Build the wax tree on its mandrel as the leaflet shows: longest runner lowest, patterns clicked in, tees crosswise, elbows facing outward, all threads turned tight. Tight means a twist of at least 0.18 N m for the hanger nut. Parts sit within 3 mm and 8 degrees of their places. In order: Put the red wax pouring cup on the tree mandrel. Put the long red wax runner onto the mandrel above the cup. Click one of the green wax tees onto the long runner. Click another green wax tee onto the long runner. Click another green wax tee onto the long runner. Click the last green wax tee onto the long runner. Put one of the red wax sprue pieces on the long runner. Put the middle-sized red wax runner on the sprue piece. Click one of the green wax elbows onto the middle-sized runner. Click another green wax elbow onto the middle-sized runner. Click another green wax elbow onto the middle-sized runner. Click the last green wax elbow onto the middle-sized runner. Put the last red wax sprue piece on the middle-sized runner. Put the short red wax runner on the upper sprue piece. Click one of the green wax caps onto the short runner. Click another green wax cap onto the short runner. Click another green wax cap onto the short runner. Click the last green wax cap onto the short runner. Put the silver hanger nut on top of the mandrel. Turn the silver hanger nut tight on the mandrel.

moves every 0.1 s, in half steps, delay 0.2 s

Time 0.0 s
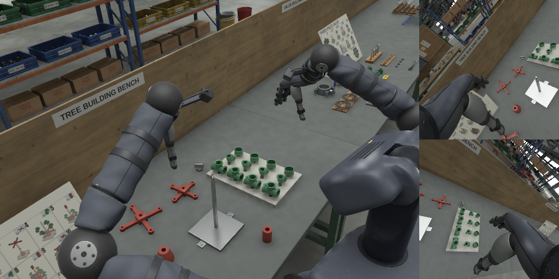C534 R550645498500600500451500587096t515488623i521606624m504606625r487607622l472604602e630639465 L461633432500600500549500413096t515512623i521394624m504394625r487393622l472396602e440623347

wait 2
R497500497499500502500
R490502492494500508500
R485504489489502513500e506500499
R478506485486504518500e510498498
R474504480481504523500e512500497
R468504473474506527500e512502497
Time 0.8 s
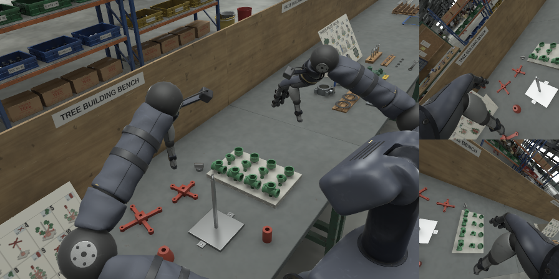C534 R546645495491599493452502588096t515488623i521606624m504606625r487607622l472604602e631639465 L461633432500600500549500413096t515512623i521394624m504394625r487393622l472396602e440623347

R465500468469508533500e514502497
R462496464464510536500e517502496
R459492461457512540500e517502496
R458482457447516542500e519504495
R462474456437520545500e521506495
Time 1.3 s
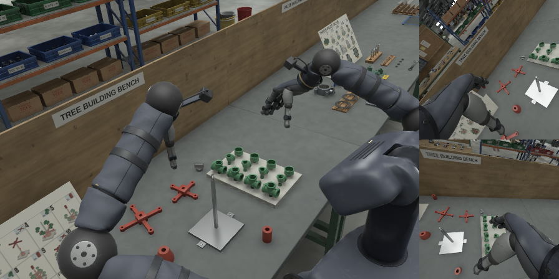C534 R535644485460585465456516589096t515488623i521606624m504606625r487607622l472604602e634640464 L461633432500600500549500413096t515512623i521394624m504394625r487393622l472396602e440623347

R465464459429522545500e523508494
R469452467421524545500e525502492
R474442478412528545500e525504492
R483436492404530543500e527508491
R492432508395530543500e527510491
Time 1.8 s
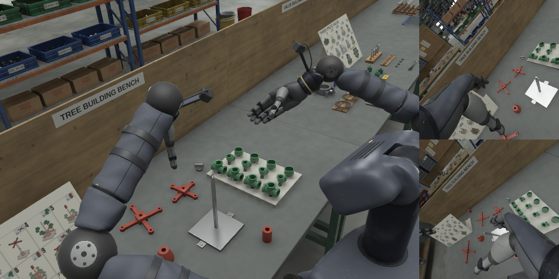C534 R524631474424523439460557572096t515488623i521606624m504606625r487607622l472604602e641641462 L461633432500600500549500413096t515512623i521394624m504394625r487393622l472396602e440623347

R501430529387532543500e530508488
R512436548380532541500e526506489
R524446568376530540500e526508489
R533460580374528540500e530506486
R540476583377528542500e529500484
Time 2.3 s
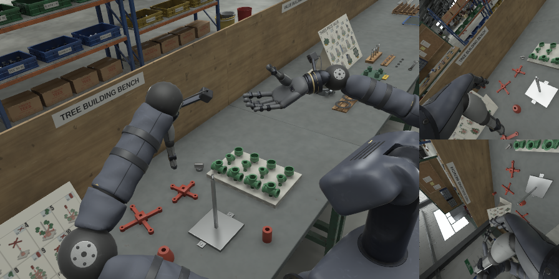C534 R525610486418444488443582503096t515488623i521606624m504606625r487607622l472604602e648643460 L461633432500600500549500413096t515512623i521394624m504394625r487393622l472396602e440623347

R542488576383526542500e527500485
R544504565391526540500
R546522558396528537500
R551540555398530536500
R557560552399532534500e521496484
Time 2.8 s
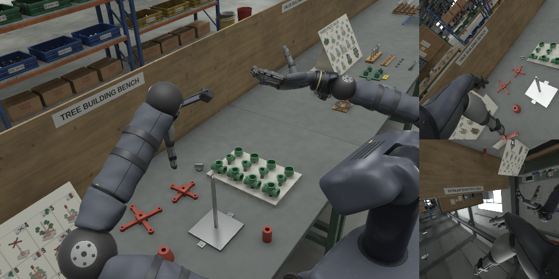C534 R538609509450452572414525456096t515488623i521606624m504606625r487607622l472604602e655642455 L461633432500600500549500413096t515512623i521394624m504394625r487393622l472396602e440623347

R561578546399534532500
R565594537398536530500
R568604524400538530500e521498484
R573604510403542531500e519500485
R576600499408546530500e521504484
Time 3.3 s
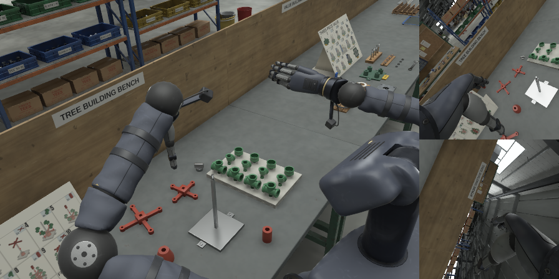C534 R556635522483529594406467493096t515488623i521606624m504606625r487607622l472604602e661641451 L461633432500600500549500413096t515512623i521394624m504394625r487393622l472396602e440623347

R576590491418548527500e519506485
R574578483426550525500e519506485
R571566480434550523500
R566554475443548519500
R559548473450544515500
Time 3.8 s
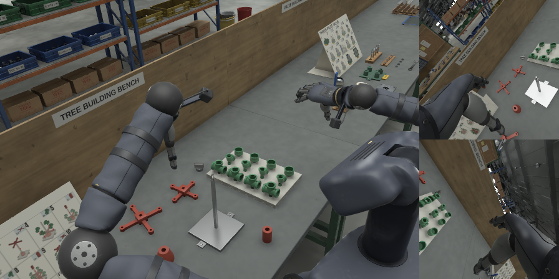C534 R578661517502586551429465561096t515488623i521606624m504606625r487607622l472604602e667644447 L461633432500600500549500413096t515512623i521394624m504394625r487393622l472396602e440624347

R550540471456540513500
R544532472462536512500
R537524474469530508500
R531520476474526505500
R524516479480520503500
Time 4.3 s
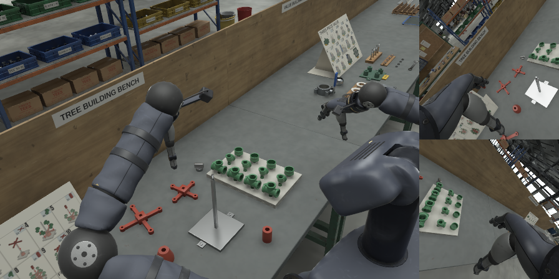C534 R591672508501599513460489591096t515488623i521606624m504606625r487607622l472604602e670646444 L461633432500600500549500413096t515512623i521394624m504394625r487393622l472396602e440624347

R517510485484514502500
R510506491490508501500
R503502497496504501500
hold
R500500500
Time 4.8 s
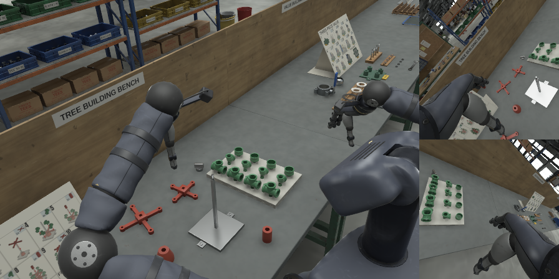C534 R595674504500600500472500596096t515488623i521606624m504606625r487607622l472604602e671647443 L461633432500600500549500413096t515512623i521394624m504394625r487393622l472396602e440624347

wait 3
Li501500500r500511501l500502501
Li502500500m501500500r500542494l502524507
Lm502500500r502564467l506554496
Li502500500r503552448l507562468
Lr502524453l504539454
Ll502512462
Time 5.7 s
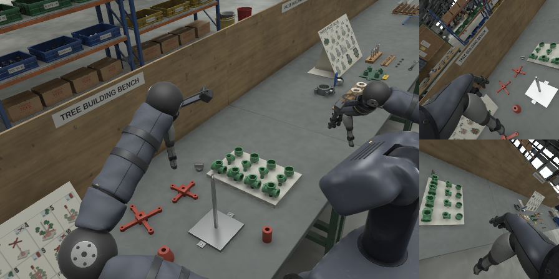C534 R595674504500600500472500596096t515488623i521606624m504606625r487607622l472604602e671647443 L461633432500600500549500413096t515512623i523395624m505394625r488449604l476436606e440624347

Lr500500493
Lt500499500i500501500m500501500r500500497
L498512499t500491501i500512501m500509500l500500498
L491530498t500489501i500515501m500512500
L485552498503500495500t500485501i500513500m500512500
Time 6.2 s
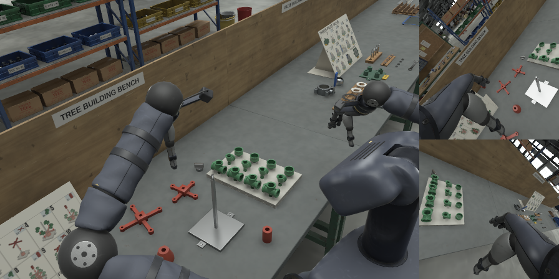C534 R595674504500600500472500596096t515488623i521606624m504606625r487607622l472604602e671647443 L461633432500600500549500413096t515511623i524396625m506394625r490460567l479461561e439624347

L477572498506500490500t500489500i500504500m500511500
L472588497507500488500t500494500i500504500m500505500
L472594497509500485500t500497500m500505500e477556452
L472594497508500483500t500494500i500504500m500501500l501500499e482552447
L472596497508500483500t500499500i500501500m500502500l501500500
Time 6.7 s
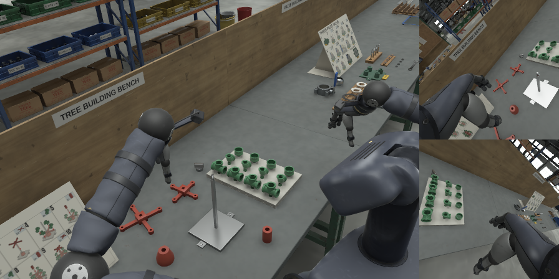C534 R595674504500600500472500596096t515488623i521606624m504606625r487607622l472604602e671647443 L455652431507600504549500413069t515495624i524411625m506411625r490460566l478461560e434637338

L470596497509500485500
L470596497509500485500i500499500
L472596497509500485500
L472596497509500485500
L472596497509500485500
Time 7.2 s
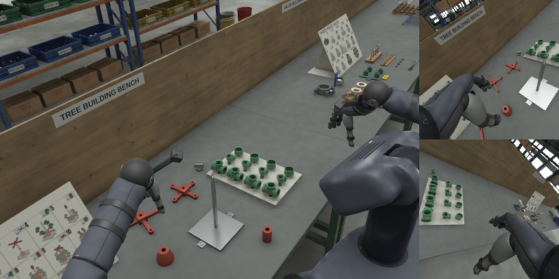C534 R595674504500600500472500596096t515488623i521606624m504606625r487607622l472604602e671647443 L448678431522597512549500413066t515493624i524413625m506413625r490460566l479461560e431651326

L470598497509500485500e505526470
L470598497511500485500
L470596497510500483500
L477582498507500488500
L485558498504498493500
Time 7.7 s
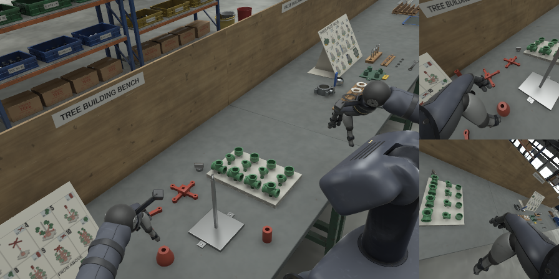C534 R595674504500600500472500596096t515488623i521606624m504606625r487607622l472604602e671647443 L441705431535591520548500413066t515494624i524413625m506413625r490460566l479461560e432659319

L496552501504498493500
L504562507506500492500
L506552509504500493500
L503524503
hold
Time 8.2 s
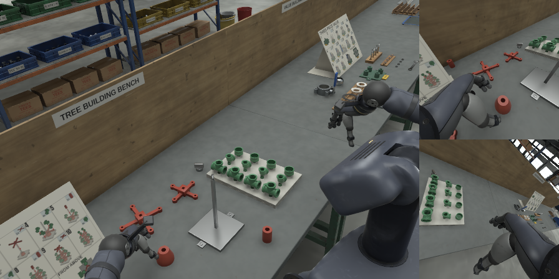C534 R596674504500600500472500596096t515488623i521606624m504606625r487607622l472604602e671647443 L439722431543587524549500413066t515494624i524413625m506413625r490460566l479461560e432664320

hold
hold
hold
L506508509
L513518517
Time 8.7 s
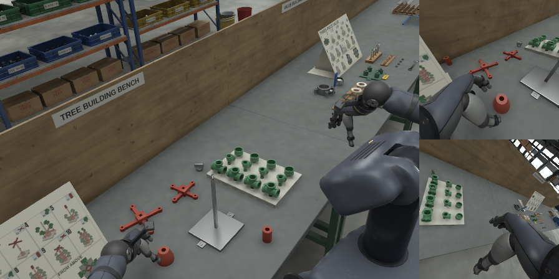C534 R595674504500600500472500596096t515488623i521606624m504606625r487607622l472604602e671647443 L440724432544586525549500413066t515494624i524413625m506413625r490460566l479461560e432665320

L520528520
L522534521e498506525
L521536517
L518532512t500495500i500504500m500504500
L514526505i500505500m500505500
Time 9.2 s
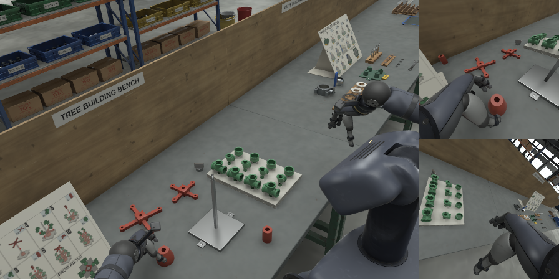C534 R595675504500600500472500596096t515488623i521606624m504606625r487607622l472604602e671647443 L444730436544586524549500413066t515494624i524413625m506413625r490460566l479461560e432667327

L507514502t500495500i500505500m500505500
L502506501t500495500i500505500m501505500
Lt500496500i500505500m501505500
Lt500496500i500505500m500505500
Lt500496500i500505500m500505500
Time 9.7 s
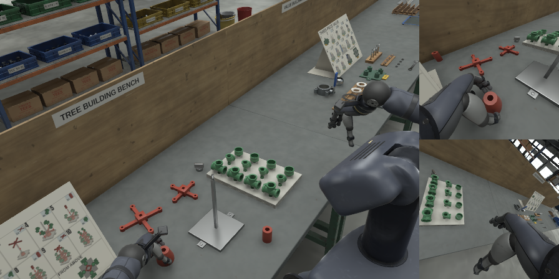C534 R595674504500600500472500596096t515488623i521606624m504606625r487607622l472604602e671647443 L446735438544586525549500413053t515487624i524419625m506419625r490460566l479461560e432669328

Lt500496500i500505500m500505500
Lt500501500i500505500m500500499
Li500505500m500499500
Li500505500
Lt500499500i500501500
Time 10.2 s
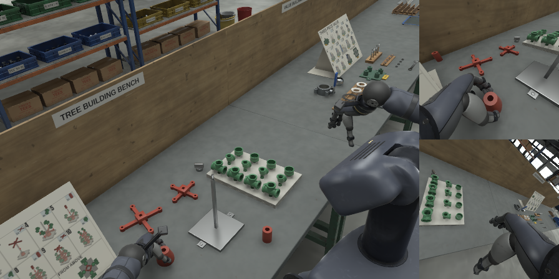C534 R595674504500600500472500596096t515488623i521606624m504606625r487607622l472604602e671647443 L446735438544586525549500413046t515485624i524427625m506423625r490460566l479461560e432669328

Lt501483497i499507498m500508498r500500499l500500499
L500498500t502467492i498514496m499516495r500500497l500500497
L500486500t504457486i498520494m499520493l501500497
L500472500i498520494r500500497
L502450501t504460485i497523493m500521493r500500497l501499497
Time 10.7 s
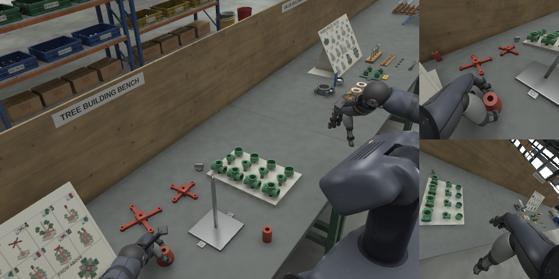C534 R595674504500600500472500596096t515488623i521606624m504606625r487607622l472604602e671647443 L446735438544587524549500413041t515482624i524429625m506424625r490460564l479461558e432668328

L507430504500498500500t503467490i497520495m500518495
L511410510500496500500t502469491i497518495m500517495r500500497
L516404513500496500500t503465488i497520494m500518494r500499497l500500498
L518400514500496500500t504460486i497521493m500519494l500500498e498468507
L519400516t504459485i497522493m500520493r500499497l500500498e498464515
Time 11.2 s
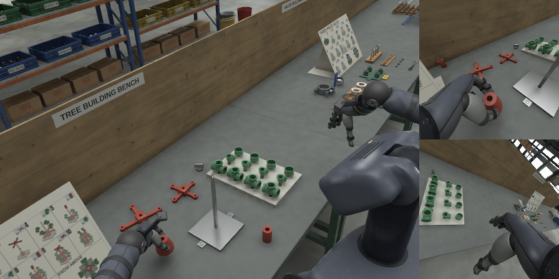C534 R595674504500600500472500596096t515488623i521606624m504606625r487607622l472604602e671647443 L448717439543586526551500414039t515481624i524430625m506425625r490460560l479460554e431663326

L521402519500496500500l500499498
L526404520500496500500r500499498
L529406526498496500500
L535410532498496500500
L546420542500496500500r499498499l500499499
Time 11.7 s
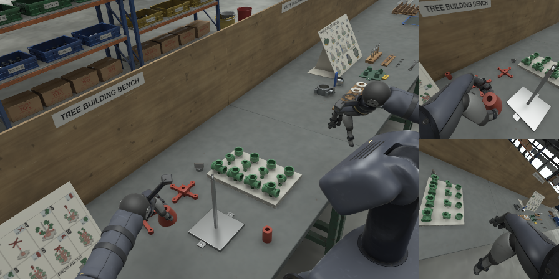C534 R595674504500600500472500596096t515488623i521606624m504606625r487607622l472604602e671647443 L454690444542587527554500416038t515481624i524430625m506425625r490459557l478459551e431655332

L556430548e511462565
L561444554500496500500
L567454559
L572464564500496500500
L570472563500496500500
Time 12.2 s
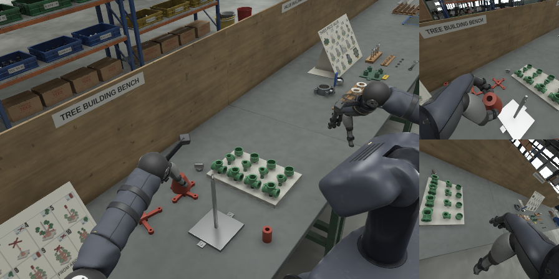C534 R595674504500600500472500596096t515488623i521606624m504606625r487607622l472604602e671647443 L468671457541587528557500418038t515481624i524430625m506425625r490457556l478458551e434646351

L554478548502496500500
L537490532
L524514521500498500500e510498524
L518536514500498500500e506504517
L510528508
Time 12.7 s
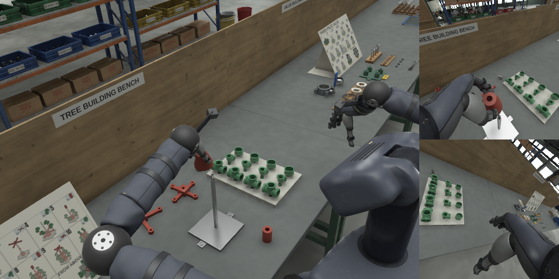C534 R596675504500600500472500596096t515488623i521606624m504606625r487607622l472604602e671647443 L483666471540587529559500420038t515481624i524430625m506425625r490457556l478458551e440642367

L502510501
hold
hold
Lt505459484i497523492
hold
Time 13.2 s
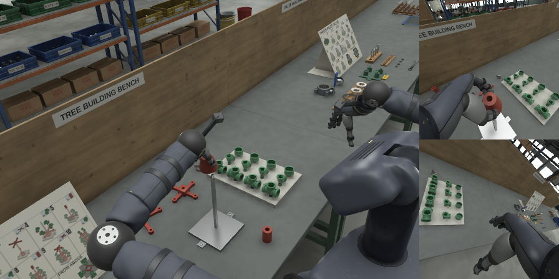C534 R595675504500600500472500596096t515488623i521606624m504606625r487607622l472604602e671647443 L484670472540587530560500420038t515481624i524430625m506425625r490457556l478458551e441643368

L501500498
L505502495499498502500
L506502492499498504500
L506500490499500504500
L506500490499500502500
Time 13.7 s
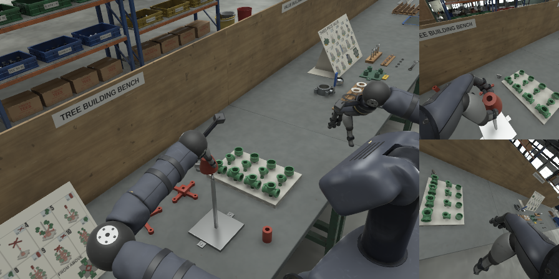C534 R595674504500600500472500596096t515488623i521606624m504606625r487607622l472604602e671647443 L485671471538587530561500421038t515481624i524430625m506425625r490457556l478458551e441642368

L506502490499500502500
L506504490499500504500
L506502490497498505500
L506502490
L506502490499500502500
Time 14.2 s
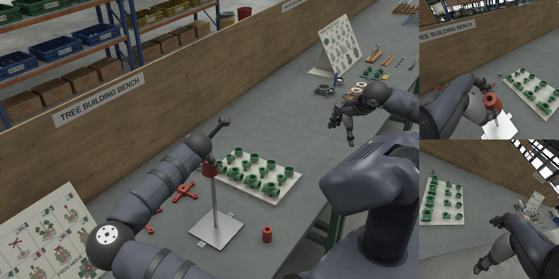C534 R595674504500600500472500596096t515488623i521606624m504606625r487607622l472604602e671647443 L486672468535589528561501421038t515481624i524430625m506425625r490457556l478458551e441641367

L506504490499500504500
L505506495
L501510498
L500512500
L500510500
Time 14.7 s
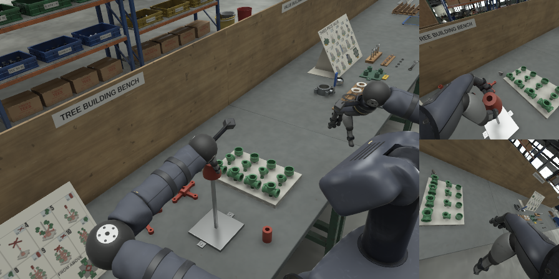C534 R595674504500600500472500596096t515488623i521606624m504606625r487607622l472604602e671647443 L488673467533590528561502421038t515481624i524430625m506425625r490457556l478458551e441642367

L500510500
L500510500
L500510498
L500510498
L500512500
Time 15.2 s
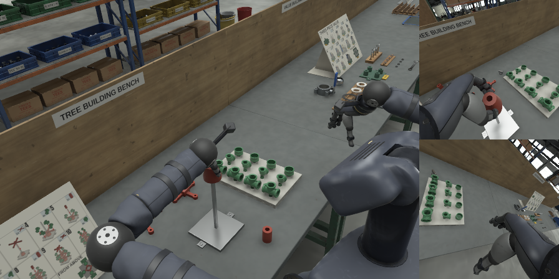C534 R595674504500600500472500596096t515488623i521606624m504606625r487607622l472604602e671647443 L488676467533590528561502421038t515481624i524430625m506425625r490457556l478458551e440643367

L500512500
L502512500
L500516500
L500500500
hold
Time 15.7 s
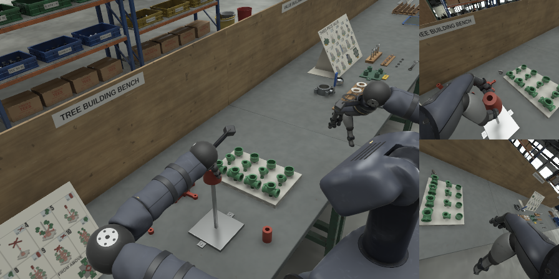C534 R596674504500600500472500596096t515488623i521606624m504606625r487607622l472604602e671647443 L488678467533590529561503421038t516481624i524430626m506425625r490457556l478458551e440644367

hold
hold
hold
L500498500
hold
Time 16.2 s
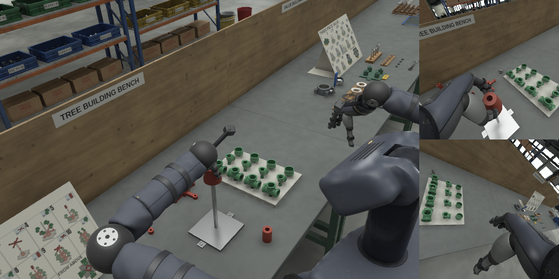C534 R595674504500600500472500596096t515488623i521606624m504606625r487607622l472604602e671647443 L488678467533590528561502421038t516481624i524430625m506426625r490457556l478458551e440644367

L498502499
hold
L500502498
L501500498
L503500497
L504498499
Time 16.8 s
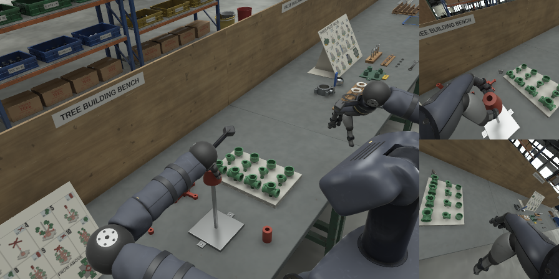C534 R595674504500600500472500596096t515488623i521606624m504606625r487607622l472604602e671647443 L487678467533590528561502421038t516481624i524430625m506426625r490457556l478458551e440644367

L504498501
L503498503
L501498504
L499500504
L497500503
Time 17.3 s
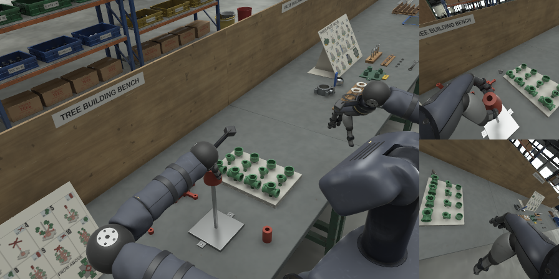C534 R595674504500600500472500596096t515488623i521606624m504606625r487607622l472604602e671647443 L488678467533590528561502421038t515481624i524430625m506425625r490457556l478458551e440644368

L494500501
L494500500
hold
L498500499500500500500
hold
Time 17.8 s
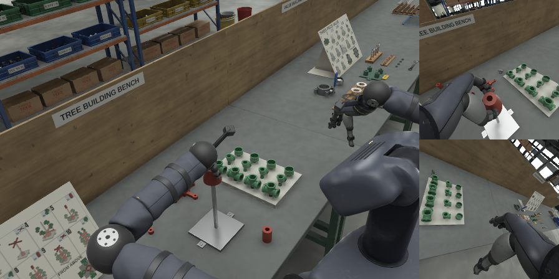C534 R595674504500600500472500596096t515488623i521606624m504606625r487607622l472604602e671647443 L487678467533590528561502421038t515481624i524430625m506426625r490457556l478458551e440645367

hold
hold
L500500500
L502500500
L502504500
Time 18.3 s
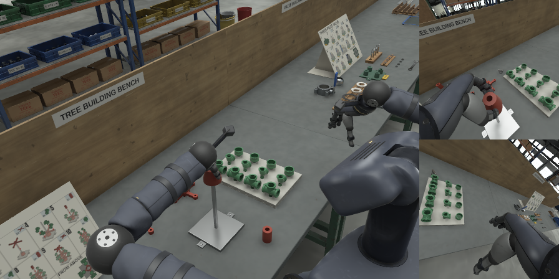C534 R595674504500600500472500596096t515488623i521606624m504606625r487607622l472604602e671647443 L487678467533590528561502421038t515481624i524430625m506426625r490457556l478458551e440645367

L502510500
L502508500
hold
L500500500
hold
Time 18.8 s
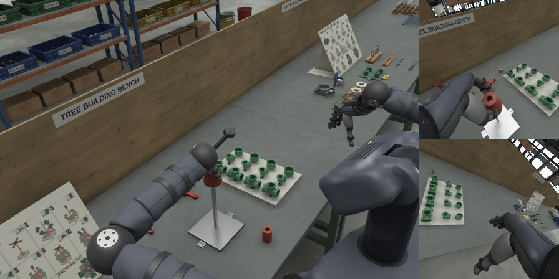C534 R595674504500600500472500596096t515488623i521606624m504606625r487607622l472604602e671647443 L488680467533590528561502421038t515481624i524430625m506426625r490457556l478458551e440645367

hold
L500508500
L500522500
L500542500
L500558500
L500574500e499532502
L500586502e499536502
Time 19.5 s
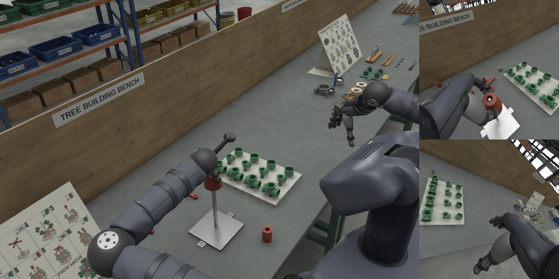C534 R595674504500600500472500596096t515488623i521606624m504606625r487607622l472604602e671647443 L488686467533590528561502421038t515481624i524430625m506426625r490457556l478458551e440650367

L500592502e499542502
Re500500500 L500594500e500546502
L500594500e502552501
L500592502e505552503
L500570500e505536503
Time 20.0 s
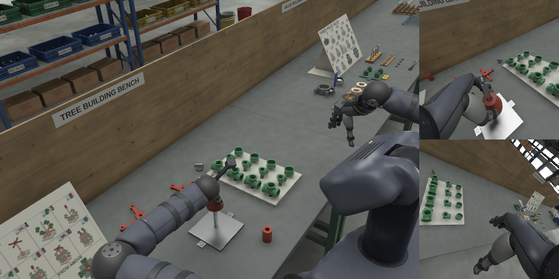C534 R595674504500600500472500596096t515488623i521606624m504606625r487607622l472604602e671647443 L488711467533590528561502421038t515481624i523431625m506426625r490457556l478458551e440662368

L500534500
L500516500
L500520500
L500534500
L500546500t504460486i498522493m499518495
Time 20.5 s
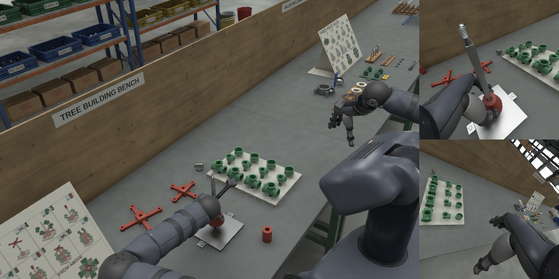C534 R595674504500600500472500596096t515488623i521606624m504606625r487607622l472604602e671647443 L488724467533590528561502421038t515481624i523430625m506426625r490457556l478458551e440668368

L500538502t502480496i499511497m500509498
Lt500501500i499500500m501500500
L500502500t500501500i499498500m500498500
Lt500502499i499496500m500497500
Lt500502499i500496500m500496500
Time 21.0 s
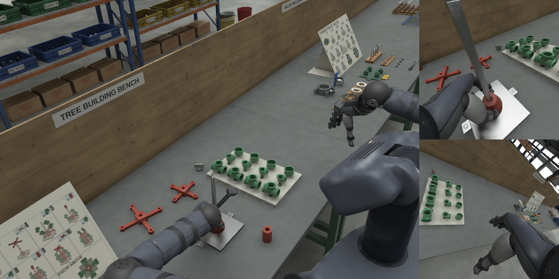C534 R595674504500600500472500596096t515488623i521606624m504606625r487607622l472604602e671647443 L488731467533590528561502421041t515484624i524430625m507425625r490457556l478458551e441672369

Lt501507500i500490500m500491500r500502502l500501502
Lt501510500i500488500m500489500r500501504l500501503
L500498500t500506500i500491500m500494500r500502507l501502506
Lt500501500m500499500l501501503
Lm500502500r500500504
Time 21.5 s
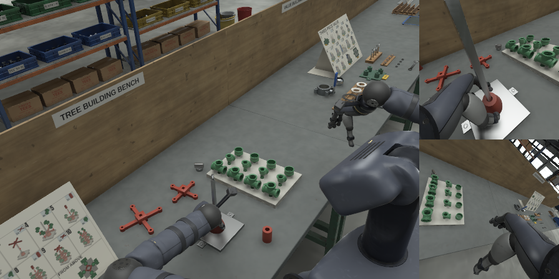C534 R595674504500600500472500596096t515488623i521606624m504606625r487607622l472604602e671647443 L488732467533590528561502421061t515492624i524418626m506414625r490458558l478459553e441672369

L498496499r500500502l500500502
L495486495r500500502
L489474490r500500502e488478486
L478460479r500500502l500500502e481464474
L464452464498502500500t500494500i500505500m500505500r500501502l501501502e474462455
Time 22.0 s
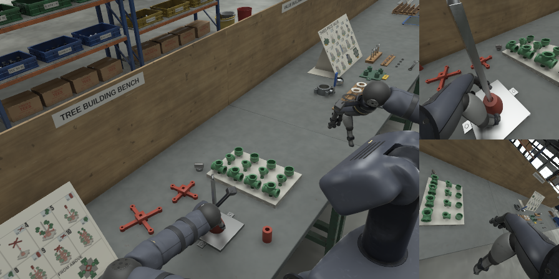C534 R595675504500600500472500596096t515488623i521606624m504606625r487607622l472604602e671647443 L487730466533590528561501421061t515491624i524416626m506415625r490459564l478460557e440670367

L449464445499504502500e471472433
L437480430499504502500m500505500e470480415
L433490422498504500500t500495500r500500499e474482406
L433496422498504500500t500488499i500505499m500506499r500500497l500499498
L433498422497504503500t500497500i500503500m500502500r500500499l500499500
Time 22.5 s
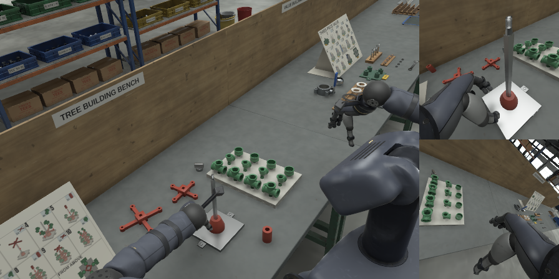C534 R595674504500600500472500596096t515488623i521606624m504606625r487607622l472604602e671647443 L474721452533591526560502420051t515486624i524421626m506420625r490460566l479461559e433663348

L435498422497504503500t500503500i500499500m500499500r500500501l500500501
L435496422498504500500
L433496422498504500500i500498500
L431498423499504502500
L433498422497504503500
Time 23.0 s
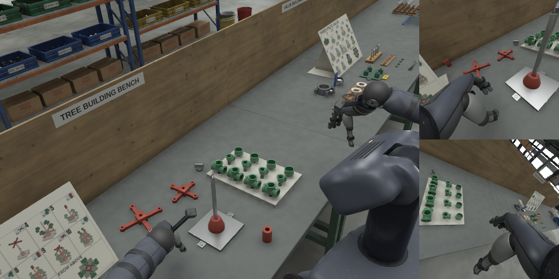C534 R595675504500600500472500596096t515488623i521606624m504606625r487607622l472604602e671647443 L456720431532592523557501418048t515484624i524421625m506421625r490460566l478461560e432660320

L433498422
L433496422498504500500
L433498422499504502500
L433498422497504503500
L433498422497504503500
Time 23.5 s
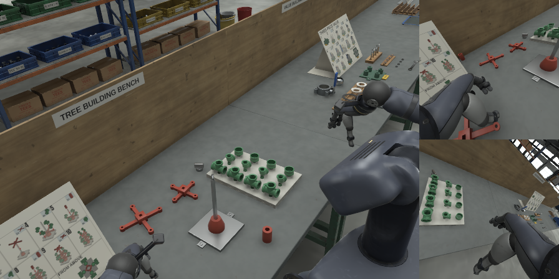C534 R595674504500600500472500596096t515488623i521606624m504606625r487607622l472604602e671647443 L437719409531593521554501416049t515485624i524421625m506421625r490460566l478461560e438658297

L436496428499504502500e529502451
L453498444e521504468
L467504461498502500500e514504482
L476522469e508502490
L481532474499502502500e505502495
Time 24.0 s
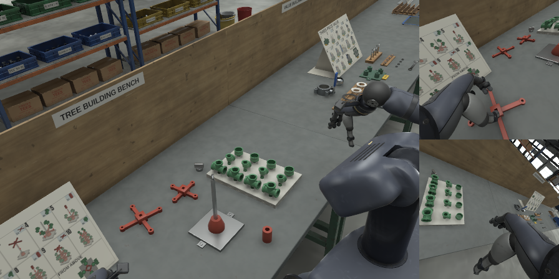C534 R595674504500600500472500596096t515488623i521606624m504606625r487607622l472604602e671647443 L421719390530594519552501414049t515485624i524421625m506421625r490460566l478461560e444658286

L490522484e504500499
Le504500499
L500500500
hold
L502504501
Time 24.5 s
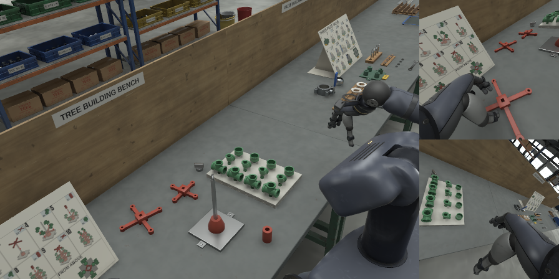C534 R595674504500600500472500596096t515488623i521606624m504606625r487607622l472604602e671647443 L418723386529594518551500414049t515485624i524421625m506421625r490460566l478461560e445659285

L506512509
L512522514
L515532519
L517538518
L516540513
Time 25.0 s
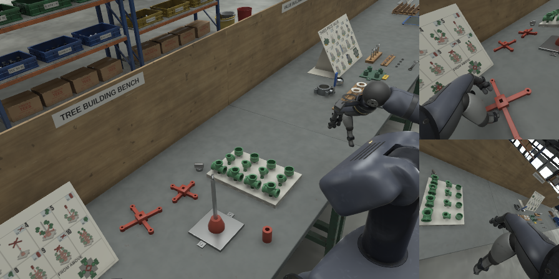C534 R595674504500600500472500596096t515488623i521606624m504606625r487607622l472604602e671647443 L420727388529594517551500414049t515485624i524421625m506421625r490460566l478461560e443659288

L512534507t500495500i500505500m500505500
L507524504
L505514503i500505500m500505500
Lt500496500i500505500m500505500
L501504498i500505500
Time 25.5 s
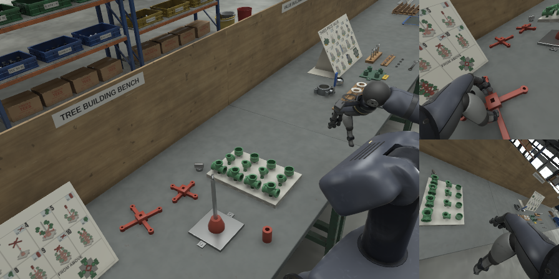C534 R595674504500600500472500596096t515488623i521606624m504606625r487607622l472604602e671647443 L423736391529594518551500414041t515481624i524425625m506425625r490460566l478461560e441659291

Lt500497500i500505500m500504500
Lt500497500i500505500m500504500
Lt500501500i500505500
Li500501500m500504501
Lt500498500i500501500m500499501
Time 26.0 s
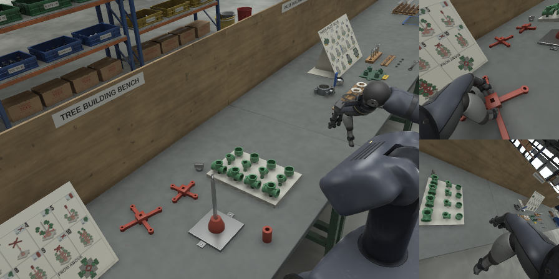C534 R595674504500600500472500596096t515488623i521606624m504606625r487607622l472604602e671647443 L423736391529594518551501414032t516478624i524432626m506431625r490460566l478461560e441659291

Lt501480496i499508498m500505498r500500498l501500498
Lt503465489i498516495m499512495r500500497l501500497
Lt504458483i497521492m499517492
L498500500t504461483r500500497l501500497
L498486500t504460483i497523492m499519492r500500497
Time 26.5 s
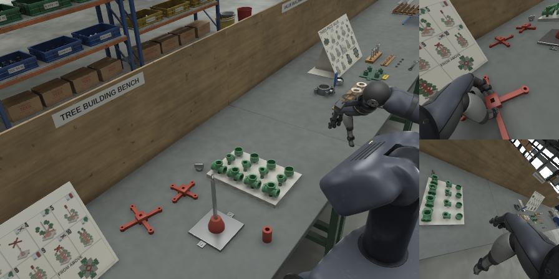C534 R596674504500600500472500596096t515488623i521606624m504606625r487607622l472604602e671647443 L423736391529594518551501414028t516476624i524433626m506433624r490460564l479461558e441659291

L499468504500502500500l501500498
L503448518500510500500r500500497l500500498
L504436538500518500500t504459482m500523490l500500498
L505436567500524500500
L508442589500526500500t504460482r500499497l500499498
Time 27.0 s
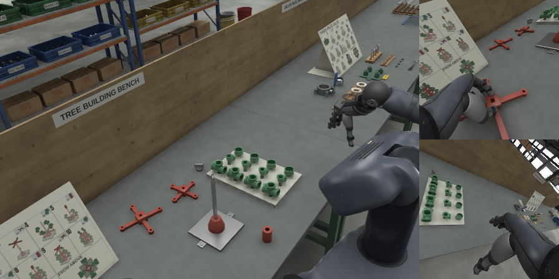C534 R595674504500600500472500596096t515488623i521606624m504606625r487607622l472604602e671647443 L423728393530594516546500411025t516474624i523437625m505432625r490460560l479461554e441659292

L515446597500528500500
Re500502500 L521446598500528500500e470486594
L530444593500528500500e476482593
L539442587500528500500m497525489r500499499l500499499e484482591
L548444583502528500500e489484587
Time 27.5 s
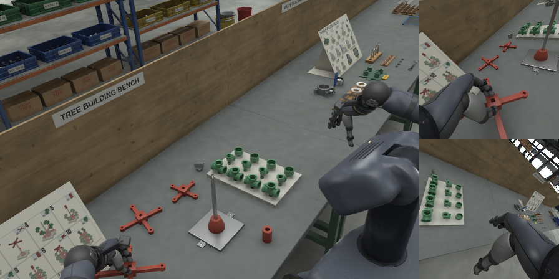C534 R595675504500600500472500596096t515488623i521606624m504606625r487607622l472604602e671647443 L427712417533594508522500403025t516474624i524437625m508431625r490460557l479460552e432656316

L552442582502528500500e496480588
L555444577500528500500r499498499l500499499
L558442574500528500500
L564440572502528500500
L567440569502528501500
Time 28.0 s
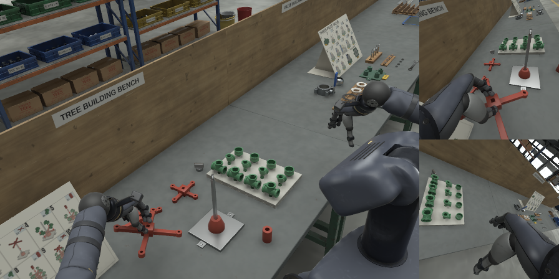C534 R595675504500600500472500596096t515488623i521606624m504606625r487607622l472604602e671647443 L441697439534594498495500400025t516474624i524437625m507432626r490458556l478458551e432651340

L568442565500528502500e524474587
L572444562500528500500e531472589
L578444556500528500500e536474584
L585444549502528500500e538474577
L588446539502528500500
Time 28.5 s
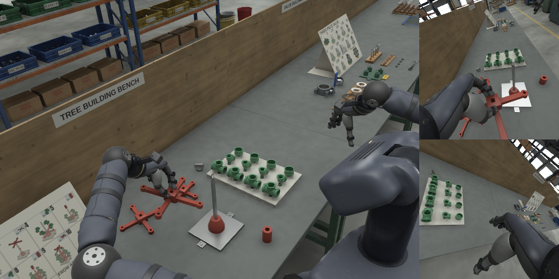C534 R595675504500600500472500596096t515488623i521606624m504606625r487607622l472604602e671647443 L460681458532594490468500405025t516474624i524437625m507432626r490457556l478458550e439645364

L587452532500526500500
L569466521500520500500
L549482514500514500500
L542504512500514500500
L540518510500516498500
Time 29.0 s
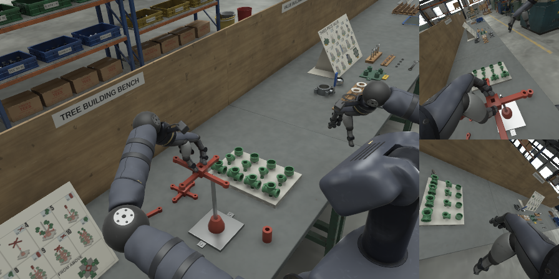C534 R596675504500600500472500596096t515488623i521606624m504606625r487607622l472604602e671647443 L481669467529594483447501415025t516474624i524437625m507432626r490457556l478458550e448640379

L524516506500510498500
Lt505460482i497519493m498525487e502496501
hold
hold
L495500497498498490500
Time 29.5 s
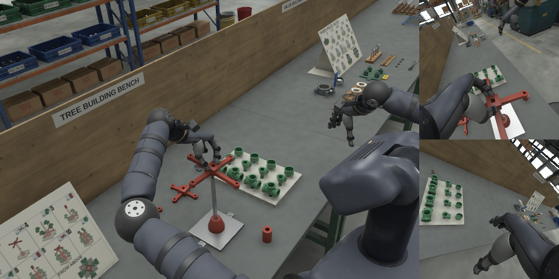C534 R595675504500600500472500596096t515488623i521606624m504606625r487607622l472604602e671647443 L488672469528594480440501420025t516474624i524437625m509432626r490457556l478458550e451641383

L493500498495498481500
L491500498494496477500
L491500498494496477500t505459482i497517494m495526487
hold
L498498499499500496500
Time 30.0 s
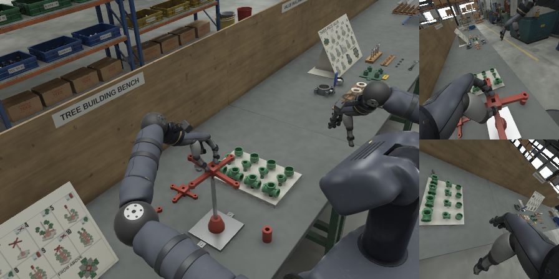C534 R595675504500600500472500596096t515488623i521606624m504606625r487607622l472604602e671647443 L487672468541588478443506418025t516475624i524438625m510432626r490457556l478458550e450646383

L500498500
hold
hold
L500506500499496496500i498517493m494527486
L498510499498494492500
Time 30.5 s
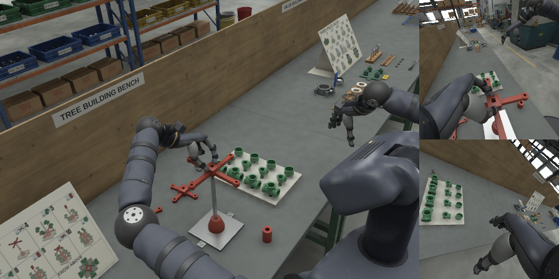C534 R595675504500600500472500596096t515488623i521606624m504606625r487607622l472604602e671647443 L486671468545586477443508418025t516475624i523438626m511432626r490457556l478458550e450646383

L498510499498496492500
L500510500m498526486
L500510500m499525487
L500510500i499506498
L500510500t494470485i499507497m508523488
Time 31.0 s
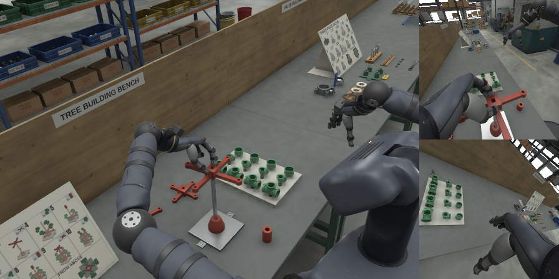C534 R595674504500600500472500596096t515488623i521606624m504606625r487607622l472604602e671647443 L486674468549584477446509416012t523468623i522450621m498433625r490457556l478458550e449649382

L500512498
L500510498t490472486i498508496m506526487
L500500500t492468485i498507498m498530485
Lt499470485i498508497m497511497
Li498511495m500499504
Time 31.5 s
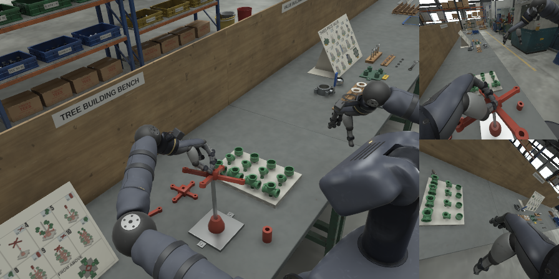C534 R595674503500600500472500596096t515488623i521606624m504606625r487607622l472604602e671647443 L486675466549584477445510417000t522460621i522450621m506452616r490457556l478458550e448650382

Lm500495506
hold
Lm500496503
hold
L502508510
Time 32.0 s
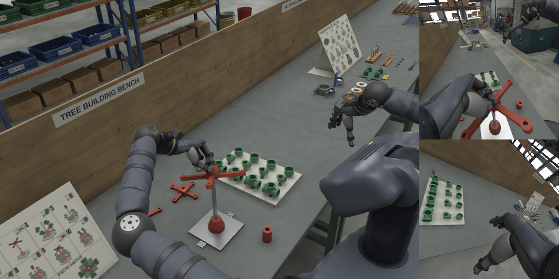C534 R595674503500600500472500596096t515488623i521606624m504606625r487607622l472604602e671647443 L486675466549584477446509417000t522458621i521449622m505458615r490457556l478458550e448650382

L502510510
L502514510
L502520510
L502524510
L502502508
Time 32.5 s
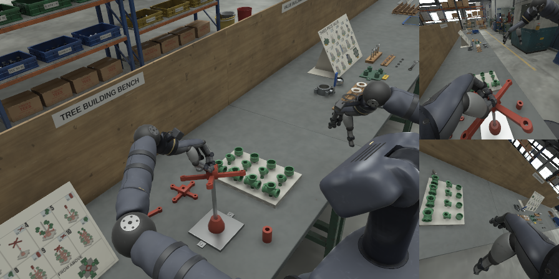C534 R595674503500600500472500596096t515488623i521606624m504606625r487607622l472604602e671647443 L486675466549584477446509417000t523458621i521449622m505458615r490457556l478458550e448650382

hold
Lm500498502
hold
hold
hold
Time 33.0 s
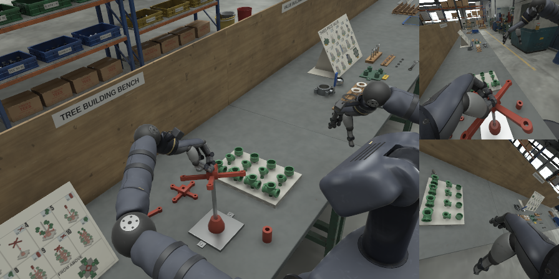C534 R595674504500600500472500596096t515488623i521606624m504606625r487607622l472604602e671647443 L486675466549584477445509417000t522458621i521449622m505456616r490457556l478458550e448650382

L502504510
L502508510
L502510510
L502514510
L502520510
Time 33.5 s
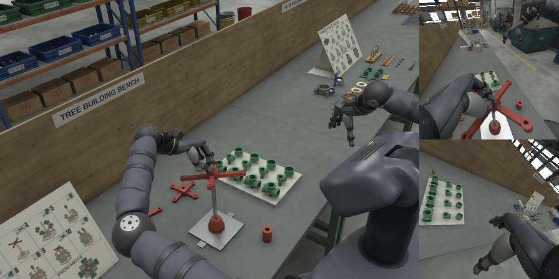C534 R595674503500600500472500596096t515488623i521606624m504606625r487607622l472604602e671647443 L486675466549584477445509417000t522458621i521449622m505457616r490457556l478458550e448650382

L500502508
hold
hold
hold
hold
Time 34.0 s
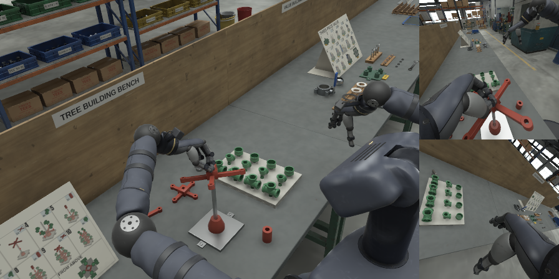C534 R595674504500600500472500596096t515488623i521606624m504606625r487607622l472604602e671647443 L486675466549584477445509417000t522458621i521449622m505456616r490457556l478458550e448650382

hold
L502488510
L502476510
L502480508t499472484i498518493m500504499
Lt500474485
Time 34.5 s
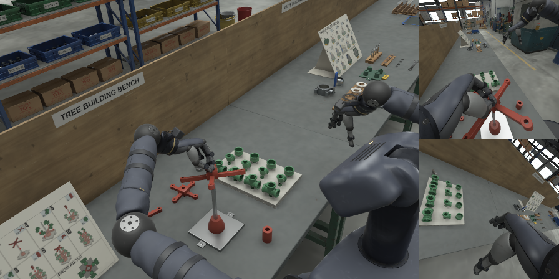C534 R595674504500600500472500596096t515488623i521606624m504606625r487607622l472604602e671647443 L486673467549584477446509417000t520455620i521446623m505455617r490457556l478458550e449649382

Lt495506505i502501501m501492508r501503510l501503509
Lt497508506i501504500m501492508
R498500500 L498500499i500505500
R500500502 L500500500t499497499i498507498m500499501l500500502
Lt499494498i498509497m500501500r500500497l501500497
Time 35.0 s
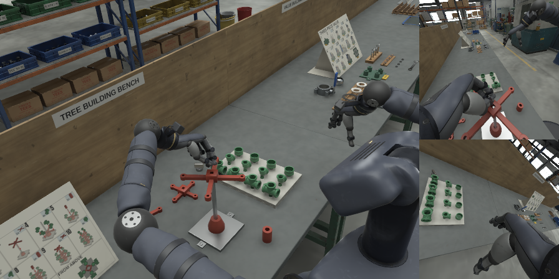C534 R595674504500600500472500596096t515488623i521606624m504606625r487607622l472604602e671647443 L486671468549584477446509417000t517453622i525444626m506453623r491460564l479461558e449649382

Lt498501500i499505498m500498501l501500497
hold
L500490500r500499498l500499498
L500476500i499504499
L496462491500494502500t498501500m500497502
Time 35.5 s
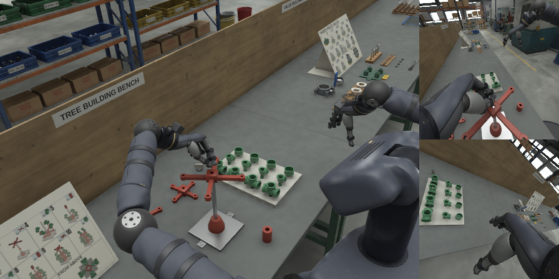C534 R595674504500600500472500596096t515488623i521606624m504606625r487607622l472604602e671647443 L486671468549584477446509417000t517454623i525446626m505454623r491460562l479461556e449648382

L488454478503484505500r499499499
L476460456504476509500
L463474435503470514500e447476404
L456486425503468514500e449478389
L457492422503468514500e459480387
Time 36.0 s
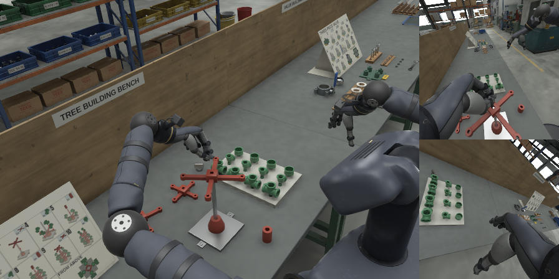C534 R596674504500600500472500596096t515488623i521606624m504606625r487607622l472604602e671647443 L483662461547587485457508410000t517454622i525446626m505454623r490459561l479460555e441642368

L458496424502468514500e470484390
L458496426501468512500
L458496426499468513500t499501500
L458496424498468515500
L458496424498468515500
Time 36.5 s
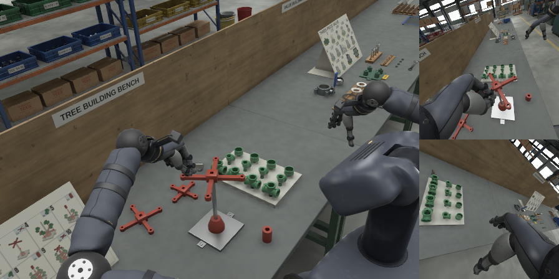C534 R596674504500600500472500596096t515488623i521606624m504606625r487607622l472604602e671647443 L470660441537593501486507401000t517454622i525446626m505454623r490459561l479460555e433639339

L458496424497468513500
L456496427495468514500
L456496427495468514500
L459496428493468514500t498501500
L459496428493468512500
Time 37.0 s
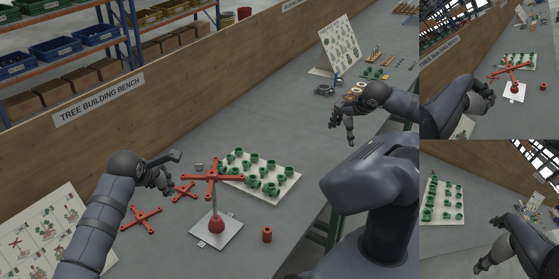C534 R595674504500600500472500596096t515488623i521606624m504606625r487607622l472604602e671647443 L458659421523597509517505402000t517454622i525446626m505454623r490459561l479460555e434642317

L457494428491468513500
L457494428491468513500i499503499
L459496428491468513500
L459496428488468511500
L466496441490472509500
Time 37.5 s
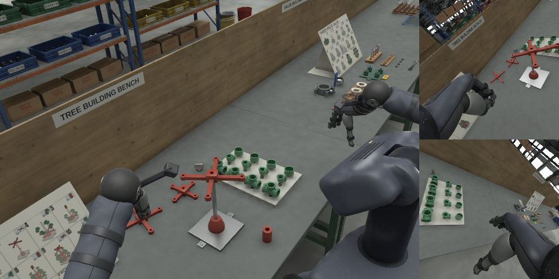C534 R595674504500600500472500596096t515488623i521606624m504606625r487607622l472604602e671647443 L446658400509599508546503411000t517454622i525446626m505454623r490459561l479460555e436648303

L475498459493480506500m500497502
L476498461493484504500
L469496452491484504500
L475498459495486503500
L489500482497494503500m500497501
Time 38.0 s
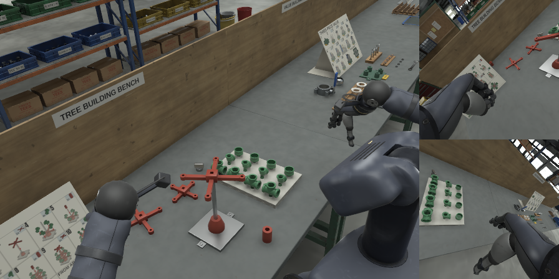C534 R595674504500600500472500596096t515488623i521606624m504606625r487607622l472604602e671647443 L437658386502600502565500424000t517454622i525446626m505453624r490459561l479460555e438651297

L499500496
hold
hold
hold
L509500518t499502501i499502499m500496502
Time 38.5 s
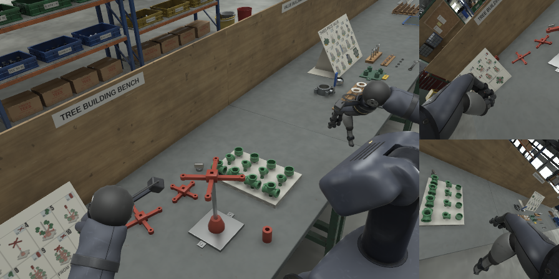C534 R595674504500600500472500596096t515488623i521606624m504606625r487607622l472604602e671647443 L435657382500600500568500427000t517455622i525446626m505453623r490459561l479460555e439652296

L520502538501504498500t498511502i501493500m500487503r500500502l500500501
L530504562503512495500t498524502i501482500m500474503r500501503l500501503e490470534
L539504579507522494500t499530501i500476500m500472502r500502504l501502503
L545502586508526492500t500522500m500480499r500501503l501501503
L548504589506528490500i499490499r500500502l500500502
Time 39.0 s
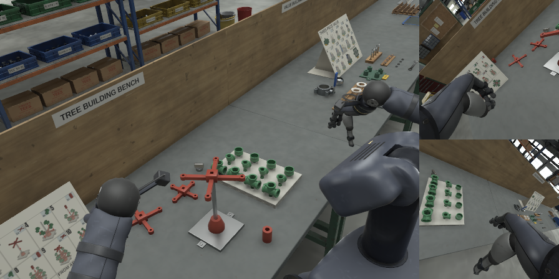C534 R595674504500600500472500596096t515488623i521606624m504606625r487607622l472604602e671647443 L440658392502600501563500422019t515469624i525435626m505435626r490460563l479461557e436646304

L549504593506528490500m501497499
L547504595508528490500r500499501
L547504595507530488500t499500501i499500500e495474567
L549504593507530488500e499472570
L549506593505528488500e501480578
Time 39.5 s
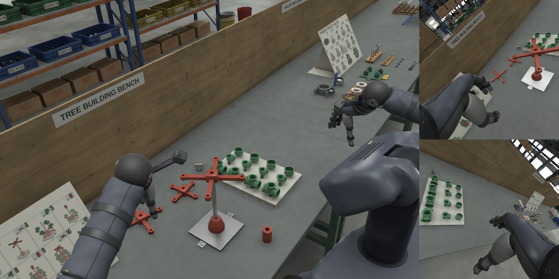C534 R595674504500600500472500596096t515488623i521606624m504606625r487607622l472604602e671647443 L453659417512599504540499409050t515486624i524421625m506421625r490460566l478461559e434638322

L547506595505528488500t500499500
L547504595505530488500
L547504595503530489500
L547506595503528487500
L546506591503526487500e524504593
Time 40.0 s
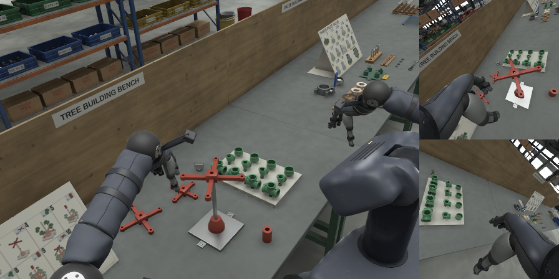C534 R595674504500600500472500596096t515488623i521606624m504606625r487607622l472604602e671647443 L466660443524597502513499401049t515485625i523421625m506421625r490459566l478461560e435635346

L537504571502520491500
L526506547501514496500
L526522537500514494500
L529534534502516493500
L518526522501510496500
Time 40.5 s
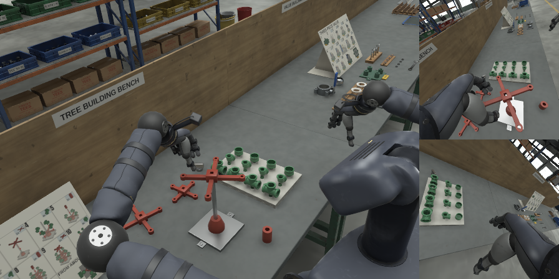C534 R596674504500600500472500596096t515488623i521606624m504606625r487607622l472604602e671647443 L477662462532595497493499400049t515485625i523421625m506421625r490459566l478461560e441637365

L506510509
hold
hold
hold
hold
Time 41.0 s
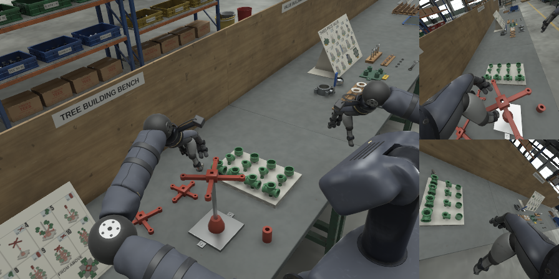C534 R595674504500600500472500596096t515488623i521606624m504606625r487607622l472604602e671647443 L480667466534594495487500401049t515485625i523421625m506421625r490459566l478461560e442639369

L507510502
L516520504
L521530503
L521536503
L517540502e498510500
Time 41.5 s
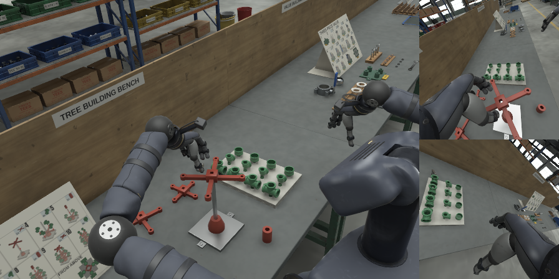C534 R595674504500600500472500596096t515488623i521606624m504606625r487607622l472604602e671647443 L482670467534594495487500401049t515485625i523421625m506421625r490459566l478461560e442641369

L514536498t500496500i500504500m500504500e498508499
L508524498t500495500i500505500m500505500e497506497
L506514499t500495500i500505500m500505500
L502506500t500496500i500505500m500505500
Lt500496500i500505500m500505500
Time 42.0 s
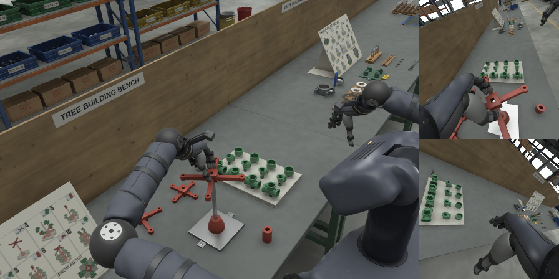C534 R595674504500600500472500596096t515488623i521606624m504606625r487607622l472604602e671647443 L486678467534594495487500401042t515482625i523425626m506425625r490459566l478461560e441643369

Lt500495500i500505500m500505500
Lt500495500i500505500m500505500
Lt500495500i500501500m500501500
Lt500496499i500503499m500502499
Lt501487497i499507498m500506498r500500498l501500498
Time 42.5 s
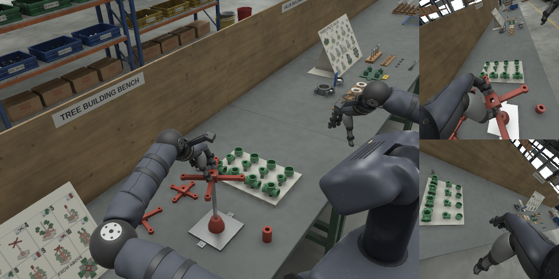C534 R595674504500600500472500596096t515488623i521606624m504606625r487607622l472604602e671647443 L486679467534594496487500401032t515477625i524431626m506430626r490459566l478461560e441643369

Lt502480494i499511497m500511496r500500497
Lt502479494i499512497l501500497
Lt502479494i499513497m499512496r500500497
L500500500502504500500r500500497l501500497
L502500500502516500500i498512497
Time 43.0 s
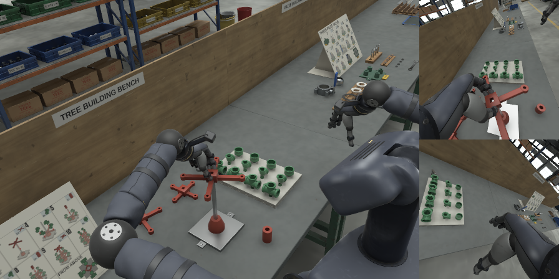C534 R595674504500600500472500596096t515488623i521606624m504606625r487607622l472604602e671647443 L486679467534594495487500401029t515475624i524431625m507431625r490460563l479461557e441643369

L502498500500526502500r500500497l500500498
L500500502500532502500l500500498
L502500501502534501500
L502498501502534501500m500510497r500499497l500499498
L502498501502534501500
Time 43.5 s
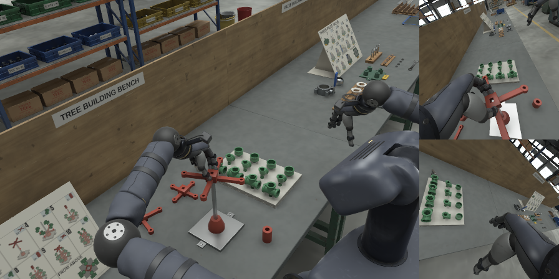C534 R595674504500600500472500596096t515488623i521606624m504606625r487607622l472604602e671647443 L487679467532594490467501406029t515475624i523432625m506431625r490460559l479461554e443647374

L500498502503534503500
L502500501503530503500
L502504501500518502500r499499499l500499499
L500508500e503500505
L500510498e500500498
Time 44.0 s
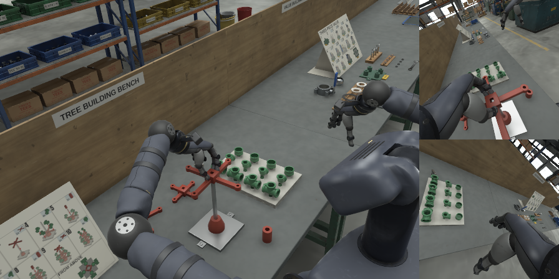C534 R595674504500600500472500596096t515488623i521606624m504606625r487607622l472604602e671647443 L487679467525595484441502419029t515475624i523431625m506431625r490459557l479460552e448650381

L498510499r500498499l500499500e500498498
L498506500e500500500
hold
hold
hold
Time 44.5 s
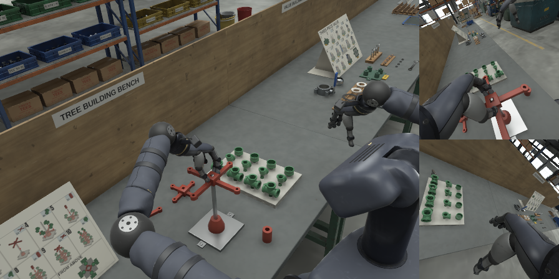C534 R595674504500600500472500596096t515488623i521606624m504606625r487607622l472604602e671647443 L487681467525595483440501420029t515475624i523431625m506431625r490457556l478458551e448650381

L500502500
L500514500
L500528500
L500546500
L498564499
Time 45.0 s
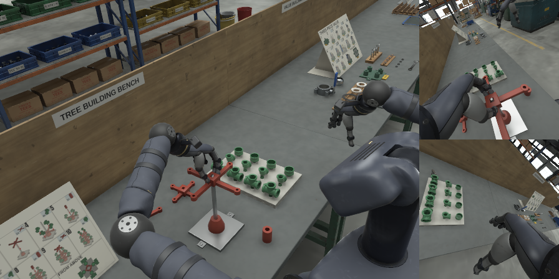C534 R596674504500600500472500596096t515488623i521606624m504606625r487607622l472604602e671647443 L487684467525595483440501420029t515475624i523431625m506431625r490457556l478458551e447651380

L498578500
L500586500e497536497
L500590500
L498584500
L500554500
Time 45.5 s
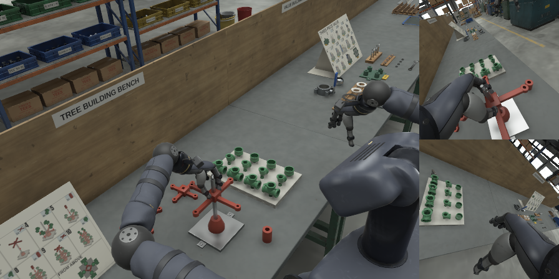C534 R595675504500600500472500596096t515488623i521606624m504606625r487607622l472604602e671648443 L487704467525595483440501420029t515475624i523431625m506431625r490457556l478458551e446662380

L500524498
L500516498
L500522500
L500536500
L498544500t500484496i499509498m500508497
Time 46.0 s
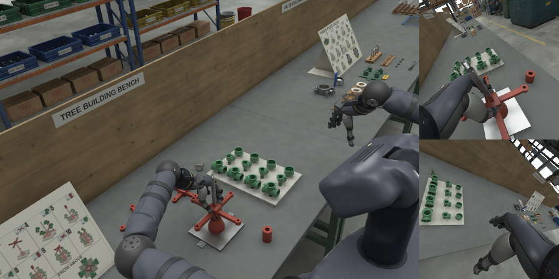C534 R595674504500600500472500596096t515488623i521606624m504606625r487607622l472604602e671648443 L487715467525595483440502420029t515475624i523431625m506431625r490457556l478458551e447667379

L498530500t500494499i500503499m500503499
L500508500t500501500i500499500m500499500
L500502500t500502500i500498500m500498500
Lt500503500i500497500m500496500
Lt500504500i500496500m500495500
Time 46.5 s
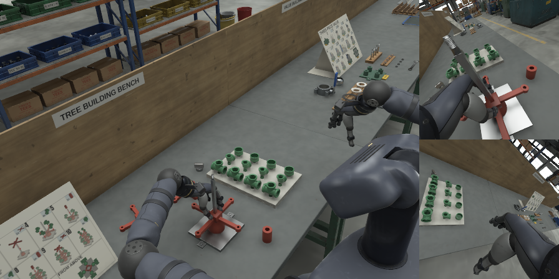C534 R596674504500600500472500596096t515488623i521606624m504606625r487607622l472604602e671648443 L487722467525595483440502420031t516477625i524430625m506430625r490457556l478458551e448670380

L500500498t499508500i500493500m500492500r500502504l501502502
Lt498508500m500492500l500501503
Lt498508500i500497500m500495500r500502507l501502506
Lm500499500r500500504l500501503
Rr500499500 Lm500502500r500500502l501502503
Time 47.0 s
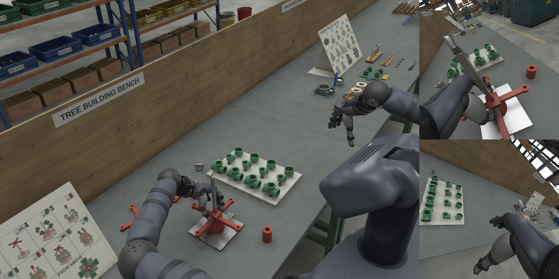C534 R595674504500600500472500596096t515488623i521606624m504606625r487607622l472604602e671648443 L487722467525595483440501420047t515484624i524423625m507421625r490459559l478460553e447670380

Ri501500500m501500500r500480501l501492504 Lr500500502l501501503
Ri502500500m502500500r501448487l503463506 Lt499500500
Rr502437457l507439486 Lr500500502
Ri502500500r502457447l506445457 Lt499499499r500500502
Rr502485460l505473453
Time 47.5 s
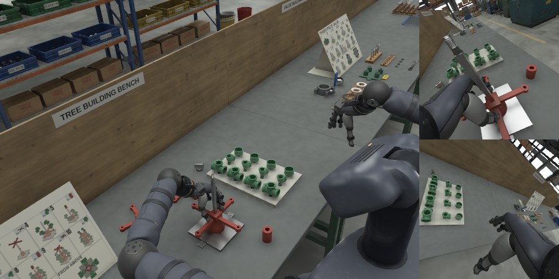C534 R595674504500600500472500596096t515488623i522605624m505606625r488569617l473581609e671648443 L487722467525595483440501420049t515487624i524423625m506422625r490459564l479462559e447670380

Rr501498486 Lt500498500r500501501
Rr500500498l500501491 Lr500501501
R496502501t500504501i500493501m500496500r500500497l500500497 L500498500t501498501
R482508503t500512501i500485501m500488500 L499488502
R464516503500502500500t500511501i500486501m500488500 L493474506
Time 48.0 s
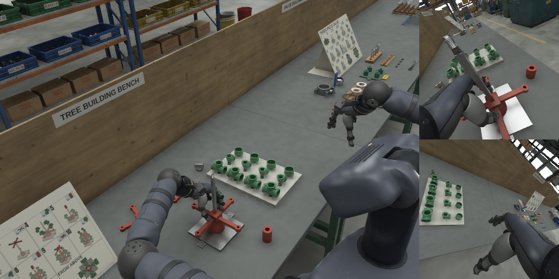C534 R595674504500600500472500596096t515488623i524605624m506606625r490540570l479539561e671648443 L487722467525595483440501420048t514485624i524423625m507423625r490460566l479462559e447670380

R442524507500506500500t500513500i500489500m500488500 L482454511500492502500
R426532509500512500500t500512500i500489500m500488500 L471440516502482501500
R416538509500514500500t500513500i500490500m500488500 L451434525503476503500
R410540511500516500500t500506500i500496500m500490500 L435438527503472505500
R410540513500516500500t500505500i500497500m501495500e415482548 L428440502502468508500e478454469
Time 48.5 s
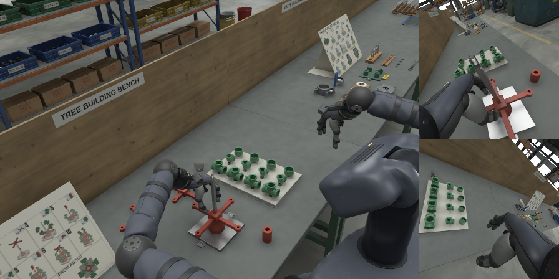C534 R581681506500600500478500598065t515506624i524584626m506588625r490540566l478539559e659644453 L482711470525596486447502415046t515484625i524423625m507423625r490460566l479462559e446664379

R410538511502516500500t500502500m500499500e412482543 L428444469502468508500e462454440
R409536509502516500500t500512499i499493499m500496499r500500498l500500498e407490538 L434448443503470505500e453462419
R409536509502516500500t500502500i500499500m500498500r500500499l501500500e404500535 L440452429501470506500
R409540509500516500500i500501500m500499500e402506529 L445456421500468508500
R412540510500516502500r500500501l500500501e401510523 L449458422500468508500
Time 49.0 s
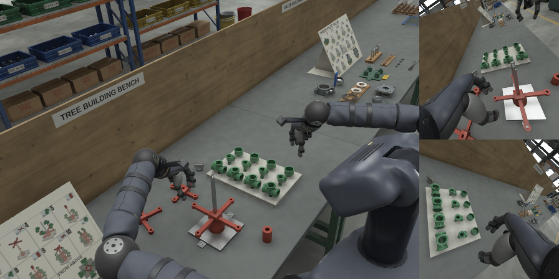C534 R556691509500600500493500600046t515517624i523577625m506579625r490540565l478539559e634641464 L463695464522597496474501403046t515484625i524423625m507423625r490460566l479462559e437653362

R412540512502516501500m500501500e397512516 L453462419500470506500
R414536512502514500500t500499500e401516509 L454462417500470506500
R434530507500512500500e422516503 L453462415500470506500
R455524503500508502500e447514501 L455462414498470507500
R468536504502508501500e454516499 L460462415498470507500
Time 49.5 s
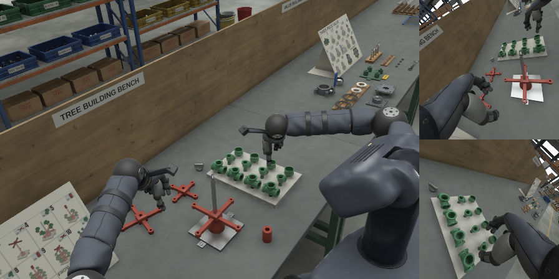C534 R532702512501600499508500600050t515514624i524580625m506580625r490540566l478539559e607645468 L449684442515599502504502400046t515484625i524423625m507423625r490460566l479462559e432647336

R472548505502508500500 L464460414498470507500
R480534503 L464460414495470505500
R492512500500502500500 L465460412495470505500
L471460410496470507500
L479456408496470507500
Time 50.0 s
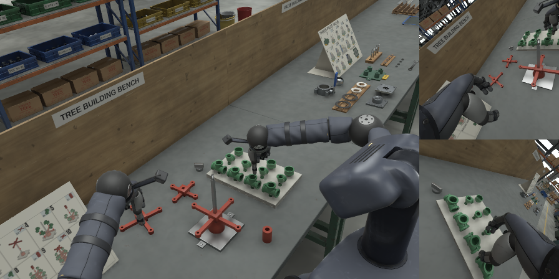C534 R524711513501600500514500599050t515514624i524580625m506580625r490540566l478539559e598649468 L438674419509600504533501406046t515484625i524423625m507423625r490460566l479462559e433648314

L489456408493470506500
L496460412493470506500
L501470432495476503500
L504478450496484501500
L507474447495486503500
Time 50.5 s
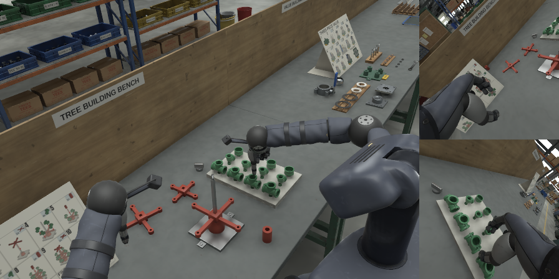C534 R525711513500600500514500599050t515514624i524580625m506580625r490540566l478539559e599649468 L434663394502600503559501419046t515484625i524423625m507423625r490460566l479462559e437652301

L507472440495484503500
L504480460
L502492485
hold
hold
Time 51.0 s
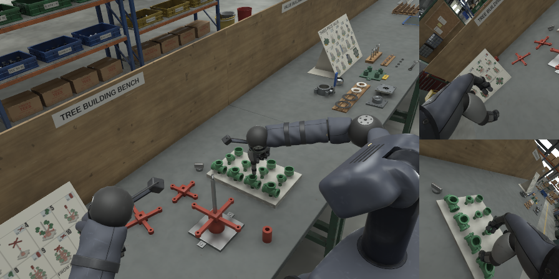C534 R525711513500600500514500599050t515514624i524580625m506580625r490540566l478539559e599649468 L435657381500600501568501426046t515484625i524423625m507423625r490460566l479462559e439653297

L500500502
hold
R499506502
R495518505
R494530508
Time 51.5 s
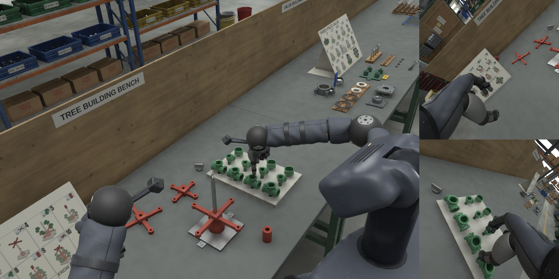C534 R525711513500600500514500599050t515514624i524580625m506580625r490540566l478539559e598649468 L435657382500600500567500426046t515484625i524423625m507423625r490460566l479462559e439653297

R494540508500498502500
R495544505
R499542502
R500532500t500505500i500495500m500495500
R502520500 L500500500500498500500
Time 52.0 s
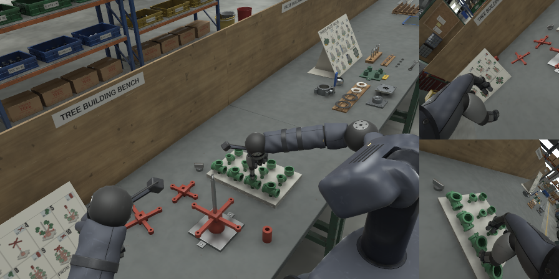C534 R523721515500600500514500599050t515514624i524580625m506580625r490540566l478539559e596655468 L435657382500600500567500426046t515484625i524423625m507423625r490460566l479462559e439653297

R500510500t500505500i500495500m500495500
Rt500504500i500495500m500495500
Rt500504500i500495500m500495500
Rt500504500i500495500m500495500
Rt500504500i500495500m500495500
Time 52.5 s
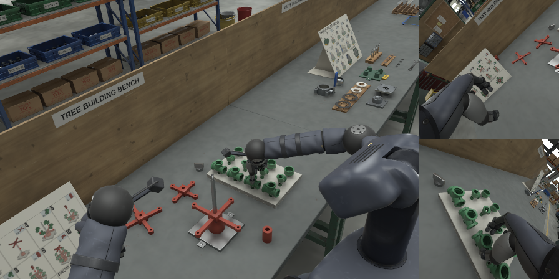C534 R523725515500600500514500599038t515520624i524573625m506573625r490540566l478539559e596657468 L435657382500600500568500427046t515484625i524423625m507423625r490460566l479462559e439653297

Rt500504500i500495500m500495500
Rt500499500i500499500m500495500
Rt500507499i500496499m500498499
Rt501522494i499491497m500493496r500500498l501501498
Rt503533489i498486496m500488495r500500497
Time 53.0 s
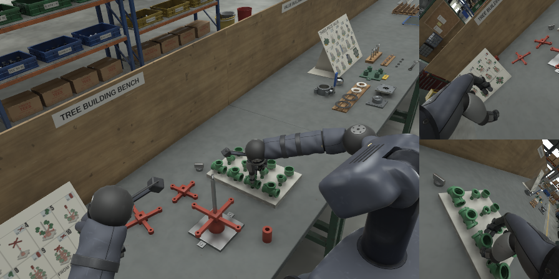C534 R523725515500600500514500599031t515521625i524568626m506567626r490540566l478539559e596657468 L435657382500600500568500427046t515484625i524423625m507423625r490460566l479462559e439653297

Ri498486496m500487495l501501497
R500492500i498484495m499486495r500500497
R500478500t502524493i498486496m499488496r500500497l500500498
R500466498500494500500r500500497l500500498e506476500
R497458495500484500500r500500497l500500498
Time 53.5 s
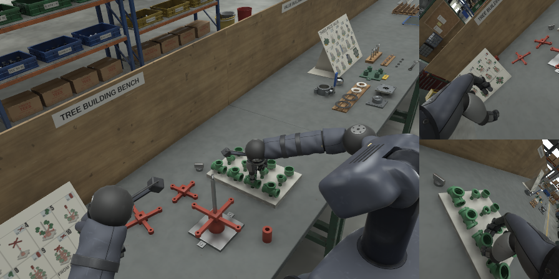C534 R523723515500600500514500599027t515525624i524568625m506567625r490540563l479540556e596656468 L435657382500600500568500427046t515484625i524423625m507423625r490460566l479462559e439653297

R485458489500474500500r500500497l500501498
R468464479500466500500
R456476472500464500500t503525492r500501498l500501498
R451482469500462500500
R449486470500462500500e489490497
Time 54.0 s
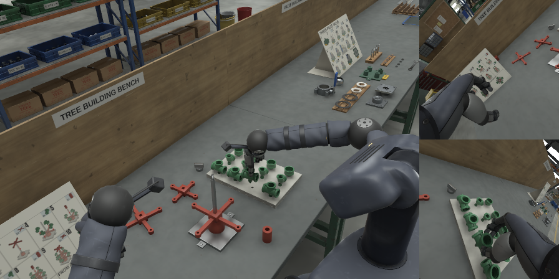C534 R518713511500600500492500600027t515525624i524568625m506567625r490540559l478541553e598651468 L435657382500600500568500427046t515484625i524423625m507423625r490460566l479462559e439653297

R451486469500462502500r499501499l500501498
R453486469500462502500
R452488467500462502500
R451488469500462502500m500489496r500501499
R449486470500462500500
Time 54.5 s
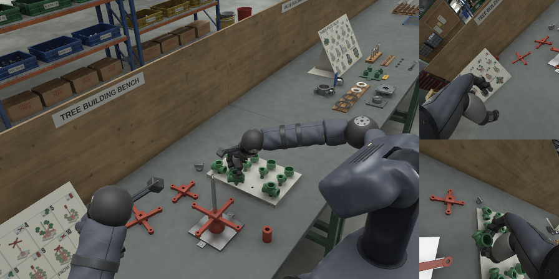C534 R505710503499600500457499590027t516525624i524568625m506567625r490541557l478542551e595650467 L435657382500600500568500427046t515484625i524423625m507423625r490460566l479462559e439653297

R451486469500464500500
R450486467500462502500e476496494
R453488469500462502500
R451486469500462502500
R451486469498464500500
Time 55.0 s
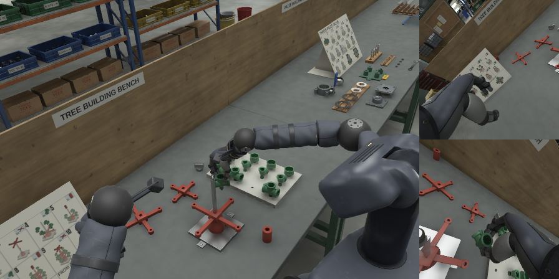C534 R491706494499600501428499569027t516525624i524568625m506567625r490542556l478542550e588650466 L435658382500600500568500427046t515484625i524423625m507423625r490460566l479462559e439653297

R451486469500464500500
R451488469500462502500
R451488469500462502500
R458490474500468502500t502526492i498486496m500488496r500501500
R470496479500476502500t502530490i498484495m500487495
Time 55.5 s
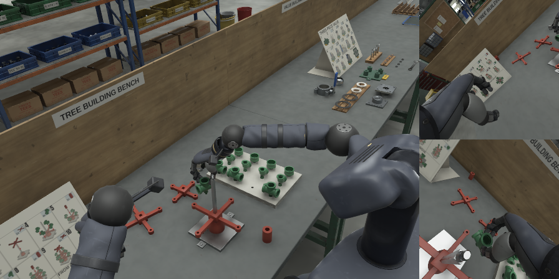C534 R477703485498600500408498539027t516525624i524568625m506567625r490542556l478542550e578653462 L435657382500600500568500427046t515484625i524423625m507423625r490460566l479462559e439653297

R480510487500480500500t502528490
R487528491500480500500t502524492i498486496m499489496
R493534496500484500500
R495518497499492502500
hold
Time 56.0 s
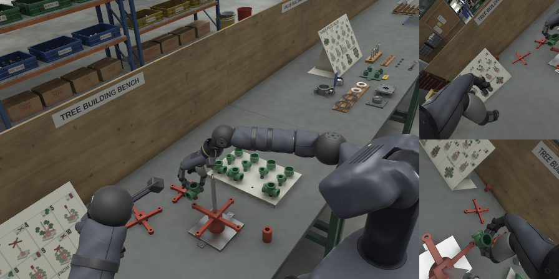C534 R470706481498600500402498518027t515525624i524568625m506567625r490543556l478542550e572659459 L435657382500600500568500427046t515484625i524423625m507423625r490460566l479462559e439653297

R502498500500500500500
hold
hold
R500502502500496502500e500496502
R500506502503492503500
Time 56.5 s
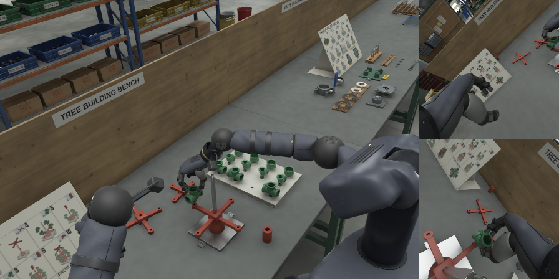C534 R470707480498600499401498516027t515525624i523568625m506567625r490543556l478542550e572660459 L435657382500600500568500427046t515484625i524423625m507423625r490460566l479462559e439653297

R500508502503492505500
R500510500501494504500
R500512500
R500512498
R501512498
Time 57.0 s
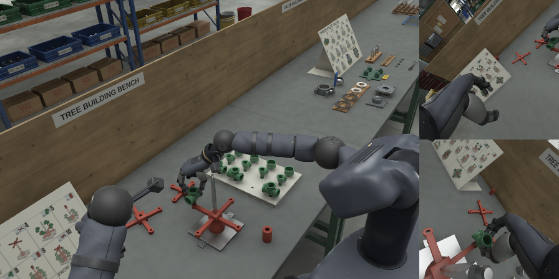C534 R470709481495600500401495510027t515525624i523568625m506567625r490543556l478542550e573661460 L435657382500600500568500427046t515484625i524423625m507423625r490460566l479462559e439653297

R502512500
R500512502
R500510500
R500512498t502526492m500488495
R500516500t502529490i498484495m500486494
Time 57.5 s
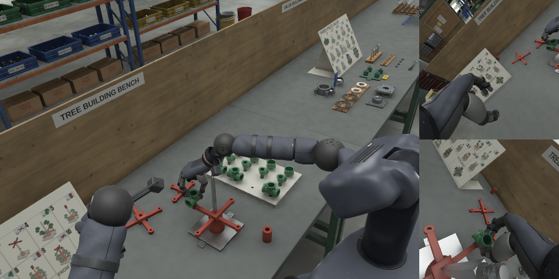C534 R470712481495600500401495510027t515525624i523568625m506567625r490543556l478542550e573663460 L435657382500600500568500427046t515484625i524423625m507423625r490460566l479462559e439653297

R502518500500500498500t503532488i498482494m500485493
R502522500t503534487i498481494m500484493
R500526500
R500530500
R502532500
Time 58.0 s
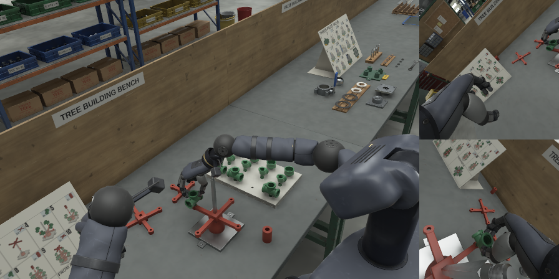C534 R470713481495600500401495510027t515525624i524567625m507567625r490543556l478542550e573664459 L435657381500600500568500427046t515484625i524423625m507423625r490460566l479462559e439653297

R499502502500500498500
R500502502
hold
R502504500
hold
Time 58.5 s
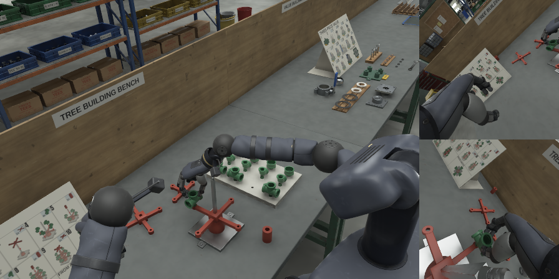C534 R469712481495600500401495511027t515525624i524567625m507567625r490543556l478542550e573663460 L435658382500600500568500427046t515484625i524423625m507423625r490460566l479462559e439653297

hold
R502504500t502521494i498489497m499490496
Rt500504500i500498500m500498500
R502502500t500499500i500501500m500501500
Rt500498500i500502500m500502500
R502500500t500497500i500503500m500503500
R502498500t500494500i500505500m500506500r500499501l500499501
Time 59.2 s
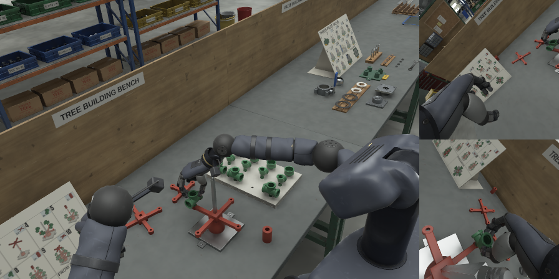C534 R469712481495600500401495510030t515524624i525569626m507569625r490543556l478542550e573663460 L435657382500600500568500427046t515484625i524423625m507423625r490460566l479462559e439653297

R502484500t500492500i499508500m500509500r500498504l501497503
R504470501500498500500t500495500i499506500m500506500r500499503l500498504
R517454504502494500500i499503500r500499507l501498506
R535448508504490499500t500497500i500502500m500502500r500499505
R566466516506486499500r500500504l501500504
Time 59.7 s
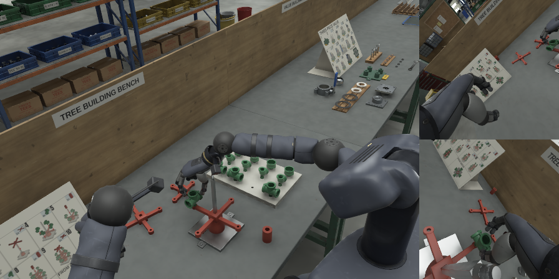C534 R470708481495600500401495509046t515516624i524578626m507578625r490541559l478540554e575661461 L435657382500600500568500427046t515484625i524423625m507423625r490460566l479462559e439653297

R593490524508482498500r500500502l500500502e585494534
R604504529508480498500r500500502l500500502e594502530
R607508530508480498500e597506523
R606510529508482498500
R606508529508482498500
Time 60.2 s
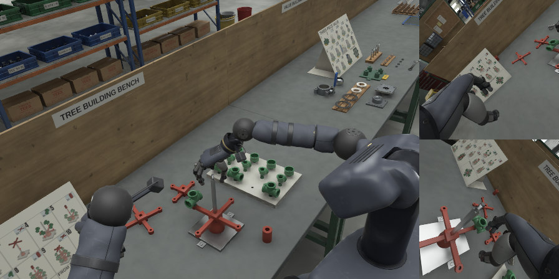C534 R492703487496600507400496494050t515514624i524579626m507580625r490541565l479539559e597659468 L435657382500600500568500427046t515484625i524423625m507423625r490460566l479462559e439653297

R606508527506480499500
R608508528508480498500e586506499
R608506528508482498500
R602506528506482500500
R578506521504486501500
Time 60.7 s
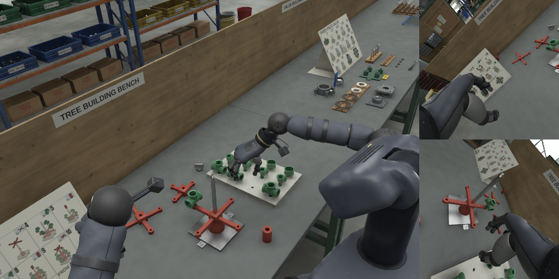C534 R521705495495599515403499476050t515514624i524579626m507580625r490541566l479539559e622662469 L435657382500600500568500427046t515484625i524423625m507423625r490460566l479462559e438653297

R553508515504490499500
R543524516504490499500
R540538519504490499500
R526530514
hold
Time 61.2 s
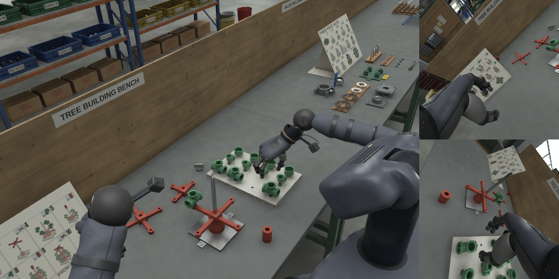C534 R539709501492598519407500464050t515514624i524579626m507580625r490541566l479539559e634666466 L435657382500600500568500427046t515484625i524423625m507423625r490460566l479462559e438653297

hold
hold
hold
hold
R497512497
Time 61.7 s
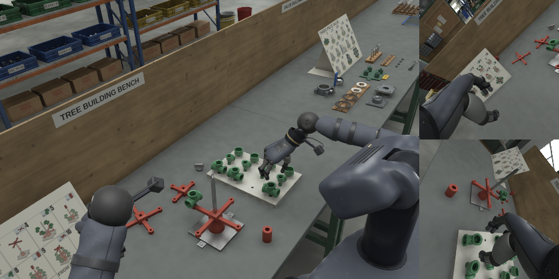C534 R541711502493598519407500463050t515514624i524579626m507580625r490541566l479539559e634667466 L435657382500600500568500427046t515484625i524423625m507423625r490460566l479462559e438653297

R492526494e494502501
R490536494
R489540499500498502500
R494542501
R497536505t500505500i500495500m499495500
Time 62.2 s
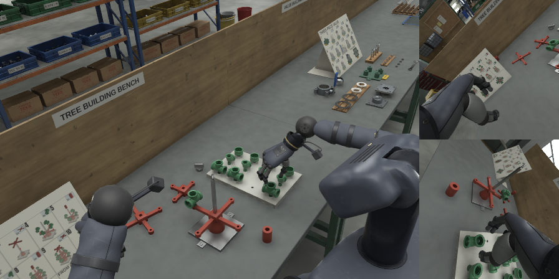C534 R540717501492598519407500463050t515514624i524579626m507580625r490541566l479539559e633669466 L435657382500600500568500427046t515484625i524423625m507423625r490460566l479462559e439653297

R499524504
R499516502t500505500i500494500m500495500
Rt500504500i500493500m500495500
Rt500504500i500493500m500495500
Ri500493500m500495500
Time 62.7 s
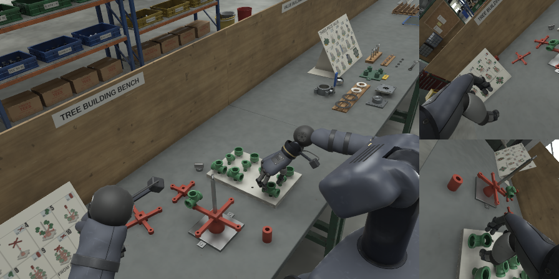C534 R539725502492598519407500462040t515519624i524573626m506574625r490541566l479539559e632672466 L435657382500600500568500427046t515484625i524423625m507423625r490460566l479462559e439653297

Rt500504500i500493500m500495500
Rt500499500i500498499m500495500
Rm500495500
Rm500495500
Rm500497500
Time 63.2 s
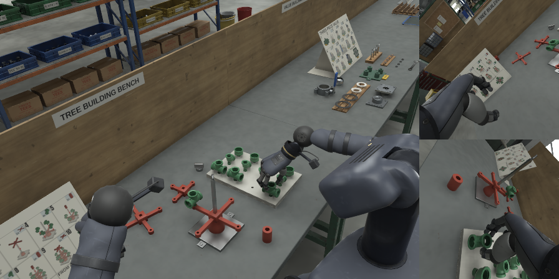C534 R539725502492598519407500462031t514520624i524567626m506567626r490541566l479539559e632672466 L435657382500600500568500427046t515484625i524423625m507423625r490460566l479462559e439653297

Rt501514498i499494499m500495498r500500499l500500499
Rt502526493i498489497m500491495r500500497l501500497
R500498500t503534489i498485495m499486493
R500486500i498484495r500500497
R500470498i498483494m499484493r500500497l501500497
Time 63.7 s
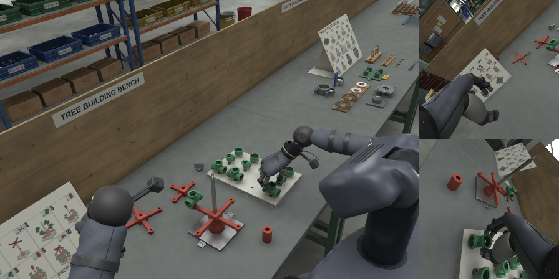C534 R539725502492598519407500462028t515522624i524566625m506564625r490541564l479539558e632672466 L435657382500600500568500427046t515484625i524423625m507423625r490460566l479462559e439653297

R498450486
R494436469r500500497
R489436441501500498500r500500497l500500498e513464501
R483442418e516466498
R472448408t503533488i497482494m500484493r500501497l500501498e504472501
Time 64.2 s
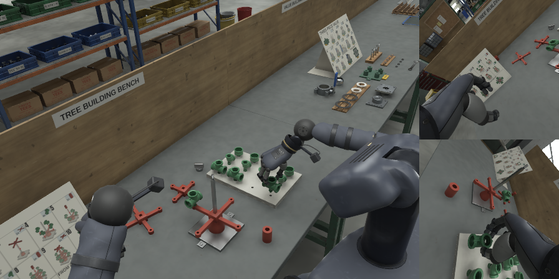C534 R538713497492598519407500462027t515523624i524565625m506564625r490540560l480539554e634666466 L435657382500600500568500427046t515484625i524423625m507423625r490460566l479462559e439653297

R464458406t503534488e489474505
R450470410l500501499
R437476415500498500500i497481494r499501499l500501499
R426486420
R419492426
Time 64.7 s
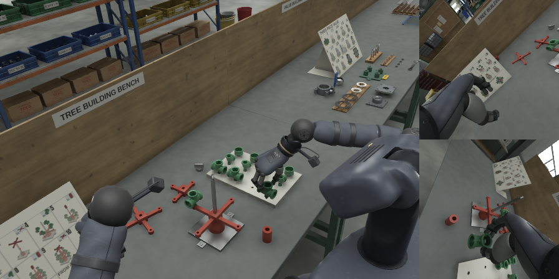C534 R528701472493598520407501462027t515523624i524565625m507564625r491541557l479540552e629660467 L435657382500600500568500427046t515484625i524423625m507423625r490460566l479462559e439653297

R414498431502500500500r500502499l500501500e409484509
R412498438e406482503
R406500448e398490497
R400500457500498500500e396492489
R396502471
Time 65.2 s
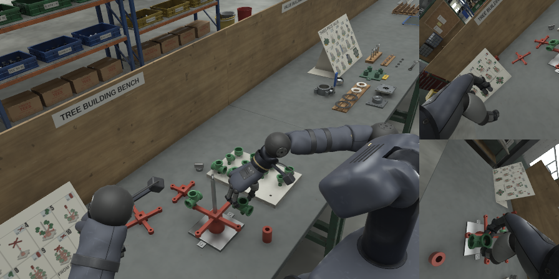C534 R505700453494598521408502462027t515523624i523565626m507564625r490543556l478542551e604656469 L435658382500600500568500427046t515484625i524423625m507423625r490460566l479462559e439653297

R399502485502500500500
R420500494
R446506497
R457526501
R461540502
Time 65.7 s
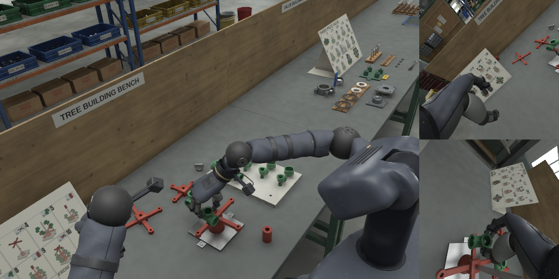C534 R479701447495598522408504461027t515523624i523565626m507564625r490543556l478542551e580656463 L434658382500600500568500427046t515484625i524423625m507423625r490460566l479462559e438653297

R474530503
hold
hold
hold
hold
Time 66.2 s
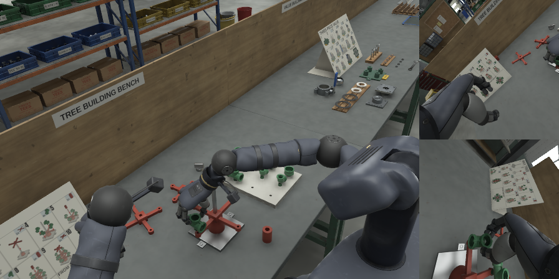C534 R472707447494597522408503461027t515523624i523565626m507564625r490543556l478542551e575660461 L435658382500600500568500427046t515484625i524423625m507423625r490460566l479462559e438653297

hold
R500502502498498499500
R505506503491496498500
R507508504490494501500
R505510503
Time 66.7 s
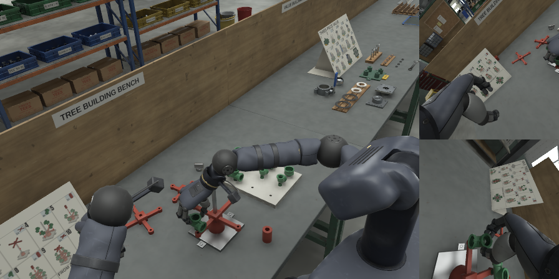C534 R473707448494598520408503460027t515523624i523565626m507564625r490543556l478542551e575661461 L435657382500600500568500427046t515484625i524423625m507423625r490460566l479462559e438653297

R500512502t502534488i498481493
R500512500498500499500
R500510498
R500510500500500500500
R502512500e500500500
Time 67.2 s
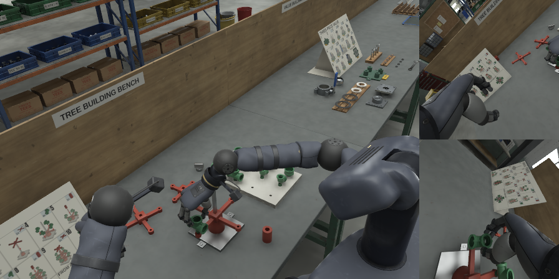C534 R473710448494599515409501458026t514523624i524565625m507564625r490543556l478542551e576664461 L435657382500600500568500427046t515484625i524423625m507423625r490460566l479462559e438653297

R502512500e500498500
R500512500
R500514502
R502516501
R502520501t506534488
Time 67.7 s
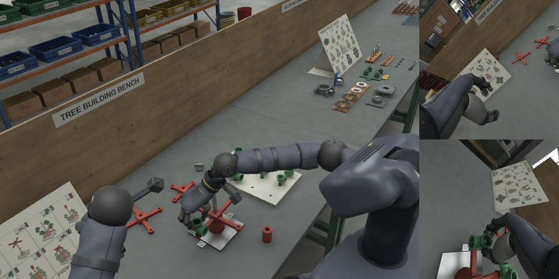C534 R473712448494599516409501458026t513523624i525565625m507565625r490543556l478542551e576664461 L435657381500600500568500427046t515484625i524423625m507423625r490460566l479462559e439653297

R502524501
R502528501
R503532503
R499502502500500500500i497483494
R500502502500500498500
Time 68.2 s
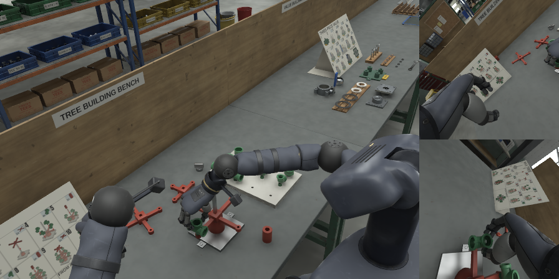C534 R473713448493598516409500458026t512523624i524564625m507564625r490543556l478542551e576665461 L435657381500600500568500427046t515484625i524423625m507423625r490460566l479462559e439653297

hold
hold
hold
hold
R503504503t504527492i497487496m499487495
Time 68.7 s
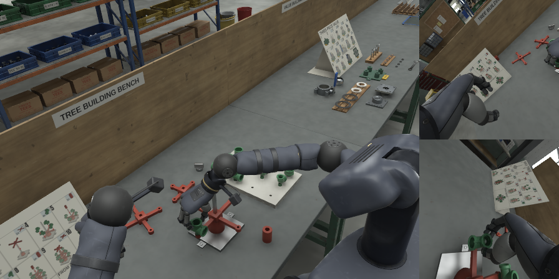C534 R473712448493598516409501458026t513523624i525565625m507564625r490543556l478542551e576665461 L435657381500600500568500427046t515484625i524423625m507423625r490460566l479462559e439653297

R503502503t501509498i499496499m500495498
R503502503500500498500t500499500i500501500m500501500
R503500503t500498500i500502500m500502500
Rt500497500i500502500m500502500
R502498501t500496500i500503500m500503500
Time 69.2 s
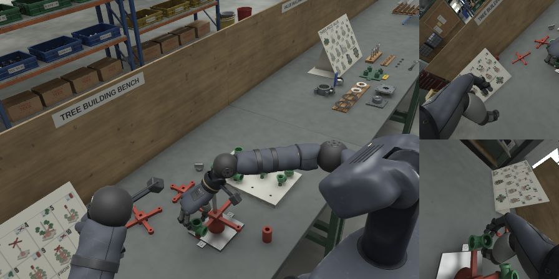C534 R473712448494599516409501458030t512522624i525567626m507567626r490543556l478542551e576665461 L435657381500600500568500427046t515484625i524423625m507423625r490460566l479462559e439653297

R502486500t501493500i500510499m500511499r500498504l501498502
R501470498500502500500t502495500i499511499m500512499r500499503l501498505
R499456494498510500500t502498501i499507500m500507500r500498507l500499504
R493446496498520500500t502498500i499503500m500503500r500499504l500499503
R476440504498528500500i500501500r500500504
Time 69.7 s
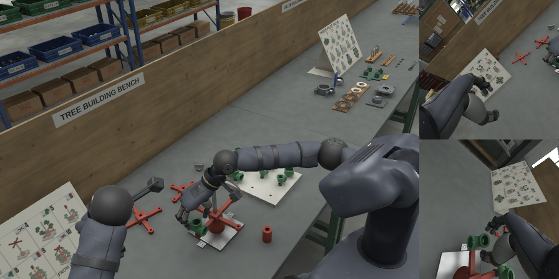C534 R473707447495599515408501461048t514515624i524578625m507579625r490542560l479540555e576662461 L435657382500600500568500427046t515484625i524423625m507423625r490460566l479462559e439653297

R460442514498534499500i500501500r500500502l500500502e466450480
R456448530498536499500t500499500r500500502l500500502
R459454543498536500500r500500502
R478466557496536501500r500500502l501500502
R497476571496536501500r500499501
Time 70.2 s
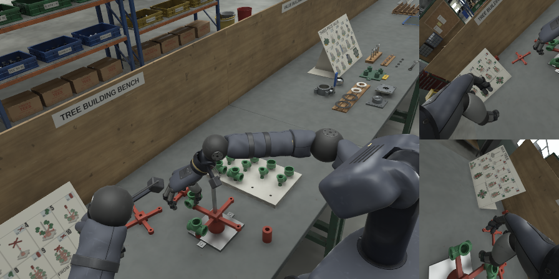C534 R464692453500599514400501491051t515514624i524580625m507579625r490541565l478539558e567651456 L435658381500600500568500427046t515484625i524423625m507423625r490460566l479462559e439653297

R514486577498536500500r500499501
R522490577498536500500
R526492576498534500500
R528496576498534500500e518490508
R531498575499536502500e519488510
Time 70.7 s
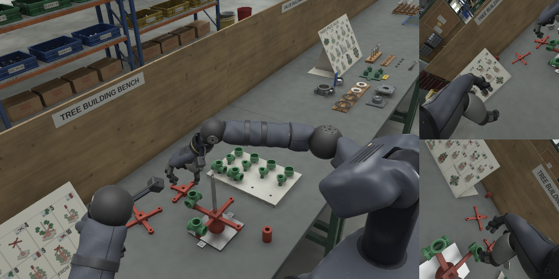C534 R467688473504599510403501525051t515513624i524580625m507579625r490540566l479539559e568648456 L435657382500600500568500427046t515484625i524423625m507423625r490460566l479462559e439653297

R533500572499536502500
R535502572498536500500
R535502572498536500500
R537504571499536502500
R540508568499536502500
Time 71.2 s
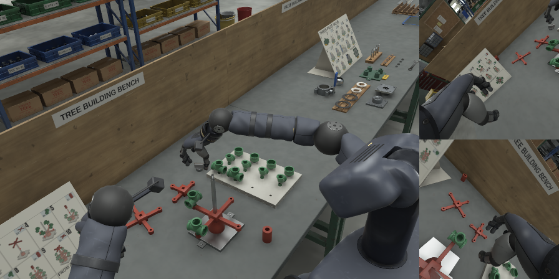C534 R476688493505600506417501556051t515513624i524580625m507579625r490540566l479539559e572647458 L435657382500600500568500427046t515484625i524423625m507423625r490460566l479462559e439653297

R544512567499536502500
R545514563499536502500e510498506
R546518560499536502500
R549522556499534502500
R556532548499534502500
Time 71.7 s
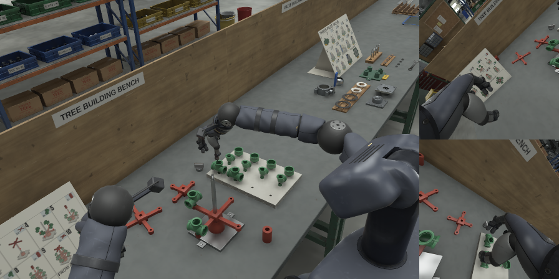C534 R488691511504600502441500581051t515513624i524580625m507579625r490540566l479539559e576647460 L435657382500600500568500427046t515484625i524423625m507423625r490460566l479462559e438653297

R558538541499536502500
R558542535499536502500
R557540529500534502500
R542532520500526502500
R528528513500520502500e510506506
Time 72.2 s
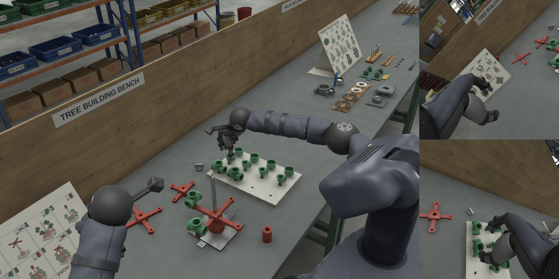C534 R503702522501600500471500596051t515513624i524580625m507579625r490540566l479539559e584652464 L435657382500600500568500427046t515484625i524423625m507423625r490460566l479462559e438653297

R523538511500518500500e505510503
R519546510500518500500e500516500
R512534505500512500500
hold
hold
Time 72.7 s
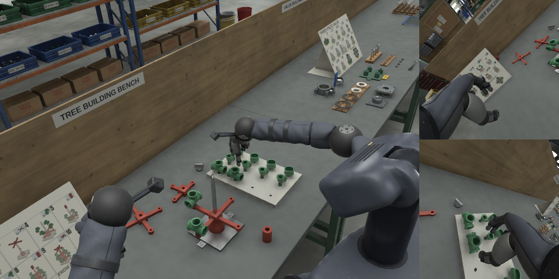C534 R509711525500600500487500599051t515513624i524580625m507579625r490540566l479539559e585655465 L435658382500600500568500427046t515484625i524423625m507423625r490460566l479462559e439653297

R502498500500500500500
R500500500
R497512503
R491524504
R491534506
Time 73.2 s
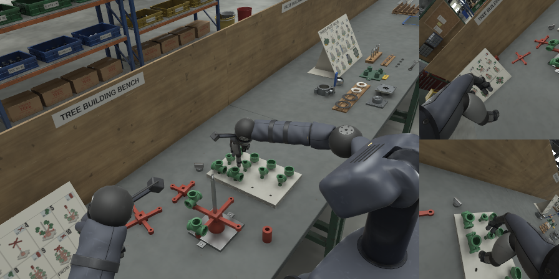C534 R509712525500600500488500599051t515513624i524580625m507579625r490540566l479539559e584656465 L435657382500600500568500427046t515484625i524423625m507423625r490460566l479462559e439653297

R493540504499502502500
R496540501
R500536500500500500500t500504500i500496500m500496500
R500526502t500505500i500495500
R500516500t500505500i500495500m500496500
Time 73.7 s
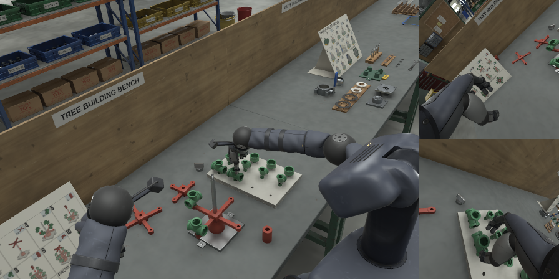C534 R507722526500600499488501599050t515514624i524579625m507579625r490540566l479539559e581662464 L435657382500600500568500427046t515484625i524423625m507423625r490460566l479462559e439653297

R500506500t500504500i500495500m500496500
Rt500504500i500496500m500496500
Rt500504500i500496500m500496500
Rt500504500i500496500m500496500
Rt500504500i500496500m500496500
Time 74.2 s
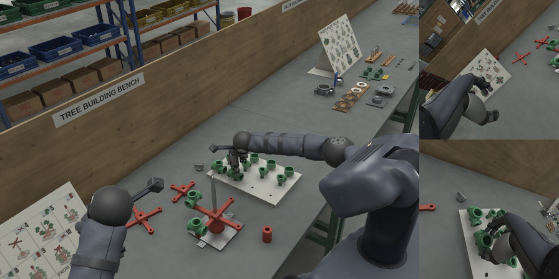C534 R507724526500600500488500599036t515521624i524571625m507572625r490540566l479539559e581663463 L435657382500600500568500427046t515484625i524423625m507423625r490460566l479462559e439653297

Rt500504500i500496500m500496500
Rt500499500i500501500m500496500
Rt500501500i500499500m499500500
Rt501514497i499494498m499495498r500500499l500500499
Rt502526493i498488497m499491496r500500497l500500497
R500498500t502524493m500490496
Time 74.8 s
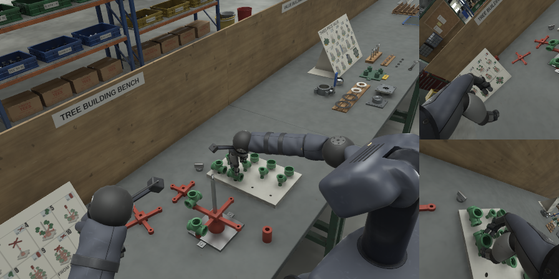C534 R507724526500600500488500599030t515523624i524568625m506568625r490540566l479539559e581663463 L435657382500600500568500427046t515484625i524423625m507423625r490460566l479462559e439653297

R500486500t502524493i499488497m500489496r500500497
R502472500500498500500i499487496r500500497l501501498
R507460494500490500500t502524492l501501498
R513456486500480500500r500500497l501501498
R528462472500472500500m500489496r500500497l500500498e571468521 Le500500502
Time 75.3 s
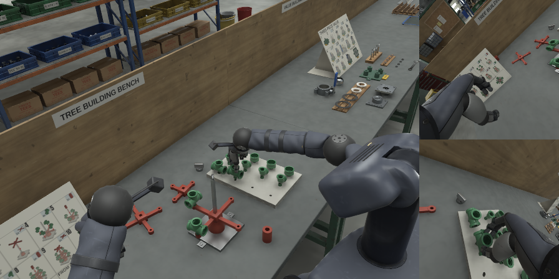C534 R508719526500600500485500599027t515526624i524568625m506567625r490540561l479540555e583660464 L435658382500600500568500427046t515484625i524423625m507423625r490460566l479462559e439653297

R541474457500468500500t503526491i497486496m500487495l500500498e590468520
R546482447498466500500t503528490i497485496r500501497l500500498
R545486443498464500500t503531488i497483495m499485494l500501498
R538488441498464500500t504532488
R531488436498464500500r499501499
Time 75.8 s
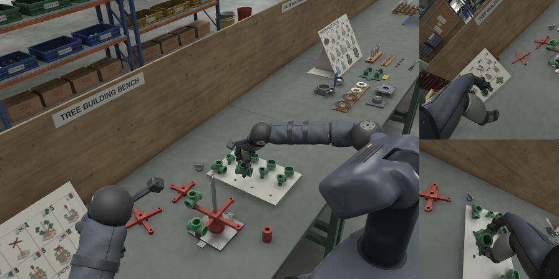C534 R518712514500600500456500590026t515526624i524568625m506567625r491541557l479541552e606654469 L435657382500600500568500427046t515484625i524423625m507423625r490460566l479462559e438653297

R522488434498464500500
R516488432498464500500e548488496
R511488429498464499500t503532488r500502499
R506486428498464499500
R501486430498464500500
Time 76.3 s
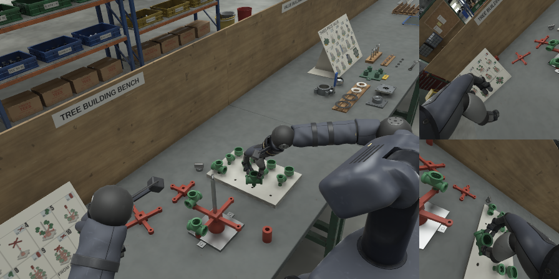C534 R524709496500600500429500570026t515526624i523568625m505567625r490542556l478541551e621652468 L435657382500600500568500427046t515484625i524423625m507423625r490460566l479462559e439653297

R497486431498464500500
R493486432500464498500
R489486433500464500500
R483488432498464500500
R477488434498466499500e484490502
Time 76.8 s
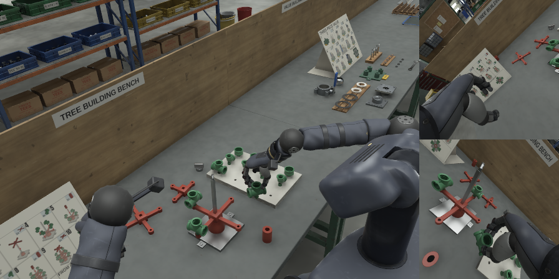C534 R523705477500600500409500542026t515526624i523568625m505567625r490543556l478541551e625651468 L435657382500600500568500427046t515484625i524423625m507423625r490460566l479462559e439653297

R467488436498466500500e472488503
R460488442500464500500
R455490445500464500500
R454492450498466500500
R463496462498474500500
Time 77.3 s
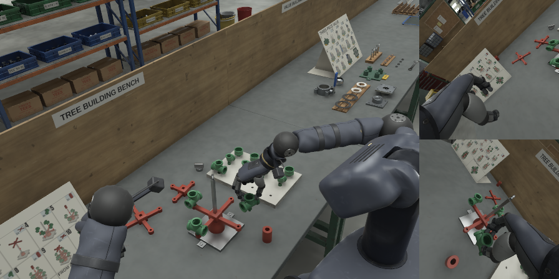C534 R513702460501600500400501509026t515526624i523568625m505567625r490543556l478541551e617649469 L435657382500600500568500427046t515484625i524423625m507423625r490460566l479462559e439653297

R475502475500482500500
R483520482500482500500
R486534485500482500500
R492526492498488500500
R497508497
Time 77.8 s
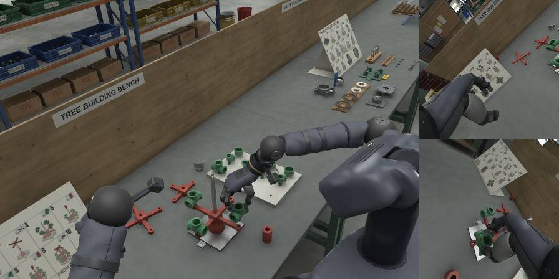C534 R506705453501600500401501488026t515526624i523568625m505567625r490543556l478541551e608653469 L435657382500600500568500427046t515484625i524423625m507423625r490460566l479462559e439653297

hold
hold
hold
hold
R500504502
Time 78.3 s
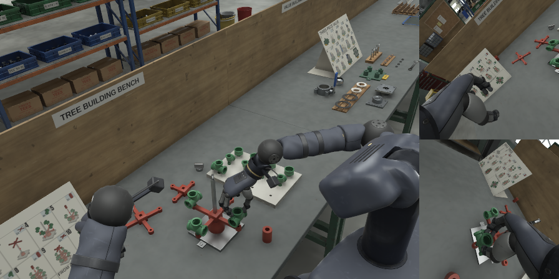C534 R506706452501600499401501486026t515526624i523568625m505567625r490543556l478541551e608654469 L435657382500600500568500427046t515484625i524423625m507423625r490460566l479462559e439653297

R503506503499498502500
R505510505
R503510503499498502500
R502510500
R500510500
R500512500
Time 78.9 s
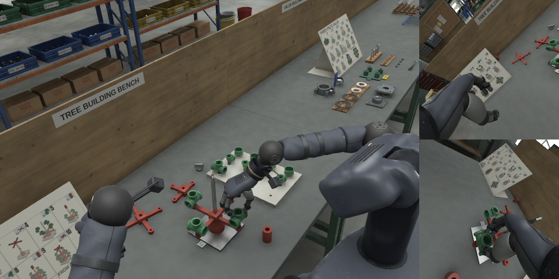C534 R506708453500600498401499485026t515526624i523568625m505567625r490543556l478541551e609656469 L435657382500600500568500427046t515484625i524423625m507423625r490460566l479462559e439653297

R500512500
R500512500t502531488i498482494e500500500
R500510500e500496500
R500510500
R500514500
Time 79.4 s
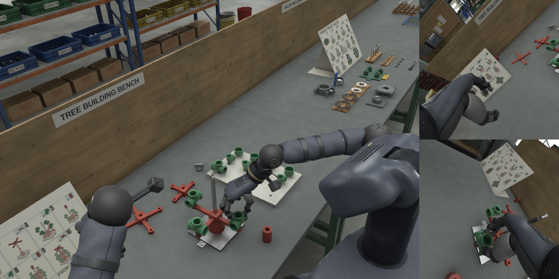C534 R506711453500600498401499485026t514526624i524568625m505567625r490543556l478541551e609657469 L435657382500600500568500427046t515484625i524423625m507423625r490460566l479462559e439653297

R500518502
R500520502
R501524504
R501528504
R499502502500500500500t504533487i498484495
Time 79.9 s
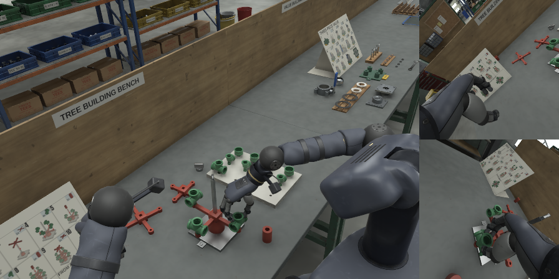C534 R506712452499600498401498485026t514526624i524567625m505567624r490543556l478541551e609658469 L435657381500600500568500427046t515484625i524423625m507423625r490460566l479462559e439653297

R501502504500500498500
hold
hold
hold
hold
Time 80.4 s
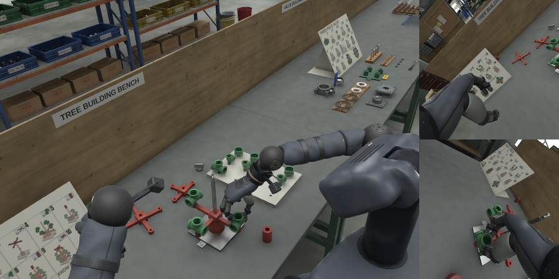C534 R506712452499600498401499485026t515526624i525567625m506567624r490543556l478541551e609658469 L435657382500600500568500427046t515484625i524423625m507423625r490460566l479462559e439653297

Rt503531489m500486495
R501502504500500498500t501516496i498493498m500493498
Rt500499500i500501500m499500500
R500500502t500498500i500502500m500501500
Rt500498500i500503500m500503500
R500498502t500497500i500503500m500504500
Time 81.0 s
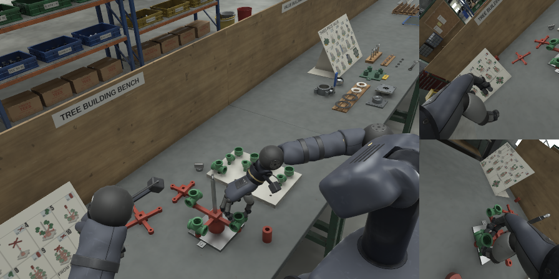C534 R506712453500600498401499485030t515523624i525569625m505568625r490543556l478541551e609658469 L435657382500600500568500427046t515484625i524423625m507423625r490460566l479462559e439653297

R500496500t500492500i500508500m500509500r500498502l500499502
R500486500t500493500i499508500r500499504l500499503
R500478500i499506500r500498507l501497504
R500472500t500499500i499501500l501499505
R500466500t500498500i500502500m501503500r500500504
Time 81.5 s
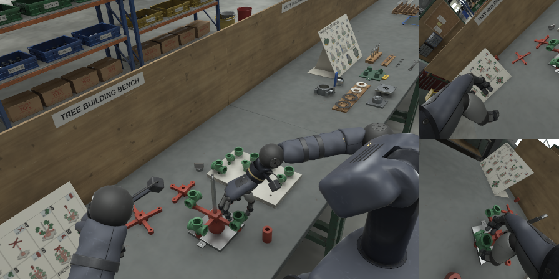C534 R506709453500600498401499485046t515516624i524578625m506577625r490541560l478540554e609656469 L435657382500600500568500427046t515484625i524423625m507423625r490460566l479462559e439653297

R500454502r500500502l500500503
R500444502r500500502
R502462500l500500502e500474498
Rr500500502e498484499
R500500500r500499501
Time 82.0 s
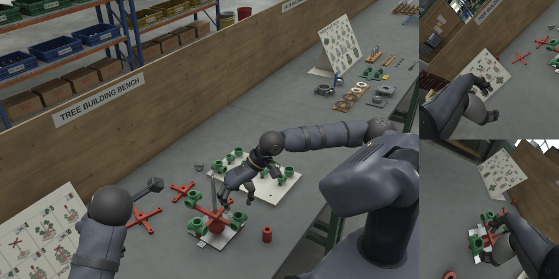C534 R506698453500600498401499485050t515514624i524580625m506580625r490541565l479539559e609651469 L435657382500600500568500427046t515484625i524423625m507423625r490460566l479462559e439653297

hold
hold
B500500495
B500500487
B500500476
R503500503 L503500503 B500500467
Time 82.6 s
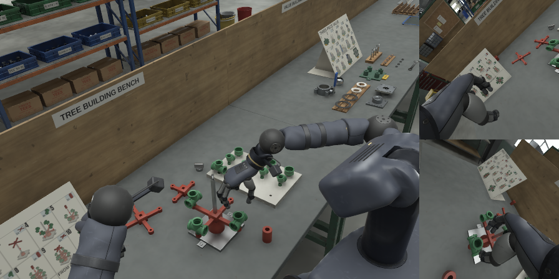C534 R507698454500600498401499486050t515514624i524580625m506580625r490540566l479539560e611650468 L435657383500600500567500426046t515484625i524423625m507423625r490460566l479462559e438653299

B500500458
B500500451
R502500500 B500500444
B500500437
L502498501 B500500431
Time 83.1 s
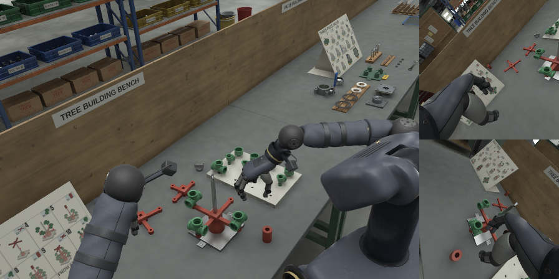C534 R525698462499600498400499501050t515514624i524580625m506580625r490540566l479539560e632650460 L443658403500600500556500417046t515484625i524423625m507423625r490460566l479462559e432653322

R502500501 B500500427
L502500501 B500500424
B500500421
R501498498 B500500420
B500500420
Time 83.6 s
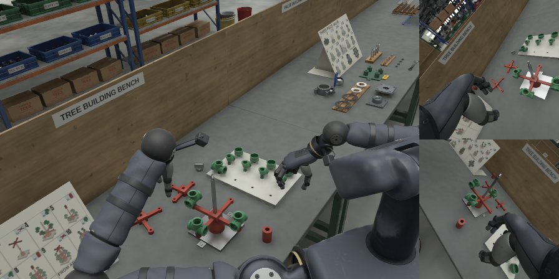C534 R559698470499600498404499528050t515514624i524580625m506580625r490540566l479539560e662650438 L464658436500600500531500405046t515484625i524423625m507423625r490460566l479462559e432652362

B500500421
B500500423
B500500426
B500500431
B500500437
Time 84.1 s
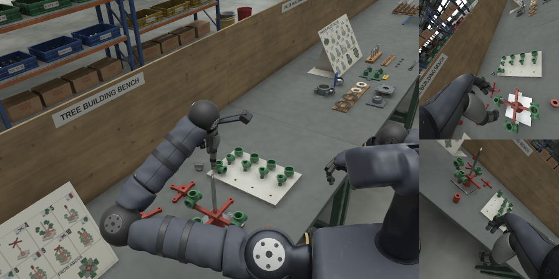C534 R597698468498600499417499555050t515514624i524580625m506580625r490540566l479539560e686650407 L496658464500600500501500400046t515484625i524423625m507423625r490460566l479462559e443652402

B500500443
R498500500 B500500450
B500500459
L498500499 B500500467
B500500476
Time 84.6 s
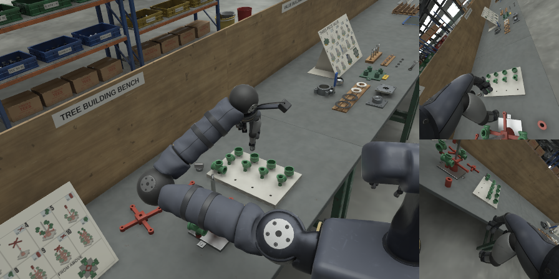C534 R624698459498600499431499572050t515514624i524580625m506580625r490540566l479539560e696650383 L524658477500600500479500402046t515484625i524423625m507423625r490460566l479462559e458652427

R498500500 B500500486
R496500501 L496498499
B505500506
L498500500 B513500517
B521500528
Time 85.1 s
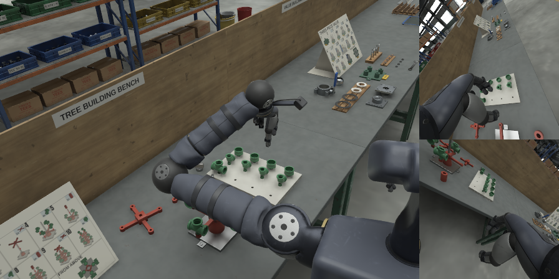C534 R631698456498600499435499576050t515514624i524580625m506580625r490540566l479539560e698650378 L532657480500600500473500404046t515484625i524423625m507423625r490460566l479462559e462653432

L502504508 B528501538
R500502506 B536501548
R497500503 L496502501 B543502555
B548503562
B553503569
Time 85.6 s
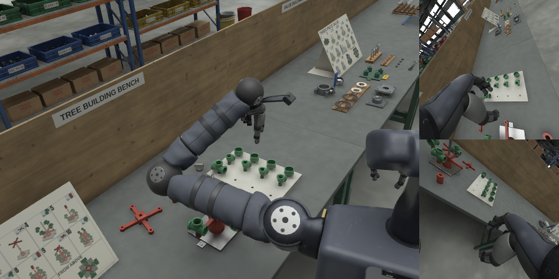C534 R621698477498600499426499567050t515514624i524580625m506580625r490540566l479539560e698650413 L521657487500600500486500401046t515484625i524423625m507423625r490460566l479462559e457653430

B557504572
L499500502 B559504576
B560504577
R496500499 B561504577
B560505578
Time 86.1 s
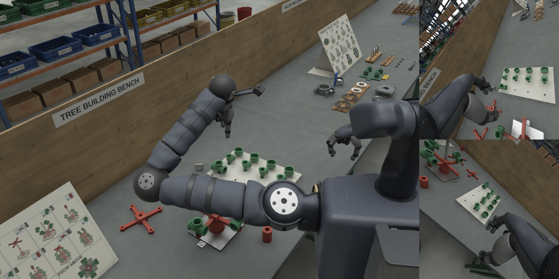C534 R594698514498600498410499544050t515514624i524580625m506580625r490540566l479539560e685650474 L495657496500600500514500401046t515484625i524423625m507423625r490460566l479462559e448653423

B558504575
B555504569
B551504564
R501498498 B545503558
B539502548
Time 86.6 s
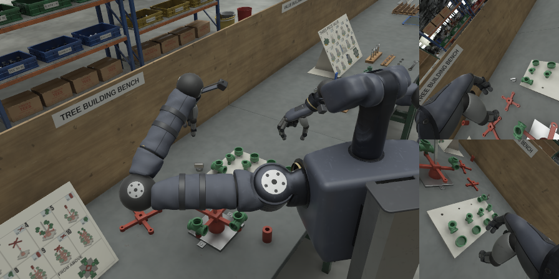C534 R556698543499600498401499517050t515514624i524580625m506580625r490540566l479539560e655650530 L466658498500600500541500409046t515484625i524423625m507423625r490460566l479462559e442653415

R503498497 B532502540
L503498497 B525502531
R503498497 B517501520
L504498499 B508501509
R506498499
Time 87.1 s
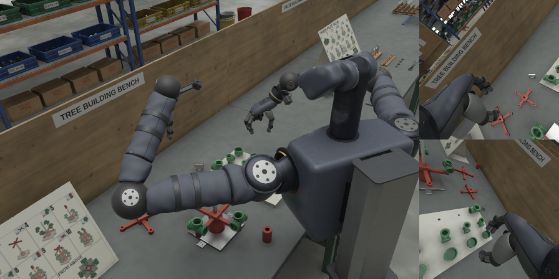C534 R531698555500600498400500501050t515514624i524580625m506580625r490540566l479539560e635650555 L449658495500600500556500417046t515484625i524423625m507423625r490460566l479462559e440653411

hold
hold
hold
hold
hold
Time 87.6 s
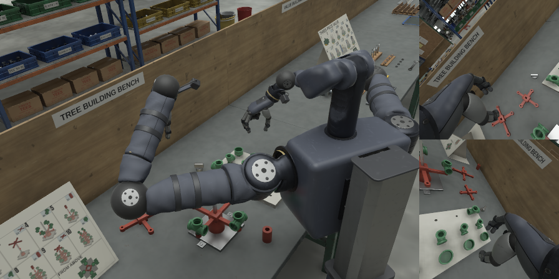C534 R531698555499600498400499500050t515514624i524580625m506580625r490540566l479539560e635650555 L449657495500600500556500417046t515484625i524423625m507423625r490460566l479462559e440653411

hold
hold
hold
R498500499 B500500500
R484504494
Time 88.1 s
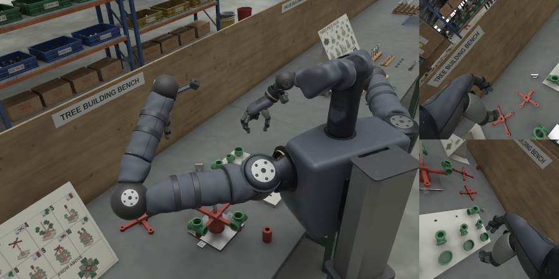C534 R531698555499600498400499500050t515514624i524580625m506580625r490540566l479539560e634651555 L449657495500600500556500417046t515484625i524423625m507423625r490460566l479462559e440653411

R466506488500498500500
R446510481500490500500
R430514475502482500500
R418516471502478500500
R416514470502476500500e407512493
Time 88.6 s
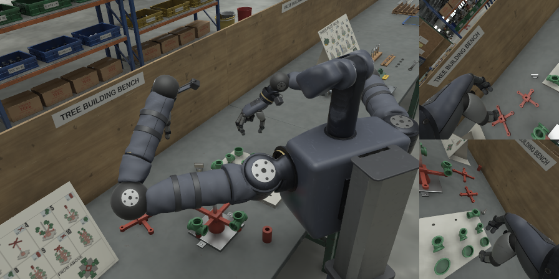C534 R522700552500600498400500495050t515514624i524580625m506580625r490540566l479539560e623652556 L449657495500600500556500417046t515484625i524423625m507423625r490460566l479462559e440653411

R416516470502474501500e410516488
R418514471502476501500e415520483
R438512477500482502500e430516483
R459512484500486500500e453514485
R468526490500488502500e466518488
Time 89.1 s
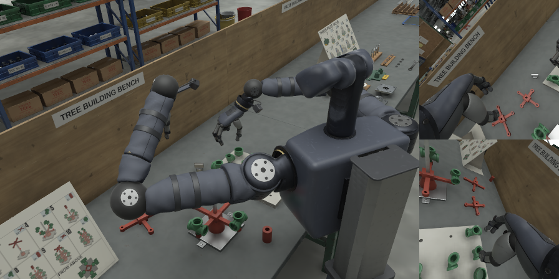C534 R499704544501600499404500472050t515514624i524580625m506580625r490540566l479539560e599657552 L449657495500600500556500417046t515484625i524423625m507423625r490460566l479462559e440653410

R473542490500488502500
R484530494
R495510497
hold
hold
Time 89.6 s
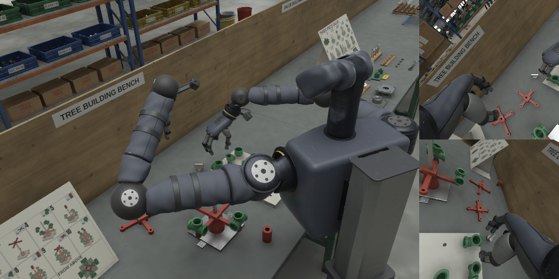C534 R492711541500600499407500464050t515514624i524580625m506580625r490540566l479539560e592661550 L449657495500600500556500417046t515484625i524423625m507423625r490460566l479462559e440653411

hold
R500498502500498500500
R500506498
R498518490
R497530486
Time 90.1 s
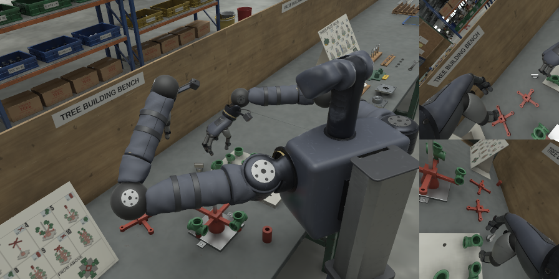C534 R492711541500600500407500463050t515514624i524580625m506580625r490540566l479539560e593662550 L449657495500600500556500417046t515484625i524423625m507423625r490460566l479462559e440653411

R495538489502500500500
R496542493
R500540498
R502532500t500505500i500495500m500496500
R502522500
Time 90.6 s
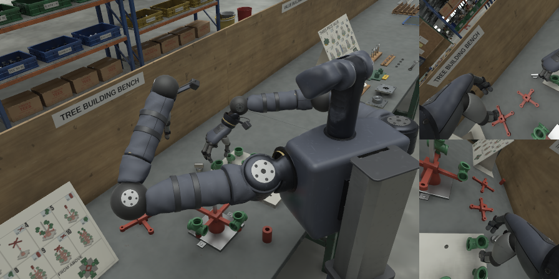C534 R491720539500600500407501463050t515514624i524580625m506580625r490540566l479539560e591667549 L449657495500600500556500417046t515484625i524423625m507423625r490460566l479462559e440653411

R500512500
Rt500504500i500496500m500496500
Rt500504500i500496500
Ri500496500m500496500
Rt500504500i500496500m500496500
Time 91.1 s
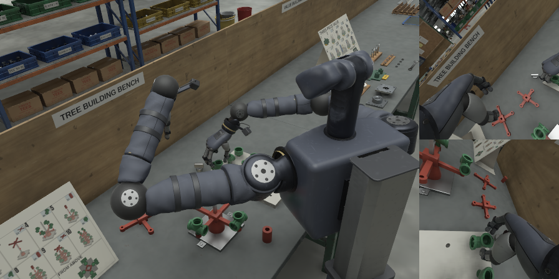C534 R491725539500600500407500463039t515520624i524574625m506575625r490540566l479539560e591669549 L449657495500600500556500417046t515484625i524423625m507423625r490460566l479462559e440653411

Ri500496500
Rt500504500i500496500m500496500
Rt500499500i500501500m500496501
hold
Rt501506499i499497500m500499500
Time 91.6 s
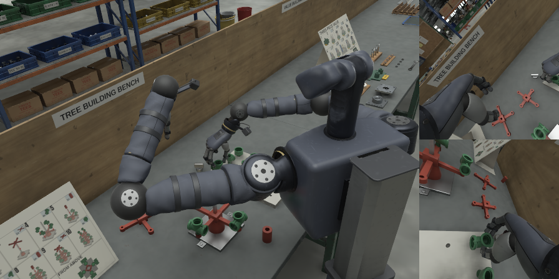C534 R491724539500600500407500463031t515523624i524569625m506569625r490540566l479539560e591669549 L449657495500600500556500417046t515484625i524423625m507423625r490460566l479462559e440653411

Rt502521495i498490498m500494497r500501498l500500498
R502494500t502519495i499491498m500495497r500500497l501500497
R502480500t501519495i499490498m499492497
R500462494t502522494i499488497m499490497r500500497l501501497e503474503
R504448483t502523493i498487497m499489496r500500497e503462505
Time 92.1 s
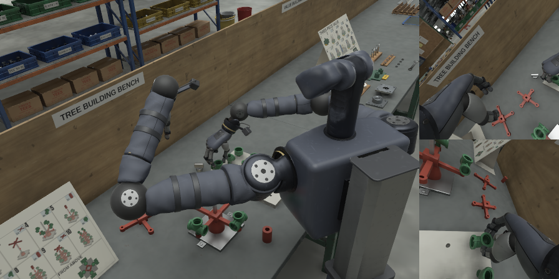C534 R491724539500600500407500463028t515526624i524569625m507568625r490540564l479539557e591668549 L449657495500600500556500417046t515484625i524423625m507423625r490460566l479462559e440653411

R508446459500498500500t502525492i498485496m500488496l500500498
R513458429r500500497l500500498
R516468409l500500498
R517472405t502527491m500488495r500501497l500501498e500464500
R516474403500498500500t503530489i498484495m500486494l500501498e495462497
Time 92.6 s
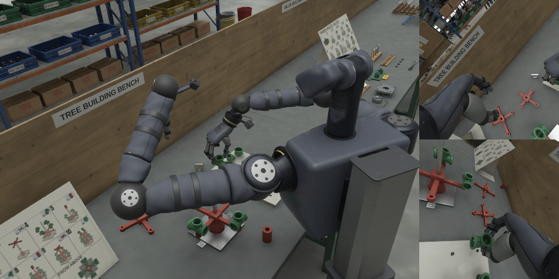C534 R493711527500600500408500462027t515526624i524568625m506567625r490540560l479540554e593659550 L449657495500600500556500417046t515484625i524423625m507423625r490460566l479462559e440653411

R516474403t504533487i498482494m499485493e490464494
R518476402t504534487m499484493r499501499e483464490
R519474404498498500500r499501499l500501499e478468487
R516478417i497482494e478470485
R509484440e481482488
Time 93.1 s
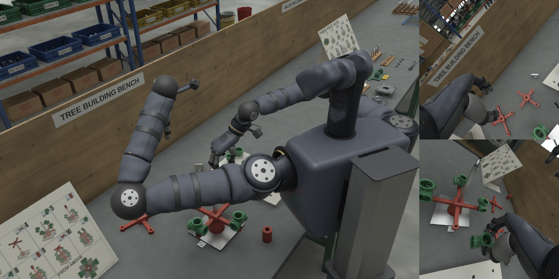C534 R498704501500600501408500461026t515526624i525568625m506567624r490541557l479541552e590649548 L449658495500600500556500417046t515484625i524423625m507423625r490460566l479462559e440653411

R508502457t503531489i497483495m500486495r500501499e484510494
R507526463500498498500t502524492i498487496m500490496e485538498
R507532471r500501499e487536497
R503516487
Rt503524492
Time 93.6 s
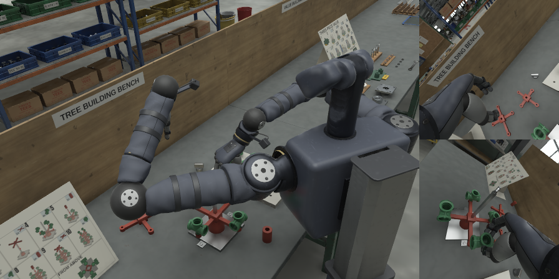C534 R501706486500600500408500460027t514526624i524568625m506567625r490542556l478542551e585652546 L449657495500600500556500417046t515484625i524423625m507423625r490460566l479462559e440653411

hold
hold
R500502502498500500500
R501506504494500501500
R501510504492500500500
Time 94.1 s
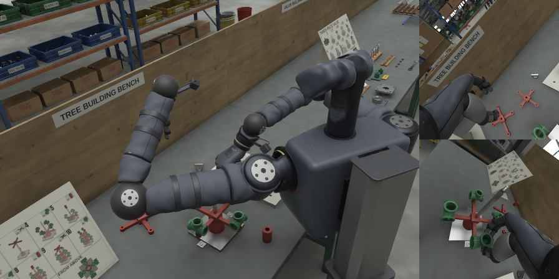C534 R501707485500600500408500460027t514526624i524568625m506567625r490543556l478542551e585652546 L449657495500600500556500417046t515484625i524423625m507423625r490460566l479462559e440653411

R500512502
R500512500
R502510500e500518502
R502510500
R500512500
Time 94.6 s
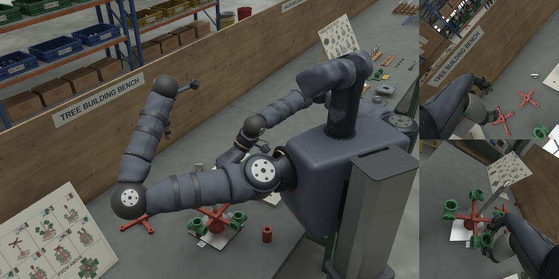C534 R501710485500600496409499460027t514526624i524568625m506567625r490543556l478542551e586657547 L449657495500600500556500417046t515484625i524423625m507423625r490460566l479462559e440652410

R500512500
R500510500e500518500
R500512500e502518501
R500514500t504529491i497486496m499488496e500516500
R500518500t505532489i497484496m499487496e500520498
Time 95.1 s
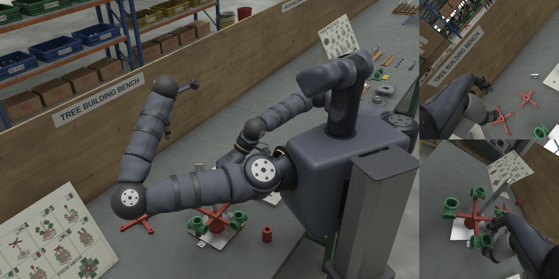C534 R501712485500600496408498460027t514525624i524567625m506567624r490543556l478542551e586660547 L449657495500600500556500417046t515484625i524423625m507423625r490460566l479462559e440653411

R500520500t505535487i497483495m499486495e500522498
R500524500e500522498
R500528500
R498500500e500496500
Re500492500
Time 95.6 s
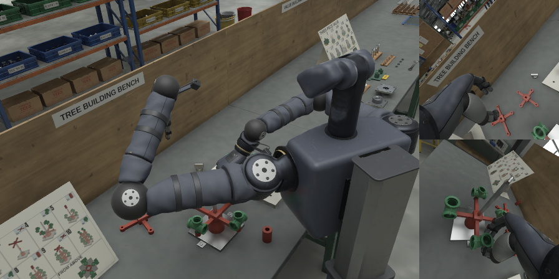C534 R501713485499600496409497460026t514525624i523567625m505566624r490543556l478542551e586663547 L450657495500600500556500417046t515484625i524423625m507423625r490460566l479462559e440653411

R496506501500500500500
hold
hold
hold
hold
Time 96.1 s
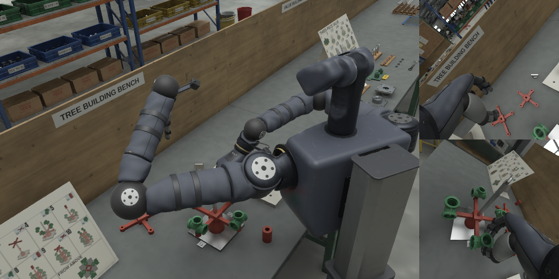C534 R501712485500600496409498460026t514525624i523567625m505566624r490543556l478542551e586662547 L449657495500600500556500417046t515484625i524423625m507423625r490460566l479462559e440652410

R498502500 L498500500
R500498498
hold
R498500500
hold
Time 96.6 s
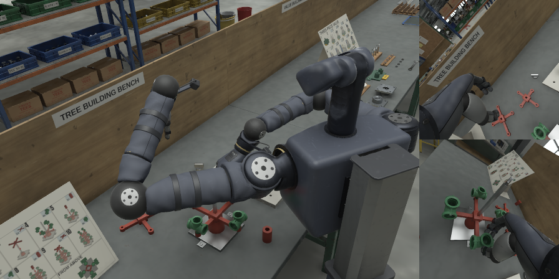C534 R501712485500600496409498460026t514525624i523567625m505566624r490543556l478542551e586662547 L449657495500600500556500417046t515484625i524423625m507423625r490460566l479462559e440652410

hold
R500500498500502500500 L485510508t500501500i500499500m500499500
R501500498500504500500 L470520518500496500500
L461526524503484497500
R500502500 L457528525505474495500
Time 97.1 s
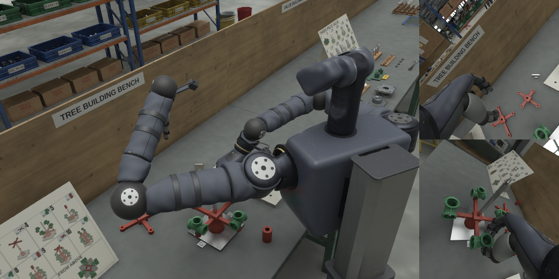C534 R502712485500600496408498461026t514525624i523567625m505566624r490543556l478542551e586662547 L446659497500600500557500418047t515484625i524422625m507422625r490460566l479462559e440652410

L455530526507468494500
Rt504527491i499487496m500489496 L453530525507464494500
Rt501510498i500496499m500496499 L452532521507464494500
Rt500499500i500501500m500501500 L449536517507464494500
Rt500498500i499502500m500502500 L450536513509464496500
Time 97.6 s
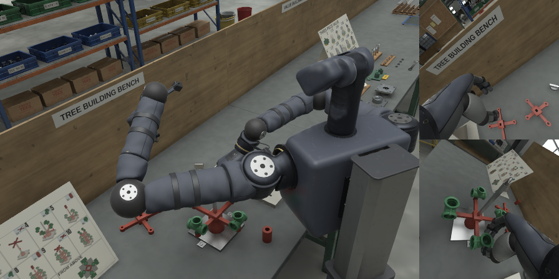C534 R502712485500600496408498461027t514525624i524567625m505566625r490543556l478542551e587662547 L433668504505600506579500439048t515484625i524422625m507422625r490460566l479462559e440652412

Rt500497500i499503500m500503500 L449536509510464498500
R500498500t500497500i500504500m500504500 L450534505508464498500
Rt501492499i500509500m500509500r500500503l500498504 L451536500508466498500
Rt501494500i500506500m501509501r500499503l500499503 L450536498510466498500
Rt501497500i500504500m501505501r500498507l501498506 L450536496510464498500
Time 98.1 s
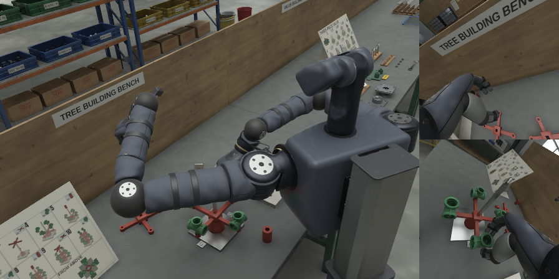C534 R501712485500600496408498461038t514519624i523573625m505572625r490543556l478541552e587662547 L419678506505599516595500468048t515484625i524422625m507422625r490460566l479462559e439653413

Rr500499503l500500503 L449536493508464500500
Rl500500503 L450536490508464500500
R502500500r500500502l500500502 L452536490508464500500
Rr500500503 L452536490509464502500
Rr500500502 L453538485509464502500
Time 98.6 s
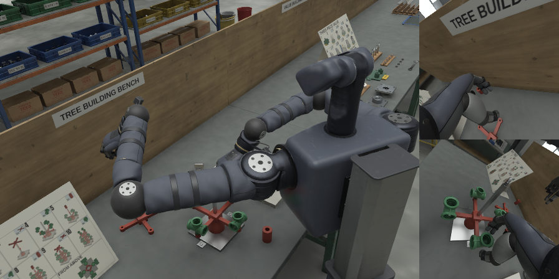C534 R501712485500600496408498461046t515516624i523577625m506577626r490541562l478540557e587662547 L405688505500597525600500502048t515484625i524422625m507422625r490460566l479462559e439654413

R500498500r500500502l501500501 L454538483509466502500
R500486500 L454536483509466502500
R502470501500502500500 L456536480509464504500
R508450506500510500500r500499501l500499501 L457538476509464504500
R518432512500518500500 L460538473507464504500
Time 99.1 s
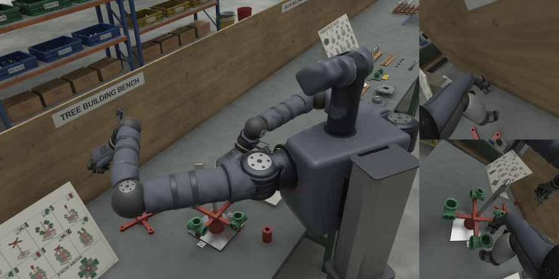C534 R502709485500600496408498462046t515516624i523577625m506577626r490541565l479540559e587660547 L391698500488594531594500535048t515484625i524422625m507422625r490460566l479462559e439655415

R536424522502524500500 L461536469507464504500
R554422532502530500500 L464536466508464506500
R561422538500532500500e560442518 L468534465508464506500
R564424539500532498500e566438514 L470534462506466507500
R568428540500532498500 L469536460506466507500
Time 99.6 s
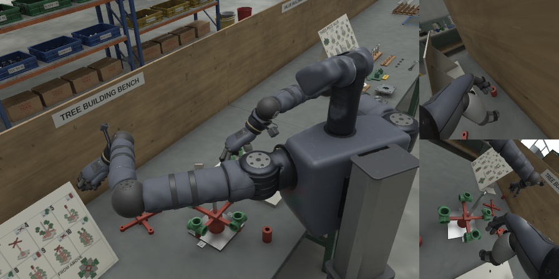C534 R512688492499600497401498485046t515516624i523577625m506577626r490540566l478539560e597647551 L380708492473591532576500565048t515484625i524422625m507422625r490460566l479462559e438656417

R571434542501532498500 L472536462506466507500
R575442545501532498500 L478528471503472505500
R582450547500532498500 L485520483503480503500
R587458550500532498500 L484528494503482503500
R588464554501532498500 L479536497501482504500e493498537
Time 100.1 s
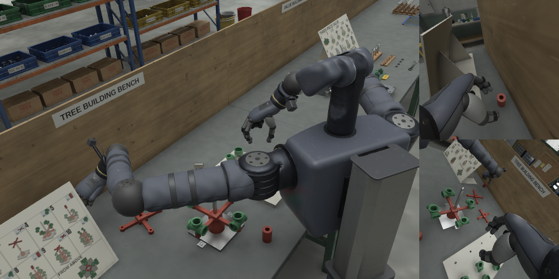C534 R532671504498600498401499515046t515516624i523577625m506577626r490540566l478539560e619635553 L373717483460588527556500583048t515484625i524422625m507422625r490460566l479462559e438658419

R588470554501532498500 L485526500501488504500e494494526
R590474553500534498500 L494508501
R592478553500534498500
R592482553501532498500
R592486555501532498500e604508461
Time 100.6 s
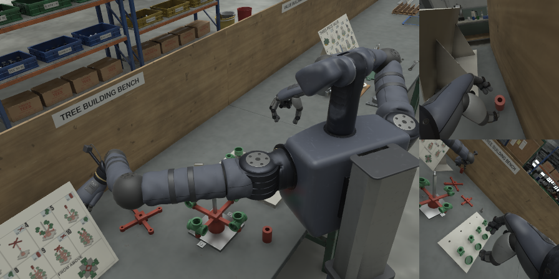C534 R556663519498600499411499545046t515516624i523577625m506577626r490540566l478539560e647633550 L369722483456586524548500588048t515484625i524422625m507422625r490460566l479462559e437658425

R592488555500534498500
R592492555500534498500
R592492555500532498500
R592494555500532498500
R592496555501532498500
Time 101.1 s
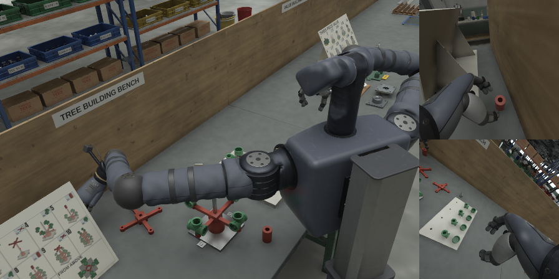C534 R582660534498600499429499570046t515516624i523577625m506577626r490540566l478539560e674639537 L370722482456586524548500588048t515484625i524422625m507422625r490460566l479462559e437658425

R592496555501532498500
R590494553500534498500
R590494553500534498500
R592496555501532498500
R592496555501532498500
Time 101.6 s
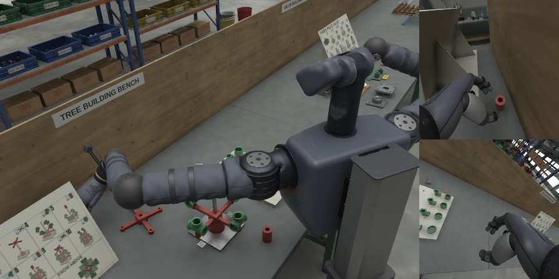C534 R607659549499600500454500589046t515516624i523577625m506577626r490540566l478539560e691647522 L370722482456586524548500588048t515484625i524422625m507422625r490460566l479462559e437658425

R588496552500532498500
R568496540500526498500
R549498529502518500500
R552498532502516500500
R559496537501518498500 L500500498
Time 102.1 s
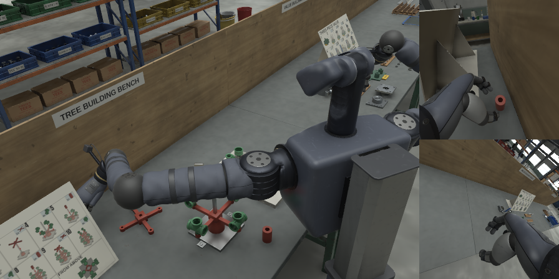C534 R628658561499600500478500598046t515516624i523577625m506577626r490540566l478539560e697651512 L370722483456586524548500588048t515484625i524422625m507422625r490460566l479462559e437658425

R541498523
R514500507500504500500
hold
hold
hold
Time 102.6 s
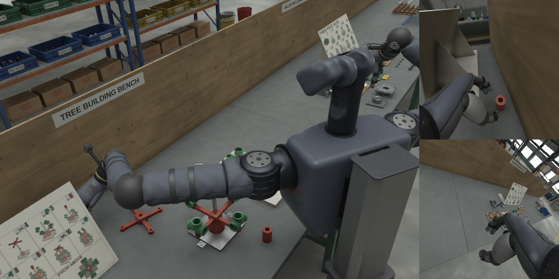C534 R636658566500600500487500599046t515516624i523577625m506577626r490540566l478539560e699652509 L370722482456586524548500588048t515484625i524422625m507422625r490460566l479462559e437658425

hold
L494508501
L484518502
L476528504
L475534508
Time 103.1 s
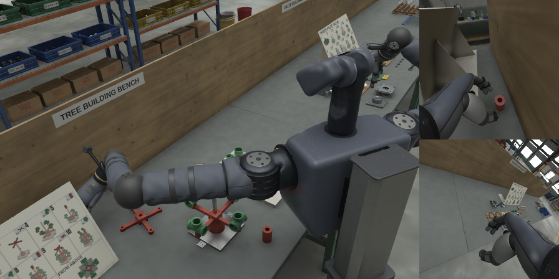C534 R636658566500600500487500599046t515516624i523577625m506577626r490540566l478539560e699652509 L368724482456586524548500588048t515484625i524422625m507422625r490460566l479462559e437658426

L480536509
L484530508t500495500i500504500m500504500
L489520505i500505500m500505500
L495512503t500495500i500505500m500505500
L496506501t500495500i500505500m500505500
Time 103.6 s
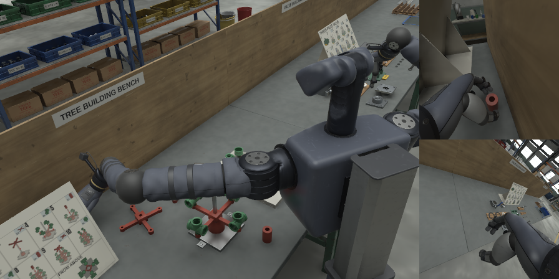C534 R636658566500600500487500599046t515516624i523577625m506577626r490540566l478539560e699652509 L363732485456587524548500588042t515481625i524425626m507425625r490460566l479462559e437661433

Lt500495500i500505500m500505500
Lt500495500i500505500m500505500
Lt500495500i500506500m500505500
Lt500495500i500505500m500505500
Lt500500499i500506500m499500500
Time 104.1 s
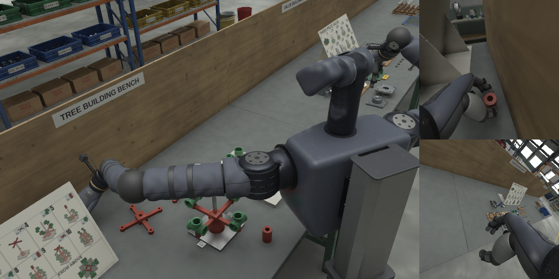C534 R636657566500600500487500599046t515516624i523577625m506577626r490540566l478539560e699652509 L362733485456586524548500588029t515475625i524433626m507431625r490460566l479462559e437661434

Lt500493498i499503499m500503499
Lt501483495i499506498m500507497r500500498l500499499
Lt503474493i498509497m500511496r500500497l501500497
Lt502480495i499508498m499509497
L500498500i499509497r500500497l501500497
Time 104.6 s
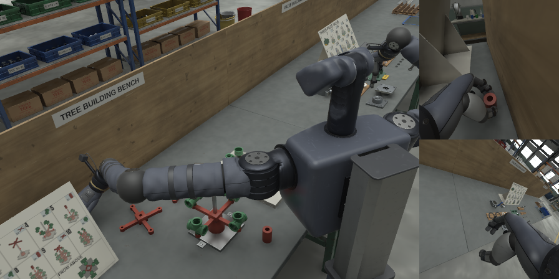C534 R636657566500600500487500599046t515516624i523577625m506577626r490540566l478539560e699652509 L362733485456586524548500588025t515473624i524435625m507432625r490460565l479461558e437661434

L500486500r500500497l500500497
L502470501
L512452505500510498500r500500497l500500498
L525442508500522498500
L548446517500530500500r500499497l500499498
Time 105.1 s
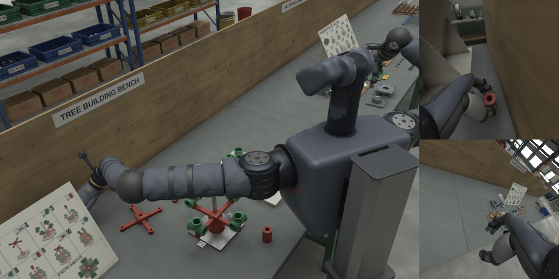C534 R636658566500600500487500599046t515516624i523577625m506577626r490540566l478539560e699652509 L363727485457587525551500586025t515473624i524435625m506432625r490460560l479461554e437660431

L569454528500536500500t502481494m500510496
L579460534500538500500t502478493i498510497m500511496
R500500502 L579462535500538500500t502476492i498512496m500512495r499499499l500499499
L579464535500538500500t502474491m500513495
L579464535502540500500r500499499l500499499
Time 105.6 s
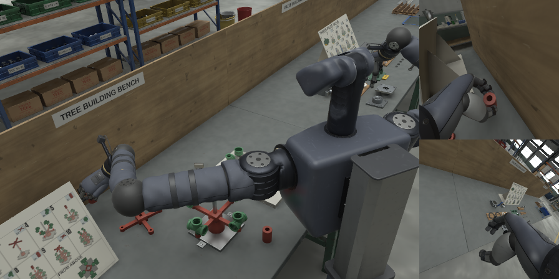C534 R636657566500600500487500599046t515516624i523577625m506577626r490540566l478539560e699652509 L382714493468587537576501565024t515473624i524435625m506432625r490459558l479460552e438657416

L579464535502540500500r500499499l500499499
L579464535500538500500
L579464535500538498500
L579462535500538498500
L579464535500538500500
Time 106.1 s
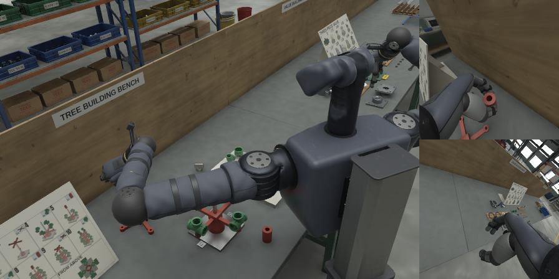C534 R636657566500600500487500599046t515516624i523577625m506577626r490540566l478539560e699652509 L404704503483587547594500533024t515473624i524435625m506432625r490458556l478459551e440657409

L577466534500538500500t502482495i499508498m500510497r500499499
L558472526500530498500
L542480520500520498500t502481494i499509497
L547478521500520500500t502482495i498509498m499510496
L554476525500520500500
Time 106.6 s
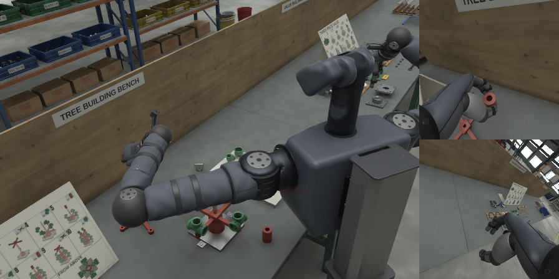C534 R636657566500600500487500599046t515516624i523577625m506577626r490540566l478539560e699652509 L422696512498587549600500504025t515473624i524435625m507432626r490457556l478459551e440656409

L537482517500514500500
L514494505
hold
hold
hold
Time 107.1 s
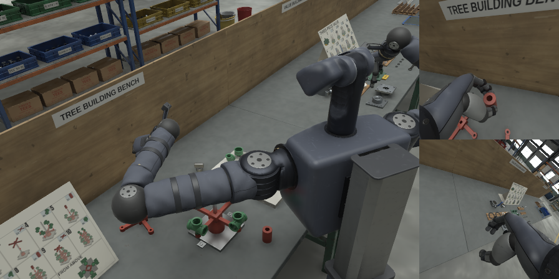C534 R636657567500600500487500599046t515516624i523577625m506577626r490540566l478539560e699652509 L430692515502587549600501494025t515473624i523435626m506432625r490457556l478459551e440656410

hold
R502496500 L500494500
R500484500e500484500 L500482500e500484500
R500468500e500466500 L500468500e500466500
R500454500e499456502 L500456500e500456500
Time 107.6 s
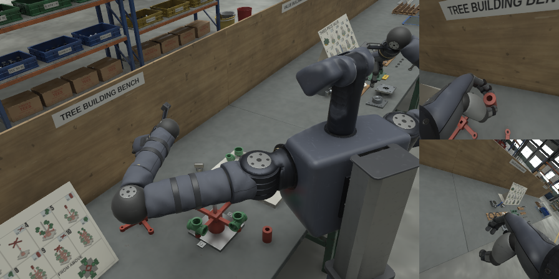C534 R636656567500600500487500599046t515516624i523577625m506577626r490540566l478539560e699651509 L430691515502587549600501494025t515473624i523435626m506432625r490457556l478459551e440655410

R500446498e497454505 L500446500e500456500
R500450500e497456505 L500450500e500458500
R500458500e500460500 L500458500e500460500
R500464500e500460500 L500462500e500460500
R500462500e501460498 L500462500e500460500
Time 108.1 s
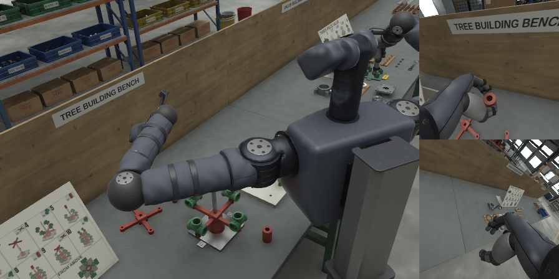C534 R636643567500600500487500599046t515516624i523577625m506577626r490540566l478539560e698639510 L430678515503587549600500494025t515473624i523435626m506432625r490457556l478459551e440643410

R502470500e502462493 L500468500e500460498
R502484500e504476493 Le500472498
hold
R500500500
L500498500
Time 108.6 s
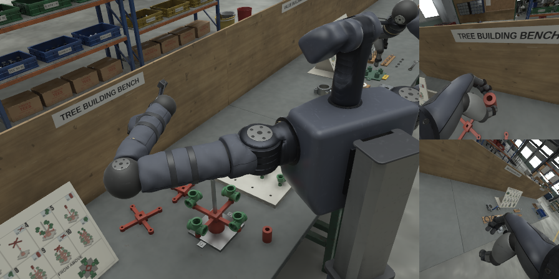C534 R636637566500600500487500599046t515516624i523577625m506577626r490540566l478539560e699632509 L430672515503587549600500494025t515473624i523435626m506432625r490457556l478459551e440635410

hold
hold
B494500497
B483500492
B470500485
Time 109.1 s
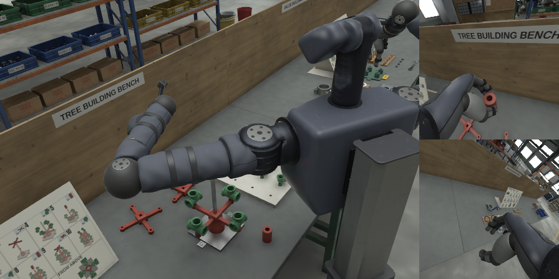C534 R636637566500600500487500599046t515516624i523577625m506577626r490540566l478539560e699632508 L430672515503587549600500494025t515473624i523435626m506432625r490457556l478459551e440635410

B458501479
R507494486 L506492490 B448501474
B442502472
B440502471
B441502472
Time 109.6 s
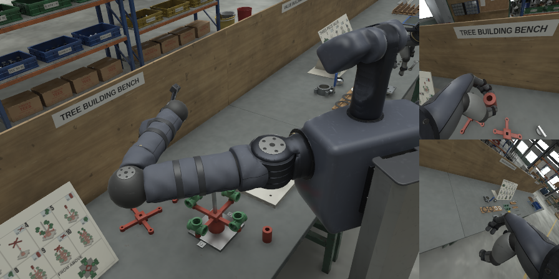C534 R655637537500600500495500600046t515516624i523577625m506577626r490540566l478539560e712632475 L445671504507587549599501486025t515473624i523435626m506432625r490457556l478459551e446635399

B446501475
B454501479
L499502502 B465501483
B478500489
R497504511 L498504507 B492500498
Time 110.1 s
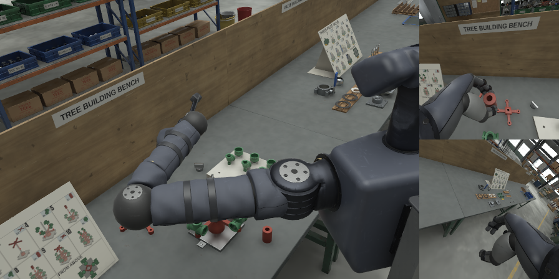C534 R672636503500600501505499600046t515516624i523577625m506577626r490540566l478539560e724632437 L461671489511587548597501476025t515473624i523435626m506432625r490457556l478459551e451635386

B499500510
B501500523
L496502501t501482495i499509497 B501500538
R499496494 L498498492 B500500551
R497496495 L498498492 B500500562
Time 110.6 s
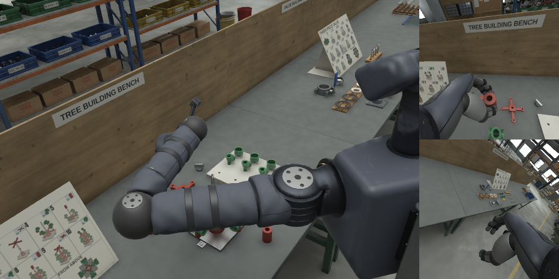C534 R665637508500600500499500600046t515516624i523577625m506577626r490540566l478539560e721632443 L455672481508587548598501482025t515473624i523435626m506432625r490457556l478459551e452635375

B500500568
L498500500 B500500570
B500500568
B500500563
B500500554
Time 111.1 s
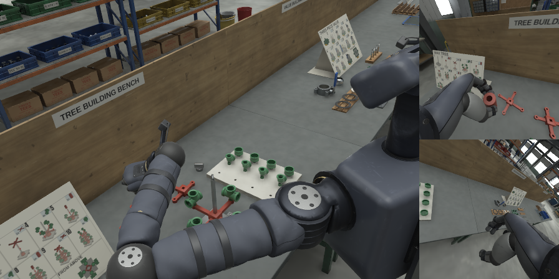C534 R632637522500600500474500596046t515516624i523577625m506577626r490540566l478539560e702632473 L435672442496587549600500507025t515473624i524435625m506432625r490457556l478459551e460635340

B500500543
B500500529
L501500504 B500500513
R504502501 L501500506
R506500500
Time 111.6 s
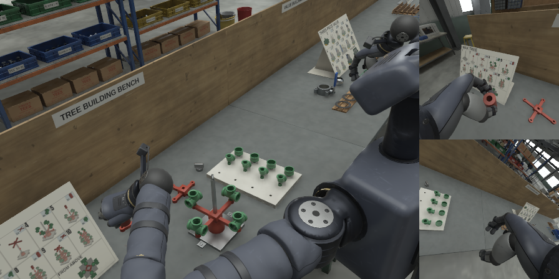C534 R612637525500600500460500592046t515516624i523577625m506577626r490540566l478539560e689632488 L429672419489587548598500521025t515473624i524435625m506432625r490457556l478459551e467635321

hold
hold
hold
L500500500
hold
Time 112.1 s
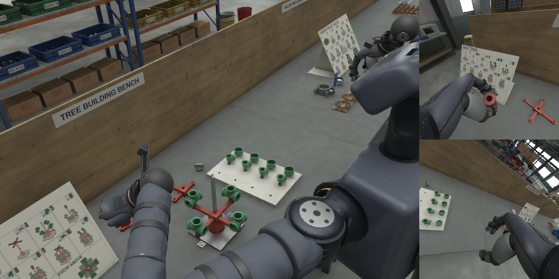C534 R613637525500600500460500592046t515516624i523577625m506577626r490540566l478539560e689632487 L429672420489587548598500521025t515473624i524435625m506432625r490457556l478459551e467635322

hold
hold
L516498513
L531494525500504500500
L545492538500516500500
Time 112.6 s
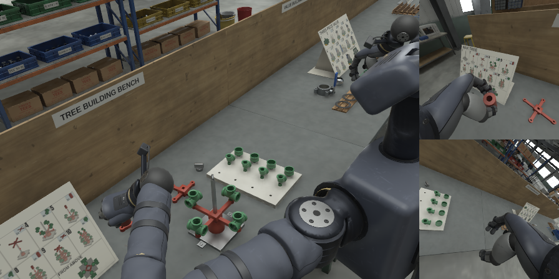C534 R613637525500600500460500592046t515516624i523577625m506577626r490540566l478539560e689632487 L430671421489587548598500521025t515473624i524435625m506432625r490457556l478459551e466635323

L553490544500528500500
L558490549500534500500
L558490551500536500500
L561488553500538500500
L561488554500538500500
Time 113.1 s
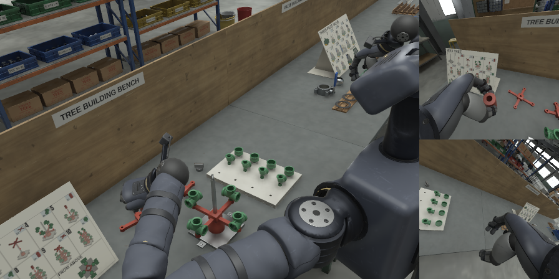C534 R613637525500600500460500592046t515516624i523577625m506577626r490540566l478539560e689632487 L445669434501587549600501496025t515473624i524435625m506432625r490457556l478459551e463634329

L561490554500538498500
L561490554500538498500
L561488553502536500500t502481494i499509497e487490538
L561488553502536500500t502482495e487484538
L561488553500538500500
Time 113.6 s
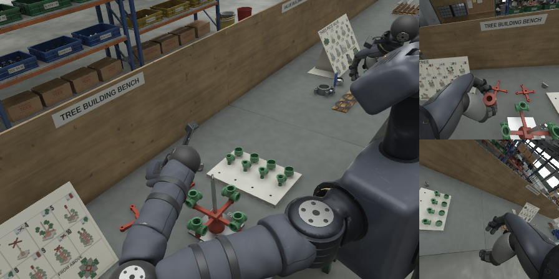C534 R613637525500600500460500592046t515516624i523577625m506577626r490540566l478539560e689632487 L463666449518587545592500462025t515473624i524435625m506432625r490457556l478459551e459633338

L559488555500538500500
L559490555500536500500
L558490551502534500500
L547494540502528500500
L532500527500520500500t502481494
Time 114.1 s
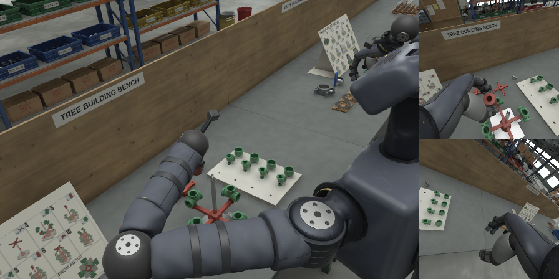C534 R613637526500600500460500592046t515516624i523577625m506577626r490540566l478539560e689632487 L480663463533587536574500432024t515473624i524435625m506433625r490457556l478459551e456630352

L524518521500518500500t502482495
L519534518502520500500
L511528510
L503510503500504498500
hold
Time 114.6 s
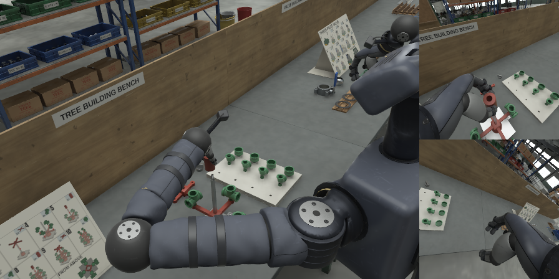C534 R613637525500600500460500592046t515516624i523577625m506577626r490540566l478539560e689632487 L486668469538587530561501421024t515473624i524435625m506433625r490457556l478459551e455632358

hold
hold
hold
L500502498500500502500
L502504493
L504506491499500502500
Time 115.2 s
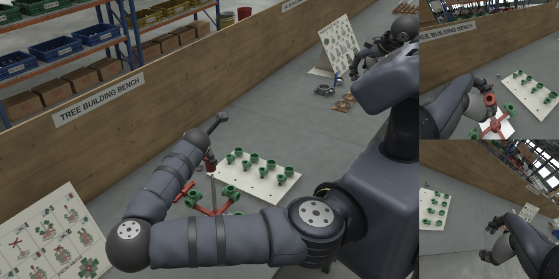C534 R613637525500600500460500592046t515516624i523577625m506577626r490540566l478539560e689632487 L487668469539587530561500420024t515473624i524435625m506433625r490457556l478459551e455632358

L504506491
L506504492499500502500
L506506492497500503500
L503508495
L501510498e499498496
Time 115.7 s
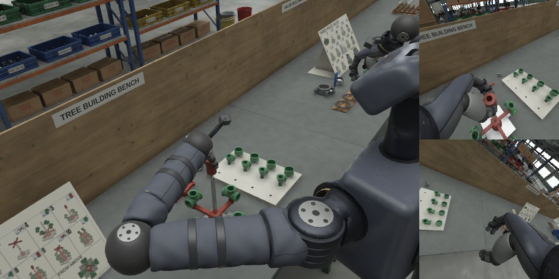C534 R613637525500600500460500592046t515516624i523577625m506577626r490540566l478539560e689632487 L488670467537588529561501420024t515473624i524435625m506433625r490457556l478459551e455632358

L500510498e499498496
Re500502500 L502510500
L502512500e500502500
L500512500
L498508500
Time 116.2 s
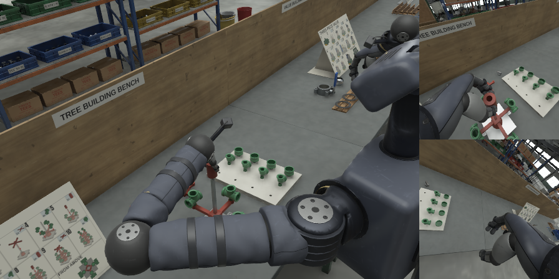C534 R613637525500600500460500592046t515516624i523577625m506577626r490540566l478539560e690632487 L488673466537589528561500420024t515473624i524435625m506433625r490457556l478459551e455633357

L500512500
L500510500
L500510500
L500510500
L500512500
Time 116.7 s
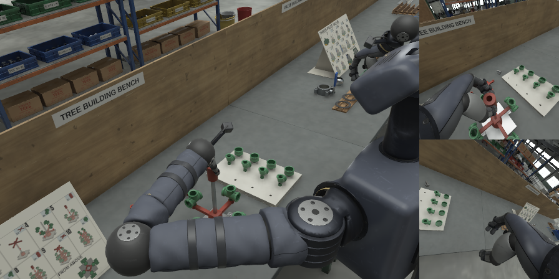C534 R613637525500600500460500592046t515516624i523577625m506577626r490540566l478539560e690632487 L488676466537589528560500420024t515473624i524435625m506433625r490457556l478459551e455633358

L500512498
L500506500
hold
hold
L500514498
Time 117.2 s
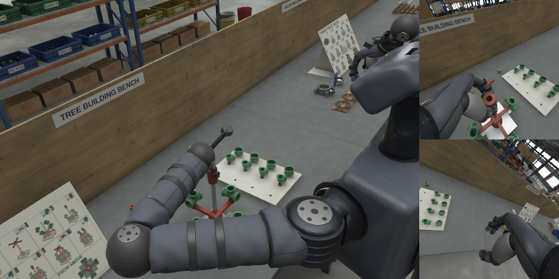C534 R613637525500600500460500592046t515516624i523577625m506577626r490540566l478539560e690632487 L488678466537589528560500420024t515473624i524435625m506433625r490457556l478459551e455634358

L500532500
L500552500
L500570500
L500586498
L500590498e502534508
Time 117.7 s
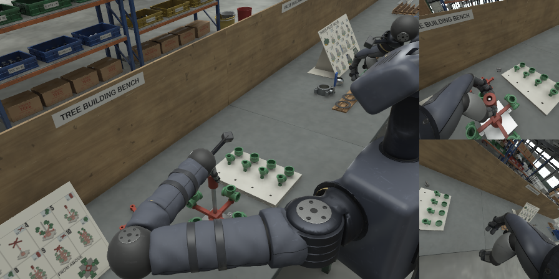C534 R613637525500600500460500592046t515516624i523577625m506577626r490540566l478539560e690632487 L488687466537589528560500420024t515473624i524435625m506433625r490457556l478459551e455639358

L500562500t502481495e500518508
L500528500t502478494i498511497m500511496e501512506
L500516500t502480494i498510497m500510496e500508500
L501524498t502482495i498509498m500509497
L501540498
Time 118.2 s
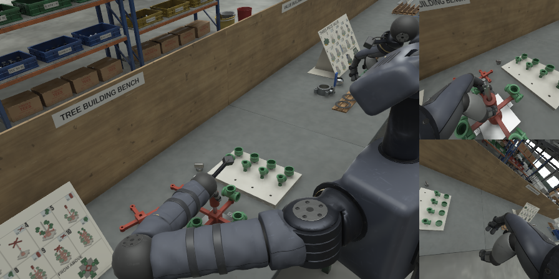C534 R613637526500600500460500592046t515516624i523577625m506577626r490540566l478539560e689632487 L488703466537589528560500420024t515473624i524435625m506433625r490457556l478459551e455644360

L500550500t501487497i499507498m500507498
L500534500t500495499i500503499m500503499
Lt500501500i500499500m500499500
L500496500t500502500i500498500m500498500
Lt500503500i500497500m500497500
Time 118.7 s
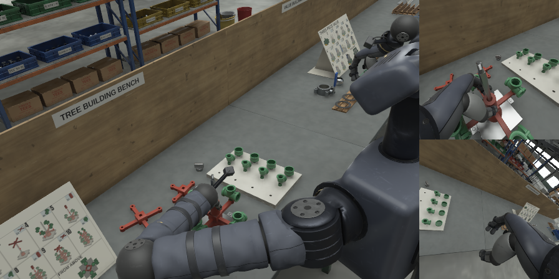C534 R613637526500600500460500592046t515516624i523577625m506577626r490540566l478539560e689632487 L488712466537589528560500420026t515474625i524435625m506432625r490457556l478459551e455649361

L500496500t500504500i500496500m500496500
Lt500508500i500491500m500492500r500502504l500501503
Lt500506500m500495500r500501504
Lr500502507l501502506
Ll501501503
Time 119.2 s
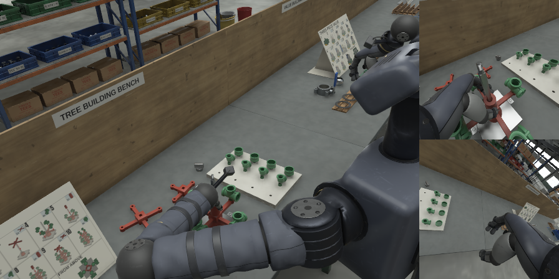C534 R613637525500600500460500592046t515516624i523577625m506577626r490540566l478539560e689632487 L488711466537589528560500420040t515481625i524427625m506425625r490458558l478459552e455648361

L500498498r500500504
L495490495r500500502l500500502
L490476492r500500502
L482456488r500500502
L471448485499500502500t500502500i500497500m500497500r500500502l500500502
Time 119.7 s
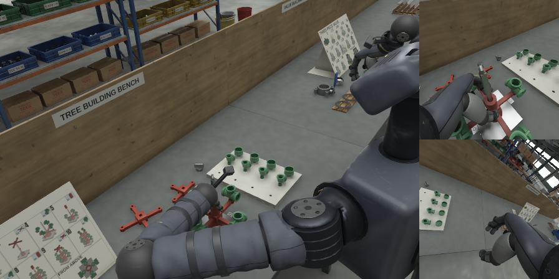C534 R613637526500600500460500592046t515516624i523577625m506577626r490540566l478539560e689632487 L487710466537589528560500420044t515483625i524424625m506424625r490459564l479461557e455647359

L445472494
L420504508497502503500
L405518516497502503500e498486509
L404520518497500505500e497488513
L405518516497500505500e497492521
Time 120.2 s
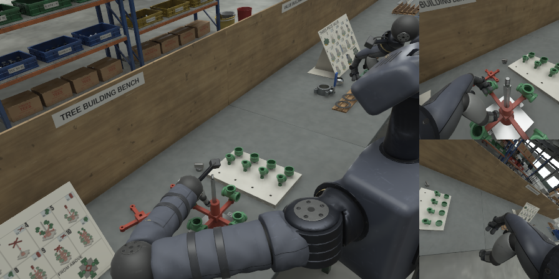C534 R613637525500600500460500592046t515516624i523577625m506577626r490540566l478539560e689632487 L473704465535590526560500420049t515485625i524421625m506421625r490459566l478461559e455641356

L409518515
L407518516499500504500
L406522514497500505500
L405522514497502505500
L405522516497502505500
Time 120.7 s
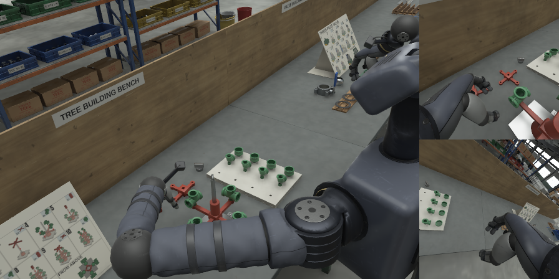C534 R613637525500600500460500592046t515516624i523577625m506577626r490540566l478539560e689632487 L447709469532592524560500420049t515485625i524421625m506421625r490459566l478461559e455641363

L407524516497500505500
L413526514497500505500
L433522511499500504500
L455520509499500504500
L468532510
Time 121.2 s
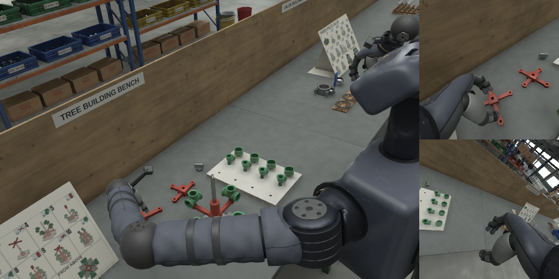C534 R613637525500600500460500592046t515516624i523577625m506577626r490540566l478539560e689632487 L422716473530593521559500419049t515485625i524421625m506421625r490459566l478461559e456650375

L476544512499500502500
L487534507
L495512503500500502500
hold
hold
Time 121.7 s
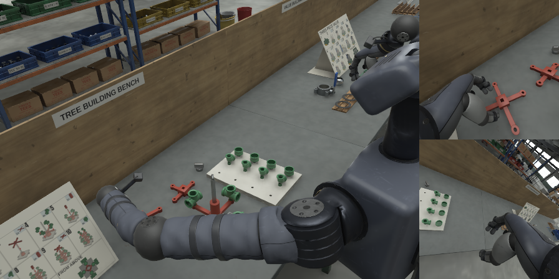C534 R613637526500600500460500592046t515516624i523577625m506577626r490540566l478539560e689632487 L415724475528594520558500419049t515485625i524421625m506421625r490459566l478461559e459656383

hold
hold
L504510509
L510520514
L515532517
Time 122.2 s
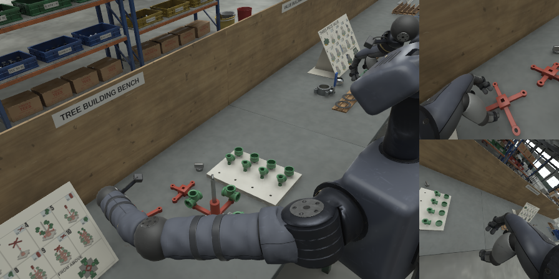C534 R613637525500600500460500592046t515516624i523577625m506577626r490540566l478539560e689632487 L415724475528594520558500419049t515485625i524421625m506421625r490459566l478461559e459656384

L515538517
L514538515
L511534510t500495500i500504500m500504500e511512518
L507524504t500494500i500505500m500505500
L505514503t500494500i500505500m500505500
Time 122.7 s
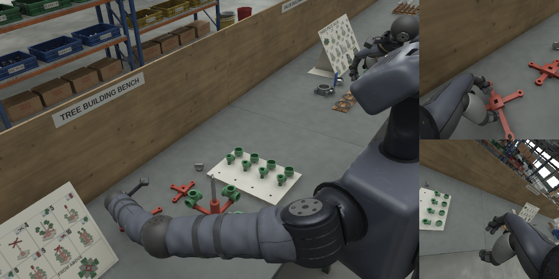C534 R613637526500600500460500592046t515516624i523577625m506577626r490540566l478539560e689632487 L419733480528594520558500419049t515485625i524421625m506421625r490459566l478461559e462661390

Lt500495500i500505500m500505500
L500502500t500495500i500505500m500505500
Lt500495500i500505500m500505500
Lt500495500i500505500m500505500
Lt500500499i500501500m500505500
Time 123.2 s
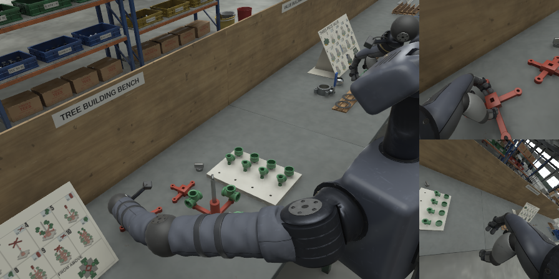C534 R613637525500600500460500592046t515516624i523577625m506577626r490540566l478539560e689632487 L419736480528594520558500419033t515477625i524429625m506429625r490459566l478461559e463662391

Lt501491498i499504499m500503499r500500499
Lt501483495i499507498m500506497r500500497l501500498
Lt502475493i499510497m499508496
Lr500500497l501499497
Lt502478494m499509497r500500497
L500498500r500500497l501500498
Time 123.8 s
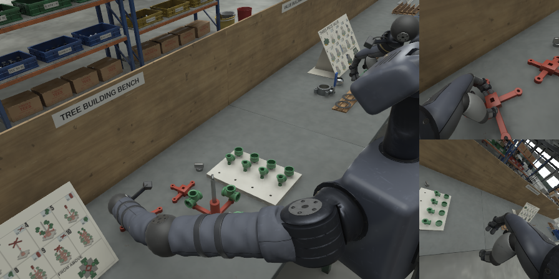C534 R613637525500600500460500592046t515516624i523577625m506577626r490540566l478539560e689632487 L419736480528594520558500419029t515475624i524431625m506431625r490459564l479461557e463662391

L500486500r500500497l500500498
L500468500
L506444499500498500500r500500497l500500498
L514424497500494500500
L525406494500492500500r500499497l500499498
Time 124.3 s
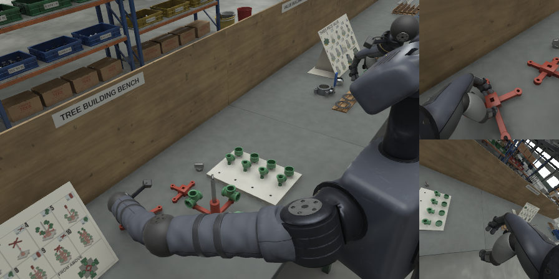C534 R613637526500600500460500592046t515516624i523577625m506577626r490540566l478539560e689632487 L420731480528594520559500419029t515475624i524431625m506431625r490460560l479460554e460658387

L537400491500492500500e475416453
L545398489500492500500
L550400487500492498500r499499499l500499499
L559406487500492498500
L564412486500492498500
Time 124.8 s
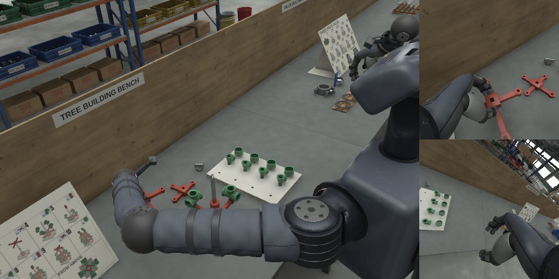C534 R613637525500600500460500592046t515516624i523577625m506577626r490540566l478539560e689632487 L428706478526594523564501424029t515475624i524431625m506431625r490459557l478459552e455637374

L574418483500492500500
L582426481500490500500e502462468
L590436481500490498500e504466474
L594444480500492498500e504474483
L598450479498492499500e503476489
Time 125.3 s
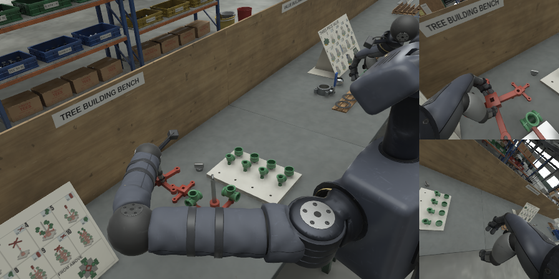C534 R613637525500600500460500592046t515516624i523577625m506577626r490540566l478539560e689632487 L448684474523594526571501430029t515475624i524431625m506431625r490458556l478458551e455626363

L598452479498492499500
L600454479500492500500
L598458479500492500500
L576468483
L551482489498496499500
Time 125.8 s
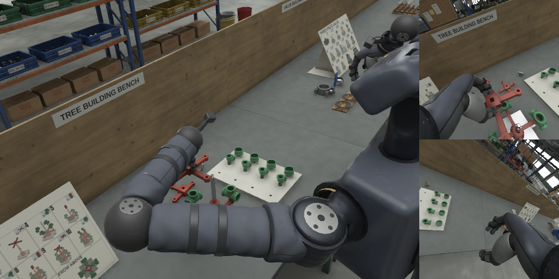C534 R613637525500600500460500592046t515516624i523577625m506577626r490540566l478539560e689632487 L475670468521594528577502436029t515475624i524431625m506431625r490458556l478458551e456620363

L535508493498496499500e503488520
L528530495500496498500
L518524497
hold
hold
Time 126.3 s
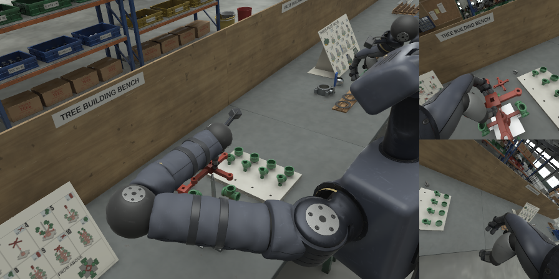C534 R613637525500600500460500592046t515516624i523577625m506577626r490540566l478539560e689632487 L487671465521594528579501439029t515475624i524431625m506431625r490458556l478458551e456619367

hold
L500502500
L498508500
L498512500
L498512499
L498510499
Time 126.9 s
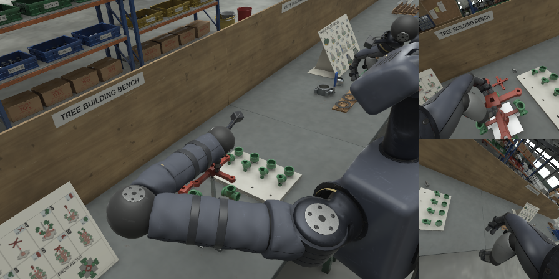C534 R613637525500600500460500592046t515516624i523577625m506577626r490540566l478539560e689632487 L487672465521594528579500439029t515475624i524431625m506431625r490458556l478458551e456619367

L500510500
L500510500500500498500
L500510500
L500510500500500500500
L500510500
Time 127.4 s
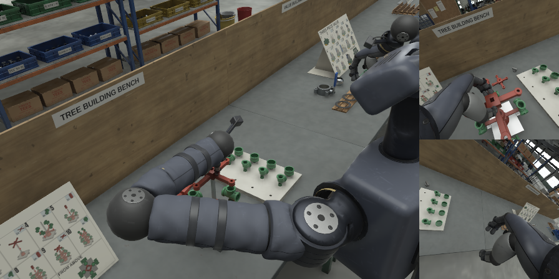C534 R613637525500600500460500592046t515516624i523577625m506577626r490540566l478539560e689632487 L487676465522594528579500439029t515475624i524431625m506431625r490458556l478458551e456621367

L501510498
L501510498
L500512500
L500512500
L500510500
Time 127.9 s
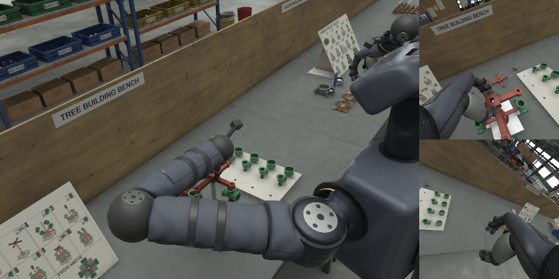C534 R613637525500600500460500592046t515516624i523577625m506577626r490540566l478539560e689632487 L487679465521594528579500439029t515475624i524431625m506431625r490458556l478458551e455623367

L500510500i498511497m500509497r500499499
L500508500
hold
L500502500
hold
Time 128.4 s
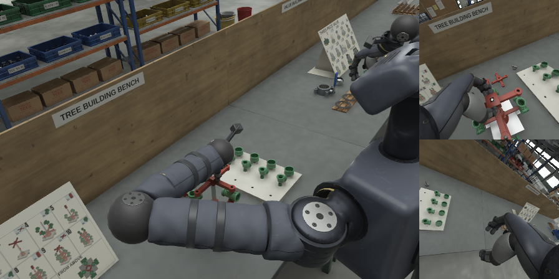C534 R613637525500600500460500592046t515516624i523577625m506577626r490540566l478539560e689632487 L487681465521594528579500439029t515475624i523431625m506431625r490457556l478458551e455624368

hold
L500512498
L500530498
L500550500e499518511
L500560500e496522509
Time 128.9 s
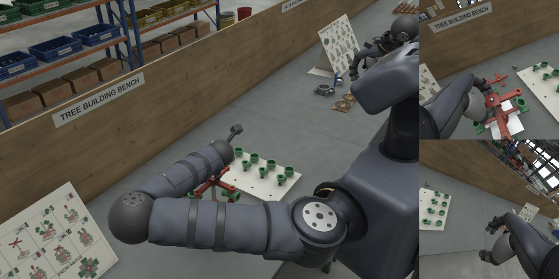C534 R613637525500600500460500592046t515516624i523577625m506577626r490540566l478539560e689632487 L487684465522594528579500439029t515475624i523431625m506431625r490457556l478458551e455626368

L500544500e497522505
L500522500e499510502
L500516500
L500522500
L500538498
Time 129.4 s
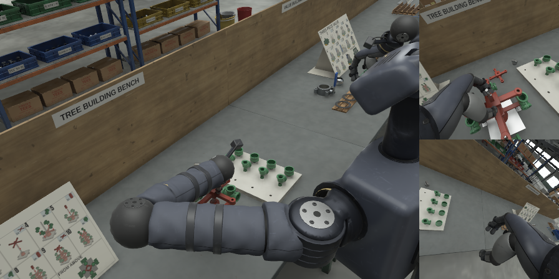C534 R613637525500600500460500592046t515516624i523577625m506577626r490540566l478539560e689632487 L487695465522594528579500439029t515475624i523431625m506431625r490457556l478458551e455630370

L500546500t501484496i499508498m500507498
L500530500t500494499i500503499m500502499
Lt500501500i500499500m500499500
L500500498t500502500i500498500m500498500
Lt500503500i500497500m500497500
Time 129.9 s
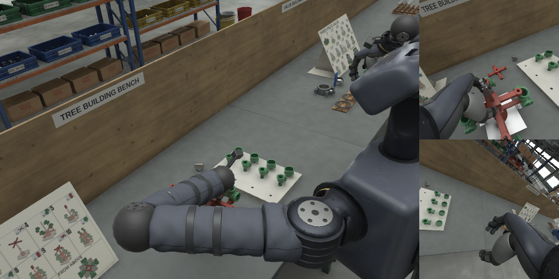C534 R613637525500600500460500592046t515516624i523577625m506577626r490540566l478539560e689632487 L487703466522594528579500439030t515476624i523431625m506431625r490457556l478458551e454634372

Lt500504500i500496500m500496500
Lt500507500i500494500m500492500r500500503l501502502
Lt500508500m500492501r500501503l500501503
Lt500507500m500493501r500502507l501502506
L500498500t500503500m500495501r500501503
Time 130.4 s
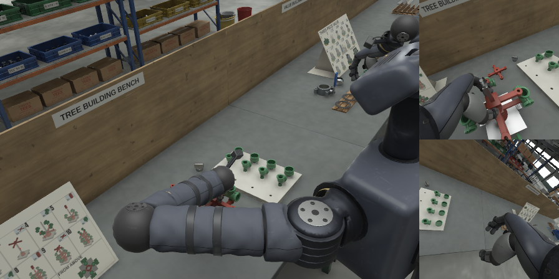C534 R613637525500600500460500592046t515516624i523577625m506577626r490540566l478539560e689632487 L487703465522594528579500439042t515481624i523425625m506424625r490458557l478459552e454634371

L497486497t500499500r500500502l500500503
L494472491m500501500r500501505l500501503
L491448488499504502500t500494499i500502500m500503499r500501504e499468473
L491428488497508503500t500499500i501500500m500503500r500501504e504454474
L497412497493512506500t500496500i500502500m500502500r500500501e503448481
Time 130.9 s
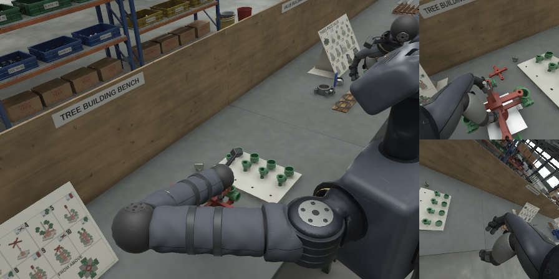C534 R613637526500600500460500592046t515516624i523577625m506577626r490540566l478539560e689632487 L486698464521594528579500439049t515484624i523423625m506419625r490460564l478461558e454631368

L510406514491514506500t500501500i500499500m500502500e505448505
L534426545491514506500t500501500m500502500e510448553
L553456571493514506500e518456594
L565478586494514508500e525466613
L566488590494514508500e534474615
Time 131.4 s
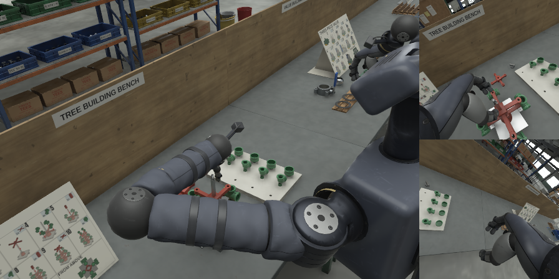C534 R613636525500600500460500592046t515516624i523577625m506577626r490540566l478539560e689632487 L490677469519596520571500430045t515483624i524423625m506423625r490460566l478461559e457617377

L567496586494514508500e541482611
L567498584494514508500e548488605
L567506584496514507500e553498602
L565516586496514507500e558506597
L565528585496514507500e563514591
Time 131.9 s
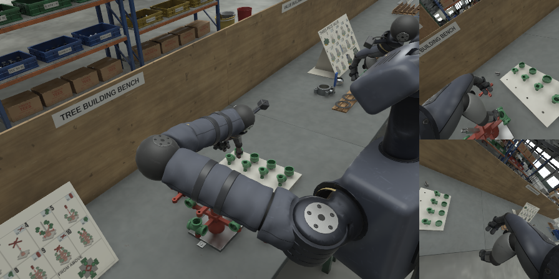C534 R613637525500600500460500592046t515516624i523577625m506577626r490540566l478539560e689632487 L508675493514598511561500421045t515483624i524423625m506423625r490460566l478461559e469613407

L562540579496514507500e562524581
L555556571496514509500e563536575
L547570564498514509500e561546567
L541582556498514509500e556554556
L534586545498512509500e551556545
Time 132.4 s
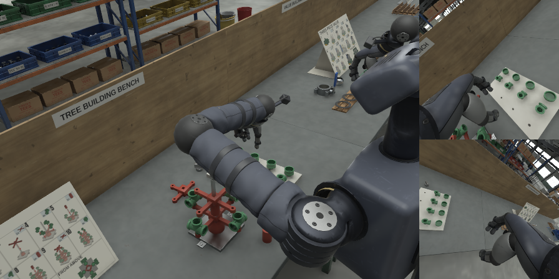C534 R613637526500600500460500592046t515516624i523577625m506577626r490540566l478539560e689632487 L524686514507600504550499413045t515483624i524423625m506423625r490460566l478461559e486620430

L525570533500510506500e534556528
L516552523499508504500e521558517
Re499500502 L510558516499506504500e517570510
L510570514499506504500e518578508
L506548509501506504500e511552501
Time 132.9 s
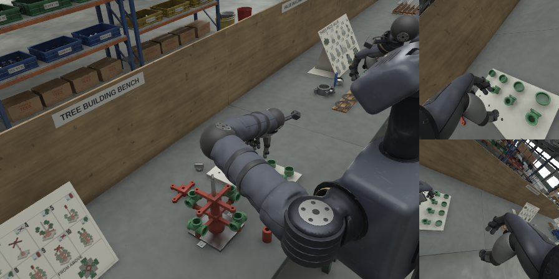C534 R613637526500600500460500592046t515516624i523577625m506577626r490540566l478539560e689632488 L532705524502600500541499409045t515483624i524423625m506423625r490460566l478461559e496637438

L500518502500502502500
hold
hold
hold
hold
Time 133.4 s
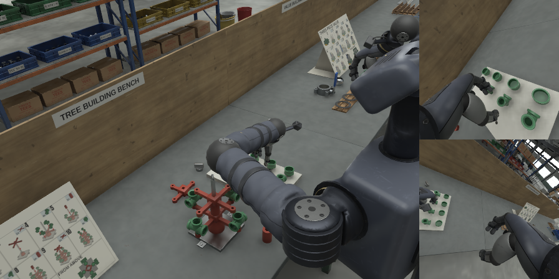C534 R613637525500600500460500592046t515516624i523577625m506577626r490540566l478539560e690631487 L533713526500600500538500408045t515483624i524423625m506423625r490460566l478461559e498644438

L501510506e504518499
L502524510e510540499
L504536509500502500500e515548500
L504542507e513552495
L501542504e513550495
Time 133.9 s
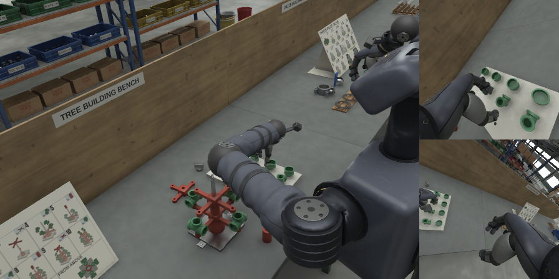C534 R613637525500600500460500592046t515516624i523577625m506577626r490540566l478539560e689632487 L533717527500600500538500408045t515483624i524423625m506423625r490460566l478461559e500650438

L498538500t500496500i500504500m500504500e511544493
L500526500m500505500e509534494
L500516500t500496500i500504500m500505500e505522495
Lt500496500i500504500m500505500
L500502498i500504500m500505500
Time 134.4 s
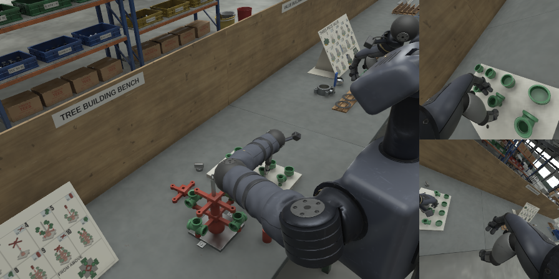C534 R613637525500600500460500592046t515516624i523577625m506577626r490540566l478539560e689632487 L534726528500600500538500407038t515480624i524426625m506427625r490460566l478461559e502661437

Lt500497500i500504500m500505500
Lt500496500i500504500m500505500
L500500500i500504500m500505500
Lt500496500i500504500m500505500
Lt500501500i500504500m500500499
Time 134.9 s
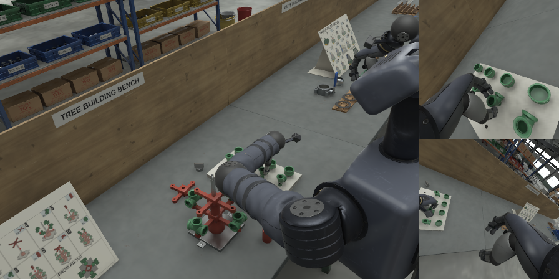C534 R613637525500600500460500592046t515516624i523577625m506577626r490540566l478539560e689632487 L534727528500600500538500407027t515475624i524432625m506434625r490460566l478461559e502661437

Li500504500m500499499
Lt500493499i500502500m500504499
Lt502479495i499507498m500510497r500499498l501499498
L500498500r500500497
L500486500t502480494i499508497m499510496l501499497e500506498
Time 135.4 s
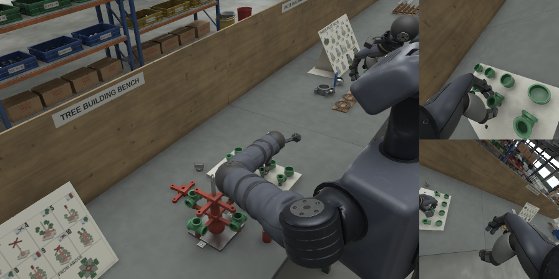C534 R613637525500600500460500592046t515516624i523577625m506577626r490540566l478539560e689632487 L534727528500600500538500407025t515475624i524436626m506436625r490460566l478461559e502661437

L500470498500502500500t502477492i498510496m499512495r500500497e492506494
L496458491500510500500t502475492i498512496m499513495r500500497l500500498
L491450482500522500500t502476492r500500497l500500498
L485450465500532500500r500500497l500500498
L476458446500536498500t502474491i498513496m500514494l500499498
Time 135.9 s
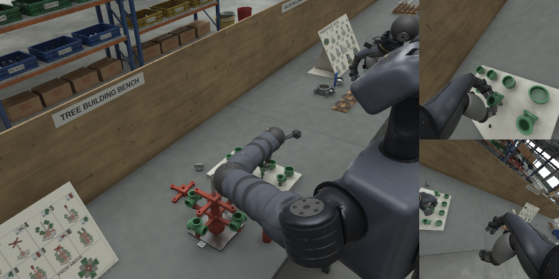C534 R613637526500600500460500592046t515516624i523577625m506577626r490540566l478539560e689632487 L533720527500600500533500405022t516473624i523435625m506437625r490460561l479460556e497660434

L471464435500538498500t502471489i498514495m500515493r500499497l500499498
L471468433500538498500t503468487i498516494m499517492l500499498
L471470433498538499500t503467486l500499498
L471470433498540500500r500499498e440472443
L472470433498540500500l500499499
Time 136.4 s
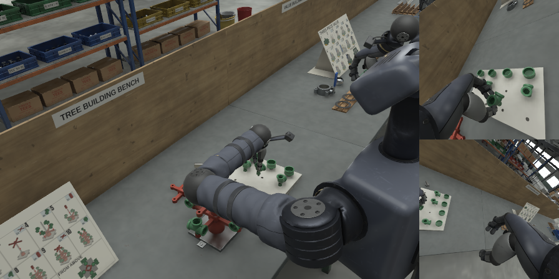C534 R613637525500600500460500592046t515516624i523577625m506577626r490540566l478539560e689632487 L526709511500600500499500400021t516472624i524435625m506437625r490459558l478459552e477655420

L471470433498538499500
L471470433498538499500t502469487i497517494r499498499
L471470433498540499500
L471470435498540499500
L471470435500538498500
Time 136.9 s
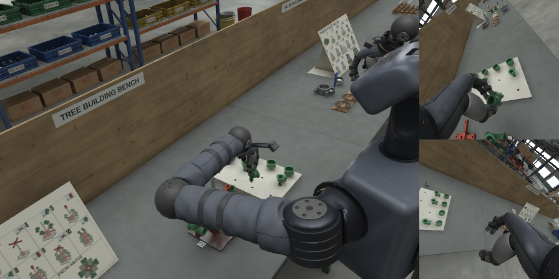C534 R613637525500600500460500592046t515516624i523577625m506577626r490540566l478539560e689632487 L519701493499600499463499407021t516472624i523435625m505437625r490457556l478458551e464649403

L472472433498538500500
L472470433498540500500t501469487
L471470433498540499500e483486451
L471470433498538499500e485486450
L471470433498538500500e488488453
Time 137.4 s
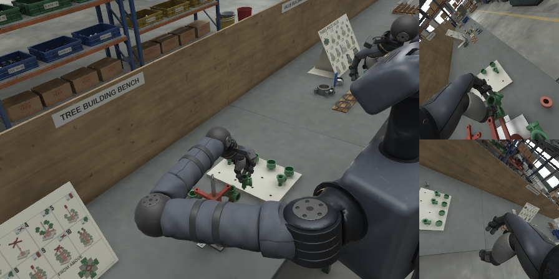C534 R613637525500600500460500592046t515516624i523577625m506577626r490540566l478539560e689632487 L511692475499600500432499427021t516472624i523435625m504437625r490457556l478458551e458645387

L472472437498538500500t500469487m501518491
L479480450498530499500
L485492465498520499500
L487514474498520500500
L490528478498522500500t499473490i499514495m499515493
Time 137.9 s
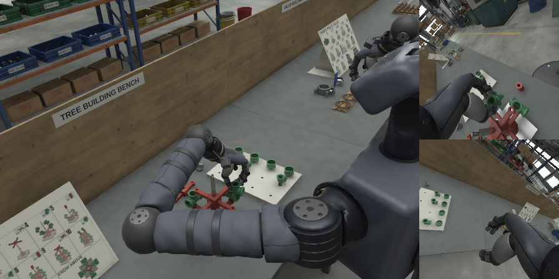C534 R613637525500600500460500592046t515516624i523577625m506577626r490540566l478539560e689632487 L504686459499600499412499452021t516472624i523435625m506437625r490457556l478458551e455644376

L494522485498514500500
L497508495i498513496
Lt501473490
hold
L500500500
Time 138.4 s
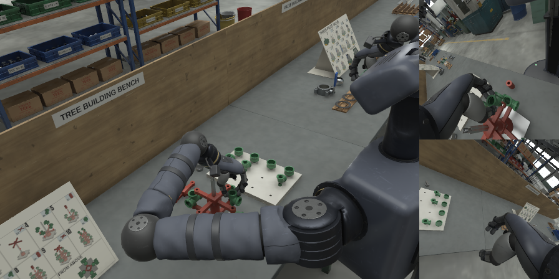C534 R613637525500600500460500592046t515516624i523577625m506577626r490540566l478539560e689632487 L502690455498600499407498463021t513472624i524436625m506436625r490457556l478458551e455646375

L500504498503502497500
L497510497505506497500
L497512497506506499500
L500510500
L500510500t503473490m499516492
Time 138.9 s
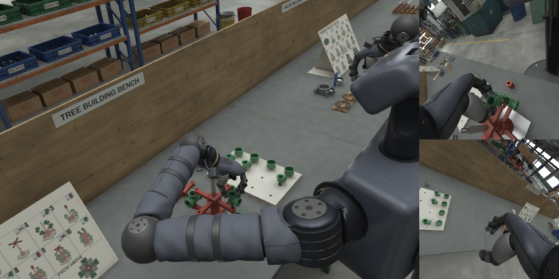C534 R613637525500600500460500592046t515516624i523577625m506577626r490540566l478539560e689632487 L502691455499600501406500465021t514472624i524436625m506436625r490457556l478458551e455647374

L500512500
L500512500
L500512500
L500512500t501476493i498511497m501514494
L500510500t501478493m501513494
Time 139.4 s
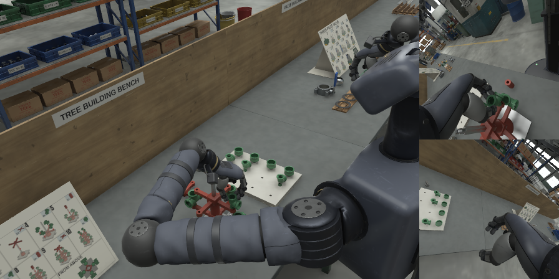C534 R613637525500600500460500592046t515516624i523577625m506577626r490540566l478539560e689632487 L502694455499600502406500465021t515473624i523436625m505437625r490457556l478458551e456649373

L498512500t501476492i498512496m500514494
L498516500t502472490i498513495m499515493
L498520500t502469488i498515495m499517492
L498524499t502467487i498516495
L496526499m499517492
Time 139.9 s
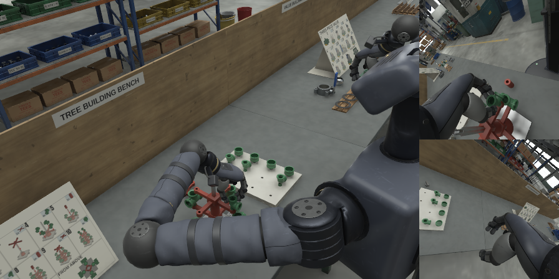C534 R614637525500600500460500592046t515516624i523577625m506577626r490540566l478539560e690632487 L503695455499600503406500465021t515473624i523436625m506437625r490457556l478458551e456649374

L496502501t504467487i498515495m499516493
L496500501
hold
hold
hold
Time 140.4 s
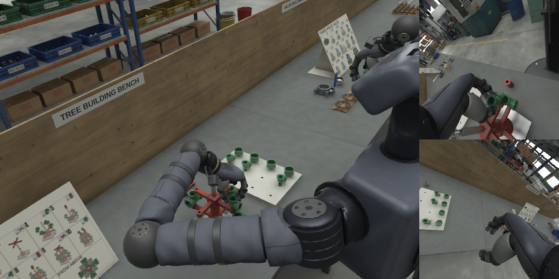C534 R613637525500600500460500592046t515516624i523577625m506577626r490540566l478539560e689632487 L503695455499600502406500466021t516472624i524436625m506437625r490457556l478458551e456649374

hold
R485516500t500501500 L496504499t502478493i498510497m499511496
R470534497500498500500 L498502499t500495499i500503499m500503499
R453552493500490500500 Lt500501500i500499500m500499500
R440564493500480500500 L498500500t500502500i500498500m500498500
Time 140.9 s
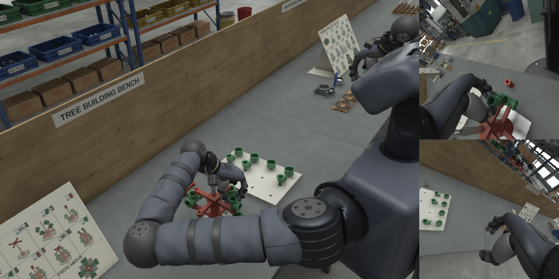C534 R612639525500600500460500592045t515516624i523577625m506577626r490540566l478539560e689632488 L502695455499600502406500466022t515472624i524435625m506437625r490457556l478458551e456649374

R434574492500476500500 Lt500503500i500497500m500497500
R432578491500476500500 L498498500t500505500i500495500m500494500r500501501l500500501
R431580489500474500500 Lt500508500i500491500m500490500r500502504l501502503
R432580491500474502500 Lt500505500i500494500m500493500l501503504
R432580491500476502500 Lm500496500r500501506l500501504
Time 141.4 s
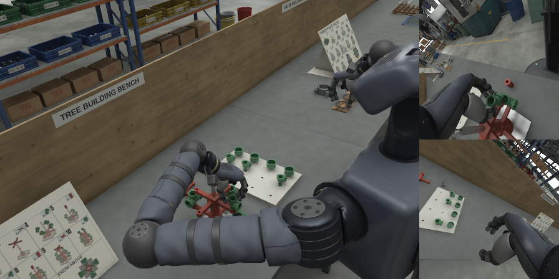C534 R595658523501600500443501582045t515517624i523577625m506577626r490540566l478539560e684634493 L502695455499600502406500465032t515477624i524430625m506431625r490457556l478458552e456649374

R432578491500476502500 Ll500500502
R432578491500474502500 Ll500500502
R432580491500474500500e453522533 Lr500500502
R432580491502474500500e453520533 Lr500500502l500500502
R432578491502476501500e448528530 L500498500r500500502
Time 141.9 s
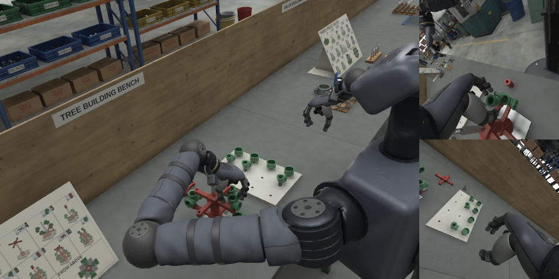C534 R576680520500600499425500566045t515517624i523577625m506577626r490540566l478539560e674640501 L502695455499600502406500465041t515481624i524425625m506425625r490459563l478460556e456649374

R432578491500476502500 L500486498r500500502l501500502
R436576492500476500500 L500472498500498498500
R451560494500482500500 L501466498500490498500r500501501
R466544496500486502500 L500464498500478500500l500501501
R474552496502486501500 L491464490500470500500
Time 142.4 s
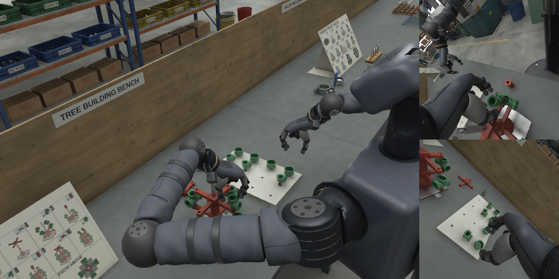C534 R558701517501600500412501547045t515517624i523577625m506577626r490540566l478539560e659648508 L502691455500600502407501464041t515481624i524425625m506425625r490459566l479460559e455647373

R479562497502488501500 L482464480500466500500
R487544497500492500500 L475472473500464500500
L470478473500462500500
L470482471500462500500
L469482469500464500500
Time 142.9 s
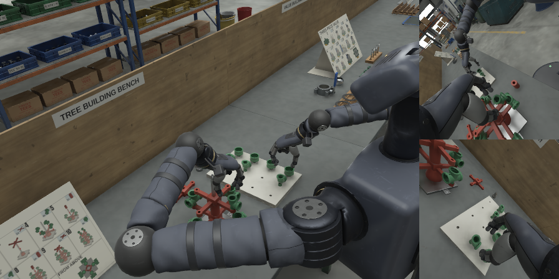C534 R552713517500600500408500538045t515517624i523577625m506577626r490540566l478539560e654653509 L498682450499600502422501438041t515481624i524425625m506425625r490460566l478461560e455643360

L469484467498464500500
L469484469498464499500
L467484469500464498500
L467482469500462500500
L469482469500462500500
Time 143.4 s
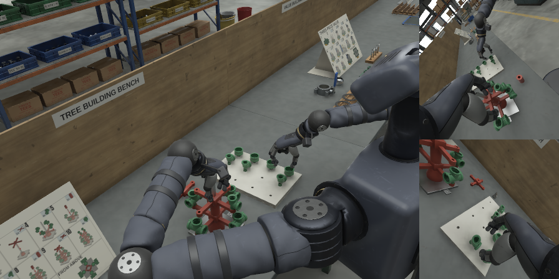C534 R552713517500600500408500538045t515517624i523577625m506577626r490540566l478539560e654653509 L489677442500600501448501414041t515481624i524425625m506425625r490460566l478461560e457639344

L469482469500464500500
R500500500 L467482469498464500500
L468482471498464500500
L470482471500464500500
L469482469500464500500
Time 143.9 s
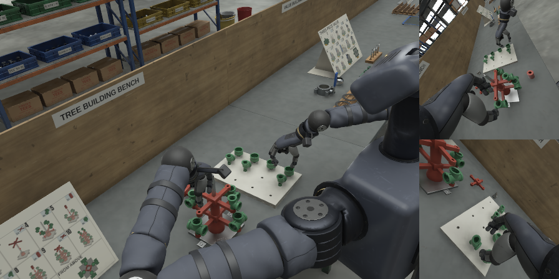C534 R552713517500600500408500538045t515517624i523577625m506577626r490540566l478539560e654653509 L480672433499600500482500402041t515481624i524425625m506425625r490460566l478461560e462636331

L469482469500464500500
L467482469500462500500
L467482469500462500500
L469484469498464500500
L469484469498464500500
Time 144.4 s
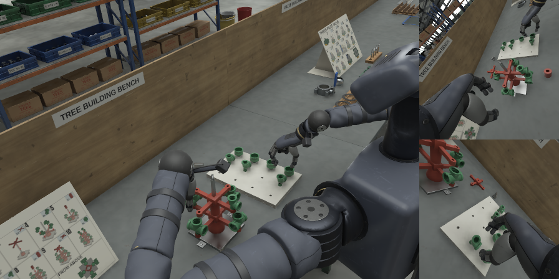C534 R552713517500600500408500538045t515517624i523577625m506577626r490540566l478539560e654653509 L471667424499600501517501401041t515481624i524425625m506425625r490460566l478461560e468634321

L467482469500464500500
L467482469500464500500
L469482469500464500500
L470482471500464500500
L470484471498464500500
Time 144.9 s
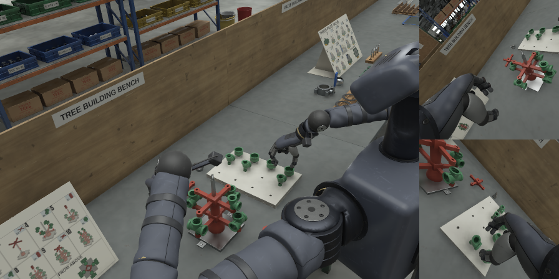C534 R552713517500600500408500538045t515517624i523577625m506577626r490540566l478539560e654653509 L463663416500600500550500413041t515481624i524425625m506425625r490460566l478461560e472633315

L476488477498472500500
L481490484500480500500
L478488479500482500500e501504496
L475486473500480500500e504506493
L483490482500486500500
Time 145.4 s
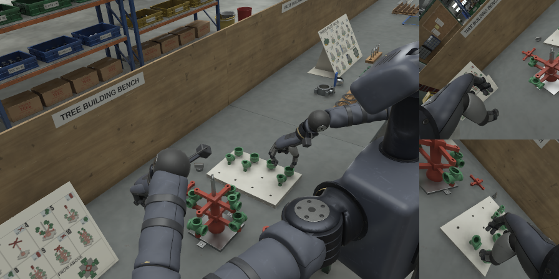C534 R552713517500600500408500538045t515517624i523577625m506577626r490540566l478539560e654653509 L456659409500600500571500430041t515481624i524425625m506425625r490460566l478461560e473633313

L494496493
hold
hold
hold
hold
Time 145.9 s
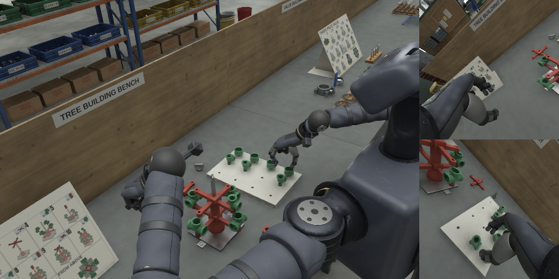C534 R552713517500600500408500538045t515517624i523577625m506577626r490540566l478539560e654653509 L453657406500600500577500436041t515481624i524425625m506425625r490460566l478461560e474633313

R493510498
R488524495
R488538495
R491544498e488514501
R495542497
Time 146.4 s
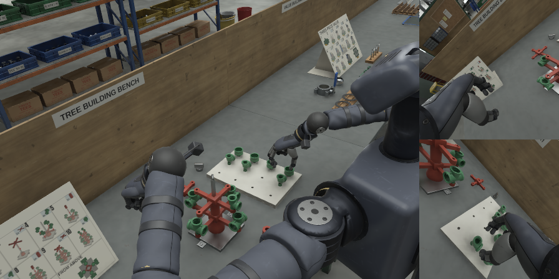C534 R550716516500600500408500538045t515517624i523577625m506577626r490540566l478539560e652656509 L453657406500600500577500436041t515481624i524425625m506425625r490460566l478461560e474633313

R500536498t500504500i500496500m500495500
R500526498t500505500
R500516500i500495500m500494500
Rt500504500i500496500m500494500
R500502500t500504500i500496500m500494500
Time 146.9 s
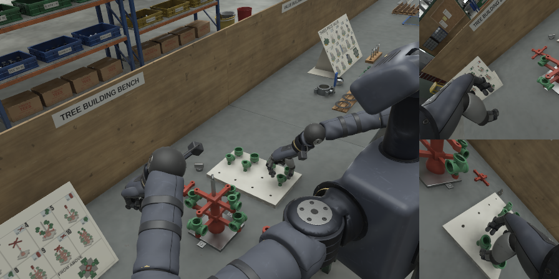C534 R549726516500600500408500538037t515520624i523574625m506573626r490540566l478539560e650659509 L453657406500600500576500436041t515481624i524425625m506425625r490460566l478461560e474634313

Rt500504500i500496500m500494500
Rt500504500i500496500m500494500
Rt500504500i500496500m500494500
Rt500499500i500496500m500499499
Ri500496500
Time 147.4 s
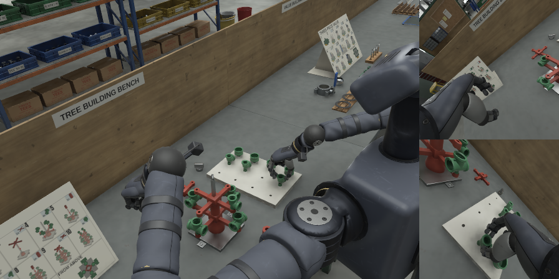C534 R549727516500600500408500538026t515525625i523567625m506564626r490540566l478539560e650659509 L453657406500600500576500436041t515481624i524425625m506425625r490460566l478461560e474634313

Ri500495500
Rt500503500i501500500m500499500
Rt501516496i500496498m500494498r500500499l501500499
R502498500t502520495i499494498m500492497r500500497l501500497
R500488500t502519495i498492498m500491497
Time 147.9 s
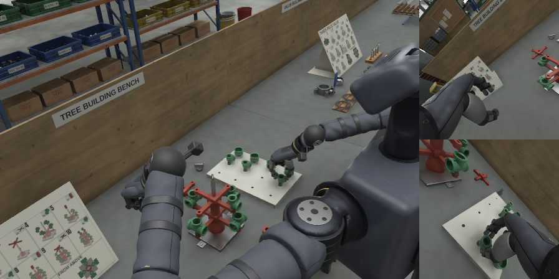C534 R549727516500600500408500538025t515524625i524564626m506564625r490540566l478539560e650659509 L453657406500600500576500436041t515481624i524425625m506425625r490460566l478461560e474634313

R498472499t502520494i498489497m500489496r500500497l501500497
R490452494t502523493i498487496m499488495r500500497l501501497
R480438487t502524492
R455438470t502525492m499488495r500500497l500500498
R435444457t503526491m500488494r500501497l500500498e437488518
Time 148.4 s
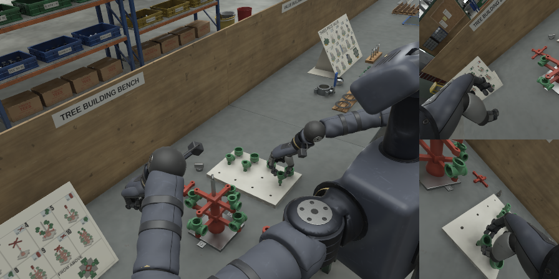C534 R548719515500600500408500538021t515527624i524564625m506563625r490540561l479539555e649656510 L453657406500600500576500436041t515481624i524425625m506425625r490460566l478461560e474634313

R425448449500500498500i498487495m500487494l500500498
R423450449t503527490i498486495r500501498l500501498
R423450449498500499500
R425448449t503528490r499501498l500501499
R425450447500500498500m500486494l500501499
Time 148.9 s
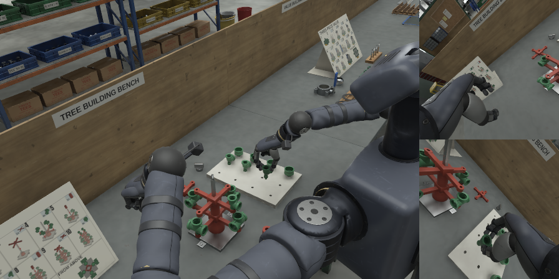C534 R530704502501600500408501538020t515527624i524564625m506563625r490541558l479540552e628654514 L453657406500600500577500436041t515481624i524425625m506425625r490460566l478461560e474634313

R425452447t503529489i497485495r500501499e405478493
R423450449m500486493r500502499l500501499e408472488
R427452450t503530488i497485494m499485493e413474483
R444462461500500500500t503531488i498484494e432480482
R463480474e453488485
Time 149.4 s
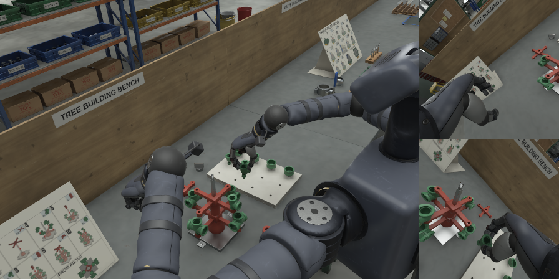C534 R509690488502600499408503538020t515528624i524564625m506563625r490542556l478542551e603648511 L453657406500600500576500436041t515481624i524425625m506425625r490460566l478461560e474634313

R468502479t503531487i498483493m500484492
R470522481500500500500t503532487
R482520488 L500500500
hold
hold
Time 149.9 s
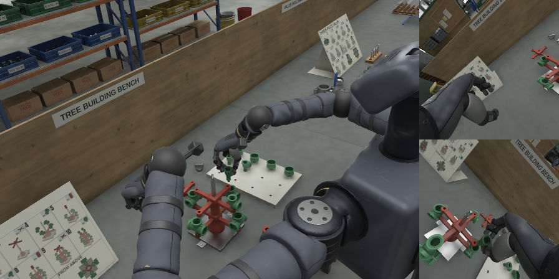C534 R499689481503600499408503538020t515528624i524563625m505562625r490543556l478542551e593648507 L453657406500600500576500436041t515481624i524425625m506425625r490460566l478461560e474634313

R502498500
hold
R502504500502500501500
R504508499502502501500
R504510501502502501500
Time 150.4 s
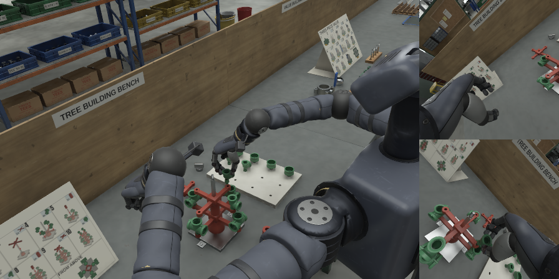C534 R499690481502600499408503539020t515528624i524563625m505562625r490543556l478542551e593648507 L453657406500600500576500436041t515481624i524425625m506425625r490460566l478461560e474634313

R504510501
R502512500
R500512500
R500512500
R500512500
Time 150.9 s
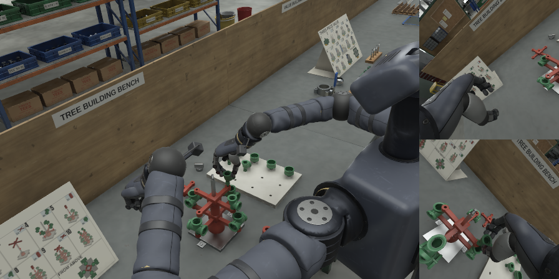C534 R499693481502600501408501539020t515528624i524563625m505562625r490543556l478542551e594650507 L453657406500600500576500436041t515481624i524426625m506425625r490460566l478461560e474634313

R500512500
R500510500
R502512500
R502516500
R500518498
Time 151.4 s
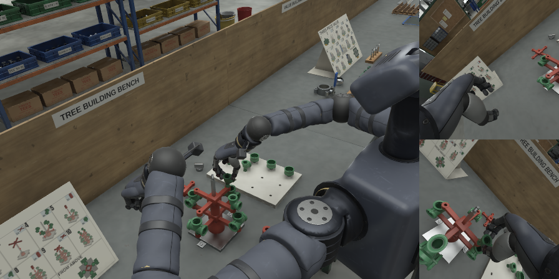C534 R499695481501600501408501539020t514528624i524563624m505562624r490543556l478542551e594652507 L453657406500600500576500436041t515481624i524425625m506425625r490460566l478461560e474633313

R500522498
R502526500
R502528500500500498500t505534486i497486495m501485493
R501534498
R498502500500500498500
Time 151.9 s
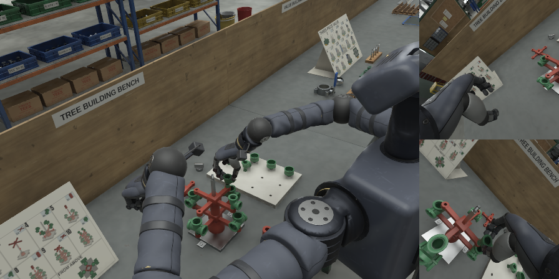C534 R499696481500600501408500539020t514527624i524562624m504562624r490543556l478542551e594652507 L453657406500600500576500436041t515481624i524425625m506425625r490460566l478461560e474633313

hold
hold
hold
hold
hold
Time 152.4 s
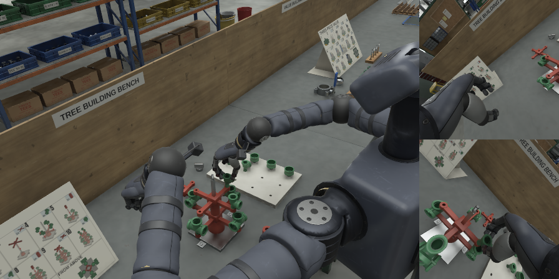C534 R499695481501600501408500540020t514528624i524564624m506563625r490543556l478542551e594652507 L453657406500600500576500436041t515481624i524425625m506425625r490460566l478461560e474634313

hold
R501502496500500498500t503524492i498489497m500488495
Rt501507498i500497499m500497499
R499500496t500499500i500501500m500501500
Rt500498500i500502500m500502500
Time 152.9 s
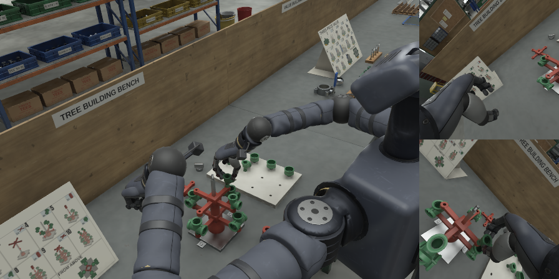C534 R499695481501600501408501540021t514528624i524564625m506563625r490543556l478542551e594652507 L453657406500600500576500436041t515481624i524425625m506425625r490460566l478461560e474634313

Rt500497500i500503500m500503500
R500496498t500496500i500505500m500505500
R500486500t501492500i500508500m500510500r500499502l500499501
R500472502t501494500m500508500r500498506l501498505
R504458507500510500500t501497500r500498505l500498504
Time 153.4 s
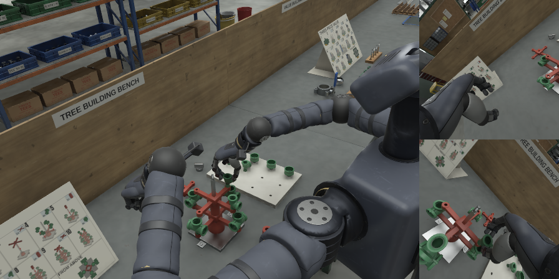C534 R499695481502600501408501540030t514523624i524569625m506568625r490543556l478542551e594651507 L453657406500600500577500436041t515481624i524425625m506425625r490460566l478461560e474634313

R507454519500520500500t500498500i500504500m500503500r500498507l501499506
R515480544500528500500
R524510568500532500500r500500504l501500504
R528526577498534500500r500500502e534510512
R530532577500536502500e532508510
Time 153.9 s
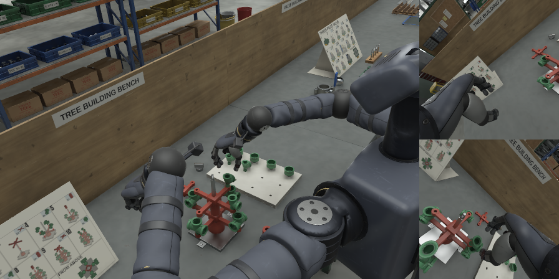C534 R501687488502600501416501554044t515517624i524576625m506576625r490540564l479540558e596649508 L453657406500600500577500436041t515481624i524425625m506425625r490460566l478461560e474634313

R530534575500536500500
R527532574500534500500
R527530574502534500500
R528530576500536500500
R528530576500536502500
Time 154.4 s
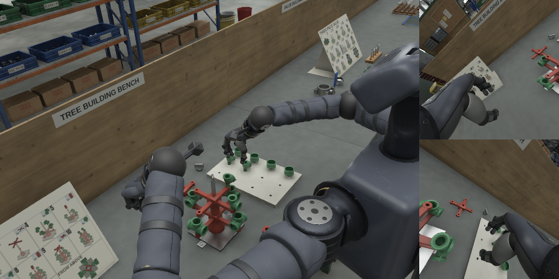C534 R509696509501600500438501579044t515517624i524577625m506577625r490540566l479540559e603652510 L453657406500600500576500436041t515481624i524426625m506425625r490460566l478461560e474633313

R530530575502534501500e515508502
R530530575502534500500e506506500
R527528572500534500500e504508499
R520524555500526500500e501508498
R514520538502518501500e500506498
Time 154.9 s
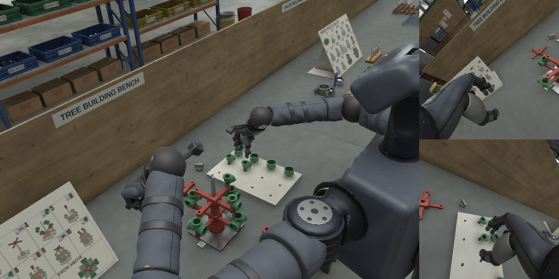C534 R517704529501600500468500595044t515517624i524577625m506577625r490540566l479540559e606655510 L453657406500600500576500436041t515481624i524425625m506425625r490460566l478461560e474633313

R509532527502518501500
R510546522500518500500
R505532513500512500500
R501510506
hold
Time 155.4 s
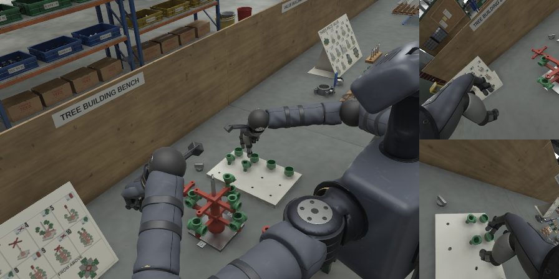C534 R520713539500600500486500599044t515517624i524577625m506577625r490540566l479540559e605659509 L453657406500600500577500436041t515481624i524425625m506425625r490460566l478461560e474633313

hold
hold
hold
R495512503
R491524504
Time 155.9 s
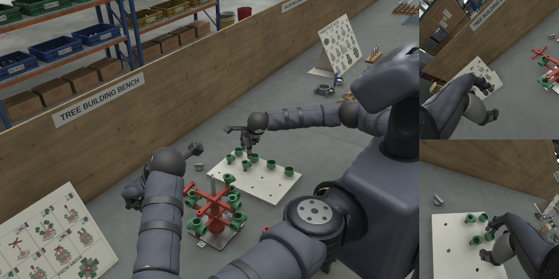C534 R520713539500600500486500599044t515517624i524577625m506577625r490540566l479540559e605659509 L453657406500600500576500436041t515481624i524425625m506425625r490460566l478461560e474633313

R491536504
R493540504
R497542503
R498536500t500504500i500497500m500496500
R500526500t500505500i500496500
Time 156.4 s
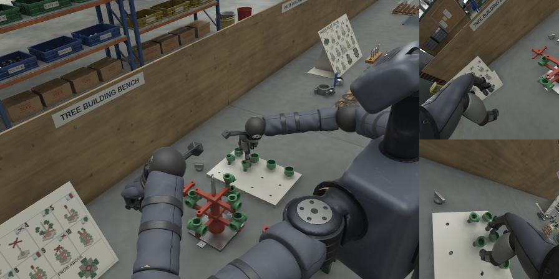C534 R518722540500600500486500599044t515517624i524577625m506577625r490540566l479540559e602663507 L453657406500600500577500436041t515481624i524425625m506425625r490460566l478461560e474633313

R500516500m500496500
R500506500t500504500i500497500m500496500
Rt500503500i500497500m500496500
Rt500503500i500497500m500496500
Rt500503500i500497500m500496500
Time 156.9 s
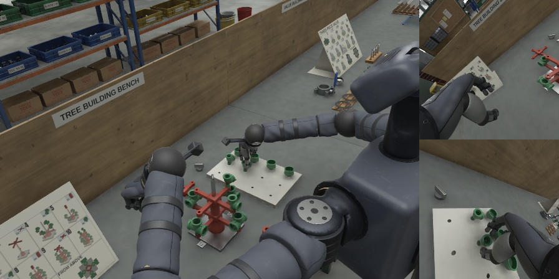C534 R518727540500600500486500599034t515522624i524572625m506571625r490540566l479540559e601665506 L453657406500600500576500436041t515481624i524425625m506425625r490460566l478461560e474633313

Rt500503500i500497500m500496500
Rt500503500i500497500m500496500
Rt500503500i500497500m500496500
Rt500499500i500497500m500501500
Ri500497501
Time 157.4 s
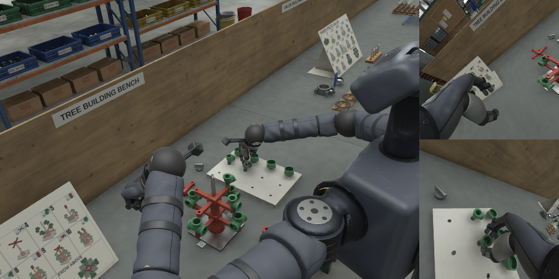C534 R518727540500600500486500599026t515526624i524567625m506566625r490540566l479540559e601665506 L453657406500600500576500436041t515481624i524425625m506425625r490460566l478461560e474633313

Ri500497501
Ri500496500
Ri500494500
Rt501510498i499495498m500496499r500500499l500500499
Rt502518495i498492497m500492497r500500497l500500497
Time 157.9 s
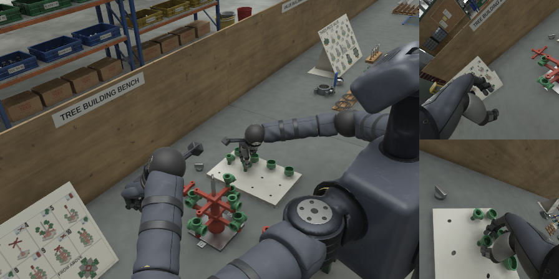C534 R518727540500600500486500599026t515524624i524564626m506567625r490540566l479540559e601665506 L453657406500600500576500436041t515481624i524425625m506425625r490460566l478461560e474633313

Rt503527492i498489496m500489496
Rt503524492i498487495r500500497
Rr500500497l501501498
Rt502522493i497486495m500490496l501501498
Rr500500497l501501498
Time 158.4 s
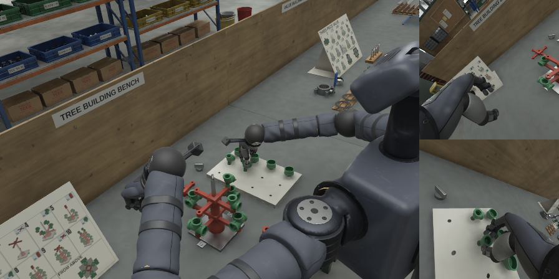C534 R518727540500600500486500599021t515528624i524563625m506565624r490540562l479540557e601665506 L453657406500600500576500436041t515481624i524425625m506425625r490460566l478461560e474633313

Rr500500497l500500498
R500490500
R502480500t503523493r500501498l500500498
R502472501e502480510
R500466500
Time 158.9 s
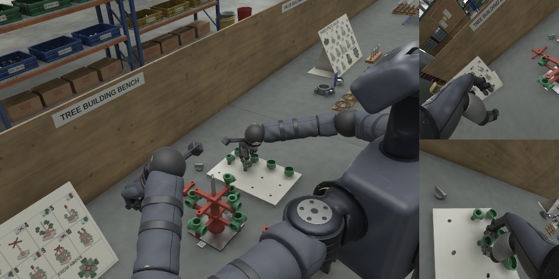C534 R518725540500600500486500599021t514528624i524563625m506565624r490540558l479540553e602664506 L453657406500600500576500436041t515481624i524425625m506425625r490460566l478461560e474633313

R500454498r499501499l500501499
R500448500
R500464500
Rr500501499l500501499
hold
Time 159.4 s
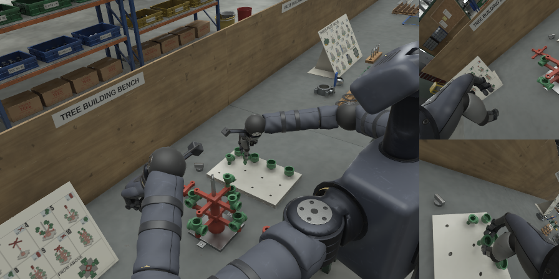C534 R518714540500600500486500599021t514528624i524563625m506565624r490541557l478541552e603659508 L453657406500600500576500436041t515481624i524425625m506425625r490460566l478461560e474633313

hold
B500500504
B500500518
L500500498 B500500536
R497498497 L499500494 B500500552
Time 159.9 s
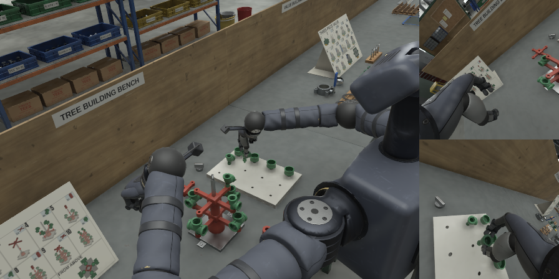C534 R515714539500600500484500599021t514528624i524563625m506565624r490542556l478542551e600659508 L453657404500600500578500437041t515481624i524425625m506425625r490460566l478461560e475633310

R495498495 B500500560
B500500560
B500500553
Rt504523492i498487496r500501500 B500500540
B500500522
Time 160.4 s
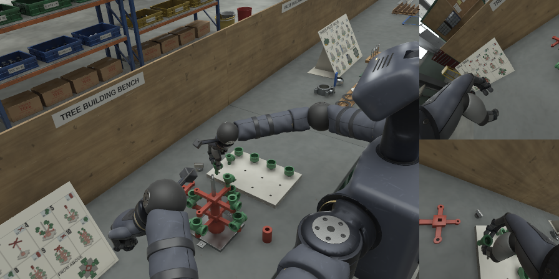C534 R484714518500600500464500593021t514528624i524563625m506565624r490542556l478542551e574659507 L452657373500600500589500455041t515481624i524425625m506425625r490460566l478461560e494633287

R503500505 L501500504 B504500506
R503500505 L500500506 B517500500
B532500500
L490504509 B542500501
B544500501
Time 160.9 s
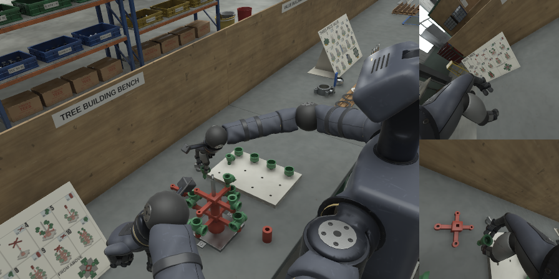C534 R475712518499600501460499592021t515528624i524563626m506565624r490543556l478542551e564659511 L448657372499600501591501458041t515481624i524426625m506425625r490460566l478461560e492633288

R496504501 B538500501
B524500501
hold
hold
hold
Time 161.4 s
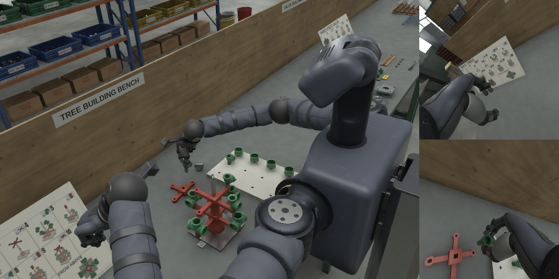C534 R459715529501600500460501592021t515528624i524563626m506565624r490543556l478542551e550659521 L432658383501600500591499459041t515481624i524425625m506425625r490460566l478461560e479633298

hold
hold
hold
hold
hold
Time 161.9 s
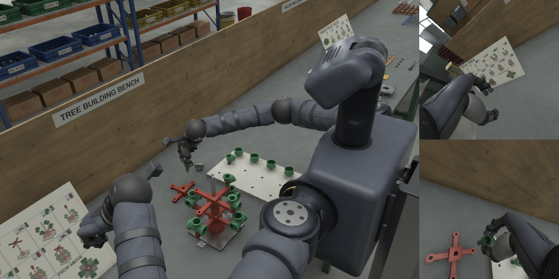C534 R460714529500600500460500592021t515528624i524563626m506565624r490543556l478542551e551659520 L434658382500600500591500459041t515481624i524426625m506425625r490460566l478461560e480633298

hold
hold
R499486490500498500500
R503470479500494500500
R506464476500484500500
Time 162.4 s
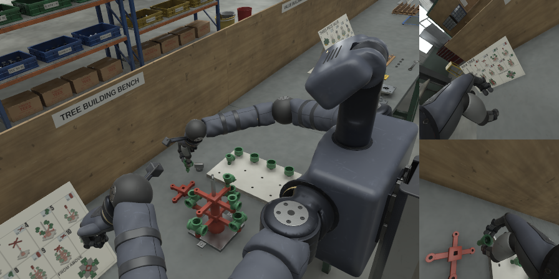C534 R461713527500600500460500591021t515528624i524563626m506565624r490543556l478542551e551658521 L434657382500600500591500459041t515481624i524426625m506425625r490460566l478461560e480633297

R507466478500472500500
R507468478500466500500
R505470478500464498500
R505470478500462498500
R504468476500462500500e523480517
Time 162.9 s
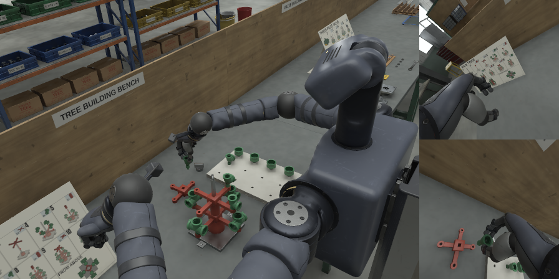C534 R462703521500600501438500578021t515528624i524563626m506565624r490543556l478542551e556655525 L434657382500600500591500459041t515481624i524426625m506425625r490460566l478461560e480633297

R506468474498464500500e520480515
R506470474498464500500e520484513
R507474471500462500500
R507474469500462500500
R506478467500464500500
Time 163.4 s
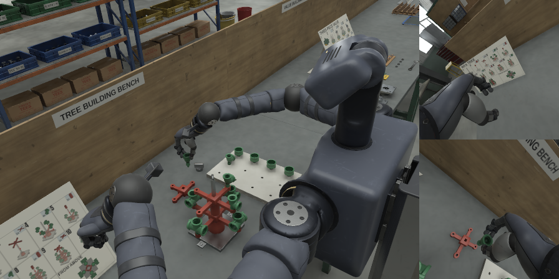C534 R464695514500600501414500552021t515528624i524563626m506565624r490543556l478542551e562650529 L434657382500600500591500459041t515481624i524426625m506425625r490460566l478461560e480633298

R506480467500464500500
R508482465500464500500
R507484463500464500500
R507486463498462500500
R507486463498462500500
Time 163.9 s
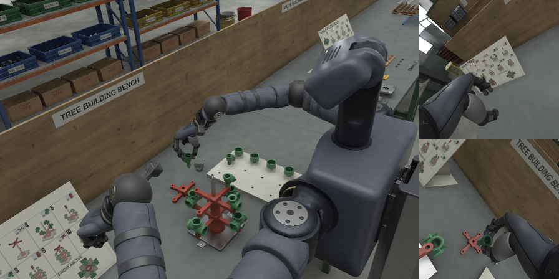C534 R466690504500600501402500519021t515528624i524563626m506565624r490543556l478542551e564649530 L434657382500600500591500459041t515481624i524426625m506425625r490460566l478461560e480633298

R509488463500464500500e500488502
R509490463500464500500
R507492463500464498500
R507494461500464498500
R507492461500462500500
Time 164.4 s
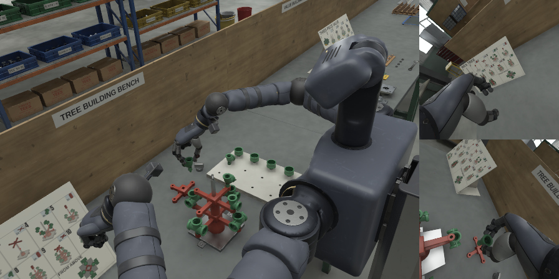C534 R468687494500600501401500484021t515528624i524563626m506565624r490543556l478542551e565647531 L434657382500600500591500459041t515481624i524426625m506425625r490460566l478461560e480633297

R509494461498462500500
R509496461498464500500
R509496461500464500500
R509496463500464500500
R509498463500464500500
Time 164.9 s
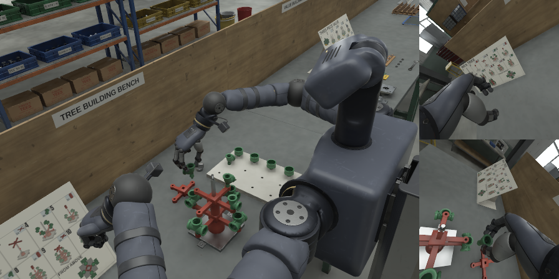C534 R470686483499600501413500450021t515528624i524563626m506565624r490543556l478542551e562648529 L434657382500600500591500459041t515481624i524426625m506425625r490460566l478461560e480633297

R509498461500462500500
R509498461500462500500
R507498461500464500500
R507496461500464500500
R509496461500464498500
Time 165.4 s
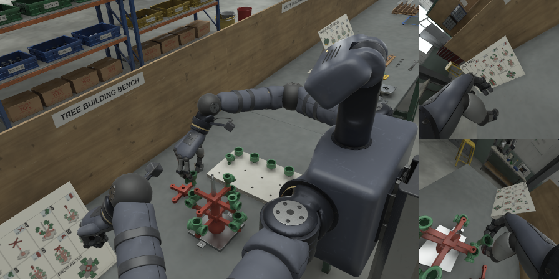C534 R472685472499600501436500423021t515528624i524563626m506565624r490543556l478542551e556650526 L434657382500600500591500459041t515481624i524426625m506425625r490460566l478461560e480633297

R509498461500464498500e473500484
R509498461500462500500e473496484
R509498461500462500500
R509496461500464500500
R507496461500464500500
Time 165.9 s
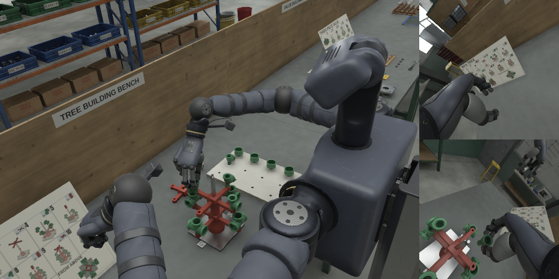C534 R475684462499600501467500406021t515528624i524563626m506565624r490543556l478542551e549650522 L434657382500600500591500459041t515481624i524426625m506425625r490460566l478461560e480633298

R507498461500464500500
R507500463498464500500
R507504478500472500500
R504512491500482500500
R502526500500482500500
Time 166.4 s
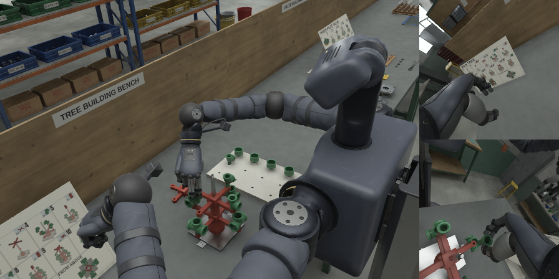C534 R476684452498600500498500400021t515528624i524563626m506565624r490543556l478542551e541651515 L434657382500600500591500459041t515481624i524426625m506425625r490460566l478461560e480633298

R500534502500480500500
R500524500500486500500
hold
hold
hold
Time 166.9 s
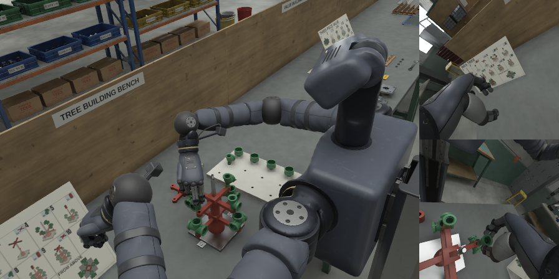C534 R476690452498600500511500401021t515528624i524563626m506565624r490543556l478542551e539654513 L434657382500600500591500459041t515481624i524426625m506425625r490460566l478461560e480633298

hold
hold
R500502500498496500500
R500506500498490500500
R500510502498490500500
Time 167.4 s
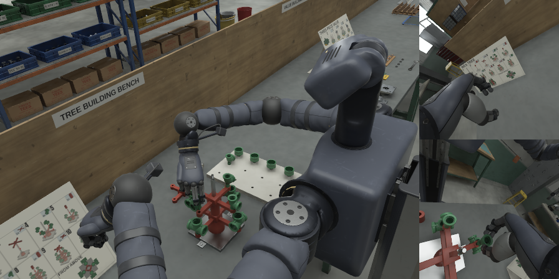C534 R476690452498600499512499401021t515528624i524563626m506565624r490543556l478542551e539654512 L434657382500600500591500459041t515481624i524426625m506425625r490460566l478461560e480633298

R500512502
R500512500
R500510500
R500510500
R500512500
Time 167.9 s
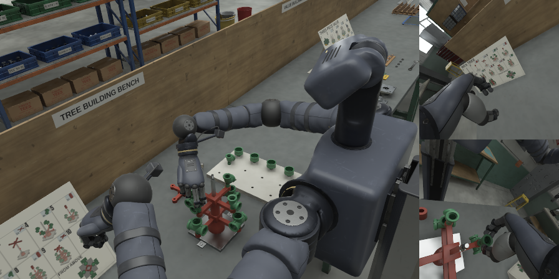C534 R476693452498600498517499401021t515528624i524563626m506565624r490543556l478542551e539656512 L434657382500600500591500459041t515481624i524426625m506425625r490460566l478461560e480633297

R502512500e503498503
R502510500
R500512502t503523492i498485495m499488496
R500516502t503527490i498484494m499487495
R500520502500500500500t504530488i497482493m499485494
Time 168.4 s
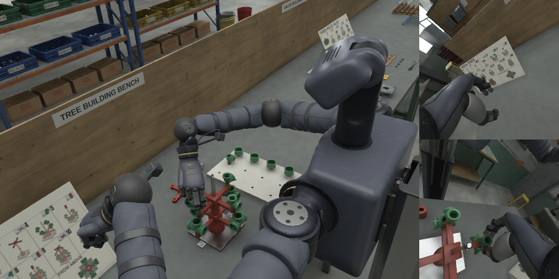C534 R476695452497600498517498401021t515528624i524563626m506565624r490543556l478542551e539656512 L434657382500600500591500459041t515481624i524426625m506425625r490460566l478461560e480633297

R500524502t504531487
R501526504
R501528504t504532487
R499500502
hold
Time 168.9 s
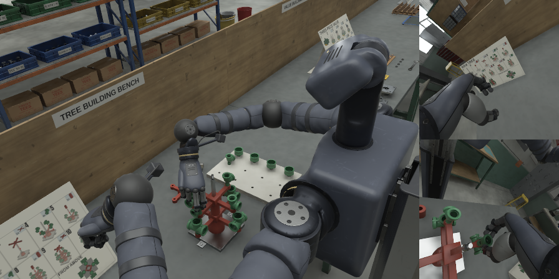C534 R476696451496600498517498401020t514529623i525563625m506565624r490543556l478542551e539657512 L435657381500600500591500459041t515481624i524426625m506425625r490460566l478461560e480633297

hold
R500504502
hold
hold
R499506502500500500500
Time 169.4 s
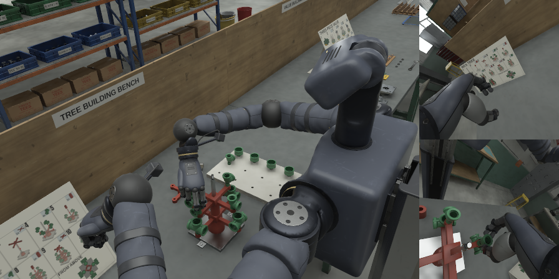C534 R476695452497600498517498401020t515529623i525563625m506565624r490543556l478542551e539656512 L434657382500600500591500459041t515481624i524426625m506425625r490460566l478461560e480633298

R501504504t502520494i498489497m500491497
Rt500503499i500498499m500498499
R500502502t500499500i500501500m500501500
Rt500498500i500502500m500502500
R501500504t500497500i500503500m500503500
Rt500494500i500507500m500506500r500499501l500499501
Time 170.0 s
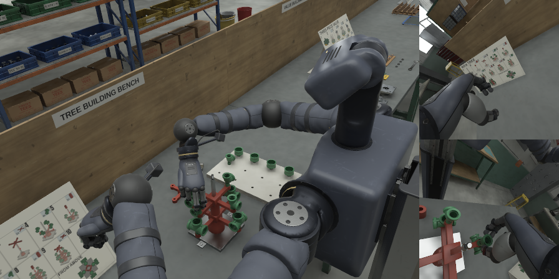C534 R476695452497600498517498401024t515526624i525565625m505567625r490543556l478542551e539656512 L434657382500600500591500459041t515481624i524426625m506425625r490460566l478461560e480633297

R500494502t500492500i499511499m500510500r500500503l501498504
R502480500t500494501i499508500m501511501r500499504l500499503
R501466504500504500500i499504500m501506501r500497505l501498505
R498456515500514500500m501499501r500498506l500499503
R491460531500524500500t501498500i500501500m500498500l500500503
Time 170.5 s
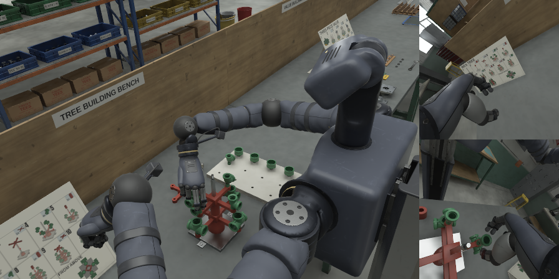C534 R477691452497600498516498401044t514518624i524576625m506579625r490541560l478541555e539655512 L434657382500600500591500459041t515481624i524426625m506425625r490460566l478461560e480633298

R482482558500532500500r500501503l500500502
R476502576500538500500i500501500r500500502e528488528
R476512585500540498500
R480516584500538500500l501500501
R488520583500538500500
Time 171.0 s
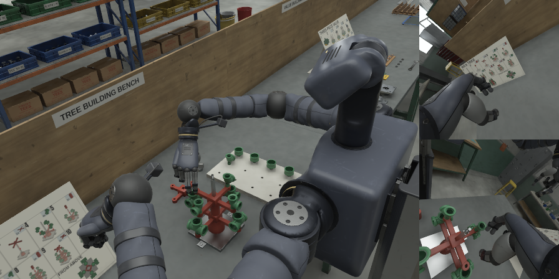C534 R472687469497600499485498401045t515517624i524577625m506577625r490540566l478540558e546651519 L434657382500600500591500459041t515481624i524426625m506425625r490460566l478461560e480633297

R495518584502538500500
R501518584502538500500l500499501
R507520585500538500500
R513520583500538500500
R515518583500538500500e550498524
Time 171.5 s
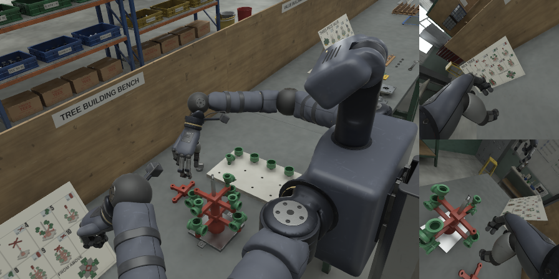C534 R470693492498600500451499413045t515517624i524577625m506577625r490540566l479539560e558654526 L434657382500600500591500459041t515481624i524426625m506425625r490460566l478461560e480633297

R519518582500538500500
R523518581502538500500
R525518580501538498500
R527518582500538498500
R531518581500538500500
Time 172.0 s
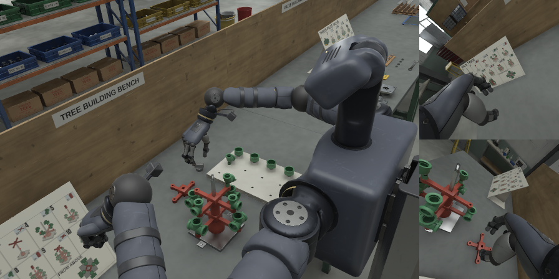C534 R476698514499600501423500436045t515517624i524577625m506577625r490540566l479539560e571654532 L434657382500600500591500459041t515481624i524426625m506425625r490460566l478461560e480633298

R534518578500538500500
R538516575500538500500e552492511
R543516572500538500500
R550518568500538500500
R556518564500538500500
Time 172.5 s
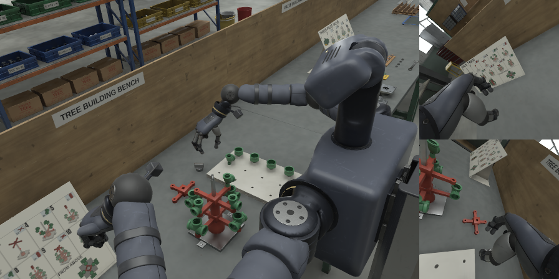C534 R485703536499600500405500469045t515517624i524577625m506577625r490540566l479539560e586653535 L434657382500600500591500459041t515481624i524426625m506425625r490460566l478461560e480633298

R561516561500538500500
R557516552500534500500
R542514537500524500500
R529516526500518498500
R524532521500520498500
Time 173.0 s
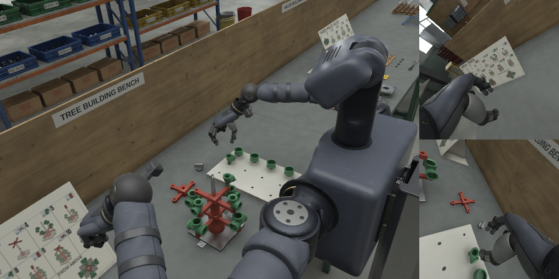C534 R500707551499600500400499500045t515517624i524577625m506577625r490540566l479539560e601653535 L435657382500600500591500459041t515481624i524426625m506425625r490460566l478461560e480633297

R521538519502520500500
R513524509
R505506503500502500500
hold
hold
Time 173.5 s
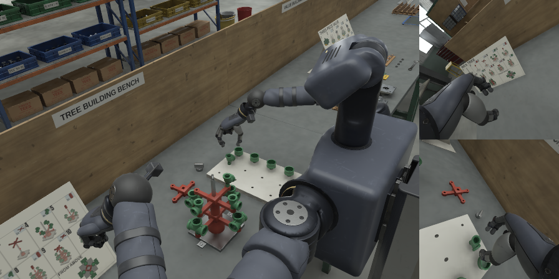C534 R504713554500600500401500512045t515517624i524577625m506577625r490540566l479539560e605654535 L434657382500600500591500459041t515481624i524426625m506425625r490460566l478461560e480633297

R495510495
R490524492e490502501
R490536492
R492542492
R497542495
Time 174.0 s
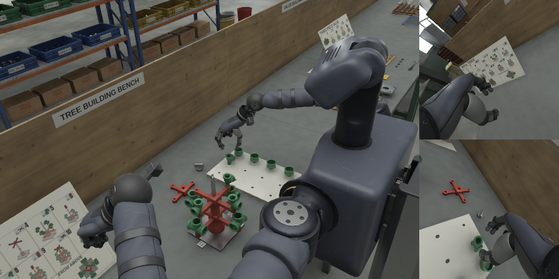C534 R503718553500600500401500512045t515517624i524577625m506577625r490540566l479539560e603655535 L434657382500600500591500459041t515481624i524426625m506425625r490460566l478461560e480633298

R500536498t500504500i500496500m500496500
R498524500t500505500i500495500m500495500
R500516500i500495500m500495500
R500508500t500504500i500495500m500495500
Rt500504500i500495500m500495500
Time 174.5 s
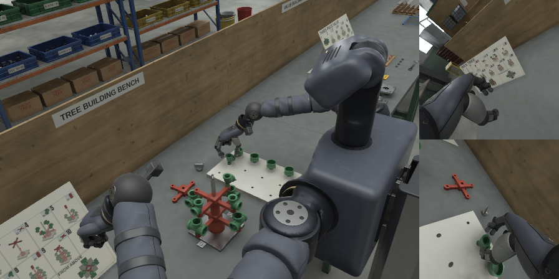C534 R502726553500600500401500512036t515521624i524572625m506572625r490540566l479539560e601659534 L434657382500600500591500459041t515481624i524426625m506425625r490460566l478461560e480633298

Ri500495500m500495500
Rt500504500i500495500m500495500
Rt500504500i500495500m500495500
Rt500504500i500495500m500495500
Rt500506499i499497499m500497499
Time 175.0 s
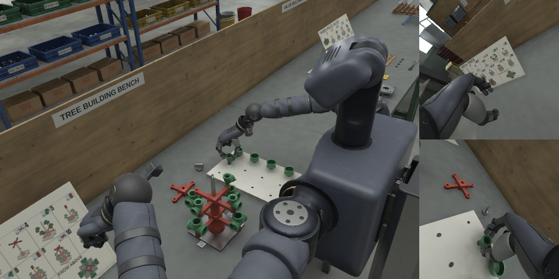C534 R502727553500600500401500512025t515525624i524565626m506565626r490540566l479539560e601659534 L434657382500600500591500459041t515481624i524426625m506425625r490460566l478461560e480633298

Rt501520494i498492497m500492496r500501498l500501498
Rt503532488i498486495m499487493r500500497l501500497
Rt504535486i498484494m499485492
R500496500i498482494m499483493r500500497l501501497
R500484500t502526491i497485495m500487495r500500497l501501497
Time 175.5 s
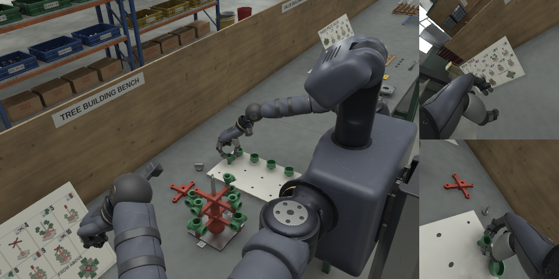C534 R502727553500600500401500512021t515528624i524564625m506563625r490540563l479539557e601659534 L434657382500600500591500459041t515481624i524426625m506425625r490460566l478461560e480633298

R500470498t502523492i497487496m500489496
R498458492500490500500r500500497l500500498
R494450483500478500500t502524492l500500498
R486452462500468500500
R477458444500464500500r500501498l500501498
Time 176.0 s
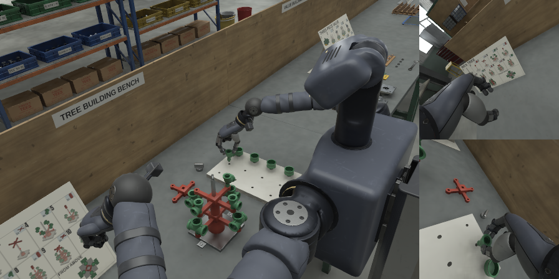C534 R501718551500600500400500504022t515527624i523565625m506563625r490540559l479540553e602656534 L434657382500600500591500459041t515481624i524426625m506425625r490460566l478461560e480633298

R473466435500462498500
R472468433500462498500
R474470432498462500500r499501499l500501499e466494503
R474470432498462500500e468490502
R474470432500462500500
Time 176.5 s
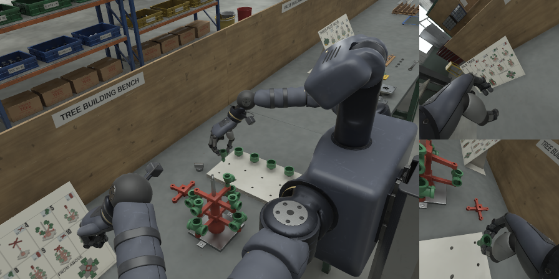C534 R495708534500600500405500469022t515527624i523565625m506563625r490541557l479541552e595655535 L434657382500600500591500459041t515481624i524426625m506425625r490460566l478461560e480633298

R472470433500462500500r500501499
R472470433500462500500
R472470433500462498500
R474470432500462498500
R474470432500462500500
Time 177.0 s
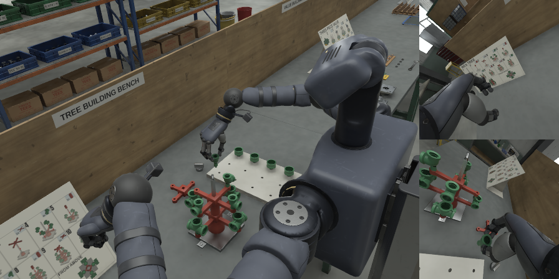C534 R487700515500600501422501437021t515527624i523565625m506563625r490542556l478542551e583654534 L434657382500600500591500459041t515481624i524426625m506425625r490460566l478461560e480633298

R474470432500462500500
R474470430498462500500
R472470433498462500500e438486483
R472470433500464500500
R474470432500464500500
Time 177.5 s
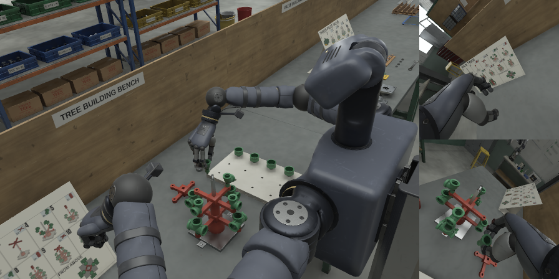C534 R480692496500600500450500413022t515527624i523565625m506563625r490542556l478542551e567652530 L434657382500600500591500459041t515481624i524426625m506425625r490460566l478461560e480633298

R475470434500464500500
R479478450500472500500
R487492464500480500500
R491512473500480500500t501524492r500501499
R492528477500480500500
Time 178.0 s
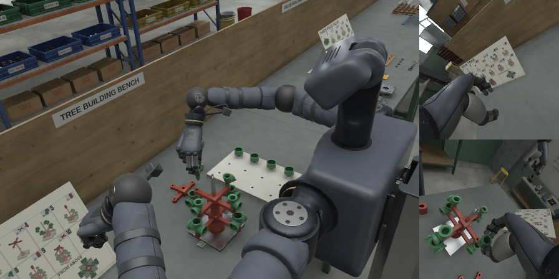C534 R474686481500600501477501403021t515527624i523565625m506563625r490542556l478542551e552650524 L434657382500600500591500459041t515481624i524426625m506425625r490460566l478461560e480634298

R494524485500486500500
hold
R500500500500500500500
hold
hold
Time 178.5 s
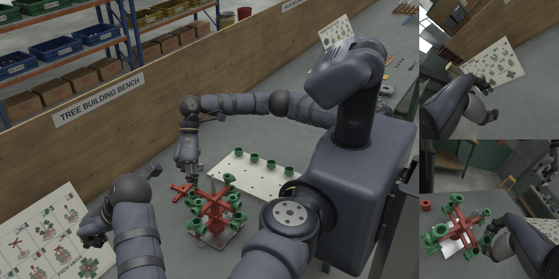C534 R473690477500600501487501401022t515527624i523565625m506564625r490543556l478542551e548652520 L434657382500600500591500459041t515481624i524426625m506425625r490460566l478461560e480634298

hold
R500502500
R500506502496496499500
R500510502496494499500
R500512500498496499500
R500512500
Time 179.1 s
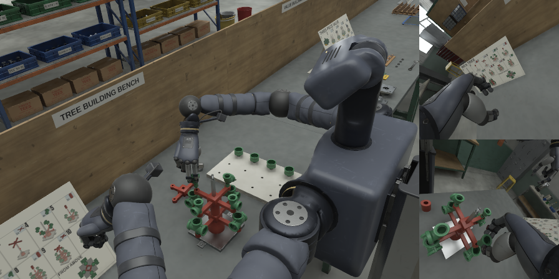C534 R473691478500600499489499401022t515527624i523565625m506564625r490543556l478542551e547653520 L434657382500600500591500459041t515481624i524426625m506425625r490460566l478461560e480634298

R500510500
R502510500
R502512500
R500512502
R500510502
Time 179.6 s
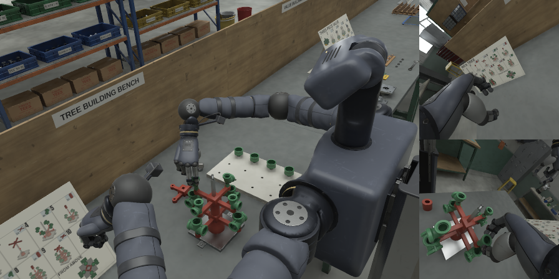C534 R473694478501600498490498401022t515527624i523565625m506564625r490543556l478542551e547654520 L434657382500600500591500459041t515481624i524426625m506425625r490460566l478461560e480634298

R500512500e502498501
R502514500t501526491i498485495m500487495
R502518500t502529489i498483494m500486493
R500522502t503533487i498482494m500484493
R500526502
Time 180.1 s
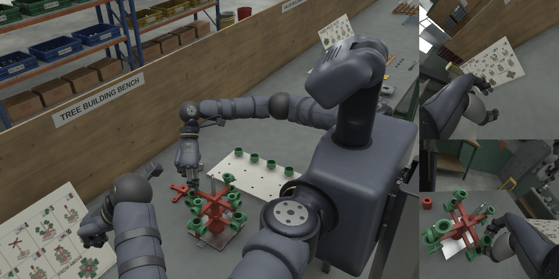C534 R473695478500600498490498401021t515527624i523564625m506563625r490543556l478542551e548654520 L435657382500600500591500459041t515481624i524426625m506425625r490460566l478461560e480633298

R502528501
R499502502500500500500t504534486m499484493
R500502502500500498500
hold
R502504500
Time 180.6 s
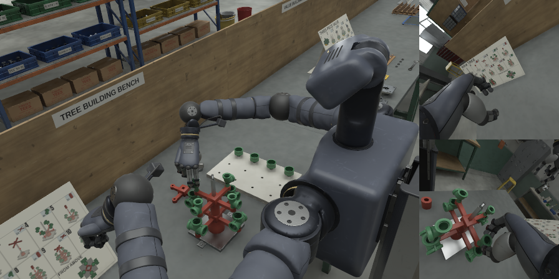C534 R473695478500600498489498401021t515527624i525564625m507563625r490543556l478542551e548654520 L435657382500600500591500459041t515481624i524426625m506425625r490460566l478461560e480634297

hold
hold
R502502500
R502500500
hold
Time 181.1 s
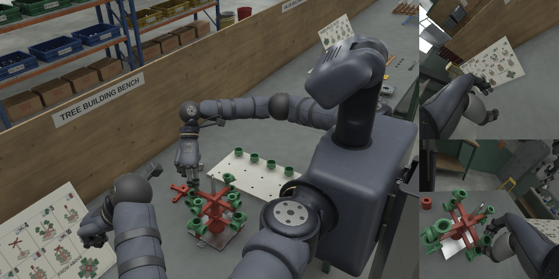C534 R473695478500600498489498401021t515527624i525564625m506563625r490543556l478542551e548654520 L434657382500600500591500459041t515481624i524426625m506425625r490460566l478461560e480633298

hold
Rt501518495i498491497m499491497
R502500500t501500500i500499500m500499500
Rt500499500i500502500m500501500
Rt500498500i500503500m501503500
Rt500498500i500504500m500504500
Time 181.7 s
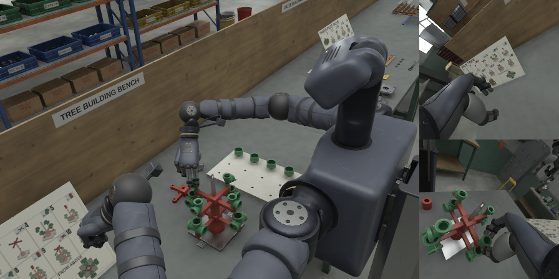C534 R473695478501600498489498401024t515525624i525565626m506564625r490543556l478542551e548654520 L434657382500600500591500459041t515481624i524426625m506425625r490460566l478461560e480633298

Rt500494500i500508500m500509500r500499502l500499501
Rt500493500i500508500m500509500r500496503l501497503
Rt500496500r500498506l500498505
Rr500499504
Ri499501500r500500503l500500502
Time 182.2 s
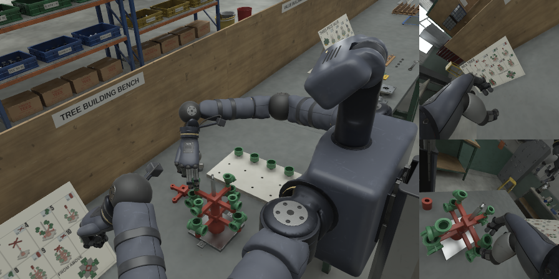C534 R473695478501600498489498401041t515518624i524574625m506574625r490540559l479539554e548654520 L434657382500600500591500459041t515481624i524426625m506425625r490460566l478461560e480633298

Rr500501504l500500502
hold
hold
R500498500r500500502l501500502
R500490500r500499501
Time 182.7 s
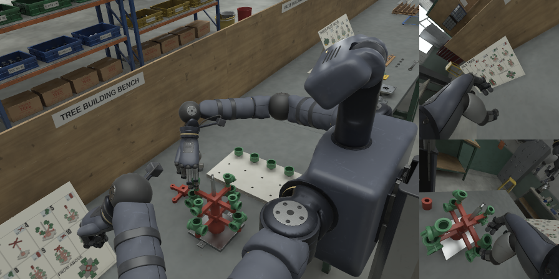C534 R473695478501600498489498401041t515519624i523575625m506575625r490541565l478539557e548654520 L434657382500600500591500459041t515481624i524426625m506425625r490460566l478461560e480633298

R500478500
R504462507l500500501
R509448518
R524452537502498500500t500497500i500503500m500503500
R546474558e545484532
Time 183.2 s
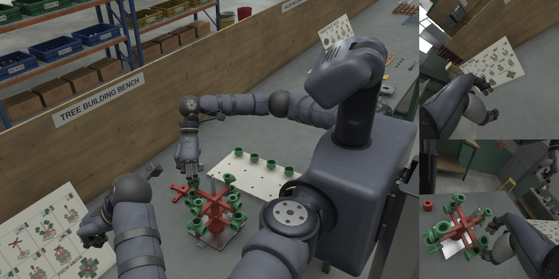C534 R474687480500600498489498401041t515519624i523575625m506575625r490540566l479539559e548651521 L434657382500600500591500459041t515481624i524426625m506425625r490460566l478461560e480633298

R571494552500498500500e568498540
R594504519500496500500e583508541
R603508490e588512535
R604506471e584510528
R602506462500498498500e582508522
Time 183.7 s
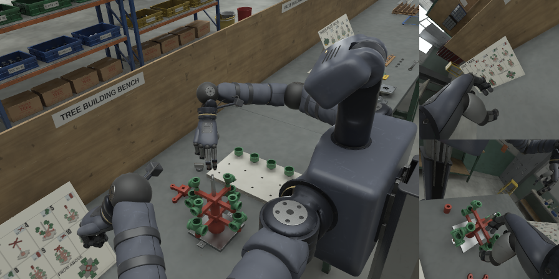C534 R494685488500600499492499400047t515516624i523578625m507578625r490540566l479539559e567650531 L434657382500600500591500459041t515481624i524426625m506425625r490460566l478461560e480633297

R599510458500496498500e579510517
R596514455e573506512
R593518451500498500500
R585530445
R569546439500498498500
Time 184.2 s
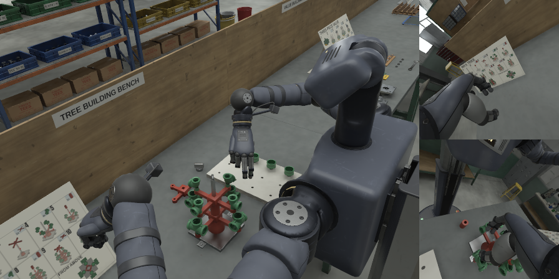C534 R521688476500600500494500400047t515516624i524578625m507578625r490540566l479539559e588652535 L434657382500600500591500459041t515481624i524426625m506425625r490460566l478461560e480633297

R544564437500496498500
R511578439
R491574449498498500500
R487554466
R490548476500498500500e482522492
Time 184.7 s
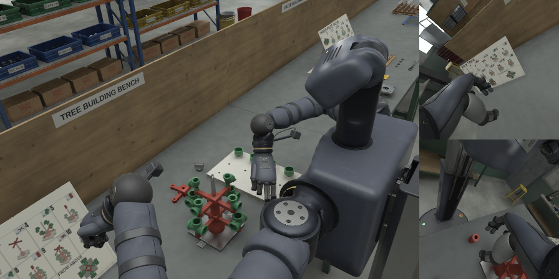C534 R530705460500600500496500400047t515516624i523578625m507578625r490540566l479539559e589662533 L434657382500600500591500459041t515481624i524426625m506425625r490460566l478461560e480633297

R492562477
R494556483
R498528492
R500506500
hold
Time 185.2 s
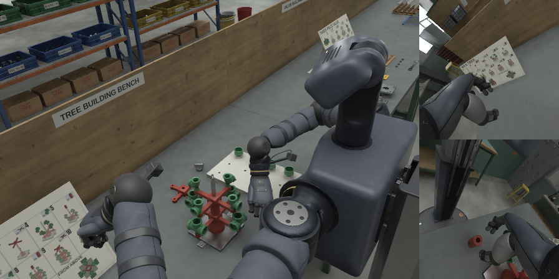C534 R528718455501600500497500400047t515516624i523578625m507578625r490540566l479539559e585668530 L434657382500600500591500459041t515481624i524426625m506425625r490460566l478461560e480633298

hold
R503510497
R506524492
R506536492
R506542492
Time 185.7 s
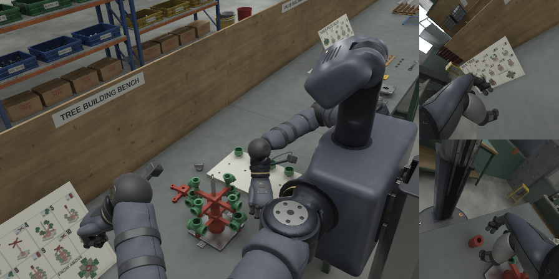C534 R529721455500600500497500400047t515516624i523578625m507578625r490540566l479539559e586670529 L434657382500600500591500459041t515481624i524426625m506425625r490460566l478461560e480633298

R505542495
R502536500t500505500i500496500m500496500
R500526500t500506500i500495500m500495500
R500516500i500495500m500495500
Rt500504500i500495500m500495500
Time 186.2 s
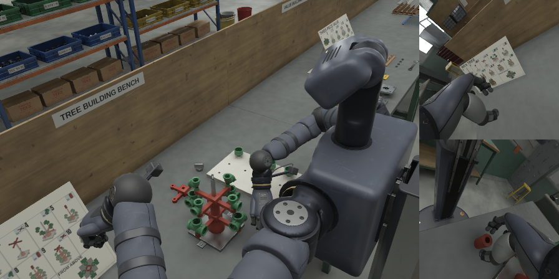C534 R530731454500600500497500400041t515519624i523575625m506575625r490540566l479539559e587674527 L434657382500600500591500459041t515481624i524426625m506425625r490460566l478461560e480633298

Rt500504500i500495500m500495500
Ri500495500m500495500
Rt500504500i500495500m500495500
Rt500504500i500495500m500495500
Rt500499500i500495500m500494500
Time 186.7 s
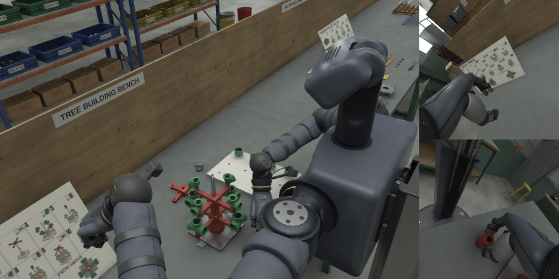C534 R530732454500600500497500400028t515524624i524568625m506568626r490540566l479539559e587674527 L434657382500600500591500459041t515481624i524426625m506425625r490460566l478461560e480633298

Rt500506499i500498499m500497499
Rt501516496i499494498m499494497r500500498l500500498
Rt503527492i499491497m499491496r500500497l501500497
Rt503527491i498489496m499489495
R500498500i498487496m500487495r500500497l501501497
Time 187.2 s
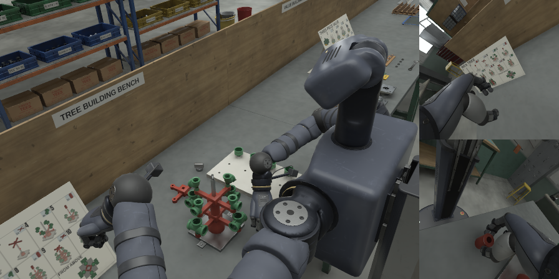C534 R530732454500600500497500400024t515526624i524565625m506566625r490540564l479539558e587674527 L434657382500600500591500459041t515481624i524426625m506425625r490460566l478461560e480633298

R500486500t502525492r500500497
R500468500l500500498
R500446500500508502500r500500497l500500498
R500426498500518500500
R500406500500524500500r500501497l500501498e507458519
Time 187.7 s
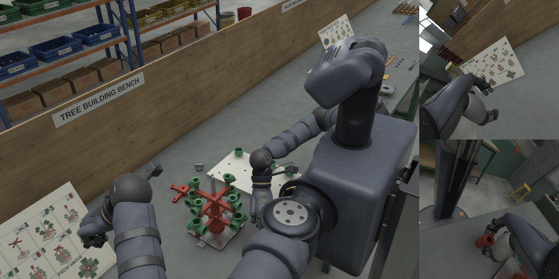C534 R529725454500600500495500400024t515527624i524565625m506566625r490540560l479540554e588672528 L434657382500600500591500459041t515481624i524426625m506425625r490460566l478461560e480633298

R500394500500528500500e505450521
R492392502500530500500
R484394504500530498500r499501499l500501499
R466400511500530498500
R448408515500530500500
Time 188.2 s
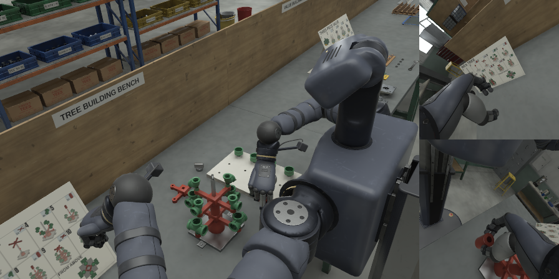C534 R528697454500600500469500405024t515527624i524565625m506565625r490541557l479541552e588659533 L434657382500600500591500459041t515481624i524426625m506425625r490460566l478461560e480633297

R431418520500530500500r500501499
R421428522500530500500
R415436524500532500500
R412442527500532500500e449460494
R410444527500530500500
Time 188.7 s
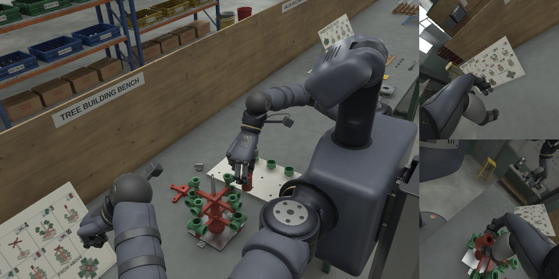C534 R509675460500600500443500418024t515527624i524565625m506565625r490542556l478542551e575649534 L434657382500600500591500459041t515481624i524426625m506425625r490460566l478461560e480633297

R414448526500528500500
R433460519500522502500
R454476514500516502500
R468504510500516502500
R475526508500516502500
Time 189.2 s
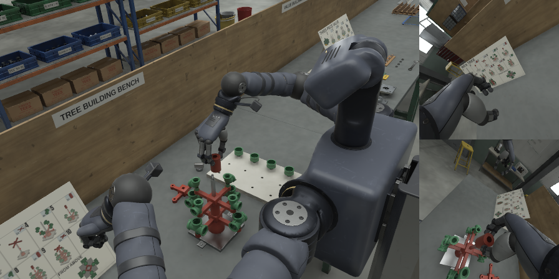C534 R489663465501600500425500433024t515527624i524565625m506565625r490542556l478542551e563641531 L434657382500600500591500459041t515481624i524426625m506425625r490460566l478461560e480633298

R487524505500510502500
hold
hold
hold
hold
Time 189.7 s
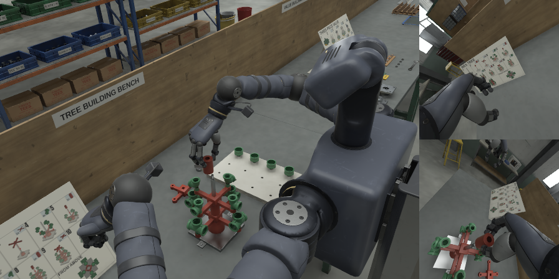C534 R485667467500600500420500439024t515527624i524565625m506565625r490542556l478542551e562642530 L434657382500600500591500459041t515481624i524426625m506425625r490460566l478461560e480633298

R502500500
R504502499
R508506498
R508508500
R508506500
R510506499
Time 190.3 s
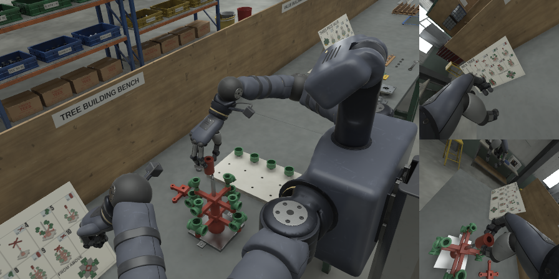C534 R486668466500600500421500439024t515527624i524565625m506565625r490542556l478542551e563643531 L434657382500600500591500459041t515481624i524426625m506425625r490460566l478461560e480633298

R508508500
R502510500
R500510500
R500510500
R500512500
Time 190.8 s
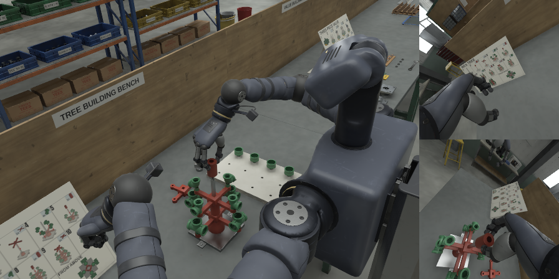C534 R488670466500600500421500439024t515527624i524565625m506565625r490542556l478542551e565644531 L434657382500600500591500459041t515481624i524426625m506425625r490460566l478461560e480633298

R500512500
R502510500
R502510500
R500512500
R500512500
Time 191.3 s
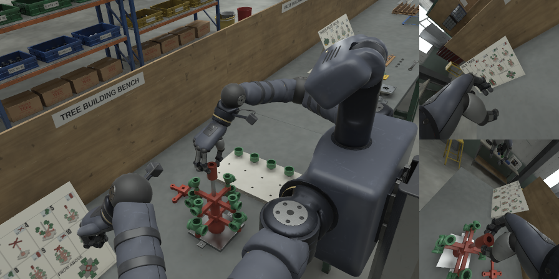C534 R488673466500600500421500439024t515527624i524565625m506565625r490542556l478542551e565646531 L434657382500600500591500459041t515481624i524426625m506425625r490460566l478461560e480633298

R500512500
R500510500
R500508500
hold
R502502500
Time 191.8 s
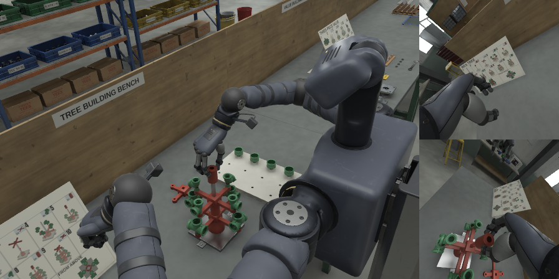C534 R488676466500600500421500439024t515527624i524565625m506565625r490542556l478542551e566648531 L434657382500600500591500459041t515481624i524426625m506425625r490460566l478461560e480633298

hold
R500500500
R500502500t501525492
R500516500
R500528500
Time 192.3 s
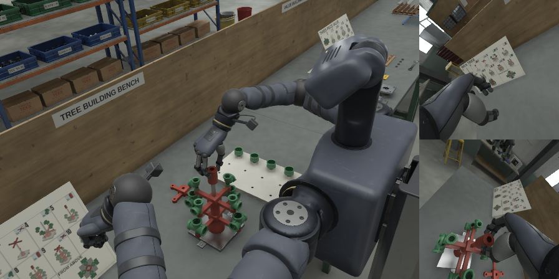C534 R488677466500600500421500439024t515527624i524565625m506565625r490542556l478542551e566648531 L434657382500600500591500459041t515481624i524426625m506425625r490460566l478461560e480633298

R500524500
R500516500e507504502
R500518500e507504502
R502528500e509512502
R502544500e510522499
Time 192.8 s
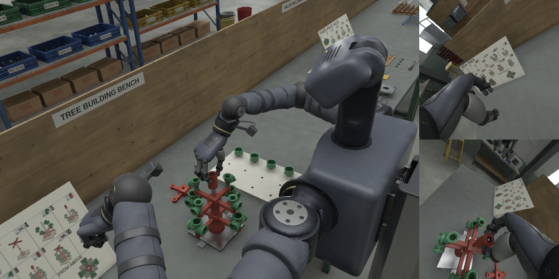C534 R488683466500600500421500439024t514527624i524565625m506566625r490542556l478542551e567651531 L434657382500600500591500459041t515481624i524426625m506425625r490460566l478461560e480633297

R500552500t501518495i499491498m500491497
R500532502t500505499i500497499m500497499
Rt500499500i500501500m500501500
R500498500t500498500i500502500m500502500
Rt500497500i499504500m500503500
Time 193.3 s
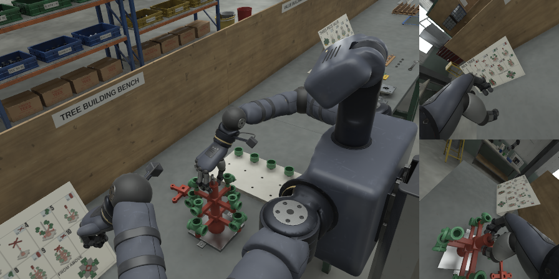C534 R488692466500600500421500439026t514525624i524566625m506566626r490542556l478542551e569655530 L434657382500600500591500459041t515481624i524426625m506425625r490460566l478461560e480633297

R500498500t500496500i500505500m500505500r500500501
Rt500492500i500509500m500509500r500498503l500498504
Rt501494500i500507500r500498506l500499503
Rm500504500r500499504l501497504
Rt501499500r500500503l501499504
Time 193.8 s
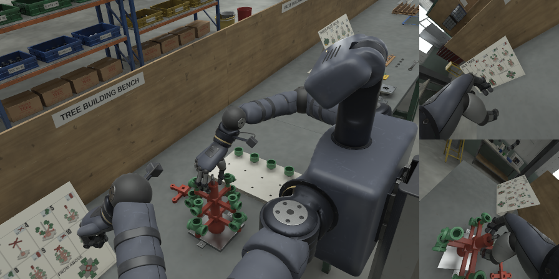C534 R488692466500600500421500439042t514518624i524575625m507576626r490541559l478540554e568655530 L434657382500600500591500459041t515481624i524426625m506425625r490460566l478461560e480633297

R500496500r500500502l501499504
R500484500r500500502
R500470500498504500500r500500502l500500502
R502450500498512500500t500501500r500500502
R498444507500522500500t500498500i500502500m500502499r500500502
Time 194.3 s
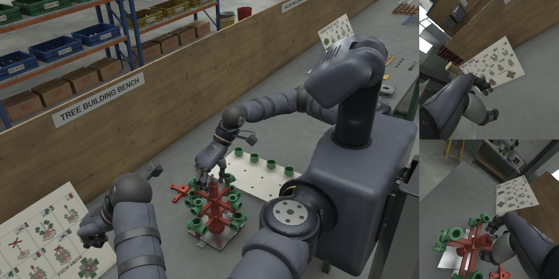C534 R488688466500600500420499440044t515517624i524576625m507576626r490541564l479539559e568653531 L434657382500600500591500459041t515481624i524426625m506425625r490460566l478461560e480633297

R480470534502532500500r500500502
R464498561500536500500i500502500m500502500
R457512575500536500500
R457514575500536500500
R457516573500538500500e498496500
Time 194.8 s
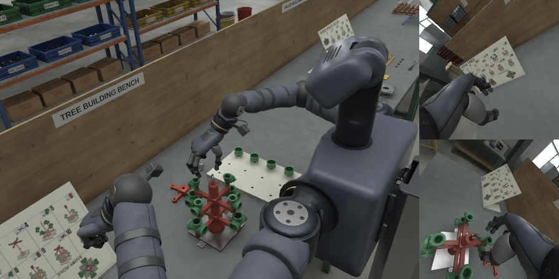C534 R481682477500600500406500465048t515515624i524578625m507579625r490540566l479539559e568650531 L434657382500600500591500459041t515481624i524426625m506425625r490460566l478461560e480633297

R458518571502538500500
R458522571502538501500
R460530568502538501500
R461540566500538500500
R466550560500536500500
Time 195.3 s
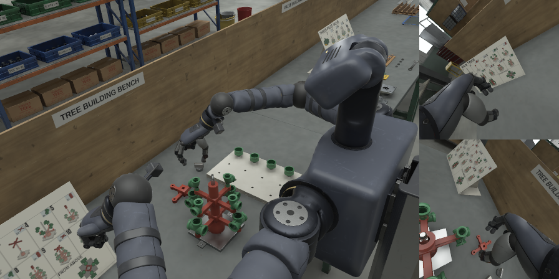C534 R470688497500600500400500501048t515515624i524578625m507579626r490540566l479539559e567651531 L434657382500600500591500459041t515481624i524426625m506425625r490460566l478461560e480633297

R470562553502536500500
R474568544502538500500
R478574536500538502500
R481574530500536502500e483530482
R487558522502526500500
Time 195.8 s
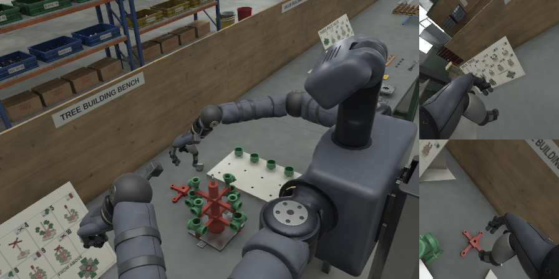C534 R461705511500600500407500536048t515515624i524578625m507579626r490540566l479539559e562659527 L434657382500600500591500459041t515481624i524426625m506425625r490460566l478461560e480633298

R491544515502518500500
R495550512500520502500
R496558507500520502500
R497536505500512500500
hold
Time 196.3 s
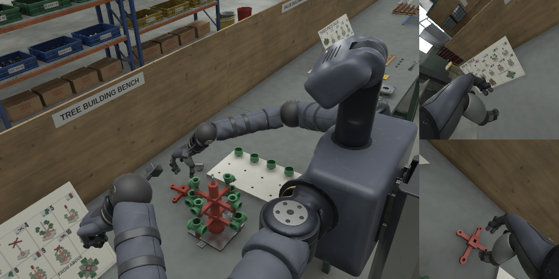C534 R459720515500600500416500555048t515515624i524578625m507579626r490540566l479539559e558666522 L434657382500600500591500459041t515481624i524426625m506425625r490460566l478461560e480633297

R500500500
hold
R500502500
R496512499
R491526498
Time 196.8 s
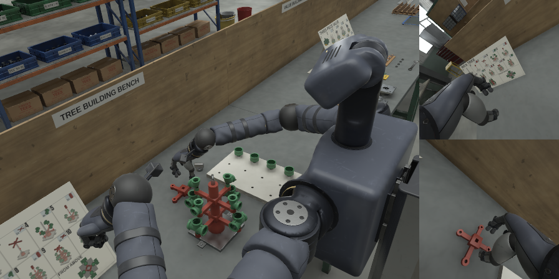C534 R458722516500600500417500556048t515515624i524578625m507579626r490540566l479539559e558666521 L434657382500600500591500459041t515481624i524426625m506425625r490460566l478461560e480633297

R489538499
R491542498
R496542499
R500536498t500506500i500495500m500495500
R500524498
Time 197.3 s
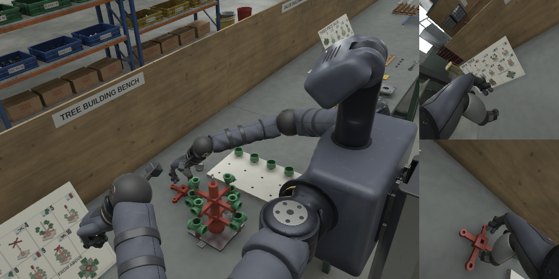C534 R456732515500600500417501556048t515515624i524578625m507579626r490540566l479539559e555671518 L434657382500600500591500459041t515481624i524426625m506425625r490460566l478461560e480633297

R500516500i500495500m500495500e498500499
Rt500504500i500495500m500494500
Rt500504500i500495500m500495500
Rt500504500i500495500m500494500
Rt500504500i500495500m500494500
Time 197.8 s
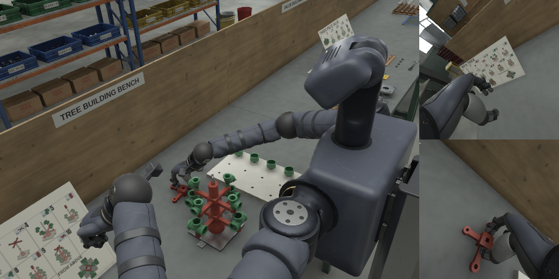C534 R456736515500600500417500556033t515522624i524571625m507570626r490540566l479539559e555672517 L434657382500600500591500459041t515481624i524426625m506425625r490460566l478461560e480633297

Rt500501500i500499500m500499500
Rt500510498i500497499m500496498r500500499l500500499
Rt501519495i499493498m499493496r500500497l501500497
Rt502523493i499490497m499490495
Rt502521494m499490496r500500497
Rt502521494i499489497m500488496r500500497l501500497
R500496500
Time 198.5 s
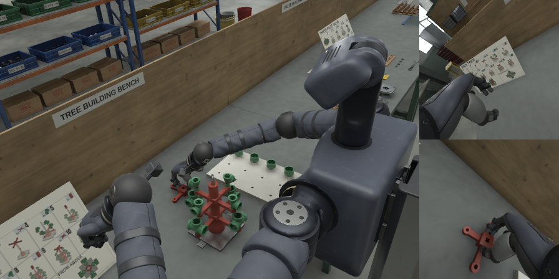C534 R456736515500600500417500556029t515525624i524568625m506568625r490540563l479539557e555672517 L434657382500600500591500459041t515481624i524426625m506425625r490460566l478461560e480633297

R500484500r500500497
R500468500500498500500r500500497l500500498
R503450497500488500500
R505436495500478500500
R508424490500470500500m499489496r500501498l500501499
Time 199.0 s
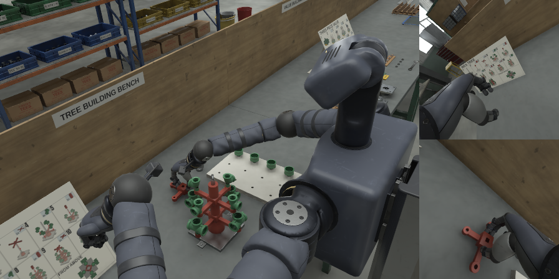C534 R456731515500600500416500555028t515524624i524568625m507568625r490540559l479539553e556669519 L434657382500600500591500459041t515481624i524426625m506425625r490460566l478461560e480633297

R511416485500466500500
R512414482500464500500e518452529
R512416481500462500500r499501499l500501499
R513416478498462500500
R515416478498464499500
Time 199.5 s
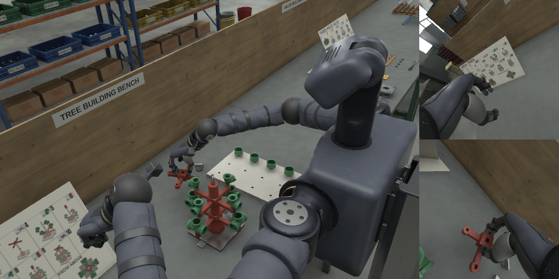C534 R459709511500600501404500527028t515525624i524568625m506568625r491541557l479540552e561658526 L434657382500600500591500459041t515481624i524426625m506425625r490460566l478461560e480633297

R516416475500464498500r500501499l500501499
R517420471500462500500
R522424465498462500500
R526430458498464499500e506464509
R531436451500464498500e506470507
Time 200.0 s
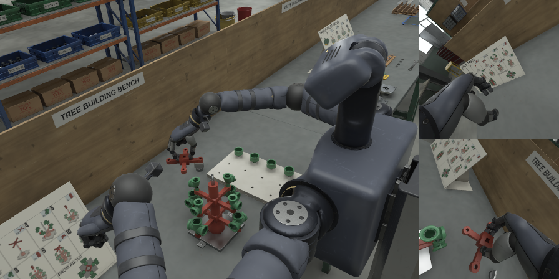C534 R463687504500600500400500492028t515525624i524568625m506568625r490542556l478542551e564649530 L434657382500600500591500459041t515481624i524426625m506425625r490460566l478461560e480633298

R536444445500462500500e505480505
R540454438500462500500
R543464433500464498500
R544472431498464499500
R544478429498464499500
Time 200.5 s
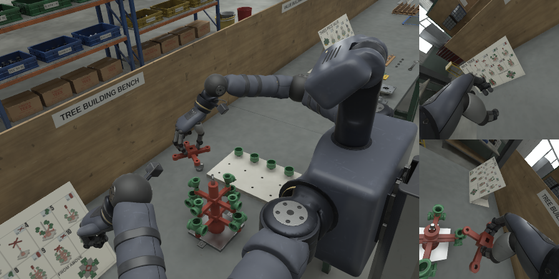C534 R473672489500600501409500458028t515525624i524568625m506568625r490542556l478542551e565643531 L434657382500600500591500459041t515481624i524426625m506425625r490460566l478461560e480633298

R546480428500464498500
R543482433500464500500
R532486448500472500500
R522496465498482499500
R515520478498482499500e498506499
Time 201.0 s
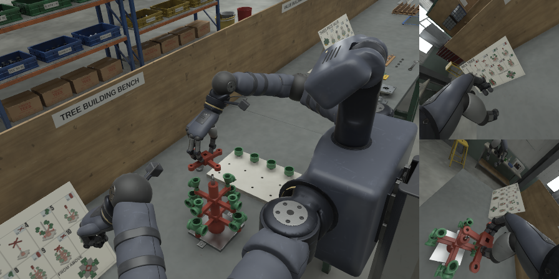C534 R485666471500600501429500430028t515525624i524568625m506568625r490542556l478542551e563643530 L434657382500600500591500459041t515481624i524426625m506425625r490460566l478461560e480633298

R511540485500480498500e500516498
R505528495500488500500
hold
R500500500
hold
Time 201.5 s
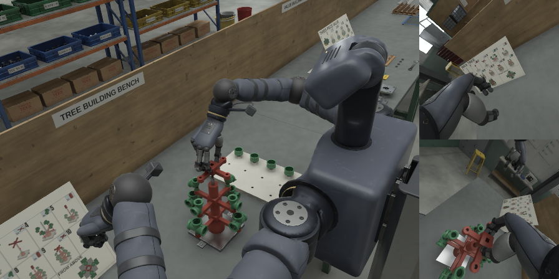C534 R488671466500600500439500421028t515525624i524568625m506568625r490542556l478542551e563646530 L434657382500600500591500459041t515481624i524426625m506425625r490460566l478461560e480633298

R500500500
R500504500
R500510502
R500512502
R500510500
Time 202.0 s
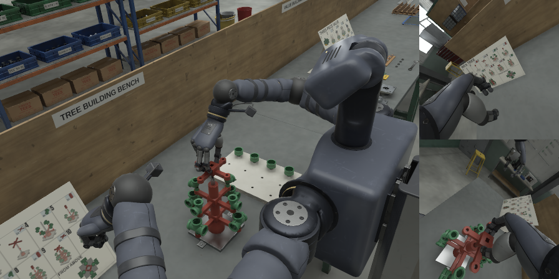C534 R488672466500600500439500421028t515525624i524568625m506568625r490542556l478542551e563646530 L434657382500600500591500459041t515481624i524426625m506425625r490460566l478461560e480633298

R500510500
R500510500
R500510500
R500510500
R500512500
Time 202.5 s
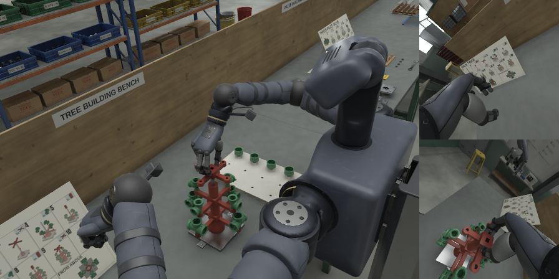C534 R488675466500600500439500421028t515525624i524568625m506568625r490542556l478542551e563648530 L434657382500600500591500459041t515481624i524426625m506425625r490460566l478461560e480633298

R500512500
R500510500
R500510500
R502512500
R502512500
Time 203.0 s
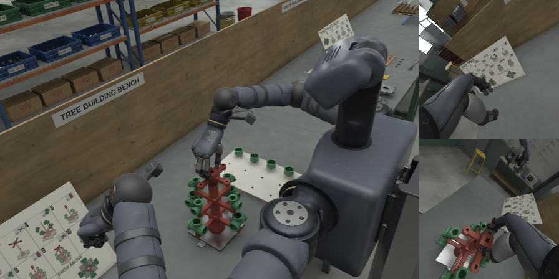C534 R488678466500600500439500421028t515525624i524568625m506568625r490542556l478542551e564650530 L434657382500600500591500459041t515481624i524426625m506425625r490460566l478461560e480633298

R500510500
R500510500
R500510500
R500510500
R500510500
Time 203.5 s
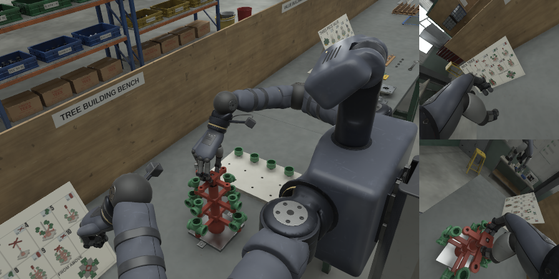C534 R488681466500600500439500421028t515525624i524568625m506568625r490542556l478542551e564651530 L434657382500600500591500459041t515481624i524426625m506425625r490460566l478461560e480633298

R500510500
R500508500
hold
hold
R500504500500496500500
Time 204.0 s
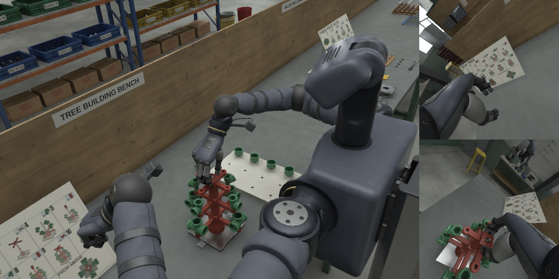C534 R488684466500600500439500421028t515525624i524568625m506568625r490542556l478542551e564652530 L434657382500600500591500459041t515481624i524426625m506425625r490460566l478461560e480633298

R500504500500492500500t502516496i498491498m500492498r500501500
Rt501506499i499497499m500497499r500501500
R500502500t500499500i500501500m500501500r500499500
R500500500t499498500i501502500m500502500r500499500
Rt499497500i501503500m500504500
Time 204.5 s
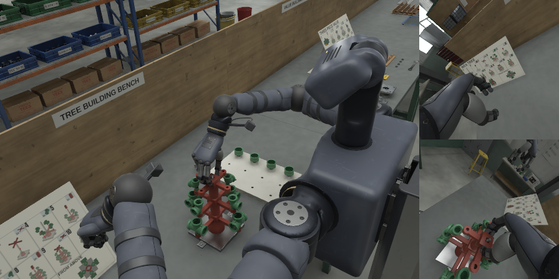C534 R488684466500600500442500419031t516523624i524569625m507569625r490542556l478542551e564653529 L434657382500600500591500459041t515481624i524426625m506425625r490460566l478461560e480633298

Rt500496500i500504500m500504500
R502498500t500494500i500506500m500507500r500500503l501498502
R502498500i500505500r500499503l500498505
Rt500497500r500499507l500499504
R500498500l500499506
R500486500
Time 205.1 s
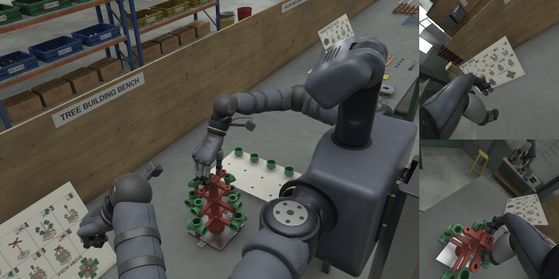C534 R488683466500600500442500419045t515517624i524576625m507577625r490541559l478540554e564652529 L434657382500600500591500459041t515481624i524426625m506425625r490460566l478461560e480634298

R500470502r500500502l501499504
R503452505500504500500r500500502
R510446514500508500500t500497500i499504500m500504500
R531472542500512500500r500500502
R555506571500514500500e588496529
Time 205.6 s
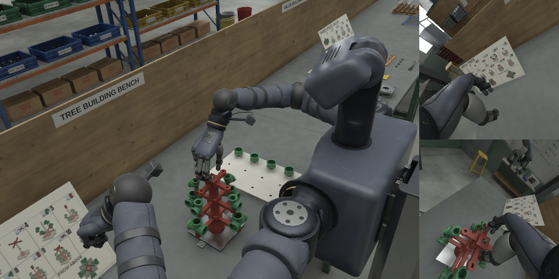C534 R488676467500600500440500420046t515516624i524577625m507577625r490541565l479539559e564648530 L434657382500600500591500459041t515481624i524426625m506425625r490460566l478461560e480633298

R565520586500516500500i500501500
R568522588500516498500
R565522586500514500500
R563522585500514500500
R563522583500516498500
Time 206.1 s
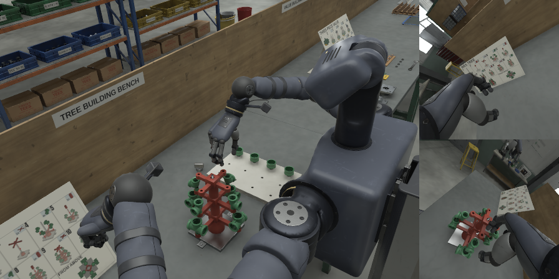C534 R503678487500600500430500429052t515513624i523580625m507581625r490541566l479539559e592649536 L435657382500600500591500459041t515481624i524426625m506425625r490460566l478461560e480634298

R563524583500516498500
R563526585500514500500
R563530585502514500500e586480482
R563534583502514500500e579474480
R562538579500516500500
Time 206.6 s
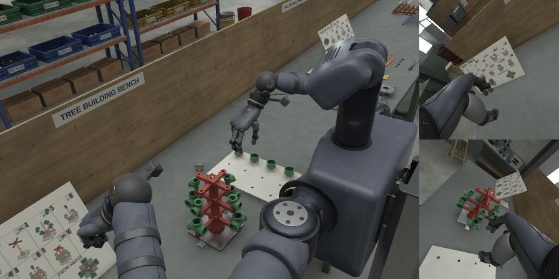C534 R520684511500600500420499440052t515513624i523580625m507581625r490541566l479539559e618646533 L434657382500600500591500459041t515481624i524426625m506425625r490460566l478461560e480634298

R557544578500516500500
R557552576500514498500
R553564571500514498500
R547568564502514500500
R535556547502512500500
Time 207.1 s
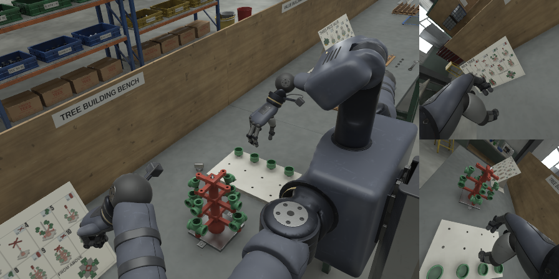C534 R537697532500600499412500452052t515513624i523580625m507581625r490541566l479539559e633642528 L434657382500600500591500459041t515481624i524426625m506425625r490460566l478461560e480634298

R524542529500508500500
R519550524500508500500
R516562523502508500500
R512544514502506500500
hold
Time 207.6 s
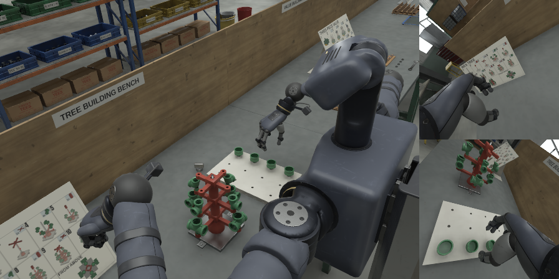C534 R545712543500600500408500461052t515513624i523580625m507581625r490541566l479539559e635643527 L434657382500600500591500459041t515481624i524426625m506425625r490460566l478461560e480634298

R500500500
hold
hold
hold
R497512495
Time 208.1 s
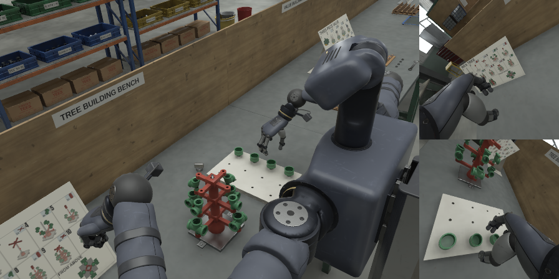C534 R546716544500600500407500462052t515513624i523580625m507581625r490541566l479539559e635643527 L434657382500600500591500459041t515481624i524426625m506425625r490460566l478461560e479634298

R495524489
R495536487
R496542491
R497544495
R500538498t500505500i500496500m500496500
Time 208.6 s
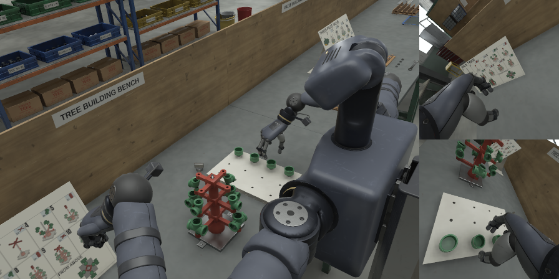C534 R544722542500600500407500462052t515513624i523580625m507581625r490541566l479539559e634646527 L434657382500600500591500459041t515481624i524426625m506425625r490460566l478461560e479634298

R500526500i500495500m500495500
R500516500t500505500m500495500
Rt500504500i500496500m500495500
Rt500504500i500496500m500495500
Rt500504500i500496500m500495500
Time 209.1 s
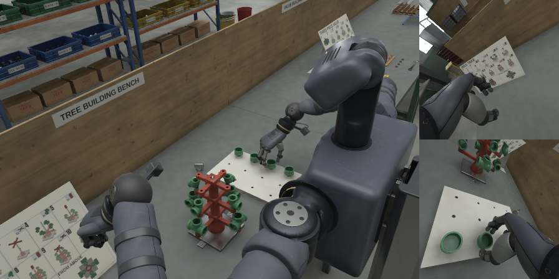C534 R544730542500600500407500462043t515518624i523576625m507576625r490541566l479539559e632649528 L434657382500600500591500459041t515481624i524426625m506425625r490460566l478461560e479634298

Rt500504500i500496500m500495500
Rt500504500i500496500m500495500
Rt500499500i500496500m499500500
Rt500507499i500498500m500497499
Rt501521494i499493498m499491496r500500497l500501498
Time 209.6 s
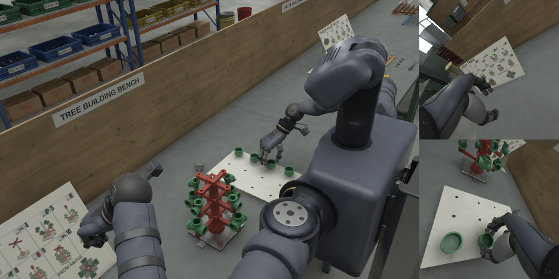C534 R544730542500600500407500462034t515521625i524570625m507570626r490541566l479539559e632649528 L434657382500600500591500459041t515481624i524426625m506425625r490460566l478461560e479634298

Rt503534489i498487496m500485494l501500497
Rt503535487i498484495m499483493l501500497
R500498500i498482495m500482493r500500497l501500497
R500486500
R500470498r500500497l500500498
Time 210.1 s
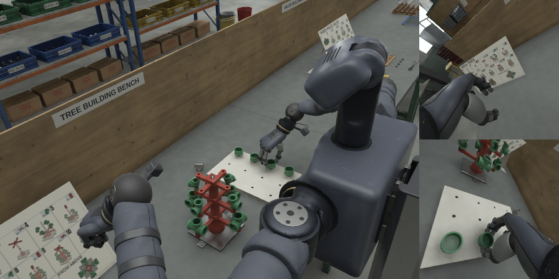C534 R544730542500600500407500462030t515524624i523570625m506570625r490541563l479539557e632648528 L434657382500600500591500459041t515481624i524426625m506425625r490460566l478461560e479634298

R495452489500498500500r500500497l500500498
R487438474498496500500
R473436449498494500500r499501497l500501498
R459442430500494500500
R455446421500492500500
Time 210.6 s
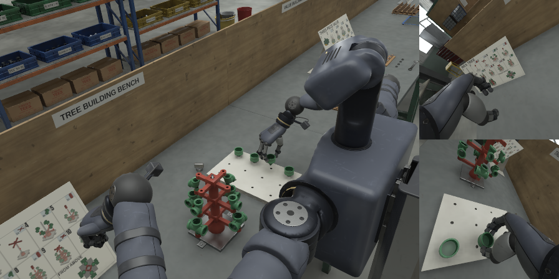C534 R542718538500600500408500460030t515524624i524570625m507570625r491540559l479539553e634645527 L434657382500600500591500459041t515481624i524426625m506425625r490460566l478461560e479634298

R454448419500492500500t504533487r500501498l500501499e476502510
R454448417498494500500e470502514
R456448416498494500500
R456448418498492500500r500501499l500501499
R454448419498492500500
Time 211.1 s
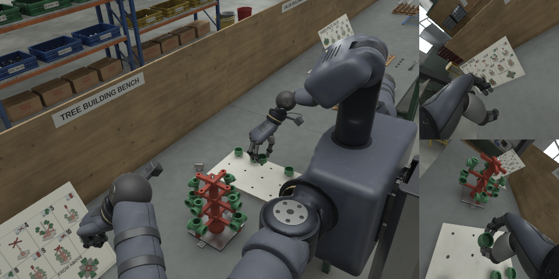C534 R530703515500600500411500455030t516524624i524570625m507570625r490542556l478541551e628646530 L434657382500600500591500459041t515481624i524426625m506425625r490460566l478461560e480634298

R454450417500494500500
R454448417500494500500
R454448419498492500500
R454448419498492500500
R456448416500494500500e402496511
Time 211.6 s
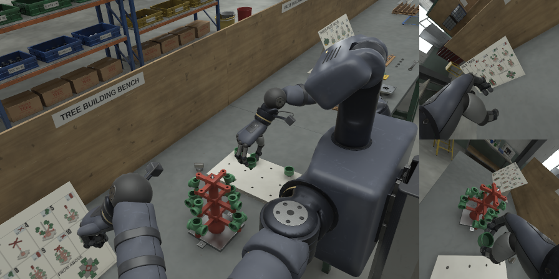C534 R518689493500600500414500449030t516524624i524570625m507570625r490543556l478542551e609650535 L434657382500600500591500459041t515481624i524426625m506425625r490460566l478461560e480634298

R456448416500494500500e394486504
R454450419498492500500
R457452422498492500500
R466462439
R476478456500496500500
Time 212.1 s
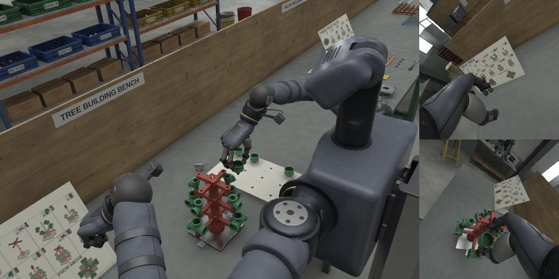C534 R505675470500600499418499443030t516524624i524570625m507570625r490543556l478542551e580647535 L434657382500600500591500459041t515481624i524426625m506425625r490460566l478461560e480634298

R482502463
R483518465499496502500
R488516478
hold
R500500500500500500500
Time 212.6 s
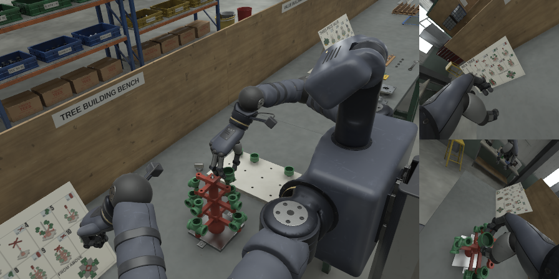C534 R499674458500600498420499440030t516524624i524570625m507570625r490543556l478542551e569648532 L434657382500600500591500459041t515481624i524426625m506425625r490460566l478461560e480634298

hold
hold
hold
R500502500
R500506500500500502500
R502510501501500504500
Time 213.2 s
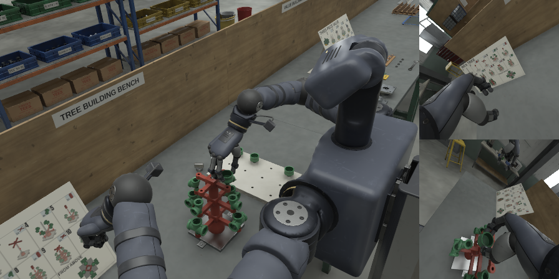C534 R499674458500600498420499440030t516524624i524570625m507570625r490543556l478542551e568648532 L434657382500600500591500459041t515481624i524426625m506425625r490460566l478461560e480634298

R502512501
R500512500
R500512500
R500512500
R500512500
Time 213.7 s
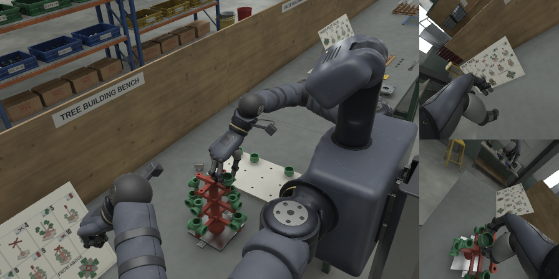C534 R499677458498600499420498440030t516524624i524570625m507570625r490543556l478542551e570650532 L434657382500600500591500459041t515481624i524426625m506425625r490460566l478461560e480634298

R500510502
R500510502
R500512502
R499516502
R499518502
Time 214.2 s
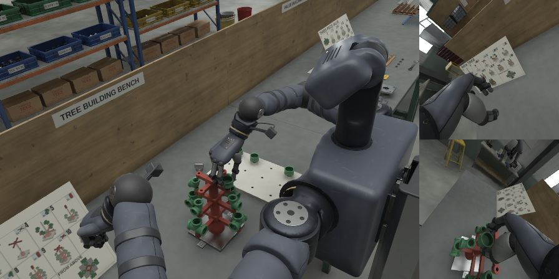C534 R499679458497600499420497439030t516524624i524570625m507569625r490543556l478542551e570651532 L435657382500600500591500459041t515481624i524426625m506425625r490460566l478461560e480633298

R499522502500500498500
R499526502
R497502503500500500500
R497500505500500498500
R497504503500500498500
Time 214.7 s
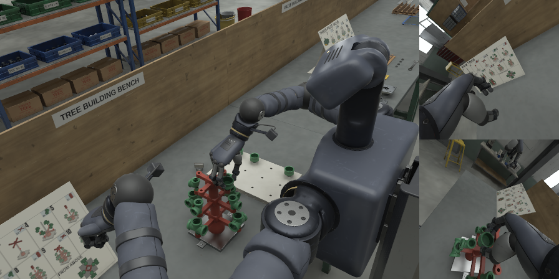C534 R499679458497600499421497439030t516524624i524569625m507569624r490543556l478542551e571652532 L435657381500600500591500459041t515481624i524426625m506425625r490460566l478461560e480634297

hold
hold
hold
R499502504t501528491i498487496m499486495
Rt500511498i499495499m499495499
R499500502t500499500i500501500m500501500
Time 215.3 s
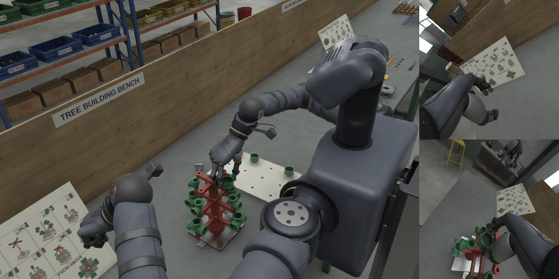C534 R499679458497600498421497439030t517524624i524570625m507569624r490543556l478542551e571652532 L434657382500600500591500459041t515481624i524426625m506425625r490460566l478461560e480634298

Rt500498500i500502500m500502500
R499500502t500497500i500503500m501503500
R499498502t500497500i500504500m500504500
R500486502t499493500i500508500m500507500r500498503l500499501
R502470500t499495500i500505500r500498506l501498505
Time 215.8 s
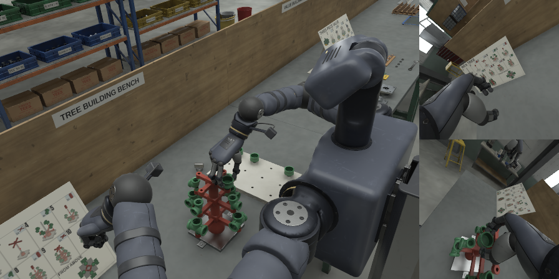C534 R499679458498600498420497439038t517520624i524573625m507572625r490543556l478542551e570651532 L434657382500600500591500459041t515481624i524426625m506425625r490460566l478461560e480634298

R504452501r500499505l500498504
R509444510t499497500i500503500m500504500r500500503l501499506
R532466537500500498500r500500502
R556494566r500500502l501500504
R568510580r500500502l500500502
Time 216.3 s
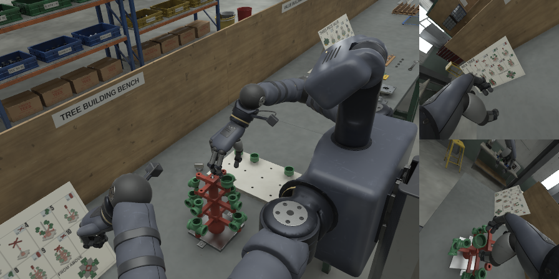C534 R502669462498600499420497439051t515514624i524580625m507580625r490541562l479539557e574646534 L434657381500600500591500459041t515481624i524426625m506425625r490460566l478461560e480634298

R570512581502500500500r500500502
R567512578r500500502
R565510576r500500502
R565512576e620480484
R565514578500500498500
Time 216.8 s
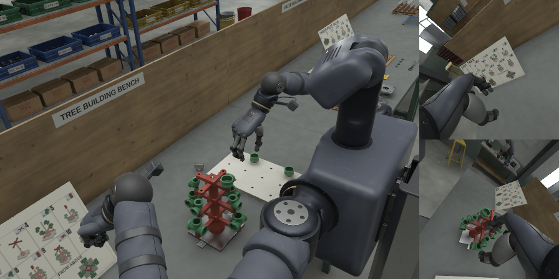C534 R520671484498600499420498440053t515513624i524581625m507581625r490541565l478539559e606646536 L434657382500600500591500459041t515481624i524426625m506425625r490460566l478461560e480634298

R566516580
R565520578r500499501
R563528575501500498500
R562536573
R559544570
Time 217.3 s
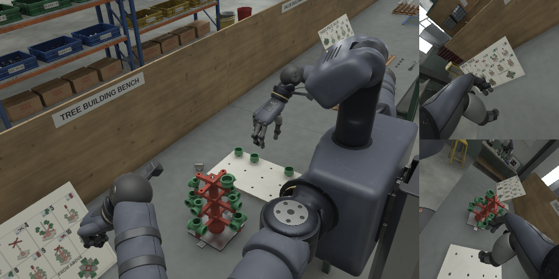C534 R538677505499600499420498440053t515513624i524581625m507581625r490540566l478539559e634639527 L434657382500600500591500459041t515481624i524426625m506425625r490460566l478461560e480633297

R557554568
R551566561
R545576555
R539582548
R535580541501500498500
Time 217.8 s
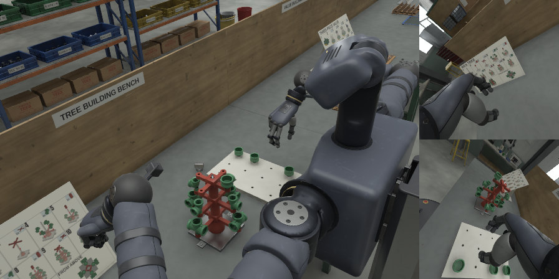C534 R553693523499600499420499440053t515513624i524581625m507581625r490540566l478539559e645633520 L434657382500600500591500459041t515481624i524426625m506425625r490460566l478461560e480633297

R527564532
R518548522
R515554517
R514562513
R508542508
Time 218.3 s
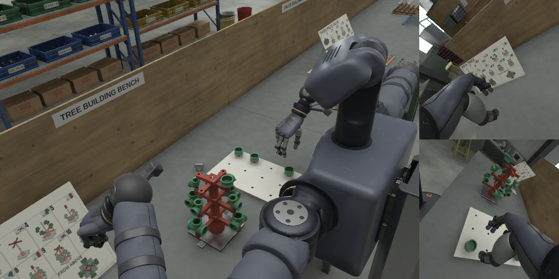C534 R560711531500600499420500440053t515513624i524581625m507581625r490540566l478539559e645634521 L434657382500600500591500459041t515481624i524426625m506425625r490460566l478461560e480633297

R503514503
hold
hold
hold
hold
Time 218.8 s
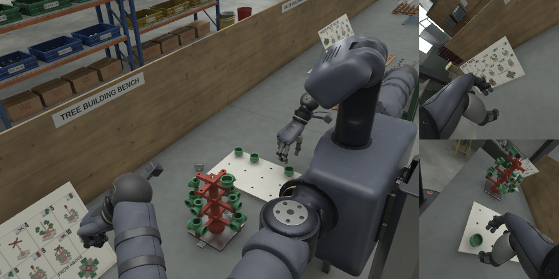C534 R561716532500600500420500440053t515513624i524581625m507581625r490540566l478539559e644635522 L434657382500600500591500459041t515481624i524426625m506425625r490460566l478461560e480633297

R498500500
hold
hold
R500498500
hold
R500502500
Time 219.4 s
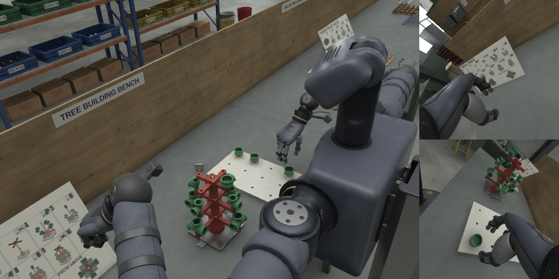C534 R561716532500600500420500440053t515513624i524581625m507581625r490540566l478539559e643636522 L434657382500600500591500459041t515481624i524426625m506425625r490460566l478461560e480633297

R499512494
R497524488
R499534488
R499542490
R499542494
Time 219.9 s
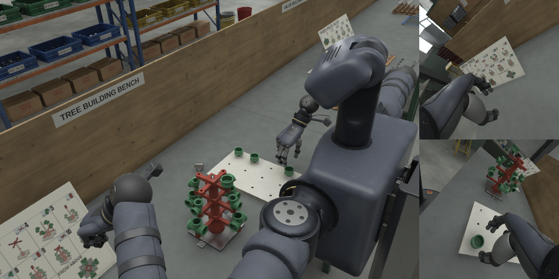C534 R560721530500600500420500440053t515513624i524581625m507581625r490540566l478539559e642637522 L434657382500600500591500459041t515481624i524426625m506425625r490460566l478461560e480633297

R500536498t500505500i499496500m499496500
R500526500i499495500
R500516500i500495500m500496500
Rt500504500i500495500m500496500
R502502500i500496500m500496500
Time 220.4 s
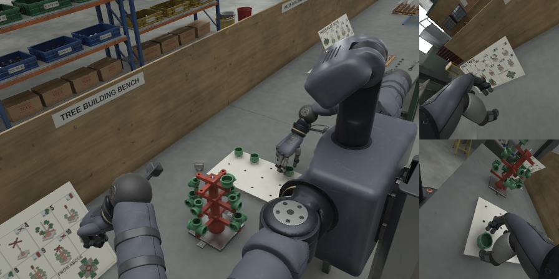C534 R560729530500600500420500440045t515517624i523577625m506577625r490540566l478539559e640641524 L434657382500600500591500459041t515481624i524426625m506425625r490460566l478461560e480633297

Rt500503500i500496500m500496500
R500500500t500503500i500496500m500496500
Rt500504500i500496500m500496500
Ri500496500m500496500
Rt500499500i500501500m500496500
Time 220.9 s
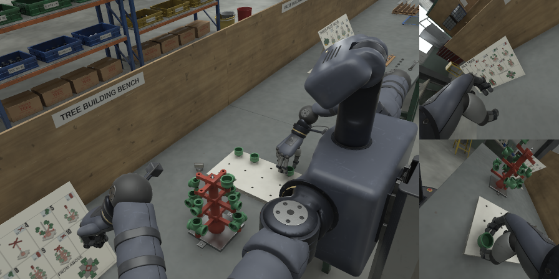C534 R560730530500600500420500440034t515521624i524571625m506571625r490540566l478539559e640641524 L434657382500600500591500459041t515481624i524426625m506425625r490460566l478461560e480633297

Rt500506499i500497499m500498499r500500499
Rt501520496i499491498m500493498r500500497l500500498
Rt503532490i498485496m500488495l501500497
Rt502525493i498488497m500490496r500500497
Rt502524493i498486497m499488496r500500497l501501498
R500492500t502524493r500500497l501500498
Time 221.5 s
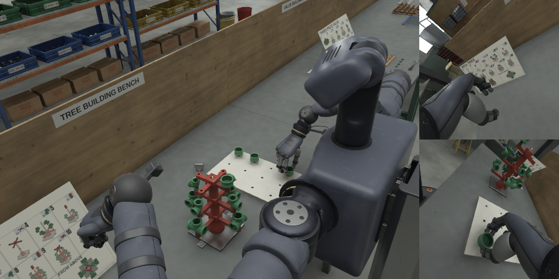C534 R560730530500600500420500440031t515524624i524570625m506570625r490540564l479539557e640641524 L434657382500600500591500459041t515481624i524426625m506425625r490460566l478461560e480633297

R500478500t502525492m500487496r500500497l500500498
R495460495500502500500t502526492i498485496r500500497l500500498
R484444487500506500500t503527492l500500498
R468434473500510500500t503528491m499487495r500501497l500501498
R447434456500514500500m499486495l500501498
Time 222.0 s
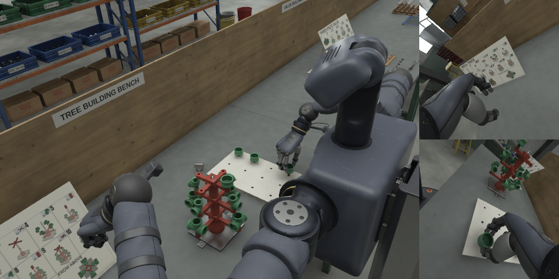C534 R559723529500600500419500441031t515524624i524569625m506569625r490540560l479540554e642637523 L434657382500600500591500459041t515481624i524426625m506425625r490460566l478461560e480633297

R433438447500516500500t503529490i498484495
R430440444500516500500r499501499l500501499
R427442442500516500500t503530490m500486495
R427442442500516500500t503531489i498483495m500485494r499501499
R429442442500516500500r500502499e447524528
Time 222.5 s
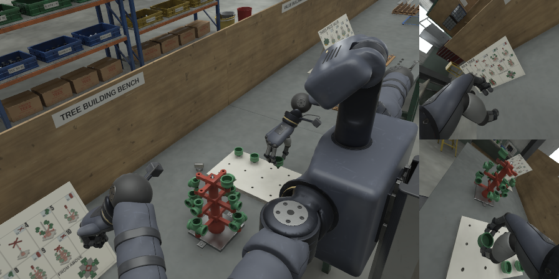C534 R543706516500600500412501452030t515524624i524569625m506569625r490541557l478541551e638640525 L434657382500600500591500459041t515481624i524426625m506425625r490460566l478461560e480633297

R430442444500516500500t503532488e436520531
R427442442500516500500t503533488m500484494
R427442442498516500500i498482495
R429442442498516500500t504534487
R429442442500516500500
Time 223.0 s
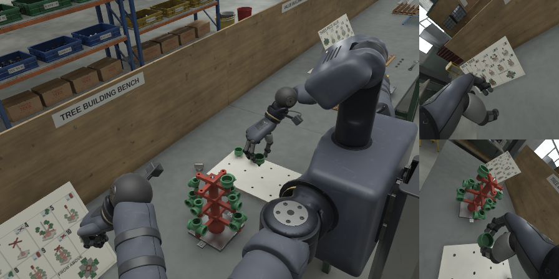C534 R524690500501600501406501465030t515524624i524569625m506569625r490543556l478542551e619647533 L434657382500600500591500459041t515481624i524426625m506425625r490460566l478461560e480634298

R429442442500516500500
R429442442500516500500
R438450450500514500500
R456464464500510500500
R468486473500508500500
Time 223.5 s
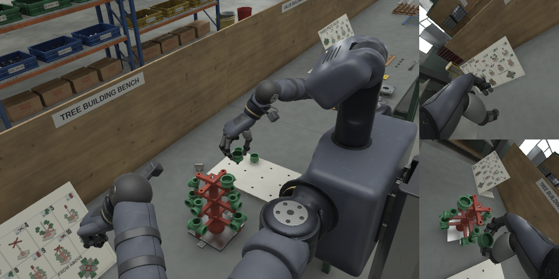C534 R504674484501600500402501480030t515524624i525569626m507570625r490543556l478542551e587647536 L434657382500600500591500459041t515481624i524426625m506425625r490460566l478461560e480634298

R471510474500510502500
R476518479500508502500e467502494
R487510491
hold
hold
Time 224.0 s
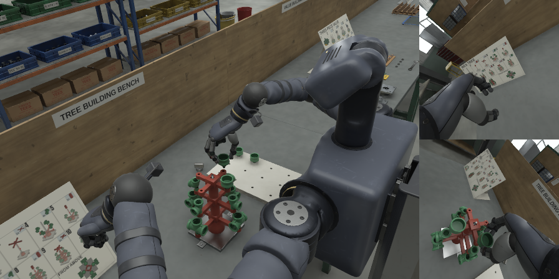C534 R496674477501600501401501488030t515524624i525569626m507570625r490543556l478542551e576647534 L434657382500600500591500459041t515481624i524426625m506425625r490460566l478461560e480634298

R502500500
R502502500t505533487i496481494m499483493
R500506502500500502500
R500510502
R502512501500500502500
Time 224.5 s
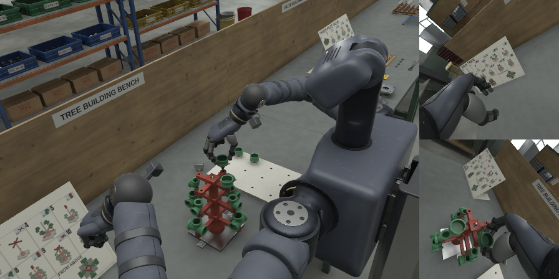C534 R496674477500600501401500487030t516524624i524569626m507569625r490543556l478542551e577647534 L434657382500600500591500459041t515481624i524426625m506425625r490460566l478461560e480634298

R502512501
R502512500
R500512500
R500510500
R500510500
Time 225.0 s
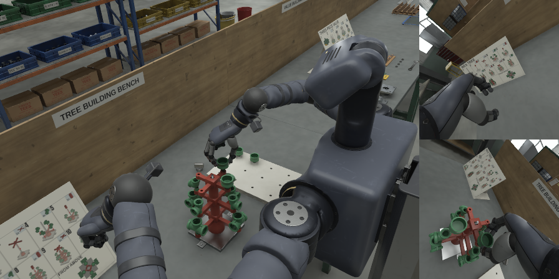C534 R496677478499600501401499487030t516524624i524569626m507569625r490543556l478542551e578649534 L434657382500600500591500459041t515481624i524426625m506425625r490460566l478461560e480634298

R500512500
R500512500
R500516500
R500518500
R500520500
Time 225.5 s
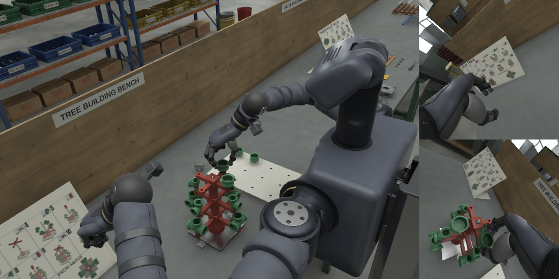C534 R496679478498600501401499488030t516523624i524569625m507569624r490543556l478542551e578650534 L435657382500600500591500459041t515481624i524426625m506425625r490460566l478461560e480634298

R500524500
R499502502500500500500t502535487i498483495m499485495
R498500500500500498500
R496504501
hold
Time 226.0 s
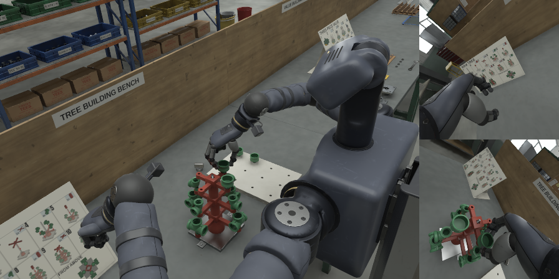C534 R496679478498600501401498488030t516523624i524568625m506568624r490543556l478542551e579650534 L435657382500600500591500459041t515481624i524426625m506425625r490460566l478461560e480634298

hold
hold
R500502498t503529491i498486496m500488495
Rt501511498i499495499m500495499
R500500498t500499500i500501500m500501500
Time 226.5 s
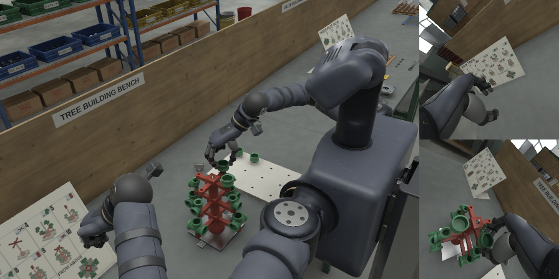C534 R496679478498600501401498488030t515523624i524568625m506568625r490543556l478542551e579650534 L434657382500600500591500459041t515481624i524426625m506425625r490460566l478461560e480634298

Rt500498500i500502500m500502500
R500498500t500498500i500503500m500504500
R500496500t500497500i500504500m500504500
R500486500t500493500i500508500m500508500r500498503l500499503
R500472500t500495500r500498506
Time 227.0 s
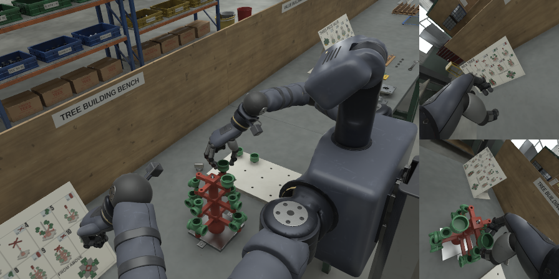C534 R496679478499600501401499488036t515520624i524571625m506571625r490543556l478542551e578650534 L434657382500600500591500459041t515481624i524426625m506425625r490460566l478461560e480634298

R500452502r500499504l501498506
R504444507500500498500t500498500i500503500m500504500r500500503
R518474539i500503500r500500502l500500503
R533512574l500500502
R542530590r500500502l500500502
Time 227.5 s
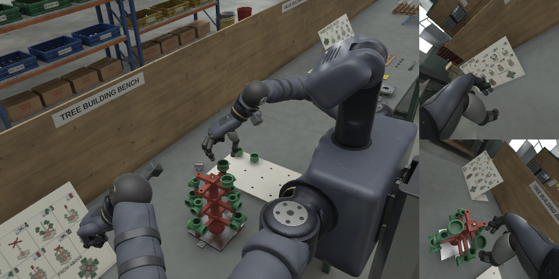C534 R497669479499600501401499487050t515514624i524579625m506580625r490541561l479539557e580645535 L434657382500600500591500459041t515481624i524426625m506425625r490460566l478461560e480634298

R542532592r500500502
R539530589r500500502
R536530586r500500502
R536530586e578490490
R539532587r500499501
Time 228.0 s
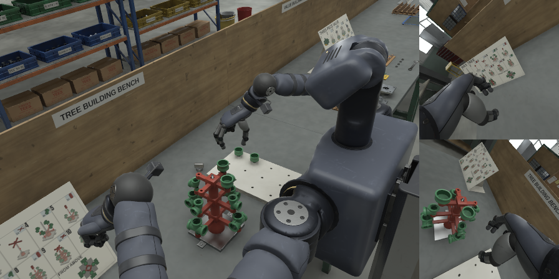C534 R507676503499600501401499488053t515513624i524581625m506581625r490541565l478539559e606647536 L435657382500600500591500459041t515481624i524426625m506425625r490460566l478461560e480634298

R539534589
R539536587
R538540585500500498500
R535544582
R532550578
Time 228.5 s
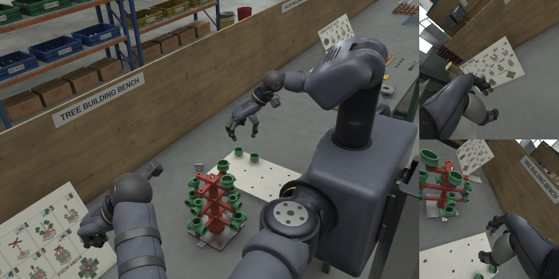C534 R518686527499600500401499488053t515513624i524581625m506581625r490540566l479539559e622646532 L434657382500600500591500459041t515481624i524426625m506425625r490460566l478461560e480634298

R532556576
R533564572
R528568563500500500500
R520556545
R512542530
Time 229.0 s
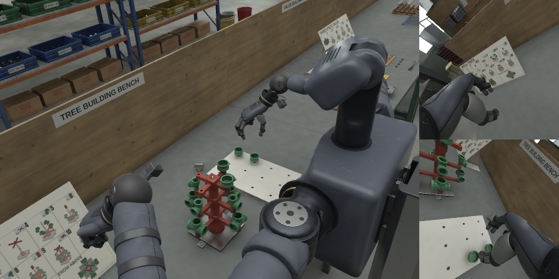C534 R527701548500600500401500488053t515513624i524581625m506581625r490540566l479540559e626648531 L434657382500600500591500459041t515481624i524426625m506425625r490460566l478461560e480634298

R510548522
R509558520
R507542513
hold
hold
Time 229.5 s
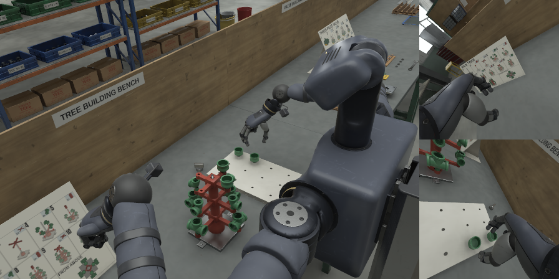C534 R530716556500600500401500488053t515513624i524581625m506581625r490540566l479540559e624652530 L434657382500600500591500459041t515481624i524426625m506425625r490460566l478461560e480634298

hold
hold
R500500500
hold
hold
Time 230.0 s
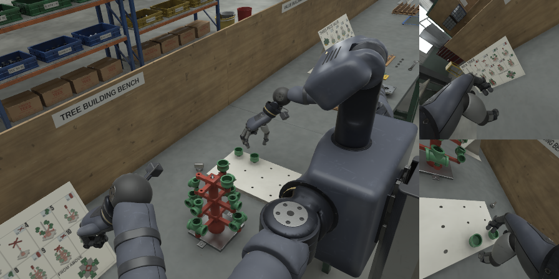C534 R530716556500600500401500488053t515513624i524581625m506581625r490540566l479540559e624652530 L434657382500600500591500459041t515481624i524426625m506425625r490460566l478461560e479634298

hold
R497512495e498498500
R494524491e492502502
R491536490
R494544491
R497542495
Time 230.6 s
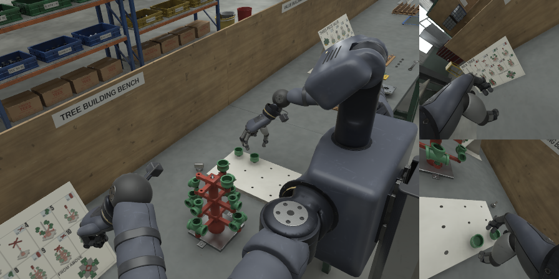C534 R529720555500600500401500488053t515513624i524581625m506581625r490540566l479540559e623653531 L434657382500600500591500459041t515481624i524426625m506425625r490460566l478461560e480634298

R500536498t500505500i500496500m500496500
R500526500i500495500
R500516500i500495500m500496500
R500508500t500504500i500495500m500496500
Rt500504500i500495500m500496500
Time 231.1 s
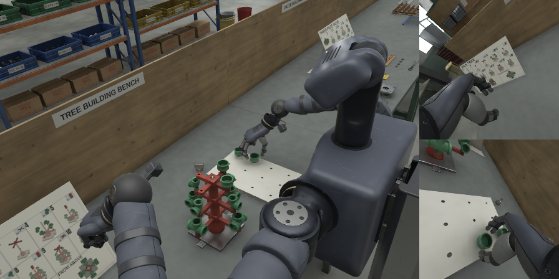C534 R528729554500600500401500487045t515517624i524577625m506577625r490540566l479540559e621656530 L434657382500600500591500459041t515481624i524426625m506425625r490460566l478461560e480634298

Ri500495500m500496500
Rt500504500i500496500m500496500
Rt499504500i500495500m500496500
Rt499500500i500498500m500496500
Rt500499500i500501500m500496500
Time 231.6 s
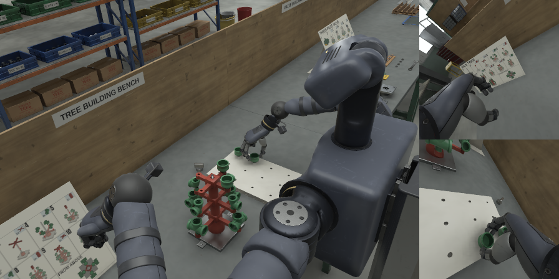C534 R528730554500600500401500488035t515521624i524571625m506572625r490540566l479540559e621656530 L434657382500600500591500459041t515481624i524426625m506425625r490460566l478461560e480634298

Rt501508498i499497499m500498499
Rt502523494i499490497m500493497r500501498l500500498
Rt502528492i498487497m500491496r500500497
R500496500t502525493m500490496l501500497
R500484500i498487497m500489496r500500497
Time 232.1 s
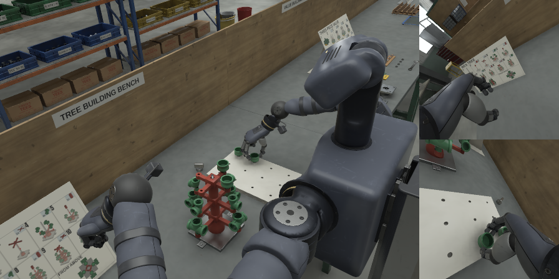C534 R528730554500600500401500488031t515523624i524570625m506570625r490540565l478540558e621656530 L434657382500600500591500459041t515481624i524426625m506425625r490460566l478461560e480634298

R500470498r500500497l501501498
R493450489t503525492i499486496l501501498
R486434477t503526492m500488496r500500497l500500498
R473426459i498486496l500500498
R462426440t503527492r500501497l500500498
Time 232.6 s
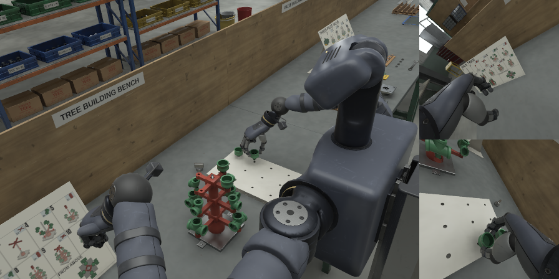C534 R527722552500600500401500488031t515524624i524569625m506570625r490540561l479540555e623653531 L434657382500600500591500459041t515481624i524426625m506425625r490460566l478461560e480634298

R453428429t503529491i497485496m499487496l500501498
R450434426t504531489i498484495m499486495l500501498e474490511
R447440423t504533488i498482495m499484494r499501498
R447444421l500501499
R446448419r499501499
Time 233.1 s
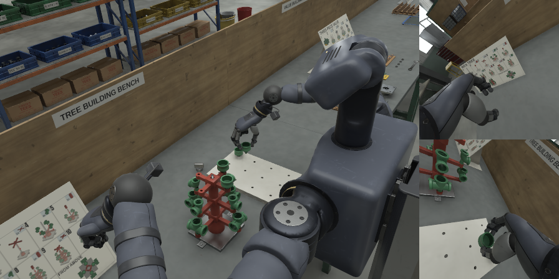C534 R516702535500600500401500488030t515524624i524569625m506570625r490541557l478541552e617650533 L434657382500600500591500459041t515481624i524426625m506425625r490460566l478461560e480634298

R446450419r500502499
R446452417
R444454417
R444454417e415494505
R443454415e412488502
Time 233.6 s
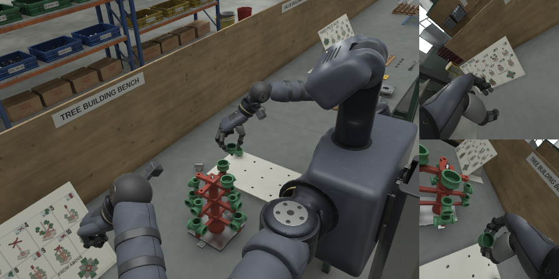C534 R501688512500600500401500488030t515524624i525569625m505569625r490543556l478542551e599651536 L434657382500600500591500459041t515481624i524426625m506425625r490460566l478461560e480634298

R445454415
R446456417
R446456417500500502500
R447456421
R459466438
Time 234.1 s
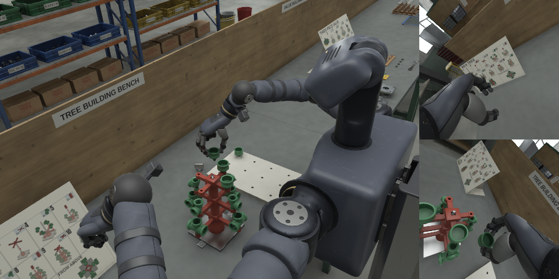C534 R486676489500600500401500488030t515524624i525569625m505569625r490543556l478542551e573648533 L434657382500600500591500459041t515481624i524426625m506425625r490460566l478461560e480633298

R473482457
R482508470
R486528477
R493526487
R497510497
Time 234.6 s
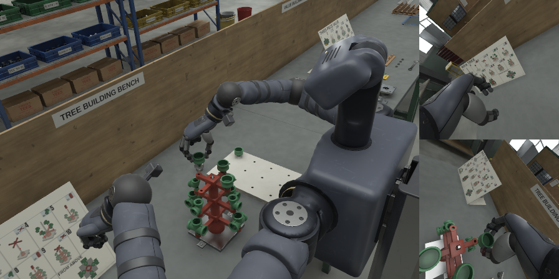C534 R477672475500600500401500488030t515524624i525569625m505569625r490543556l478542551e560647529 L434657382500600500591500459041t515481624i524426625m506425625r490460566l478461560e480634298

hold
hold
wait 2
R500502502
R502506501
R502510501498500500500
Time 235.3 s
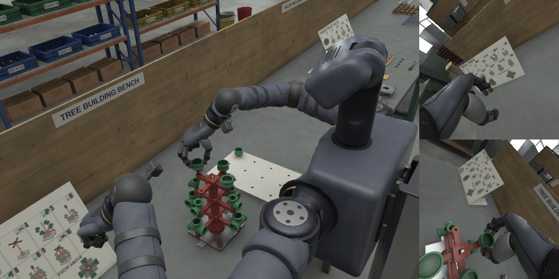C534 R476674474499600500401499488030t515524624i525569625m505569625r490543556l478542551e560648528 L434657382500600500591500459041t515481624i524426625m506425625r490460566l478461560e480633298

R502512501
R502512501
R500512500
R500510498
R500510498t505533488i497482494m500485494e502500501
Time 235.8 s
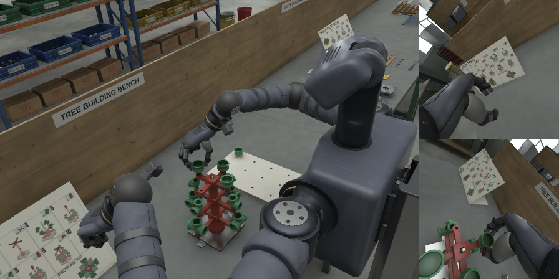C534 R477677475499600499401499488030t515524624i525569625m505569625r490543556l478542551e561650529 L434657382500600500591500459041t515481624i524426625m506425625r490460566l478461560e480633298

R500510500e502498501
R500510502
R502514500
R502516500
R500520500
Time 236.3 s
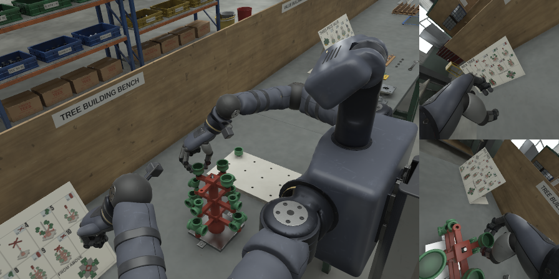C534 R477679475499600499401499488030t515524624i524569625m506569625r490543556l478542551e562650529 L434657382500600500591500459041t515481624i524426625m506425625r490460566l478461560e480633298

R500524500
R500528500
R500532500t503533488i497483495
R498502500500500498500
hold
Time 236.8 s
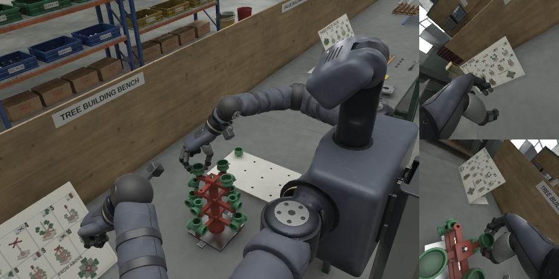C534 R477680475498600500401498488030t515524624i524568625m506569624r490543556l478542551e562651529 L435657382500600500591500459041t515481624i524426625m506425625r490460566l478461560e480633298

hold
hold
hold
hold
R500502500t502524493i499488497m500489496
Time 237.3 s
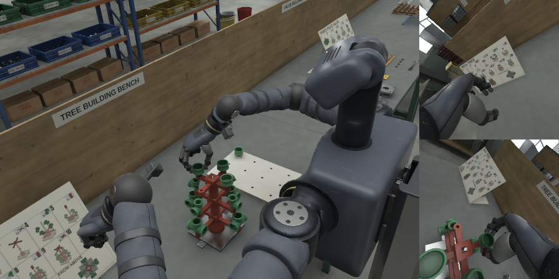C534 R477680475499600499401499488030t515524624i524569625m506569625r490543556l478542551e562651529 L435657382500600500591500459041t515481624i524426625m506425625r490460566l478461560e480634298

Rt501507498i500496499m500497499
R500500500t500499500i500501500m500501500
Rt500498500i499502500m500502500
R502498500t500497500i499503500m500503500
R502496500t500495500i500504500m500504500
R500484500t500492500i500508500m500508500r500499502l500500503
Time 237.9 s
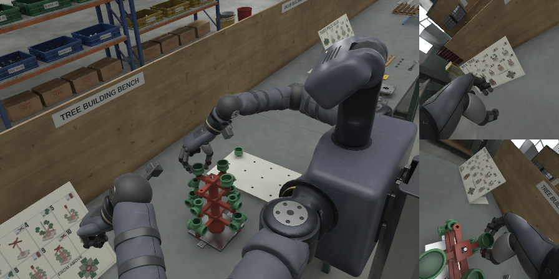C534 R477680475499600499401499488035t515521624i524571625m506572625r490543556l478542551e562651529 L434657382500600500591500459041t515481624i524426625m506425625r490460566l478461560e480634298

R500470500t500495500i500506500m501505500r500498506l501498505
R500454502i500503500r500498504l501497505
R505446511500504500500t500498500i500503500m501503500r500498506l501498504
R519472543500506500500r500499505l500500503
R534508576500506498500l500500502
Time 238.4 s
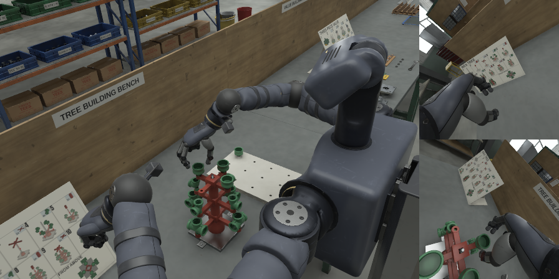C534 R477672475499600499401499488048t515515624i524578625m506578625r490541561l479540556e561646529 L434657382500600500591500459041t515481624i524426625m506425625r490460566l478461560e480634298

R540526593500506498500l500500502
R541528595500506500500r500500501e584508522
R538526593500506500500r500500501
R537526590502506500500
R537526590502506500500
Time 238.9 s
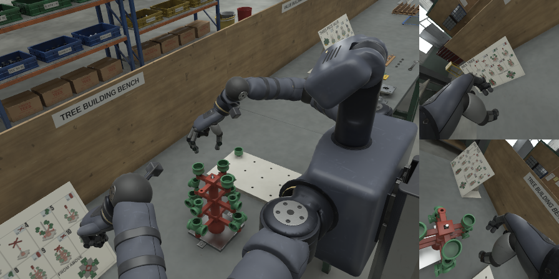C534 R486674497499600499400499494052t515513624i524581625m507581625r490540565l479539559e581648535 L434657382500600500591500459041t515481624i524426625m506425625r490460566l478461560e480633297

R538526591500506500500
R538526593500506498500
R538528593500508500500
R537530590500508500500
R537534588500506500500
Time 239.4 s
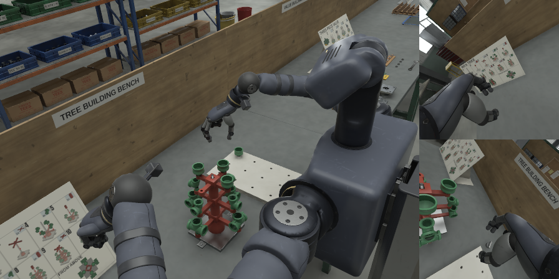C534 R496682522500600500400500500052t515513624i524581625m507581625r490540566l479539559e599649536 L434657382500600500591500459041t515481624i524426625m506425625r490460566l478461560e480633297

R537536588502506500500e538496496
R537540588502506500500
R534546584500506500500
R533554580500506500500
R531562575500508500500
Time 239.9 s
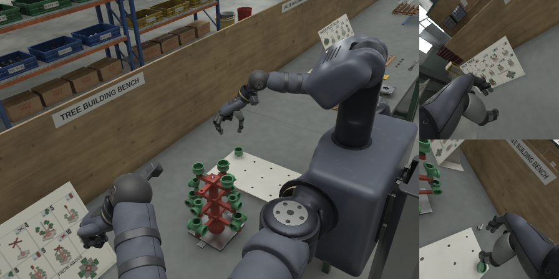C534 R506692546500600500400500506052t515513624i524581625m507581625r490540566l479539559e609650535 L434657382500600500591500459041t515481624i524426625m506425625r490460566l478461560e480633297

R528564567500508500500
R521552550
R515540533502502500500
R511548526502504500500
R510558522
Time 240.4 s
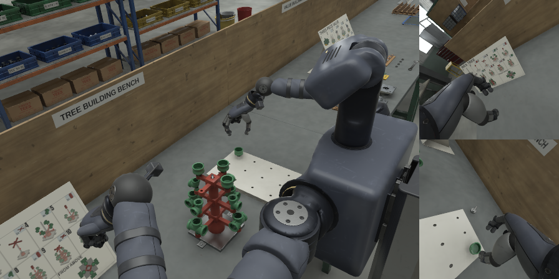C534 R513707564500600499401500511052t515513624i524581625m507581625r490540566l479539559e611654534 L434657382500600500591500459041t515481624i524426625m506425625r490460566l478461560e480633297

R506540515500502500500
hold
hold
hold
R502500500
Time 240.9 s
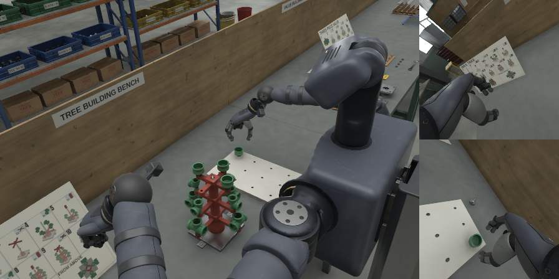C534 R515716568500600500401500513052t515513624i524581625m507581625r490540566l479539559e610657533 L434657382500600500591500459041t515481624i524426625m506425625r490460566l478461560e480633297

R500502500
R495512497
R492524492
R492536492e488506501
R490542494e487510499
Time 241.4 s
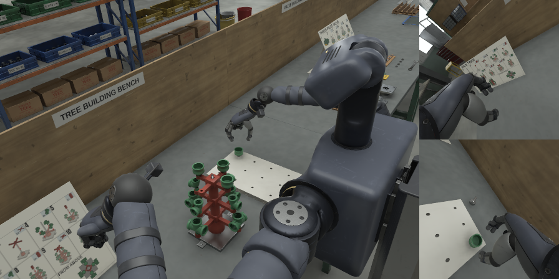C534 R514718568500600500401500513052t515513624i524581625m507581625r490540566l479539559e609658533 L434657382500600500591500459041t515481624i524426625m506425625r490460566l478461560e480633297

R493542496
R499538496t500504500i500496500m500496500
R500526500t500505500i500495500
R502516500i500495500m500495500
R500506500t500504500i500495500m500496500
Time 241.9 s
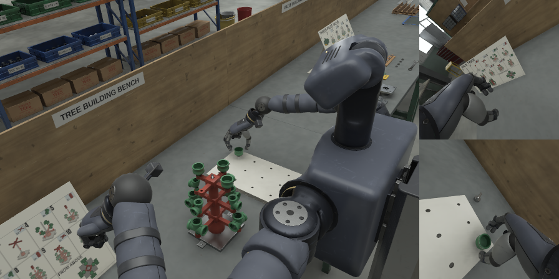C534 R513728566500600500401500513049t515515624i524579625m507579625r490540566l479539559e606662532 L434657382500600500591500459041t515481624i524426625m506425625r490460566l478461560e480634298

Rt500503500i500495500m500496500
Rt500503500i500495500m500496500
Rt500503500i500495500m500496500
Rt500503500i500495500m500496500
Rt500504500i500498500m500496500
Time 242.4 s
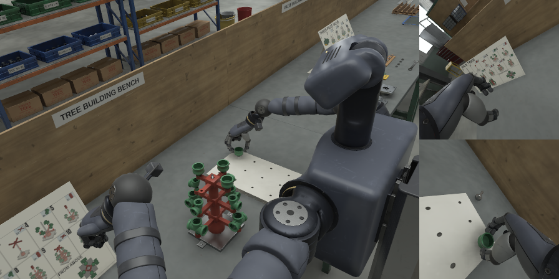C534 R513730566500600500401500513037t515520624i524571625m507573625r490540566l479539559e606662532 L434657382500600500591500459041t515481624i524426625m506425625r490460566l478461560e480634298

Rt500499500i500501500m500496500
Rt500501500i500498500m499500500
Rt501514497i499492498m499495498r500500499l500500499
Rt503528493i498486496m499490496r500500497l501500497
R502498500t503526493m500489496
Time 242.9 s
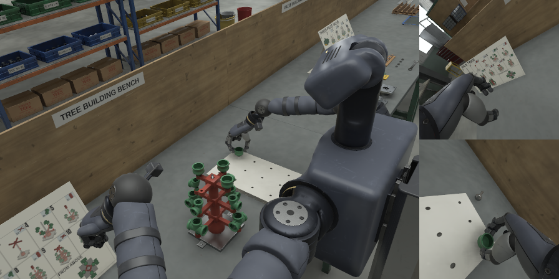C534 R513730566500600500401500513035t515520624i524569626m506570625r490540566l479539559e606662532 L434657382500600500591500459041t515481624i524426625m506425625r490460566l478461560e480634298

R502486500i498487496m500489496r500500497
R500472500t502524493r500500497l501500498
R497450495l500500498
R494430485r500500497l500500498
R493416473r500500497l500500498
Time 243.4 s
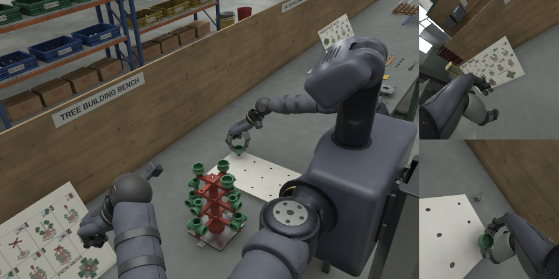C534 R513726566500600500401500513031t515523624i523568625m506569625r490540562l479539556e607660533 L434657382500600500591500459041t515481624i524426625m506425625r490460566l478461560e480634298

R489408464t503526492i499486496m500488496l500501498
R487404458t503527492i498485496m500487496r500501498l500501498
R487406456t503531490i498483495m500485495r500501498l500501498
R487408456t504534488i497482494m499484494e498468507
R484408454r499501499l500501499
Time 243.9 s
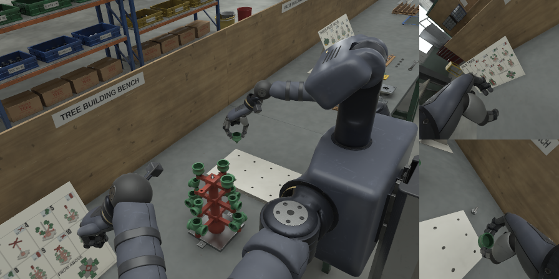C534 R510701557500600500401500513030t514523624i524568625m506569625r490540558l479540552e611652534 L434657382500600500591500459041t515481624i524426625m506425625r490460566l478461560e480634298

R482412447
R480418439m500484494r500502499
R478426431
R476436423
R474446416
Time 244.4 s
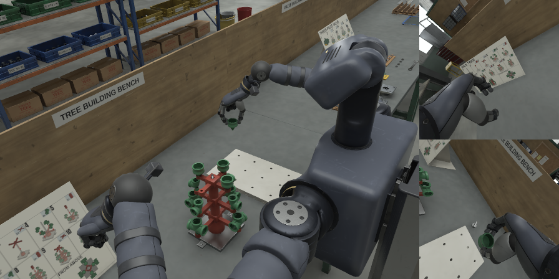C534 R505678543500600500401500513030t514523624i523568625m505569625r490542556l478541551e607645536 L434657382500600500591500459041t515481624i524426625m506425625r490460566l478461560e480633298

R473454410
R470464407e450486505
R469472405e438484501
R469480403500500498500e438488501
R469488403
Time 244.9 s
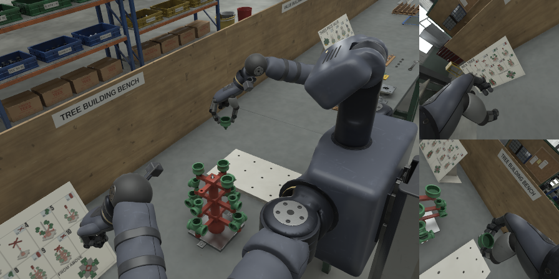C534 R498665518500600500401500513030t514523624i523568625m505569625r490543556l478541551e594642537 L434657382500600500591500459041t515481624i524426625m506425625r490460566l478461560e480633297

R468494401
R470496400
R470500400
R468500401
R468500401
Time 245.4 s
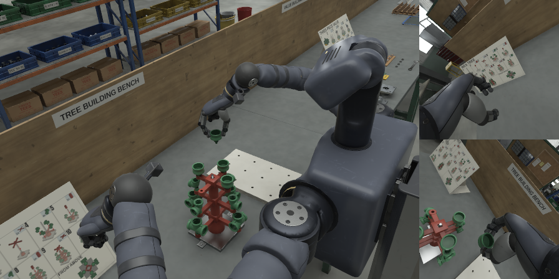C534 R490662491501600500401501513030t514523624i523568625m505569625r490543556l478541551e572640534 L434657382500600500591500459041t515481624i524426625m506425625r490460566l478461560e480634298

R470502400
R470504400e414484456
R471508404
R477510427
R486516454
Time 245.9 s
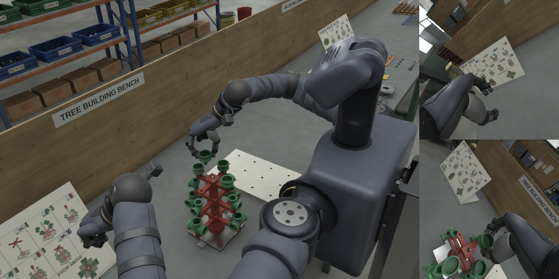C534 R481663464501600500401501513030t514523624i523568625m505569625r490543556l478541551e548637523 L434657382500600500591500459041t515481624i524426625m506425625r490460566l478461560e480633297

R495542481
R501564496
R502546501
R500516500
Rt503534488
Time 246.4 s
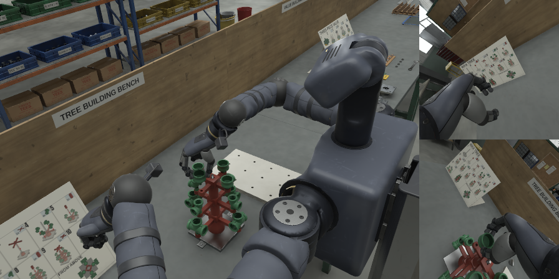C534 R479673455501600500401501513030t514523624i523568625m505569625r490543556l478541551e544643519 L434657382500600500591500459041t515481624i524426625m506425625r490460566l478461560e480633297

hold
hold
R502504501
R502508501502500501500
R502512501
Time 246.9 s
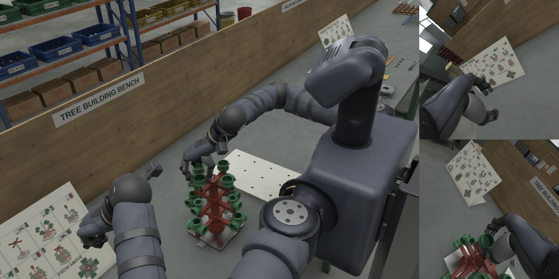C534 R479674455501600500401501513030t514523624i523568625m505569625r490543556l478541551e544643520 L434657382500600500591500459041t515481624i524426625m506425625r490460566l478461560e480633297

R502510500
R502510500
R500512500
R500512500
R500510500
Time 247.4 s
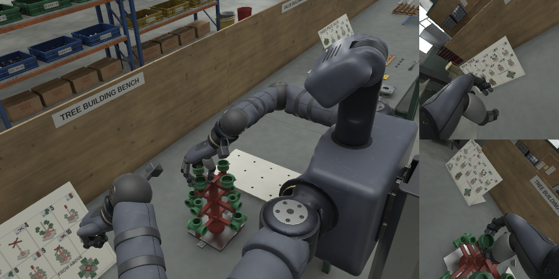C534 R479677455500600501401500513030t514523624i523568625m505569625r490543556l478541551e545645520 L434657382500600500591500459041t515481624i524426625m506425625r490460566l478461560e480633297

R500510500
R502512500
R502514501
R500518502
R500520502
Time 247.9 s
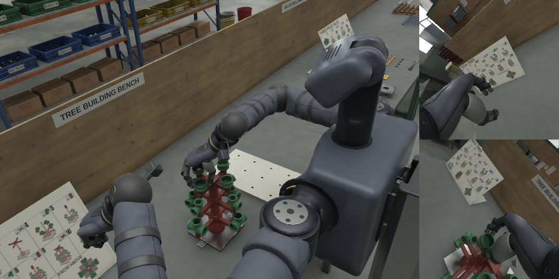C534 R479679455500600501401499513030t513523624i523568625m505569625r490543556l478541551e545646520 L434657382500600500591500459041t515481624i524426625m506425625r490460566l478461560e480633297

R500526502
R497502503500500500500
R499500502500500498500
R499504502
hold
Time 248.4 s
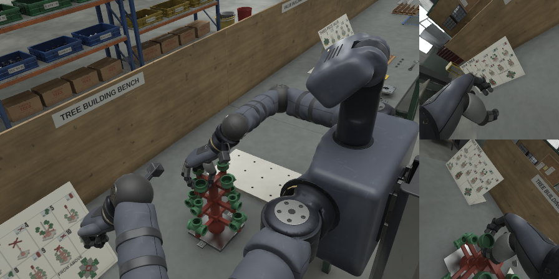C534 R479679455499600501401499513030t513523624i523568625m505569625r490543556l478541551e545647519 L435657381500600500591500459041t515481624i524426625m506425625r490460566l478461560e480633297

hold
hold
hold
R503500503
R502498501
R500498502
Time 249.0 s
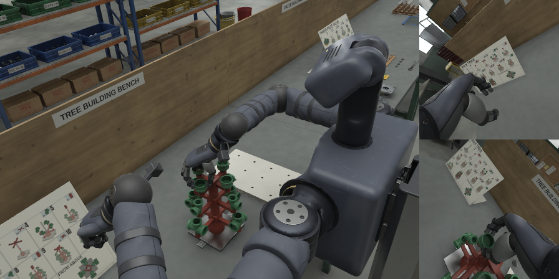C534 R479679455500600501401500513030t513523624i523568625m505569625r490543556l478541551e545646520 L434657382500600500591500459041t515481624i524426625m506425625r490460566l478461560e480633297

hold
hold
hold
R502502500500498500500
R502502500500496500500
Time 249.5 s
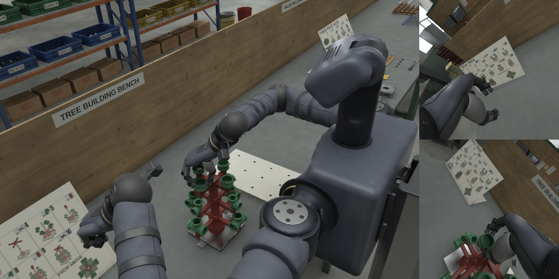C534 R479679455500600501401500513030t513523624i523568625m505569625r490543556l478541551e545646520 L434657382500600500591500459041t515481624i524426625m506425625r490460566l478461560e480633297

R502500500500496500500
R502500500500496500500
hold
Rt503526492i499487496m500488495
Rt501509498i500495499m500496499
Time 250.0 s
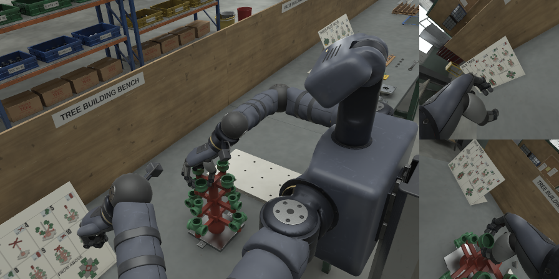C534 R479679455500600501401500510030t513523624i523568625m505569625r490543556l478541551e546646520 L434657382500600500591500459041t515481624i524426625m506425625r490460566l478461560e480633297

Rt500499500i500501500m500501500
Rt500498500i499502500m500502500
Rt500497500i499503500m500503500
Rt500497500i500504500m500504500
Rt501493500i500509500m500508500r500500503l500499501
R502500500t501495500i500507500m501506500r500499504l501498505
Rt501497500r500498507l500499504
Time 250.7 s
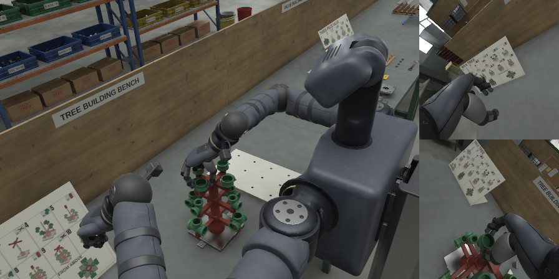C534 R479679455500600501401500510039t513519624i524572625m505573625r490543556l478541551e546646520 L434657382500600500591500459041t515481624i524426625m506425625r490460566l478461560e480633297

Rt501500500r499499504l500499503
Rr499501503l500500502
Rr500500502
Rr500500502l500500502
R500498500
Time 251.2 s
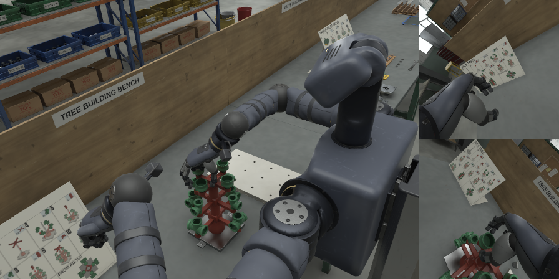C534 R480679454500600501401500510048t515515624i523578625m506578625r490541564l478540557e546646520 L434657382500600500591500459041t515481624i524426625m506425625r490460566l478461560e480633297

R500494500r500500502l500500502
R500484500
R500472502500502500500r500499501l501500501
R499454504500512500500l501500501
R499442511500522500500t500504500i500496500m500496500
R499462527500524500500t500505500i500495500m500495500
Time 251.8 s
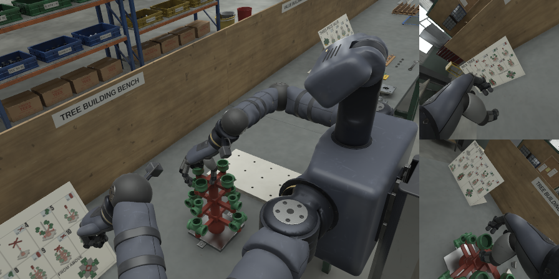C534 R480674455500600501401500512048t515515624i523578625m506578625r490541566l478540559e544643519 L434657382500600500591500459041t515481624i524426625m506425625r490460566l478461560e480633297

R497492544500522500500t500505500
R495506555500520500500t500504500i500495500m500496500
R495506555500520500500t500504500m500497500
R497506552500520500500t500502500i500499500m500499500e523496517
R496506550500520500500t501513498i500494499m500494499r500500498l500500498
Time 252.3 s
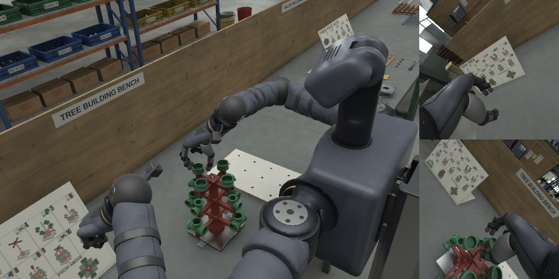C534 R478669465500600501405500532036t515521624i523572625m506572625r490540566l479540559e547641522 L434657382500600500591500459041t515481624i524426625m506425625r490460566l478461560e480633297

R497504552500520500500t500503500i500498500m500499500r501500500l500499500
R497506552500520500500t501510498i500494499m500495499r500500498l500500499
R497506552500520500500t499495501i500503501m500502501r500500501l500500501
R497506552500520500500
R495504553502520500500
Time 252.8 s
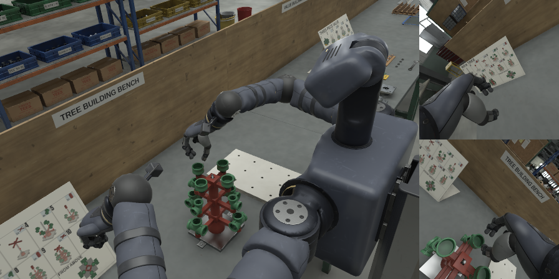C534 R477670479500600500413500550022t516530623i523567625m506568624r490540565l479539559e553641525 L434657382500600500591500459041t515481624i524426625m506425625r490460566l478461560e480633297

R495506555502520500500i500501500
R494510574500526500500
R493514595500534500500t500499500
R493520603500538500500e521500511
R495528602500538500500
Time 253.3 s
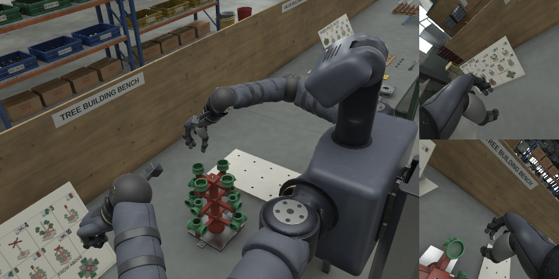C534 R476672497501600500427500568031t515524624i523570626m506570625r490540566l478539559e558642528 L434657382500600500591500459041t515481624i524426625m506425625r490460566l478461560e480633297

R494536597500536502500
R495546592502536501500
R495556586502538500500
R494564580500538500500
R493574570500538502500
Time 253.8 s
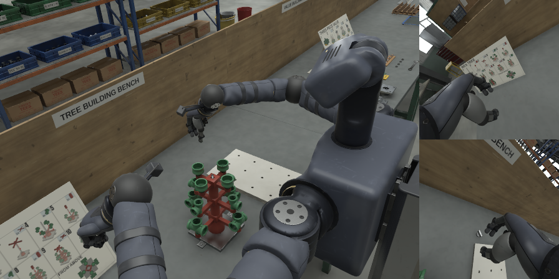C534 R474682524500600500455500589032t515523624i523570625m506570625r490540566l478539559e561646529 L434657382500600500591500459041t515481624i524426625m506425625r490460566l478461560e480633297

R495584561502538501500e484530486
R497590554502538500500e479530481
R496586549500536500500
R497568536500528502500
R498550523502518501500
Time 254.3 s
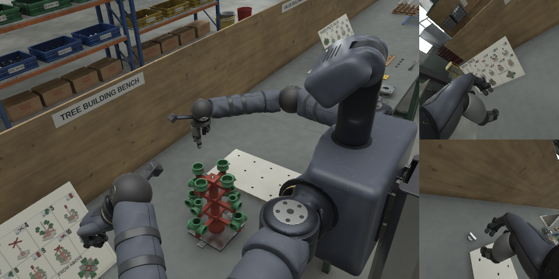C534 R473704542501600499490501599032t515523624i523570625m506570625r490540566l478539559e555655524 L434657382500600500591500459041t515481624i524426625m506425625r490460566l478461560e480633297

R501556518502518500500
R500566516500520500500
R499546511500514502500
hold
hold
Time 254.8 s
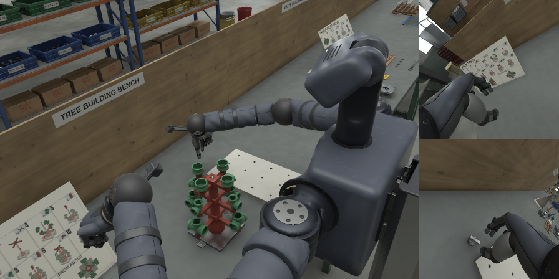C534 R472721548500600499510501600032t515523624i523570625m506570625r490540566l478539559e550661519 L434657382500600500591500459041t515481624i524426625m506425625r490460566l478461560e480633297

hold
hold
hold
R495512503
R492524508
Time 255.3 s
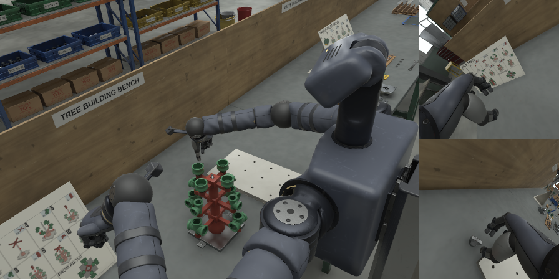C534 R472721548500600500510500599032t515523624i523570625m506570625r490540566l478539559e550662519 L434657382500600500591500459041t515481624i524426625m506425625r490460566l478461560e480633297

R494536508
R496542507
R497544503
R498536500t500504500i500495500m500495500
R500526500t500505500
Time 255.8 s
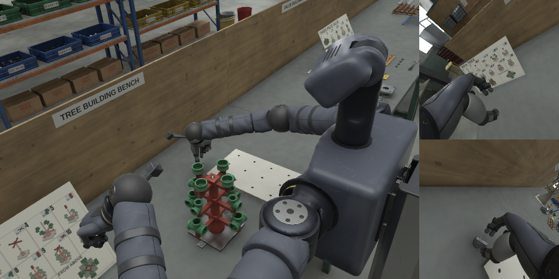C534 R471730550500600500510500599032t515523624i523570625m506570625r490540566l478539559e547665514 L434657382500600500591500459041t515481624i524426625m506425625r490460566l478461560e480633297

R500516502t500505500i500495500m500494500
R500506500t500504500i500494500m500494500
Rt500504500i500495500m500495500
Rt500504500i500494500m500494500
Rt500504500i500494500m500494500
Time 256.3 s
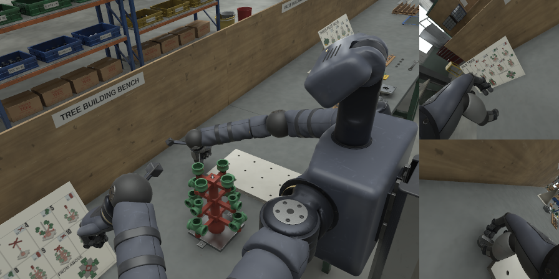C534 R470735550500600500510500599019t515529624i524563626m506563626r490540566l478539559e546667513 L434657382500600500591500459041t515481624i524426625m506425625r490460566l478461560e480633297

Rt500504500i500494500m500494500
Rt500504500i500494500m500497500
Rt500502500i500493499m500500499
Rt500506498i499496498m500496498
Rt501513496i498495497m499493497r500500497l501500498
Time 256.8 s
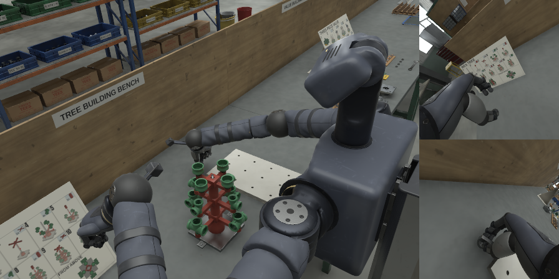C534 R470735550500600500510500599007t515533625i524556626m506556626r490540566l478539559e546667513 L434657382500600500591500459041t515481624i524426625m506425625r490460566l478461560e480633297

Rt502518493i498494497m499491496
Ri498493497r500500497l501500497
Rt502517494i499491497m500491496r500500497
R500498500r500500497l500500498
R500486500r500500497l500500498e500488506
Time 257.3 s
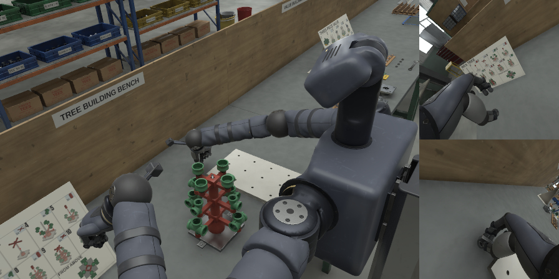C534 R470735550500600500510500599005t515535624i523555625m506555625r490540563l479539557e546667513 L434657382500600500591500459041t515481624i524426625m506425625r490460566l478461560e480633297

R500470500500498500500e506480515
R501452498500490500500r500501497l500501498
R504442493500480498500
R503428487500470500500r500501498l500501498
R505424480500464500500
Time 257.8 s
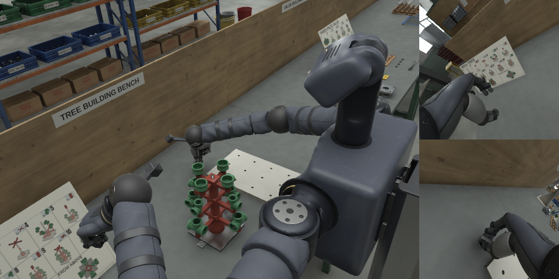C534 R470728550500600500505500600005t515535624i525554625m507555625r490540559l479540554e550662518 L434657382500600500591500459041t515481624i524426625m506425625r490460566l478461560e480633297

R505420478500464500500t502517494r499501498l500501498
R504422476500464500500e535462532
R504422476500464500500e534462528
R506422474500464500500r500502499e533464525
R506422474500464500500e530464521
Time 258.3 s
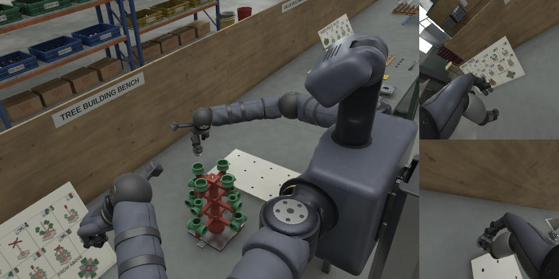C534 R471707544500600501472499596005t515535624i525554625m507555625r490542556l478541551e561654527 L434657382500600500591500459041t515481624i524426625m506425625r490460566l478461560e480633297

R504422474500462500500
R505424472498462500500
R507424469498464500500
R508426465500464500500
R506430459500464500500
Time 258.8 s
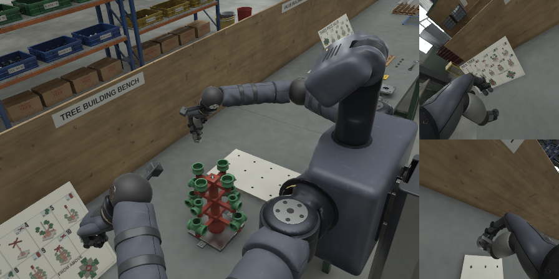C534 R473686537499600501441499580005t515535624i525554625m507555625r490543556l478542551e568645532 L434657382500600500591500459041t515481624i524426625m506425625r490460566l478461560e480633297

R508434452500464500500e517470508
R509438446500464500500e514470507
R511448439500464500500
R512456433498464500500
R513472429498464500500
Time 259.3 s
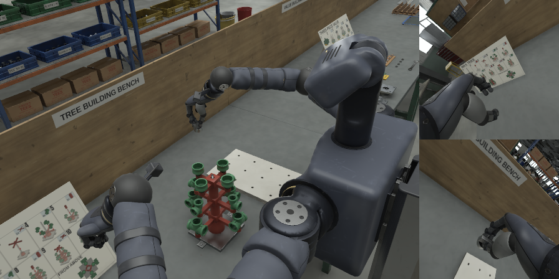C534 R475668524499600502417498555005t515535624i525554625m507555625r490543556l478542551e572638534 L434657382500600500591500459041t515481624i524426625m506425625r490460566l478461560e480633297

R514482424500464500500t503517494
R515492420500464500500
R513498420498462500500
R513502420498462500500
R515502420500464500500
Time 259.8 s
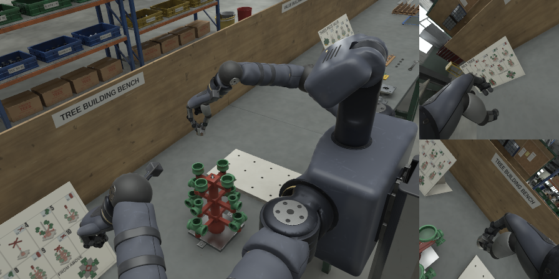C534 R479662503498600501403497524005t516535624i525554626m507555625r490543556l478542551e572637534 L434657382500600500591500459041t515481624i524426625m506425625r490460566l478461560e480633297

R515500420500464500500e486498495
R515502420498464500500e484498496 Le502496500
R515506420498464500500
R514508424498466500500
R510504442500472500500
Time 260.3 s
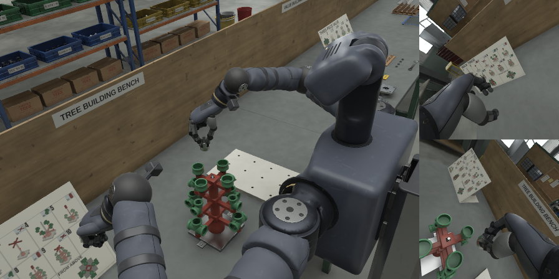C534 R483663481497600500401497489005t516535624i525554626m507555625r490543556l478542551e568638533 L434658382500600500591500459041t515481624i524426625m506425625r490460566l478461560e480633297

R508510459500480498500
R505528472498482500500
R504542476498480500500
R505530486
R501510496500496500500
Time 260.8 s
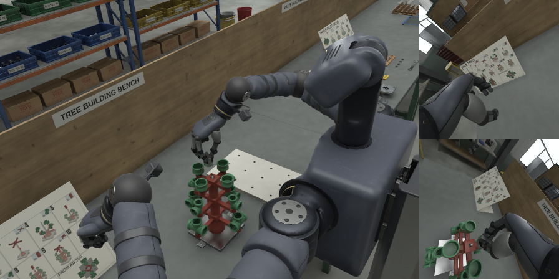C534 R485668468497600499406497466005t516535624i525554626m507555625r490543556l478542551e565643531 L434657382500600500591500459041t515481624i524426625m506425625r490460566l478461560e480633297

R500498500
hold
hold
hold
R502502500
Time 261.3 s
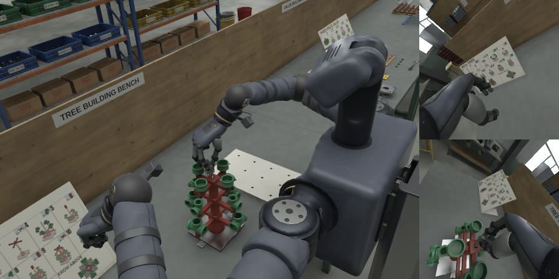C534 R485670467497600499407497462005t516535624i525554626m507555625r490543556l478542551e565644531 L434657382500600500591500459041t515481624i524426625m506425625r490460566l478461560e480633297

R506504499
R508506498502500501500
R507506496
R507508496502500500500
R506510499
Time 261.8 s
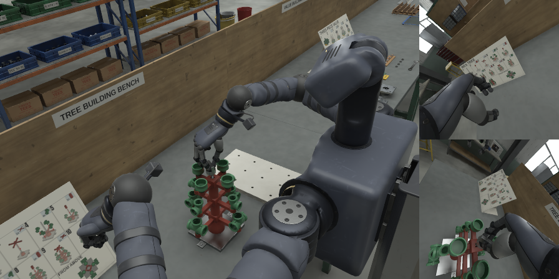C534 R487672466497600500407497462005t516535624i525554626m507555625r490543556l478542551e565644531 L434657382500600500591500459041t515481624i524426625m506425625r490460566l478461560e480633297

R502510500
R500510500
R502510500
R502510500
R500510500
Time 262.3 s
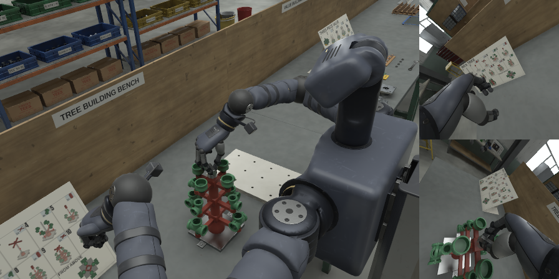C534 R487675466497600500407497462005t516535624i525554626m507555625r490543556l478542551e566646531 L434657382500600500591500459041t515481624i524426625m506425625r490460566l478461560e480633297

R502508500
hold
hold
R500500500
R500500500500500500500
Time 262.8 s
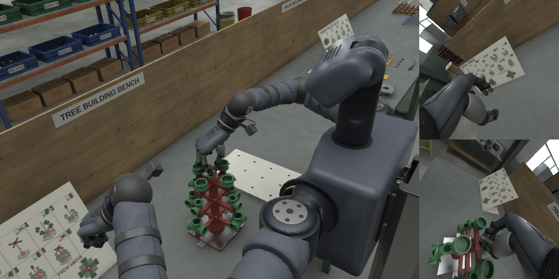C534 R487675466497600500407497462005t516535624i525554625m507555625r490543556l478542551e566646531 L434657382500600500591500459041t515481624i524426625m506425625r490460566l478461560e480633297

hold
hold
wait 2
R500500498500514500500
R500500500500530500500
R500500500500534500500
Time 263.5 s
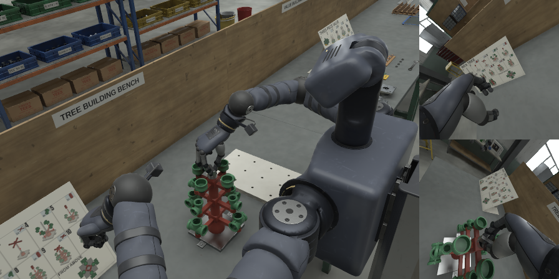C534 R487675466497600500407497464005t516535624i525554625m507555625r490543556l478542551e566646531 L434657382500600500591500459041t515481624i524426625m506425625r490460566l478461560e480633297

R500502500500534500500
R500502500500534500500
R500502500502534500500
R500502500502534500500
R500502500500532500500
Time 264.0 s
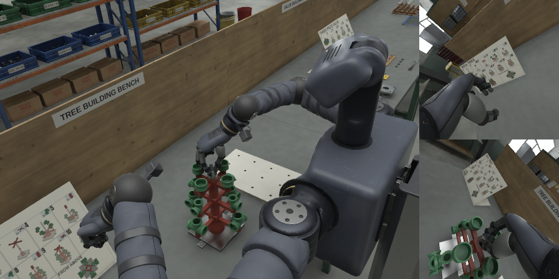C534 R487675466497600501400497495005t515535624i524554625m507555625r490543556l478542551e561646529 L434657382500600500591500459041t515481624i524426625m506425625r490460566l478461560e480633297

R500500500500520498500
Rt503513496i498494497m499494497
Rt501504499i499498499m499498499
Rt500499500i500501500m500501500
R500498500t500498500i500502500m500502500
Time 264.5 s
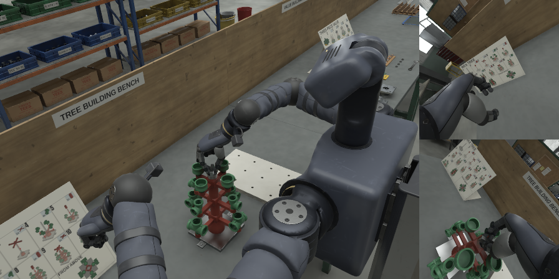C534 R487675466498600502401498513005t515534624i524554625m507555625r490543556l478542551e558645528 L434657382500600500591500459041t515481624i524426625m506425625r490460566l478461560e480633297

Rt500497500i500503500m501503500
R500500500t500496500i500504500m500504500
Rt500489500i500514500m500513500r500498504l500500503
Rt500486500i500518500m499517500l500499503
Rt500490500r500498507l501498506
Rr500500504
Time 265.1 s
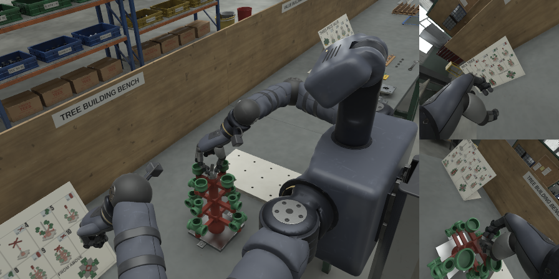C534 R487675466498600502401498513024t515526624i524564625m507565626r490542557l478541552e558645528 L434657382500600500591500459041t515481624i524426625m506425625r490460566l478461560e480633297

Rr500500503l500500503
Rr500500502l500500502
Rr500500502l500500502
R500498500i499500500r500500502l501499502
R500494500500498500500r500500502
R500482500500486502500
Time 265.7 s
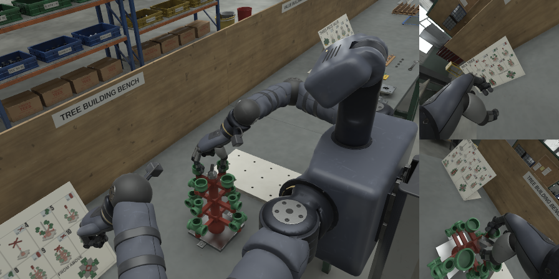C534 R487675466498600502401498513042t515518624i524576625m507576626r490541564l478540559e558645528 L434657382500600500591500459041t515481624i524426625m506425625r490460566l478461560e480633297

R502474500500474502500r500499501
R502482500500480500500
hold
hold
hold
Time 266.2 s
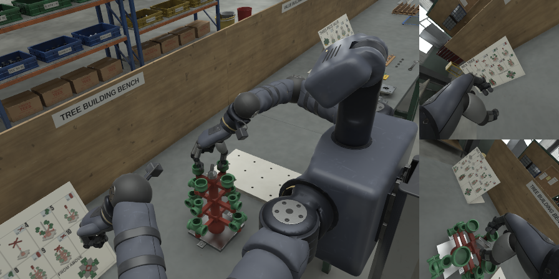C534 R487671466497600502400497500042t515518624i523576625m507576626r490540566l479539560e560643529 L434657382500600500591500459041t515481624i524426625m506425625r490460566l478461560e480633297

Rt500499500i500501500m500499499
Rt500493502i499509502m499490495
Rt500482501i496520501m498477480
Rt500475499i493523499m499471461
Rt500477497i494521497m501479456
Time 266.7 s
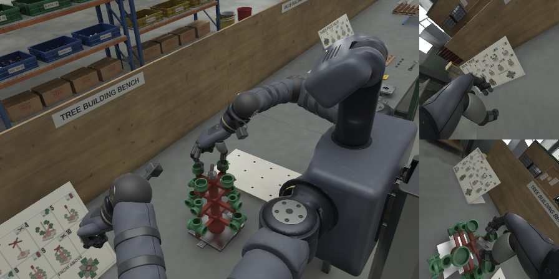C534 R487671466497600502400497500046t515514625i523581627m506570622r490540566l479539560e560643529 L434657382500600500591500459041t515481624i524426625m506425625r490460566l478461560e480633297

Ri495512497m501491473
Rm501499489
Rm500500496
hold
R513500501500494498500t500507502i500495502m500500498
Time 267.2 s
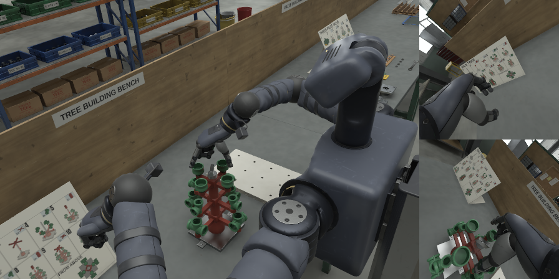C534 R487671466497600502400497500071t515488623i515606624m506544577r490540566l479539560e560643529 L434657382500600500591500459041t515481624i524426625m506425625r490460566l478461560e480633297

R538502503500484494500e533494516
R546508509500476494500t500506501
R535514514500474494500i500498501
R521514517500474492500t500507501i500492502m500500499r500500499l500500499
R507510521500476492500t501500500i500497500r499500500l500501500
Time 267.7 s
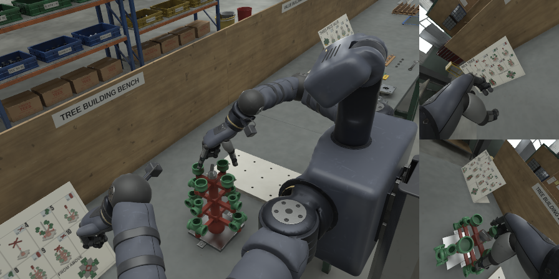C534 R494672468500600502401501487062t515495625i515601625m506544575r490540566l479539560e568644532 L434657382500600500591500459041t515481624i524426625m506425625r490460566l478461560e480632297

R498506517499482494500t500506501i500496501r500500499l500500499
R498502507499492496500t500513501i500490501m500500497r500500497l500500498
Rt501520501i501484502l501500497
Rt501516501m500500497r500500497
Rt500486498i500509497m500500502r500500502l500500502
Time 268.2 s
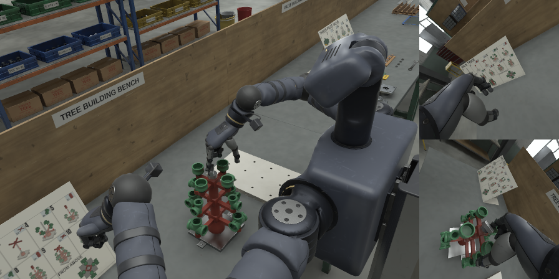C534 R496674471505600502404506472047t515505626i515592627m506544572r490540564l479539558e571644533 L434657382500600500591500459041t515481624i524426625m506425625r490460566l478461560e480632297

Ri500515496r500500502l500500502
R509500504500494498500t499482498i500518494
R506498517501484496500i501514494m500500502r500500502l500500501
R510498524501482496500i501506497m500500501
R521498519i500499501
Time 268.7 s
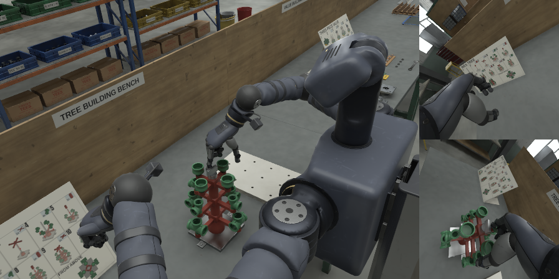C534 R497674472506600503405507469060t515496624i515599625m506544573r490540565l479539559e572644534 L435657382500600500591500459041t515481624i524426625m506425625r490460566l478461560e480632297

R532500504500498498500i500495503
R534500487
R526500473
R510500458i501496501
R489500457i502497501
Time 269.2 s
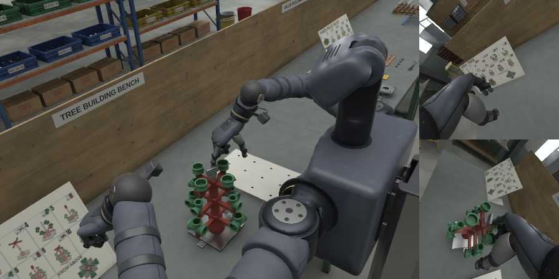C534 R503674474508600503407509463062t515495624i514601625m506544574r490540566l479539559e577644535 L434657382500600500591500459041t515481624i524426625m506425625r490460566l478461560e480632297

R469500469i502500500
R458500490
R459500510i501506499
R471500530i500507498
R490500542i499507498e523494509
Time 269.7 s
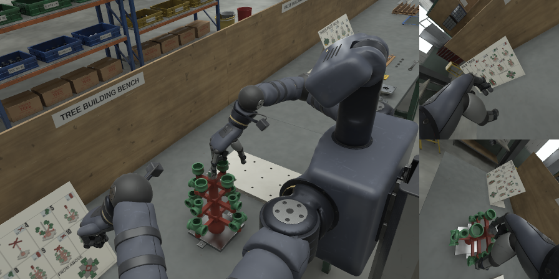C534 R498674467508600503408509463058t515495624i516593627m506544574r490540566l479539559e568644532 L434657382500600500591500459041t515481624i524426625m506425625r490460566l478461560e480632297

R511500543i498504499
R529500534
R541502514i497498500
R541502492i498495501
R532500473i499494502
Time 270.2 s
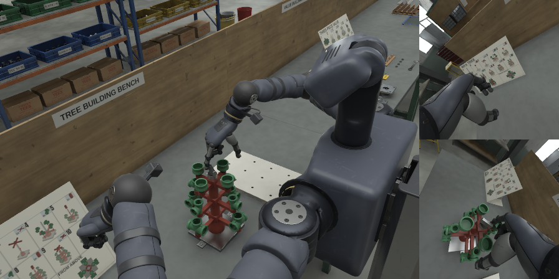C534 R499674476508600503408509463064t515495624i516605624m506544574r490540566l479539559e577644535 L434657382500600500591500459041t515481624i524426625m506425625r490460566l478461560e480633297

R514500459i501494502
R493500456i502495502
R472500464i503498501
R461500483i503501500
R458500505i502505499
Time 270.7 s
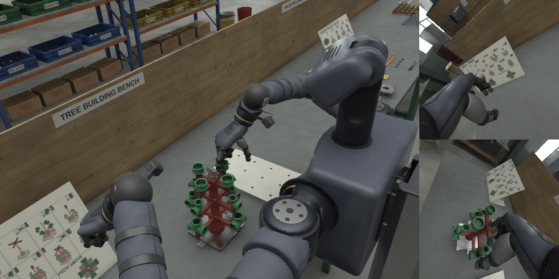C534 R503674468508600503407509463059t515495624i513594626m506544574r490540566l479539559e572644533 L435657382500600500591500459041t515481624i524426625m506425625r490460566l478461560e480633297

R465500525i501507498
R484500541i499507498
R505500544i498505498
R526502537i498502499
R540502519i498499500
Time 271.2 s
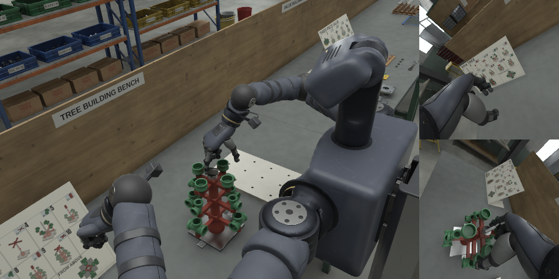C534 R495674472508600503408509462062t515495624i517600625m506544574r490540566l479539559e572644533 L434657381500600500591500459041t515481624i524426625m506425625r490460566l478461560e480633297

R543500497i498497501
R535500477i499495502
R519500460i501494502
R497500455i502494502e465492492
R478500462i503497501
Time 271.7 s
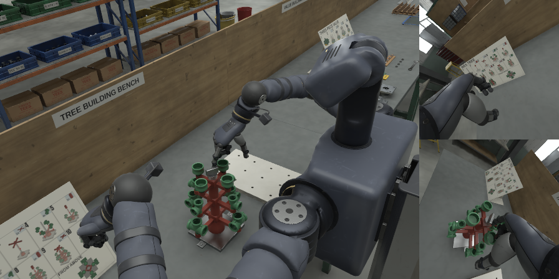C534 R504674473508600503407509463062t515495624i512601624m506544574r490540566l479539559e577644535 L434657382500600500591500459041t515481624i524426625m506425625r490460566l478461560e480633297

R464500478
R457500501i502504499
R462500522i501507499
R479500538i500508498
R499500544i498506499
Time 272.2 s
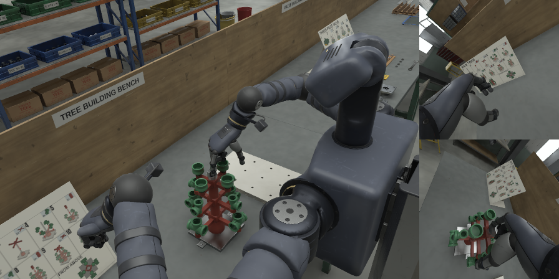C534 R497675468509600503408509463058t515495624i517593627m506544574r490540566l479539559e568644532 L434657381500600500591500459041t515481624i524426625m506425625r490460566l478461560e480632297

R520500538
R537500524
R544502503i498496501
R539502482i499494501
R524502465i500493501
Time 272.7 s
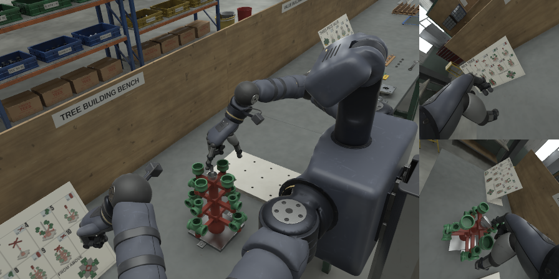C534 R500675476508600503408508463064t515495624i515605624m506544574r490540566l479539559e578644535 L434657382500600500591500459041t515481624i524426625m506425625r490460566l478461560e480632297

R504500458i501494501
R481500459i502497500
R464500472i502500500
R457500494i502503500
R461500516i501506499
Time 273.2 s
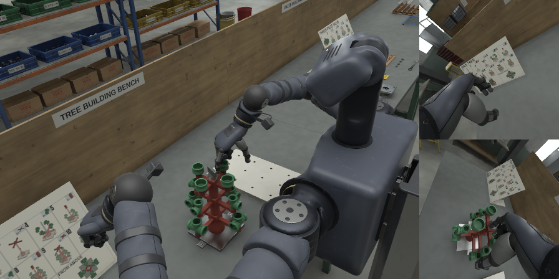C534 R502675467508600503408509463058t515495624i514592626m506544574r490540566l479539559e570644533 L434657382500600500591500459041t515481624i524426625m506425625r490460566l478461560e480632297

R476500535i500507499
R492500541i499506499
R505500536i498504499
R514500523
R522500513i498498500
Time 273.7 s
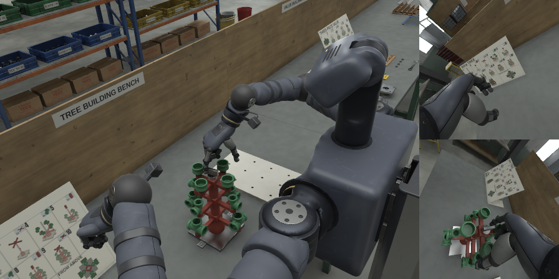C534 R495675473508600503408509463062t515495624i517601625m506544574r490540566l479539559e572645533 L434657382500600500591500459041t515481624i524426625m506425625r490460566l478461560e480632297

R526500506i498496501e524492506
R529500501i498493502
R531500494i499491503
R530500486i501489504
R526500481i503486504
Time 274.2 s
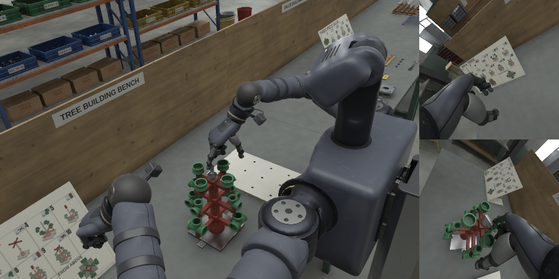C534 R500675475508600503407509463065t515495624i512607622m506544574r490540566l479539559e578644535 L434658382500600500591500459041t515481624i524426625m506425625r490460566l478461560e480632297

R523500478i505483505
R520500474i506481505
R520500472i507480505
R520500472i508480505
Ri508479505
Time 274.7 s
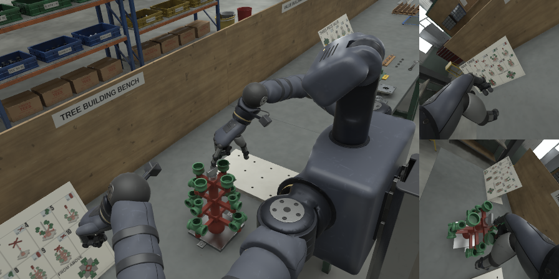C534 R503675474508600503406508466064t515495624i510605623m506544574r490540566l479539559e578644535 L433658383500600500591500459041t515481624i524426625m506425625r490460566l478461560e480632297

Ri509479505
Ri509478505
Ri510477505
Ri511476505
Ri511476504
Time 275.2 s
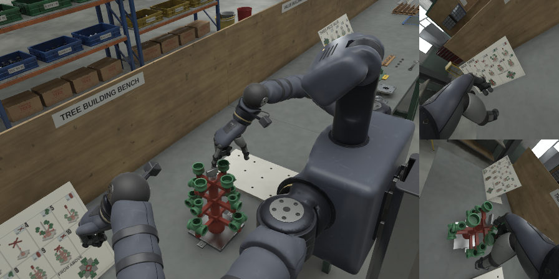C534 R502675473507600503406508467063t515495624i510603623m506544574r490540566l479539559e578644535 L433658383500600500591500459041t515481624i524426625m506425625r490460566l478461560e480632297

Ri511476504
Ri512475504
Ri512475504
R518502481i513475504
R508502490
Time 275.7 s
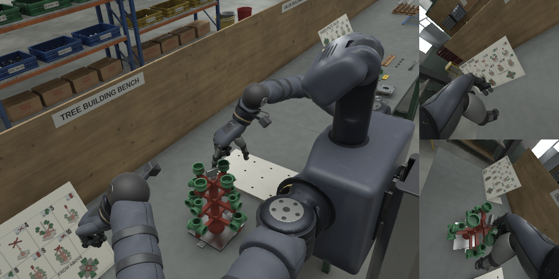C534 R502675473507600503406508467062t515495624i511600624m506544574r490540566l479539559e577644535 L433658383500600500591500459041t515481624i524426625m506425625r490460566l478461560e480632297

R501502496i512475503
R500502500
R502496500
R505486497i505487501
R505476495i504493501
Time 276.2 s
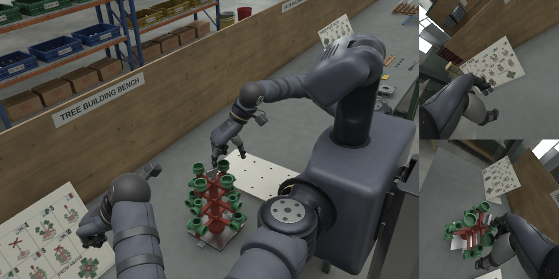C534 R500675476508600503406508466055t515495624i521588627m506544574r490540566l479539559e577644535 L434658382500600500591500459041t515481624i524426625m506425625r490460566l478461560e480632297

R499470496i501504500
R491468506i494517498
R488458511500504502500i493518497
R506452515499510502500t500508500i492505497
R543456514499512504500t500512500i495493498
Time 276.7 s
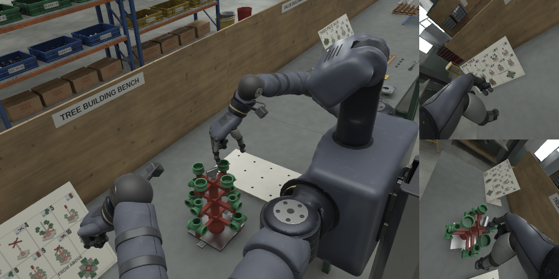C534 R499668476508600503407509464056t515495624i522588627m506544574r490540566l479539559e575640535 L434657381500600500591500459041t515481624i524426625m506425625r490460566l478461560e480632297

R577464511499514504500t500512500
R596476511497516505500t500504500i499495500
R601486509497516505500e607488506
R601488507499514504500t500504500i500494500m500500499r500500499e615484497
R586488507499512502500t500501500i500499500m500499500r500501500
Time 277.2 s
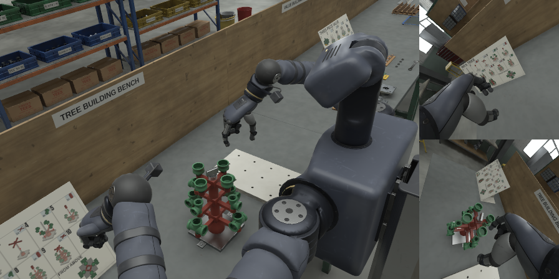C534 R515658480503600501403504476042t515507624i515585625m506544574r490540566l479539559e595636537 L434657382500600500591500459041t515481624i524426625m506425625r490460566l478461560e480633297

R557492506498508500500t500504500i500496500m500500499
R526496504500504498500t500501500i500503500m500500501
R505498503
Rr500499500
hold
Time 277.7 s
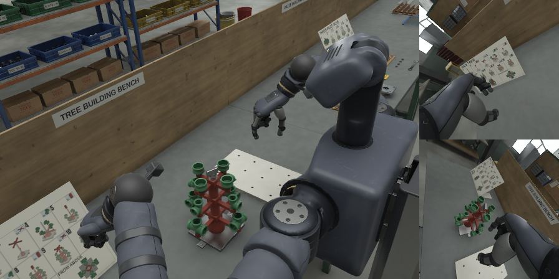C534 R532656481501600500401501484038t515510625i515582625m506543574r490541566l479539559e612634536 L435657382500600500591500459041t515481624i524426625m506425625r490460566l478461560e480633297

hold
hold
hold
hold
hold
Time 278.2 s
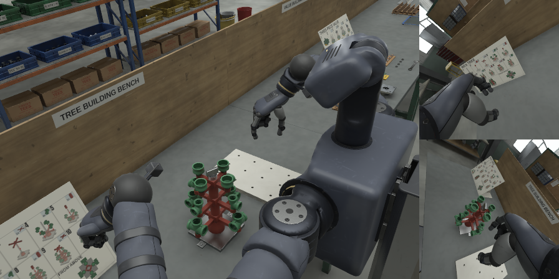C534 R531656481502600500401502484039t515510625i515584625m506543575r490540566l479539559e611634536 L434657382500600500591500459041t515481624i524426625m506425625r490460566l478461560e480633297

hold
hold
hold
hold
hold
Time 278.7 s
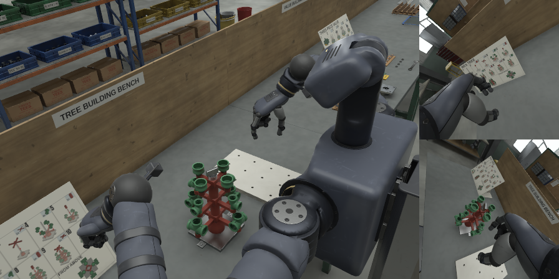C534 R531656481502600500401502484039t515510625i515584625m506543575r490540566l479539559e611634536 L434657382500600500591500459041t515481624i524426625m506425625r490460566l478461560e480633297

hold
hold
hold
hold
hold
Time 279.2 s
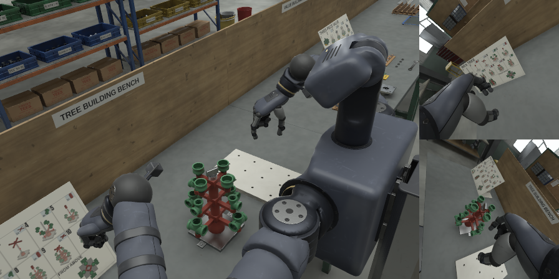C534 R531656481502600500401502484039t515510625i515584625m506543575r490540566l479539559e611634536 L434657382500600500591500459041t515481624i524426625m506425625r490460566l478461560e480633297

done
